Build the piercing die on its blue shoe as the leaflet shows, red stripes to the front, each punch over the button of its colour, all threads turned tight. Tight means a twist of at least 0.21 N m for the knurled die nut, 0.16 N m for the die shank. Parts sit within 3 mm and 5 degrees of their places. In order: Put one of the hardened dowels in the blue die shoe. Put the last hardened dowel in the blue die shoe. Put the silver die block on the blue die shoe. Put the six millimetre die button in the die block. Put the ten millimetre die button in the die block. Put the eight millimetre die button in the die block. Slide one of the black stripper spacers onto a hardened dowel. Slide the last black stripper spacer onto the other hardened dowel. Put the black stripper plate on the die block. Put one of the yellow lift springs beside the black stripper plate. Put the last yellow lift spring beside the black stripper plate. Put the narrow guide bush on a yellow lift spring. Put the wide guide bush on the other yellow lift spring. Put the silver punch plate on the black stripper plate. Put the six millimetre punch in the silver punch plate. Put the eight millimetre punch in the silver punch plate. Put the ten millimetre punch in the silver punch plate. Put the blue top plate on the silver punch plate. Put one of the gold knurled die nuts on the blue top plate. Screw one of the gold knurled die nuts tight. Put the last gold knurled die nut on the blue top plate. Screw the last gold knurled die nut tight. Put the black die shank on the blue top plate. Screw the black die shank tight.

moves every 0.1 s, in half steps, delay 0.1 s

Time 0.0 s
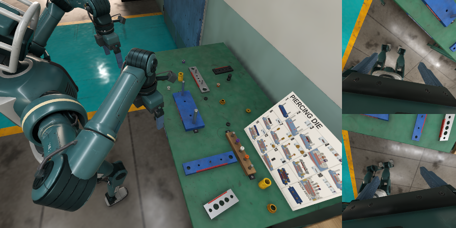C553 R482624341500600500563500422110e451585274 L438620414500600499562499422110e383577465

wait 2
R500500497
R501502494500502500500
R501504489500504500500e494504492
R503506485500506500500e490504490
R504506482502506499500e489508489
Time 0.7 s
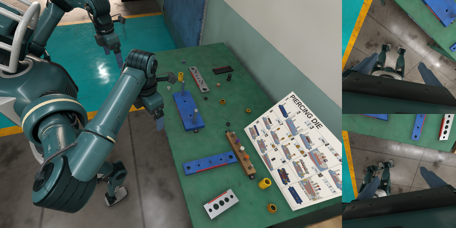C553 R482624340500600500562500421110e451586273 L438620414500600499562499422110e383577465

R503508478502506499500e488514484
R502510476500506500500e489516483
R502514473500508500500e489518483
R502516473500510500500e485520481
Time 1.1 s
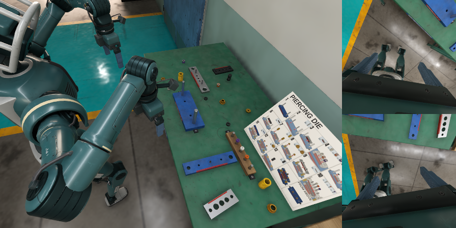C553 R483626336500600501558501419110e448589270 L438620414500600499562499422110e383577465

R501518472501508502500e485524481
R501522472501508502500e487528480
R499524473501508502500e489532479
R499526476501508502500e490534480
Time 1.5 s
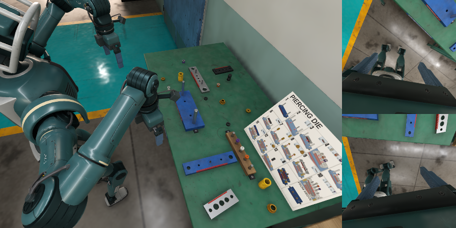C553 R483630330500600502553502415110e445594266 L438620414500600499562499422110e383578465

R497528480502506503500e492536483
R498530484502504503500e492536483
R497532487502504503500e497540487
R496534491502502503500e499542488
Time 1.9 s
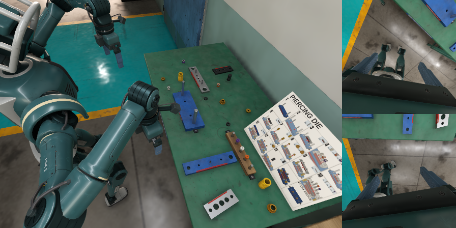C553 R483636325498600504549505413110e443601262 L438620414500600499562499422110e383577465

R495534496502500503500e505544494
R496532501e508540497
R496530505501498502500e510538500
R495530506501496502500e511540501
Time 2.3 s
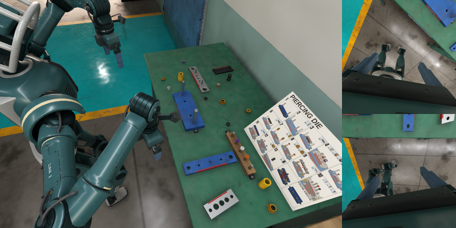C553 R482643324496600506549507413110e444610261 L438620414500600499562499422110e383577465

R494528512501494502500e511534501
R495524514500494500500e516530505
R495522514498494501500e518526507
R497520515499492498500e517524509 Le502500499
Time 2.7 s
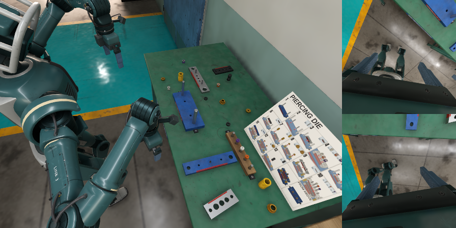C553 R481649326495600506552508415110e446617261 L438620414500600499562499422110e383577465

R497520515499492498500e516520508
R498514517499494498500e517518509 Le500504500
R498512514496494498500e516514511
R498510514498492497500e516510511 Le501500502
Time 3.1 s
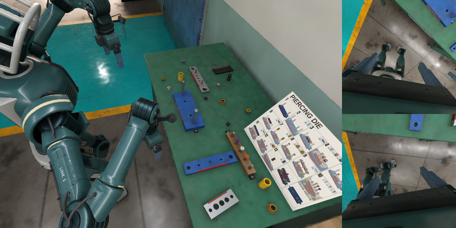C553 R480653330495600505556507417110e450622263 L438620414500600499562499422110e383578465

R497510512498492497500e511510511
R499506511498494497500e512506509
R500506510498496497500e510506510
R500506507496496498500e510504507
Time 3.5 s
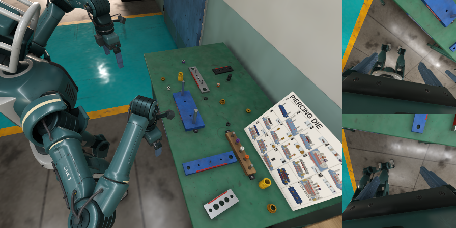C553 R480655332498600503560503420110e453624265 L438620414500600499562499422110e384578465

R499504506498496497500e506500505
R498504504e502502503
R500502503499498498500e505502506
R501500502
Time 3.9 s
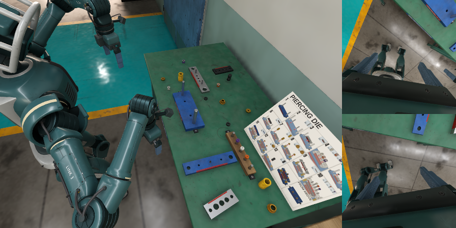C553 R479656334499600501562501422110e454624266 L438620414500600499562499422110e384578465

R501500502
hold
hold
R516502508500506500460 L487506510
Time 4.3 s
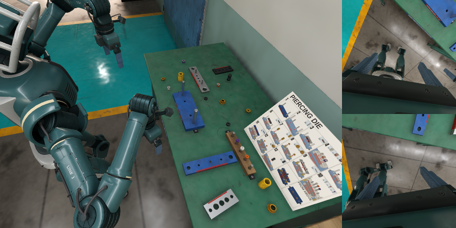C553 R480656334500600500563500422110e455624267 L438620414500600499562499422110e384578465

R537506515500512500460 L476514521501500502500
R559508525500522500460 L464520532
R577512532500528500460 L455526540
R589514538500534500460 L439534552e439516555
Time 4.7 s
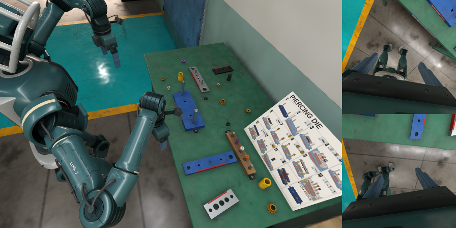C553 R489657338500600500553500415081e459621270 L432623419500600500562500422110e380579470

R597514541500536500460 L426540564e421522561
R601514543502538499464 L419542569e413530561
R603516542502538499500 L419544569e411538558
R603516542500538497500 L421544568e406542552
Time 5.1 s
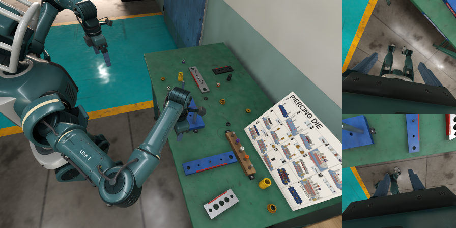C553 R509661346499600500530500404045e469614280 L417632432500600500562500422110e365584482

R603516542499538498500 L418544568e400546544
R600514542500536500500 L418544568e394546533
R592514538502534499500 L419544569
R570512529502528499500 L421544568
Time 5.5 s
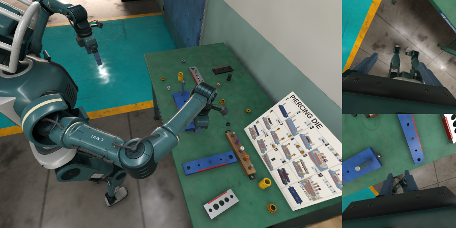C553 R530664354499600499503499400032e479609297 L400641447500600499562500422110e344594492

R550508522500520497500 L418544568
R534504514500512497500 L418544568
R523502510502508499500 L418544568
L420544566
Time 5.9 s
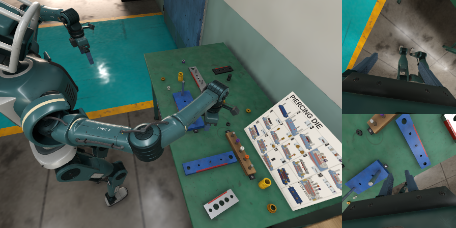C553 R541666358500600500489500401032e484609309 L381652463500600499562499422110e312610492

L420544566
R502500499 L421542565
L425540563
L439532552
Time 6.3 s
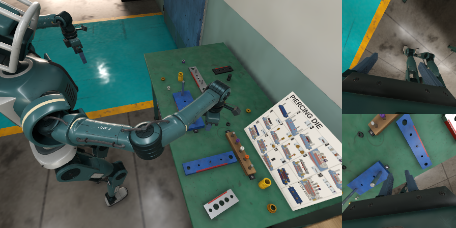C553 R541666358500600500489500401032e484609310 L366660475500600499562499422110e295618484

L456524538
R500500500 L474514525
L482510516e485516484
L485508514e486514488
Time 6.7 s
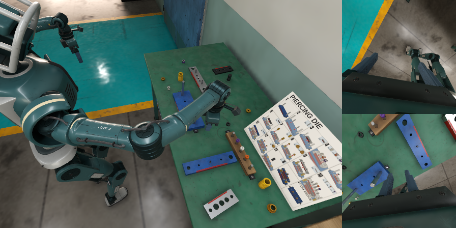C553 R541666358500600500489500401032e484609310 L358664483500600500562500422110e285622475

L487508513
L490506507
hold
hold
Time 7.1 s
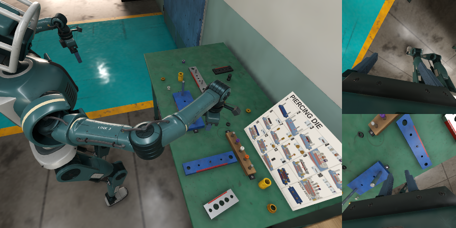C553 R541666358500600500489500401032e484609310 L356666485500600500562500422110e283624473

hold
B503500498
B510500492
B522501483
L504500502 B534501475
B545500467
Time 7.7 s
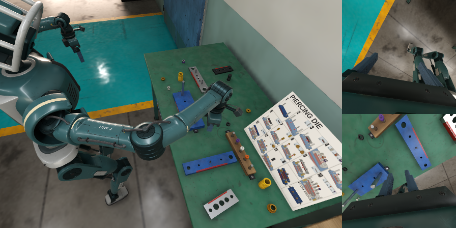C553 R544665357500600500487500401032e485609309 L361666487500600500560500420110e288624478

B553500460
B560500455
B564500451
B567499449
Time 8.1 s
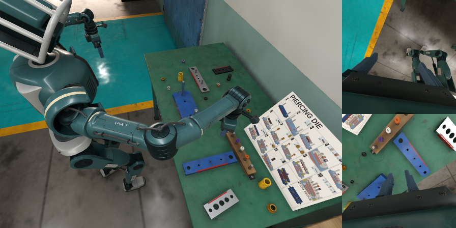C553 R559666350500600500476500403032e495609309 L392666500500600500551500414110e318624499

B567499449
B566499450
B562500453
B557500457
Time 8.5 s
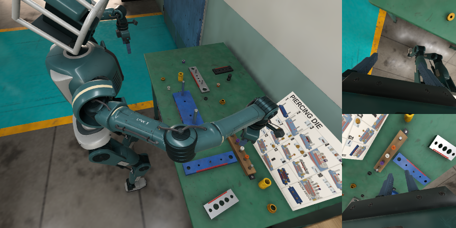C553 R577666338500600500462500408032e508609307 L434666511500600500538500407110e361624521

B549500463
B539500470
B528500478
B517501487
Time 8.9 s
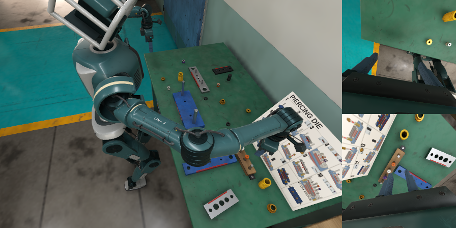C553 R590666327500600500452500413032e517609304 L467666516499600500527500404110e395624533

hold
hold
hold
hold
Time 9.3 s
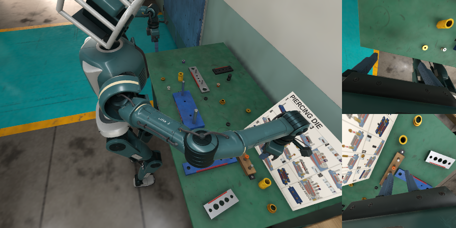C553 R591666325500600500450500414032e519609304 L473666516500600500525500403110e402624535

hold
hold
hold
hold
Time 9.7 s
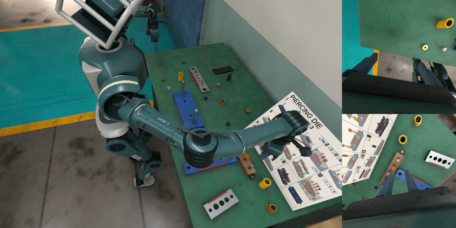C553 R592666325500600500450500414032e519609304 L473666516500600500525500403110e402624535

R501528502
R503556500
R503580500
R504588502
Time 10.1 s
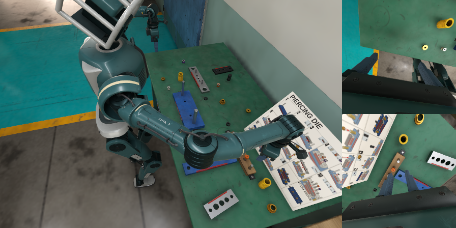C553 R592673325500600500450500414032e520611304 L474666516500600500525500403110e402624535

R504574502
R503550500500502500500
R500524500
hold
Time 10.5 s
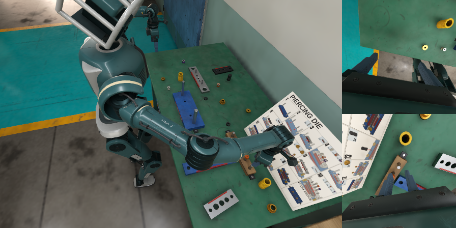C553 R592687325500600500449500414032e521617305 L474666516500600500525500403110e402624535

R500500500
hold
R500504500
R502522499
R504542499
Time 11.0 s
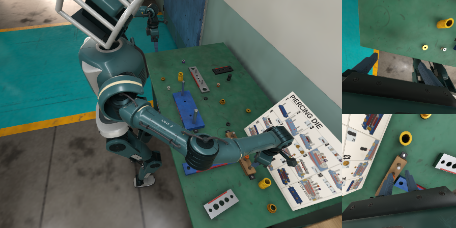C553 R592688325500600500449500414032e521618305 L474666516500600500525500403110e402624535

R504548499499500498500
R503544498
R502538499
R501532502
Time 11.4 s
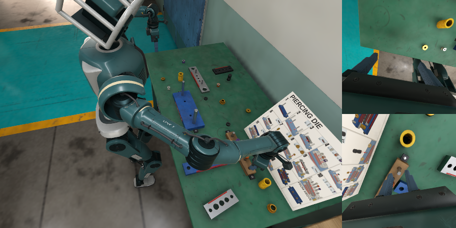C553 R593697325500600499449500414032e523621307 L474666516500600500525500403110e402624535

R501520502
hold
hold
R499500498500500500468
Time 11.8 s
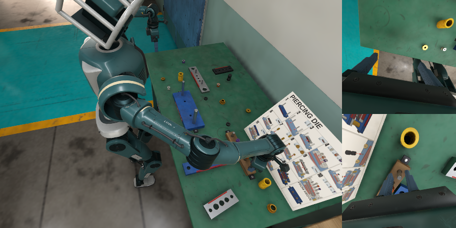C553 R593701325500600500449500414032e523623308 L474666516500600500525500403110e402624535

hold
hold
hold
hold
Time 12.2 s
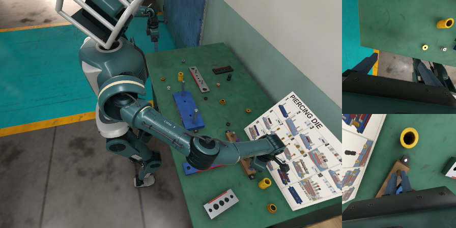C553 R593701325500600500449500414012e523623308 L474666516500600500525500403110e402624535

hold
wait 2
R500474500
R498448504
R488426517e488462484
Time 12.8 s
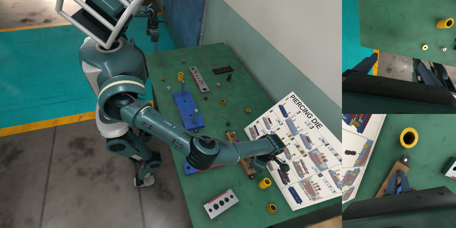C553 R593700325500600499449500414010e523623307 L474666516500600500525500403110e402624535

R477420533e484456482
R467412546500502500500
R457410558501504502500
R447422573501506502500
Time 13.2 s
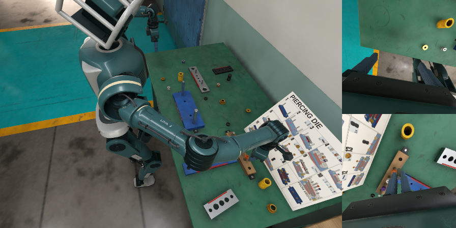C553 R589683331501600500449500414010e520614304 L474666516500600500525500403110e402625535

R440442586498506501500
R434468595498508501500
R431484601501508502500
R429496602501508502500e512484519
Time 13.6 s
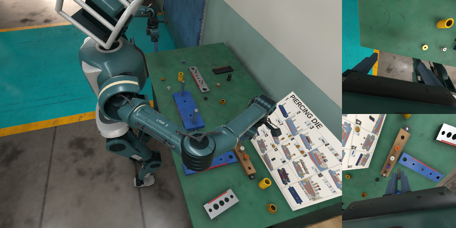C553 R577670349501600499444500417010e518609302 L474666516500600500525500403110e402624535

R429500602500506500500
R429500602500506500500
R429500602501508502500
R431502601501508502500
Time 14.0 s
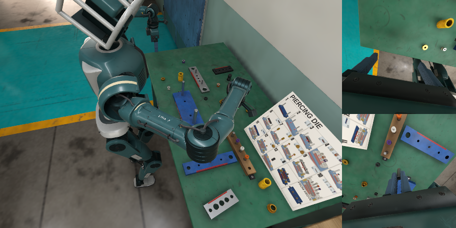C553 R563670370501600499440500420010e521606307 L474666516500600500525500403110e402625535

R431504601500508500500e533484563
R431510601500506500500e533484570
R433518599500506500500e533490576
R434530598501508502500e532500584
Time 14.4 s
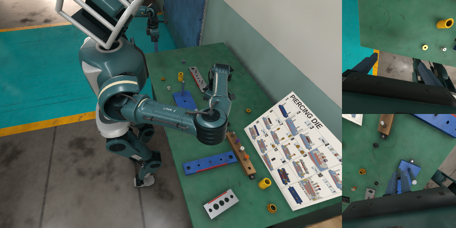C553 R548671392501600499436500423010e528603320 L474666516500600500525500403110e402624535

R434538595501508502500
R436548591500506500500
R440552589502506499500
R443552584502506499500
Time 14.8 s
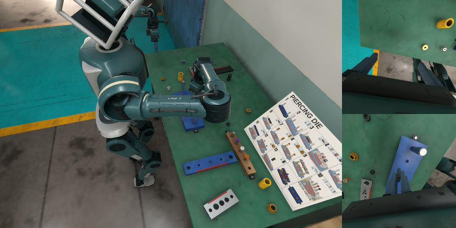C553 R534678412501600499432500427010e535605339 L474666516500600500525500403110e402625535

R449546574501506502500
R463534556501504502500
R477522535
R488512517502502499500
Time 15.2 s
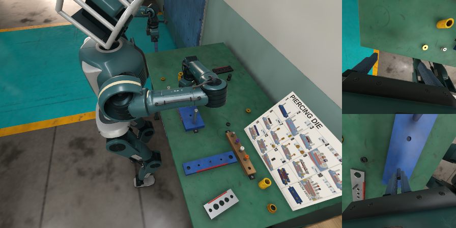C553 R524688428500600499429500429010e536610357 L474666516500600500525500403110e402624535

hold
R500500500500500500500
hold
hold
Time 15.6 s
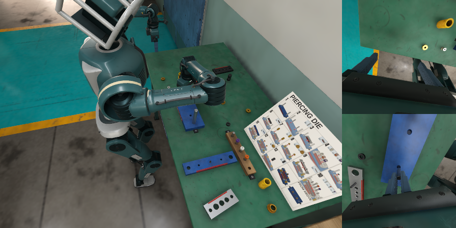C553 R522690430501600500429500430010e536611360 L474666516500600500525500403110e402625535

R500504500
R501508502
R501510502501500502500
R501510502
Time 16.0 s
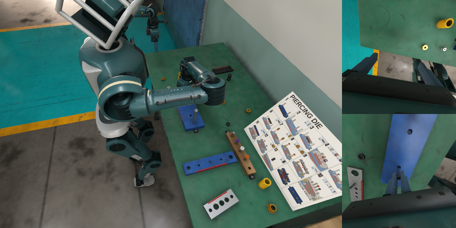C553 R522691430500600500429500430010e536612360 L474666516500600500525500403110e402625535

R500512500
R498512501
R498510501
R500510500
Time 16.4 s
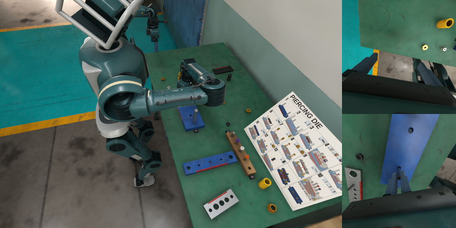C553 R522693430500600500429500430010e537613360 L474666516500600500525500403110e402625535

R500510500
R501510502
R501510502
R500510500
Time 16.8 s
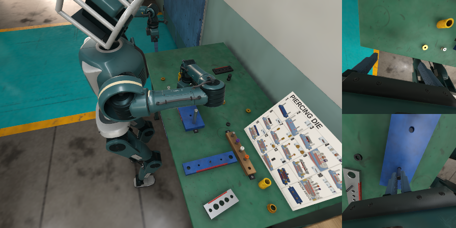C553 R522695430500600500429500430010e537615360 L474666516500600500525500403110e402625535

R500510500
R500510500
R500512500
R500512500
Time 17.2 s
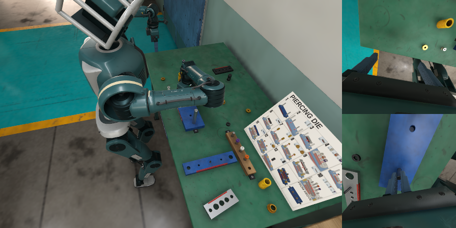C553 R522697430500600500429500430010e537616361 L474666516500600500525500403110e402625535

R500510500
R500510500
hold
hold
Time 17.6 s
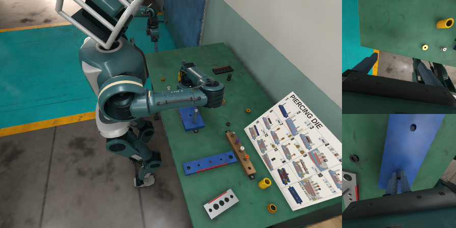C553 R522700430500600500429500430010e537617361 L474666516500600500525500403110e402625535

R500502500500500500510
hold
hold
hold
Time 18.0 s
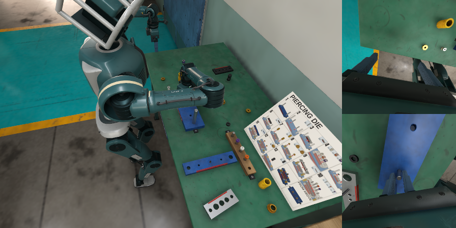C553 R522700430500600500429500430020e537617361 L474666516500600500525500403110e402625535

R500500500
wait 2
R503478498e499480498
R508460491
R530464470
R554482446
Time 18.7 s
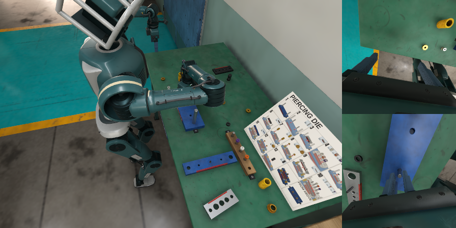C553 R523695429500600501429500430020e537614360 L474666516500600500525500403110e402625535

R572492430
R577494423500500500512
R579494422
R579494422500498500500
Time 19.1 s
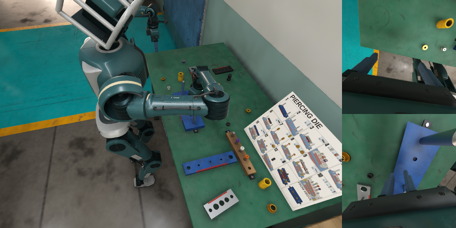C553 R538693414500600501429500430030e536613345 L474666516500600500525500403110e402625535

R579494422e487498437
R579494422e486494445
R580494424
R580494424500500500500
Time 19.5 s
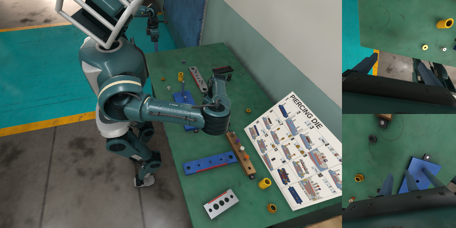C553 R555691397500600500429500429032e534612330 L474666516500600500525500403110e402624535

R577494423
R576494424
R572494430
R564494439
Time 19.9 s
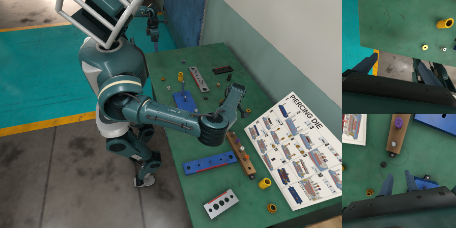C553 R571690381500600500429500429032e531613322 L474666516500600500525500403110e402624535

R546496455
R529498473
R519500483
R515500486
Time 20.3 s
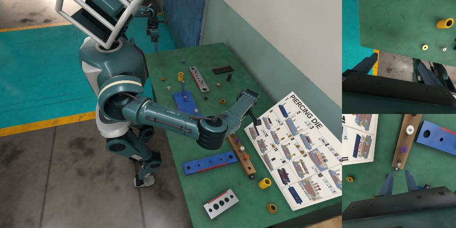C553 R580690372500600500429500429032e530615320 L474666516500600500525500403110e402624535

R508498491
hold
hold
R500500500
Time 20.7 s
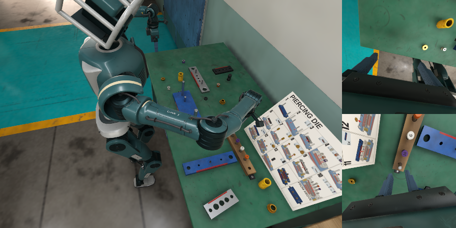C553 R582689371500600500429500429032e530615320 L474666516500600500525500403110e402624535

R502504499
R501520494
R501536492500498500500
R501540492
R501538494
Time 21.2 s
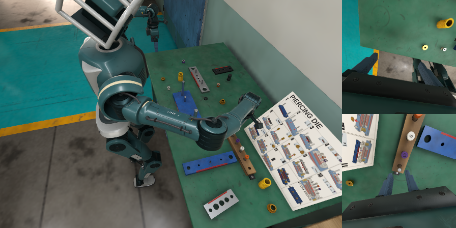C553 R582693370500600500430500429032e530617319 L474666516500600500525500403110e402624535

R500532500e503506508
R500528500
R500516500
hold
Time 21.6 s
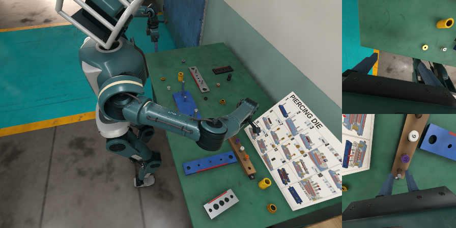C553 R582700369500600500430500428032e530619321 L474666516500600500525500403110e402624535

hold
R502500499500500500468
hold
hold
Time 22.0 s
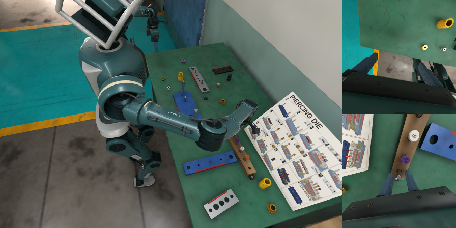C553 R582701369500600500430500428030e530619321 L474666516500600500525500403110e402624535

hold
hold
hold
hold
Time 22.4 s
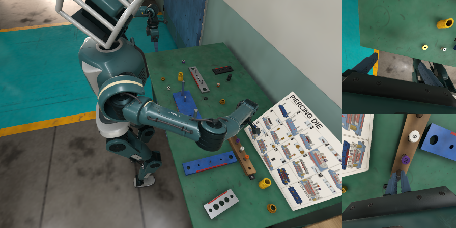C553 R582701369500600500430500428010e530619321 L474666516500600500525500403110e402624535

hold
R498476501
R498452504
R495442516502500499500
R489450539
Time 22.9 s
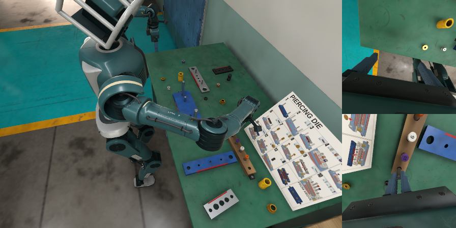C553 R581693370500600500430501428010e530616320 L474666516500600500525500403110e402624535

R481466570
R473484596
R468496610
R467500611
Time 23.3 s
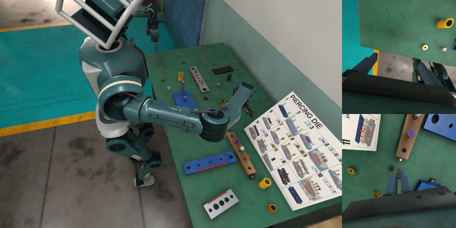C553 R577689386500600500430501428010e532614326 L474666516500600500525500403110e402624535

R460500606500500500500e516494571
R447500596e511488564
R426500571500500500500e505490536
R403500541e499488506
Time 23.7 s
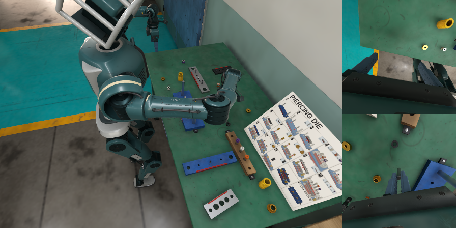C553 R568689407501600500430501429010e536613340 L474666516500600500525500403110e402624535

R392500507500500500500
R391500483
R393502471
R399504469
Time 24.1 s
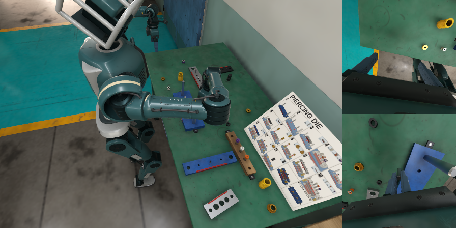C553 R545689408501600501430501428010e535610338 L474666516500600500525500403110e402625535

R418510475
R441514482
R470510490
R490504497
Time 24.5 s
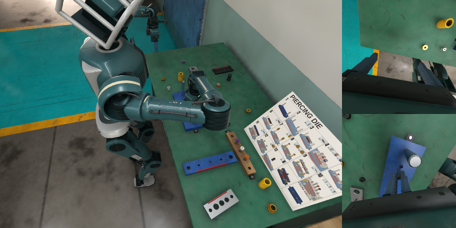C553 R529691404500600501430501428010e534610333 L474666516500600500525500403110e402625535

hold
R500500500
hold
R502504499e500494503
R500508497
R499510498
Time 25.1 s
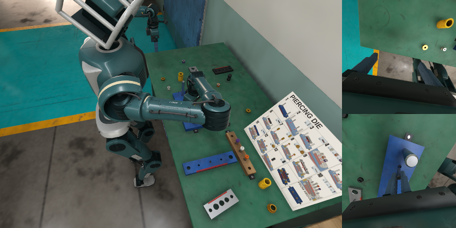C553 R529691404500600501430500428010e534610333 L474666516500600500525500403110e402625535

R499510498
R500510500
R500512500
R500512500
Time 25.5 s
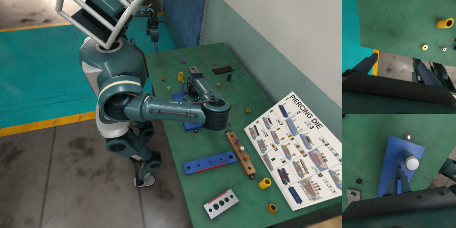C553 R529694403500600501430500428010e534610333 L474666516500600500525500403110e402625535

R499510498
R499510498
R500510500
R502510499
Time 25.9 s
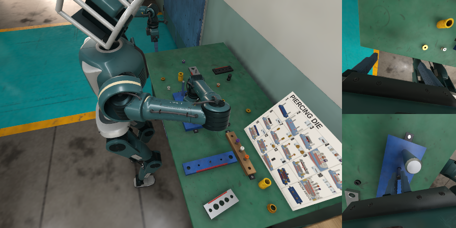C553 R529696403500600501430500428010e534612333 L474666516500600500525500403110e402625535

R500510500
R500510500
R500510500
R500510500
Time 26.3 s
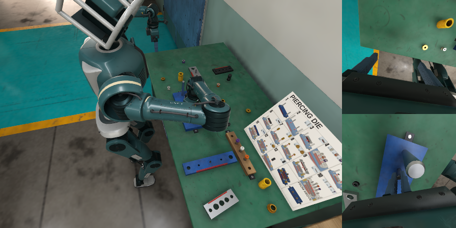C553 R529698403500600500430500428010e535613334 L474666516500600500525500403110e402625535

R501510502
hold
hold
hold
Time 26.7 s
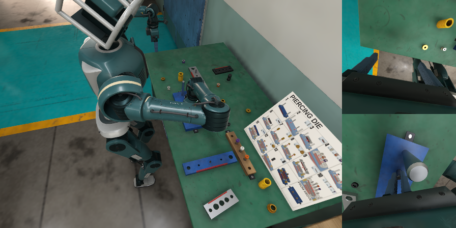C553 R529699403500600500430500428010e535614334 L473666516500600500525500403110e402625535

R500500500
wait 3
R500500500500500500510
hold
hold
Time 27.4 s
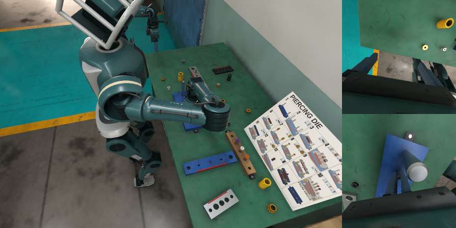C553 R529699403500600501430500428015e535614334 L474666516500600500525500403110e402625535

hold
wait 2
R500478500
R500452500
R500426500
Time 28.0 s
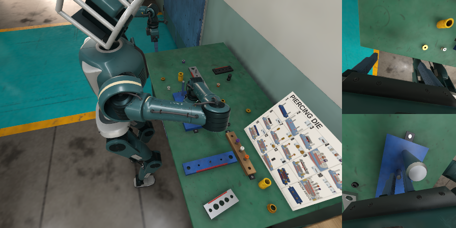C553 R529698403500600500430500428020e535613334 L474666516500600500525500403110e402625535

R498408497
R500394487500506500500
R505394471500512500540e473446458
R514418439500528500540e462460431
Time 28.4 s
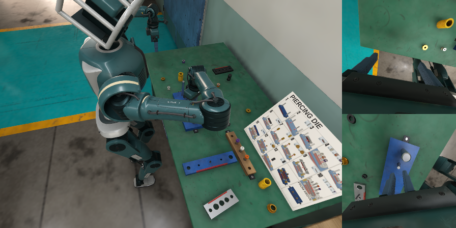C553 R529679402500600501429501430020e532604329 L474666516500600500525500403110e402625535

R520446411498542501540e454482410
R525474391500550503540e444506397
R527492384500554500539
R527500384500556500500
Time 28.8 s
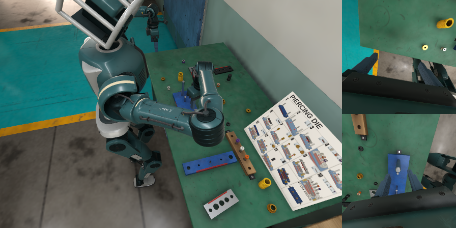C553 R533666386500600501413500451050e522599311 L474666516500600500525500403110e402625535

R527502384498556501500
R528502383498554501500
R528502383497554500500
R527502381497556500500
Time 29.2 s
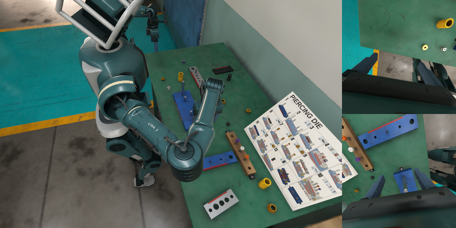C553 R538666361500600502401500489080e507607292 L474666516500600500525500403110e402625535

R527502384498556501500
R528508383500556500500
R528516383499554498500
R528532388497552500500
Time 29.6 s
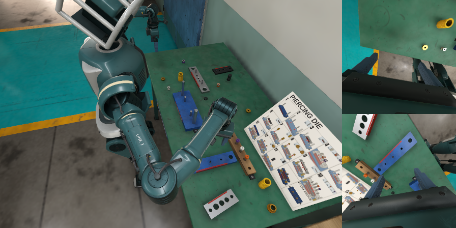C553 R544667337500600501404500529080e491616282 L474666516500600500525500403110e402625535

R527546394498550501500
R525560401498548501500
R522572407500544500500
R522580413499542498500
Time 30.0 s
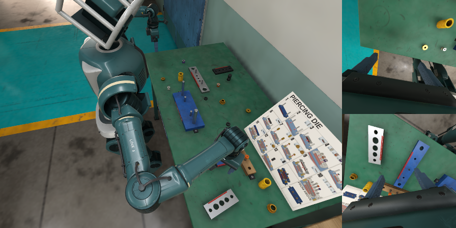C553 R549675314500600501421500561080e482621278 L474666516500600500525500403110e402625535

R521580416499540498500
R520574421498536501500
R517564434500532500500
R514548452499524498500
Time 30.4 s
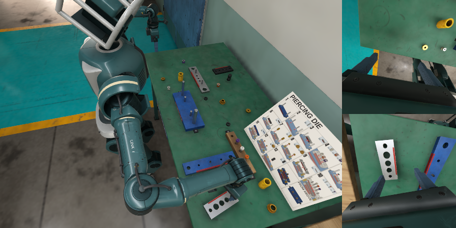C553 R553692296500600501442499581080e481622278 L474666516500600500525500403110e402625535

R510530470499514498500
R505514486499506498500
hold
hold
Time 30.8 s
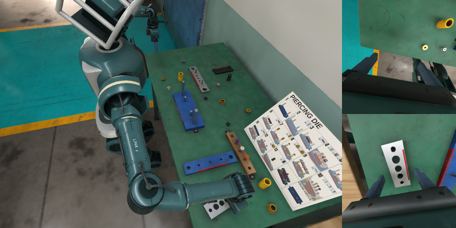C553 R555699288500600500452500588080e483622278 L474666516500600500525500403110e402625535

hold
R498516497
R494534495
R494540495
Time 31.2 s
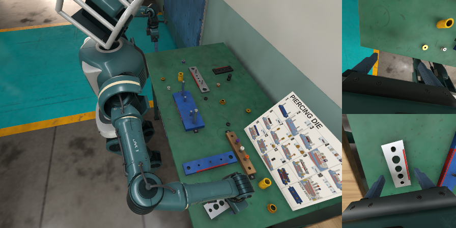C553 R555700288501600500452501588080e483622278 L474666516500600500525500403110e402625535

R496534498500498503500
R500530500
R500528500500500500500
R499518498
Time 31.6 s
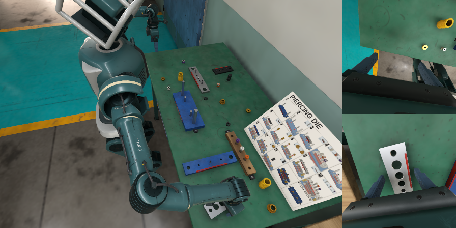C553 R554708288499600500452500587080e485622279 L474666516500600500525500403110e402625535

hold
hold
R501500502500500500460
R500500500500500500460
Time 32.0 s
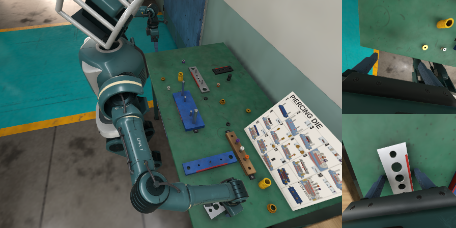C553 R553710287500600500452500588080e486622279 L474666516500600500525500403110e402625535

R500500500500500500460
R500500500500500500460
R500500500500500500460
R502500499500500500490
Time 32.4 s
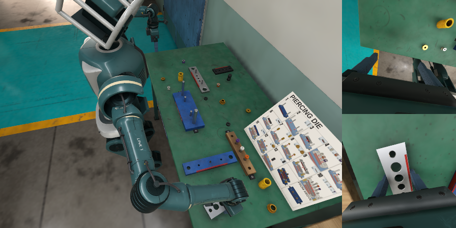C553 R553710287500600500452500588056e486622279 L474666516500600500525500403110e402625535

R502500499500500500490
R502500499500500500490
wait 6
R495480514500494500500
R488460534500488500500
R480444566500480497500
R470432589499474498500
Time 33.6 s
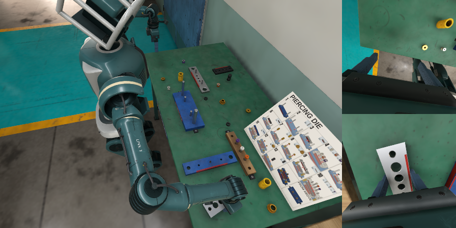C553 R552708290499600500448500586056e484623279 L474666516500600500525500403110e402625535

R464436598500472500500
R467440598500470500500
R464444598500468500500
R463442599500468500500
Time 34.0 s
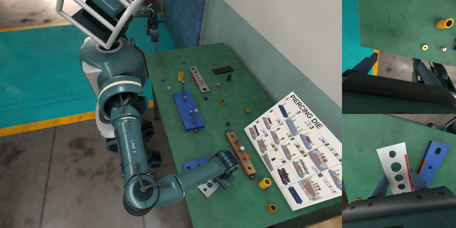C553 R545696310500600499432500574056e480622278 L474666516500600500525500403110e402625535

R461444600502470499500
R464444601502470499500
R465444600500470500500
R465444600500468500500e555478523
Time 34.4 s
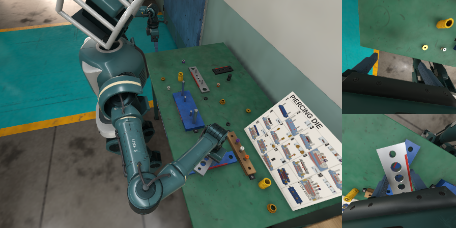C553 R538686330500600500418500557056e484621279 L474666516500600500525500403110e402625535

R464444601500468500500e562470528 Le500494500
R464444601500470500500e571466537
R463446599500470500500e574460547
R464448601500468500500e578452559
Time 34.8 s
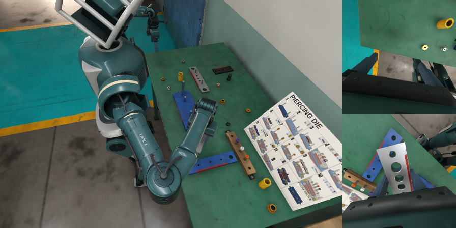C553 R530674354500600500406500535056e501614287 L474666516500600500525500403110e402624535

R465454602500468500500e579452568
R466462607500468500500e582452581
R468472610502468499500e579454596
R469480611502466499500e573460608
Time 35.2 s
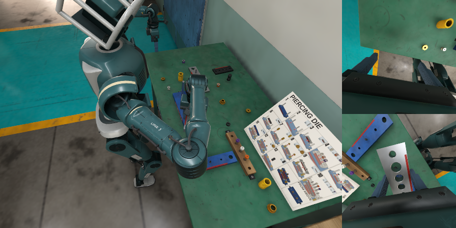C553 R523667373500600499401500515056e514606299 L474666516500600500525500403110e402624535

R472496612501466502500e566472616
R474514608501468502500e558490622
R477540601501472502500e550508615
R480560589503476500500e539524604
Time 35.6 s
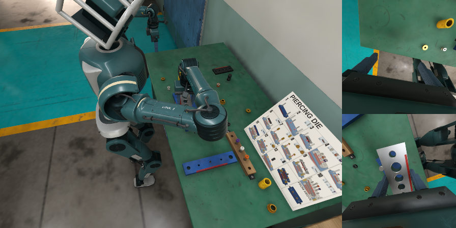C553 R518668396500600499400500491056e528601322 L474666516500600500525500403110e402624535

R485576567502482499500e528538587
R490578550500486500500e521542570
R493564533501490502500e512536546
R495542524503494500500e506526531
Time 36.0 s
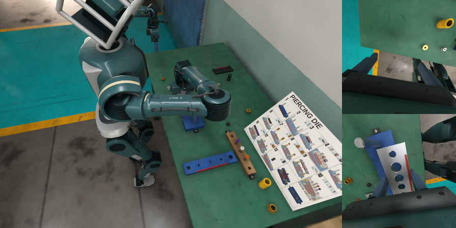C553 R514684410500600499403500476056e535608341 L474666516500600500525500403110e402624535

R499518511e501510517
R500502503
R500492500500500500500
hold
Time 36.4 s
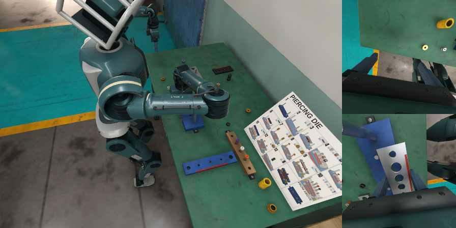C553 R513690413500600500404500473056e536612345 L474666516500600500525500403110e402625535

R502492503
R519494508
R538494514
R551494517501500502500
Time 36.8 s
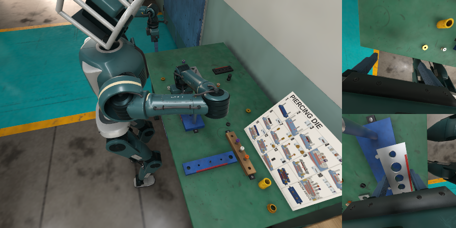C553 R515690414500600500404500473056e536612346 L474666516500600500525500403110e402625535

R549494518
R534500512
R516508505500500500500
R504506502
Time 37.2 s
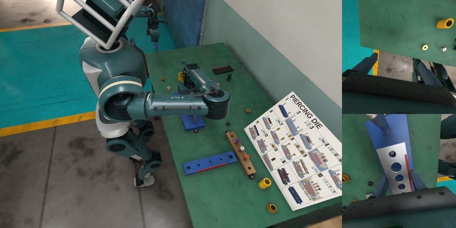C553 R525691417499600500404499473056e537613346 L474666516500600500525500403110e402625535

hold
hold
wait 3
R502496499
R500502497
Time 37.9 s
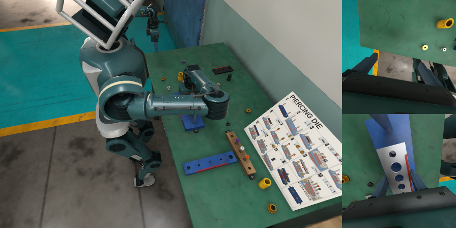C553 R525693418499600500404499473056e537614346 L474666516500600500525500403110e402625535

R499506498498500501500
R499504498
R500504500
R500504500
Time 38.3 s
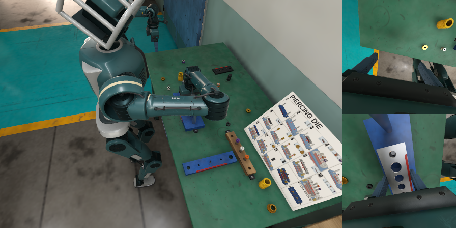C553 R525695417499600500404499473056e537615347 L474666516500600500525500403110e402625535

R498504501
R500504500
R500504500
R500504500
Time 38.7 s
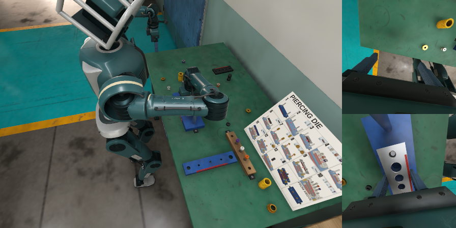C553 R525697417499600500404499473056e537617347 L474666516500600500525500403110e402625535

R498504501
R498504501
R498504501
R500504500
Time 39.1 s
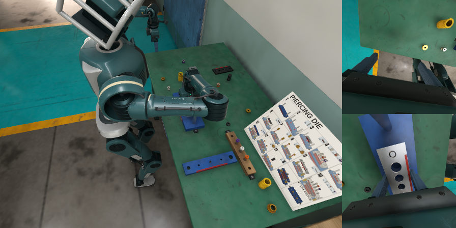C553 R525700417499600500404499473056e537618348 L474666516500600500525500403110e402625535

R500504500
R500504500
R498504501
R500504500
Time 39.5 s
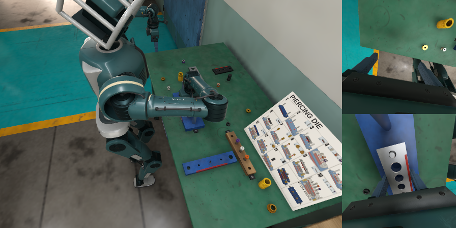C553 R525702417499600500404499473056e537620348 L474666516500600500525500403110e402625535

R500504500
R500504500
R500504500500500500500
hold
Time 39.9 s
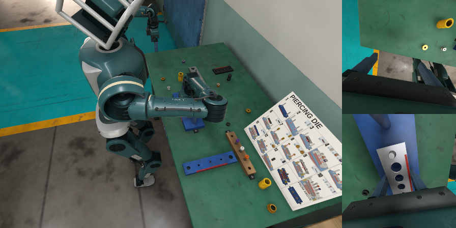C553 R525704417499600500404499473056e537621348 L474666516500600500525500403110e402625535

hold
hold
R500494500
hold
hold
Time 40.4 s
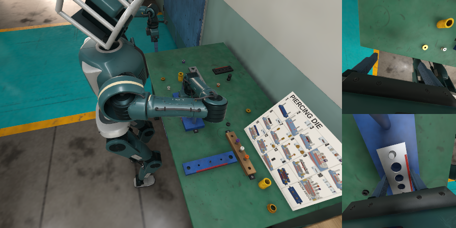C553 R525704417499600500404499473056e537621348 L474666516500600500525500403110e402625535

hold
R500492500
hold
hold
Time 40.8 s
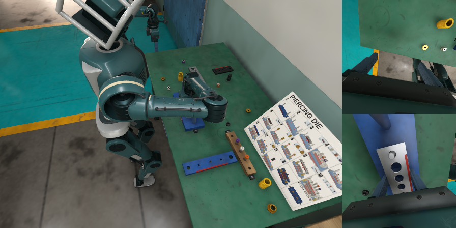C553 R525704417499600500404499473056e537621348 L474666516500600500525500403110e402625535

hold
R498500501500500500510
R498500501500500500508
hold
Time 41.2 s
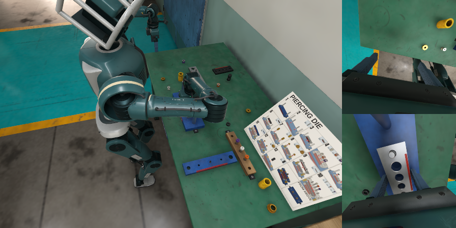C553 R525703417499600500404499473064e537621348 L474666516500600500525500403110e402625535

hold
hold
hold
R501482494 L511512481500494500460
R503466485500500497500 L526524462500488500460
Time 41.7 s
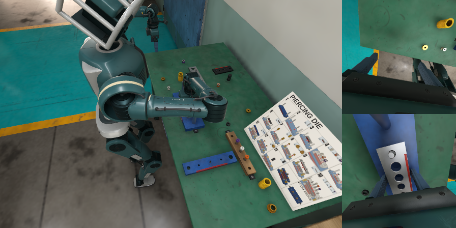C553 R525703417499600500404499473064e537621348 L474666516500600500526500403110e402625535

R513462455 L539538442500482500460
R522466423 L547548429500478500460
R527466401 L552552420499476498460
R530466394 L551552416499476498460
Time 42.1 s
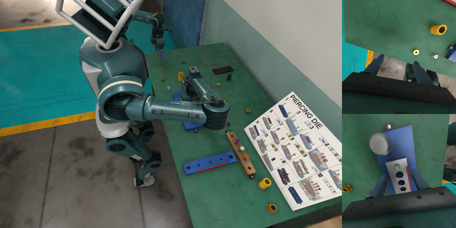C553 R528696406500600501404500473064e536616337 L482675503499600500539501408074e414621539

R529466393e455478388 L546554412499476498500
R529466393e446480393 L542554410500474497500e625492495
R529466393e439486401 L535552408500474497500
R527466391 L528550405499474498500
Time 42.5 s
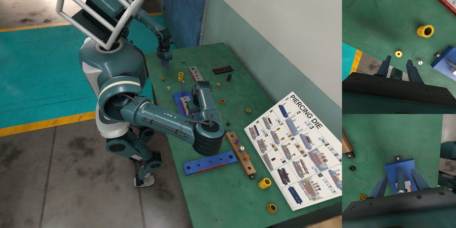C553 R534688383500600501404500473064e526612314 L491686484500600501555501416039e439619540

R525466391 L521548409499476498500
R515466391 L517544417499478498500
R500464392 L513534435499482498500
R484462394 L509522456499488498500
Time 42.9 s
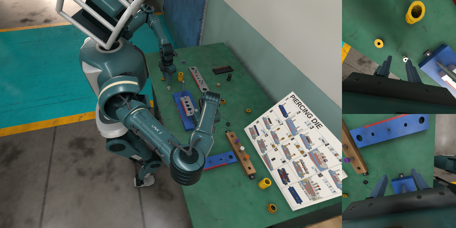C553 R538681360500600501404500473064e510612294 L495696466500600500568500427039e464622533

R467460397 L503510478
R451462404 L500502493500498500500
R445466411 L500500500
R448470422
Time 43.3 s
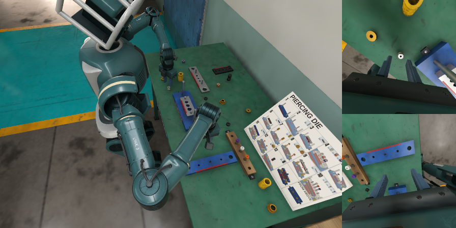C553 R531673339500600501404500473064e487619280 L496698461500600500571500430039e470624530

R459476440
R474484459e451528492
R487492480e478518497
hold
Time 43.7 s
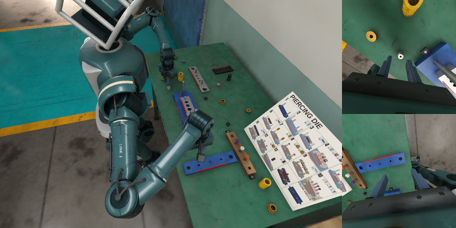C553 R523668327500600501404501473064e470627276 L496698462500600500571500430039e470624530

hold
hold
hold
L502518496
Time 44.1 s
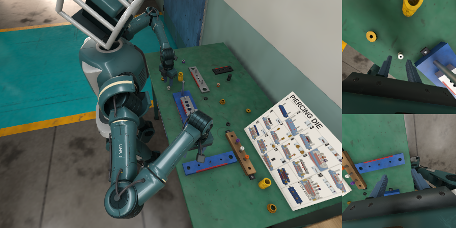C553 R523668327500600500404500474064e470628276 L496698462500600500571500430039e470624530

L505536494
L505540494
L503532498
L500520500499500498500
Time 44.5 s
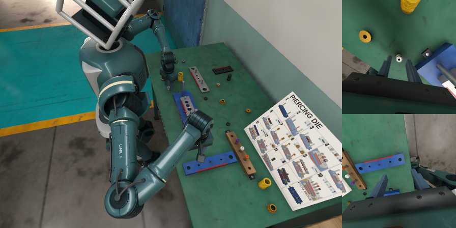C553 R523668327500600500404500474064e470628276 L497705461500600500571500430039e472627528

hold
hold
L500498500500500500461
hold
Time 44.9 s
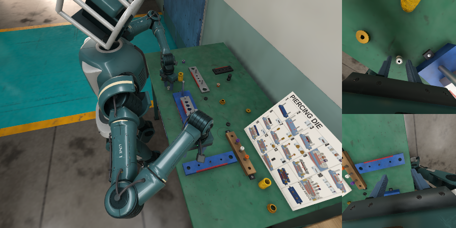C553 R523668327500600500404500474064e470628276 L497706461500600500571499430039e472629528

L500500500
hold
hold
hold
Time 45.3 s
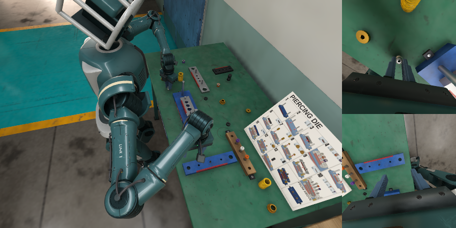C553 R523668327500600500404500474064e470628276 L497706461500600500571499430017e472629528

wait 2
L500472500
L502442496e501466502
L507424477e520458490
L512424450e547462472
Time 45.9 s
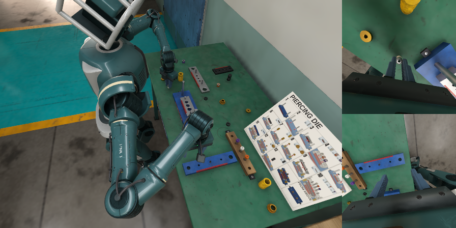C553 R523668327500600500404500474064e470628276 L497700460501600500571499430016e472626529

L524446419e576476442
L531474396e594492418
L534494386500498500500e596502401
L537498386500492500500
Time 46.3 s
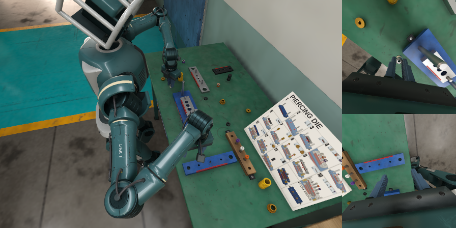C553 R523668327500600500404500474064e470628276 L501689445500600500571500430016e486620517

L546498399497476500500
R500500500 L555500417497456500500
L556500455499440498500
L553500487499434498500
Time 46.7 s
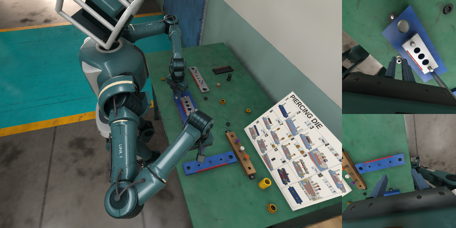C553 R523668327500600500404500474064e470627276 L510689424499600500582501443016e500622497

L547500509499434498500
L540500512499440498500
L530498510500454497500
L520498507502468499500
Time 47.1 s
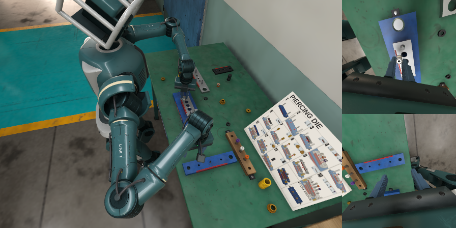C553 R523668327500600500404500474064e470627276 L520689423500600500599500486016e501623495

L511500504500484500500
hold
L500500500
hold
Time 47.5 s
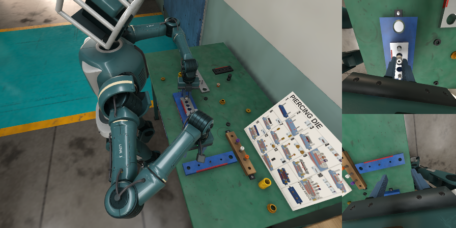C553 R523668327500600500404500474064e470627276 L523689424500600500600500500016e501623495

L500500500
L500504500
L502508499503500500500
L500512497
L502512496
L503512498
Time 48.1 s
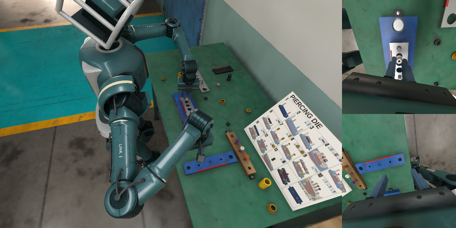C553 R523668327500600500404500474064e470627276 L523690424500600501600500500016e502624494

L502510499
L499510498
L500512497
L502512499
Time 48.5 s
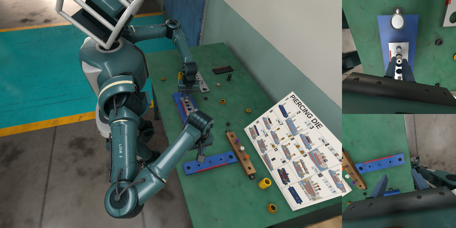C553 R523668327500600500404500474064e470627276 L523692423500600501600500500016e502625494

L500512500
L500512500
L500512500
L500510500
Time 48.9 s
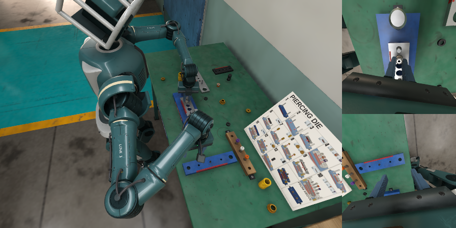C553 R523668327500600500404500474064e470627276 L523695423500600501600500500016e502627493

L500510500
L500512500
L500512500
hold
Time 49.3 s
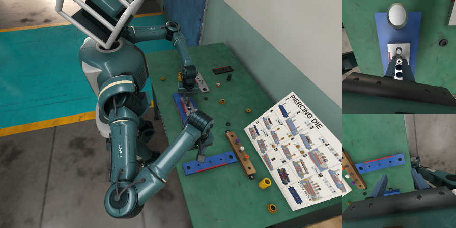C553 R523668327500600500404500474064e470627276 L523697423500600501600500500016e502628493

hold
hold
L500500500500500500510
hold
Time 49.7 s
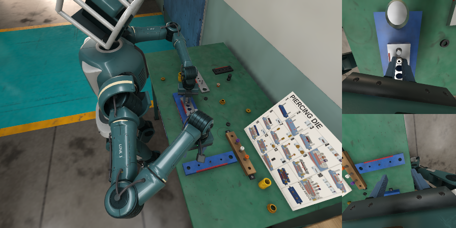C553 R523668327500600500404500474064e470627276 L523698423500600501600500500016e502628493

hold
hold
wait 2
L500474500
L500444500
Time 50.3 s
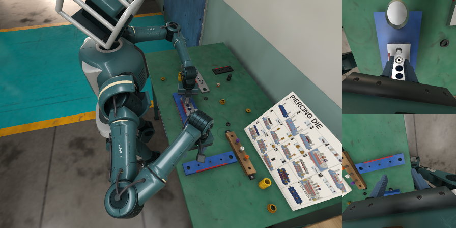C553 R523668327500600500404500474064e470627276 L523698423500600501600500500026e502628493

L500414503
L500402507e496440511
L500404533
L500420563500500500516
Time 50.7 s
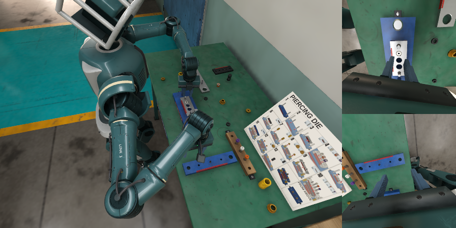C553 R523668327500600500404500474064e470627276 L523683424500600501600500500026e502620495

L500450593
L500478608
L499494614
L499498614
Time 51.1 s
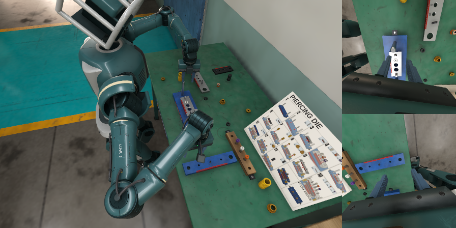C553 R523668327500600500404500474064e470628276 L524671441501600500600499500042e493614509

L499500614
L499500614
L500500616
L500500616
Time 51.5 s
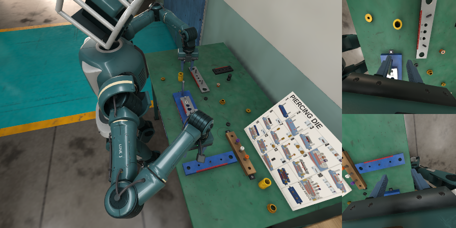C553 R523668327500600500404500474064e470628276 L524671465501600500600499500042e478615525

L500504616501502502500
L501508613e439504532
L501518613e444506525
L501530610e450512520
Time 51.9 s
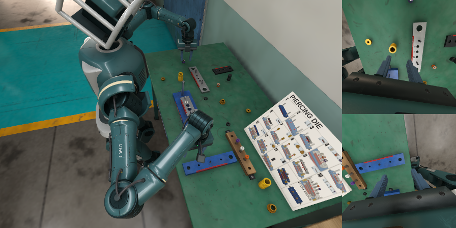C553 R523668327500600500404500474064e470627276 L524671489500600500600500499042e463617534

L499544604500500500500e455518517
L500554598e464516512
L500566596
L501568590
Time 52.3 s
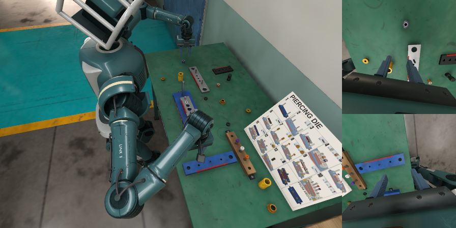C553 R523668327500600500404500474064e470628276 L524680512500600500600500499042e454620537

L499566581500500500500
L499558571
L500542553
L501526534
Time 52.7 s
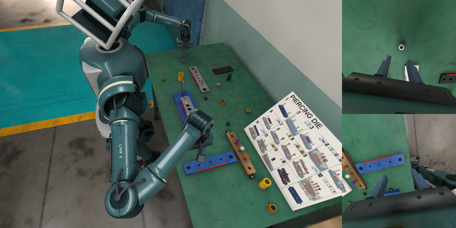C553 R523668327500600500404500474064e470628276 L525694529500600500600500499042e451624538

L501512514
hold
L500500500
hold
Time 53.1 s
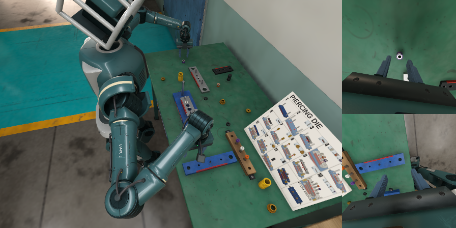C553 R523668327500600500404500474064e470628276 L525697534500600500600500499042e451625538

L500502500
L503520498
L505538494
L505544496
L502536499
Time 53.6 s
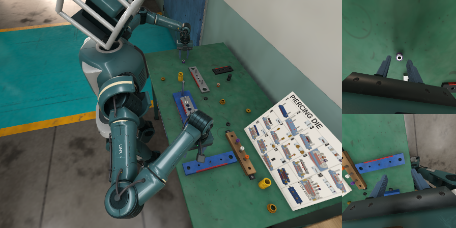C553 R523668327500600500404500474064e470628276 L525701533500600500600500499042e452627537

L500520500
L500508500
hold
L502500499500500500460
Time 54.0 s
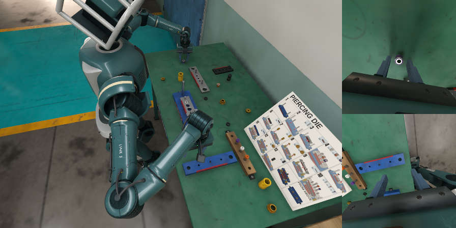C553 R523668327500600500404500474064e470628276 L525706533500600500600500499042e454628537

L500500500500500500460
L500500500500500500460
hold
hold
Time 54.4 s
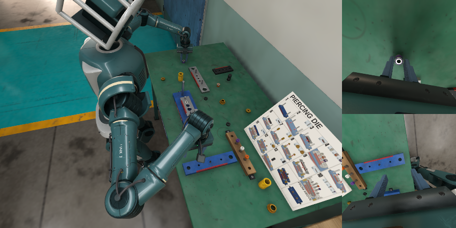C553 R523668327500600500404500474064e470628276 L525706533500600500600500499022e454628537

hold
hold
hold
L496480485500498500500
L492460466500496500500
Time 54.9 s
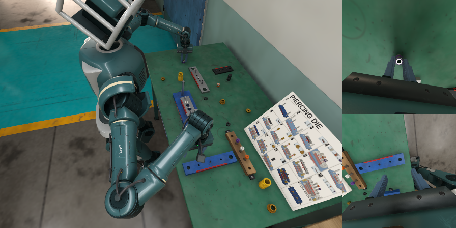C553 R523668327500600500404500474064e470628276 L525706533500600500600500499021e454628537

L485446438500492500500
L478446416500488500500
L477446404500486500500e492480503
L476446400498486501500e503480500
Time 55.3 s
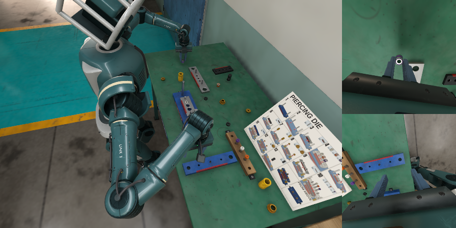C553 R523668327500600500404500474064e470628276 L522695519501600501600499506021e451625538

L475444398498486501500e513480497
L475444398500486500500e519482495
L475444398500484500500e528484491
L477446397498484501500e537484489
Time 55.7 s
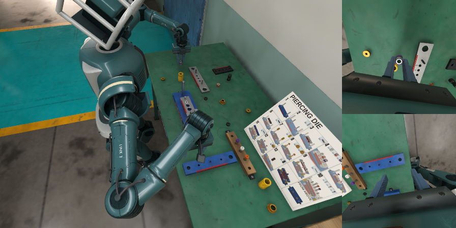C553 R523668327500600500404500474064e470628276 L516683497501600501599499516021e452621538

Re501500502 L478446399498486501500e545478483
L476446400498486501500
L476446403500486500500
L480448407500488500500
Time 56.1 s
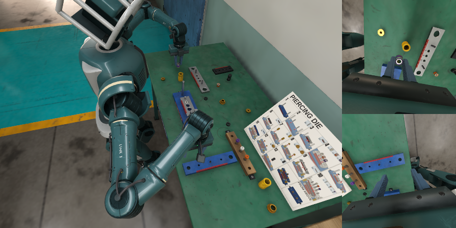C553 R523668327500600500404500474064e470628276 L511672476500600500596500527021e461617534

L483460428500490500500
L488474451498492501500
L493486475
hold
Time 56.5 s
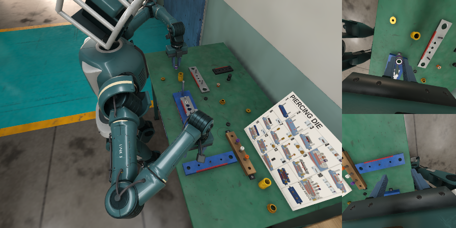C553 R523668327500600500404500474064e470628276 L508664463500600500594500533021e471612529

hold
hold
B500500497
B500500488
B500500475
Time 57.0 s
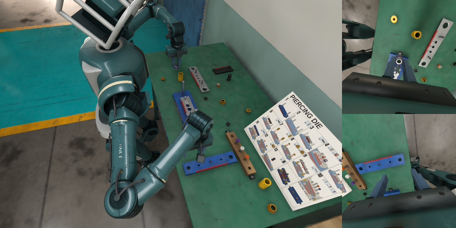C553 R522668327500600500403500474064e470628276 L508664462500600500594500533021e472612528

B499501461
B499501449
B499501439
B500501432
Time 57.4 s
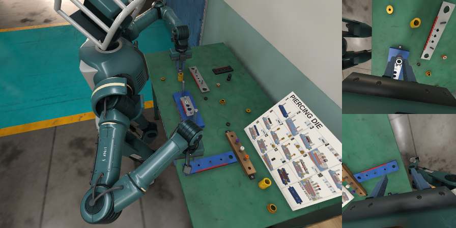C553 R512668317500600500401500486064e456628273 L514664452500600500598500521021e485612524

L502500499 B499501426
B499501423
B499500422
B499501424
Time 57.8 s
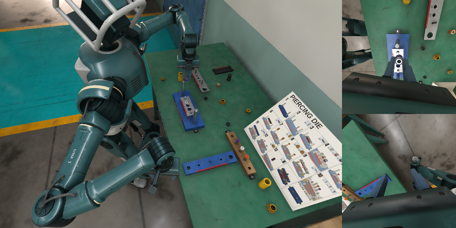C553 R490668302500600500400500508064e427628271 L522664434500600500600500499021e508612510

B499501428
L498500501499500498500 B499501436
B500500445
B500500456
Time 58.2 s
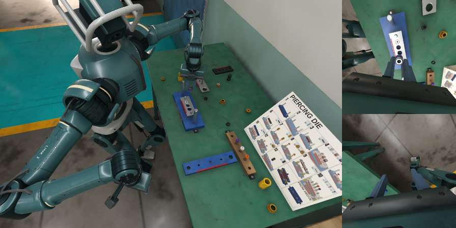C553 R468668292500600500404500528064e398628276 L526664416500600500598500479021e528612492

B500500467
B499501481
hold
hold
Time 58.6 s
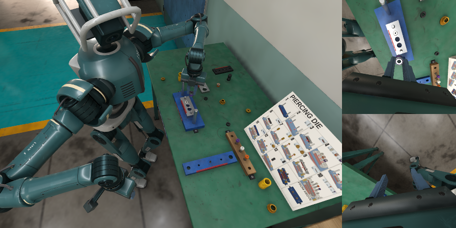C553 R458668290500600500407500536064e385628280 L526664408500600500596500471021e537612482

hold
hold
hold
hold
L501520502
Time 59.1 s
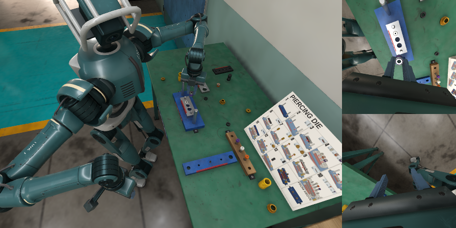C553 R458668290500600500407500536064e385628280 L526664408500600500596500471021e536612483

L500542503
L499566506500498500500
L501578504
L501580504500498500500
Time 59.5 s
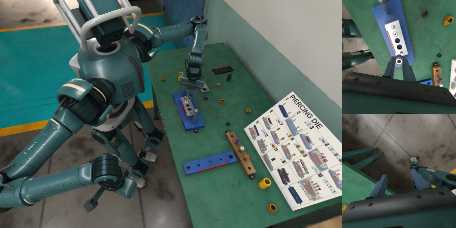C553 R458668290500600500407500536064e385628280 L526672409500600500596500472021e537616483

L501570504500498500500
L501552504
L501534502
L500516500
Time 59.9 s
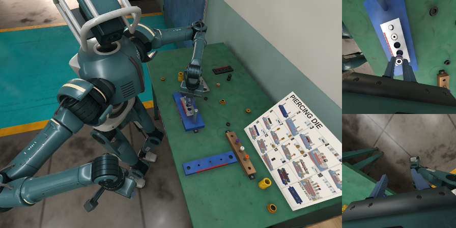C553 R458668290500600500407500536064e385628280 L526687410500600500596500473021e536624484

hold
hold
hold
hold
L501504502
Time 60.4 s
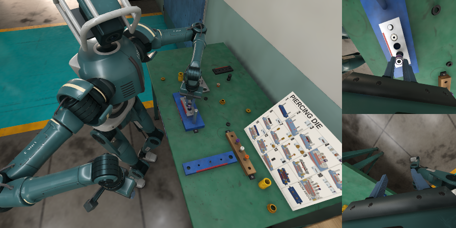C553 R458668290500600500407500536064e385628280 L526689410500600500596500473021e536625484

L503508500503500500500
L503510500
L500510500
L500510500
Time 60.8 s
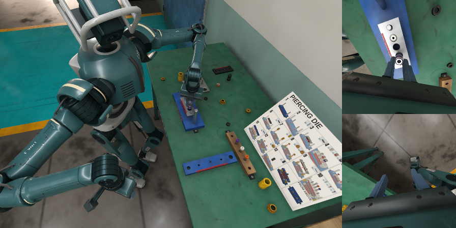C553 R458668290500600500407500536064e385628280 L527691410500600501596500473021e537625483

L501510502
L503510500
L502512499
L500512500e501500494
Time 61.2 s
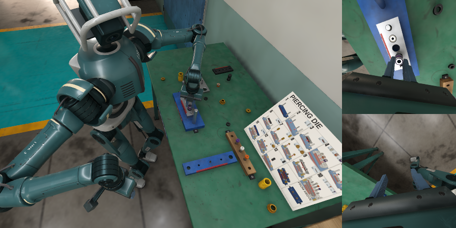C553 R458668290500600500407500536064e385628280 L527693410500600501596500473021e537626483

L500510500e501500494
L500510500e500502497
L500512500e500502497
L500510500e500502497
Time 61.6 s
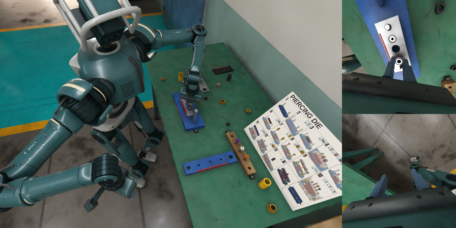C553 R458668290500600500407500536064e385628280 L527695410500600501596500473021e537627482

L500510500
L500510500
L500510500
hold
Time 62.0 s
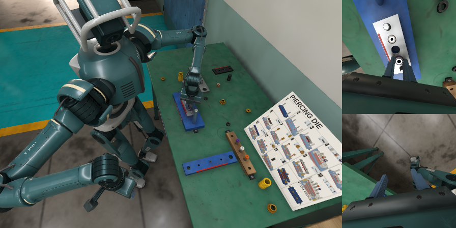C553 R458668290500600500407500536064e385628280 L527698410500600501596500473021e537628482

hold
hold
L500500500501500502510
hold
hold
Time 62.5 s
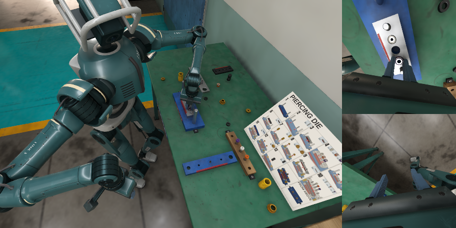C553 R458668290500600500407500536064e385628280 L527698410500600501596501473021e537628482

hold
hold
hold
L510484513499500498500
L525470529
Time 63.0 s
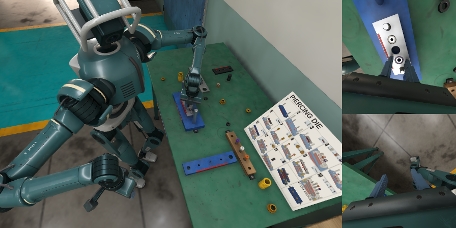C553 R458668290500600500407500536064e385628280 L527698410499600502596501473031e537628482

L547466552499498498500
L563474573
L573478583
L574484587500500500509
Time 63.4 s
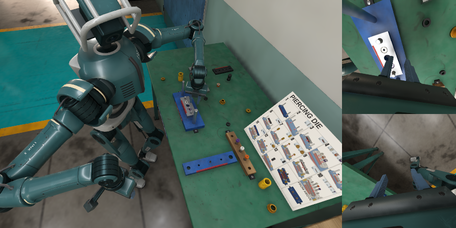C553 R458668290500600500407500536064e385628280 L536692420500600501596500474031e532624493

L576490586
L577494587
L577500587e470494533
L577506587e475492527
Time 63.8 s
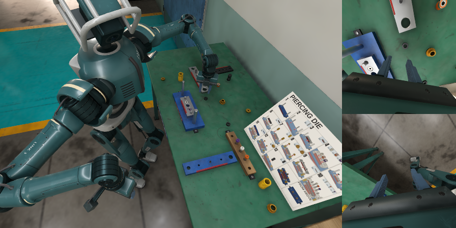C553 R458668290500600500407500536064e385628280 L552690438500600500596500474040e523623506

L576514586500500500500
L574520587
L572526581500500500500
L564528574
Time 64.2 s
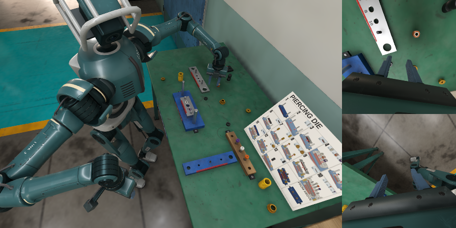C553 R458668290500600500407500536064e385628280 L568692456500600500596500474040e518622510

L551522557
L536516540
L517508519
L505504506
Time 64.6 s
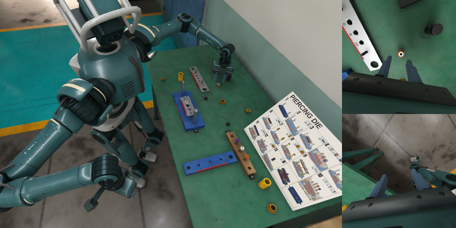C553 R458668290500600500407500536064e385628280 L580697468500600500596500474040e519624510

hold
hold
L502522496
L502542493
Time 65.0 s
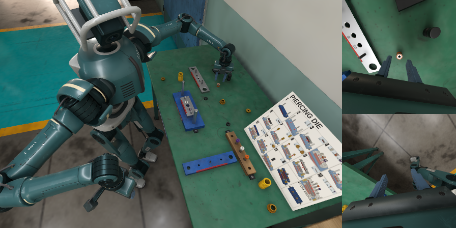C553 R458668290500600500407500536064e385628280 L580697469501600500596499474040e519624510

L501546494
L500536497
L500520500
hold
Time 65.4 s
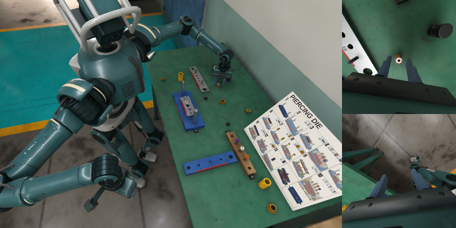C553 R458668290500600500407500536064e385628280 L581706468500600500597500474040e521627508

hold
L502500499500500500460
hold
hold
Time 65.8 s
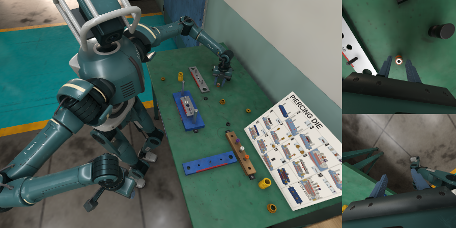C553 R458668290500600500407500536064e385628280 L581707468500600500597500474033e521627508

hold
hold
hold
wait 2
L491476492
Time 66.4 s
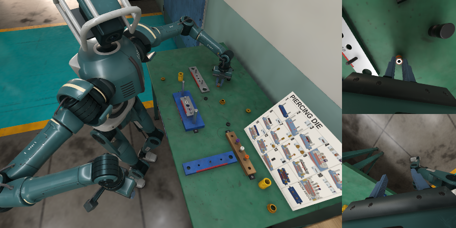C553 R458668290500600500407500536064e385628280 L581707468500600500596500474018e521627507

L477454480
L454444457
L433452438e490478513
L419466424e493482508
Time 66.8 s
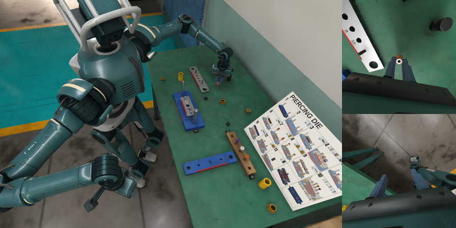C553 R458668290500600500407500536064e385628280 L576699464501600500597499474018e519625510

L414480420
L412488418
L411490417
L413490416
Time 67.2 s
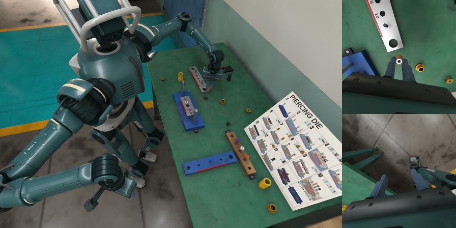C553 R458668290500600500407500536064e385628280 L558694448501600500596499474018e519623510

L413490416
L413490416
L415492419
L424492430e540500447
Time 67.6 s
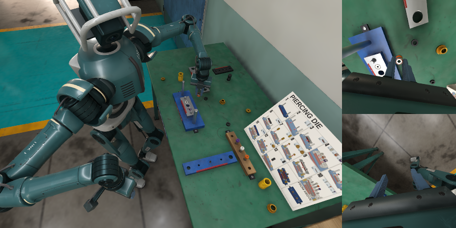C553 R458668290500600500407500536064e385628280 L539691430500600500596500474018e525624503

L439494443e534498449
L460496460e524500462
L476498478e514498479
L490498490e506500491
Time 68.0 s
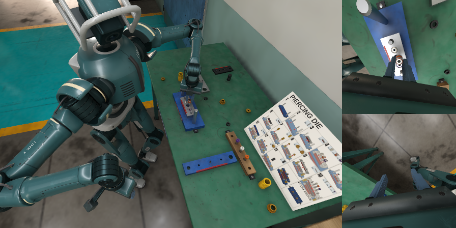C553 R458668290500600500407500536064e385627280 L526690418500600500596500474018e533624492

Le502502499
hold
hold
hold
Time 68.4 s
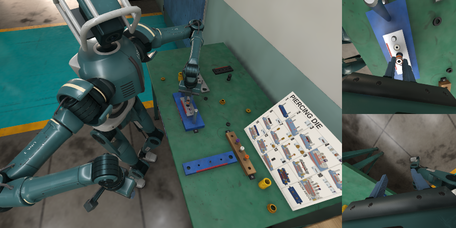C553 R458668290500600500407500536064e385628280 L525690417500600500596500474018e533624490

L500504500
L500510500
L500512500
L503512500
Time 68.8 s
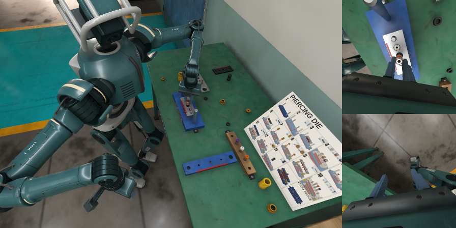C553 R458668290500600500407500536064e385628280 L525691417500600500596500474018e533624490

L503512500
L500512500
L499510498
L500510500
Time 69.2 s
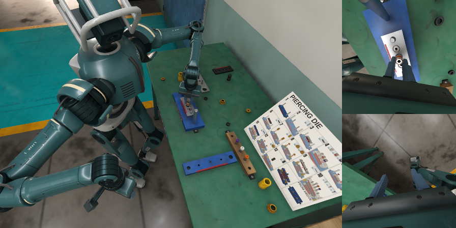C553 R458668290500600500407500536064e385628280 L525693417500600500596500474018e533626490

L500512500
L500512500
L500512500
L500512500
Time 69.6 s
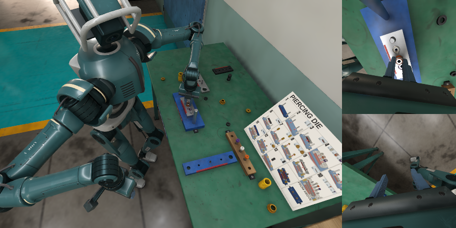C553 R458668290500600500407500536064e385628280 L525696417500600500596501474018e533627490

L500512500
L500510500
L500506500
hold
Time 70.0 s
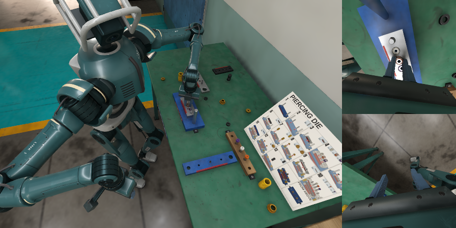C553 R458668290500600500407500536064e385628280 L525698417500600500596500474018e533628490

hold
L500500500501500502510
hold
hold
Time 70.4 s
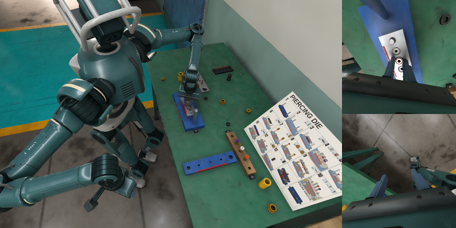C553 R458668290500600500407500536064e385628280 L525699417499600501596501474025e533628489

hold
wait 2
L514484495499500498500
L530468487
L556464475499500498500
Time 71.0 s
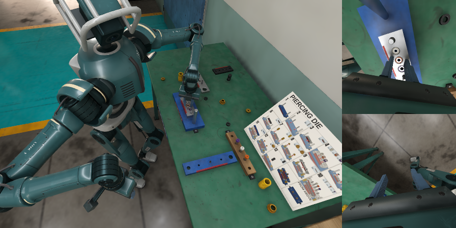C553 R458668290500600500407500536064e385628280 L526698416499600500596501474028e534628489

L579468465
L592476460e520480460
L598482457500502500516
L600492456
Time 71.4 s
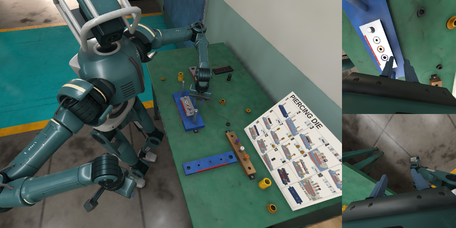C553 R458668290500600500407500536064e385628280 L541691409500600500596500474028e537624484

L600502456
L598516457
L597528459499500498500
L591538461
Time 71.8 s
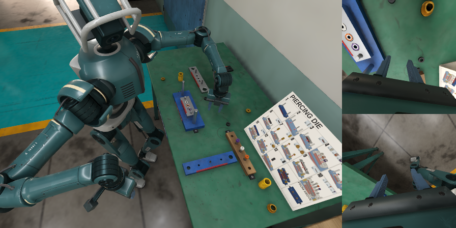C553 R458668290500600500407500536064e385629280 L562691400499600500596501473044e540625471

L583542464
L564538471
L543530480
L521518491
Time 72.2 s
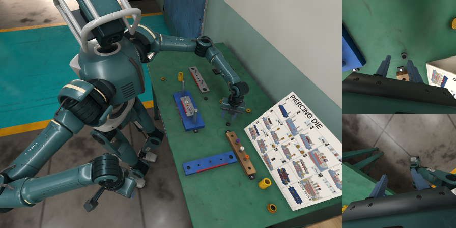C553 R459668290500600500407500536064e385629280 L579699392499600500596501473044e542630456

hold
hold
L500500500
L502504499
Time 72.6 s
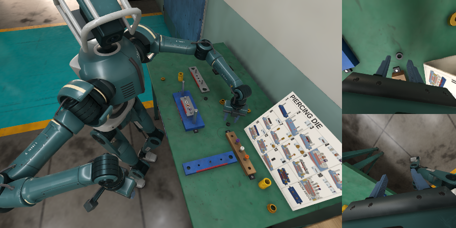C553 R458668290500600500407500536064e385629280 L582701391500600499596500473044e542631454

L502522499
L500540497
L500544497
L500536497
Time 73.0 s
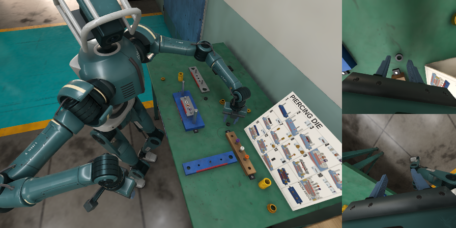C553 R458668290500600500407500536064e385629280 L582705391500600499596500473044e541633452

L502520499500498500500
L500508500
L500502500500500500500
L500500500500500500460
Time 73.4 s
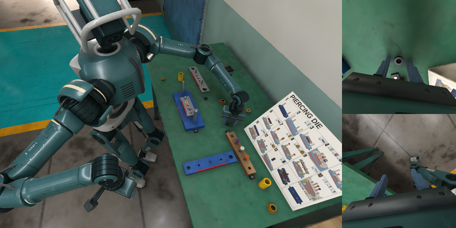C553 R458668290500600500407500536064e385629280 L582710391500600500596500474044e541636451

L501498502500500500460
L500498500500500500460
L500500500500500500466
hold
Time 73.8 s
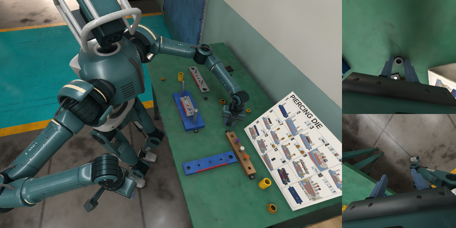C553 R458668290500600500407500536064e385629280 L582710391500600500596500473025e541636451

hold
hold
hold
L494478502500498500500
L488452504500496500500
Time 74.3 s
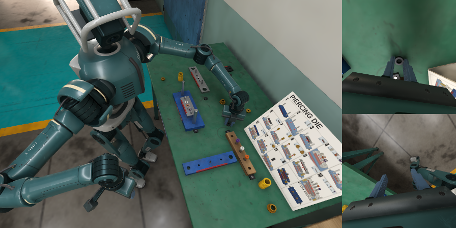C553 R458668290500600500407500536064e385629280 L582710391500600500596500474023e541636451

L476426505500490500500
L460418508500484500500
L439430512500474500500
L416450519500464500500
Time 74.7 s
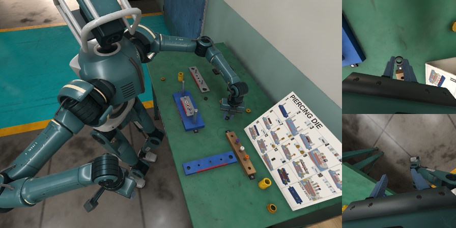C553 R458668290500600500407500536064e385629280 L575695392501600499598499482023e542629458

L401472523501458502500
L396488522500456503500
L394498523498456501500
L394500523500456500500e492494536
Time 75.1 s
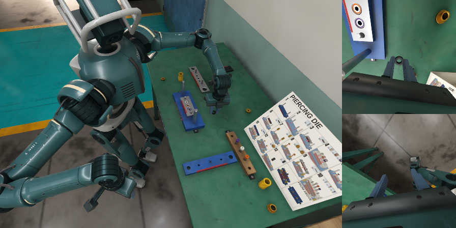C553 R458668290500600500407500536064e385629280 L555689397501600499599499512023e541625469

L396502522501456502500
L402502520501458502500
L419502516501466502500
L441502512498476501500
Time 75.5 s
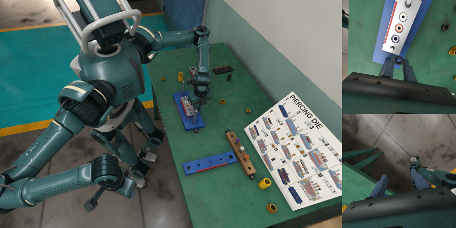C553 R458668290500600500407500536064e386630280 L534689401501600500591499542023e539625476

L468500507498486501500
hold
hold
hold
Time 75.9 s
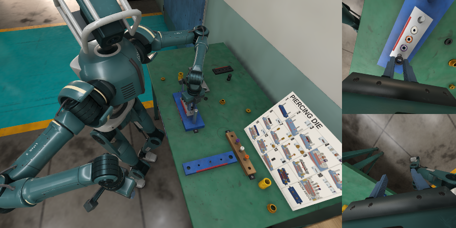C553 R458668290500600500407500536064e386630280 L528689403500600499587500550023e539625477

L502504499
L502508499501502502500
L502510499
L502510499502500503500
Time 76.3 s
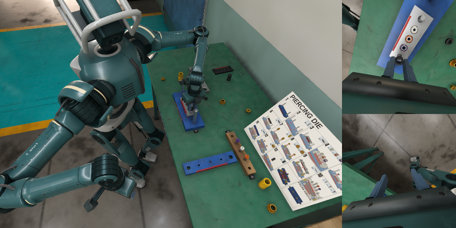C553 R458668290500600500407500536064e386630280 L528691403500600500587500549023e539626477

L502510499
L502510499
L502512499
L502512499
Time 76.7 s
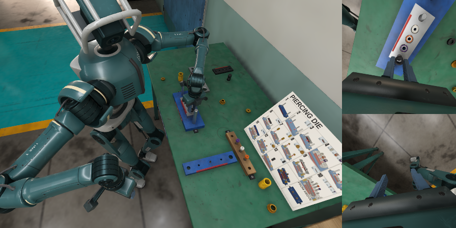C553 R458668290500600500407500536064e386630280 L529693402499600501587501549023e539627476

L500512500
L500510500
L500510500
L500512500
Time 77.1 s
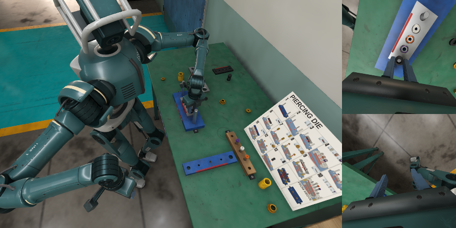C553 R458668290500600500407500536064e386630280 L529695402499600501587501549023e539628476

L500512500
L500512500
L500510500
L500510500
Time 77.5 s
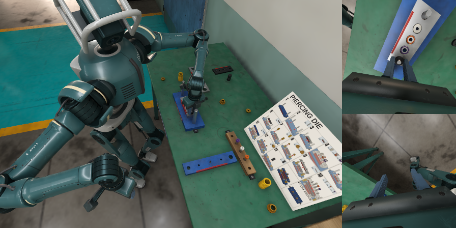C553 R458668290500600500407500536064e386630280 L529698402498600501587501549023e539629475

L500508500
hold
hold
L500500500
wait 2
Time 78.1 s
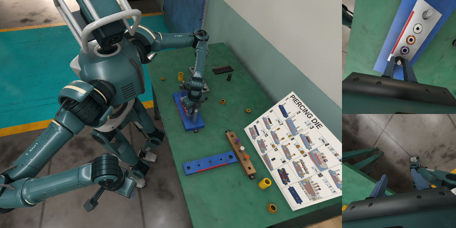C553 R458668290500600500407500536064e386630280 L529698402499600501587501549023e539630475

hold
L502500499500500500510
hold
hold
hold
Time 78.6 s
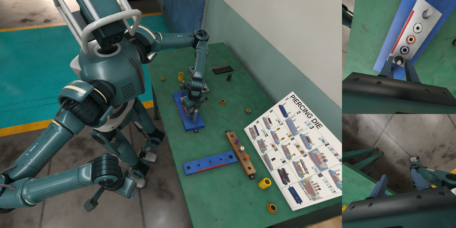C553 R458668290500600500407500536064e386630280 L529698402499600501587501549033e539630475

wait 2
Re497486502 L498480501502500499500e501482502
L503460508e499470506
L521456531500500497500
L540472562
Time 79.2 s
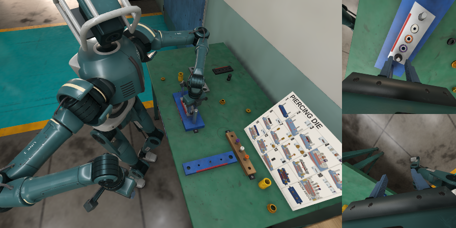C553 R458668290500600500407500536064e385628280 L530693403499600501587500549033e539626476

L556484583
L561496589498500501511
L561510589
L558524586
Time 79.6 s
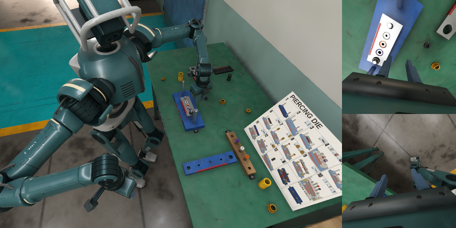C553 R458668290500600500407500536064e385628280 L543691423500600500587500549044e530624496

L555538581
L550544575
L539542558
L527534542
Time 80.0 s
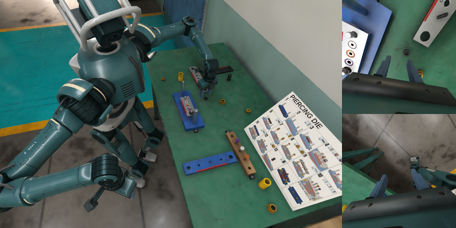C553 R458668290500600500407500536064e385628280 L553698437500600500587500549044e525625503

L514520522
L505508506
hold
hold
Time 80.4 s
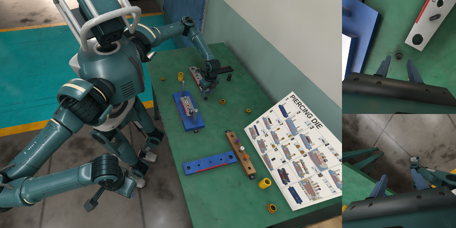C553 R458668290500600500407500536064e385628280 L555702441500600500587500549044e523627505

L502518496499500498500
L504536495e507504492
L502540496
L502532496
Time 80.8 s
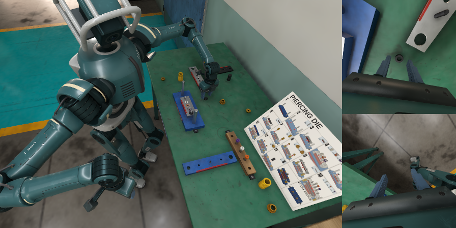C553 R458668290500600500407500536064e385628280 L556707440500600500587500549044e524627504

L499520498
hold
hold
L500500500500500500460
L500500500500500500460
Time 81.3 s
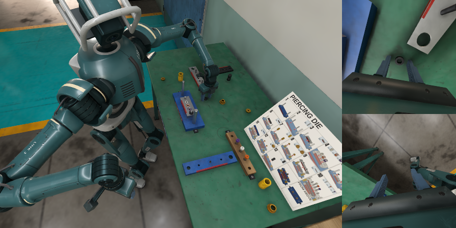C553 R458668290500600500407500536064e385628280 L556710440501600500587500549044e525629503

L500500500500500500460
L500500500500500500466
hold
hold
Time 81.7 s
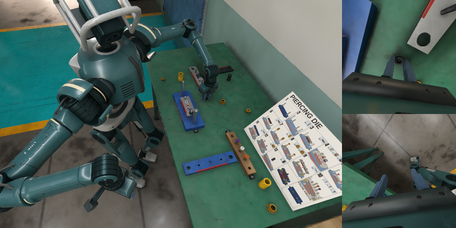C553 R458668290500600500407500536064e385628280 L556710440501600500587500549023e525629503

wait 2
L493476498
L484450495
L466426491
L448418484
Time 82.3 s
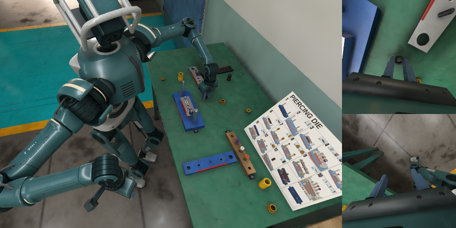C553 R458668290500600500407500536064e385628280 L554703439501600500587499549023e523626505

L427428477
L414448473
L403474471
L401492470498498501500e508496494
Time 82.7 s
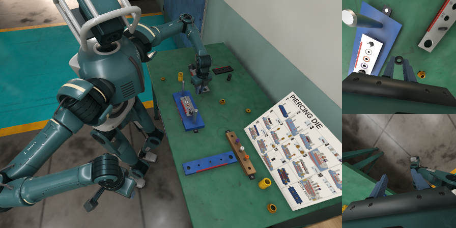C553 R458668290500600500407500536064e385628280 L540690435501600500587499549023e521623507

L418500475
L441500482
L467502490
hold
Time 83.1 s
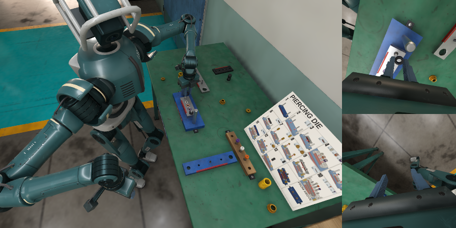C553 R458668290500600500407500536064e385628280 L523689430501600499587500550023e523623505

L499500498
hold
L500500500
L500504500
L502510499
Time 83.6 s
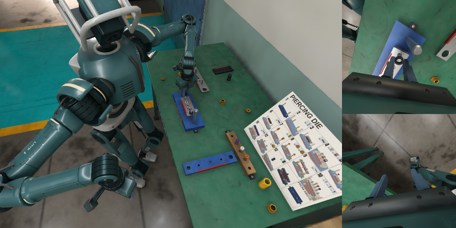C553 R458668290500600500407500536064e385628280 L521689430500600499587500550023e524624505

L502512499501500502500
L502512499
L502510499
L502510499
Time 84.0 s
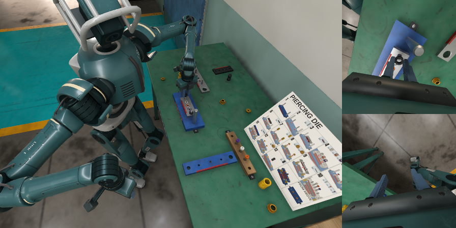C553 R458668290500600500407500536064e385628280 L522691430500600500587500550023e524625504

L500512500
L500512500
L500510500
L500510500
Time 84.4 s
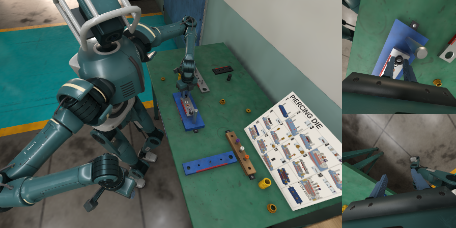C553 R458668290500600500407500536064e385628280 L522694429500600500587500550023e525626503

L500512500
L500512500
L500512500
L500510500
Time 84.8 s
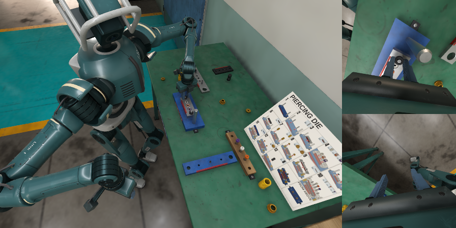C553 R458668290500600500407500536064e385628280 L522696429500600500587500550023e525627503

L500510500
L500510500
L500508500
hold
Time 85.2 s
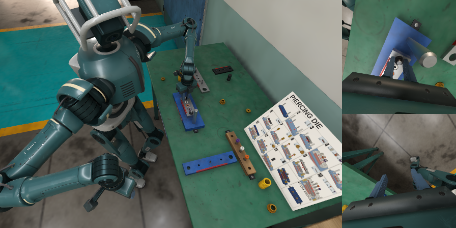C553 R458668290500600500407500536064e385628280 L522698429500600500587500550023e525627503

hold
L500500500
hold
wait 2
L500500500500500500510
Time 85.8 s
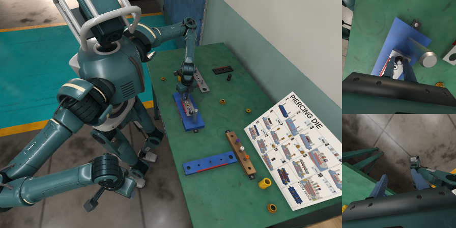C553 R458668290500600500407500536064e385628280 L522698429500600500587500550023e525627503

hold
hold
hold
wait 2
L500476500
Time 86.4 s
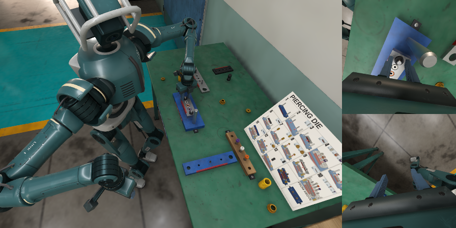C553 R458668290500600500407500536064e385628280 L522698429500600500587500550033e525627503

L500450500
L501420502500502500500
L505404506502504499500
L522406526502516499500
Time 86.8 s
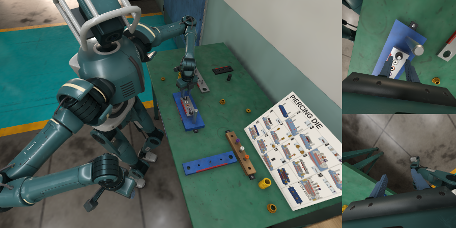C553 R458668290500600500407500536064e385628280 L522688430500600500587500549033e524624504

L543422550501530502540
L562450571501544502540
L572478581501552502540
L576494586501554502538
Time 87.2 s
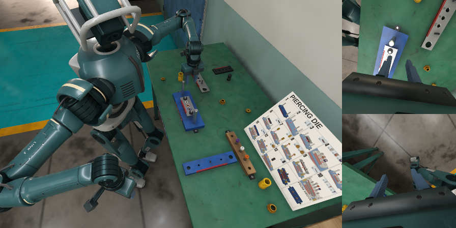C553 R458668290500600500407500536064e385628280 L530672439500600500595500531042e516619512

L577500587501554502500
L577500587500554500500
L577500587500556500500
L577500587502556499500
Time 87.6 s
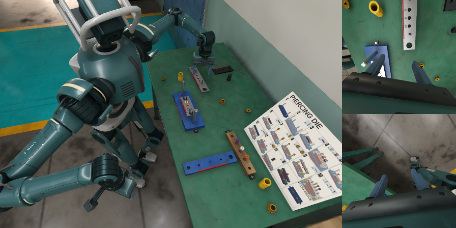C553 R458668290500600500407500536064e385628280 L546671457499600500600501493078e506620520

L578502586502556499500
L578506586502554499500
L577510584502554499500
L576522583500554500500
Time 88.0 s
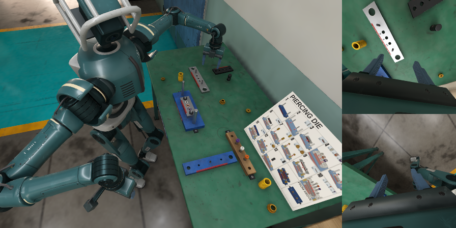C553 R458668290500600500407500536064e385628280 L565672477500600500587500450080e504620521

Re502500499 L574536580500552500500e522498486
L568554576502550499500
L566562570502546499500
L561574567502544499500
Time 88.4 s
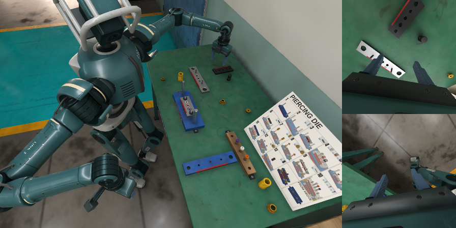C553 R458668290500600500407500536064e385628280 L578679492500600499566500425080e508620519

L560576562502542499500
L554572557502538499500
L548562549502534499500
L535548536502524499500
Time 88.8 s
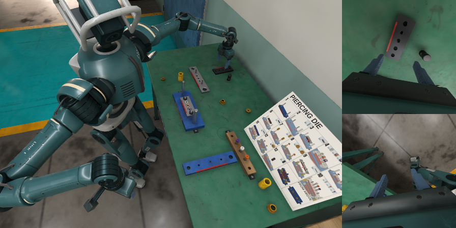C553 R458668290500600500407500536064e385628280 L590694505500600500541500409080e517624512

L524532522502516499500
L513516507
hold
L502500499
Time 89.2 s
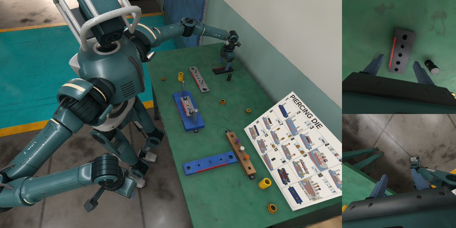C553 R458668290500600500407500536064e385628280 L596701511500600500529500404080e523628505

hold
L500504500
L502522499
L503540498497500500500
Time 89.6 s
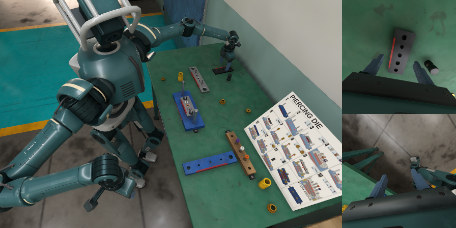C553 R458668290500600500407500536064e385628280 L596701511500600501529501404080e523629504

L503544498
L502538499
L500522500
hold
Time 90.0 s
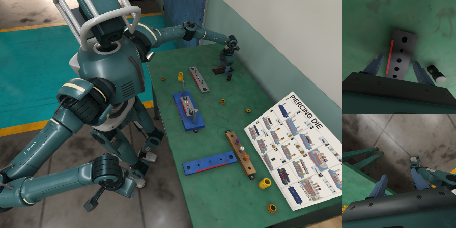C553 R458668290500600500407500536064e385628280 L596709511500600499529499404080e525632502

hold
L500500500500500500460
L500500500500500500460
L499500498500500500460
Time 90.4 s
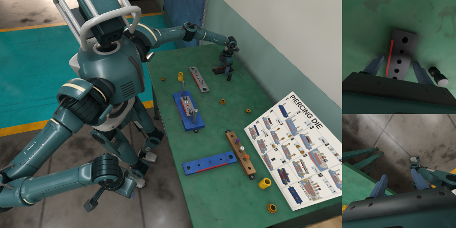C553 R458668290500600500407500536064e385628280 L596710511500600499529499404076e525633502

L500500500500500500460
L500500500500500500460
L500500500500500500490
L500500500500500500490
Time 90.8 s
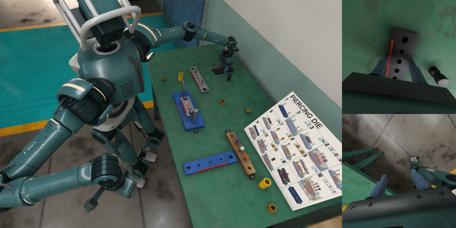C553 R458668290500600500407500536064e385628280 L596710511500600499529499404056e525633502

L500500500500500500490
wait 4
L493480488500498500500
L485460471500494500500
L471442446502490499500
L457436424500486500500
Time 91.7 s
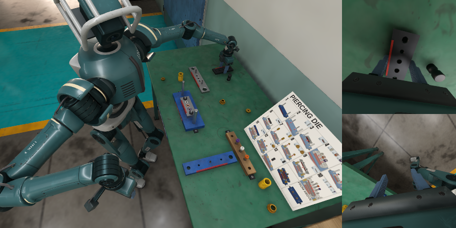C553 R459668290500600500407500536064e385628280 L595707508500600500531500405056e523630505

L450436412500482500500
L451438409500482500500
L451440409500482500500e480476520
L450442408498482501500
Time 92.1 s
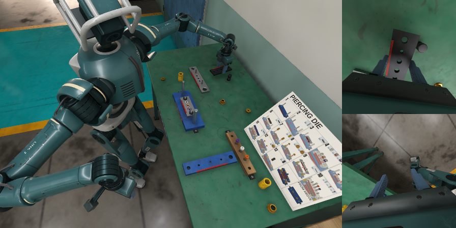C553 R459668290500600500407500536064e385628280 L584693489501600501543500410056e514623514

L448446406498482501500
L450452405500482500500
L449458403499480498500
L446466400497480500500
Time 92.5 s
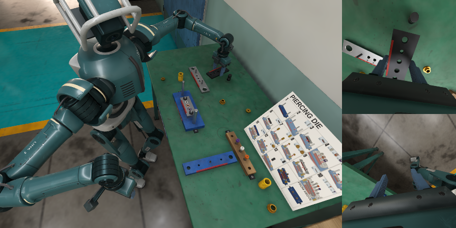C553 R459668290500600500407500536064e385628280 L574684472500600501554500416056e513621515

L445470396498480501500
L445474396500480500500
Re500498500 L445476396500480500500e536488465
L445478399500480500500
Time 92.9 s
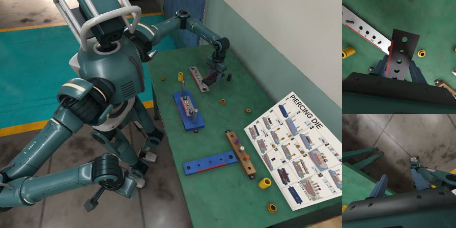C553 R459668290500600500407500536064e385628280 L562679451501600500566500425056e518621511

L445476399500480500500
L443476400497480500500
L443476400497482500500
L445478399500482500500e548486428
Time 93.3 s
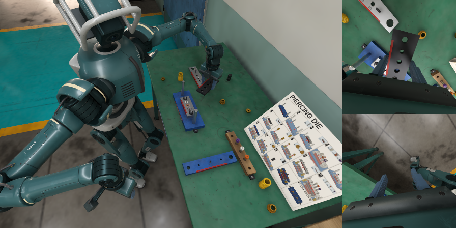C553 R459668290500600500407500536064e385627280 L550674430501600500576500435056e527619501

L445478399500480500500e547480416
L445478399500480500500
L443476400499480498500
L443476400497480500500
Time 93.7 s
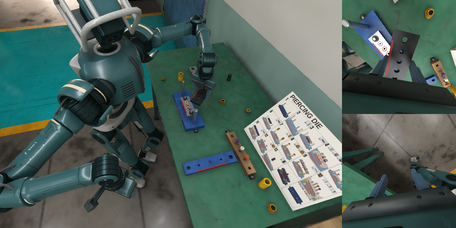C553 R459668290500600500407500536064e385628280 L539670409500600501585500447056e536615483

L450478408498482501500
L455480418500484500500
L468486442500488500500
L479490463499492498500
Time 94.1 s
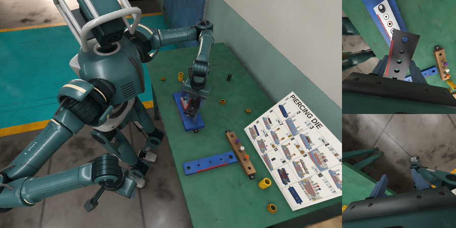C553 R459668290500600500407500536064e385628280 L527667389500600501591500458056e541613463

L487492477497494500500
L491492482
L494494489500498500500
hold
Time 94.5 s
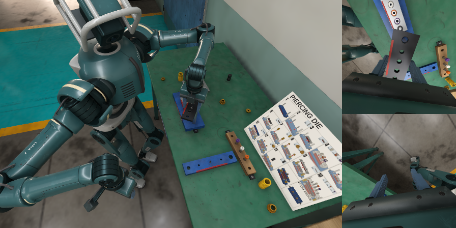C553 R459668290500600500407500536064e385628280 L524665383500600500593500463056e542612456

hold
hold
B501499503
B503497512
B505494525
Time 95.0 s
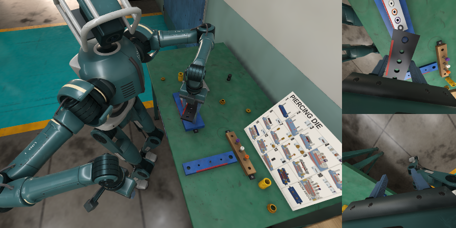C553 R459668290500600500407500536064e386628280 L524665383501600500593500463056e542612456

B508492539
B511489551
B514487561
B516485569
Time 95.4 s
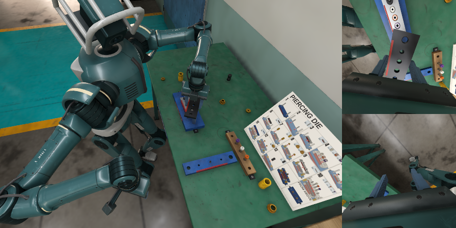C553 R472668289500600500403500526064e401628272 L527665388501600500596499473056e538612463

B517484574
B517484578
B517484578
B517484576
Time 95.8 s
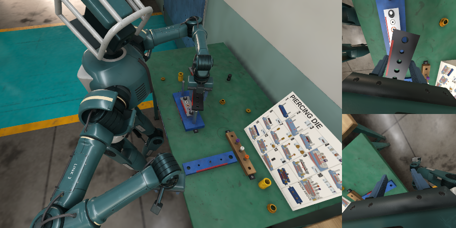C553 R501668292500600500400500505064e434628260 L534665400500600500600500494056e528612475

B516485571
B514486564
B512488554
B509490543
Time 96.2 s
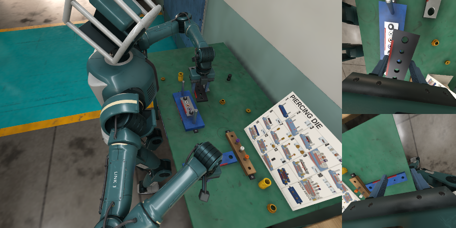C553 R527668301500600500401500484064e469628255 L537665414500600500599500515056e515612486

B507493531
B504496518
hold
hold
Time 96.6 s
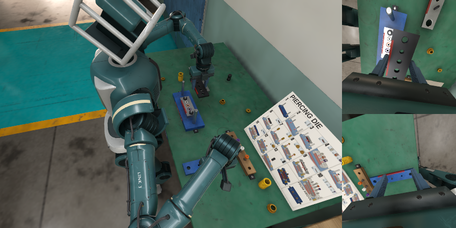C553 R539668307500600500403500474064e486628255 L537665420500600500597500525056e509612489

hold
hold
hold
L499516498
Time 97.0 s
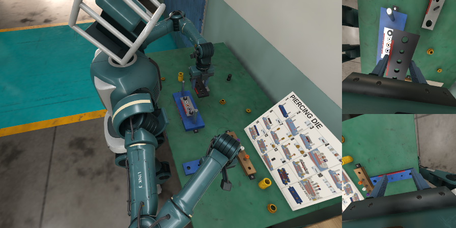C553 R539668307500600500403500474064e486628255 L537665420500600500597500525056e509612489

L499538498
L499564498
L500576497
L499576496
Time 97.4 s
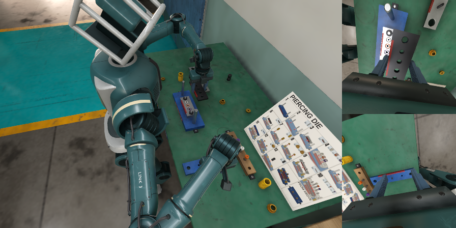C553 R539668307500600500403500474064e486628255 L537673420500600500597500525056e509616489

L500566497
L499548498
L499530498
L500512500
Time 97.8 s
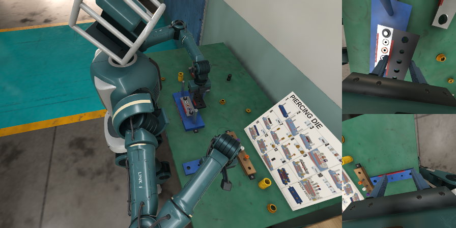C553 R539668307500600500403500474064e486628255 L537688419500600500597500525056e510624488

L500500500
hold
hold
hold
L481498495498500501500
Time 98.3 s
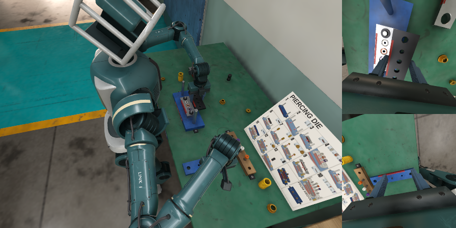C553 R539668307500600500403500474064e486628255 L537690419500600500597500525056e510625488

L459498489
L446500486
L450500488
L466508491498502501500
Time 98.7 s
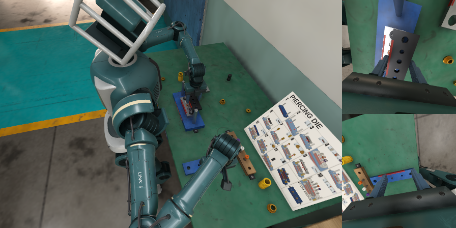C553 R539668307500600500403500474064e486628255 L530690417500600500597500525056e509626489

L482512496
L494508499498500501500
hold
L500498500
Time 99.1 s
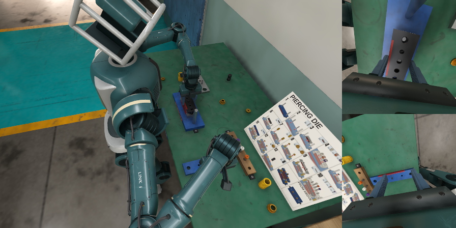C553 R539668307500600500403500474064e486628255 L525693416499600499597501524056e509627489

hold
hold
L499500498
L499504498
L500506500
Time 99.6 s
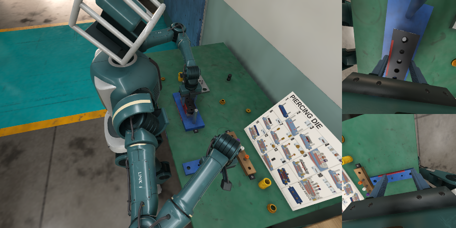C553 R539668307500600500403500474064e486628255 L525693416499600499597501525056e509628489

L500506500502500499500
L500506500
L499506498
L500506500
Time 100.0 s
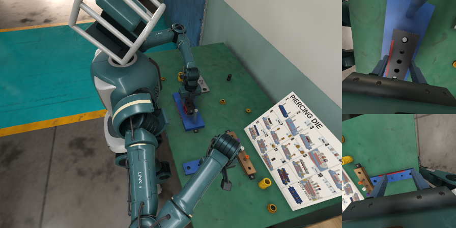C553 R539668307500600500403500474064e486628255 L525696416500600499597500525056e509629489

L500506500
hold
hold
L500496500
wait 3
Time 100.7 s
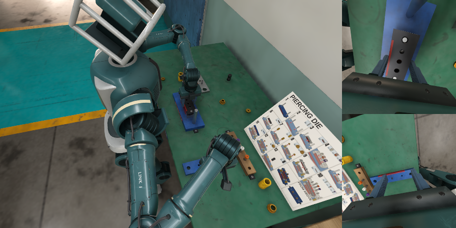C553 R539668307500600500403500474064e486628255 L525696416500600499597501525056e509629489

L500500500500500500510
L500500500500500500508
hold
hold
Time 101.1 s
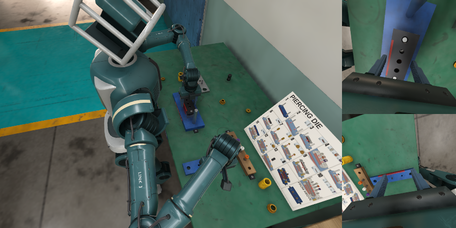C553 R539668307500600500403500474064e486628255 L525696416500600499597500525064e509629489

hold
hold
L500480503
L499456508
L497430520
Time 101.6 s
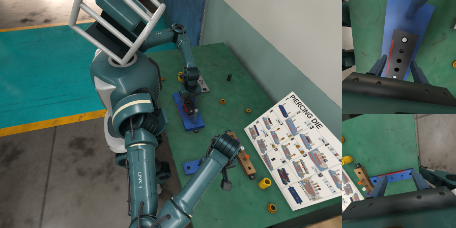C553 R539668307500600500403500474064e486628255 L525694416500600499597500525064e509629489

L494416532
L492416552
L490428573500500500489
L489450591
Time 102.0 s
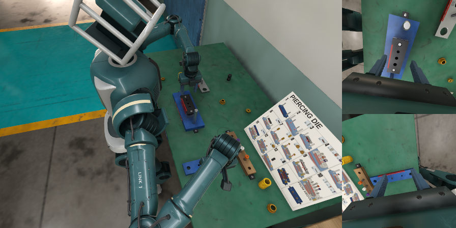C553 R539668307500600500403500474064e486628255 L524677425500600499597500525062e504620496

L488470603501500502500
L484488608
L484500611
L485514609e400504544
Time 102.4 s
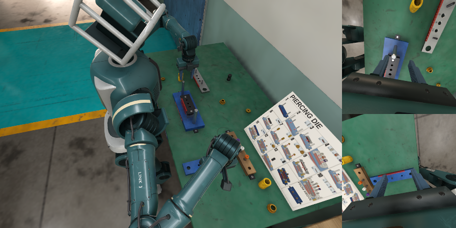C553 R539668307500600500403500474064e486628255 L522671447500600499597500525053e486617510

Re500500500 L487524608
L488536603
L486548597503498500500
L487558588
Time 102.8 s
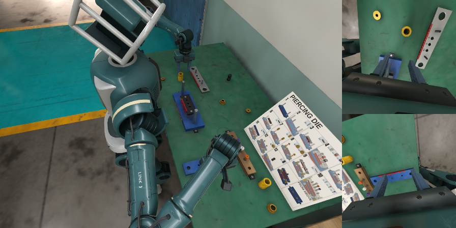C553 R539668307500600500403500474064e486628255 L519679471500600499597500525053e461620519

L492556574
L494546558
L495532539
L497516520
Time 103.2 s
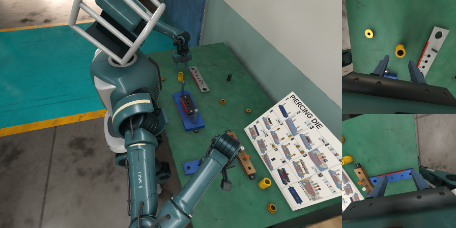C553 R539668307500600500403500474064e486628255 L517688483500600500597500525053e453622520

hold
hold
hold
hold
L503518498
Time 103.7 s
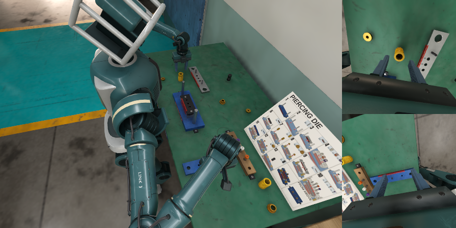C553 R539668307500600500403500474064e486628255 L517689485500600500597500526053e452623520

L504536495498502501500
L502542496
L502536499
L500532500
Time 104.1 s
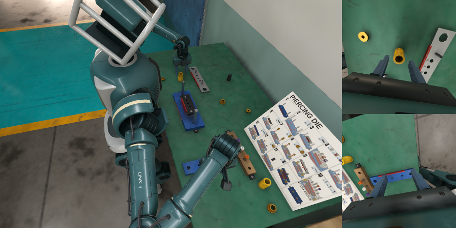C553 R539668307500600500403500474064e486628255 L518696484499600500597501525053e454624520

L500526500
L498516501
L500506500
hold
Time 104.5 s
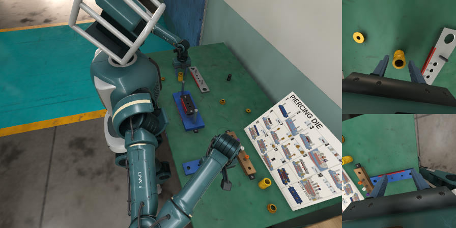C553 R539668307500600500403500474064e486628255 L518701484499600500597501525053e455626520

L500500500500500500460
L500500500500500500460
L500500500500500500460
L500500500500500500460
L500500500500500500466
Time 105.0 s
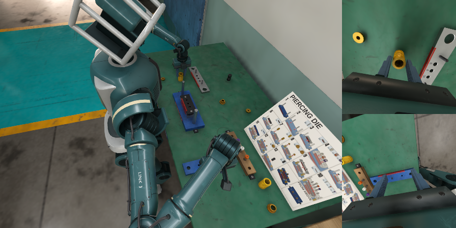C553 R539668307500600500403500474064e486628255 L518701484499600500597501525034e455626520

hold
hold
hold
L499476496500500497500
L500450490
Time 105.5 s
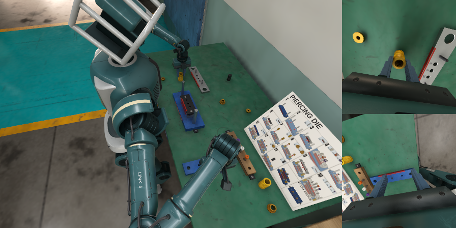C553 R539668307500600500403500474064e486628255 L518700484500600500597501525032e455626520

L501424479
L501410469
L502402460
L502404453
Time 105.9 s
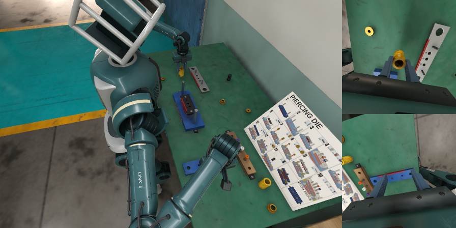C553 R539668307500600500403500474064e486628255 L518684479501600500597499525032e454623520

L501412442e541472494
L501424429e554466489
Re500502500 L503442415e571470484
L503458405e580478479
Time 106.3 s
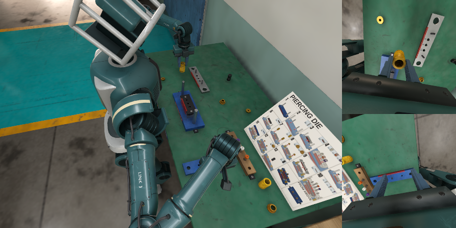C553 R539668307500600500403500474064e486628255 L518666466501600500597499525032e462617519

L503474405e584476471
L503486412
L502492430
L502494453499500498500
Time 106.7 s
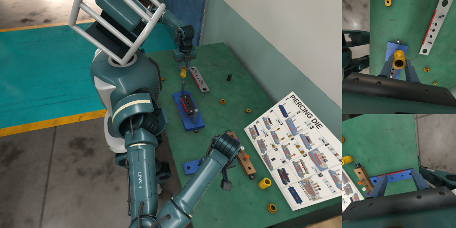C553 R539668307500600500403500474064e486628255 L518661447500600500597500525032e479612513

L500498477
hold
hold
hold
L500500500
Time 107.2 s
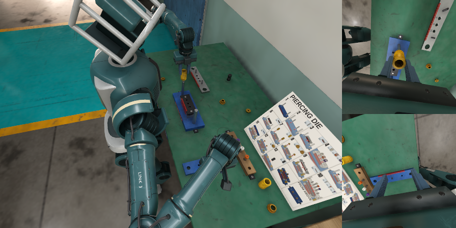C553 R539668307500600500403500474064e486628255 L518661442501600500597499525032e485611510

L500504500500500503500
L502510499
L502512499
L500510500
L500510500
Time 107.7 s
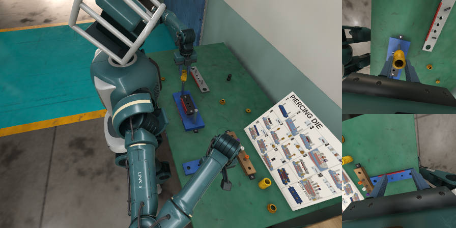C553 R539668307500600500403500474064e486628255 L518663442500600500597501525032e485612510

L501510502
L500510500
L500510500
L500510500
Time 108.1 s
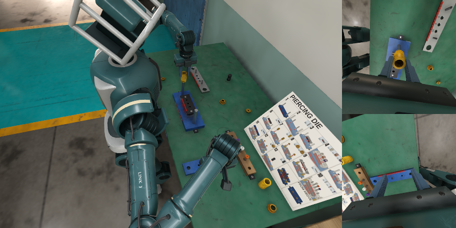C553 R539668307500600500403500474064e486628255 L518665442500600500597501525032e485613510

L500510500
L500510500
L500508500
hold
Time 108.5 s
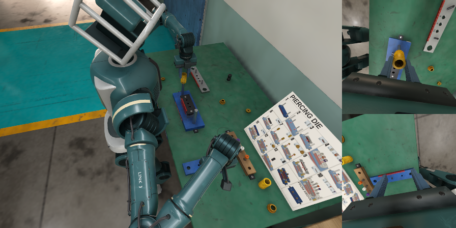C553 R539668307500600500403500474064e486628255 L518667442500600500597500525032e485614510

hold
hold
L500520500501500502500
L500540500
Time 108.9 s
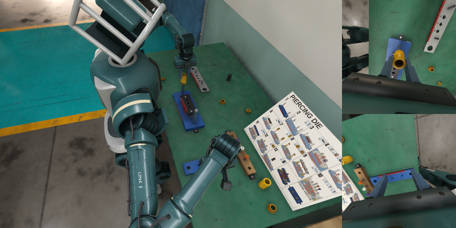C553 R539668307500600500403500474064e486628255 L518668442500600500597500525032e485615510

L500554500
L500554500
L498556501
L498554501
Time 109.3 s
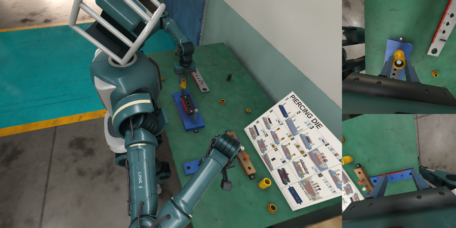C553 R539668307500600500403500474064e486628255 L518679442499600500597501525032e486620510

L498554501e500518500
L501552502
L500546500
L500536500
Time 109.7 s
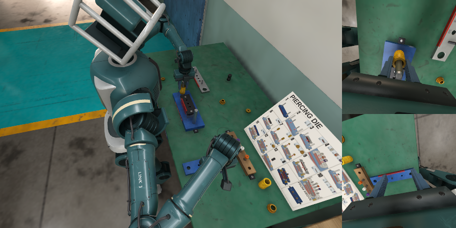C553 R539668307500600500403500474064e486628255 L518691443499600500597501525032e486624510

L500520500
L500506500
hold
hold
L500500500500500500510
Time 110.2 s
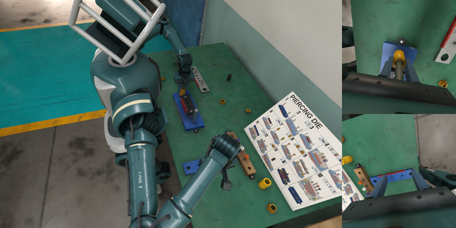C553 R539668307500600500403500474064e486628255 L518694443499600500597501525032e487627510

L500500500500500500509
hold
hold
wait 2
R526508501500500500489 L500478503
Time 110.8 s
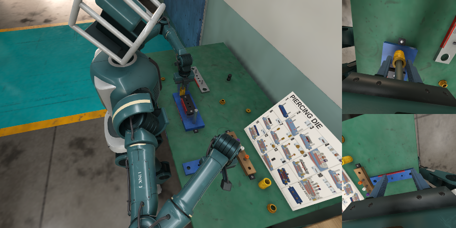C553 R539668307500600500403500474064e486628255 L518694443499600500597501525041e486627510

R556516500 L496456508
R581524501 L483452533
R594528501 L466458561
R600530502500502500500 L455462582
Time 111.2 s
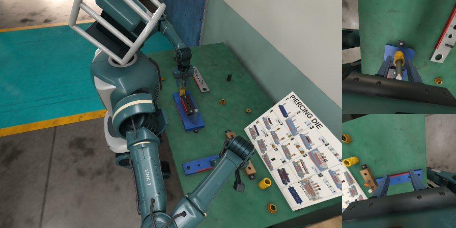C553 R552672307499600500403499474053e493624257 L516687447499600500597501525041e483624512

R602530502 L451462590
R604532501 L449460592
R604532501502500499500 L448460593
R604532501e576480547 L447460596
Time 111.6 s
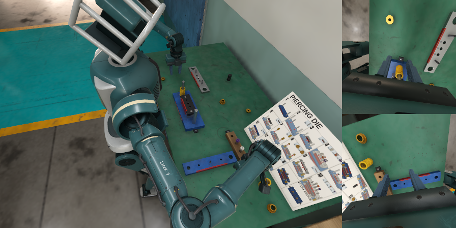C553 R573679307499600500403499475053e510617263 L506678466500600500597500525041e457621520

R604530501e577480554 L447460596
R604528501 L449460592
R597528501500502497500 L451462588
R577524502 L460470573
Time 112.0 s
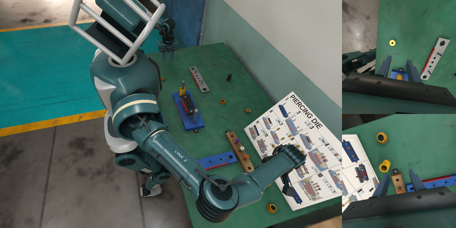C553 R594686306499600500403499475053e526614274 L495670486500600500597500524041e430621519

R556516500 L470478553
R530508500 L485488529
hold
hold
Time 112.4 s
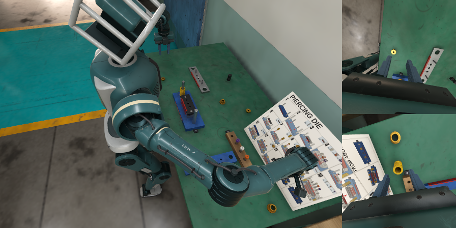C553 R604689306500600500403500476053e535616282 L490666496500600500597500524041e418622515

hold
R502522503
R504542505
R504548505
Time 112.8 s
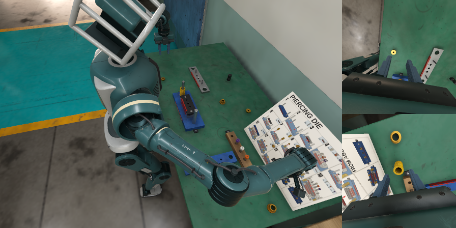C553 R604692307500600500403500475053e535616283 L490666496500600500597500525041e419622515

R502540503
R500536500
R500532500
R500518500
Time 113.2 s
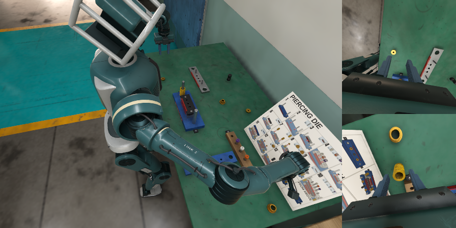C553 R605700307500600500403500475053e537620284 L490666496500600500597500524041e419622515

R500506500
R500500500
R500500500500498500460
R500500500500498500460
R500500500500500500460
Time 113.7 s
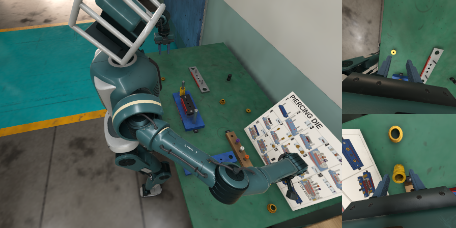C553 R605702307500600500403500475048e537621285 L490666496500600500597500525041e419622515

R500500500500500500461
hold
hold
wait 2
R495472506
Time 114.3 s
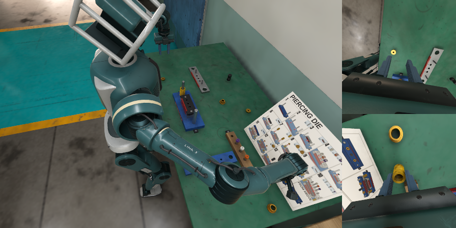C553 R605702307500600500403500474032e537621285 L490666496500600500597500525041e419622515

R489442511
R480412523
R468400534e480456480
R457398546
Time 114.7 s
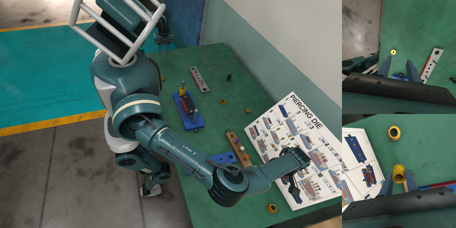C553 R602691310500600500403500475032e535617282 L490666496500600500597500525041e419622515

R449408554
R438428567
R428448577
R422468585
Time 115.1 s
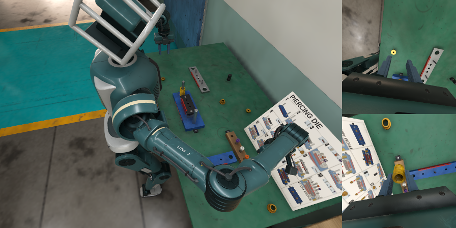C553 R592672321501600500403501475032e530609278 L490666496500600500597500525041e419622515

R420480589500500500500e503482508
R416486592e511478517 Le500508500
R416488592e517478525
R418490590e523482533
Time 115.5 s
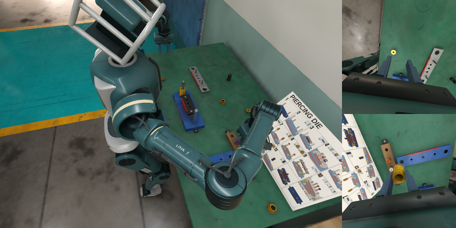C553 R576667340501600500403501475032e531606279 L490666496499600500597500524041e419622515

R418490590e527478542
R418488590498500501500e532474551
R419488592e535470562
R419490592e535470572
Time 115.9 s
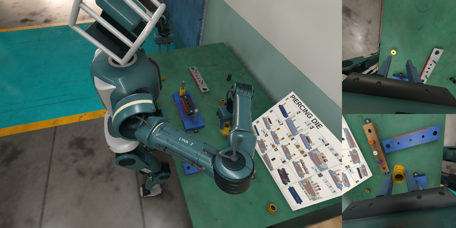C553 R559665359501600500403501475032e536601288 L490666496499600500597500525041e419623515

R420488589e531470577
R422488585e528470582
R428490580e523472583
R446492561
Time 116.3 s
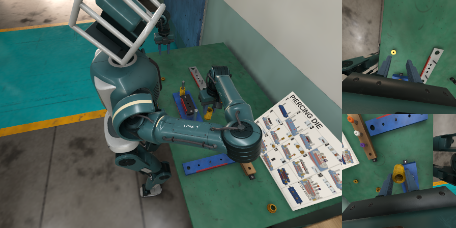C553 R540662380501600499403500475032e544593309 L490666496500600500597500525041e419623515

R463494541
R477496525
R485496519
R491498512
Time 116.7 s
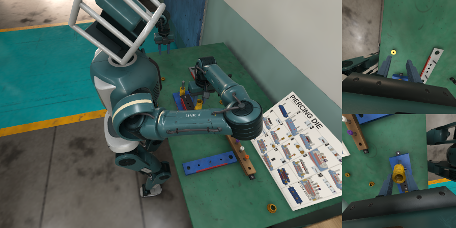C553 R533661388500600500403500475032e545591315 L490666496500600500597500524041e419623515

hold
hold
hold
R500502500
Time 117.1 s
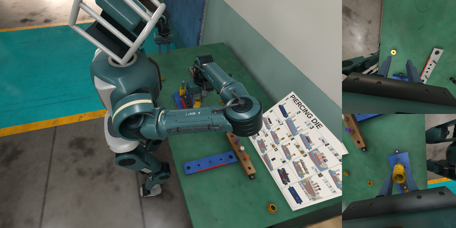C553 R532661390500600500403500475032e546591317 L490666496500600500597500525041e419623515

R501506502502500499500
R502508503503500500500
R502508503
R502510503
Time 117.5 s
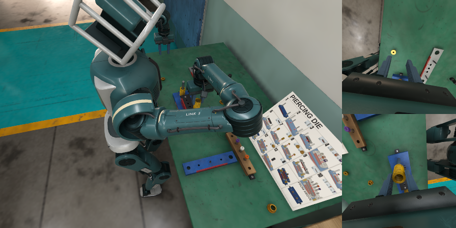C553 R532662390500600501403501475032e546591317 L490666496500600500597500525041e419623515

R501510502
R501510502
R501508502
R501508502
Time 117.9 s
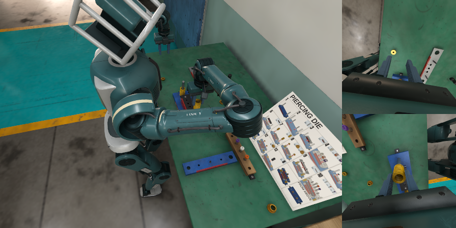C553 R532664390500600501403500475032e546593317 L490666496500600500597500525041e419623515

R500510500
R500510500
R500510500
R500510500
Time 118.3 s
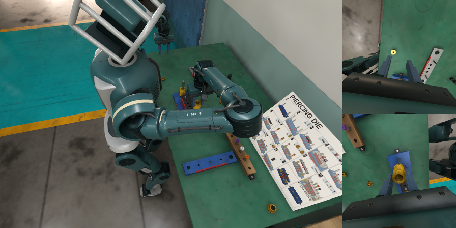C553 R533666391500600501403500475032e547594318 L490666496500600500597500525041e419623515

R500510500
R500508500
hold
hold
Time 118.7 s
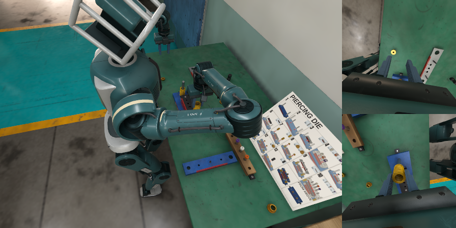C553 R533668391500600501403500475032e547595318 L490666496500600500597500525041e419623515

R500498500
hold
R500510500
R500530500
R500548500
R498554501501500502500e509522508
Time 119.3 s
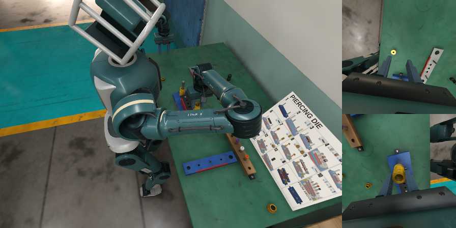C553 R533671391500600501403500475032e548596319 L490666496500600500597500525041e419623515

R498554501e509524508
R500554500e509524511
R500554500
R498554501
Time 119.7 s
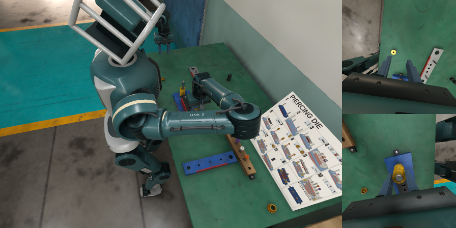C553 R532683391499600502403500475032e550601321 L490666496500600500597500525041e419623515

R498550501
R500542500502500499500
R500528500
hold
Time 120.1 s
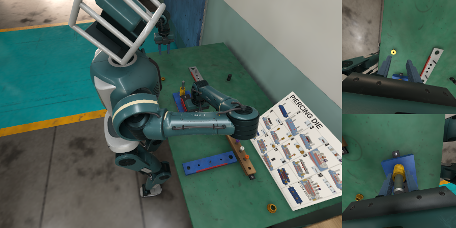C553 R532693391500600502403500475032e552607323 L490666496500600500597500525041e419623515

R501502502
hold
hold
R500500500500500500510
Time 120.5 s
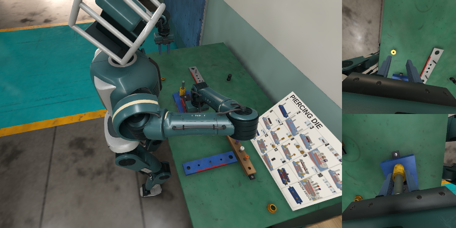C553 R532695391500600502403500475032e552608324 L490666496500600500597500525041e419623515

R500500500500500500508
hold
hold
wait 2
R500478497 L520506487500500500503
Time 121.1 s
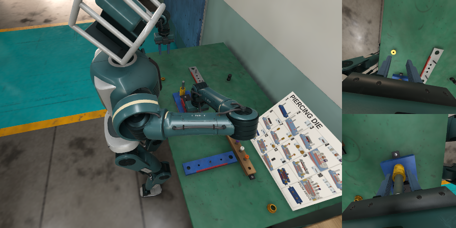C553 R532695391500600502403500475040e552608324 L490666496500600500597500525041e419623515

R501456489 L542514473
R507456457 L566524457
R513472422e476476413 L580528449
R518478398 L586530442
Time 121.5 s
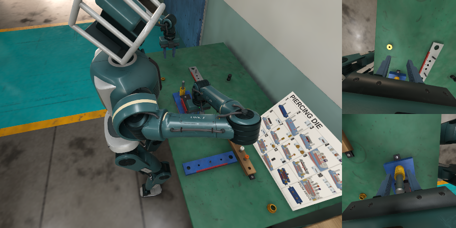C553 R534687382500600502403500475040e549603313 L502670488499600500597501525044e435620520

R520476391 L589530439
R521476389 L591532441
R522476387497500500500 L591532441
R519476387 L591532441
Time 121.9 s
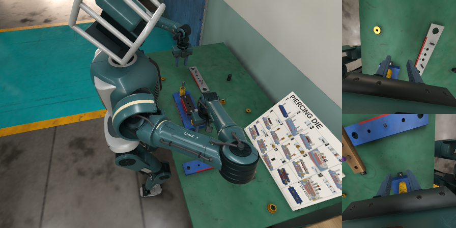C553 R537683362500600502403501475040e540603292 L519676476499600500597501525044e455619520

R517474387e404524397 L591532441500498497500
R512472387 L591532441
R508470388 L591532441e600508456
R502468388 L589532442499500498500e594510448
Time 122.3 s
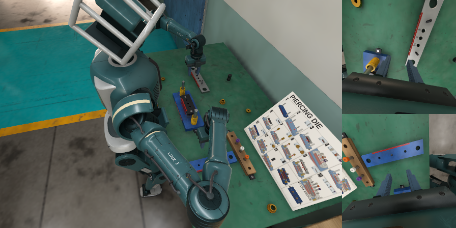C553 R540677338500600502403501475040e519609269 L538683464499600500597501526044e479621514

R498464388496500501500 L592530442e591514441
R495464395 L592530442e584518436
R493468405 L590532444e579518429
R494474426 L592530442
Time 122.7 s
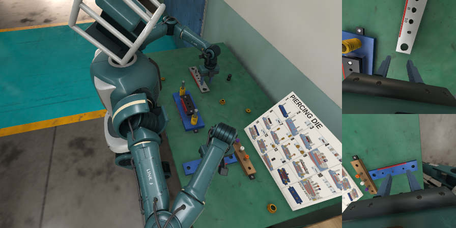C553 R540670316500600501403501475040e496624257 L556690451499600500597501526044e498624501

R497482450 L590530444
R499492473 L586530447
L576526454
L556518465
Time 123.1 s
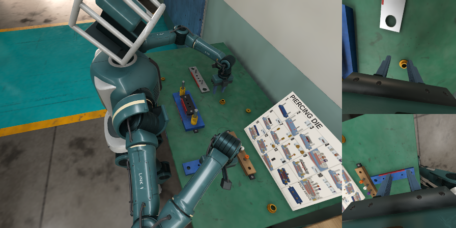C553 R539667307500600500403500475040e487631256 L574696439499600500597501526044e513628484

L539512478
L521506491
hold
hold
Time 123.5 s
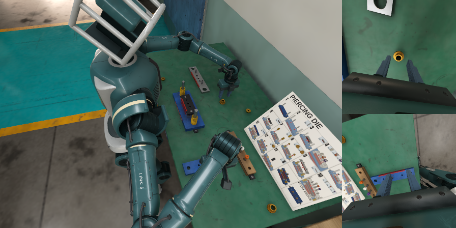C553 R539667307500600500403500475040e487631256 L581699434500600500597500525044e518631473

hold
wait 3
L501500502
hold
hold
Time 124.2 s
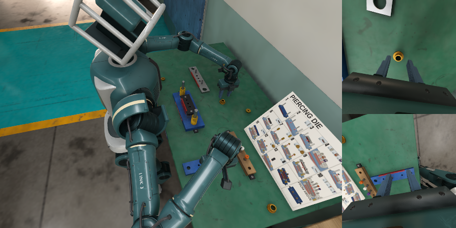C553 R539667307500600500403500475040e487631256 L581699435500600500597500525044e518631473

hold
L501520492500498500500
L502540483
L502548486
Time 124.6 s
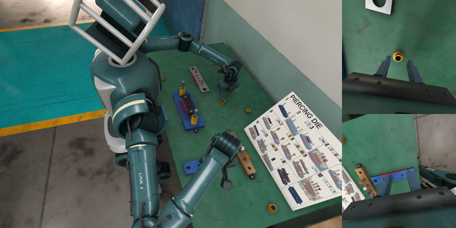C553 R539667307500600500403500475040e487631256 L582701434500600500596500526044e518631472

L501538494
L499522498
L500508500
hold
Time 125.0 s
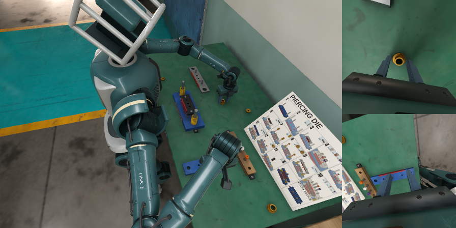C553 R539667307500600500403500475040e487631256 L582708432500600500596500526044e519635469

L500500500500500500460
L500500500500500500460
L500500500500500500460
hold
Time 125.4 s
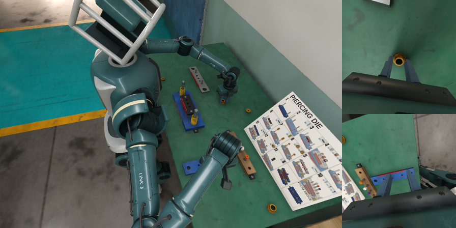C553 R539667307500600500403500475040e487631256 L582708432500600500596500526027e519636469

hold
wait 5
L499500498
hold
hold
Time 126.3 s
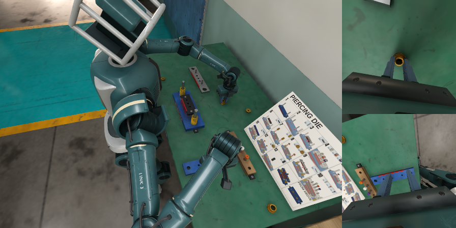C553 R539667307500600500403500475040e487631256 L582708432500600500596500526023e519636469

hold
L491474502
L482444503
L465416507
L449406509
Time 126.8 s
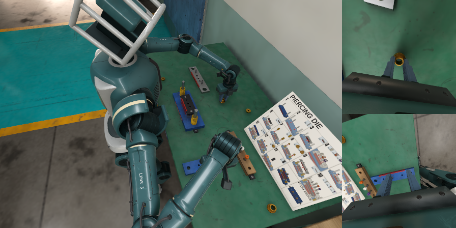C553 R539667307500600500403500475040e487631256 L580703432500600500596500526023e518633473

L440400511
L434400510500500500500
L421412512
L408428515
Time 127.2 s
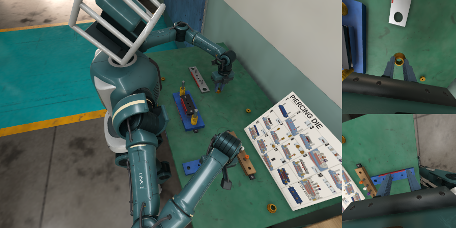C553 R539667307500600500403500475040e487631256 L568682434501600500596499526023e512622485

L395450517
L387468521e442480559
L383484522e437484559
L382494520
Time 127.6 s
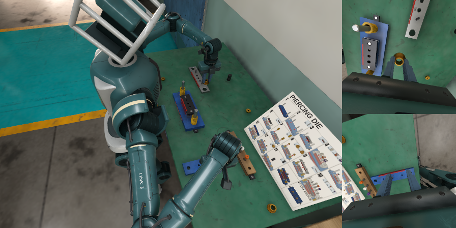C553 R539667307500600500403500475040e487631256 L547671438501600500596499526023e501616498

L391496518
L402498517
L429498512
L453498508
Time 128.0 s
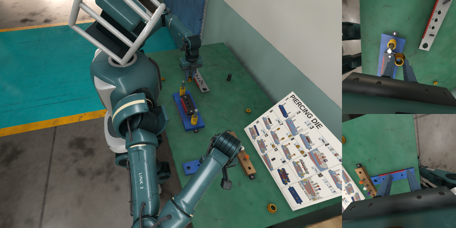C553 R539667307500600500403500475040e487631256 L524670442501600500596499526023e488615509

L477498503
L493500500
hold
hold
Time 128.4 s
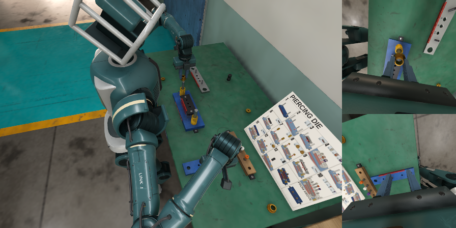C553 R539667307500600500403500475040e487631256 L518669443500600500596500526023e484615511

hold
L500504497
L504508495
L504510495498500501500
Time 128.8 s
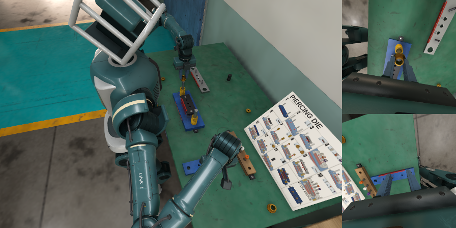C553 R539667307500600500403500475040e487631256 L518670443500600500596500526023e485616511

L504510495
L500510497
L502510499
L500510500
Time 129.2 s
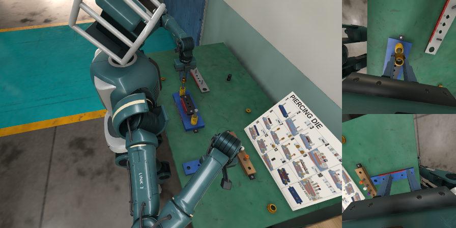C553 R539667307500600500403500475040e487631256 L518672442500600499596501526023e486617510

L500510500
L500510500
L500510500
hold
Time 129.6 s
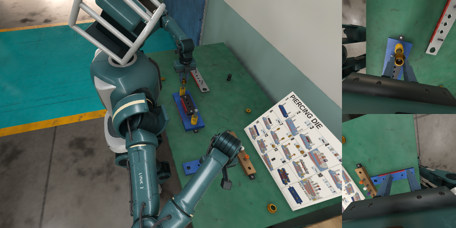C553 R539667307500600500403500475040e487631256 L519674442500600499596501526023e486618510

L500502500
hold
hold
L498518501
L498534501
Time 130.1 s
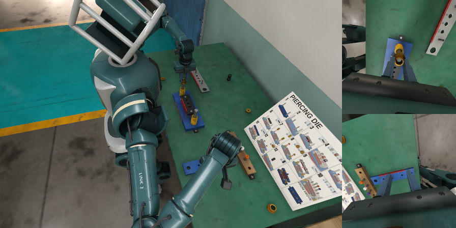C553 R539667307500600500403500475040e487631256 L519675442500600499596500526023e486618510

L498544501
L498544501
L498540501e500514500
L500532503e500508500
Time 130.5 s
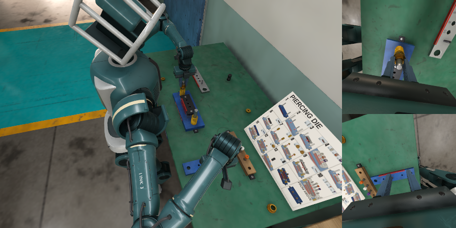C553 R539667307500600500403500475040e487631256 L518684442500600499596500526023e486622510

L500520503
hold
hold
L500500500
hold
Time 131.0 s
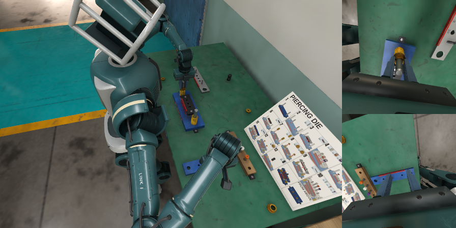C553 R539667307500600500403500475040e487631256 L518688442500600499596500526023e486624510

hold
hold
L500500500500500500510
hold
hold
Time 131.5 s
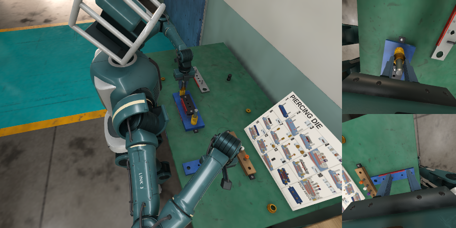C553 R539667307500600500403500475040e487631256 L518688442500600499596501526031e486624510

hold
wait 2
R518508494500500500507 L500474503
R540518487 L498444504
R564528479 L494416509
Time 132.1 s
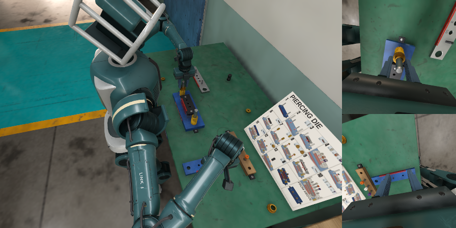C553 R541668306500600500403500475047e487630256 L518684443500600499596500526033e486623510

R581534474 L489404521
R590540469502500499500 L470422553
R594542468 L453452586
R595542470 L442480605501500502500
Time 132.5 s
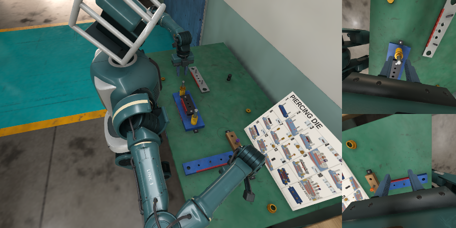C553 R558676300499600500403500475047e495624257 L514667450500600499597500526033e478616514

R597542469 L440494609
R597544469 L440500609
R598542467 L440502609
R598542467 L440502609
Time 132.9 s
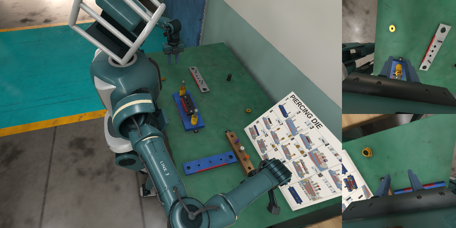C553 R578685293499600500403499475047e509617262 L502665473500600499597500526033e448618521

R597544469502500499500 L442502605
R593542470 L453502586
R587538472 L466502564
R570532479 L482500536
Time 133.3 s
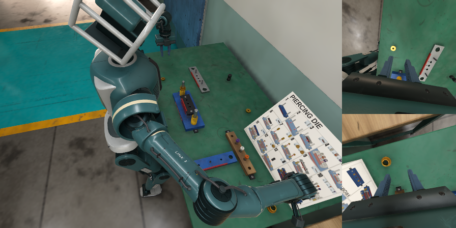C553 R598694286499600500403499475047e525615273 L491666493501600499597500526033e422621516

R549522485 L493500513
R526510491 L498500501e506508501
Le507510502
R500500500
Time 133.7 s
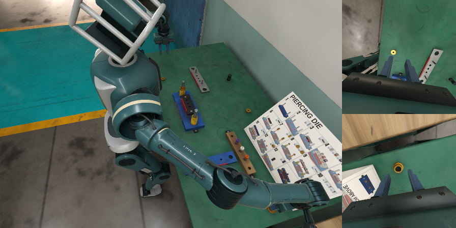C553 R606698283500600500403500475047e535619282 L490666496500600500597500526033e418622515

hold
R500504500
R503520500
R503538500500502500500
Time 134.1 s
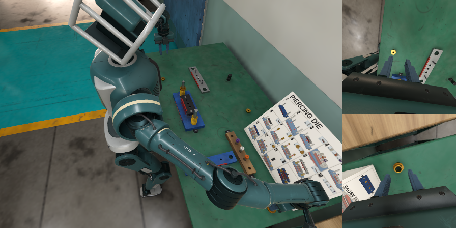C553 R606698283500600500403500475047e535619282 L490666496500600500597500526033e418622515

R504544502 L500500500501500502500
R501540502
R501532502
R500528500
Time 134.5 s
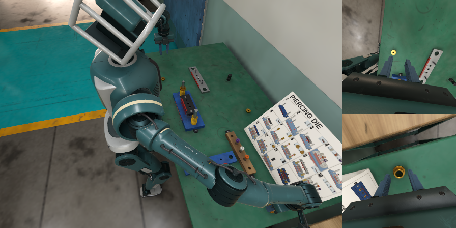C553 R607707283500600500403500476047e537623284 L490666496500600501596500526033e418622515

R502516499
hold
R500500500
R500500500500500500460
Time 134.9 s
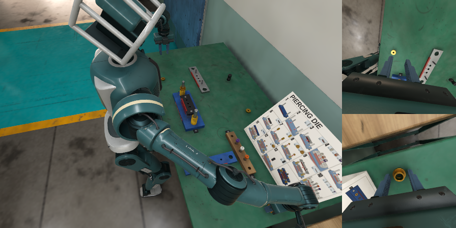C553 R607710283500600500403500475047e537626285 L490666496499600501597500526033e418622515

R500500500500500500460
R500500500500500500460
R500500500500500500466
hold
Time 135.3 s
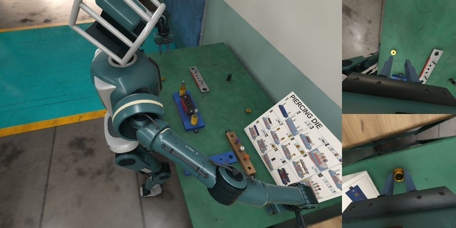C553 R607710283500600500403500475026e537626285 L490666496500600501597500526033e418622515

hold
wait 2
R493476508
R485450519
R472430536 L500500500
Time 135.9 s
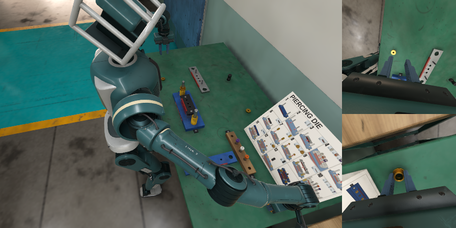C553 R606707284500600500403500475025e537624284 L490666496499600501597500526033e418622515

R460424553500500500500
R451428568
R443438577
R437452586
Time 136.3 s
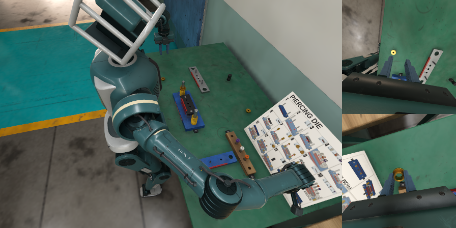C553 R598692296501600500403501475025e529616276 L490666496499600501596500526033e418622515

R435464590
R434474591498500501500
R434478591
R432480592e505484506
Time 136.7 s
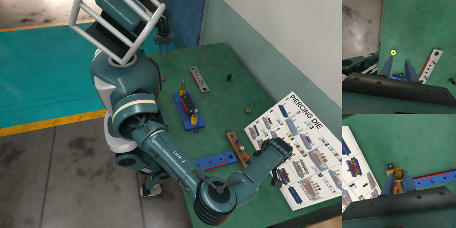C553 R584685315501600499403501476025e524613272 L490666496499600501596500526033e418622515

R432480592e511482511
R432480592e517480519
R433480594
R433480594
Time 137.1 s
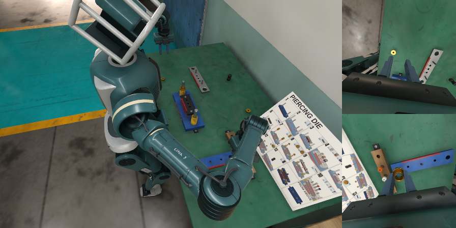C553 R570680335501600500403501476025e526609274 L490666496499600501597500526033e418622515

R434480591
R434482591
R435480593500500500500e541468560
R435480593e542464571
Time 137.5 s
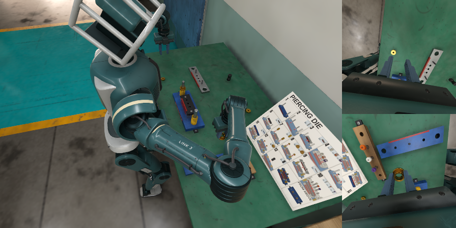C553 R557676355501600500403501476025e533605283 L490666496499600501596500526033e418622515

R434480591e540466578
R434480591
R435480590
R442482579
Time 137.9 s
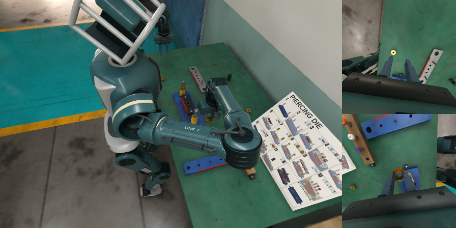C553 R543672374501600500403501476025e542598299 L490666496499600501597500526033e418622515

R453486566
R468490544
R481494527
R486496518
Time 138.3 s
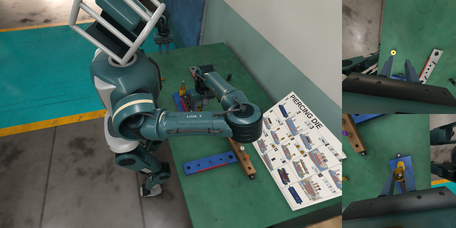C553 R534669387501600500403501476025e546594314 L490666496499600501597500526033e418622515

R489496516
R493496510
hold
hold
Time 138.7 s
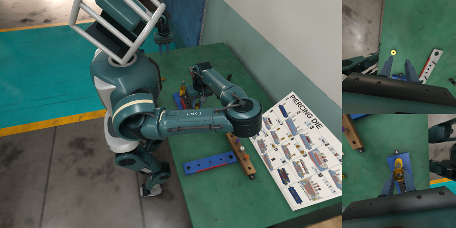C553 R532668390500600500403500476025e547594318 L490666496499600501597500526033e418622515

hold
R500504500
R501508502
R501510502
R502510503503500500500e500500500
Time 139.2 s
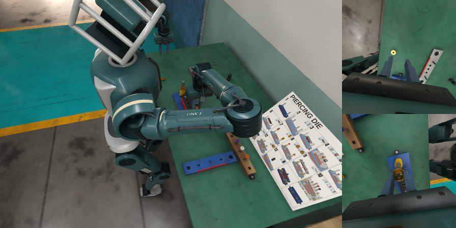C553 R532669390500600500403500476025e547594318 L490666496500600501597500526033e418622515

R502510503
R502510503
R501510502
R501510502
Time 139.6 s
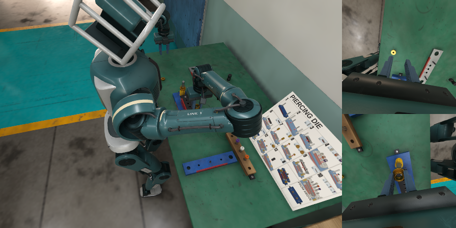C553 R532671390500600502403501476025e547594319 L490666496500600501596500526033e418622515

R501510502
R501512502
R500510500
R500510500
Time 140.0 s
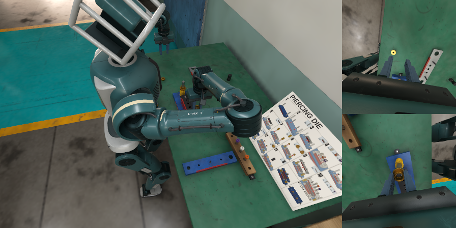C553 R533674390500600501403501476025e548596319 L490666496500600501596500526033e418622515

R500510500
R500512500
R500508500
hold
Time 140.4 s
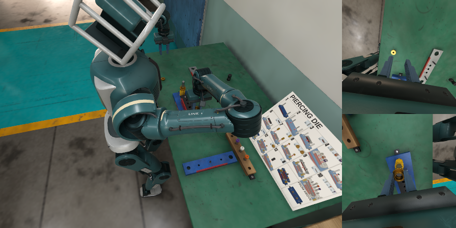C553 R533676390500600501403501476025e549597320 L490666496500600501597500526033e418622515

hold
R500518500
R500536500
R500546500501500502500
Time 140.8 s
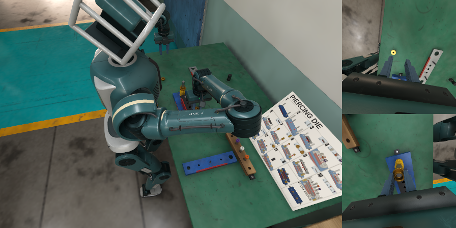C553 R532678390500600502403501476025e549598320 L490666496500600501597500526033e418622515

R498544501
R498540501
R500532500
R500518500
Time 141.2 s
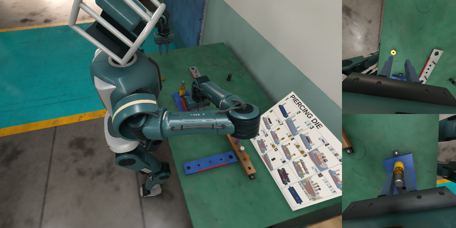C553 R532687390500600502403500476025e551603322 L490666496500600501597500526033e418622515

hold
hold
R500500500500500500510
hold
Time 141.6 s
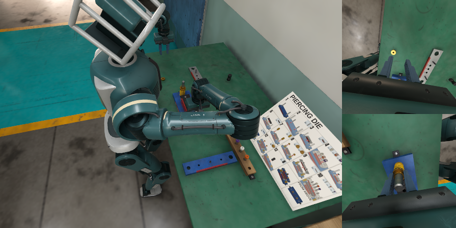C553 R532689390500600502403500476025e551605322 L490666496500600501597500526033e418622515

hold
hold
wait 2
R500478500e494480499 L520508497500500500540
R500452500 L542520493499498498540
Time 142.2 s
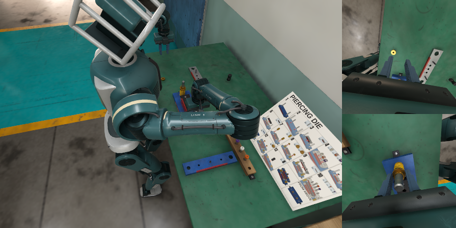C553 R532689390500600502403500476035e551605322 L490666496500600501596500526033e418622515

R500426500 L568532491499498498540
R500416493 L587540489500500500538
R502422463 L602546485500500500500
R505438428 L609550482
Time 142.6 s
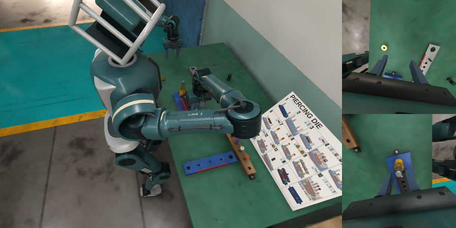C553 R532673389500600502403501476035e548597319 L506673494499600500596501527065e432621519

R509462403 L611550481
R509484393e451508384 L611550481502498499500e615500493
R508498388e441520384 L611550483
R509500387497500500500 L605546485500498497500
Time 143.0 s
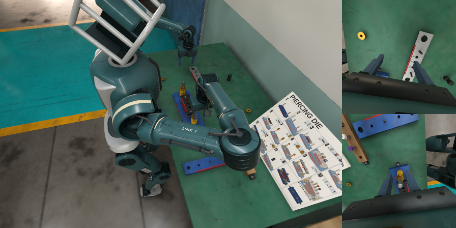C553 R534666369500600503403500476035e540595297 L529684490499600500596501528080e457621520

R509502387 L586540487
R511502389 L566528490
R509502387 L544518494
R509502387 L528512497
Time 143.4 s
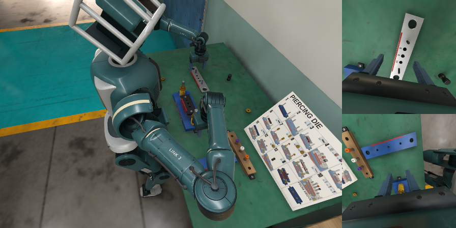C553 R536666346500600502403501476035e524605273 L545691487499600500596501529080e475624515

R509502387 L513506500
R511500389497500500500
R510500391 L500500500
R509502400
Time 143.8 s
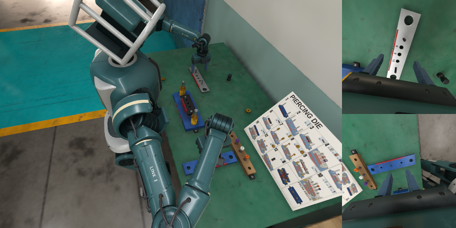C553 R538666322500600502403501476035e501620259 L548692487500600500596500529080e479624514

R508502421e444544493
R506502445
R504502472
R501502489
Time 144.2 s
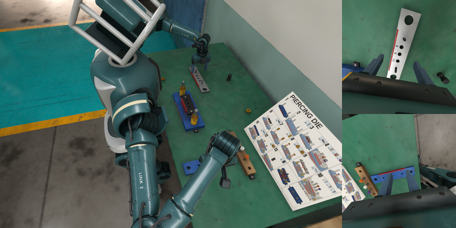C553 R539666308500600501403501476035e487629256 L548692486500600500596500528080e479624514

hold
R502500499498500501500
hold
hold
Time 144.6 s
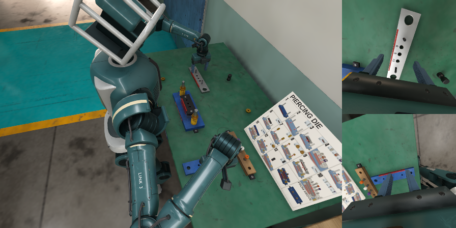C553 R539667307500600500403500476035e486630256 L548692486500600500596500529080e479624514

L505520496
L508540491500502500500
L508548491
L505542496500502500500
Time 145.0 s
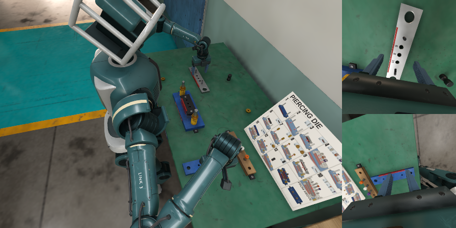C553 R539667307500600500403500476035e487630256 L549698485500600500596500528080e480626513

L502538499
L500538500
L500538500
L500534500
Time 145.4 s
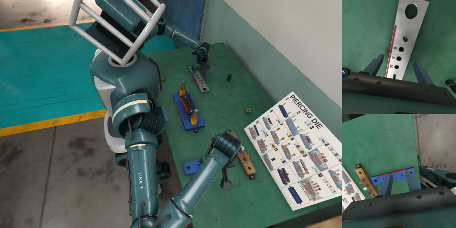C553 R539667307500600500403500476035e487630256 L549706485500600500596500527080e482630512

L500520500
hold
hold
L500500500500500500460
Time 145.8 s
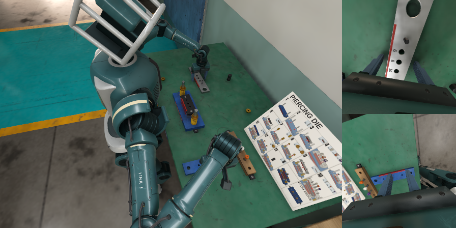C553 R539667307500600500403500476035e487630256 L549710485500600500596500527080e482632511

L500500500500500500460
L500500500500500500460
L500500500500500500460
L500500500500500500460
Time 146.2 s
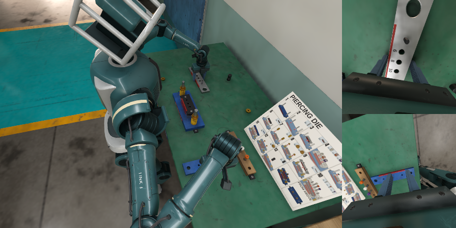C553 R539667307500600500403500476035e487630256 L549710485500600500596500527056e482632511

L500500500500500500490
L500500500500500500490
L500500500500500500490
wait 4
L499482486
L497462467
L497444434
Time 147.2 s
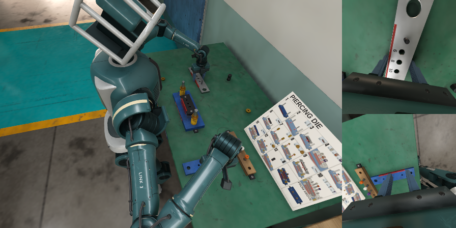C553 R539667307500600500403500476035e487630256 L548709483499600500596501527056e482632511

L495436408500502497500e520474493
R499500498 L491430393e532472486
L490430394e535478480
L489436393499500498500e541484474
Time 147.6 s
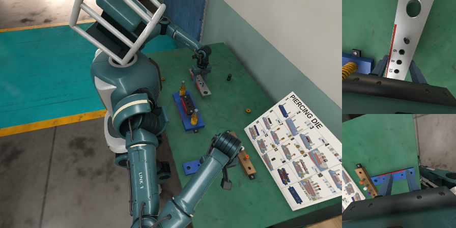C553 R539667307500600500403500476035e487630256 L547698465500600500596500527056e487628509

Re497500500 L489440393e548482471
L489444393e552480463
L490442394e556478455
L489440393499502498500e557472449
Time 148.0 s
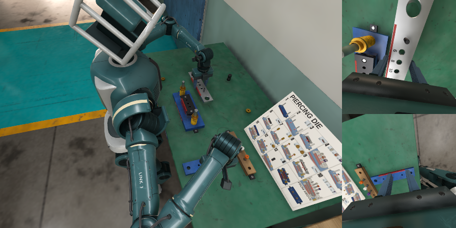C553 R539667307500600500403500476035e487630256 L544687442500600500596500527056e496625503

L487442394e555476443
L488442396e556474435
L489444400e550470434
L491454419e539474442
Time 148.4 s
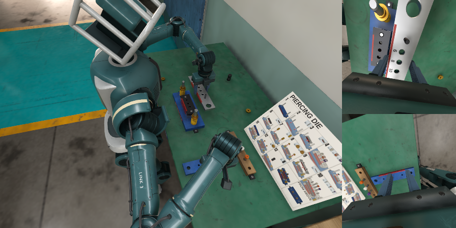C553 R539667307500600500403500476035e487629256 L541677420500600500596500527056e508620491

L492464440e527486457
L497476470e513488477
Le504492492
hold
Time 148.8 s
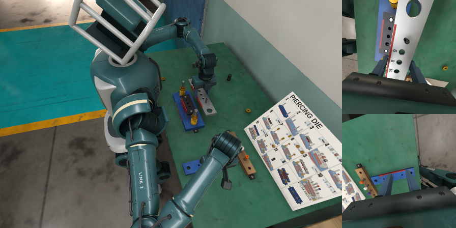C553 R539667307500600500403500476035e487629256 L540672410500600500596500527056e515616481

L498492501
L496490501
L476490508
L456490518500502500500
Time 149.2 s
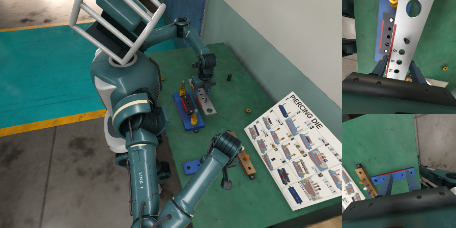C553 R539667307500600500403500476035e487630256 L539672410500600499596500527056e514616481

L439492526
L438492525501502502500
L452498516
L470504510
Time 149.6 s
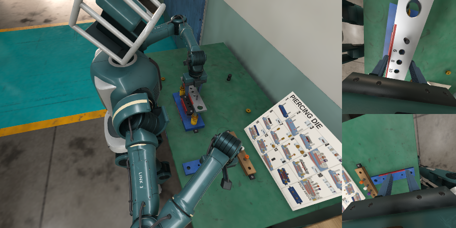C553 R539667307500600500403500476035e487630256 L528672415500600500597500525056e510616488

L486502505
hold
hold
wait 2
L499494498
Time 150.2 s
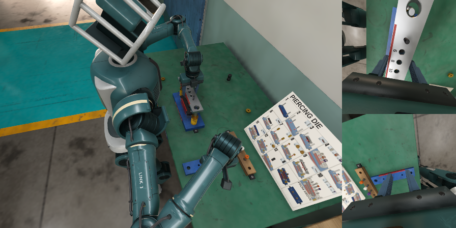C553 R539667307500600500403500476035e487630256 L525674416500600500597500525056e509617490

L499498498
L500502500502502499500
L500504500
L499504498
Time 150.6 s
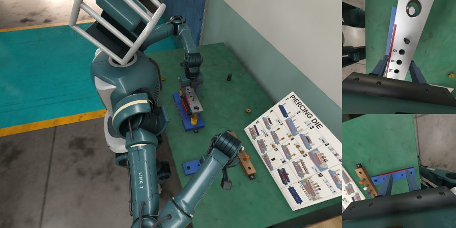C553 R539667307500600500403500476035e487630256 L525675416500600500597500525056e509618489

L499502498
L499502498
L500502500
L500502500
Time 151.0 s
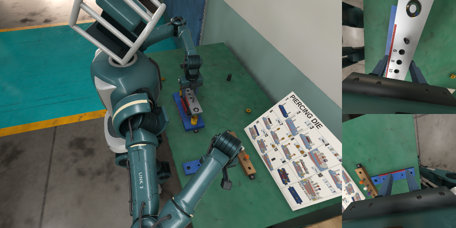C553 R539667307500600500403500476035e487630256 L525678416500600500597500524056e509619489

L500502500
L500502500
L499502498
L499502498
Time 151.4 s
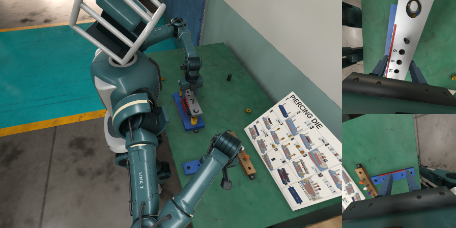C553 R539667307500600500403500476035e487630256 L525680416500600500597500524056e509621489

L497502500
L498502501
L500502500
L500502500
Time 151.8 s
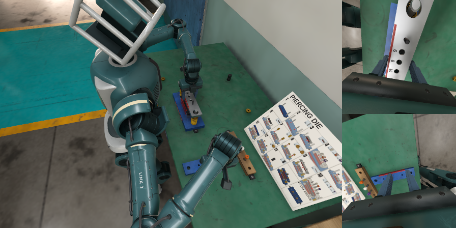C553 R539667307500600500403500476035e487630256 L525683416500600500597500524056e509622489

L499502498
L499502498e500500503
L499502498e500498503
L500502500
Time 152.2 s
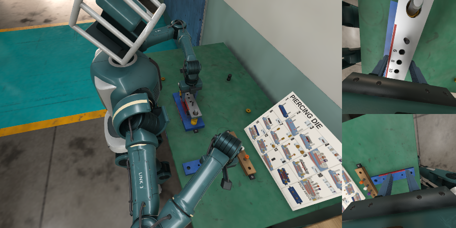C553 R539667307500600500403500476035e487629256 L525685416500600501597500525056e509623489

L499504498
L500502500
L500500500
L500502500
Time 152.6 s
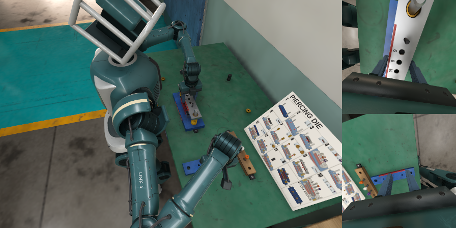C553 R539667307500600500403500476035e487629256 L525687416500600501597500525056e510624489

L499504498
hold
L500504500
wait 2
L500492500500500500500
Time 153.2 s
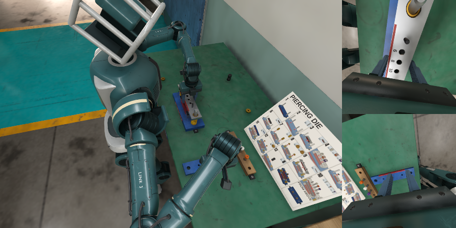C553 R539667307500600500403500476035e486629256 L525688416500600500597500525056e509625489

hold
hold
hold
hold
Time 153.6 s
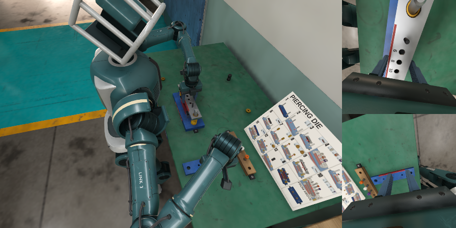C553 R539667307500600500403500476035e487629256 L525688416500600500597500525056e509625489

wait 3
L499500498500500500510
L499500498500500500508
hold
hold
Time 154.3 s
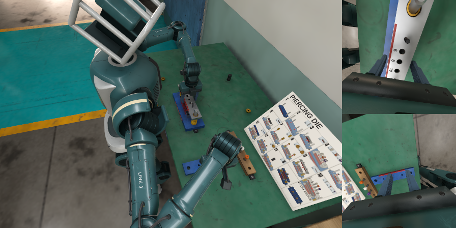C553 R539667307500600500403500476035e487629256 L525688416500600500597500525064e509625489

hold
L498500501
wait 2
R502502503500500500503 L500498503
R523510520 L497488510502500499500
R549520541 L493476523
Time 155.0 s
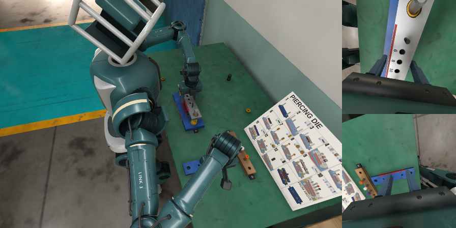C553 R539667307500600500403500476038e487629256 L525688416500600500597500525064e509625489

R571528559 L483472553
R582534571 L473474583
R585536578 L465476602
R587538577 L463476606
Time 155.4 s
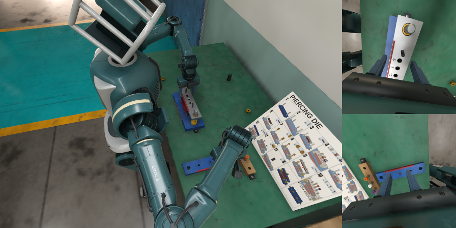C553 R552673318499600500403499476038e505618260 L522683426500600501597500525064e501622498

R587538574e603460572 L463476606
R587538574e595466581 L463476606
R586536576e587484584 L463474606
R581534574e576500583 L460476606
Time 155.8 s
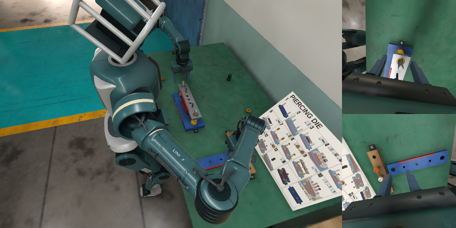C553 R570681334499600500403499476038e527609275 L514677449501600500597499525064e477619515

R569530561e559502573 L456476604
R551522544e540506555 L451478600
R528510524 L445478600
L442480595
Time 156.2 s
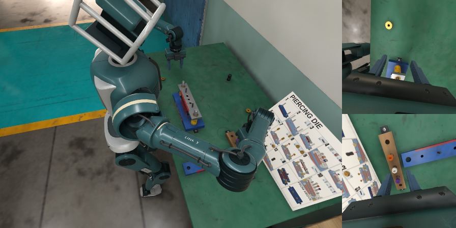C553 R585687346499600499403499475038e540609290 L505672471501600500597499525064e448619521

L442482589
L445484580
L459488562
L472492542
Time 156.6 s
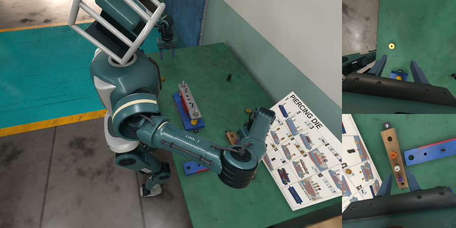C553 R586688347500600500403500475038e541609291 L494668490501600500597499525064e423621517

L486496521
hold
hold
hold
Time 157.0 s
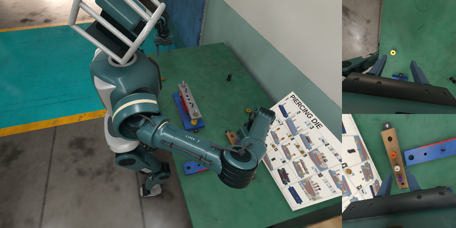C553 R586688347500600500403500475038e541609291 L490667496501600501597499525064e417622515

hold
R504518499 L500500500498500501500
R508536501
R508542501500498500500
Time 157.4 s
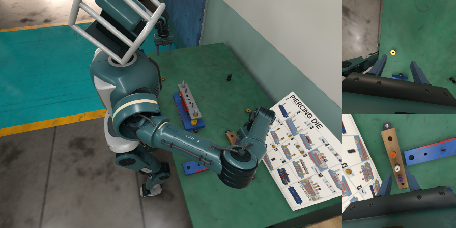C553 R586689347500600500403500475038e541610292 L490667496501600500597499525064e417621515

R506536501
R503532500
R502528499
R500516500
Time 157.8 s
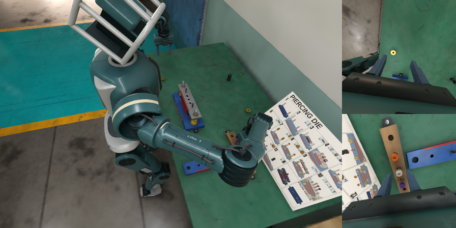C553 R588697347500600500403500474038e543613293 L490667496500600500597500525064e418621515

R500506500
hold
R500500500500500500462
hold
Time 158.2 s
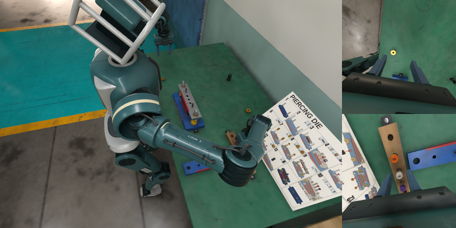C553 R588699347500600500403500474038e543614294 L490667496500600500597500525064e418621515

hold
hold
hold
hold
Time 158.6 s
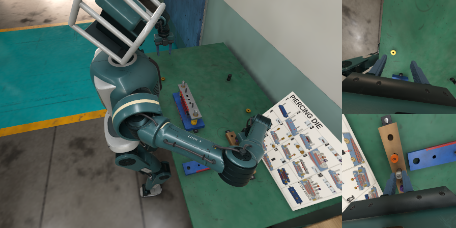C553 R588699347500600500403500474017e543614294 L490667496500600500597500525064e418621515

hold
hold
R500476500
R498452501
R490434510
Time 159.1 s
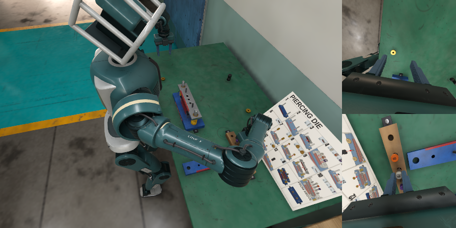C553 R588696347500600500403500474016e543614293 L490667496500600500597500525064e418621515

R480428523
R470418536e495460504
R460414546e498452514
R446428561
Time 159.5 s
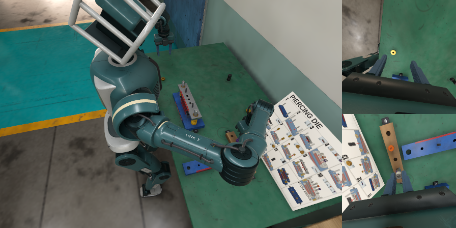C553 R583680353501600500403501475016e541607292 L490667496500600500597500525064e418621515

R435450573498500501500
R431470581
R429484585
R427494586
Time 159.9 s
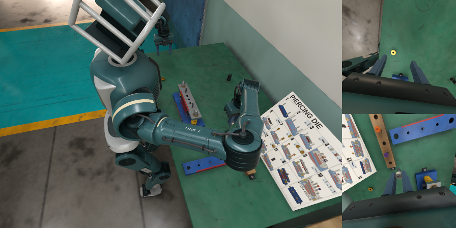C553 R570670369500600499403500475016e543600299 L490667496500600500597500525064e418621515

R426498584e518480567
R424500586
R426500587500500500500
R427500586
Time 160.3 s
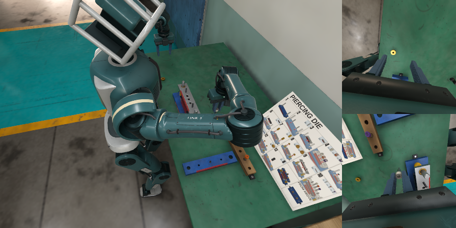C553 R554670387500600500403500475016e547596312 L490667496500600500597500525064e418621515

R427498586
R427498586
R427498586e493486596
R429498582
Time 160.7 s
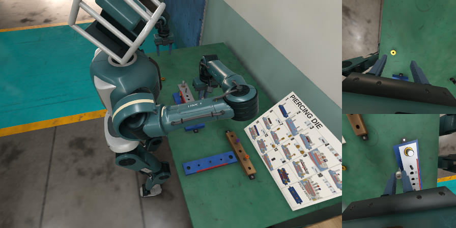C553 R539669406500600499403500475016e549594331 L490667496500600500597500525064e418621515

R434498575 L500500500
R449498559
R464500542
R478500527
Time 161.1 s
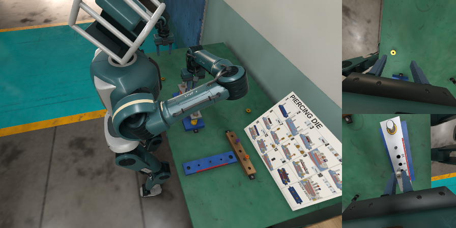C553 R526669420500600500403500475016e546592349 L490667496500600500597500525064e418622515

R485500517
R492498509
hold
hold
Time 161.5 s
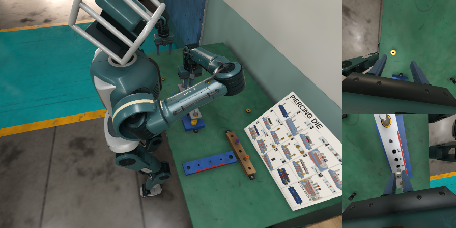C553 R523669423500600500403500475016e545593354 L490667496500600500597500525064e418622515

hold
R500502500
R501508502
R501510502500500497500
R504510502
R502510503
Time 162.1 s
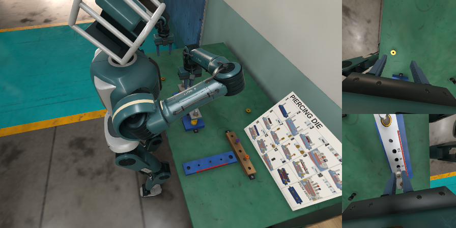C553 R524670424501600500403501475016e545593355 L490667496500600500597500525064e418622515

R501512502
R501512502
R501512502
R501510502
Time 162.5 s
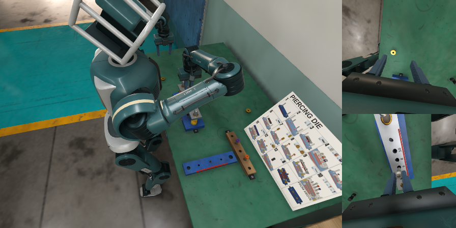C553 R524673424501600500403501475016e545594355 L490667496500600500597500525064e418622515

R502510499
R502510499
R500510500
R500510500
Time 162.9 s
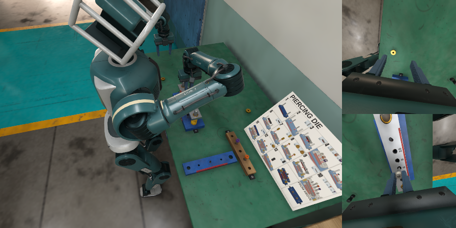C553 R524675424501600500403501475016e545595356 L490667496500600500597500525064e418622515

R500512500
R500512500
R500510500
R500510500
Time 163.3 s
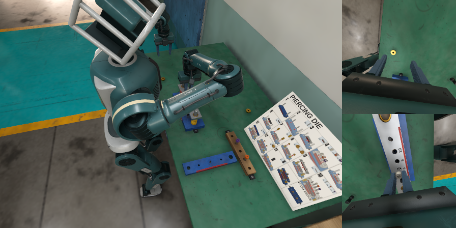C553 R524678424501600500403501475016e545597356 L490667496500600500597500525064e418622515

R500510500
R500510500
R500510500
R500512500
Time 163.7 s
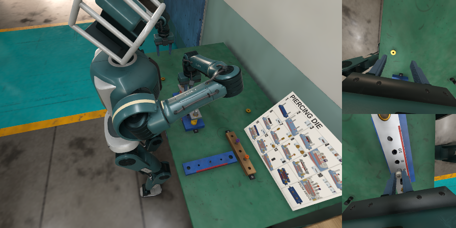C553 R524679424501600500403501475016e546598357 L490667496500600500597500525064e418622515

R500512500
R500512500
R500510500
R500510500
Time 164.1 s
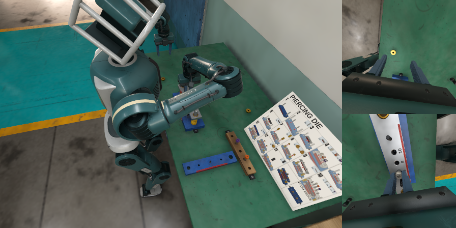C553 R524682424501600500403501475016e546599357 L490667496500600500597500525064e418622515

R502510499
R502512499
R500512500
R501512502
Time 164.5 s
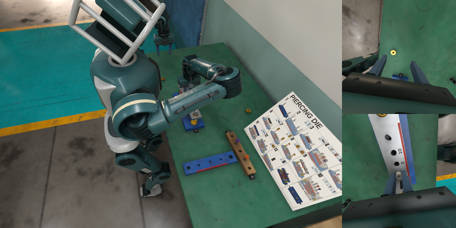C553 R524684424501600500403501475016e546600358 L490667496500600500597500525064e418622515

R501510502
R502508499
hold
hold
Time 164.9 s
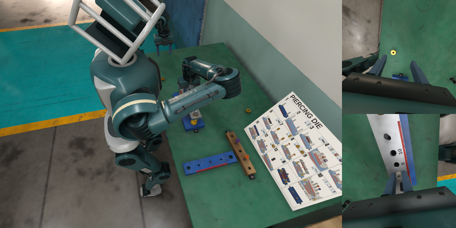C553 R524686424501600500403501475016e546601358 L490667496500600500597500525064e418622515

R500500500
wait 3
R501500502500500500510
hold
hold
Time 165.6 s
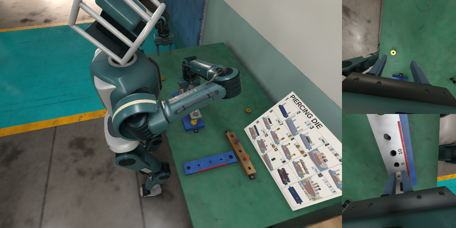C553 R524686424501600500403501475018e546601358 L490667496500600500597500525064e418622515

hold
hold
hold
R504480492
R513460480500500503500
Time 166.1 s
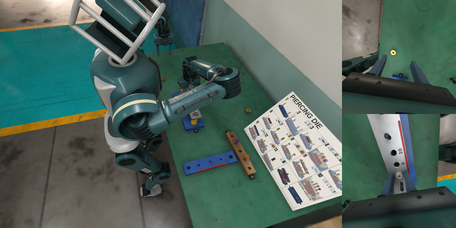C553 R524686424501600500403501475026e546601358 L490667496500600500597500525064e418622515

R530448460
R547448439
R560458421
R569472412500500500512
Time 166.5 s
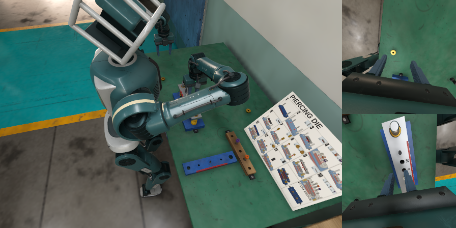C553 R532675414500600500403500475026e548596347 L490667496500600500597500525064e418622515

R572486410
R572494410e497500401
R571498408e491502406
R571500408e488510409
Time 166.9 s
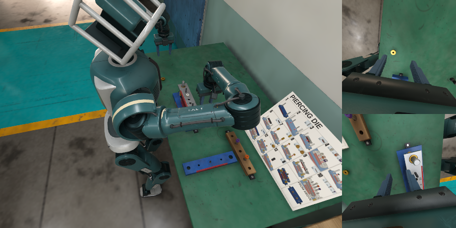C553 R547672395500600500403500475038e549595325 L490667496500600500597500525064e418622515

R572502410e484514414
R572502410e480514422
R572504410500498500500e477516424
R570512411e479520436
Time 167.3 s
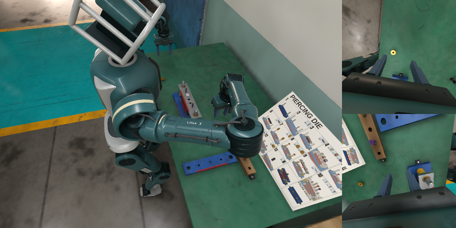C553 R562673376500600500403500475038e545598306 L490667496500600500597500525064e418622515

R570522411e480524445
R569532412e482526453
R567540416
R565546420
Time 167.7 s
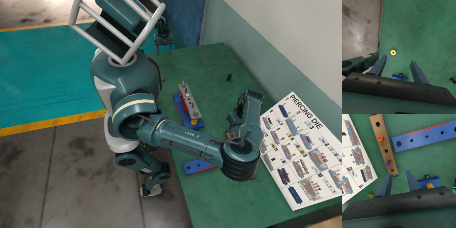C553 R576678357500600500404500474038e541603294 L490667496500600500597500525064e418622515

R561548425
R555544433
R541534448
R526522465500500500500
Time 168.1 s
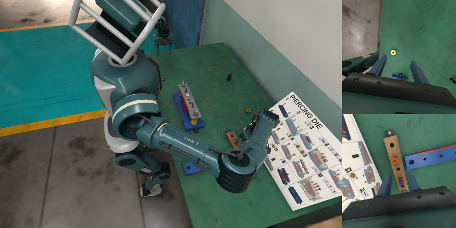C553 R588687341500600500404500474038e539609289 L490667496500600500597500525064e418622515

R513510485
hold
R501500502
hold
R500504500
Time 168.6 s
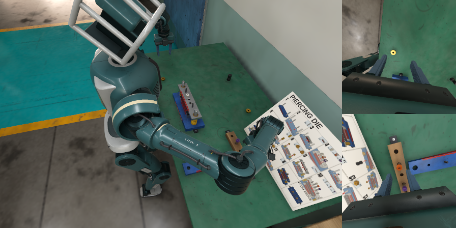C553 R591690338500600500404500474038e539611288 L490667496500600500597500525064e418622515

R498520494
R497540490
R498546491502502499500
R500538497e501506502
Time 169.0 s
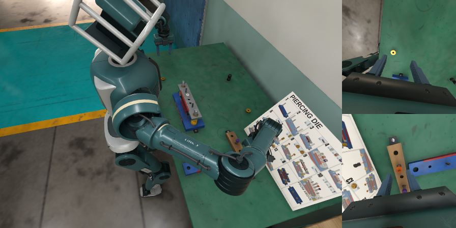C553 R590694337500600500404500473038e539613288 L490667496500600500597500525064e418622515

R502522499e504502505
hold
R500500500
R500500500500500500462
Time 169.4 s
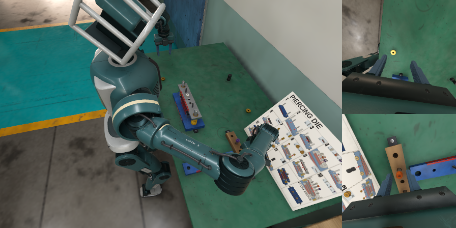C553 R590699336500600500403500474038e540614289 L490667496500600500597500525064e418622515

hold
R500500500
hold
hold
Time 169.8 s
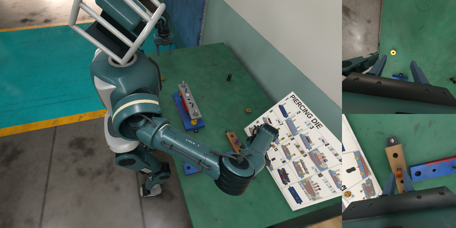C553 R590699336500600500403500474018e540614289 L490667496500600500597500525064e418622515

hold
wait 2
R498474501
R495450504
R483436521
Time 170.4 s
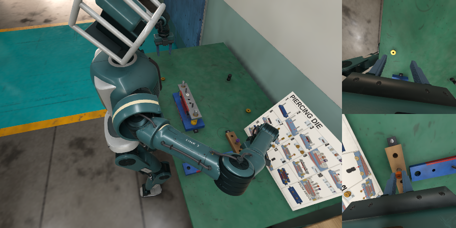C553 R590697336500600500403500474016e539614288 L490667496500600500597500525064e418622515

R468434540
R454428555
R446424564498498501500
R441424571e504456522
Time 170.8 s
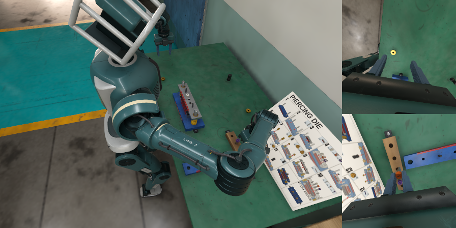C553 R585683344501600501403501474016e538608287 L490667496500600500597500525064e418622515

R439428575
R436440577
R432454582
R428470587
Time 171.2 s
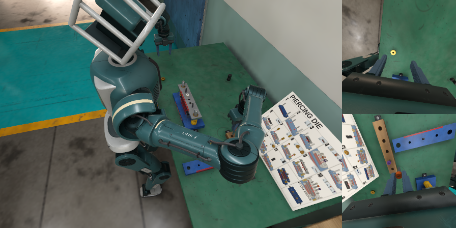C553 R572668360501600500404501474016e539600293 L490667496500600500597500525064e418622515

R426482591500500500500e521470567
R425492593e522472574
R426498591e520476583
R426502591e517480588
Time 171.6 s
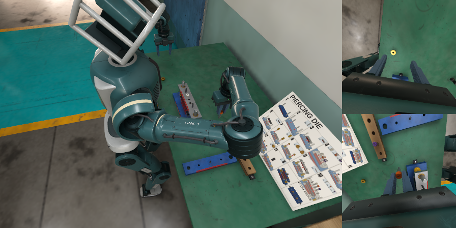C553 R557664379501600500403501474016e543593306 L490667496500600500597500525064e418622515

R425500593
R425500593
R425500593
R428508590
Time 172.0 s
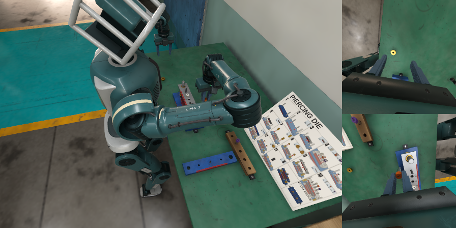C553 R541664399500600500404500474016e546590326 L490667496500600500597500525064e418622515

R432514585500500500500
R450526563
R471534537
R489526516
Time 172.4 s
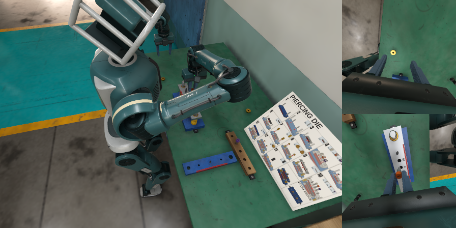C553 R527667416500600500403500474016e546590346 L490667496500600500597500525064e418622515

hold
R500500500
hold
hold
R502504499
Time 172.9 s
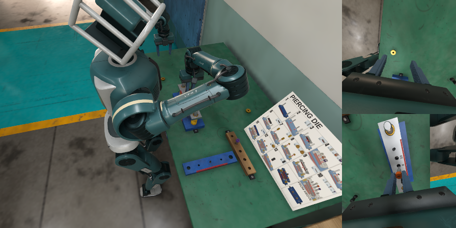C553 R525670418500600500403500474016e546591349 L490667496500600500597500525064e418622515

R502510499
R502512499
R502512499e500500503
R502512499e500498503
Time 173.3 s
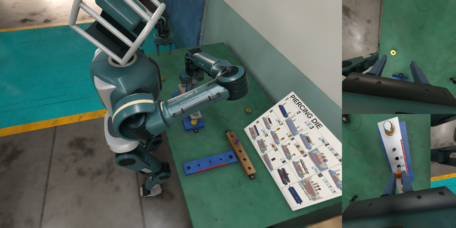C553 R526672418500600500404500474016e546592349 L490667496500600500597500525064e418622515

R500512500
R500510500
R500510500
R500512500
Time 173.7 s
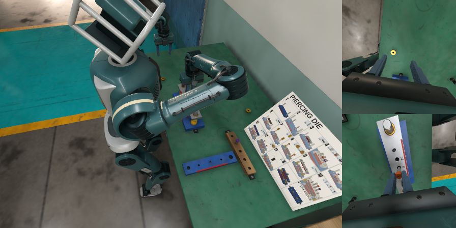C553 R526674418500600500404500474016e546593350 L490667496500600500597500525064e418621515

R500512500
R500512500
R500512500
R500512500
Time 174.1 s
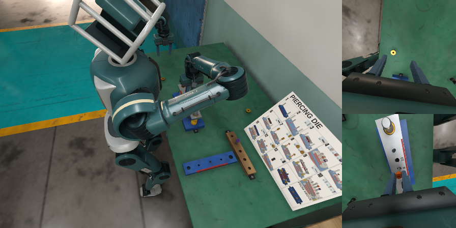C553 R526677418500600500404500474016e546594350 L490667496500600500597500525064e418621515

R500510500
R500510500
R500512500502500499500
R500512500
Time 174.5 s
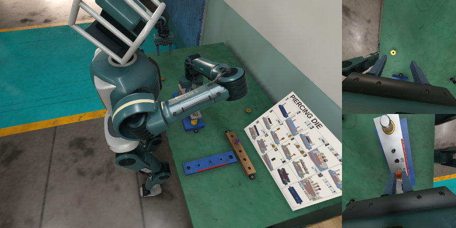C553 R526679418500600500404500474016e547595351 L490667496500600500597500525064e418621515

R500512500
R500512500
R500512500
R500510500
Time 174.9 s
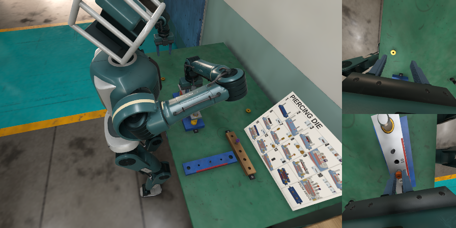C553 R526682418501600501404501474016e547597352 L490667496500600500597500525064e418621515

R500510500
R500512500
R500512500
R500512500
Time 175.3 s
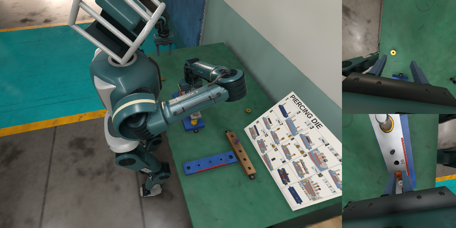C553 R526684418501600501404501474016e547598352 L490667496500600500597500525064e418621515

R500510500
R500506500
hold
hold
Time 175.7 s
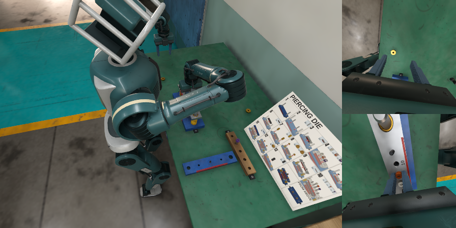C553 R526686418501600501404501474016e547598353 L490667496500600500597500525064e418621515

R500500500
hold
hold
hold
R500500500500500500510
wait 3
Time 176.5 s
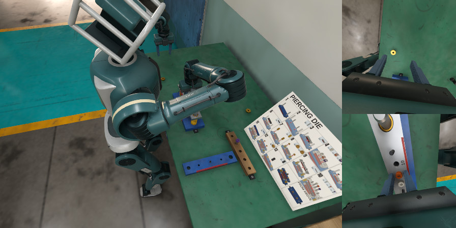C553 R526686418501600501404501474026e547599353 L490667496500600500597500525064e418621515

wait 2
R504478495498500501500
R512458486
R531444469
R551444448
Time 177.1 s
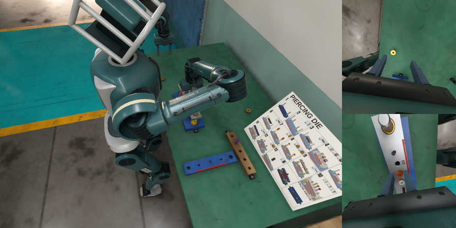C553 R527682416500600500403500474026e547596350 L490667496500600500597500525064e418621515

R567456433
R578474425500500503512
R582490420
R582498420e496506412
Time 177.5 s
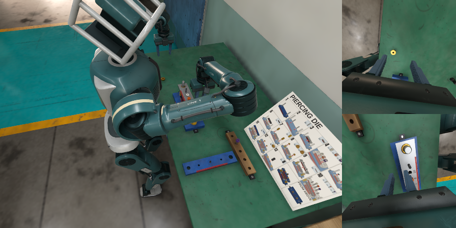C553 R540672403500600500403500474028e548593332 L490667496500600500597500525064e418621515

R582502420e492506420
R583502421
R583512421
R580524421
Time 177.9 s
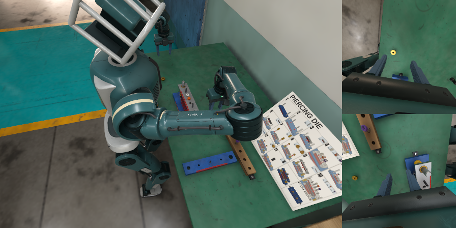C553 R557672386499600500404499474038e547596314 L490667496500600500597500525064e418621515

R577536426
R574546429
R569554435e497528472
R562554443
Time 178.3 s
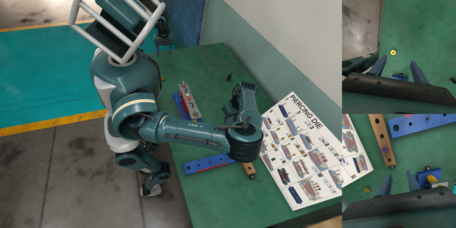C553 R574679370499600500404499474038e546602304 L490667496500600500597500525064e418621515

R546542458
R530528470
R516514485
hold
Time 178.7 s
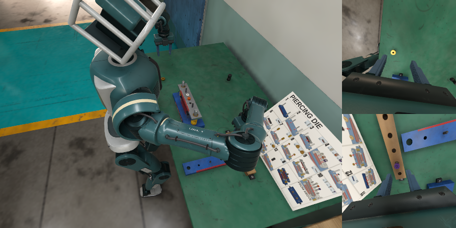C553 R584689360499600499404499474038e546607301 L490667496500600500597500525064e418621515

hold
hold
hold
R500522497502502499500
R501542494
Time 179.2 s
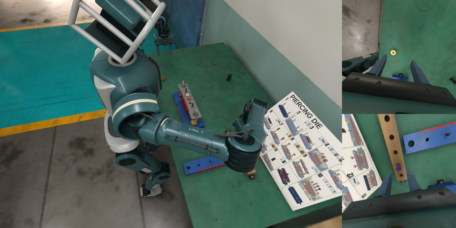C553 R584689359500600499404499474038e546608301 L490667496500600500597500525064e418621515

R502548493
R503538498
R501522502502500499500
R500508500
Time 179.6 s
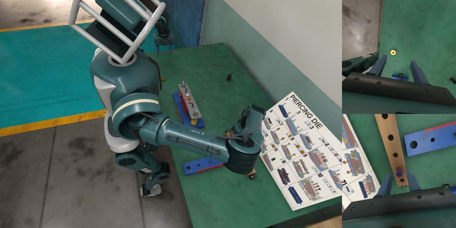C553 R585698358500600500403500474038e546612301 L490667496500600500597500525064e418621515

hold
R500500500500500500462
hold
hold
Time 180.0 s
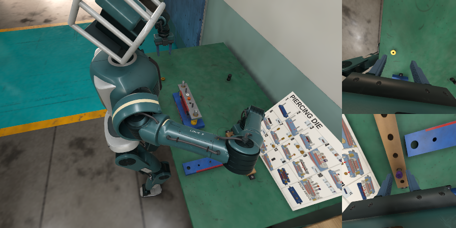C553 R585699358500600501403501474032e546612301 L490667496500600500597500525064e418621515

hold
hold
hold
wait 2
R500476500
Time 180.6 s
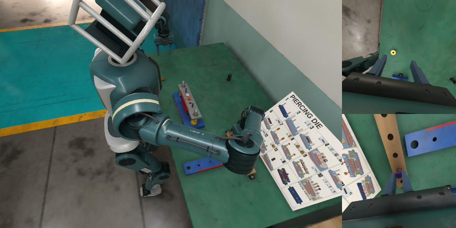C553 R585699358500600500403500474016e546612301 L490667496500600500597500525064e418621515

R497452502
R486434511
R471430522e493460500
R462418532
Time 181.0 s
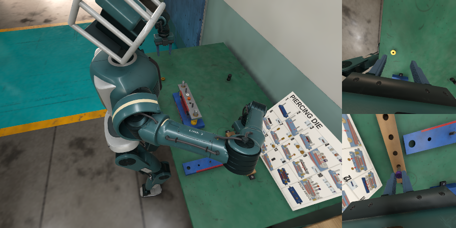C553 R584691359501600501403501474016e545609299 L490667496500600500597500525064e418621515

R453412541
R448410547
R442414549498498501500
R435426557
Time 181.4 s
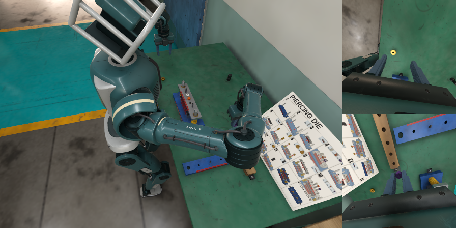C553 R575673368501600501403501475016e544599301 L490667496500600500597500525064e418621515

R429442562e499456538
R422462570
R417478573
R416492574
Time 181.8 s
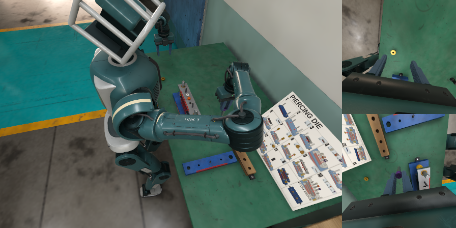C553 R560660381500600500403500474016e543590308 L490667496500600500597500525064e418621515

R414498576
R414502576e502478582
R417506576500500500500e497478588
R421522571
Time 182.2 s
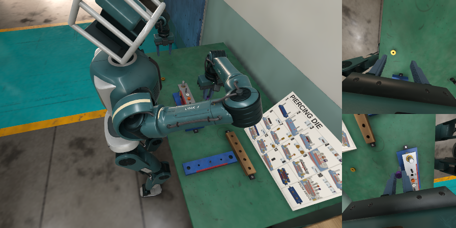C553 R540659399500600500403500474016e545585329 L490667496500600500597500525064e418621515

R432538562
R458550540
R479550519
R494532505
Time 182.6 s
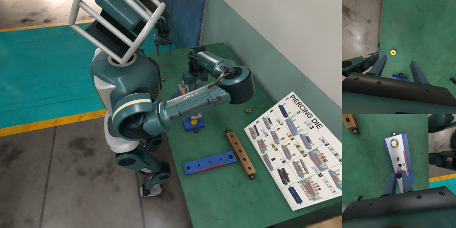C553 R528666410500600500403500474016e545586340 L490667496500600500597500525064e418621515

hold
hold
hold
R503502500
R503508500
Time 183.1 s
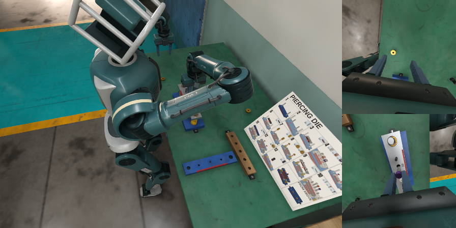C553 R527670411500600500403500474016e545588342 L490667496500600500597500525064e418621515

R501512502
R501512502
R503510500500500497500
R503510500
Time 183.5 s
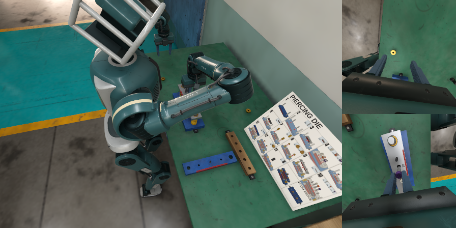C553 R528672411500600500403500474016e546589343 L490667496500600500597500525064e418621515

R500512500
R500512500
R500512500
R500510500
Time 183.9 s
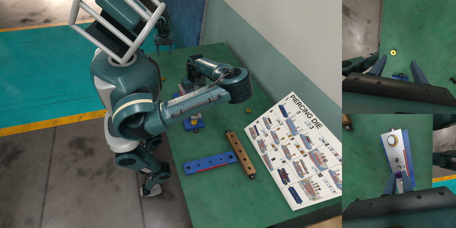C553 R528674411501600500403501474016e546590344 L490667496500600500597500525064e418621515

R500510500
R500512500
R500512500
R500512500
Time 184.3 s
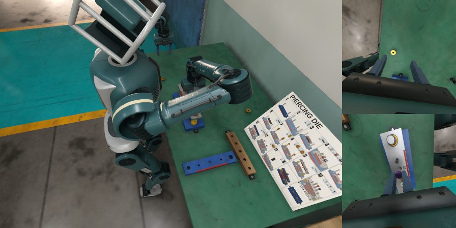C553 R528677411501600500403501474016e547591344 L490667496500600500597500525064e418621515

R500512500
R500512500
R500510500
R500512500
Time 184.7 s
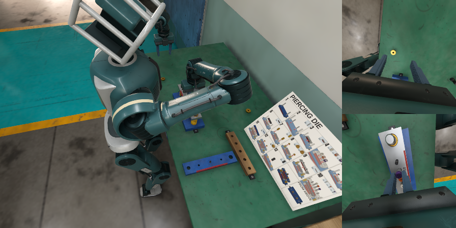C553 R528680411501600501403501474016e547593345 L490667496500600500597500525064e418621515

R502512499
R502512499
R502512499
R500512500
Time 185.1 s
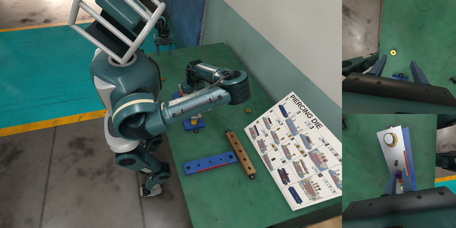C553 R528682411501600501403501474016e547594345 L490667496500600500597500525064e418621515

R500512500
R502512499
R502510499
R502510499
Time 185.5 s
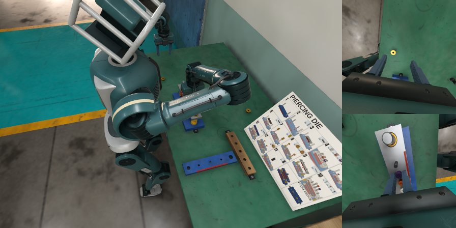C553 R528684411501600501404501474016e548595346 L490667496500600500597500525064e418621515

R502510499
hold
hold
R500500500
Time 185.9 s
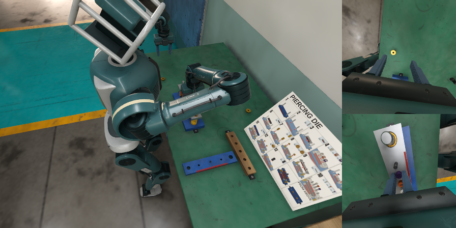C553 R528686411501600501404501474016e548596346 L490667496500600500597500525064e418621515

hold
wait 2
R500500500500500500510
hold
hold
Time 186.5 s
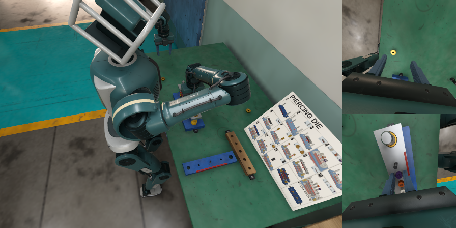C553 R528686411501600501403501474026e548596347 L490667496500600500597500525064e418621515

R500500500
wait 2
R500476500500500503500
R501450494500498503500
R510436470498484501500
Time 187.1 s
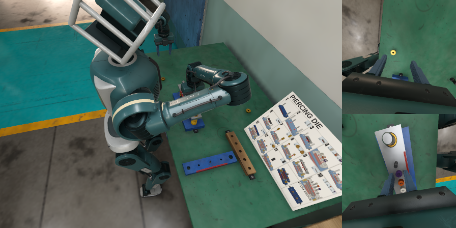C553 R528682411500600500403500474026e548595346 L490667496500600500597500525064e418621515

R517440439498464501500
R525462411500446500500
R530484391500436500540e496502377
R533496384498432501540e489510370
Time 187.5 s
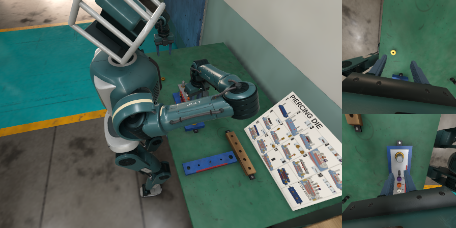C553 R531672396500600500415500447026e547591330 L490667496500600500597500525064e418621515

R534500383498432501540e478518369
R534506383498430501540e467526372
R533510384499430498534
R532522387499432498500
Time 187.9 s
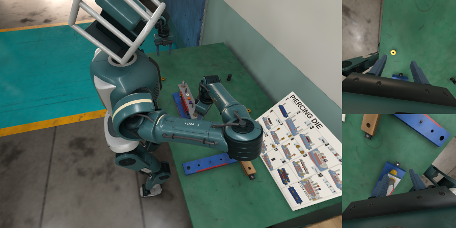C553 R539673369500600500457500410064e540597296 L490667496500600500597500525064e417621515

R532538390497436500500
R529556397498440501500
R527570407498444501500e447550427
R525576418499450498500e453548445
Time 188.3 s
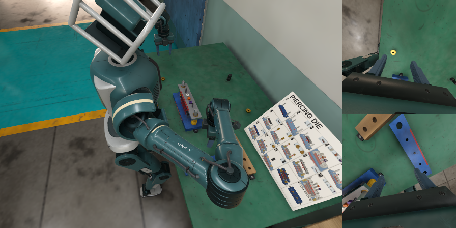C553 R544681349500600501495501400080e531605280 L490667496500600500597500525064e417621515

R524574429499458498500e459548456
R516558445499468498500e469538473
R512538463499478498500e479528483
R507518482500488500500
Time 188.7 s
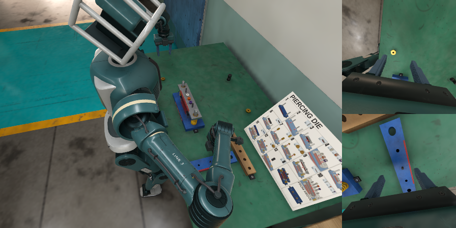C553 R548695336500600500523500403080e522615270 L490667496500600500597500525064e418622515

hold
hold
hold
hold
R496522498
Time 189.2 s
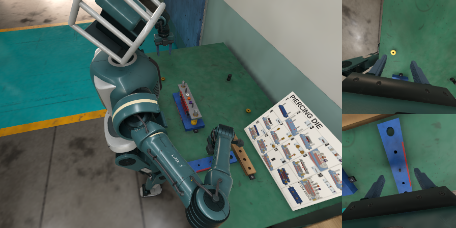C553 R549696334500600500526500404080e521617269 L490667496500600500597500525064e418621515

R492544496
R494550495
R499544498499500498500e510520507
R502540499e512520509
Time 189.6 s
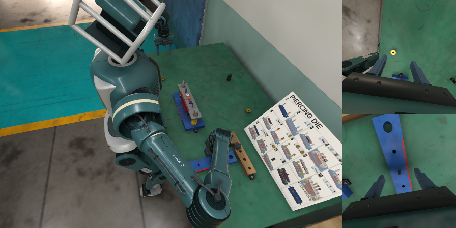C553 R548703334500600500526500404080e522618269 L490667496500600500597500525064e418621515

R500536500
R500522500
hold
hold
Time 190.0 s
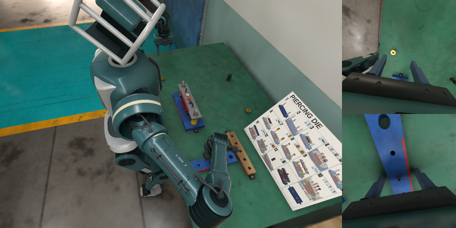C553 R547711334500600499526499404080e524622271 L490667496500600500597500525064e418622515

R500498500500500500460
R500500500500500500460
R500500500500500500460
R500500500500500500460
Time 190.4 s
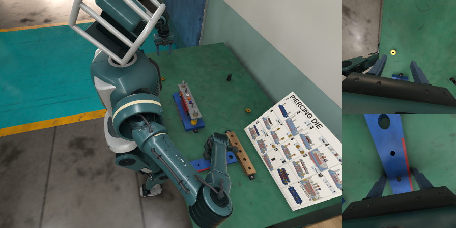C553 R548711334500600499526499404068e523621271 L490667496500600500597500525064e418622515

R500500500500500500460
R500500500500500500490
R500500500500500500490
R500500500500500500490
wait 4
R496474511500506500500
R489446526501512502500
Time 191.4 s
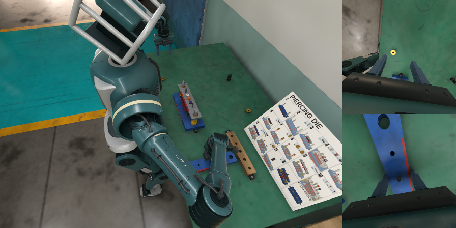C553 R548711333500600499527499404056e523622271 L490667496500600500597500525064e418622515

R483412551502520499500
R475386567500528497500
R470382573500534497500
R470390576502536499500
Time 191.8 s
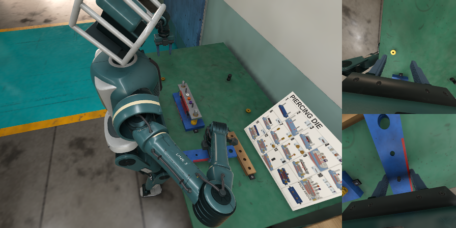C553 R544697342500600499511499401056e526618273 L490667496500600500597500525064e418622515

R468402580502538499500e548452556
R466410587502540499500e554448577
R459428597500544497500e560448598
R455446605500548500500e559454613
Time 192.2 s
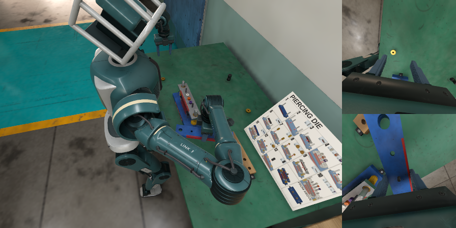C553 R538677358500600500481500402056e536609285 L490667496500600500597500525064e418621515

R455466612500552500500e554462627
R455478615502554499500e543468636
R452488618502554499500e531474640
R452488618503554500500e517480638
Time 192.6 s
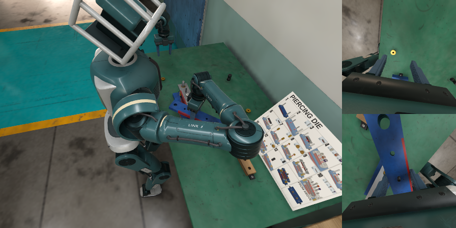C553 R528672381500600499445499416056e548601311 L490667496500600500597500525064e418621515

R452488618503556500500e503484636
R453488616503556500500e489484634
R455490612502552499500e481488623
R459488604503548498500e474490608
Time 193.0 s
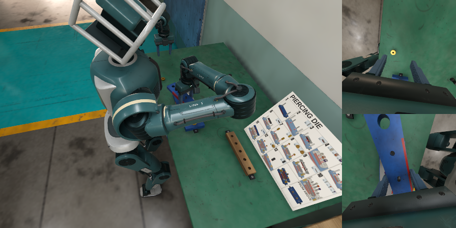C553 R518672405500600499416499446056e550598340 L490667496500600500597500525064e418621515

R465488582504538499500e476496581
R477486558503526500500e482496552
R490488530503514500500e489498526
R499488511e495496506
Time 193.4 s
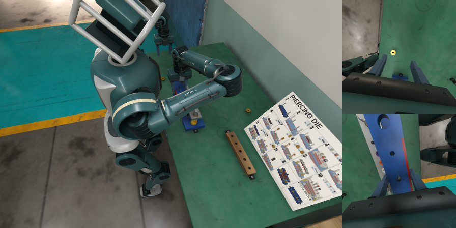C553 R511672423500600499404500472056e545598358 L490667496500600500597500525064e418621515

Re499496498
hold
R504488499
R526490491
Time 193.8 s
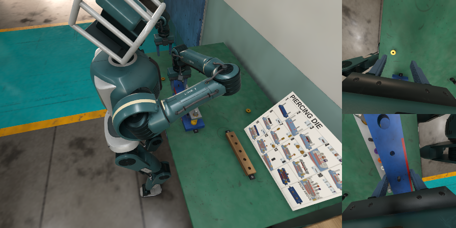C553 R510672424500600500403500474056e545598359 L490667496500600500597500525064e418621515

R547492479498500501500
R564492471498500501500e516502452
R562494473e515504453
R545500480501500502500e510504464
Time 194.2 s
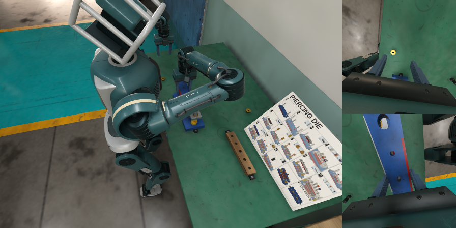C553 R519672420499600499404499474056e547599353 L490667496500600500597500525064e418621515

R524506489e505506484
R509502496e500502497
Re498498501
hold
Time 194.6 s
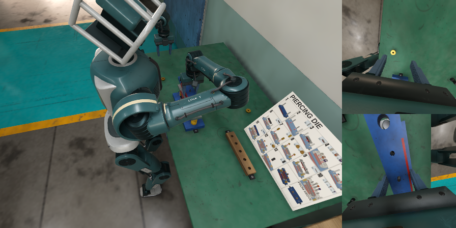C553 R526675417498600499404498474056e549601348 L490668496500600500597500525064e418621515

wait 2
R497490500
R497494500
R496498501
R497500500
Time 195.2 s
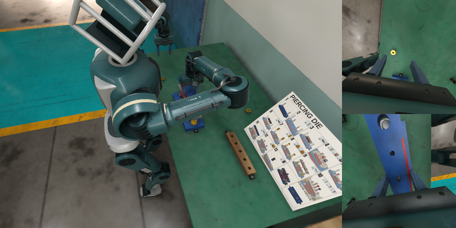C553 R526675417499600500404499474056e549601348 L490667496500600500597500525064e418621515

R498502501
R500502500
R500502500
R498504501500500500500
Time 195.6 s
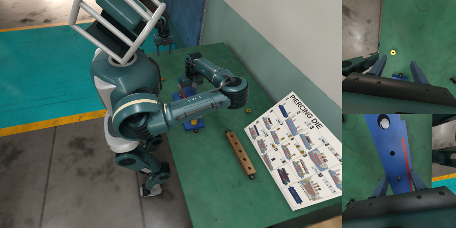C553 R525677417499600500403499474056e549602349 L490667496500600500597500525064e418621515

R498500501
R498502501
R498502501
R498502501
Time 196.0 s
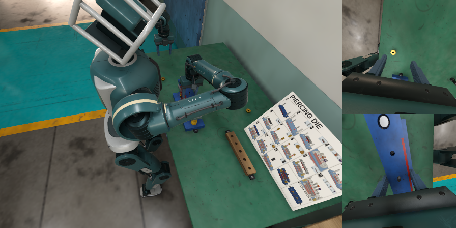C553 R525680417499600499403499474056e550604349 L490667496500600500597500525064e418621515

R498500501
R498500501
R498502501
R498502501
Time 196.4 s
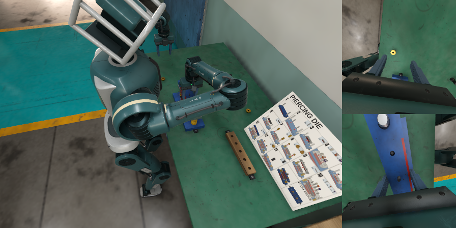C553 R525682417499600499403499474056e550605349 L490667496500600500597500525064e418621515

R498502501
R498500501
R498502501
R498502501
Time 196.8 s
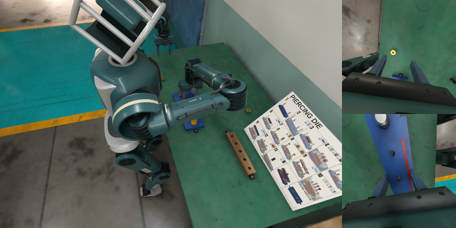C553 R525685417499600499403499474056e550606350 L490667496500600500597500525064e418621515

R498502501
hold
hold
R500490500500500500500
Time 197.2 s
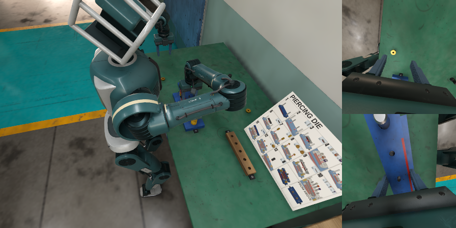C553 R525686417499600500403499474056e550607350 L490667496500600500597500525064e418621515

hold
hold
hold
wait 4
R500490500500500500510
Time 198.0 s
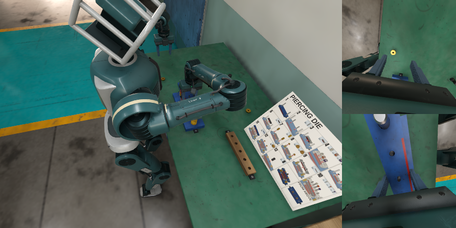C553 R525686417499600500403499474056e550607350 L490667496500600500597500525064e418621515

R500500500500500500508
hold
hold
R499502498
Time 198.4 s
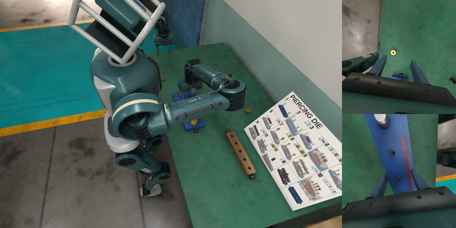C553 R525685417499600500403499474064e550606350 L490667496500600500597500525064e418621515

hold
hold
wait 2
R500484493 L498526491500500500484
R504470482 L494556482
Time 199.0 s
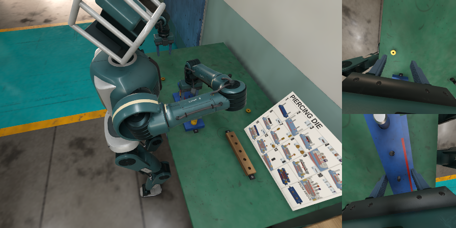C553 R525686417499600500403499474064e550607350 L490667496500600500597500525064e418621515

R511470449 L491580474
R518478415 L490590470
R523480395 L489594466500498500500
R525480391 L490590467
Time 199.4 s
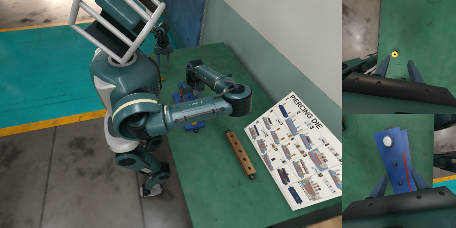C553 R527680407499600500403499474064e551603339 L488683491500600500597500525048e417621515

R523480389e485484378 L491574474
R525480388 L494554482
R524480386 L497528490
R522480387
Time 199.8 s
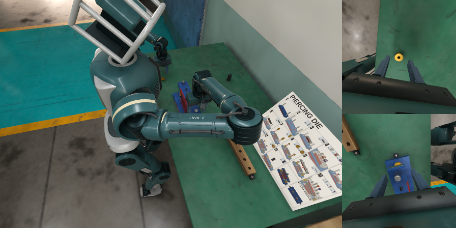C553 R532676384499600500403499474064e548600313 L486699485500600500597500526048e422621516

R523480389 L500500500
R523482389e429514381
R522482387e417518385
R518484385
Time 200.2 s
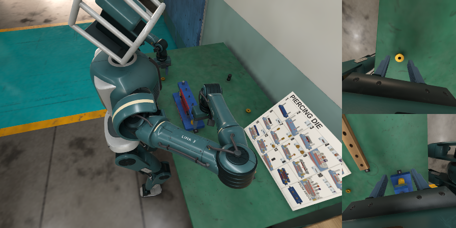C553 R537672361499600500403499474064e536603286 L486700485500600500597500526048e422621517

R515486385
R510490384
R504494384
R500498384
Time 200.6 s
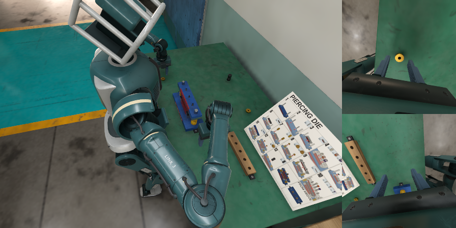C553 R540668337499600500403499474064e515612266 L486700485500600500597500526048e422621517

R496498390500500500500
R495500401
R494500424e433542488
R498500448e462530496
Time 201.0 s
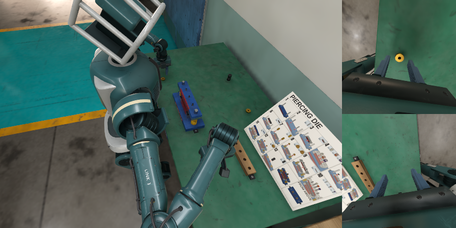C553 R539668312499600501403500474064e489626256 L486700485500600500597500526048e422621517

R501500474
hold
hold
hold
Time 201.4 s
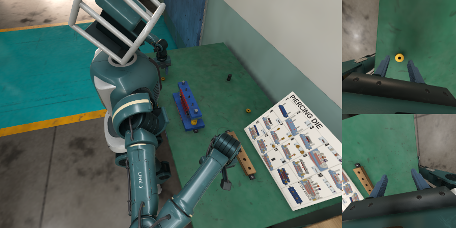C553 R539668307499600500403499474064e486628256 L486700485500600500597500526048e422621517

L504522495
L507542492
L505546494
L503538498
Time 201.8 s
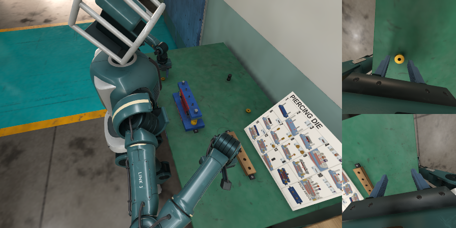C553 R539668307499600500403499474064e486628256 L487706484500600500597500526048e426622518

R499500498 L500522500
L500508500
hold
L500500500500500500460
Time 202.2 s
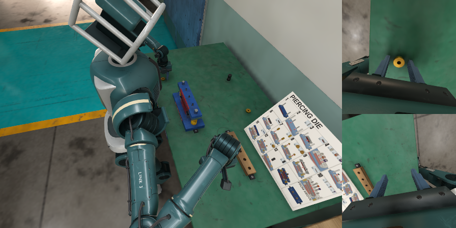C553 R539668307499600500403499474064e486628256 L487710484500600500597500526048e429623518

L500500500500500500460
L500500500500500500460
L500500500500500500463
hold
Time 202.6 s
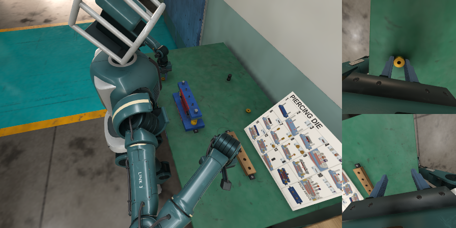C553 R539668307499600500403499474064e486628256 L487710484500600500597500526027e429623518

hold
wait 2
L508474497
L516448491
L531424481
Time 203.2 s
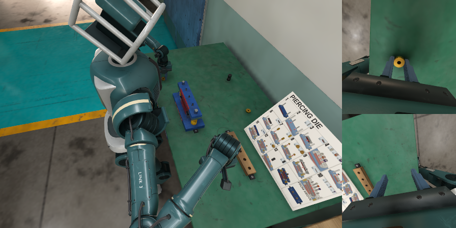C553 R539668307499600500403499474064e486628256 L488708484500600500597500526026e428623518

L545412473502498499500
L553406467
L553406464500500500500
Re499500498 L555412453e584484508
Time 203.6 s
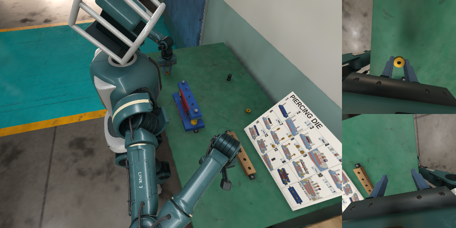C553 R539668307499600500403499474064e486628256 L496690479501600501596499527026e434622520

L557422439
L557442423
L552462410
L546480399
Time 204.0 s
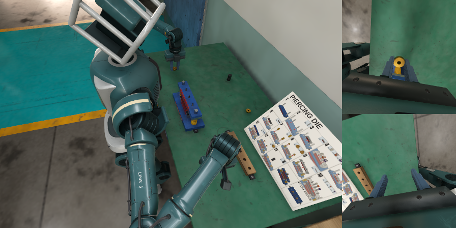C553 R539668307499600500403499474064e486628256 L507674466500600501596500526026e455619520

L544492393499500498500e633484456
L541502393e624484448
L539504400
L531508419
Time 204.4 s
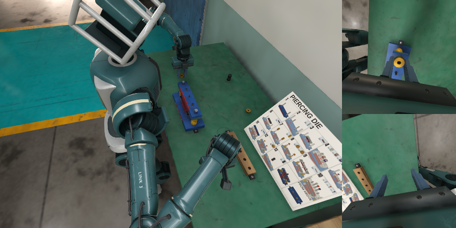C553 R539668307499600500403499474064e486628256 L517672444500600501596500526026e483615511

L521510441
L511508469
hold
hold
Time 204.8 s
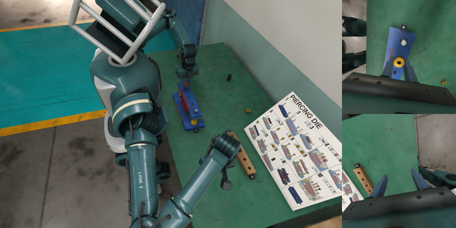C553 R539668307499600500403499474064e486628256 L521673431500600500596500526026e497615502

hold
hold
L500500500
L502504499
L500508497498500501500
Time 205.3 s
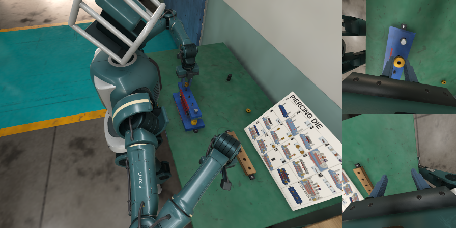C553 R539668307499600500403499474064e486628256 L521673431500600500596500526026e497616502

L501508494
L502508496498500501500
L500510497
L499510498
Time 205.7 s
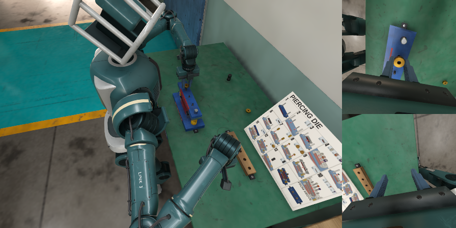C553 R539668307499600500403499474064e486628256 L522675430500600499596500526026e498617502

L499510498
L500510500
L500510500
L500510500
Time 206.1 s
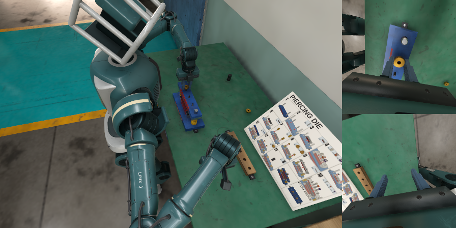C553 R539668307499600500403499474064e486628256 L522677430500600499596501526026e498618502

L498512501
L498510501
L498506501
L500500500500500500500
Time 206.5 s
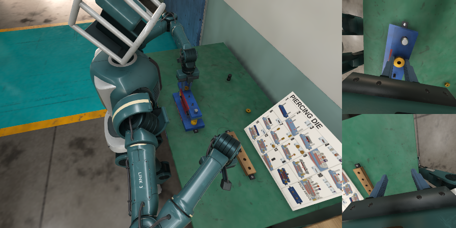C553 R539668307499600500403499474064e486628256 L522679430500600499596500526026e498619502

L498500501
hold
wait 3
L497500502501546502500
L497500502501592502500
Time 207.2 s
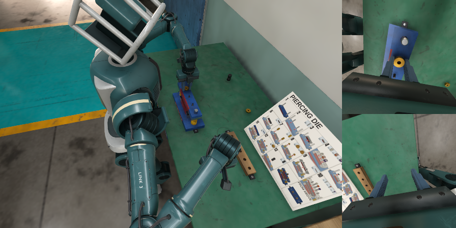C553 R539668307499600500403499474064e486628256 L522679430500600499597500524026e498619502

L497500502501612502500
L498500501501612502500
L500500503500614500500e500494497
L500500503502614499500
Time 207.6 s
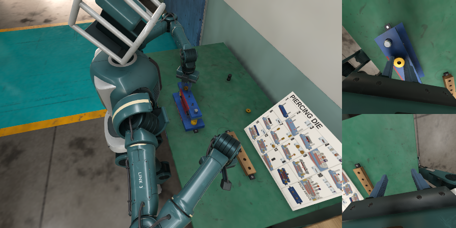C553 R539668307499600500403499474064e486628256 L522679430500600499585500447026e498620502

L500500503502612499500
L500500503500612500500
L500500503500612500500
L501500502502612499500
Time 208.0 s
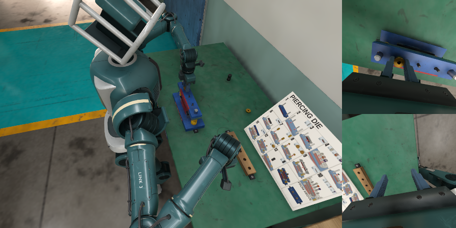C553 R539668307499600500403499474064e486628256 L522679430500600499519499402026e498619502

L501500502502614499500e500494500
L500500500500614500500
L500500500502612499500
L500500500502604499500
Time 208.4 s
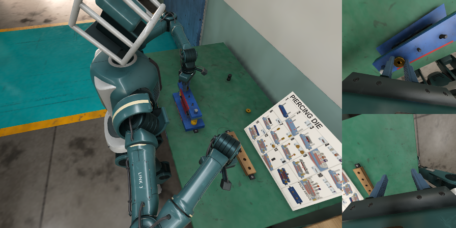C553 R539668307499600500403499474064e486629256 L522679430500600499441499419026e498619502

L500500500500568500500
hold
hold
hold
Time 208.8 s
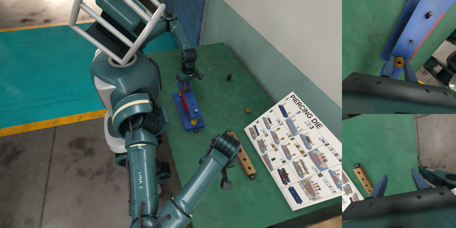C553 R539668307499600500403499474064e486629256 L522679430500600499414499448026e497619502

L500500500500500500510
L500500500500500500509
hold
hold
L500500500500476500500e500494500
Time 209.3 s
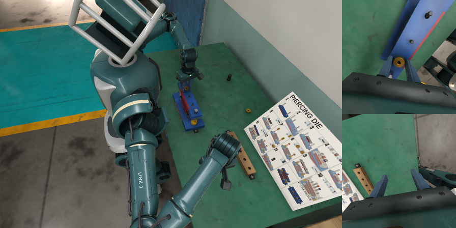C553 R539668307499600500403499474064e486629256 L522679430500600499414499448035e497619502

L500500500500434500500
L500500500500402500500
L500500500500390500500
L500500500500386500500
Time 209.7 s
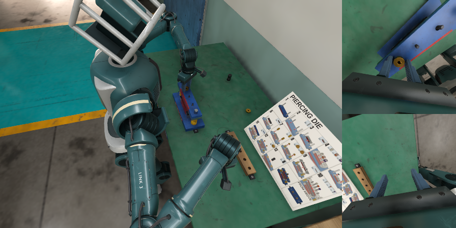C553 R539668307499600500403499474064e486629256 L522679430500600499442499419035e498619502

L500500500500386500500e502498499
L500500500500388500500
L500500500500388500500
L500502500498388501500e498502501
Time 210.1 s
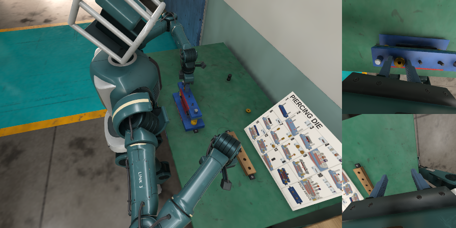C553 R539668307499600500403499474064e486628256 L522679430500600500520500402035e498619502

L500500500499388498500
L500500500500388500500
L499500498500388500500e500500500
L500500500500388500500
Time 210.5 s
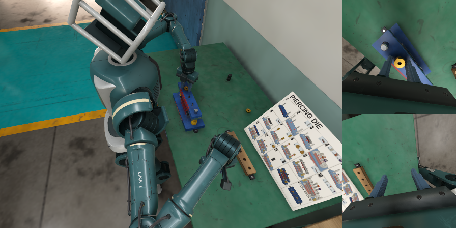C553 R539668307499600500403499474064e486628256 L522679430500600499590500456035e498619502

L500498500500388500500
L500498500500388500500
L500500500499386498500e498498501
L500500500499386498500
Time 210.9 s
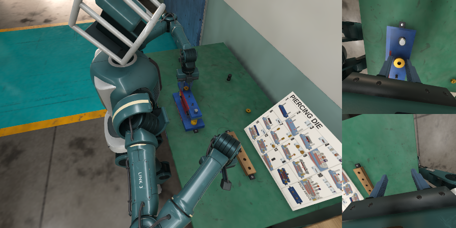C553 R539668307499600500403499474064e486629256 L522679430500600499597501526035e498620502

L500500500498388501500
L500502500498388501500
L500500500500388500500e500498500
L500500500500388500500
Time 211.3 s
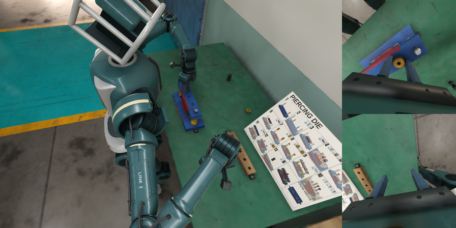C553 R539668307499600500403499474064e486629256 L522679430500600499547501588035e497620502

L500500500500388500500
L500500500500388500500
L500500500500388500500e502498499
L500500500498388501500
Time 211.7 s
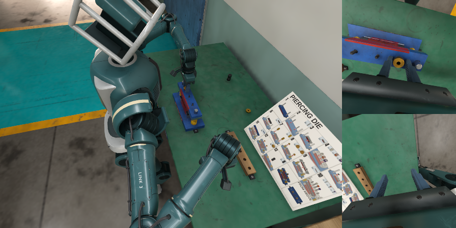C553 R539668307499600500403499474064e486629256 L522679430500600499468501595035e497621502

L500500500498388501500
L500500500500388500500
L500500500500388500500e503498500
L500500500500412500500
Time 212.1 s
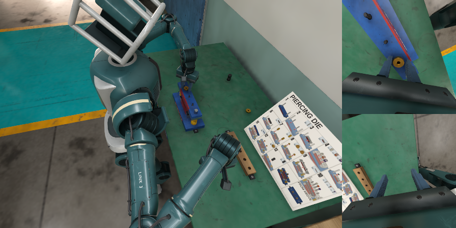C553 R539668307499600500403499474064e486628256 L522679430500600499409501542035e497621502

L500500500500456500500
L500500500500488500500
hold
hold
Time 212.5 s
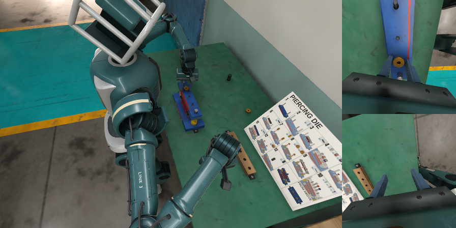C553 R539668307499600500403499474064e486628256 L522679430500600499400500503035e497621502

L500500500500500500465
hold
hold
hold
hold
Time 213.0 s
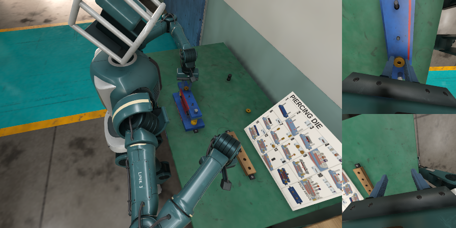C553 R539668307499600500403499474064e486628256 L522679430500600499400500502027e497621502

hold
L499500498500524500500
L499500498500568500500
L499500498501600502500
L497500500501612502500e500492500
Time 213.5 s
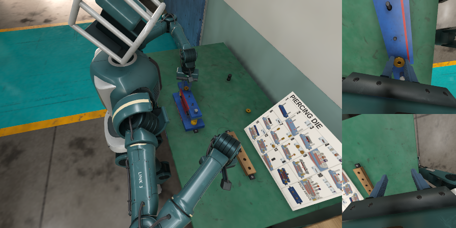C553 R539668307499600500403499474064e486628256 L522679430501600499403501524026e497621502

L497500500500614500500
L497500500501614502500
L497500500501614502500
L497500500501614502500
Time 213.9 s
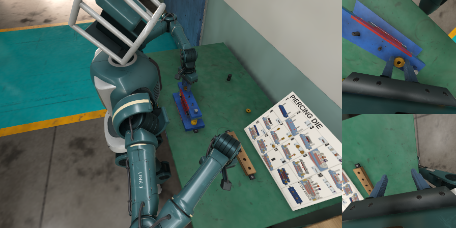C553 R539668307499600500403499474064e486629256 L522679430500600499450501587026e498620502

L497500500502614499500
L498500501502612499500e500496500
L498502501503612500500
L498502501503614500500
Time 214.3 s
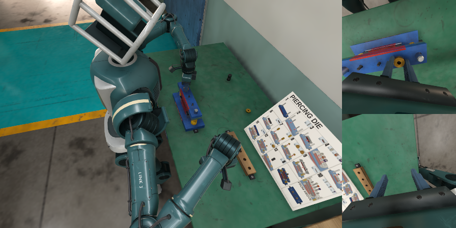C553 R539668307499600500403499474064e486628256 L522679430500600499529501596026e498620502

L497500502503614500500
L497502502503614500500e502494499
L498502501502612499500
L498502501502612499500
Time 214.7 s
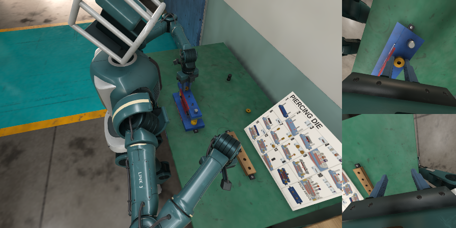C553 R539668307499600500403499474064e486628256 L522679430500600499590500544026e498620502

L500502503502612499500
L500502503502614499500
L500502503502614499500e498494501
L500502503502612499500
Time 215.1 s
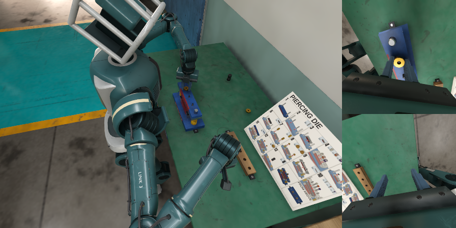C553 R539668307499600500403499474064e486628256 L522679430500600499594500465026e498620502

L500502503502612499500
L500502503502614499500
L500502503502612499500
L501502502502612499500e500494500
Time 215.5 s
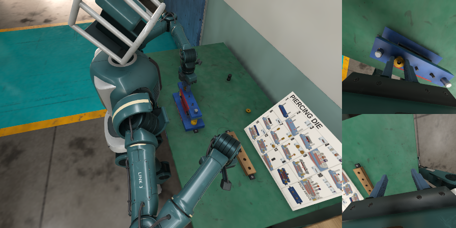C553 R539668307499600500403499474064e486628256 L522679430500600499538499408026e498619502

L501502502502612499500
L500502500502612499500
L500502500502614499500
L500502500502614499500
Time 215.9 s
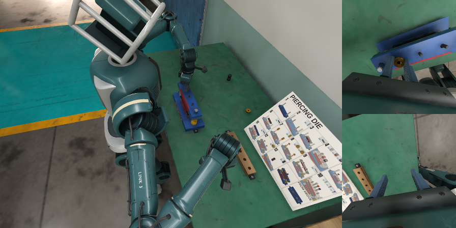C553 R539668307499600500403499474064e486628256 L522680430500600499459499409026e497619502

L500502500502588499500
L500502500502544499500
hold
hold
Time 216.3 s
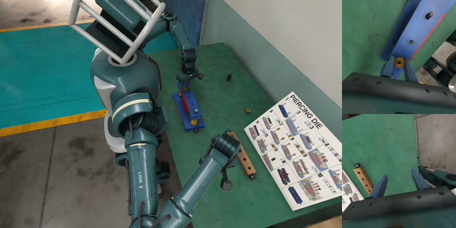C553 R539668307499600500403499474064e486628256 L522680430500600498414499448026e497619502

L500500500500500500510
L500500500500500500509
hold
hold
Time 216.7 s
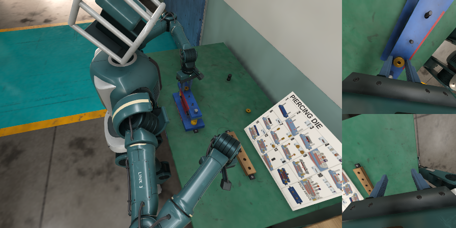C553 R539668307499600500403499474064e486628256 L522680430500600498414499449035e497619502

L500500500502492499500
L500500500500454500500e500494500
L500500500500414500500
L500500500498392501500
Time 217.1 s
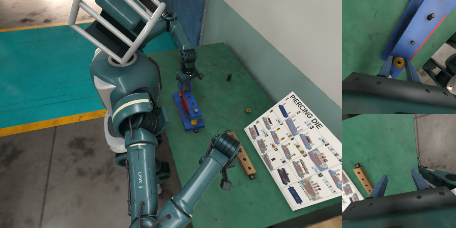C553 R539668307499600500403499474064e486628256 L522680430500600499421500438035e497618502

L500500500498388501500
L500500500498386501500e500500500
L500500500500388500500
L500500500500388500500
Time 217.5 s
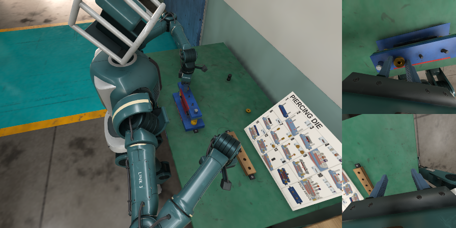C553 R539668307499600500403499474064e486628256 L522680430500600499490499401035e497619502

Re499502498 L500502500498388501500e500500500
L500500500498386501500
L500500500498388501500
L500500500498388501500
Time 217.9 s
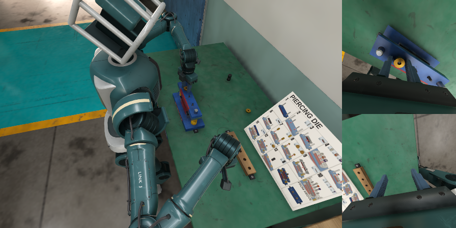C553 R539668307499600500403499474064e486628255 L522680430500600499566499425035e497619502

L500500500500388500500e500498500
L500500500500388500500
L499500498498388501500
L500500500498388501500
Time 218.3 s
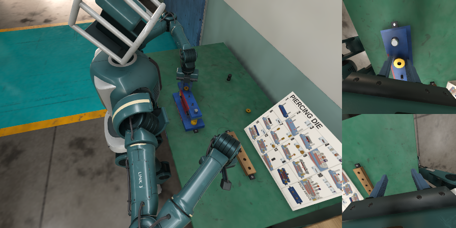C553 R539668307499600500403499474064e486628255 L522680430500600499600500496035e497619502

L500500500500388500500e502498499
L500500500500388500500
L500500500498388501500
L500500500498388501500
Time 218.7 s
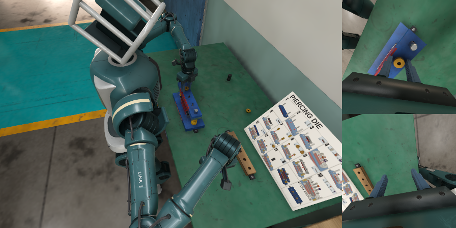C553 R539668307499600500403499474064e486628255 L522680430500600498571501570035e497620502

L500500500500386500500e500500500
L500500500500388500500
L500500500498388501500
L500500500498388501500e500500497
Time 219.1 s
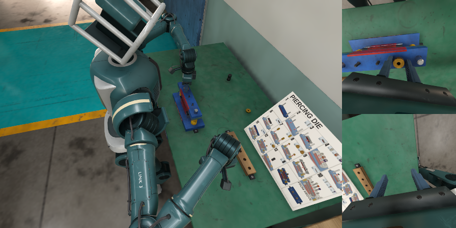C553 R539668307499600500403499474064e486628255 L522680430501600498498502600035e497620502

L501500502500386500500
L500500500500386500500
L500500500498388501500
L500500500498388501500e502498499
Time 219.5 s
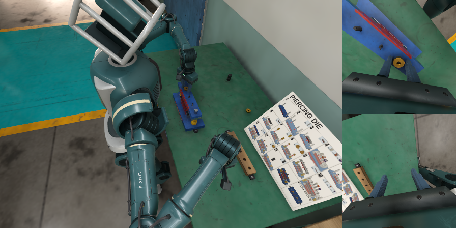C553 R539668307499600500403499474064e486628255 L522680430501600499425502566035e497621502

L500500500498394501500
L500500500500434500500
L500502500501474502500
hold
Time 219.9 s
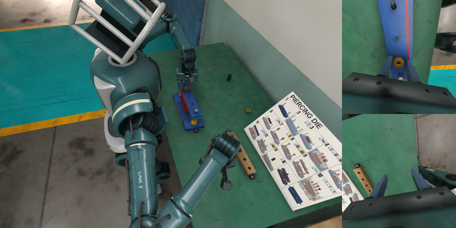C553 R539668307499600500403499474064e486628255 L522680430501600499400501504035e497621502

hold
L500500500500502500465
hold
hold
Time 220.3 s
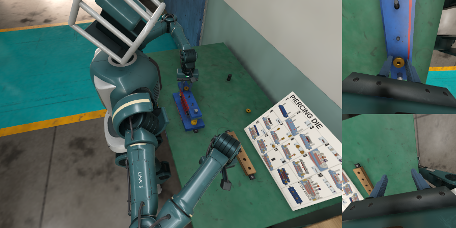C553 R539668307499600500403499474064e486628255 L522680430500600499400500502032e498621502

hold
L500500500500508500500
L500500500500546500500
L498500501500586500500
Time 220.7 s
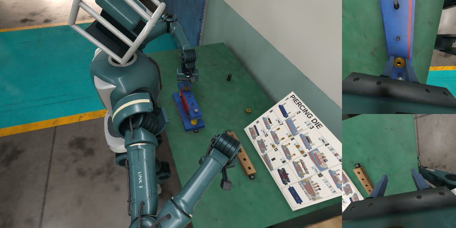C553 R539668307499600500403499474064e486628255 L522680430500600499400500504027e498621502

L498500501500608500500
L498500501500612500500e500494500
L497500500500612500500
L498500501502612499500
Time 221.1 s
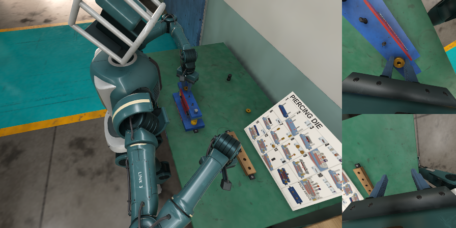C553 R539668307499600500403499474064e486628255 L522680430500600499426501568027e497621502

L498500501503614500500
L498500501503614500500
L498500501501612502500e502492496
L498500501503612500500
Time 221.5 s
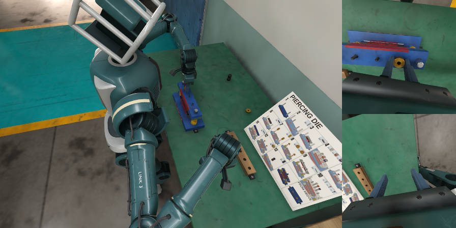C553 R539668307499600500403499474064e486628255 L522680430500600499499501600027e498621502

L498500501503614500500
L498500501503614500500
L498500501502612499500
L498500501502612499500
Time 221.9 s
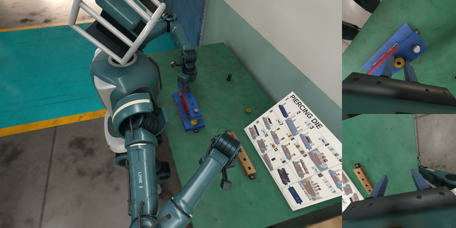C553 R539668307499600500403499474064e486628255 L522680430500600499573501569027e498620502

L498500501502612499500e502492496
L500500503502612499500
L500500503503614498500
L500500503503614498500
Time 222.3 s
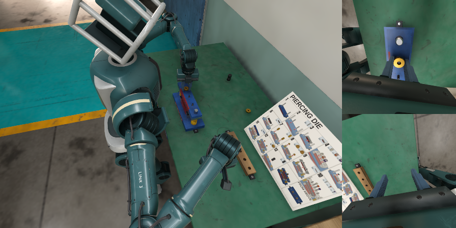C553 R539668307499600500403499474064e486628255 L522680430500600499600500494027e498619502

L500500503502614499500
L500500503502612499500
L500500503502612499500e500492497
L500500503502612499500
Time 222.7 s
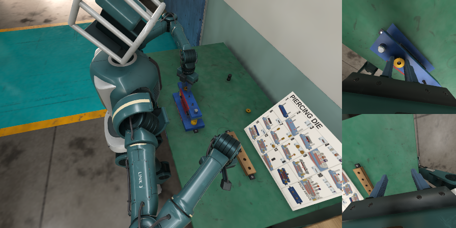C553 R539668307499600500403499474064e486628255 L522680430500600499564499423027e498619502

L500500500502614499500
L500500500502614499500
L500500500502612499500
L500500500502612499500
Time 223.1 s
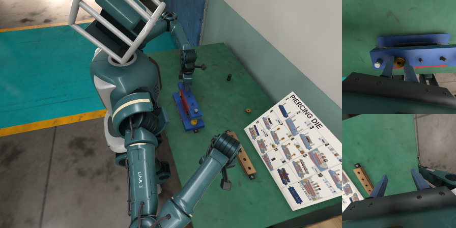C553 R539668307499600500403499474064e486628255 L522680430501600499487499401027e498619502

L500500500502612499500e500494500
Re504508502 L500500500503606500500
L500500500502568499500
L500500500502526499500
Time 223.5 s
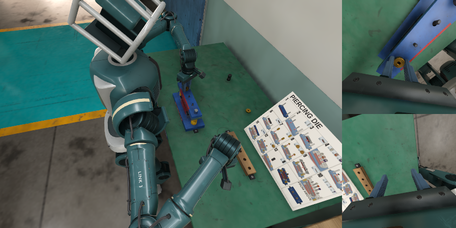C553 R539668307499600500403499474064e486629256 L522680430500600498416499446027e497619502

hold
hold
L500500500502500499510
L500500500502500499508
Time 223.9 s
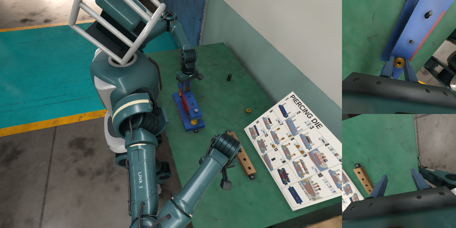C553 R539668307499600500403499474064e486629256 L522680430500600498414499450027e497619502

hold
hold
L500500500500492500500
L500500500500454500500
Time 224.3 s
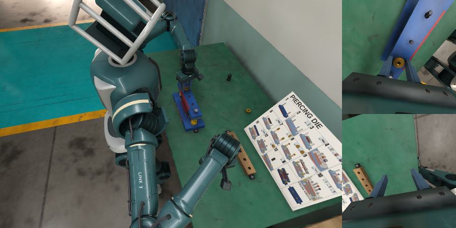C553 R539668307499600500403499474064e486629256 L522680430501600499414500450035e498618502

L500500500500414500500e502496499
L500500500498392501500
L500500500498388501500
L500500500498388501500
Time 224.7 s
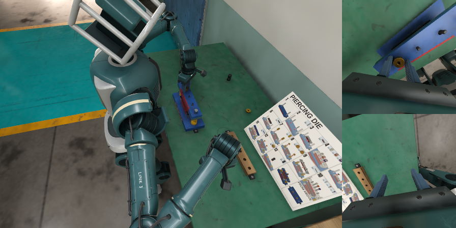C553 R539668307499600500403499474064e486628256 L522680430500600499450500413035e498618502

L500500500500388500500e502496499
L500500500500386500500
L500500500498386501500
L500500500498388501500
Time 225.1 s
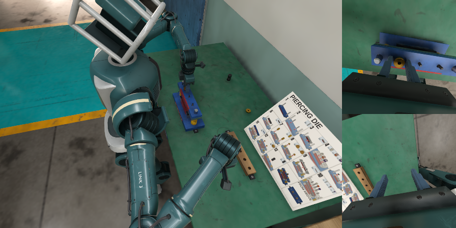C553 R539668307499600500403499474064e486628256 L522680430500600499529499404035e498618502

L500500500500388500500
L500500500500388500500e500498500
L500500500498388501500
L500500500498386501500
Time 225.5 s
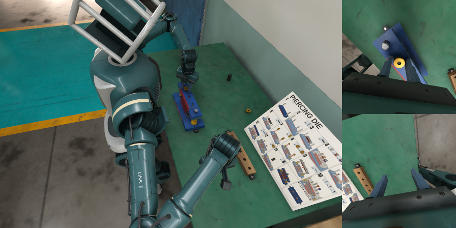C553 R539668307499600500403499474064e486628256 L522680430500600499590500456035e498619502

L500500500500386500500e498500501
L500500500500388500500
L500500500500388500500
L500500500498388501500
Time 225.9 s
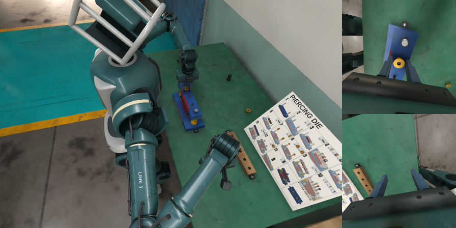C553 R539668307499600500403499474064e486629256 L522680430500600498594501535035e497619502

L500500500498388501500e498498501
L500500500500388500500
L500500500500388500500
L500500500498386501500
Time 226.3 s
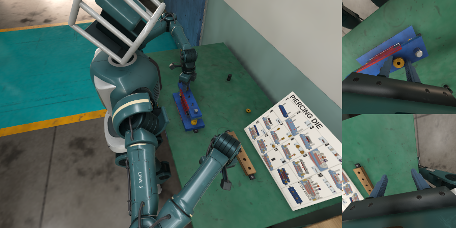C553 R539668307499600500403499474064e486628256 L522680430500600498538502592035e497620502

L500500500498386501500e498498501
L500500500500388500500
L500500500500388500500
L500500500498388501500
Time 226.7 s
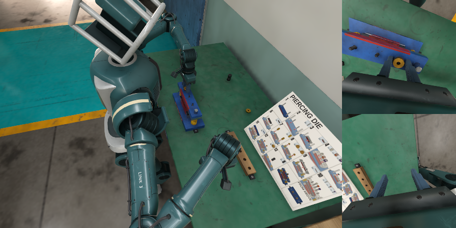C553 R539668307499600500403499474064e486628256 L522680430501600498458502591035e497620502

L500500500498388501500
L500500500500388500500e503500498
L500500500501394502500
L500500500498432501500
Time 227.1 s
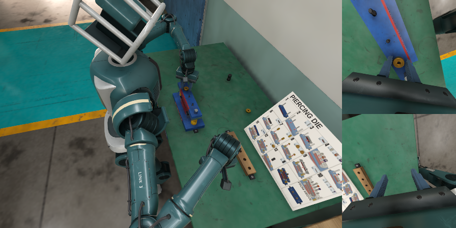C553 R539668307499600500403499474064e486628256 L522680430501600498405502532035e497621502

L500500500498474501500
hold
hold
L500500500500502500465
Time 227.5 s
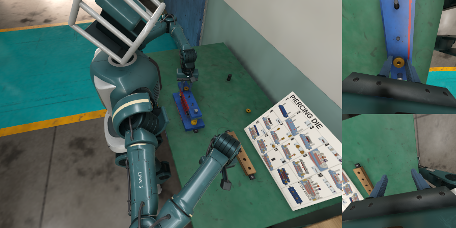C553 R539668307499600500403499474064e486628256 L522680430501600498400501502035e497621502

hold
hold
hold
L500500500500506500500
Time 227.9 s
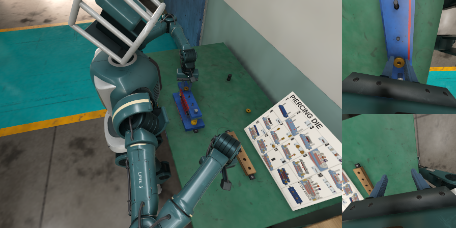C553 R539668307499600500403499474064e486628256 L522680430501600498400501503027e497621502

L500500500502544499500
L500500500502586499500e503494500
L500500500502608499500
L500500500502612499500
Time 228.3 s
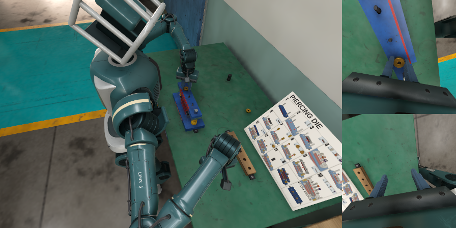C553 R539668307499600500403499474064e486628256 L522680430501600498409501542026e497621502

L500500500503614498500
L500500500502614496500e498492501
L498500501500612497500
L498500501502612499500
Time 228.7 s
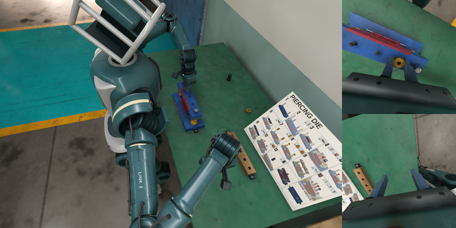C553 R539668307499600500403499474064e486628256 L522680430501600498469502595026e497620502

L498500501502612499500
L498500501502614499500
L498500501502612499500e498496501
L498500501502612499500
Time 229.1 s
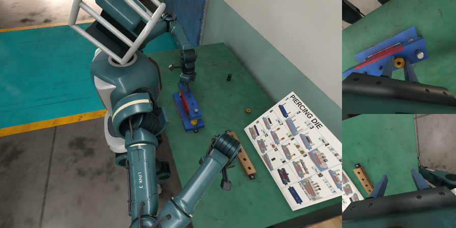C553 R539668307499600500403499474064e486628256 L522680430501600498548502587026e497620502

L498500501503612498500
L498500501503612498500e502494499
L498500501503614498500
L498500501503614498500
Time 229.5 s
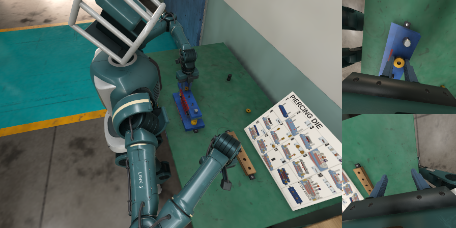C553 R539668307499600500403499474064e486628256 L522680430501600497597500525026e497619502

L498500501502612499500
L498500501502612499500
L498500501500612497500e498492501
L500500500500612497500
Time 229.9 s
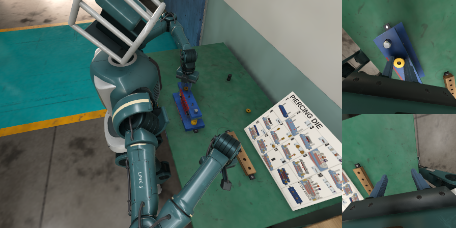C553 R539668307499600500403499474064e486628256 L522680430500600498584499446026e497619502

L500500500500614497500
L500500500500614497500
L500500500500612497500
L500500500500612497500
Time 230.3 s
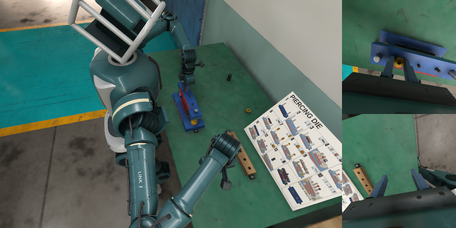C553 R539668307499600500403499474064e486628256 L522680430500600498518498402026e497618502

L500500500502612499500
L500500500502612499500e500492500
L500500500502612499500
L500500500503606498500
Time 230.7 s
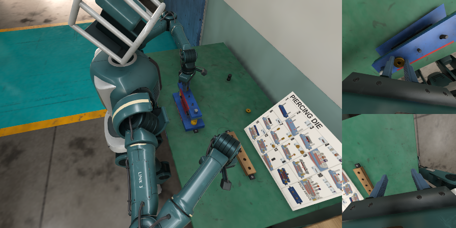C553 R539668307499600500403499474064e486628256 L522680430500600498441498419026e497618502

L500500500502568499500
L500500500502526499500
hold
hold
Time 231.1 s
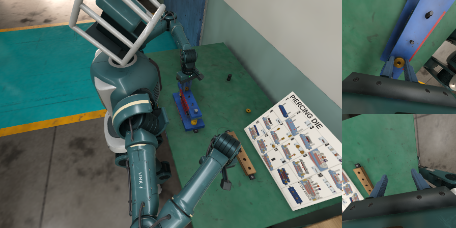C553 R539668307499600500403499474064e486629256 L522680430500600498414499449026e497618502

L500500500500500497510
L500500500500500497509
hold
hold
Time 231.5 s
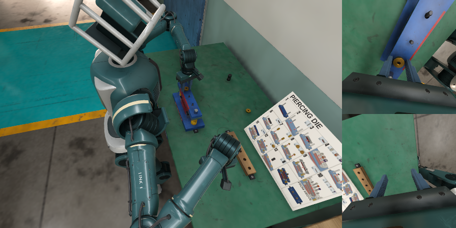C553 R539668307499600500403499474064e486629256 L522680430501600498414500449035e497618502

L500500500501476502500
L500500500501432502500
L500500500498400501500e500496500
L500500500498390501500
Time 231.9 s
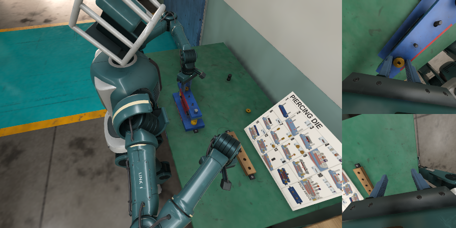C553 R539668307499600500403499474064e486629256 L522680430500600499434500425035e498618502

L498500501500388500500
L500502500500386500500
L500500500500386500500
L500500500498388501500e500498500
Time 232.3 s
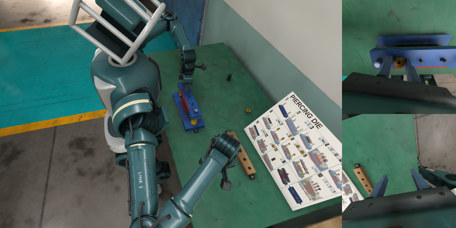C553 R539668307499600500403499474064e486628256 L522680430500600499510499401035e498618502

L500500500498388501500
L500500500498388501500
L500500500501388502500
L500500500500388500500e498498501
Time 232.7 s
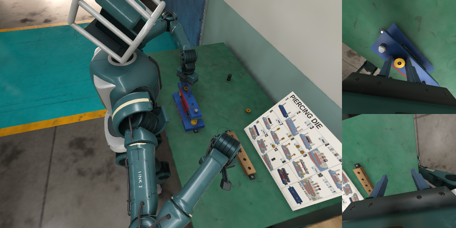C553 R539668307499600500403499474064e486627256 L522680430499600499579500439035e498619502

L500500500500388500500
L500500500498388501500
L500498500498388501500
L500500500498386501500e498500501
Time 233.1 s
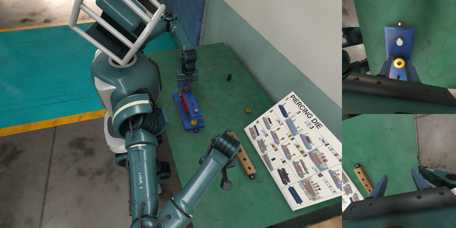C553 R539668307499600500403499474064e486629256 L522680430499600498599501516035e498619502

L500500500500386500500
L500502500501388502500
L500502500500388503500e498500501
L502500499500388500500
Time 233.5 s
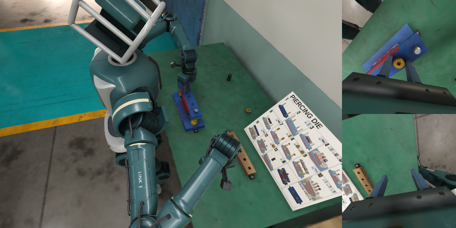C553 R538668307499600500403499474064e486628256 L522681430499600498556502583035e497620502

L500500500500388500500
L499498498500388500500
L498500501498386501500e499498498
L500500500498388501500
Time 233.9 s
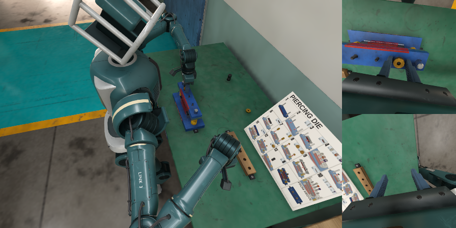C553 R539668307499600500403499474064e486628256 L522680430500600498478502597035e497620502

L500500500501388502500
L500500500501388502500
L500500500500388500500
L500500500498386501500e498496501
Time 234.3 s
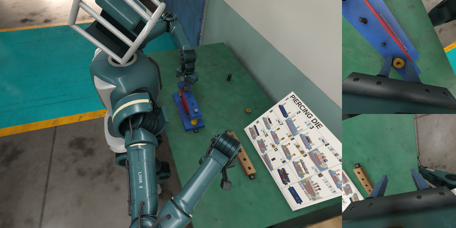C553 R539668307499600500403499474064e486628256 L522680430500600498414501550035e497620502

L500500500498412501500
L501500502500456500500
L500500500
L500500500500498500500
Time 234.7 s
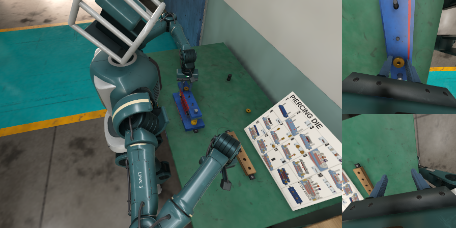C553 R539668307499600500403499474064e486628256 L522680430501600498400501502035e497620502

hold
hold
L500500500500502500465
hold
L500500500500500500500
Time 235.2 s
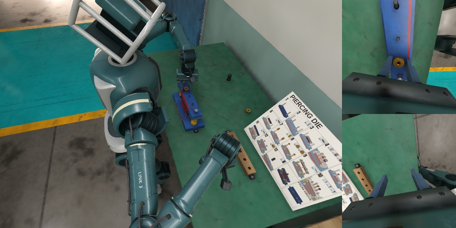C553 R539668307499600500403499474064e486628256 L522680430501600498400501502031e497620502

hold
hold
hold
L500500500500524500500
L500500500502568499500
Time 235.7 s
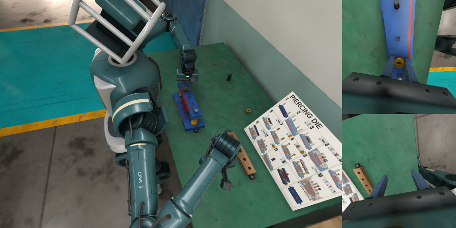C553 R539668307499600500403499474064e486628256 L522680430501600498400501502026e497620502

L500500500502600499500
L500500500502610499500
L500500500502612499500
L498500501503612498500e502494499
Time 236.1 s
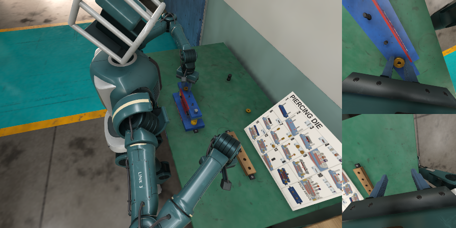C553 R539668307499600500403499474064e486628256 L522680430500600498420502560026e497620502

L498500501500614497500
L498500501502614499500
L498500501502612499500
L498500501502612499500e500490500
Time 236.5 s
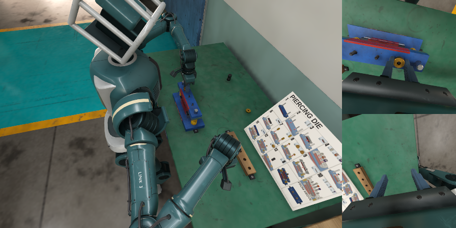C553 R539668307499600500403499474064e486628255 L522680430501600498489502599026e497619502

L498500501502612499500
L498500501503614498500
L498500501502614496500
L498500501502612499500
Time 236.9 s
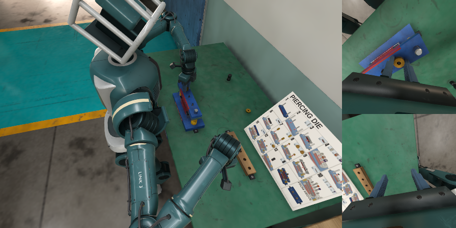C553 R539668307499600500403499474064e486628256 L522680430501600498565501576026e497618502

L498500501502612499500
L498500501503612498500
L498500501502614496500e500494497
L500500500502614496500
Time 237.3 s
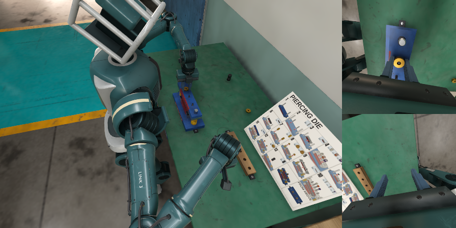C553 R539668307499600500403499474064e486628256 L522681430500600498600500505026e497619502

L500500500500612497500
L500500500500612497500
L500500500500612497500e498494501
L500500500500612497500
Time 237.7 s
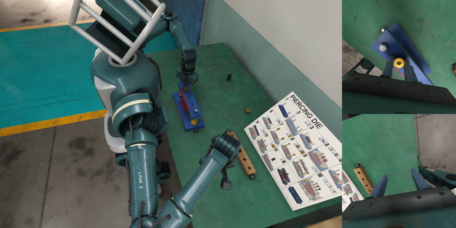C553 R539668307499600500403499474064e486629256 L522681430500600498572499430026e497618502

L500500500500614497500
L500500500500614497500
L500500500500612497500e498494501
L500500500502612499500
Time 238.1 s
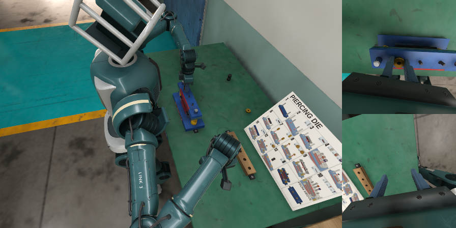C553 R539668307499600500403499474064e486629256 L522681430501600498498498400026e497618502

L500500500502612499500
L500500500502612499500
L500500500502590499500
L500500500500458500500
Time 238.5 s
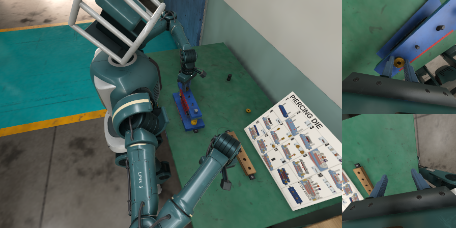C553 R539668307499600500403499474064e486628256 L522681430500600498427499432027e497617502

L500500500498426501500
hold
hold
hold
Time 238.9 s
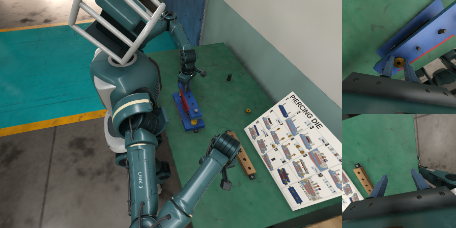C553 R539668307499600500403499474064e486628256 L522681430501600498440499420026e497618502

L500500500498500501510
L500500500498500501509
hold
hold
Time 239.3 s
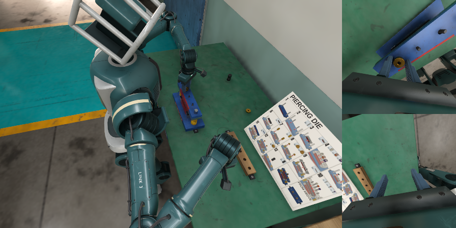C553 R539668307499600500403499474064e486628256 L522681430500600498440498420035e497618502

L500500500500476500500
L500500500500432500500e500494500
L500500500498400501500
L500500500498388501500
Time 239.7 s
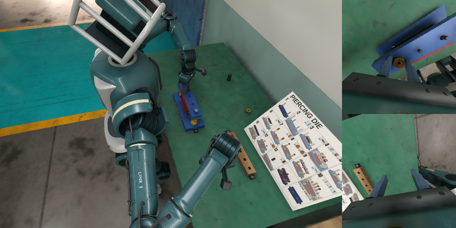C553 R539668307499600500403499474064e486629256 L522681430500600498459498409035e497618502

L500500500498386501500
L500500500498388501500e502498496
L500500500498412501500
L500500500500456500500
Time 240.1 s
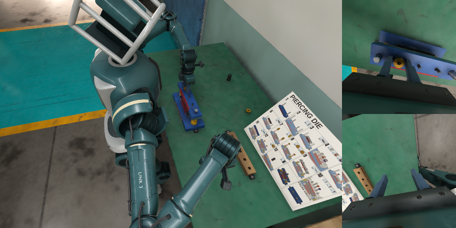C553 R539668307499600500403499474064e486628256 L522681430501600497538497408035e497618502

L500500500500488500500
L500500500
L500500500500500500500
hold
hold
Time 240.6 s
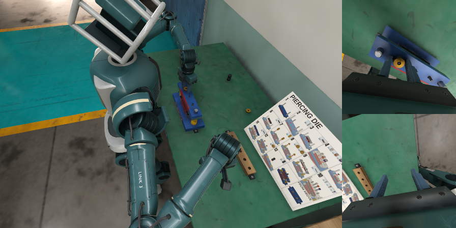C553 R539668307499600500403499474064e486628256 L522681430501600498556497417035e497618502

L500500500500500500465
hold
hold
hold
hold
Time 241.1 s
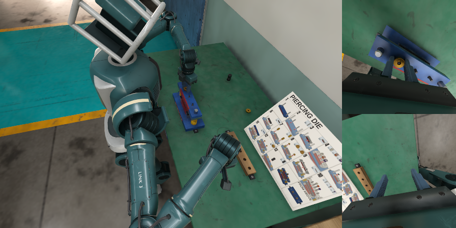C553 R539668307499600500403499474064e486628256 L522681430501600498556497417027e497618502

hold
L500500500500524500500
L500500500502568499500
L500500500502600499500
L500500500502612499500
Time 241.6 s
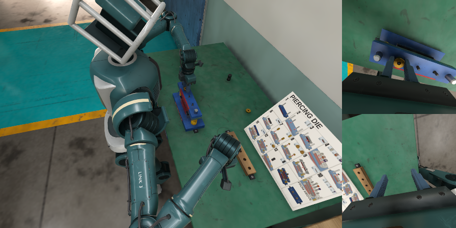C553 R539668307499600500403499474064e486628256 L522681430501600498528498404027e497618502

L500500500500468500500
hold
hold
hold
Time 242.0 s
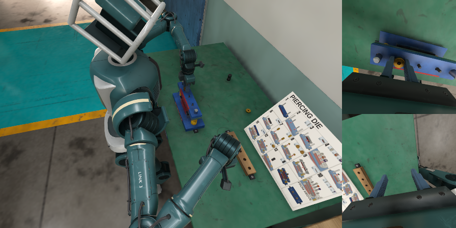C553 R539668307499600500403499474064e486628256 L522681430501600499531498405026e497619502

hold
L500500500498514501500
L500500500500530500500
L500500500500538500500e500490500
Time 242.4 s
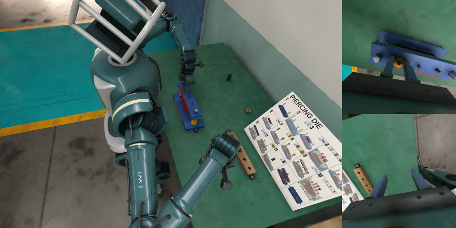C553 R539668307499600500403499474064e486628256 L522681430500600498523498403026e497619502

L500500500500538500500
L500500500500538500500
L500500500499538498500
L500500500499538498500
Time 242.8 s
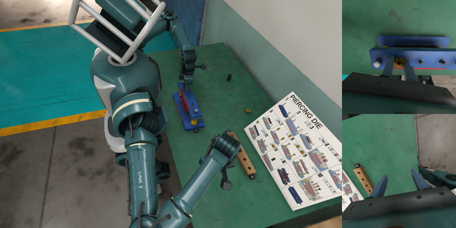C553 R539668307499600500403499474064e486628256 L522681430500600498501498400027e498618502

L500500500500536500500
L500500500500524500500
hold
hold
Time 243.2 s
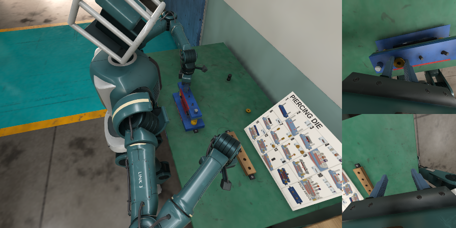C553 R539668307499600500403499474064e486628256 L522681430501600498481498402027e497618502

L500500500500502500510
hold
hold
hold
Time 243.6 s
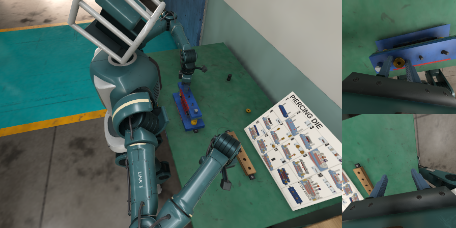C553 R539668307499600500403499474064e486628256 L522681430501600498481498402036e497618502

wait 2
L499476506502500499500
L502454516504496499500
L506442544503490500500
L510446573501486502500
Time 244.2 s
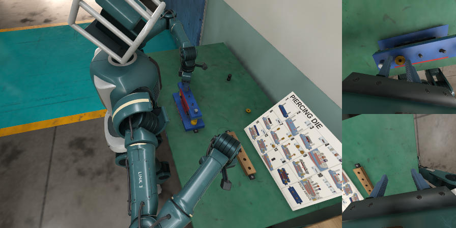C553 R539668307499600500403499474064e486628256 L522676432501600499481500402036e496615503

L513456596500482500500
L514470607500478500511
L516484613501476502500
L516492616501476502500e423500531
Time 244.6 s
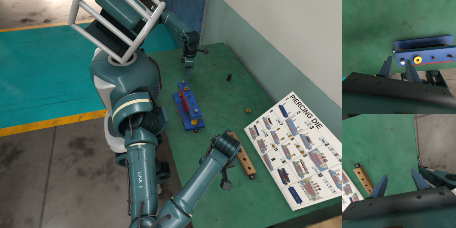C553 R539668307499600500403499474064e486628256 L525667450501600499494500400040e482613512

L517498618500476500500
L516498616500478500500
L516500616501478502500
L516502616503476500500
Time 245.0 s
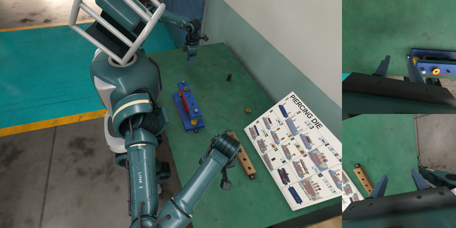C553 R539668307499600500403499474064e486629256 L529665474501600499511499401047e467614518

L517500615502476499500
L517500615500476500500
L517500618501476502500e491498502
L516502616503476500500e500492500
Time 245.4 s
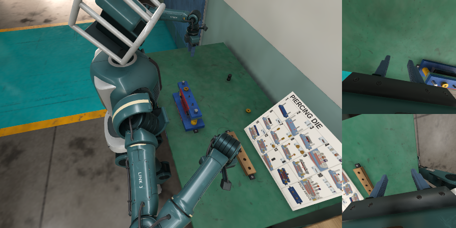C553 R539668307499600500403499474064e486629256 L532665499500600499528499404047e460616519

L517500615502476499500
L517500615500478500500
L519500614500478500500
L517502608503478500500
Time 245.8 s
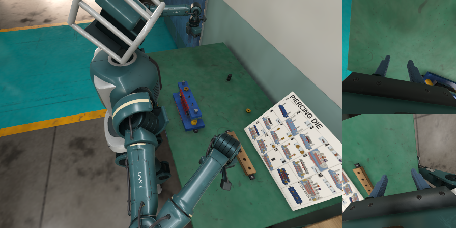C553 R538668307499600500403499474064e486628256 L536665524500600499544499410047e461615519

L515500589503482500500
L511498564502486499500
L508500534
hold
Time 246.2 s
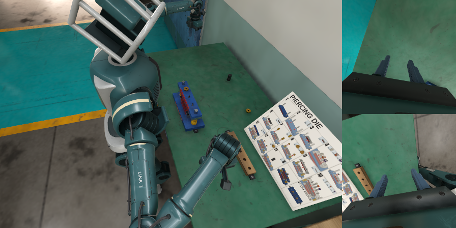C553 R539668307499600500403499474064e486628256 L539666543500600499556499417047e468615517

L503500500
hold
hold
B499500495
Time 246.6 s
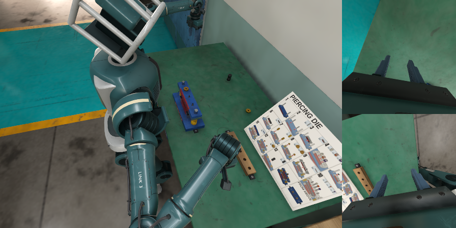C553 R539668307499600500403499474064e486628256 L539666544500600500556500417047e469615517

B499499485
B498499474
B496499463
B495499453
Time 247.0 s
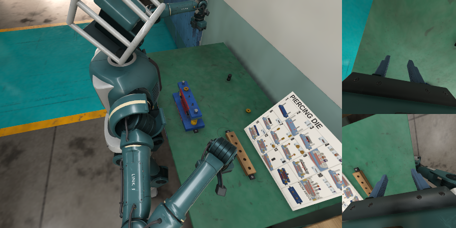C553 R534668302499600500402499479064e481628254 L547666539500600500552500415047e474615516

B494498444
B494497437
B493497431
B492498425
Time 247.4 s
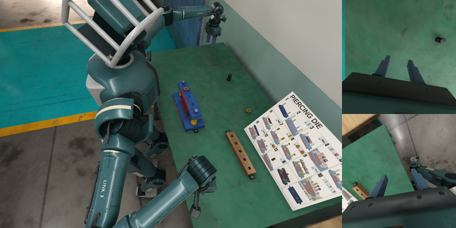C553 R517668287499600500400499496064e457628249 L570666519500600500537500407047e492615509

B491498421
B491497418
B492497418
B492498419
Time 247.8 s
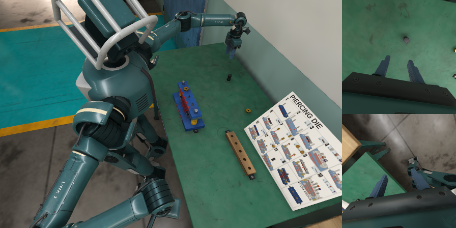C553 R489668273499600500402499519064e423628249 L594666485500600500514500401047e516615494

B492498421
B492497424
B493497429
B493498436
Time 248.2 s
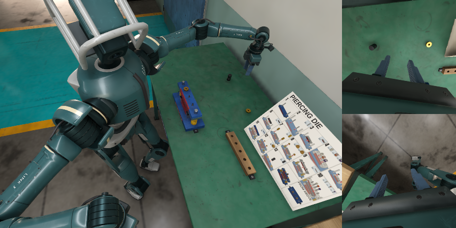C553 R459668265500600501409499541064e389628257 L610666448500600500491500400047e537615474

B494498443
B495499452
B496499462
B497499472
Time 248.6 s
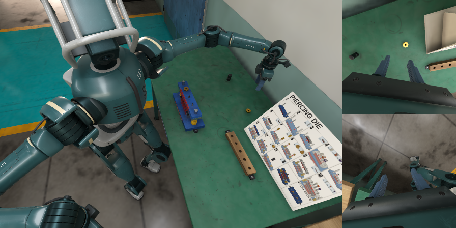C553 R438668264500600501417499555064e366628268 L616666420500600500476500403047e549615456

B499499483
B500500493
hold
hold
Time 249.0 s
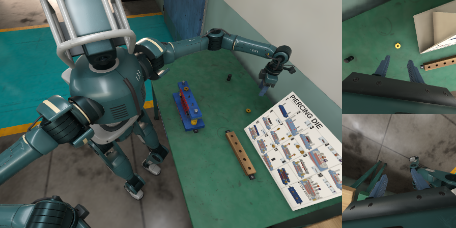C553 R432668264500600501419499559064e359628272 L617666413500600500471500404047e552615450

hold
hold
hold
hold
L500526500
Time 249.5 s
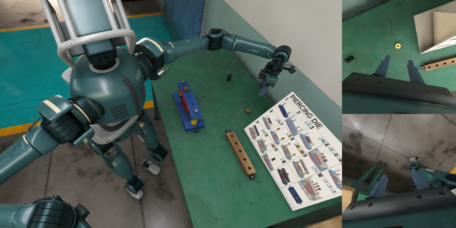C553 R433668264500600501419499559064e359628272 L617666413500600500471500404047e552615450

L500556503
L500588503500498500500
L498604504
L498608504500498500500
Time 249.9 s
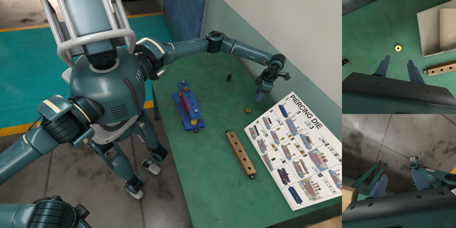C553 R432668264500600501419499559064e359628272 L617679413500600500472500404047e552619451

L500596503
L500572503
L498544501
L500520500
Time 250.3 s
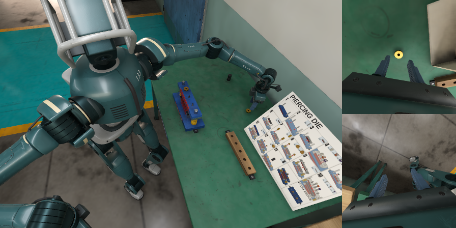C553 R433668264500600501419499559064e359628272 L617697414500600500473500404047e552626449

hold
L500500500
hold
L500502500
L498518501
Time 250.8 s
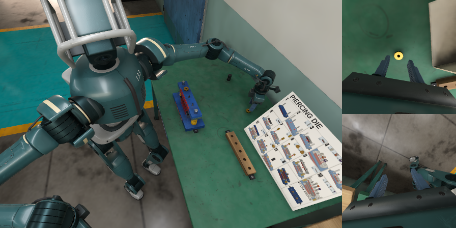C553 R432668264500600501419499559064e359628272 L617699414500600500473500404047e552627449

L497534502
L498538501500498500500
L497534500
L500532500
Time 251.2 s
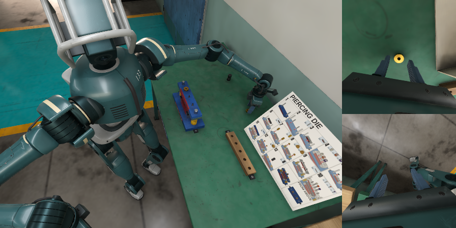C553 R432668264500600501419499559064e359628272 L617705414500600500474500404047e552629448

L500528500
L500516500
hold
hold
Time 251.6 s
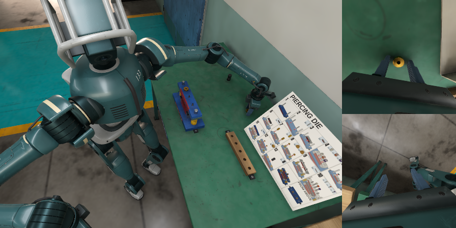C553 R433668264500600501419499559064e359628272 L616710414500600500474500403047e553631447

L500500500500500500460
L500500500500500500460
L500500500500500500460
L500500500500500500466
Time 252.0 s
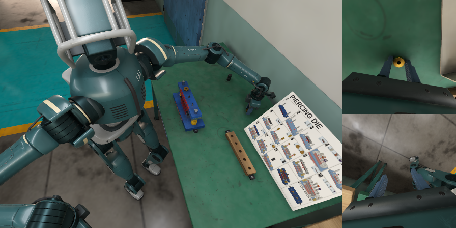C553 R432668264500600501419499559064e359628272 L616710414500600500474500404030e553631447

hold
hold
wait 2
L486480488
L468462474
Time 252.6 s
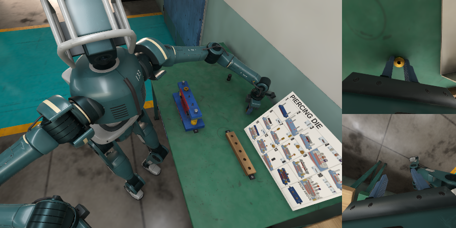C553 R432668264500600501419499559064e359628272 L616710414500600500474500403026e553631447

L446450456
L427452440e490470530
L418454432
L417454430501500502500
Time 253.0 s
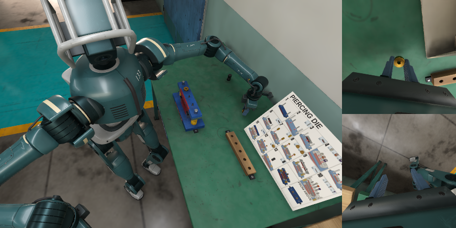C553 R432668264499600501419499559064e359628272 L604700404501600500474500404026e551626453

L417454430
L417454430500500500500
L415452429
L414452430
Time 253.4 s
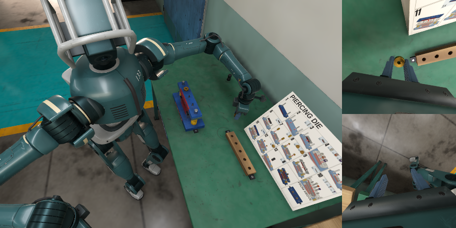C553 R433668264499600501419499559064e359628272 L586690389501600500474500404026e550623455

L417454430
L415454429e516484465
L417454430e516478455
L415454429
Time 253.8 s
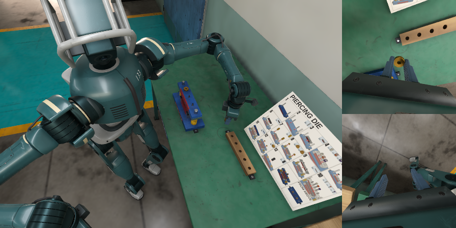C553 R433668264499600501419499559064e359628272 L568680375501600500474500404026e552620450

L415454432
L418454432
L429460441
L442468451
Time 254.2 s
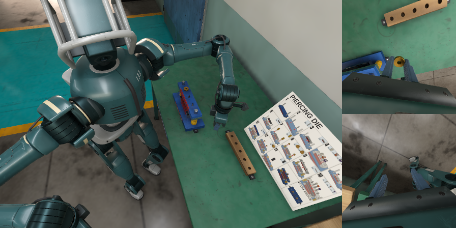C553 R433668264500600500419499559064e359628272 L550670361500600500474501404026e556616437

L460478468
L475488481
L483490488
L486492488
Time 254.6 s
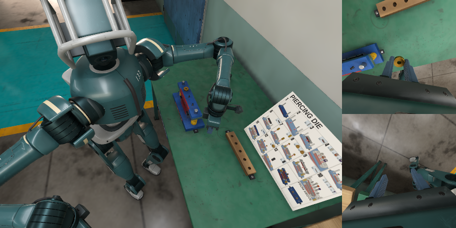C553 R432668264500600501419499559064e359628272 L542666355500600500474500404026e557614429

L491494492
hold
hold
hold
B498502500
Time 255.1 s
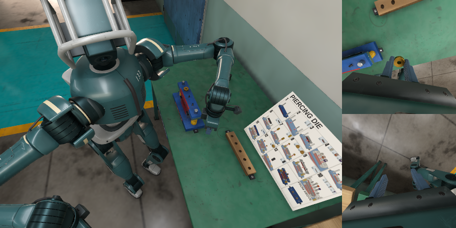C553 R432668264500600501419499559064e359628272 L541665353500600500474500404026e557613426

B492507501
B484514501
B475521501
B468526502
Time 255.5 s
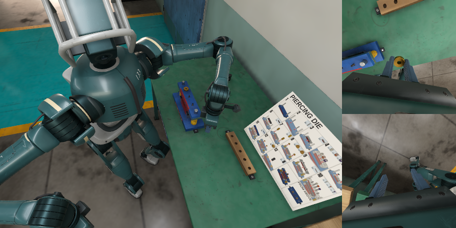C553 R432668267499600501419499558064e359628276 L540665357500600501474501403026e556613431

L498500501499500498500 B463531502
B461533502
B460534502
B461533503
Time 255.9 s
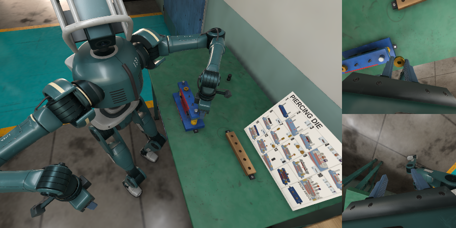C553 R428668287500600501419499558064e355628294 L535665377500600500474500403026e552613450

B464531502
B469526502
L502500499 B476520501
B484513501
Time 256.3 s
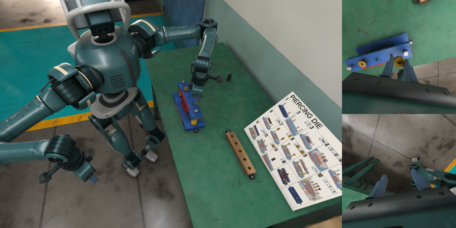C553 R424668306500600500418499557064e351628313 L531665397500600500475500403026e546613471

B493506500
hold
hold
L498516497 B500500500
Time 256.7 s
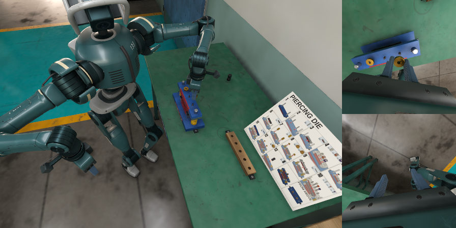C553 R423668312500600500418499557064e349628319 L529665403500600500475500403026e545613476

L493530498
L493534498
L496528495
L498518497
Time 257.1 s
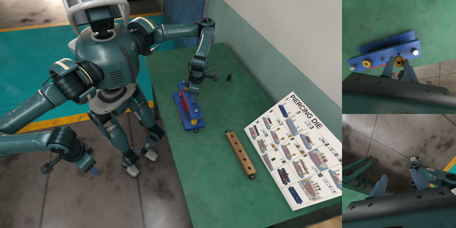C553 R423668312500600501418499557064e349628319 L529670402500600500475500403026e545615475

hold
hold
hold
hold
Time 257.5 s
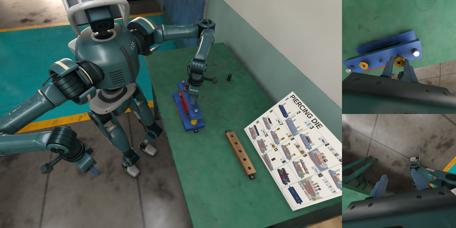C553 R423668312500600501418499557064e349628319 L528673402500600500475500403026e545616475

L500504500
L498508501500500503500
L500510503
L500510503
L501512502
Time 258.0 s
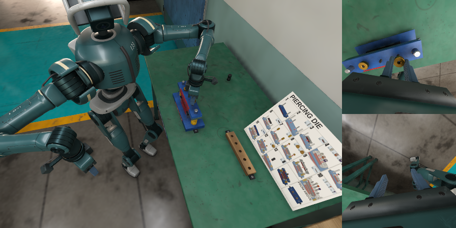C553 R423668312500600501418499557064e349628319 L528674402499600500475500403026e545617476

L500512500
L500510500
L500510500
L500512500
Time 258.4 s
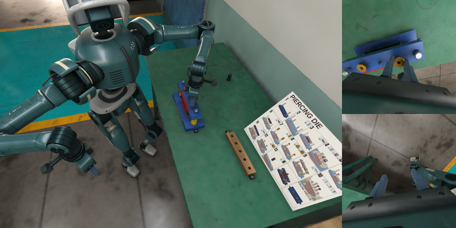C553 R423668312500600501418499557064e349628319 L528676402499600500475500403026e545618476

L500512500
L498512501
L500510500
hold
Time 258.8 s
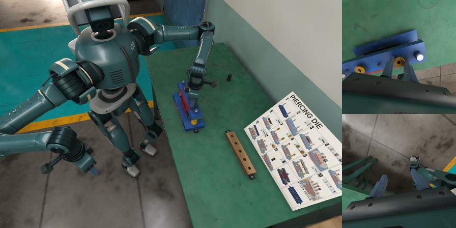C553 R423668312500600501418499557064e349628319 L528679402499600500475500403026e545619476

hold
L499504498500536500500
L497504500498574501500
L499504498498590501500
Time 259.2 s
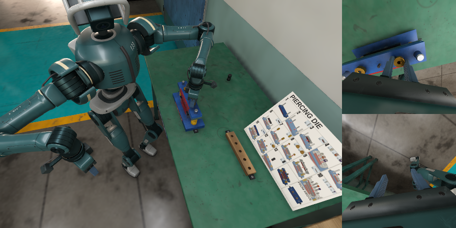C553 R423668312500600501418499557064e349628319 L528679402499600500466500406026e545620476

L499504498500592500500e500496500
L499504498500594500500
L499504498500594503500
L499504498500592503500
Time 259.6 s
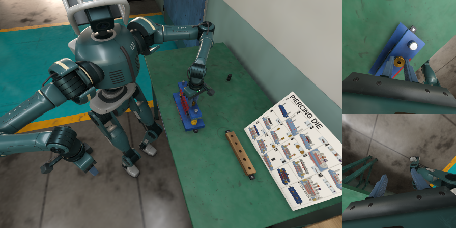C553 R422668312500600501418499557064e349628319 L529679402499600500416499446026e545619476

L499504498501586502500
L497504500500556500500
hold
hold
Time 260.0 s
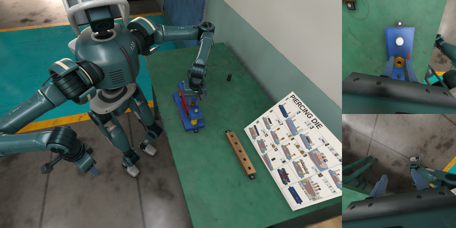C553 R423668312500600501418499557064e349628319 L529679403499600500400499499026e545620476

hold
L500500500500500500500
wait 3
L500500500500500500510
L500500500500500500509
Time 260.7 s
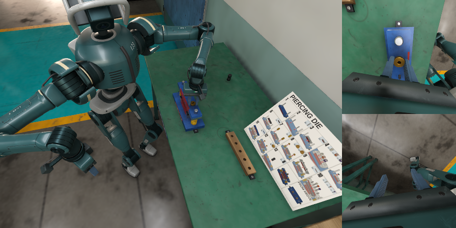C553 R423668312500600501418499557064e349628319 L529679403499600500400499500027e545620476

hold
hold
L500500500500484500500
L497502500500442500500
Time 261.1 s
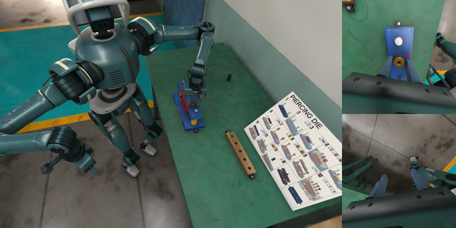C553 R423668312500600501418499557064e349628319 L529679403499600500400499499035e545620476

L497504500498406501500
L497502500498392501500
L500500500500388500500
L500500500500388500500e502498499
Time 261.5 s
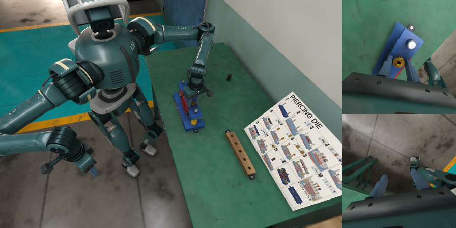C553 R423668312500600501418499557064e349628319 L528680403499600499422499438035e545621476

L500500500500388500500
L500500500500388500500
L500500500500388500500e502500499
L500500500499388498500
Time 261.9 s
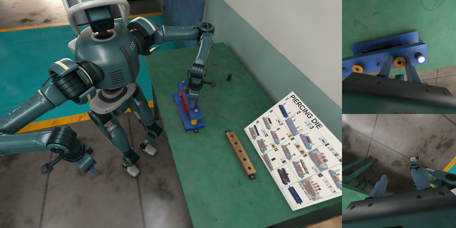C553 R423668312500600501418499557064e349628319 L528680403499600499492499400035e545621476

L500500500499388498500
L500500500500388500500e501500502
L500500500500386500500
L500500500500388500500
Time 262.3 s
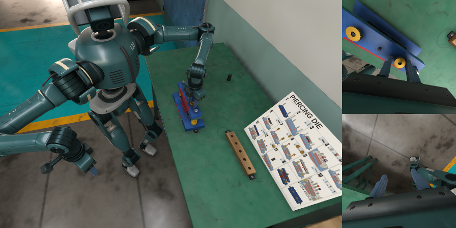C553 R423668312500600501418499557064e349628319 L528680402500600499574500433035e545621476

L498500501500388500500e502498499
L500500500499388498500
L500500500499388498500
L500500500500388500500
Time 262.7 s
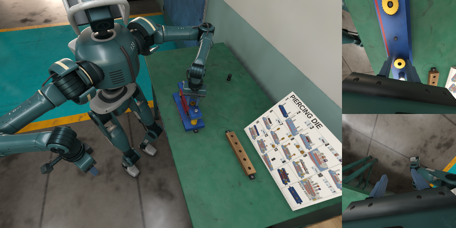C553 R423668312500600501418499557064e349628319 L528680403501600500600499498035e545621476

L501500502500388500500e500496497
L500500500500388500500
L500500500500388500500
L498500501500388500500
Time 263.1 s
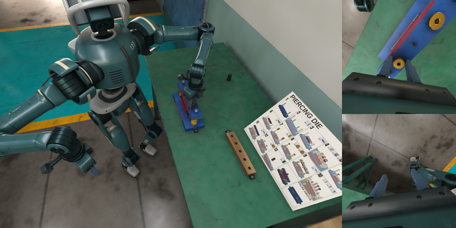C553 R423668312500600501418499557064e349628319 L528680403500600500570500571035e545621476

L498500501500388500500
L500500500500388500500e501496502
L500500500502388499500
L500500500502388499500
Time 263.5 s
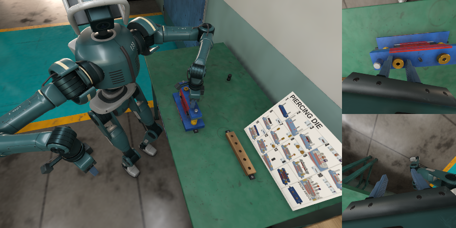C553 R422668312500600501418499557064e349628319 L528680403499600501496499600035e545621476

L500500500499388498500
L500500500499386498500
L500500500500404500500
L500500500500446500500
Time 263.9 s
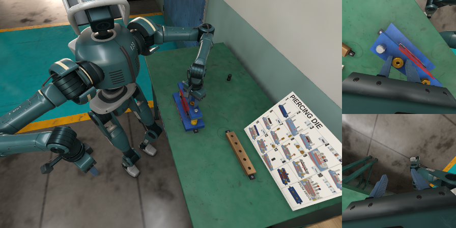C553 R423668312500600501418499557064e349628319 L528680403499600500425499566035e545622476

hold
hold
L500500500500500500465
hold
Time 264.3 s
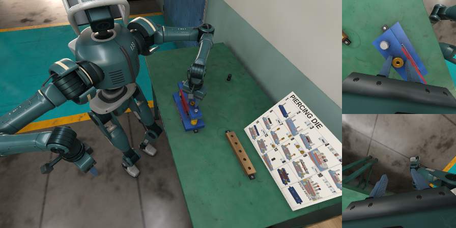C553 R423668312500600501418499557064e349628319 L528680403499600500416499554034e545622476

hold
L495500504501502502500
L495500504501504502500
L495500504501538502500e500496500
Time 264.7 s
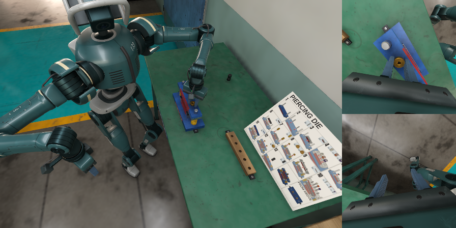C553 R423668311499600501418499557064e349628319 L529680402499600500416499554026e545622476

L495500504501580502500
L495500504501606502500
L495500504501614502500
L495500504502616503500e502492499
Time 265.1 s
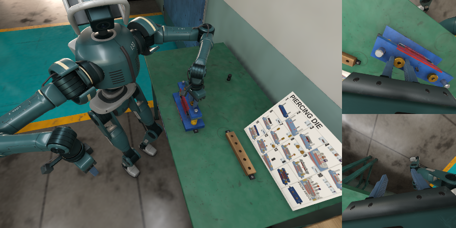C553 R423668311499600501418499557064e349628319 L529680402500600500458500591026e545622476

L495500504502614503500
L494500505501614502500
L494500505503614500500
L494500505503616500500
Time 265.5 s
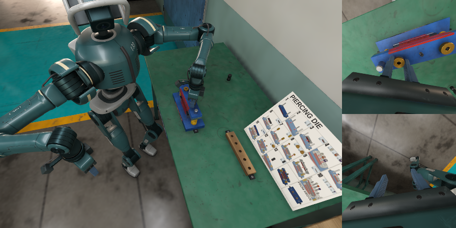C553 R423668311499600501418499557064e349628319 L529680402500600500538500593026e545621476

L495500504503616500500
L495500504504614502500
L496500505503614500500e501494502
L496500505503614500500
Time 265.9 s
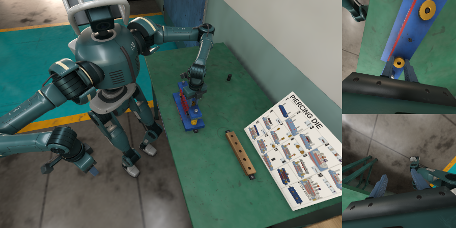C553 R423668311499600501418499557064e349628319 L529680402500600500593500536026e545622476

L496500505503616500500
L496500505501616502500
L496500505501614502500
L496500505503614500500e501496502
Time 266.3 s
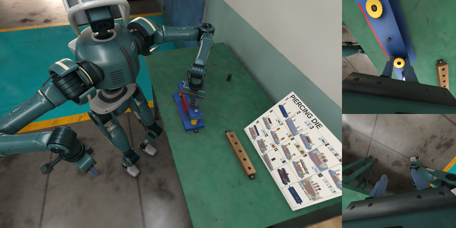C553 R423668311499600501418499557064e349628319 L529680402500600499590500456026e545621476

L495500504503614500500
L495500504501614502500
L495500504501614502500
L495500504501616502500
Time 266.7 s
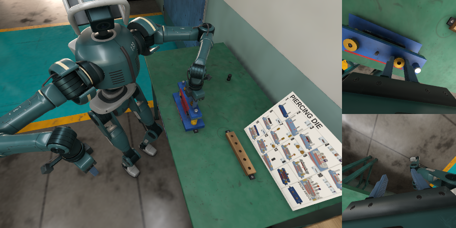C553 R423668311499600501418499557064e349628319 L529680402500600499530499405026e545621476

L495500504501616502500e501496502
L495500504501614502500
L495500504501614502500
L495500504501614502500
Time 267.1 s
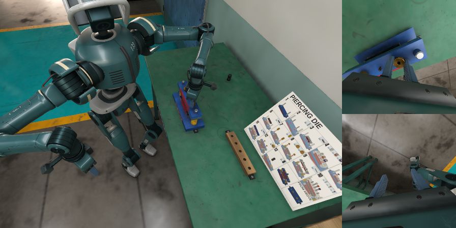C553 R423668311499600501418499557064e349628319 L529680402500600499451499413026e545621476

L495500504501614502500e502496499
L495498504503616500500
L495498504503612500500
L495498504501578502500
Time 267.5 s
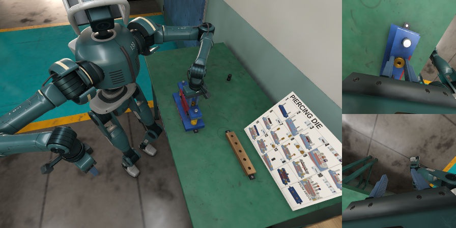C553 R423668311499600501418499557064e349628319 L529680402499600499403499477026e545621476

L495498504501534502500
hold
hold
L498500501500500500500
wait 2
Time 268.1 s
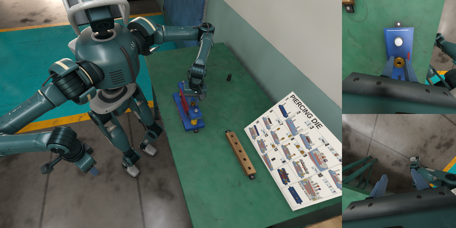C553 R423668311500600501418499557064e349628319 L529680402499600499400499500026e545621476

hold
L500500500
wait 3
L500500500500500500510
L500500500500500500509
hold
hold
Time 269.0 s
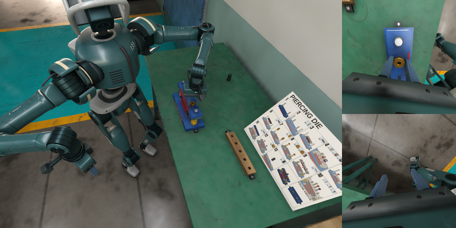C553 R423668312500600501418499557064e349628319 L529680402499600499400499500035e545621476

L500500500500496500500
L498500501503462500500
L495498504501420502500
L496498501500394500500
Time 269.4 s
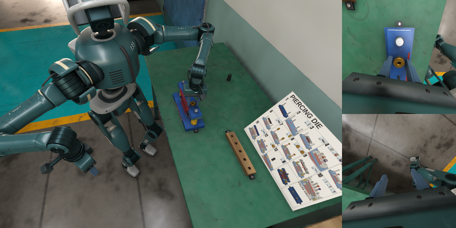C553 R423668312500600501418499557064e349628319 L528680402499600500402499481035e545621476

L498500501500388500500
L500500500500388500500e500496500
L500500500500388500500
L500500500500388500500
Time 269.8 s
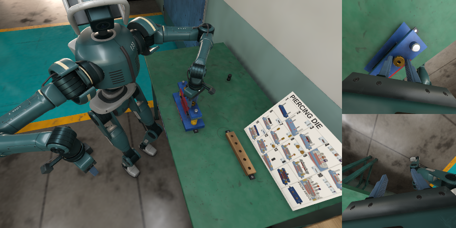C553 R423668312500600501418499557064e349628319 L528680403499600500437499422035e545621476

L500500500500388500500
L500500500500388500500
L500500500498386501500e500498503
L500500500498386501500
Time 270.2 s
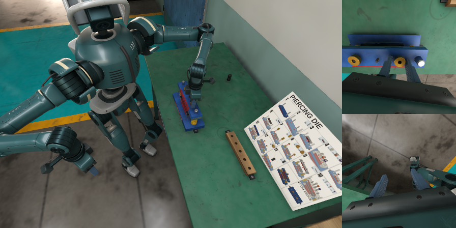C553 R423668312500600501418499557064e349628319 L528680403499600499514499401035e545622476

L500500500500388500500
L500500500500388500500
L500500500500388500500
L500500500500388500500e500496497
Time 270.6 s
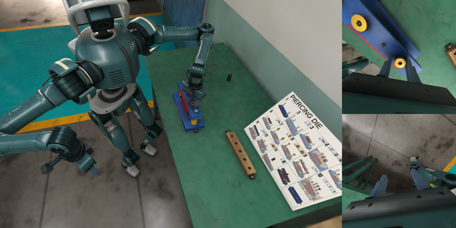C553 R423668312500600501418499557064e349628319 L528680403499600498582500442035e545622477

L500500500500388500500
L500500500500388500500
L500500500500388500500
L500500500500388500500
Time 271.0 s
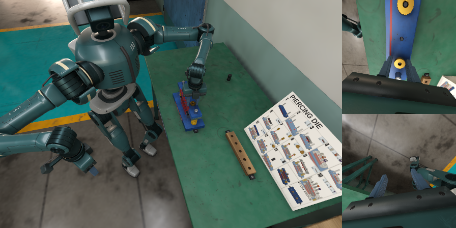C553 R423668311500600501418499557064e349628319 L528680403500600499598500520035e545622477

L500500500500388500500e500496497
L500500500500388500500
L502500499500388500500
L500500500500388500500
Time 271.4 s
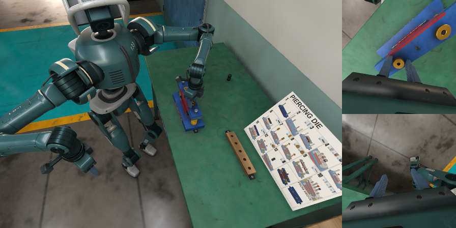C553 R423668312500600501418499557064e349628319 L528680403500600499553500585035e545622476

L500500500500388500500
L500500500500388500500
L500500500500388500500e500496497
L500500500500388500500
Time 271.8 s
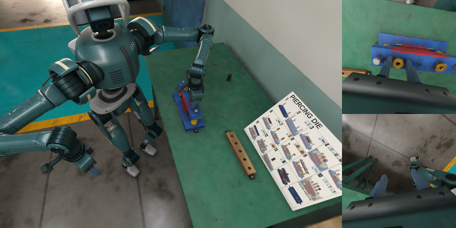C553 R423668312500600501418499557064e349628319 L528680403500600500474500597035e545623476

L500500500500392500500
L500500500500428500500
L500500500500470500500
hold
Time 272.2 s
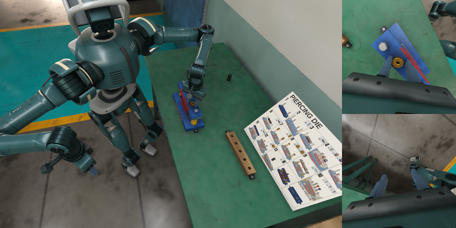C553 R423668312500600501418499557064e349629319 L528680403500600500418499557035e545623476

hold
L501500502500502500465
hold
L500500500
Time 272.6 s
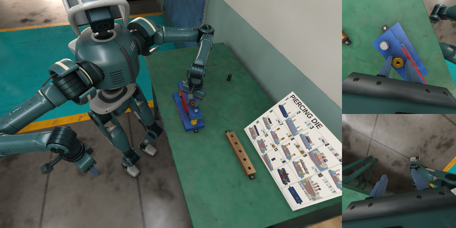C553 R423668312500600501418499557064e349629319 L528680403500600500416499555035e545623476

L494500502501500502500
L494500502501504502500
L495500504501542502500
L495500504501584502500
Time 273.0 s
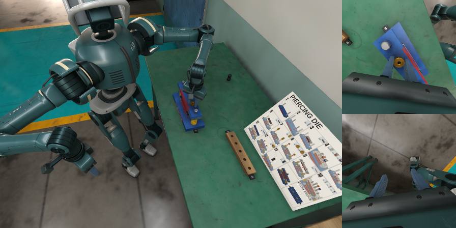C553 R423668311499600501418499557064e349629319 L529680402500600500417500555026e545623476

L495500504502608503500
L495500504502614503500e500492497
L495500504502614503500
L495500504502614503500
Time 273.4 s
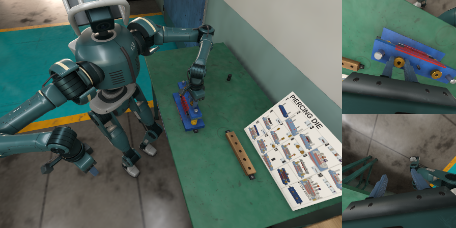C553 R423668311499600501418499557064e349629319 L529680402500600500471500596026e545623476

L495500504504616502500
L494500505504616502500
L494500505504614502500
L494500505504614502500e500496497
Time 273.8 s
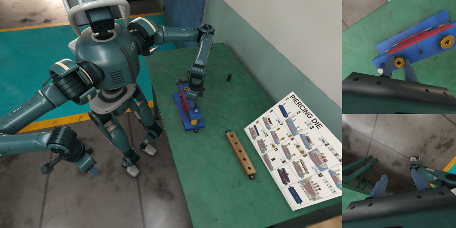C553 R423668311499600501418499557064e349629319 L529680402500600500550500587026e545623476

L495500504503614500500e500492497
L496500505503614500500
L496500505504614502500
L496500505504614502500
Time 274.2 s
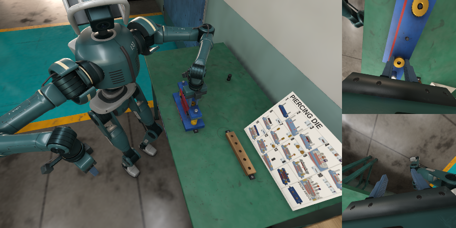C553 R423668311499600501418499557064e349628319 L529680402500600500597500523026e545622476

L496500505503614500500
L496500505501616502500
L496500505503616500500e500496500
L496500505503614500500
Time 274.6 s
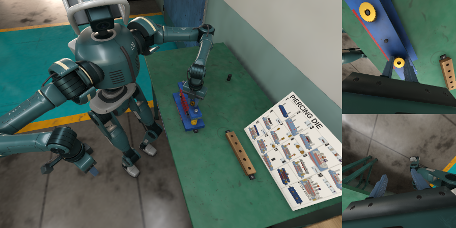C553 R423668311499600501418499557064e349628319 L529680402500600500577500436026e545622476

L496500505503614500500
L496500505502614503500
L496502505504614502500e501494502
L498502504503614500500
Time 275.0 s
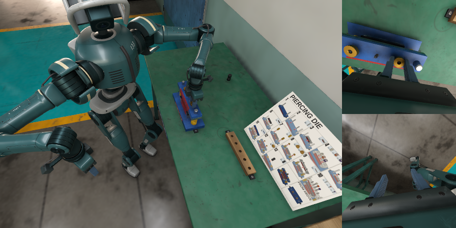C553 R423668311499600501418499557064e349628319 L529680402500600499517499401026e545622476

L498502504503614500500
L498502504504614502500
L497502502504614502500
L497502502503616500500
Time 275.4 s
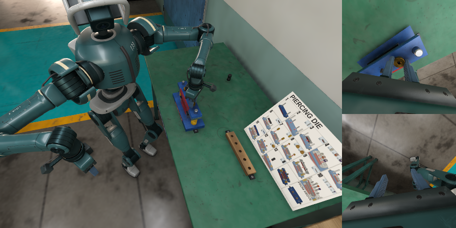C553 R423668311500600501418499557064e349628319 L529680402500600499440499420026e545622476

L497502502503616500500e502492499
L497502502503610500500
L497502502503572500500
L497502502503530500500
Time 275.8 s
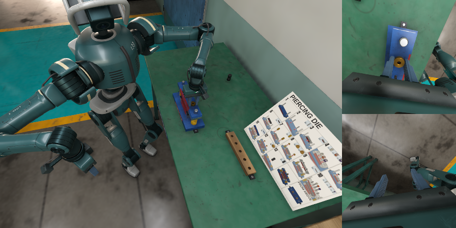C553 R423668311500600501418499557064e349628319 L529680402500600499401500489026e545621476

hold
hold
L500500500500500500500
hold
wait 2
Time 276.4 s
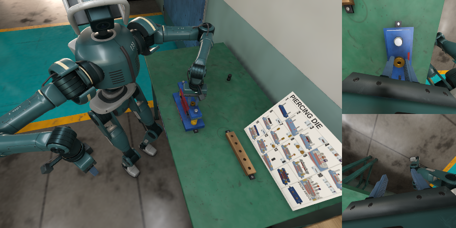C553 R423668312500600501418499557064e349628319 L529680402500600500400500501026e545621476

L500500500500500500510
L500500500500500500509
hold
hold
hold
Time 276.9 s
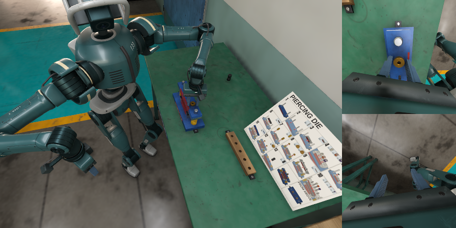C553 R423668312500600501418499557064e349628319 L529680402499600500400500501035e545621476

L498500501500470500500
L497500502500424500500
L497500502500396500500
L498500501500388500500
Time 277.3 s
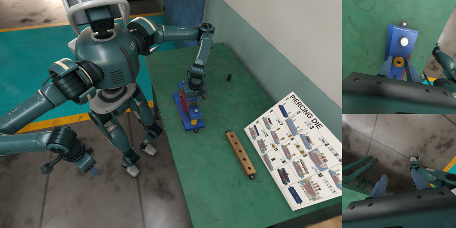C553 R423668312500600501418499557064e349628319 L528680403499600500406499467035e545621476

L500500500500388500500e500500500
L500502500500388500500
L500500500500388500500
L500500500499388498500
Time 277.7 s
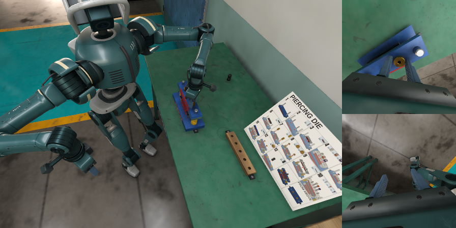C553 R423668312500600501418499557064e349628319 L528680403499600500459500409035e545622476

L500500500499388498500e501496504
L500500500497388500500
L500500500498386501500
L500500500500388500500
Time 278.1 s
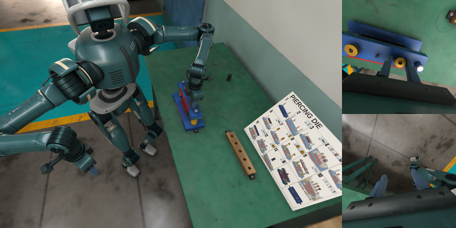C553 R422668312500600501418499557064e349628319 L528680403500600499539499408035e545622476

L500500500500388500500
L499500498499388498500e500496497
L500500500499388498500
L500500500500388500500
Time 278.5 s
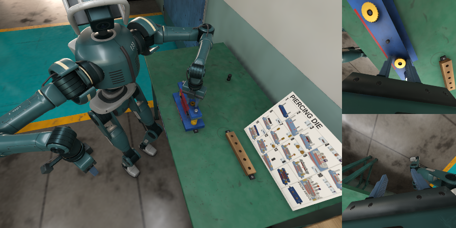C553 R423668312500600501418499557064e349628319 L528680403501600499594499465035e545622476

L500500500498386501500
L500500500500386500500
L500500500499388498500e500498497
L500500500499388498500
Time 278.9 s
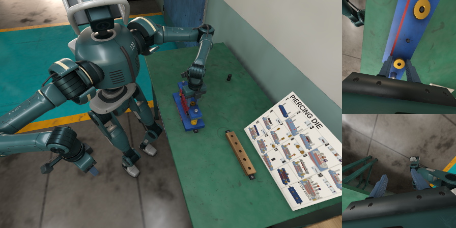C553 R423668312500600501418499557064e349628319 L528680403500600500589500545035e545623476

L500500500500388500500
L500500500500388500500
L500500500499388498500
L500500500499388498500e500498500
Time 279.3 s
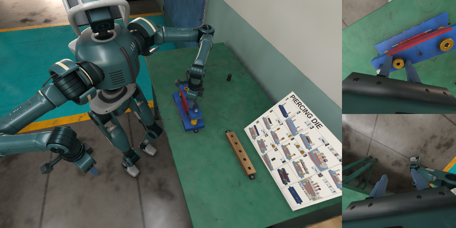C553 R423668312500600501418499557064e349629319 L528680403501600500529499596035e545623476

L500500500498388501500
L500500500498388501500
L500500500500388500500
L500500500500388500500
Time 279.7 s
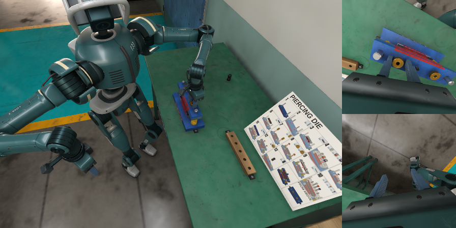C553 R423668312500600501418499557064e349628319 L528680403500600500450500587035e545624476

L500500500500420500500e500498500
L501500502500464500500
L500500500
hold
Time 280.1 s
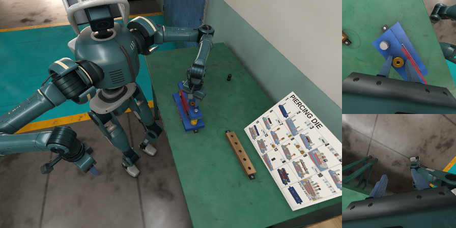C553 R422668312500600501418499557064e349628319 L528680403500600500416500555035e545624476

L500500500500500500465
hold
L498500501
hold
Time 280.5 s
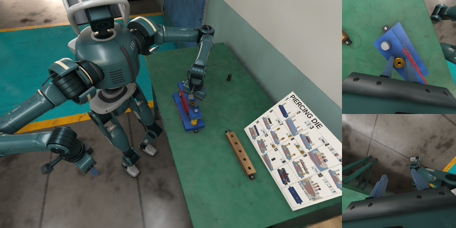C553 R423668311499600501418499557064e349628319 L529680402500600500416500554027e545624476

L495500504501502502500
L495500504501534502500
L495500504501578502500
L495500504501606502500
L495500504501612502500
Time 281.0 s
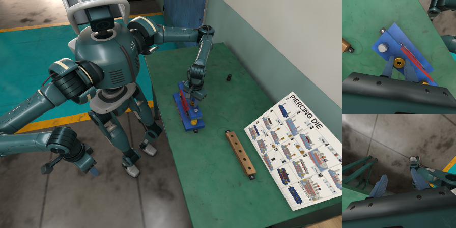C553 R423668311499600501418499557064e349628319 L529680402500600500433500574027e545624476

L495500504503614500500
L495500504503614500500e500494497
L495500504504614502500
L495500504504614502500
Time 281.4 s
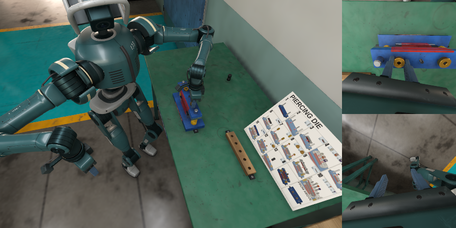C553 R423668311499600501418499557064e349628319 L529680402501600499507501600027e545623476

L495500504504616502500
L495500504503616500500
L495500504503614500500e501490502
L496500505503614500500
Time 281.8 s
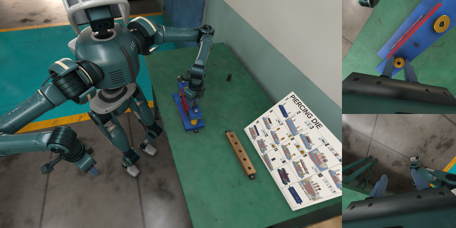C553 R423668311499600501418499557064e349628319 L529680402500600499577500563027e545623476

L496500505503614500500
L496500505503614500500
L496500505503616500500
L496500505503616500500
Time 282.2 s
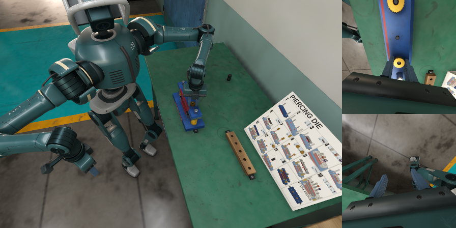C553 R423668311499600501418499557064e349628319 L529680402500600499599500487027e545622476

L496500505503614500500
L496500505503614500500e500492497
L496500505503614500500
L496500505503614500500
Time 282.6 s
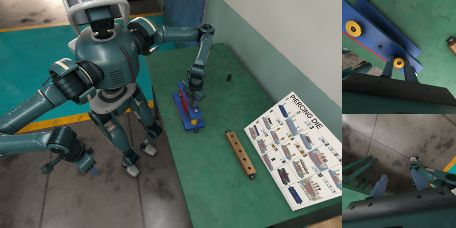C553 R423668311499600501418499557064e349628319 L529680402500600499558500419027e545622476

L496500505503614500500
L496500505503616500500
L496500505503616500500
L496500505503614500500
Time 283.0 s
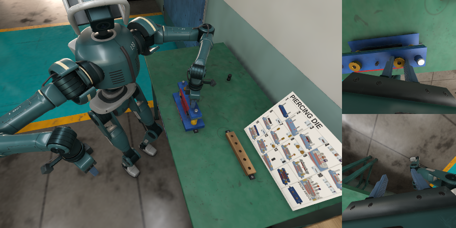C553 R423668311499600501418499557064e349628319 L529680402500600499481499402027e545622476

L498500504503614500500e500494497
L498500504503614500500
L497500502503614500500
L495500504503614500500
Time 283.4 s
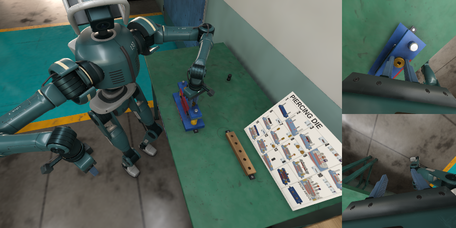C553 R423668311500600501418499557064e349628319 L529680402499600499415499447027e545622476

L495500504502582499500
L495500504502538499500
hold
hold
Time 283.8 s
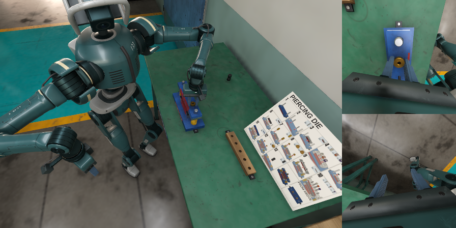C553 R423668311499600501418499557064e349628319 L529680402500600500400500501027e545622476

L498500501500500500500
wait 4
L500500500
hold
hold
hold
L500500500500500500510
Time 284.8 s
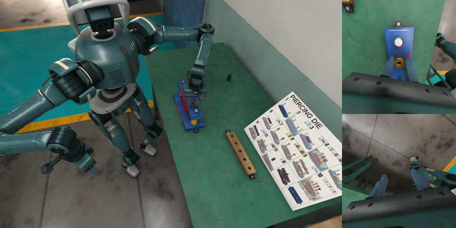C553 R423668312500600501418499557064e349628319 L529680402499600499400499500027e545622476

L500500500500500500508
hold
hold
L498500501502484499500
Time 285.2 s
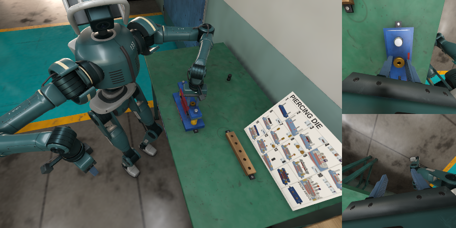C553 R423668312500600501418499557064e349628319 L529680402499600499400499500035e545622476

L497500502502444499500
L497500502502408499500
L498500501500390500500
L500500500500388500500
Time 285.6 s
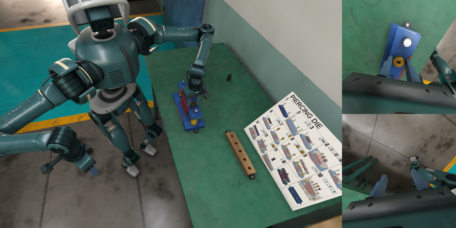C553 R423668312500600501418499557064e349628319 L528680403500600501410500456035e545622476

L500500500498388501500e500498503
L500500500498388501500
L500500500500388500500
L500500500500388500500
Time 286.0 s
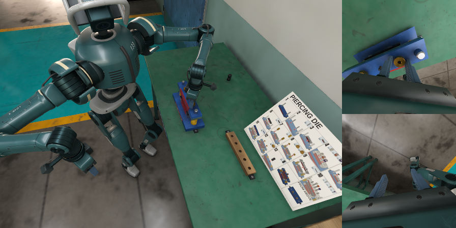C553 R422668312500600501418499557064e349628319 L528680403499600500471499404035e545623476

L500500500500386500500
L500500500500388500500e500498500
L500500500500388500500
L499500498500388500500
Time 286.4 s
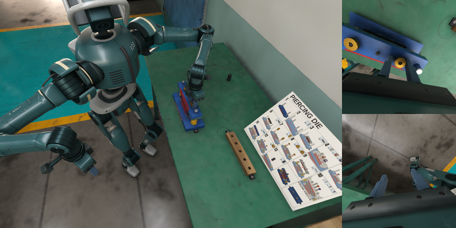C553 R423668312500600501418499557064e349628319 L528681403499600500550500413035e545623476

L500500500500388500500
L500500500499388498500
L500500500499386498500
L500500500500388500500e500496500
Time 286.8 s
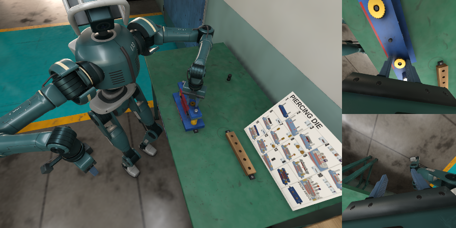C553 R423668312500600501418499557064e349629319 L528680403500600499597500477035e545624477

L500500500498388501500
L500500500500388500500
L500502500500388500500
L502500499500388500500
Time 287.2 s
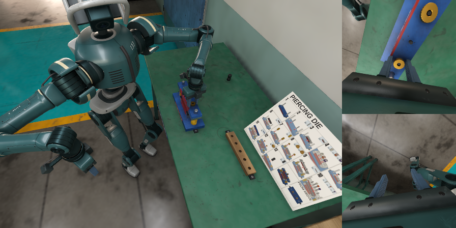C553 R422668312499600501418499557064e349628319 L528680403500600499583501556035e545624477

L500500500500388500500e500498497
L500500500500388500500
L500498500500388500500
L500498500500388500500
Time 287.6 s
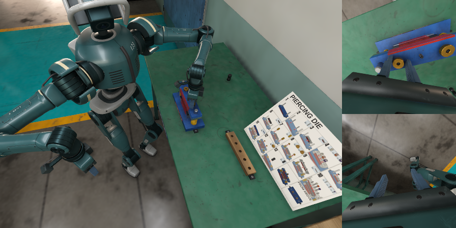C553 R423668312500600501418499557064e349628319 L528680403500600499517501599035e545624476

L500500500500386500500
L500502500500386500500
L500500500500388500500e500500500
L500500500500406500500
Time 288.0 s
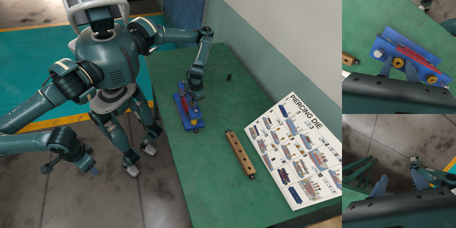C553 R423668312500600501418499557064e349628319 L528680403500600500439500579035e545626476

L500500500500446500500
hold
hold
L500500500500500500465
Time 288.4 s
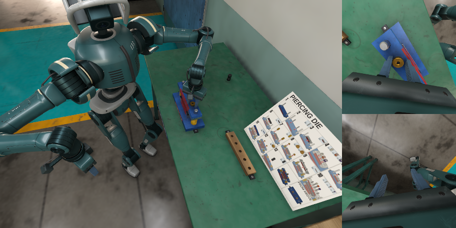C553 R422668312499600501418499557064e349628319 L528680403500600500416500554035e545626476

hold
hold
L495500504500502500500
L497500502500504500500
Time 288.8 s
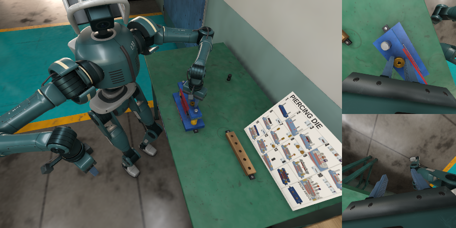C553 R423668311499600501418499557064e349628319 L529680402500600500416500554026e545626476

L497500502501538502500
L497500502501582502500
L495500504501606502500
L495500504503614500500
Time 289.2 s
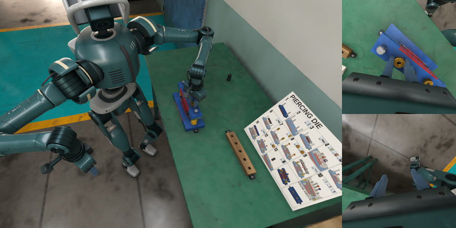C553 R423668311499600501418499557064e349628319 L529680402500600499442501581026e545626476

L495500504503614500500e501490502
L495500504503614500500
L495500504504614502500
L495500504504616502500
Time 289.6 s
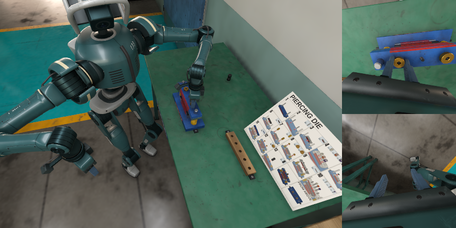C553 R423668311499600501418499557064e349628319 L529680402501600499519501598026e545625476

L495500504503616500500
L495500504503614500500
L495500504503614500500
L496500505503614500500e500490497
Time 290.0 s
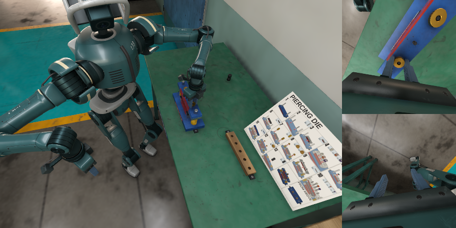C553 R423668311499600501418499557064e349628319 L529680402500600499584501554026e545625476

L496498505504616499500
L496498505504614499500
L496498505503614500500
L496498505503614500500
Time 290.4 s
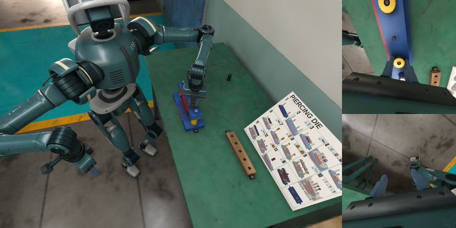C553 R423668311499600501418499557064e349628319 L529681402500600499597500475026e545623476

L496498505503614500500
L496498505503616500500
L496498505503616500500e500490497
L496498505503614500500
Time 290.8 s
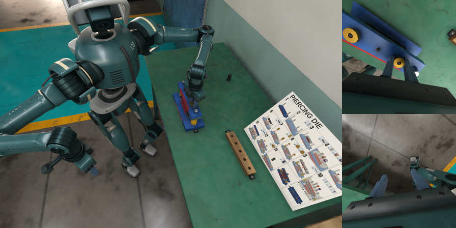C553 R423668311499600501418499557064e349628319 L529681402500600499548499412026e545624476

L498498504503614500500
L498498504503614500500
L498498504503614500500
L498498504504614499500
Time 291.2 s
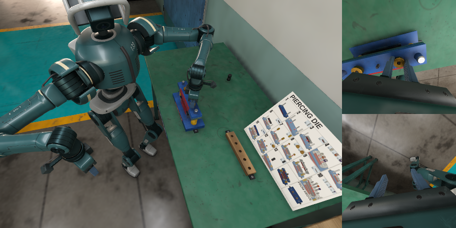C553 R423668311500600501418499557064e349628319 L529681402500600499469499405026e545623476

L498498504504616499500
L498498504503614500500e500490497
L497498502503614500500
L497498502503612500500
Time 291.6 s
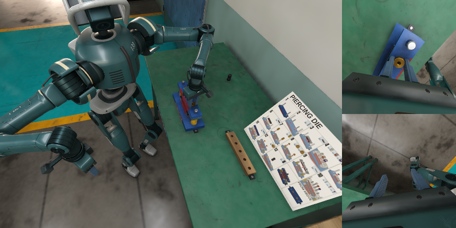C553 R423668311499600501418499557064e349628319 L529681402500600499406500467026e545622476

L497498502503578500500
L497498502502534499500
hold
hold
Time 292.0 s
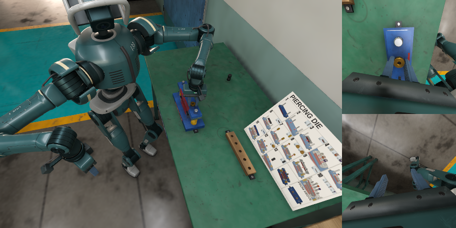C553 R423668311499600501418499557064e349628319 L529681402500600500400500501026e545622476

L500500500500500500500
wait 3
L498500501500500500510
L498500501500500500509
L500500500
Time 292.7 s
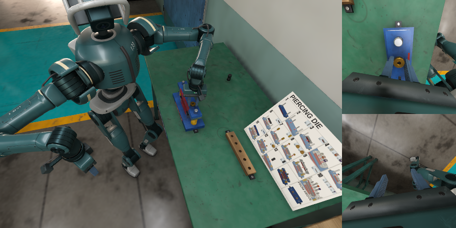C553 R423668312500600501418499557064e349628319 L529681402500600499400500501033e545622476

hold
L500500500502490499500
L498498501502452499500
L497498502500414500500
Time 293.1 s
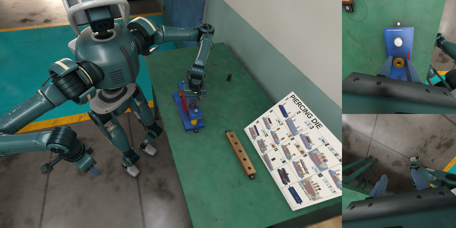C553 R423668312500600501418499557064e349628319 L528681402500600500400500498035e545622476

L497500502500394500500
L500500503500388500500
L502500499500388500500e500500500
L502500499498388501500
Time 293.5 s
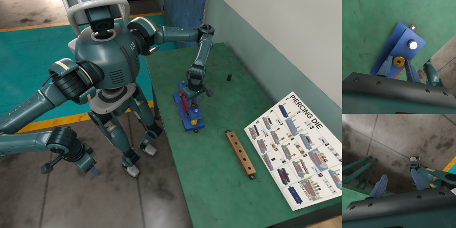C553 R423668312500600501418499557064e349628319 L528680403500600501425500434035e545623476

L499500498498388501500
L498500501500388500500e500500500
L500500500500390500500
L500500500500390500500
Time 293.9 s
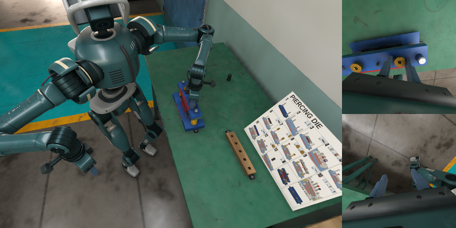C553 R422668312499600501418499557064e349628319 L528680403499600500496500400035e545623476

L500498500500388500500
L500500500500388500500
L500500500499388498500e500498503
L500500500499398498500
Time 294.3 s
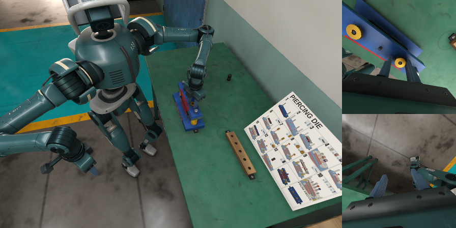C553 R423668312500600501418499557064e349628319 L528680403499600500570501428035e545624476

L500500500500438500500
hold
hold
L499500498500500500465
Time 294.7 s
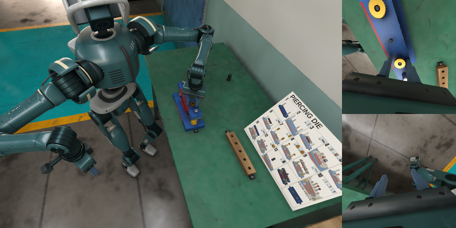C553 R422668312499600501418499557064e349628319 L528680403499600499595501469035e545624477

hold
hold
hold
hold
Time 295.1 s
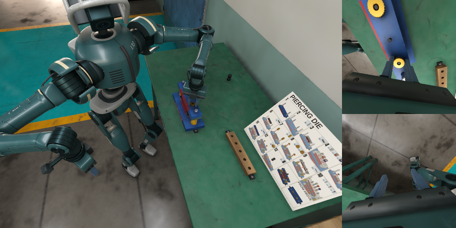C553 R423668311499600501418499557064e349628319 L529680402499600499595500469027e545624476

L496500501498530501500
L496500501498572501500
L494500502500602500500
L494500502500612500500
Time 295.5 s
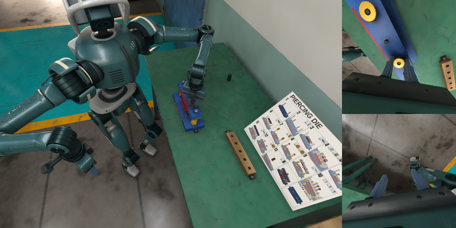C553 R423668311499600501418499557064e349628319 L529680402499600499580500440027e545624477

L494500502500614500500e500492497
L494500502500614500500
L494500502500614500500
L494500502500614500500
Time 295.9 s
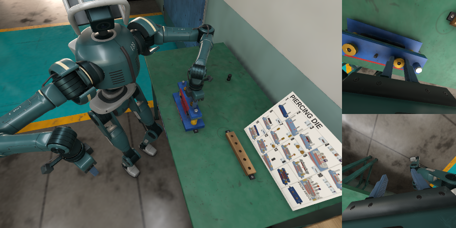C553 R423668311500600501418499557064e349629319 L529681402499600499512499401027e545623476

L495500504501614502500
L500500500500490500500
R500500500
hold
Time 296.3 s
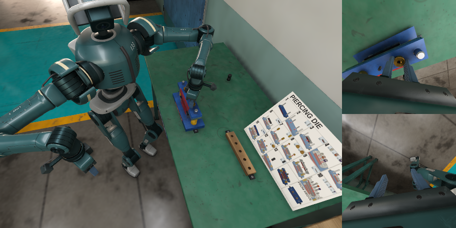C553 R423668311500600501418499557064e349628319 L528681402499600499472499404027e545624476

hold
hold
L503500500500514500500
L503500500500528500500
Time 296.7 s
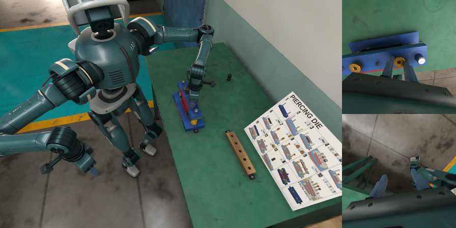C553 R422668311500600501418499557064e349628319 L528681402499600499487499401026e545624476

L502500499499538498500
L502500499499540498500
L502500499499540498500
L500500500500540500500
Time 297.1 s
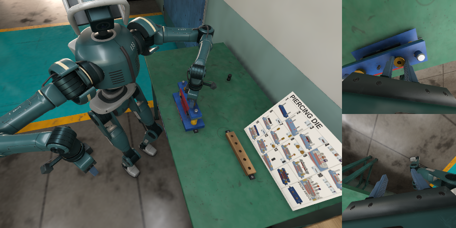C553 R423668312500600501418499557064e349628319 L528681402499600499466499406027e545624476

L498500501500538500500
L498500501500536500500
L500500500500524500500
hold
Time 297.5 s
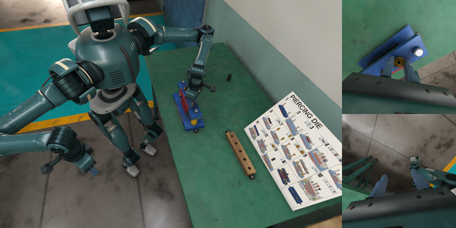C553 R423668311500600501418499557064e349628319 L528681402499600499443499418027e545624476

hold
L499500498500502500510
hold
L500500500
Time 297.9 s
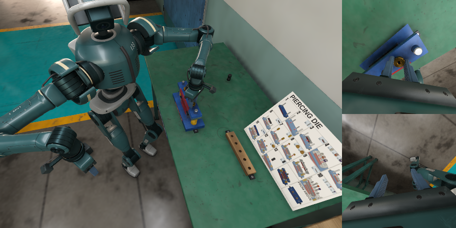C553 R423668311500600501418499557064e349628319 L528681402499600499440499420031e545624476

hold
hold
hold
L505478506e500482507
L513458517502498499500
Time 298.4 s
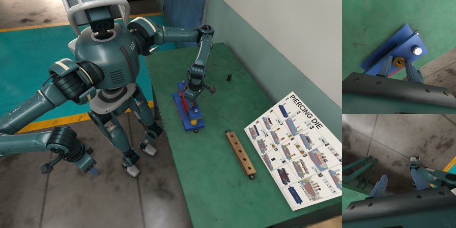C553 R423668311500600501418499557064e349628319 L528681402499600499439499420037e545624476

L534454542502492499500
L555466566500486500500
L572478584500482500500
L575488588500480500508
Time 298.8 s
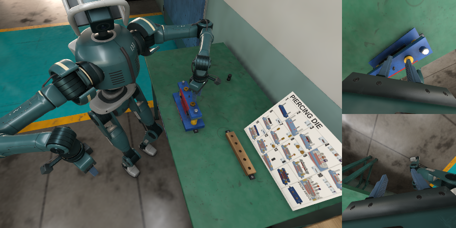C553 R423668311500600501418499557064e350629319 L535672410500600499444499417037e544620485

L576494590501480502500
L576498590503480500500
L579500590502480499500e467496566
L579500590500480500500
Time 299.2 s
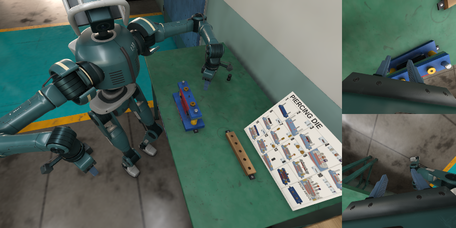C553 R423668311500600501418499557064e349629319 L552671429499600500456499410045e538620503

L578500592500480500500
L576504590502480499500
L576508590502480499500
L576516590502480499500
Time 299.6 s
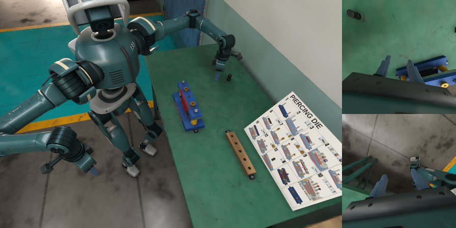C553 R423668312500600501418499557064e349628319 L568671448499600499470499405045e532620514

L574528587500480500500
L573538583500482500500
L570550582502482499500
L567558577500484497500
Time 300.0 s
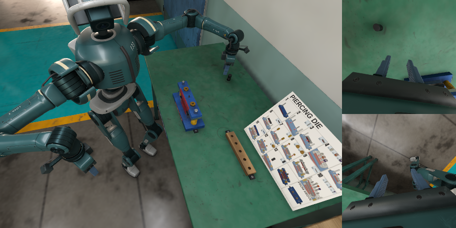C553 R423668311500600501418499557064e349628319 L584676466499600499484499401045e529621517

L562558571500484497500
L555554561500486500500
L542540546500490500500
L529528528502494499500
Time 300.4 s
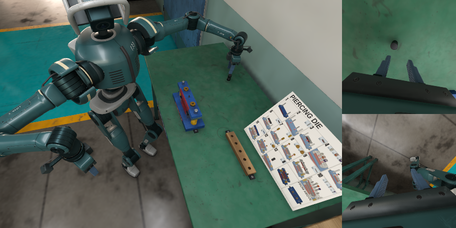C553 R423668311500600501418499557064e349628319 L598688482499600499496499400045e531624515

L515512513e508494491
Le500494497
hold
hold
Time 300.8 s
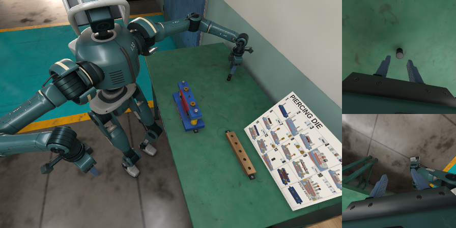C553 R423668311500600501418499557064e349629319 L602691486500600500498500400045e532624512

L502524499
L500544497500498500500
L500550497
L502542499
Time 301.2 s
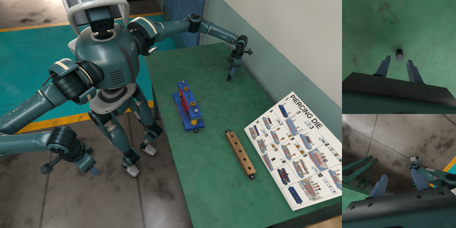C553 R423668311500600501418499557064e349628319 L602696486500600500499500400045e533626512

L500536500
L500530500
L500520500
hold
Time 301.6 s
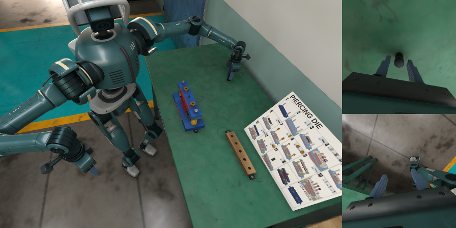C553 R423668311500600501418499557064e349628319 L602704486500600500499500400045e534628510

hold
L500498500499500498460
L500498500499500498460
L500500500500500500460
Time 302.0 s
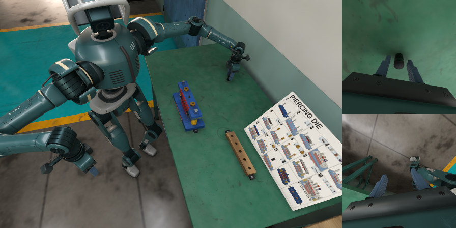C553 R423668311500600501418499557064e349628319 L602705486500600500499500400043e534628510

L500500500500500500466
hold
hold
hold
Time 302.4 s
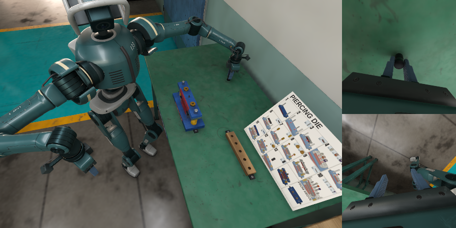C553 R423668311500600501418499557064e349628319 L602705486501600499499499400024e533628510

hold
L491478492
L477456480
L458436462
L444428447501500502500
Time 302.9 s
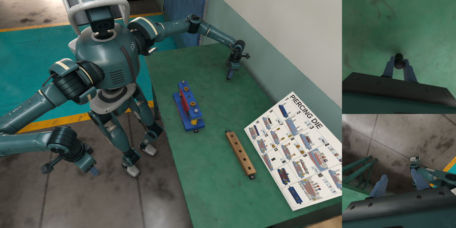C553 R423668311499600501418499557064e349628319 L599699483501600500499500400024e532627513

L435426439
L430430435
L426436433
L424442430
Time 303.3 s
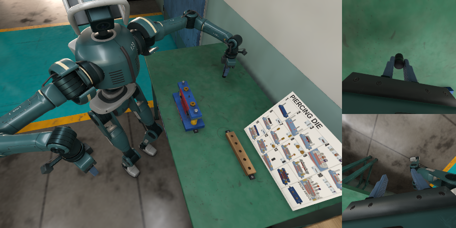C553 R423668311499600501418499557064e349628319 L585684470500600500499500400024e528623518

L420452425500500500500
L416464423
Re500502500 L415474422e512490486
L415480419
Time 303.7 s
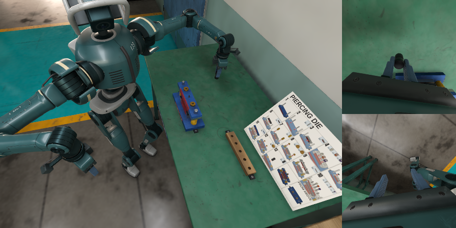C553 R423668311499600501418499557064e349628319 L567675455501600501499501400024e527622519

L414482420
L412484418498500501500
L414482420
L414482420
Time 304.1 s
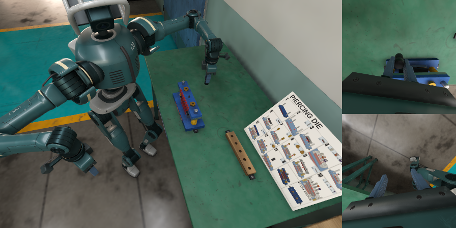C553 R423668311499600501418499557064e349629319 L547671436501600500499500400024e534620510

L415484422e536486432
L419484424
L431486437
L447488450
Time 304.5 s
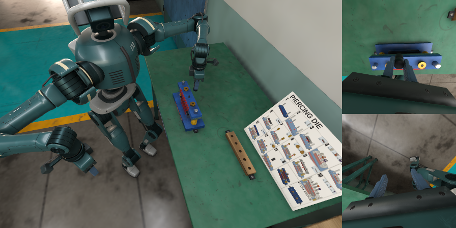C553 R422668311499600501418499557064e350629319 L530668421500600500499500400024e541618495

L466492468
L480496480
L490498490
hold
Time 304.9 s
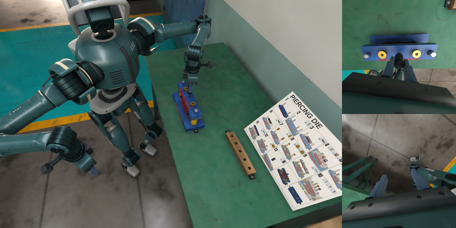C553 R423668311499600501418499557064e350629319 L525667416500600500499500400024e543617489

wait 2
L500502500
L498506501
L500508503
L501510502
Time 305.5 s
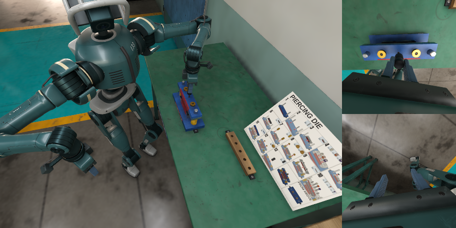C553 R423668311500600501418499557064e350629319 L524667416500600500499500400024e543617489

L501510502499500498500
L500510500
L498508501
L500508500
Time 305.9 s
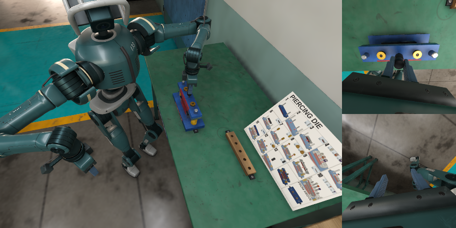C553 R423668311500600501418499557064e350629319 L525669416500600500499500400024e543619490

L500510500
L500510500
L500510500
L500510500
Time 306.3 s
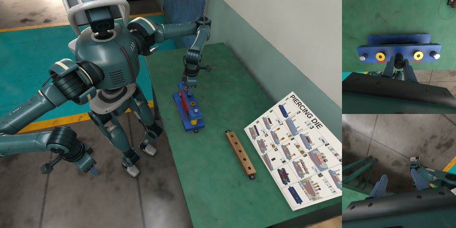C553 R423668311500600501418499557064e350629319 L525672416500600500499500400024e543619490

L500510500
L500510500
L500506500
hold
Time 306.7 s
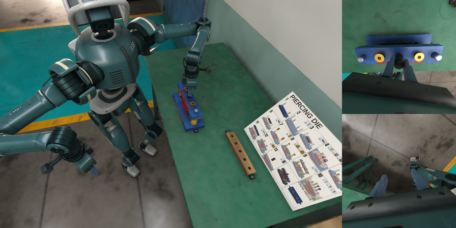C553 R423668311500600501418499557064e350629319 L525674416501600500499500400024e543621490

hold
L498502501502544499500
L498502501502588499500e500496503
L498502501503608500500
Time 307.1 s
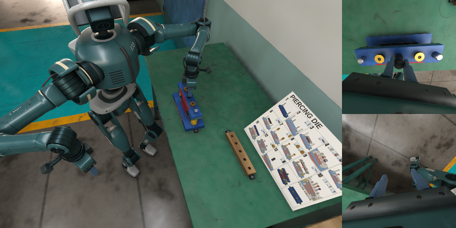C553 R423668311500600501418499557064e350629319 L525674416501600500488500401024e543621490

L498502501503610500500
L498502501503610500500
L498502501503610500500
L498502501502610499500e498496497
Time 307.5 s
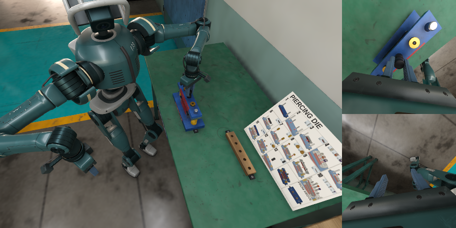C553 R423668311500600501418499557064e350629319 L525674417500600499416500446024e543621490

L498502501502604499500
L498502501502566499500
L498502501502526499500
hold
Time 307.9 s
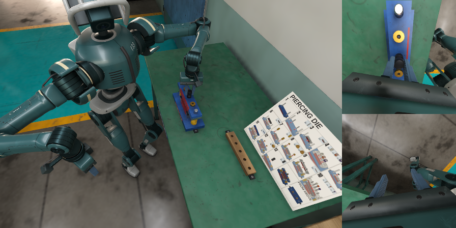C553 R423668311499600501418499557064e350629319 L525674417500600498400500502024e543620490

hold
L500498500500500500500
hold
hold
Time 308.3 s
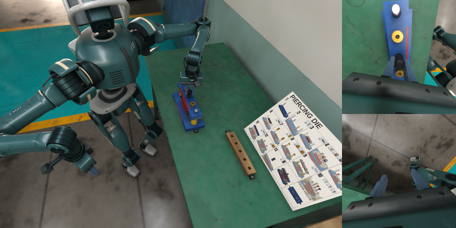C553 R423668311499600501418499557064e350629319 L525674417499600498400500503024e543620491

hold
L500500500500500500510
L500500500500500500508
hold
L500500500
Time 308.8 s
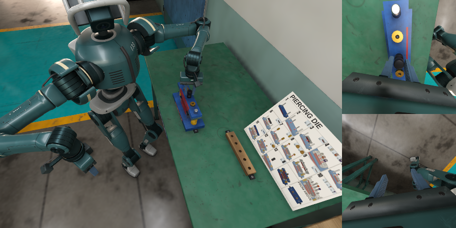C553 R423668311500600501418499557064e350629319 L525674417499600498400499503032e543621491

L500500500502496499500
L498500501502464499500
L498502501502420499500
L498502501500394500500
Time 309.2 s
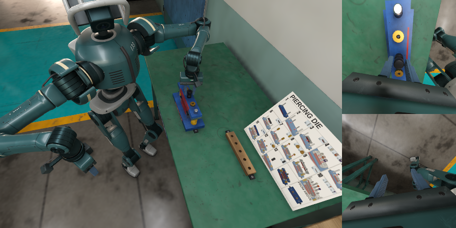C553 R423668311500600501418499557064e350629319 L525674417500600499401500485032e543621490

L500502500498388501500
L500500500500388503500e502498499
L500500500500388503500
L500500500500388500500
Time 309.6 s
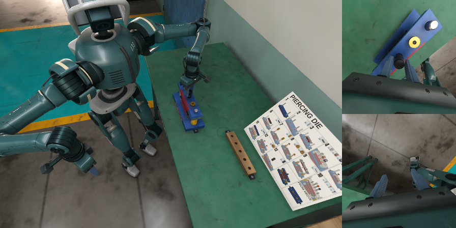C553 R423668311500600501418499557064e350629319 L525674417500600500434499424032e543621490

L500500500500388500500e501498502
L500500500498388501500
L500500500498388501500
L500500500498388501500e500498503
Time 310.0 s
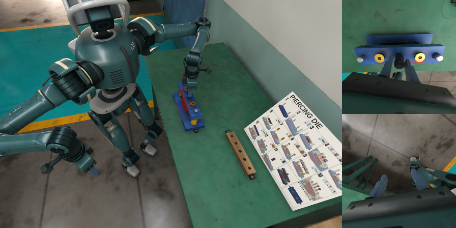C553 R423668311500600501418499557064e349629319 L525674417499600499510499401032e543621490

L500500500498388501500
L500500500498386501500
L500500500500388503500e501498502
L500500500500388503500
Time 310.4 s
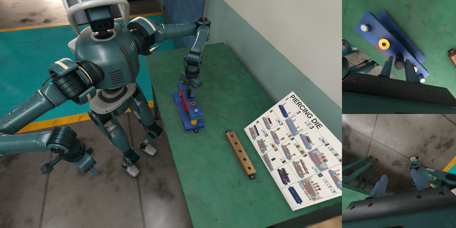C553 R423668311500600501418499557064e349628319 L525674417499600498585500448032e542621491

L500500500500388500500
L500500500500388500500
L500500500498388501500e501496502
L500500500498388501500
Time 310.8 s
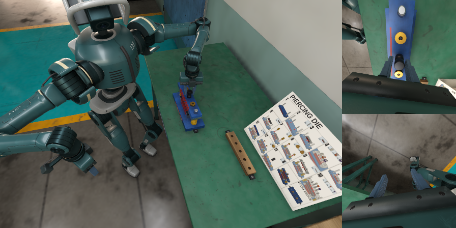C553 R423668311500600501418499557064e349628319 L525674417499600498599501516032e542621491

L500500500501386502500
L500500500500386503500
Re502500499 L500500500498388501500e500494500
L501500502500388500500
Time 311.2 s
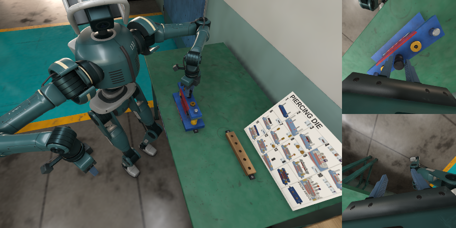C553 R423668311500600501418499557064e349628319 L525674417500600497555502583032e542621491

L500498500500388500500
L500500500500388503500
L498500501500388503500
L501500502500388500500e500496497
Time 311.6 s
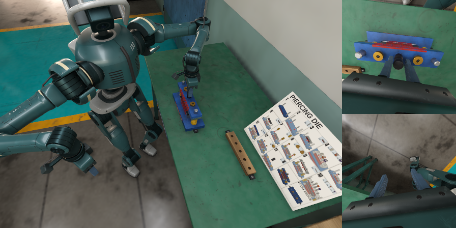C553 R423668311500600501418499557064e349628319 L525674417501600498477502597032e543620491

L500500500500390500500
L500500500498424501500
L500500500500468500500
L500500500500494500500
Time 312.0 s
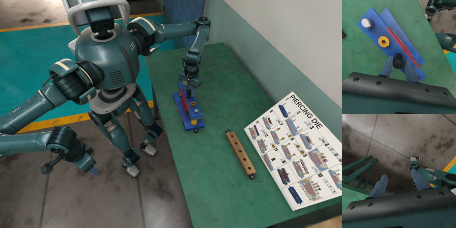C553 R423668311500600501418499557064e349628319 L525674417501600499419502558032e543620491

L500500500
L500500500500500500468
hold
hold
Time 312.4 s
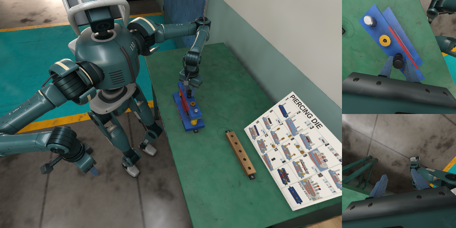C553 R423668311500600501418499557064e349628319 L525674417501600499417502556029e543620491

hold
L497500502501504502500
L497500502501538502500
L497500502503580500500
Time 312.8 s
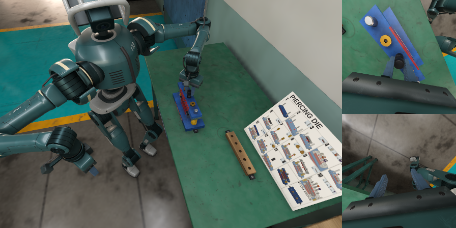C553 R423668311500600501418499557064e349628319 L525674417501600499417502556024e543620490

L497500502503606500500e500496500
L497500502502614499500
L497500502503614498500
L495500504503614498500
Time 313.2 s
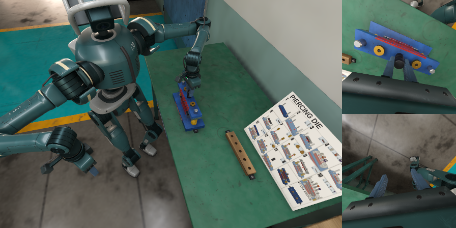C553 R423668311500600501418499557064e349628319 L525674417501600499470502595024e543620490

L496500505504616499500
L496500505504616499500e499498498
L496500505504614499500
L496500505504614499500
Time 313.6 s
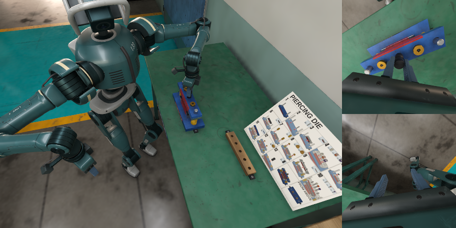C553 R423668311499600501418499557064e349628319 L525674416502600498558501582024e543620491

L496500505506614498500e501496502
L498500507506614498500
L498500507505614496500
L498500507505614496500
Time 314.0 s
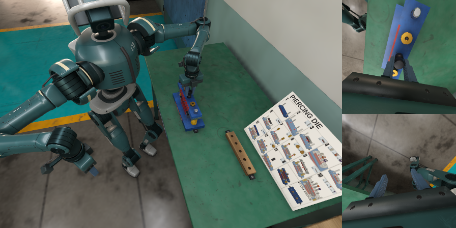C553 R423668311499600501418499557064e349629319 L525674416501600498599500514024e543620491

L499500506505616496500e500496497
L499500506505614496500
L499500506504614495500
L499500506504614495500
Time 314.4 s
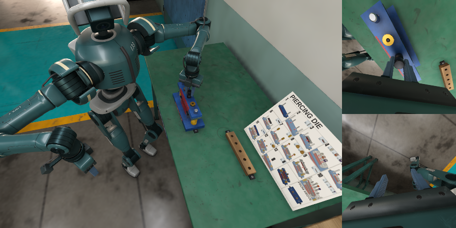C553 R423668311500600501418499557064e349628319 L525674416500600498584499445024e543620491

L499500506502614496500e498494504
L499500506503614498500
L501500504503614498500
L501500504503614498500
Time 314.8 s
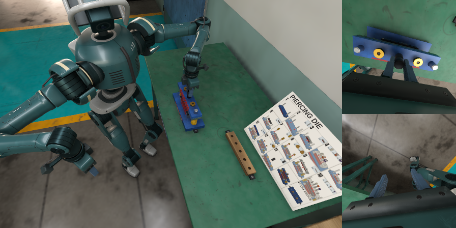C553 R423668311499600501418499557064e349629319 L525675416501600498517498402024e543620490

L501502504503616498500
L500502503503614498500
L500502503503614498500e500498500
L500502503504614499500
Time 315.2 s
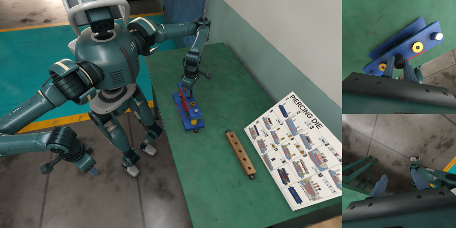C553 R423668311500600501418499557064e349629319 L525675417501600498440499420024e543621491

L500502503504614499500
L500502503503610498500
Re500502500 L500500503503576498500e500494497
L500500503503532498500
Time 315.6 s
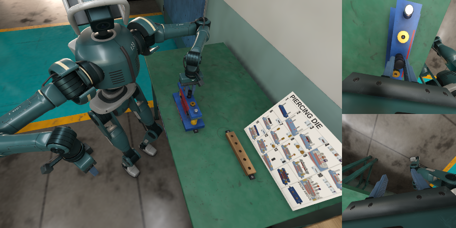C553 R423668311500600501418499557064e349628319 L525675417500600498401500489024e542621491

hold
hold
L498500501502500499510
L498500501502500499508
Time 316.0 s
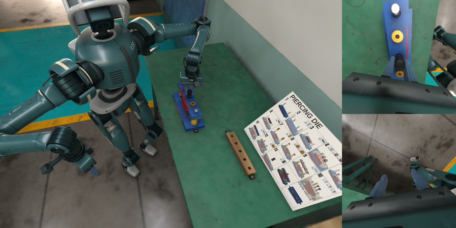C553 R423668311499600501418499557064e349628319 L525675417500600498400500504024e543620491

hold
L501500502
L501500502499482498500
L500500500500440500500
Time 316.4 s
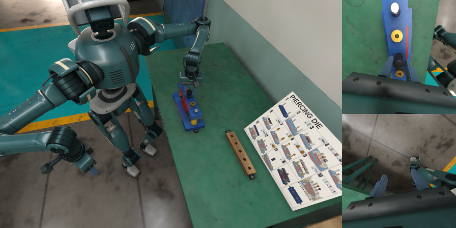C553 R423668311500600501418499557064e349628319 L525675417500600499400500504032e543620491

L500500500500406500500
L500500500500390503500
L500500500498388501500e499496498
L500500500498386501500
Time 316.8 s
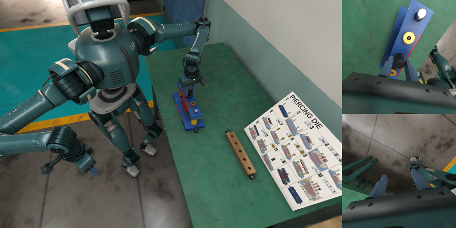C553 R423668311500600501418499557064e349628319 L525675417500600499414500449032e543621491

L499500498500388503500
L500500500500388503500
L500500500498388501500e498496501
L500500500498386501500
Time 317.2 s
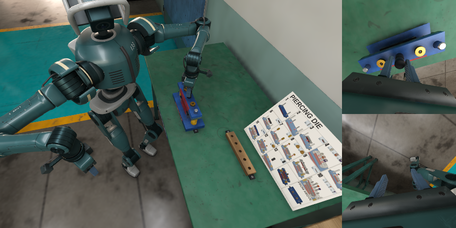C553 R423668311500600501418499557064e349628319 L525675417499600499479499402032e543620490

L498500501498386501500
L500500500500388503500
L500500500500388503500
L500500500498388501500e498492504
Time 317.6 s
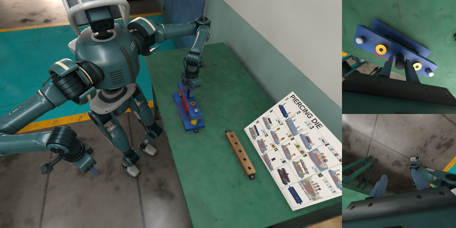C553 R423668311500600501418499557064e349629319 L524675417499600498557499418032e542620491

L500500500498388501500
L499500498498388501500
L500500497500388503500
L502500499500388503500
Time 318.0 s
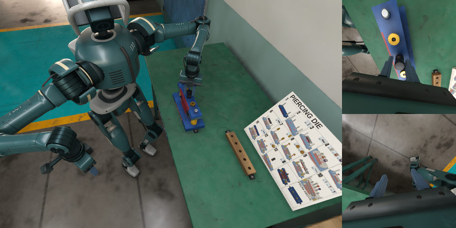C553 R423668311500600501418499557064e349629319 L524675417499600497599501486032e542620492

L500500500500386503500
L500500500500386500500e500494497
L500500500500388500500
L500500500498388501500
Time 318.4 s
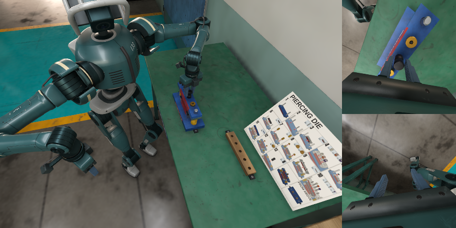C553 R423668311500600501418499557064e349628319 L525675417500600497578502563032e542620492

L500500500500388503500
L500500500500388503500e500494500
L500500500498388501500
L500500500498386501500
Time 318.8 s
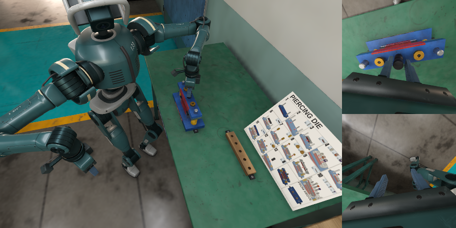C553 R423668312500600501418499557064e349629319 L525675417500600497508503600032e542620491

L501500502500386503500
L500500500500388503500
L500500500500406503500
L500500500500446500500
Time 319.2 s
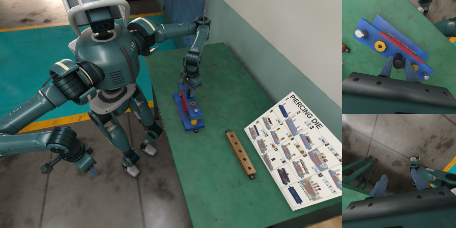C553 R423668311500600501418499557064e350629319 L525675417501600498426502567032e542620491

hold
hold
L500500500500502500468
hold
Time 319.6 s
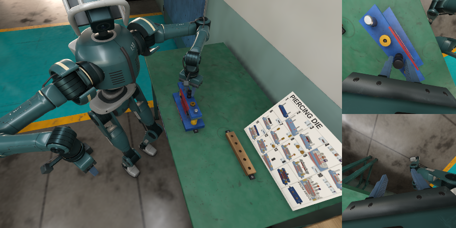C553 R423668311500600501418499557064e350629319 L525675417501600498417502555032e543620491

L498500501
hold
L497500502501502502500
L497500502502536499500e500492500
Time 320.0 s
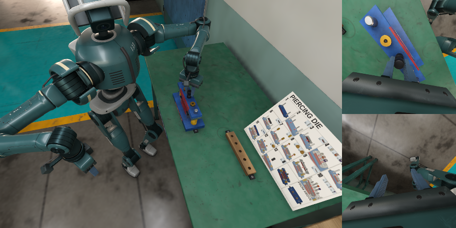C553 R423668311499600501418499557064e350629319 L525675417501600498417502556024e543620491

L497500502502580499500
L497500502503608498500
L497500502503614498500
L497500502503614498500
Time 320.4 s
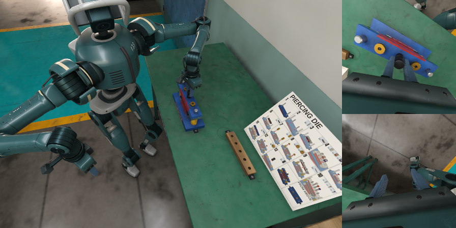C553 R423668311499600501418499557064e349629319 L525675417501600498470502595024e543620491

L497500502503614498500e500496500
L495500504503616498500
L496500505503616498500
L496500505503614498500
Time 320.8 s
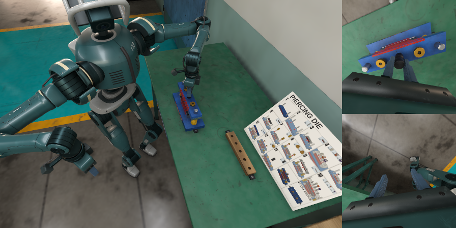C553 R423668311499600501418499557064e349629319 L525675416502600498540502592024e543619491

L496500505503614498500e499498498
L496500505503614498500
L496502505505616496500
L498502507505614496500
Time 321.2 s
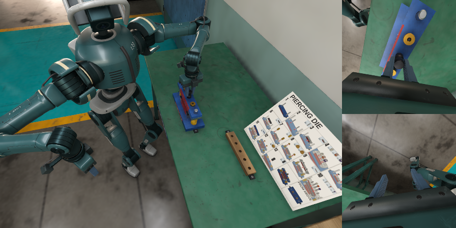C553 R423668311499600501418499557064e349628319 L525675416501600496597500524024e542620491

L498502507505614496500e499494498
L499500506505614496500
L499500506505614494500
L499500506504614495500
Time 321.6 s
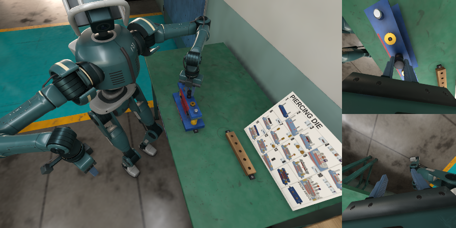C553 R423668311499600501418499557064e349629319 L525675416500600497589499454024e542619491

L499500506504616495500
L499500506502614496500e499496506
L501500504502614496500
L501500504502614496500
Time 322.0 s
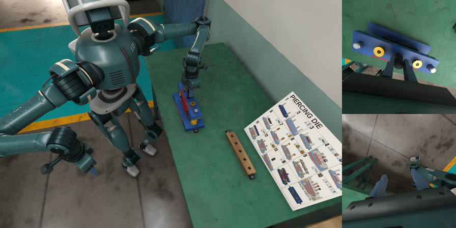C553 R423668311500600501418499557064e350629319 L525675416500600498527498404024e543620491

L501500504502614496500
L500500503503614498500
L500502503503614498500e500494500
L500502503503614498500
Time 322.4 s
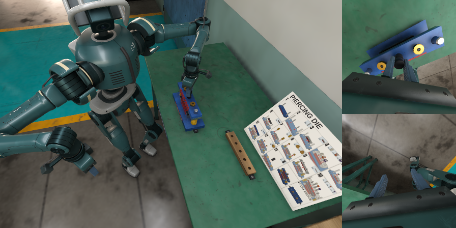C553 R423668311500600501418499557064e350629319 L525675417501600497440498420024e542620491

L500502503503614498500
L500502503503614498500
L500500503503610498500
L500500503503576498500
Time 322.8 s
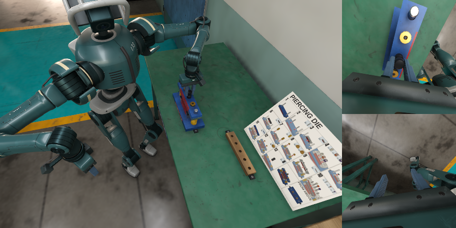C553 R423668311500600501418499557064e349629319 L525675417500600497402499480024e542620491

L500500503502532496500
hold
hold
L500500500500500500500
hold
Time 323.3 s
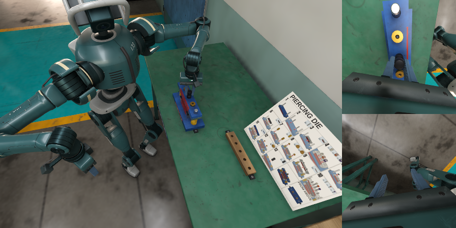C553 R423668311499600501418499557064e349629319 L525675417500600497400500504024e542620491

hold
hold
L498500501500500500510
L498500501500500500508
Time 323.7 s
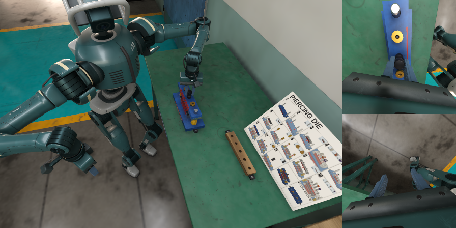C553 R423668311500600501418499557064e349629319 L525675417500600497400500504024e542620491

hold
hold
L502500499502488499500
L500500500502450499500
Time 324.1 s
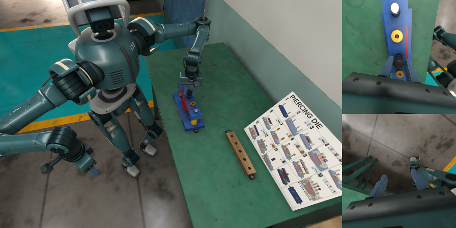C553 R423668311500600501418499557064e349629319 L525675417500600498400500503032e542620491

L498500501500410500500
L498500501498392501500
L501500502500388503500e499498498
L500500500500388503500
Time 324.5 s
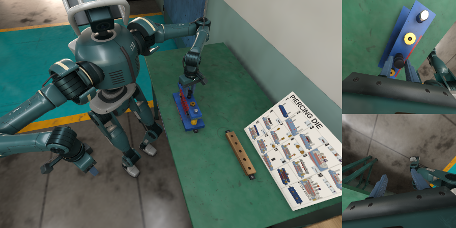C553 R423668311500600501418499557064e349629319 L524675417501600498417500444032e543621491

L500500500500386503500
L500502500500386503500
L500500500498388501500e498496507
L500500500498388501500
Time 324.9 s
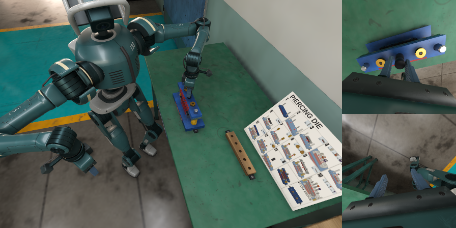C553 R423668311500600501418499557064e349629319 L525675417499600499485499401032e543621491

L500498500500388503500
L500500500498388504500
L500500500497388502500e496496505
L500500500498388501500
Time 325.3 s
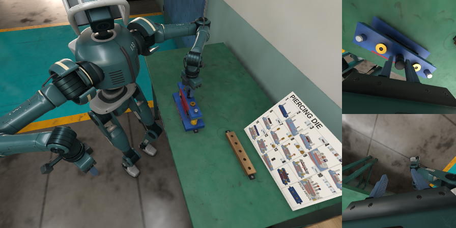C553 R423668311500600501418499557064e349629319 L525675417499600498562499422032e542621491

L499500498500386503500
L499500498500386503500
L500500500500388503500
L500500500500388503500e500498503
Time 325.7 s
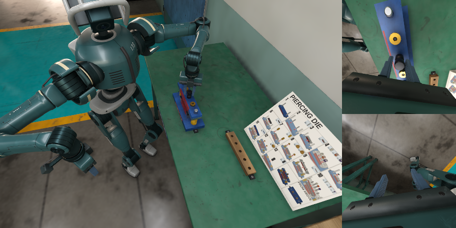C553 R423668311500600501418499557064e349629319 L524675417499600497600501492032e542621492

L500500500500388503500
L502500499498388501500
L500502500498388501500e498496501
L500500500500386503500
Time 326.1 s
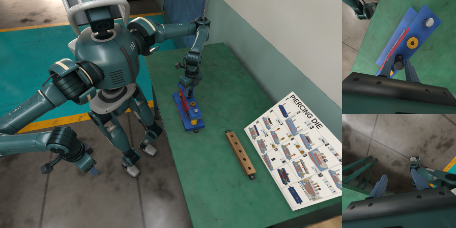C553 R423668311500600501418499557064e349628319 L525675417500600496574503567032e542621492

L500498500500386503500
L500500500500388503500
L500500500500388503500
L500500500500388503500e500496500
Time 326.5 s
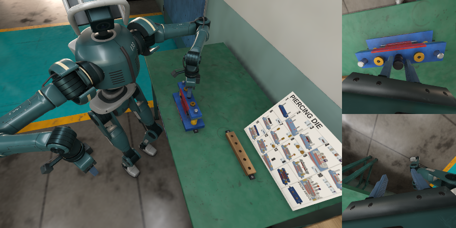C553 R423668311500600501418499557064e349629319 L525675417500600497501503600032e542621492

L500500500498388501500
L500500500498388501500
L500500500500398503500
L500500500500438503500
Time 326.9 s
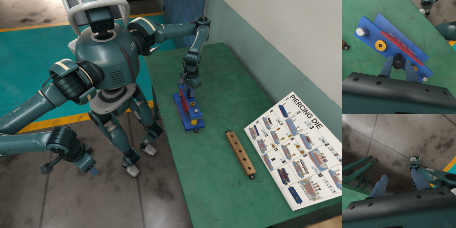C553 R423668311500600501418499557064e349629319 L525675417502600497428503570032e542620492

L500500500500478500500
L500500500500496500500
hold
L500500500500500500468
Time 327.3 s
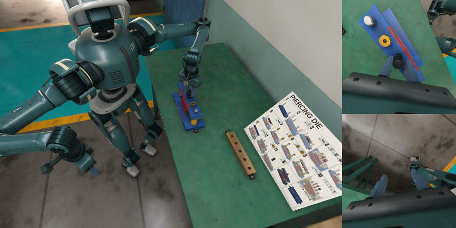C553 R423668311500600501418499557064e349629319 L525675417501600497417502555032e542621491

hold
hold
hold
L497500502500512500500
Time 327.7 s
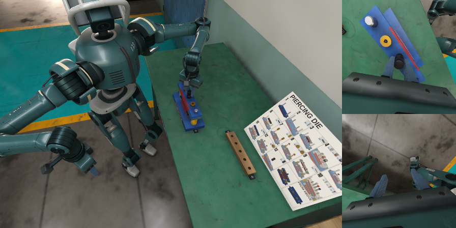C553 R423668311499600501418499557064e349629319 L525675417501600497417503555024e542621491

L497500502502550499500e500494503
L497500502503590498500
L497500502503610498500
L497500502503614498500
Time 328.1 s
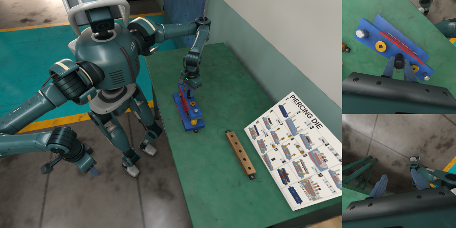C553 R423668311499600501418499557064e349629319 L525675417501600498447503585024e543620491

L498500504503614498500e499494498
L498500504502614496500
L498500504502614496500
L498500504503616498500
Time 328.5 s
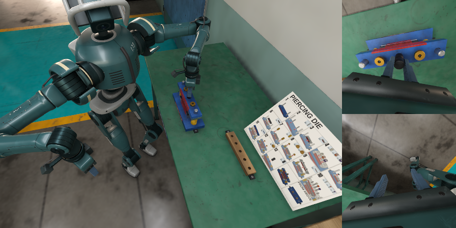C553 R423668311499600501418499557064e349629319 L525675416502600497526502597024e543620491

L498500504503616498500
L498502504505614496500e500496497
L498502504505614496500
L498502504505614496500
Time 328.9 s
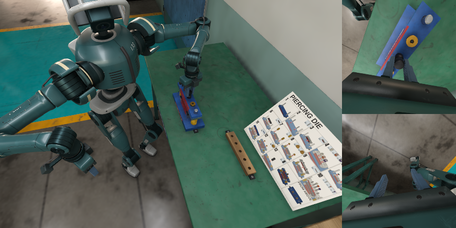C553 R423668311500600501418499557064e349629319 L525675416501600497588500547024e542620491

L499502506504614495500
L499502506504614495500
L499502506504614495500e498496501
L499502506502614493500
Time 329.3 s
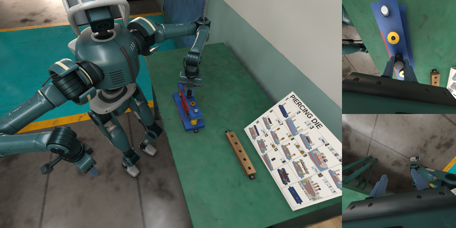C553 R423668311499600501418499557064e349628319 L525675416500600497595499468024e542621491

L499502506502616493500
L501502504502616493500
L501500504502614493500e500494503
L500500503501614494500
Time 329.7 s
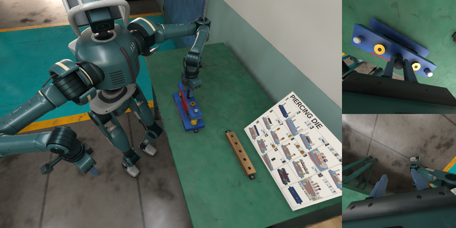C553 R423668311500600501418499557064e350629319 L525675416501600497541497409024e542620491

L500502503502614496500
L500502503502614496500
L500502503502614496500
L500502503503614498500e500496503
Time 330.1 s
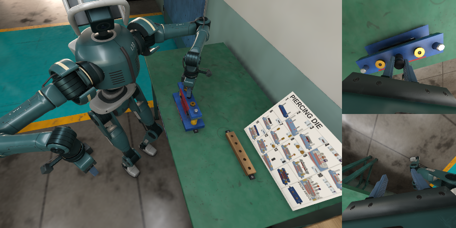C553 R423668311500600501418499557064e350629319 L525675416501600497461497408024e542620491

L500502503503614498500
L500502503505614496500
L500500503504614495500
L500500503504604495500
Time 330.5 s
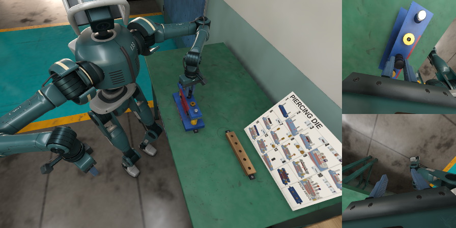C553 R423668311500600501418499557064e349628319 L525675417501600497406499466024e542620492

L500500503502562496500
L500500503503522498500
hold
hold
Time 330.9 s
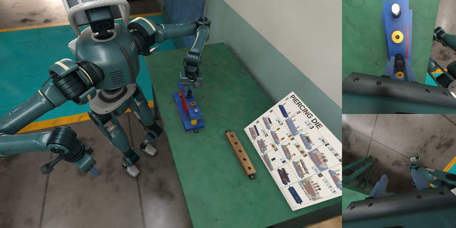C553 R423668311500600501418499557064e349629319 L525675417500600497400500503024e542621492

L500500503500500497510
L500500503500500497508
hold
hold
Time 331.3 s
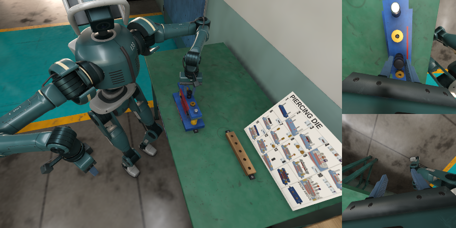C553 R423668312500600501418499557064e349629319 L525675417501600497400501504032e542621492

L500500500500490500500e499494496
L500500500500450503500e500492500
L500500500500410503500
L500500500500390503500
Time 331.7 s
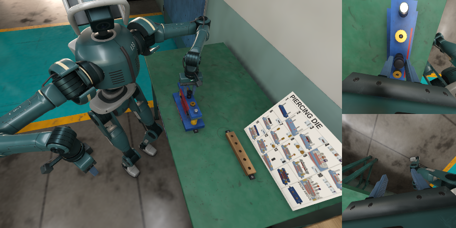C553 R423668311500600501418499557064e349628319 L525675417501600497402500480032e542620492

L500500500500388503500
L500500500498388504500
L500500500498388504500e498498501
L500500500500386503500
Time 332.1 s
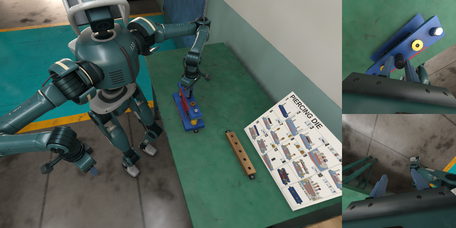C553 R423668311500600501418499557064e349628319 L525675417500600498456498410032e542620491

L499500498500388503500
L499500498500388503500e500496500
L500500500500388503500
L500500500498388501500
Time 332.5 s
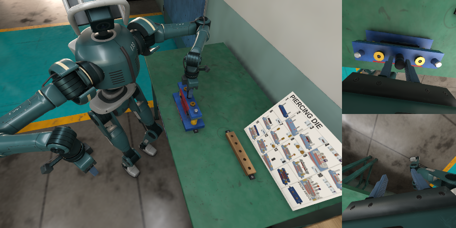C553 R423668311500600501418499557064e349629319 L525675417500600498526498403032e542620491

L498500501497388502500
L500500500498386504500
L500500500498386504500e498498501
L500500500500388503500
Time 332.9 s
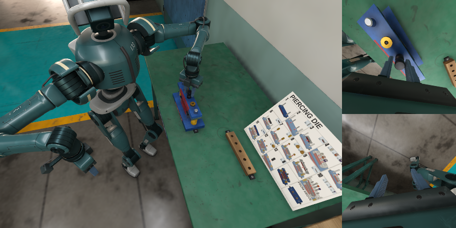C553 R423668311500600501418499557064e349629319 L525675417499600497588499453032e542620492

L500500500500388503500
L500500500500388503500e500498503
L500500500500388503500
L500500500500388503500
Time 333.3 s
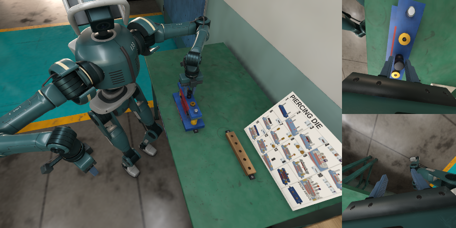C553 R423668311500600501418499557064e349629319 L525675417499600496595502532032e542620492

L500500500498386504500
L500500500497386502500e498494504
L500500500500388503500
L500500500500388503500
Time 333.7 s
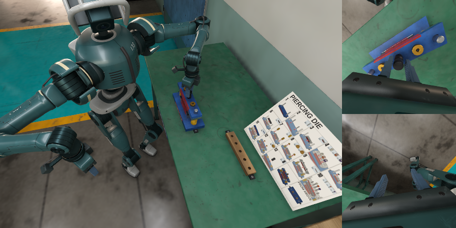C553 R423668312500600501418499557064e350629319 L525675417500600496531504595032e542619492

L500500500500388503500
L500500500500388503500
L500500500498388504500e499494496
L502500499498388504500
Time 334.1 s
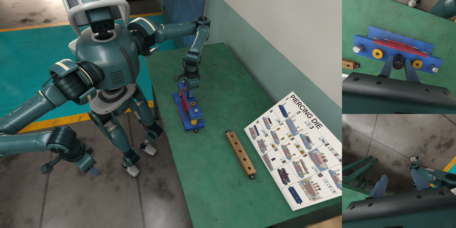C553 R423668311500600501418499557064e350629319 L525675417501600496462504592032e542620492

L501500502500398503500
L500500500501436502500
L500500500500476500500
hold
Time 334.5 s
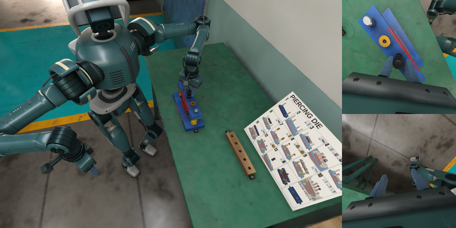C553 R423668311500600501418499557064e349629319 L525675417501600497417503555032e542620492

hold
L500500500500502500468
hold
L500500500500500500500
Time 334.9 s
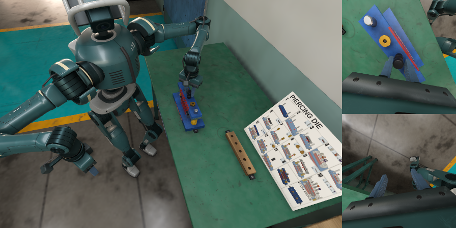C553 R423668311500600501418499557064e349629319 L525675417502600496417503555026e542620492

hold
L497500502500510500500
L497500502502550499500
L497500502503590498500
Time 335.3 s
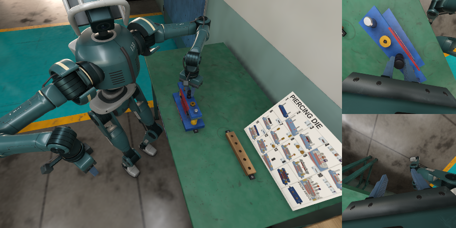C553 R423668311499600501418499557064e349629319 L525675417501600496420503560024e542620492

L497500502502610496500
L497500502502614496500e500496503
L497500502502616496500
L497500502502614496500
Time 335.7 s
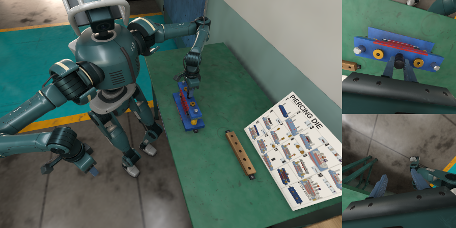C553 R423668311499600501418499557064e349629319 L525675416501600497485503599024e542620491

L497500502502614496500
L495500504502614496500e500498503
L496500505502616496500
L496500505503616498500
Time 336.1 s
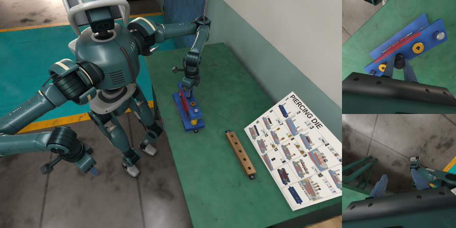C553 R423668311500600501418499557064e349629319 L525675416502600496562502578024e542620491

L496500505505614496500
L496500505505614496500e500494500
L498500507505614496500
L499500506504614495500
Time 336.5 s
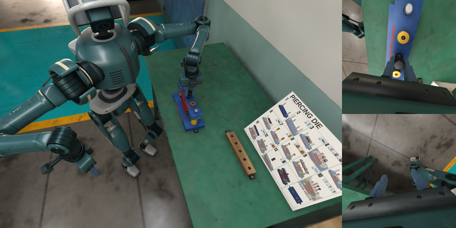C553 R423668311499600501418499557064e349629319 L525675416500600496600500508024e542620492

L499500506504614495500
L499500506504614492500
L499500506504614492500e501496502
L499500506502614493500
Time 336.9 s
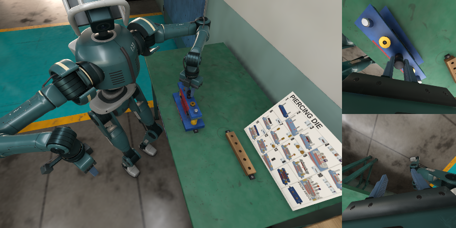C553 R423668311500600501418499557064e349629319 L525676416500600497574498433024e542620491

L501500504501616494500
L501500504501614494500e498494504
L501498504501614494500
L500498503501614494500
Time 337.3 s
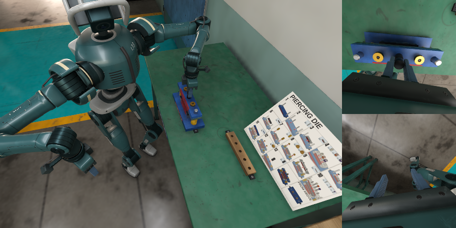C553 R423668311500600501418499557064e349629319 L525676416501600497501497400024e542619491

L500498503502614496500
L500498503502614496500
L500498503502614496500
L500498503502614496500e499494498
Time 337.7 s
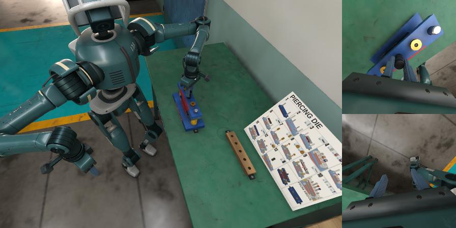C553 R423668311500600501418499557064e350629319 L525676417501600496428498431024e542620492

L500498503504616495500
L500498503504604495500
L500498503502564496500
hold
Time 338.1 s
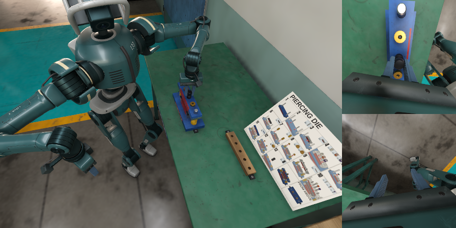C553 R423668311499600501418499557064e349628319 L525676417500600496400500499024e542620492

L500498503500506497500
hold
hold
L500500500500500500500
hold
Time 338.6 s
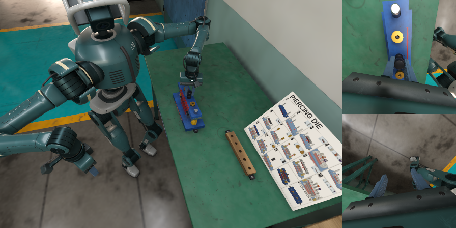C553 R423668311499600501418499557064e349628319 L525676417500600496400500504024e542620492

hold
hold
L498500501500500500510
L498500501500500500508
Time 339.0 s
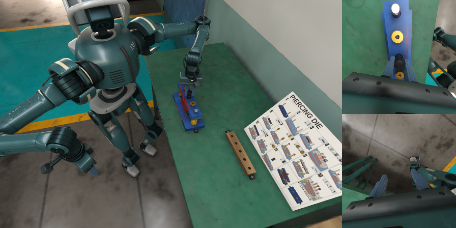C553 R423668311500600501418499557064e349628319 L525676417500600496400500504025e542620492

hold
hold
L502500499502496499500
L500498500502460499500
L498498501500416500500
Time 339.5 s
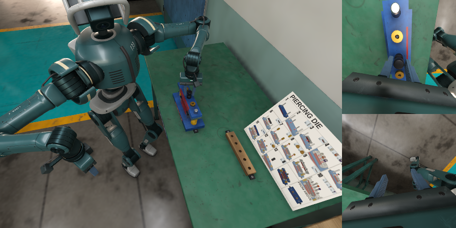C553 R423668311500600501418499557064e349628319 L525676417500600496400500503032e542620492

L498500501500392503500
L501500502498388504500
L500500500498388504500e498494501
L500500500499388506500
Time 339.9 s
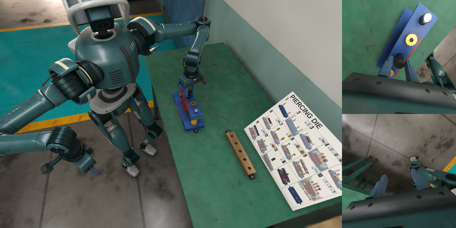C553 R423668311500600501418499557064e349628319 L525675417501600497421499438032e542620491

L500500500499386506500
L500500500500386503500
L500500500500388503500
L497500500498388504500e501498502
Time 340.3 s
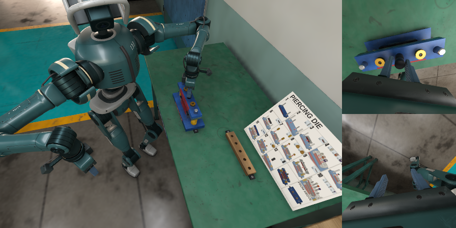C553 R423668311499600501418499557064e349628319 L525675417500600497492497400032e542620492

L500500500498388504500
L500500500498392504500
L500500500500428503500
L500500500501470502500
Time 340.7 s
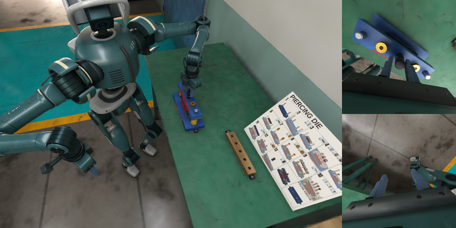C553 R423668311500600501418499557064e349628319 L524675417499600496566498425032e542620492

hold
hold
L500500500500502500468
hold
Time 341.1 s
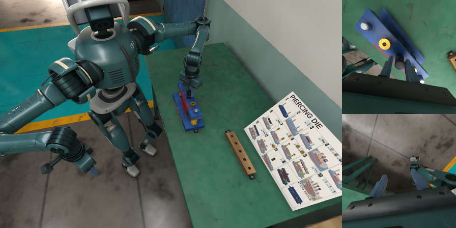C553 R423668311500600501418499557064e349628319 L524675417499600497576499435032e542621492

L500500500500500500500
L497500502
L497500502500504500500
L497500502499542498500
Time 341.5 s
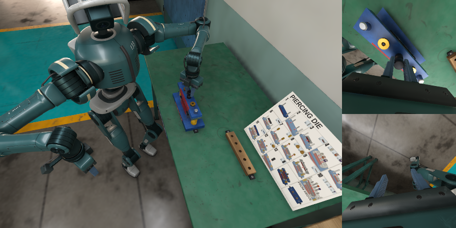C553 R423668311499600501418499557064e349628319 L525675416499600497576499435024e542621492

L497500502499584498500e500496503
L497500502499608498500
L497500502498610497500
L500500500500496500500
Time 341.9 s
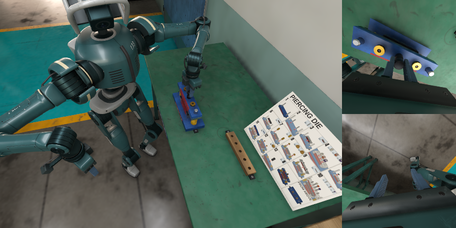C553 R423668311499600501418499557064e349628319 L525675416498600497537498407024e542620492

hold
hold
hold
hold
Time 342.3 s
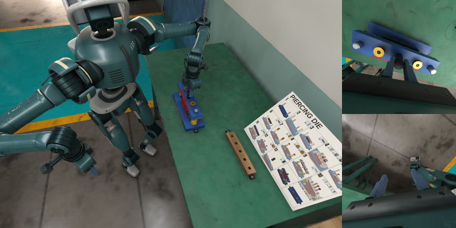C553 R423668311500600501418499557064e349628319 L525675416498600498538499407024e542621491

L498500501497512500500
L498500501497526500500
L498500501499536498500
L498500501499540498500
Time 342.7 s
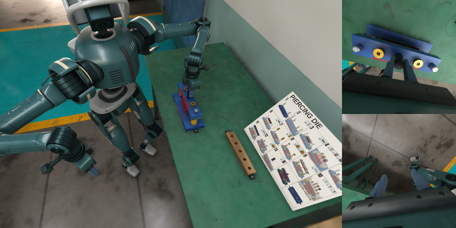C553 R423668311499600501418499557064e349628319 L525675416497600498528498404024e542621491

L500500500499540498500
L498500501497540500500e498496501
L498500501497540500500
L498500501499536498500
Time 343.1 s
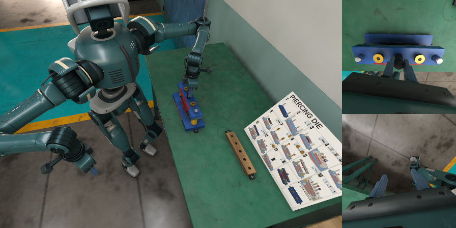C553 R423668311500600501418499557064e349628319 L525675416497600497501498400024e542621491

L498500501499524498500
hold
hold
L500500500498504501510
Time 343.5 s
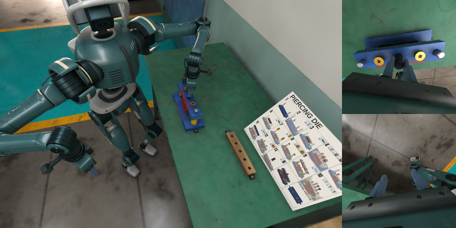C553 R423668311500600501418499557064e349628319 L525675416498600498489498401024e542621491

L500500500498504501509
hold
L500500500499500498500
hold
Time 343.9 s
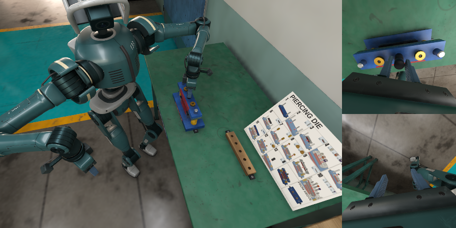C553 R423668312500600501418499557064e349628319 L525675417497600497487497401033e542621492

hold
hold
L500474503503500500500
L502452509507500500500
L508450537
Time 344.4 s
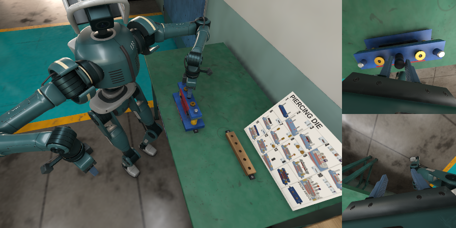C553 R423668311499600501418499557064e349628319 L525674417497600498488498401033e542620491

L515466569
L521482600
L522494614
L523498619500500497500
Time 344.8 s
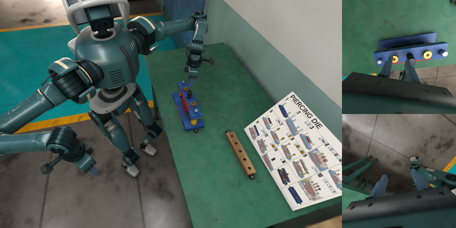C553 R423668311500600501418499557064e349628319 L528666430498600500488500401033e537618504

L523500619500500497540
L524500617502500499540
L525500615503500500540
L519500594502500499533
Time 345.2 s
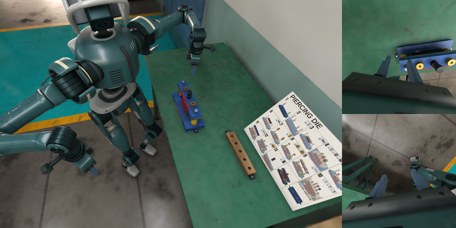C553 R423668312500600501418499557064e349628319 L533666455499600499488499401047e518619528

L513500570e438508540
L508500537
hold
L500500500
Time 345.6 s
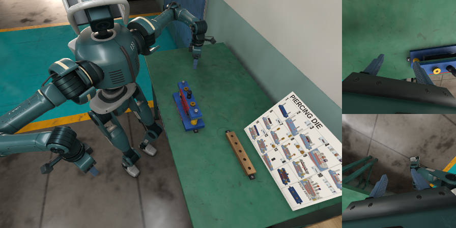C553 R422668312500600501418499557064e349628319 L536666470500600499488499401080e504620538

hold
hold
hold
hold
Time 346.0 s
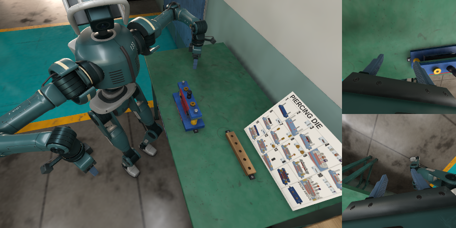C553 R423668311500600501418499557064e349628319 L536666470500600500488500401080e504620538

hold
hold
hold
hold
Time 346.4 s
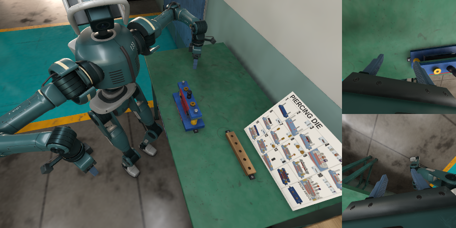C553 R423668311500600501418499557064e349628319 L536666470500600500488500401080e504620538

hold
hold
hold
hold
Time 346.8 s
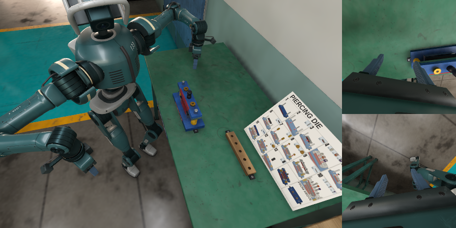C553 R423668311500600501418499557064e349628319 L536666470500600500488500401080e505620538

done
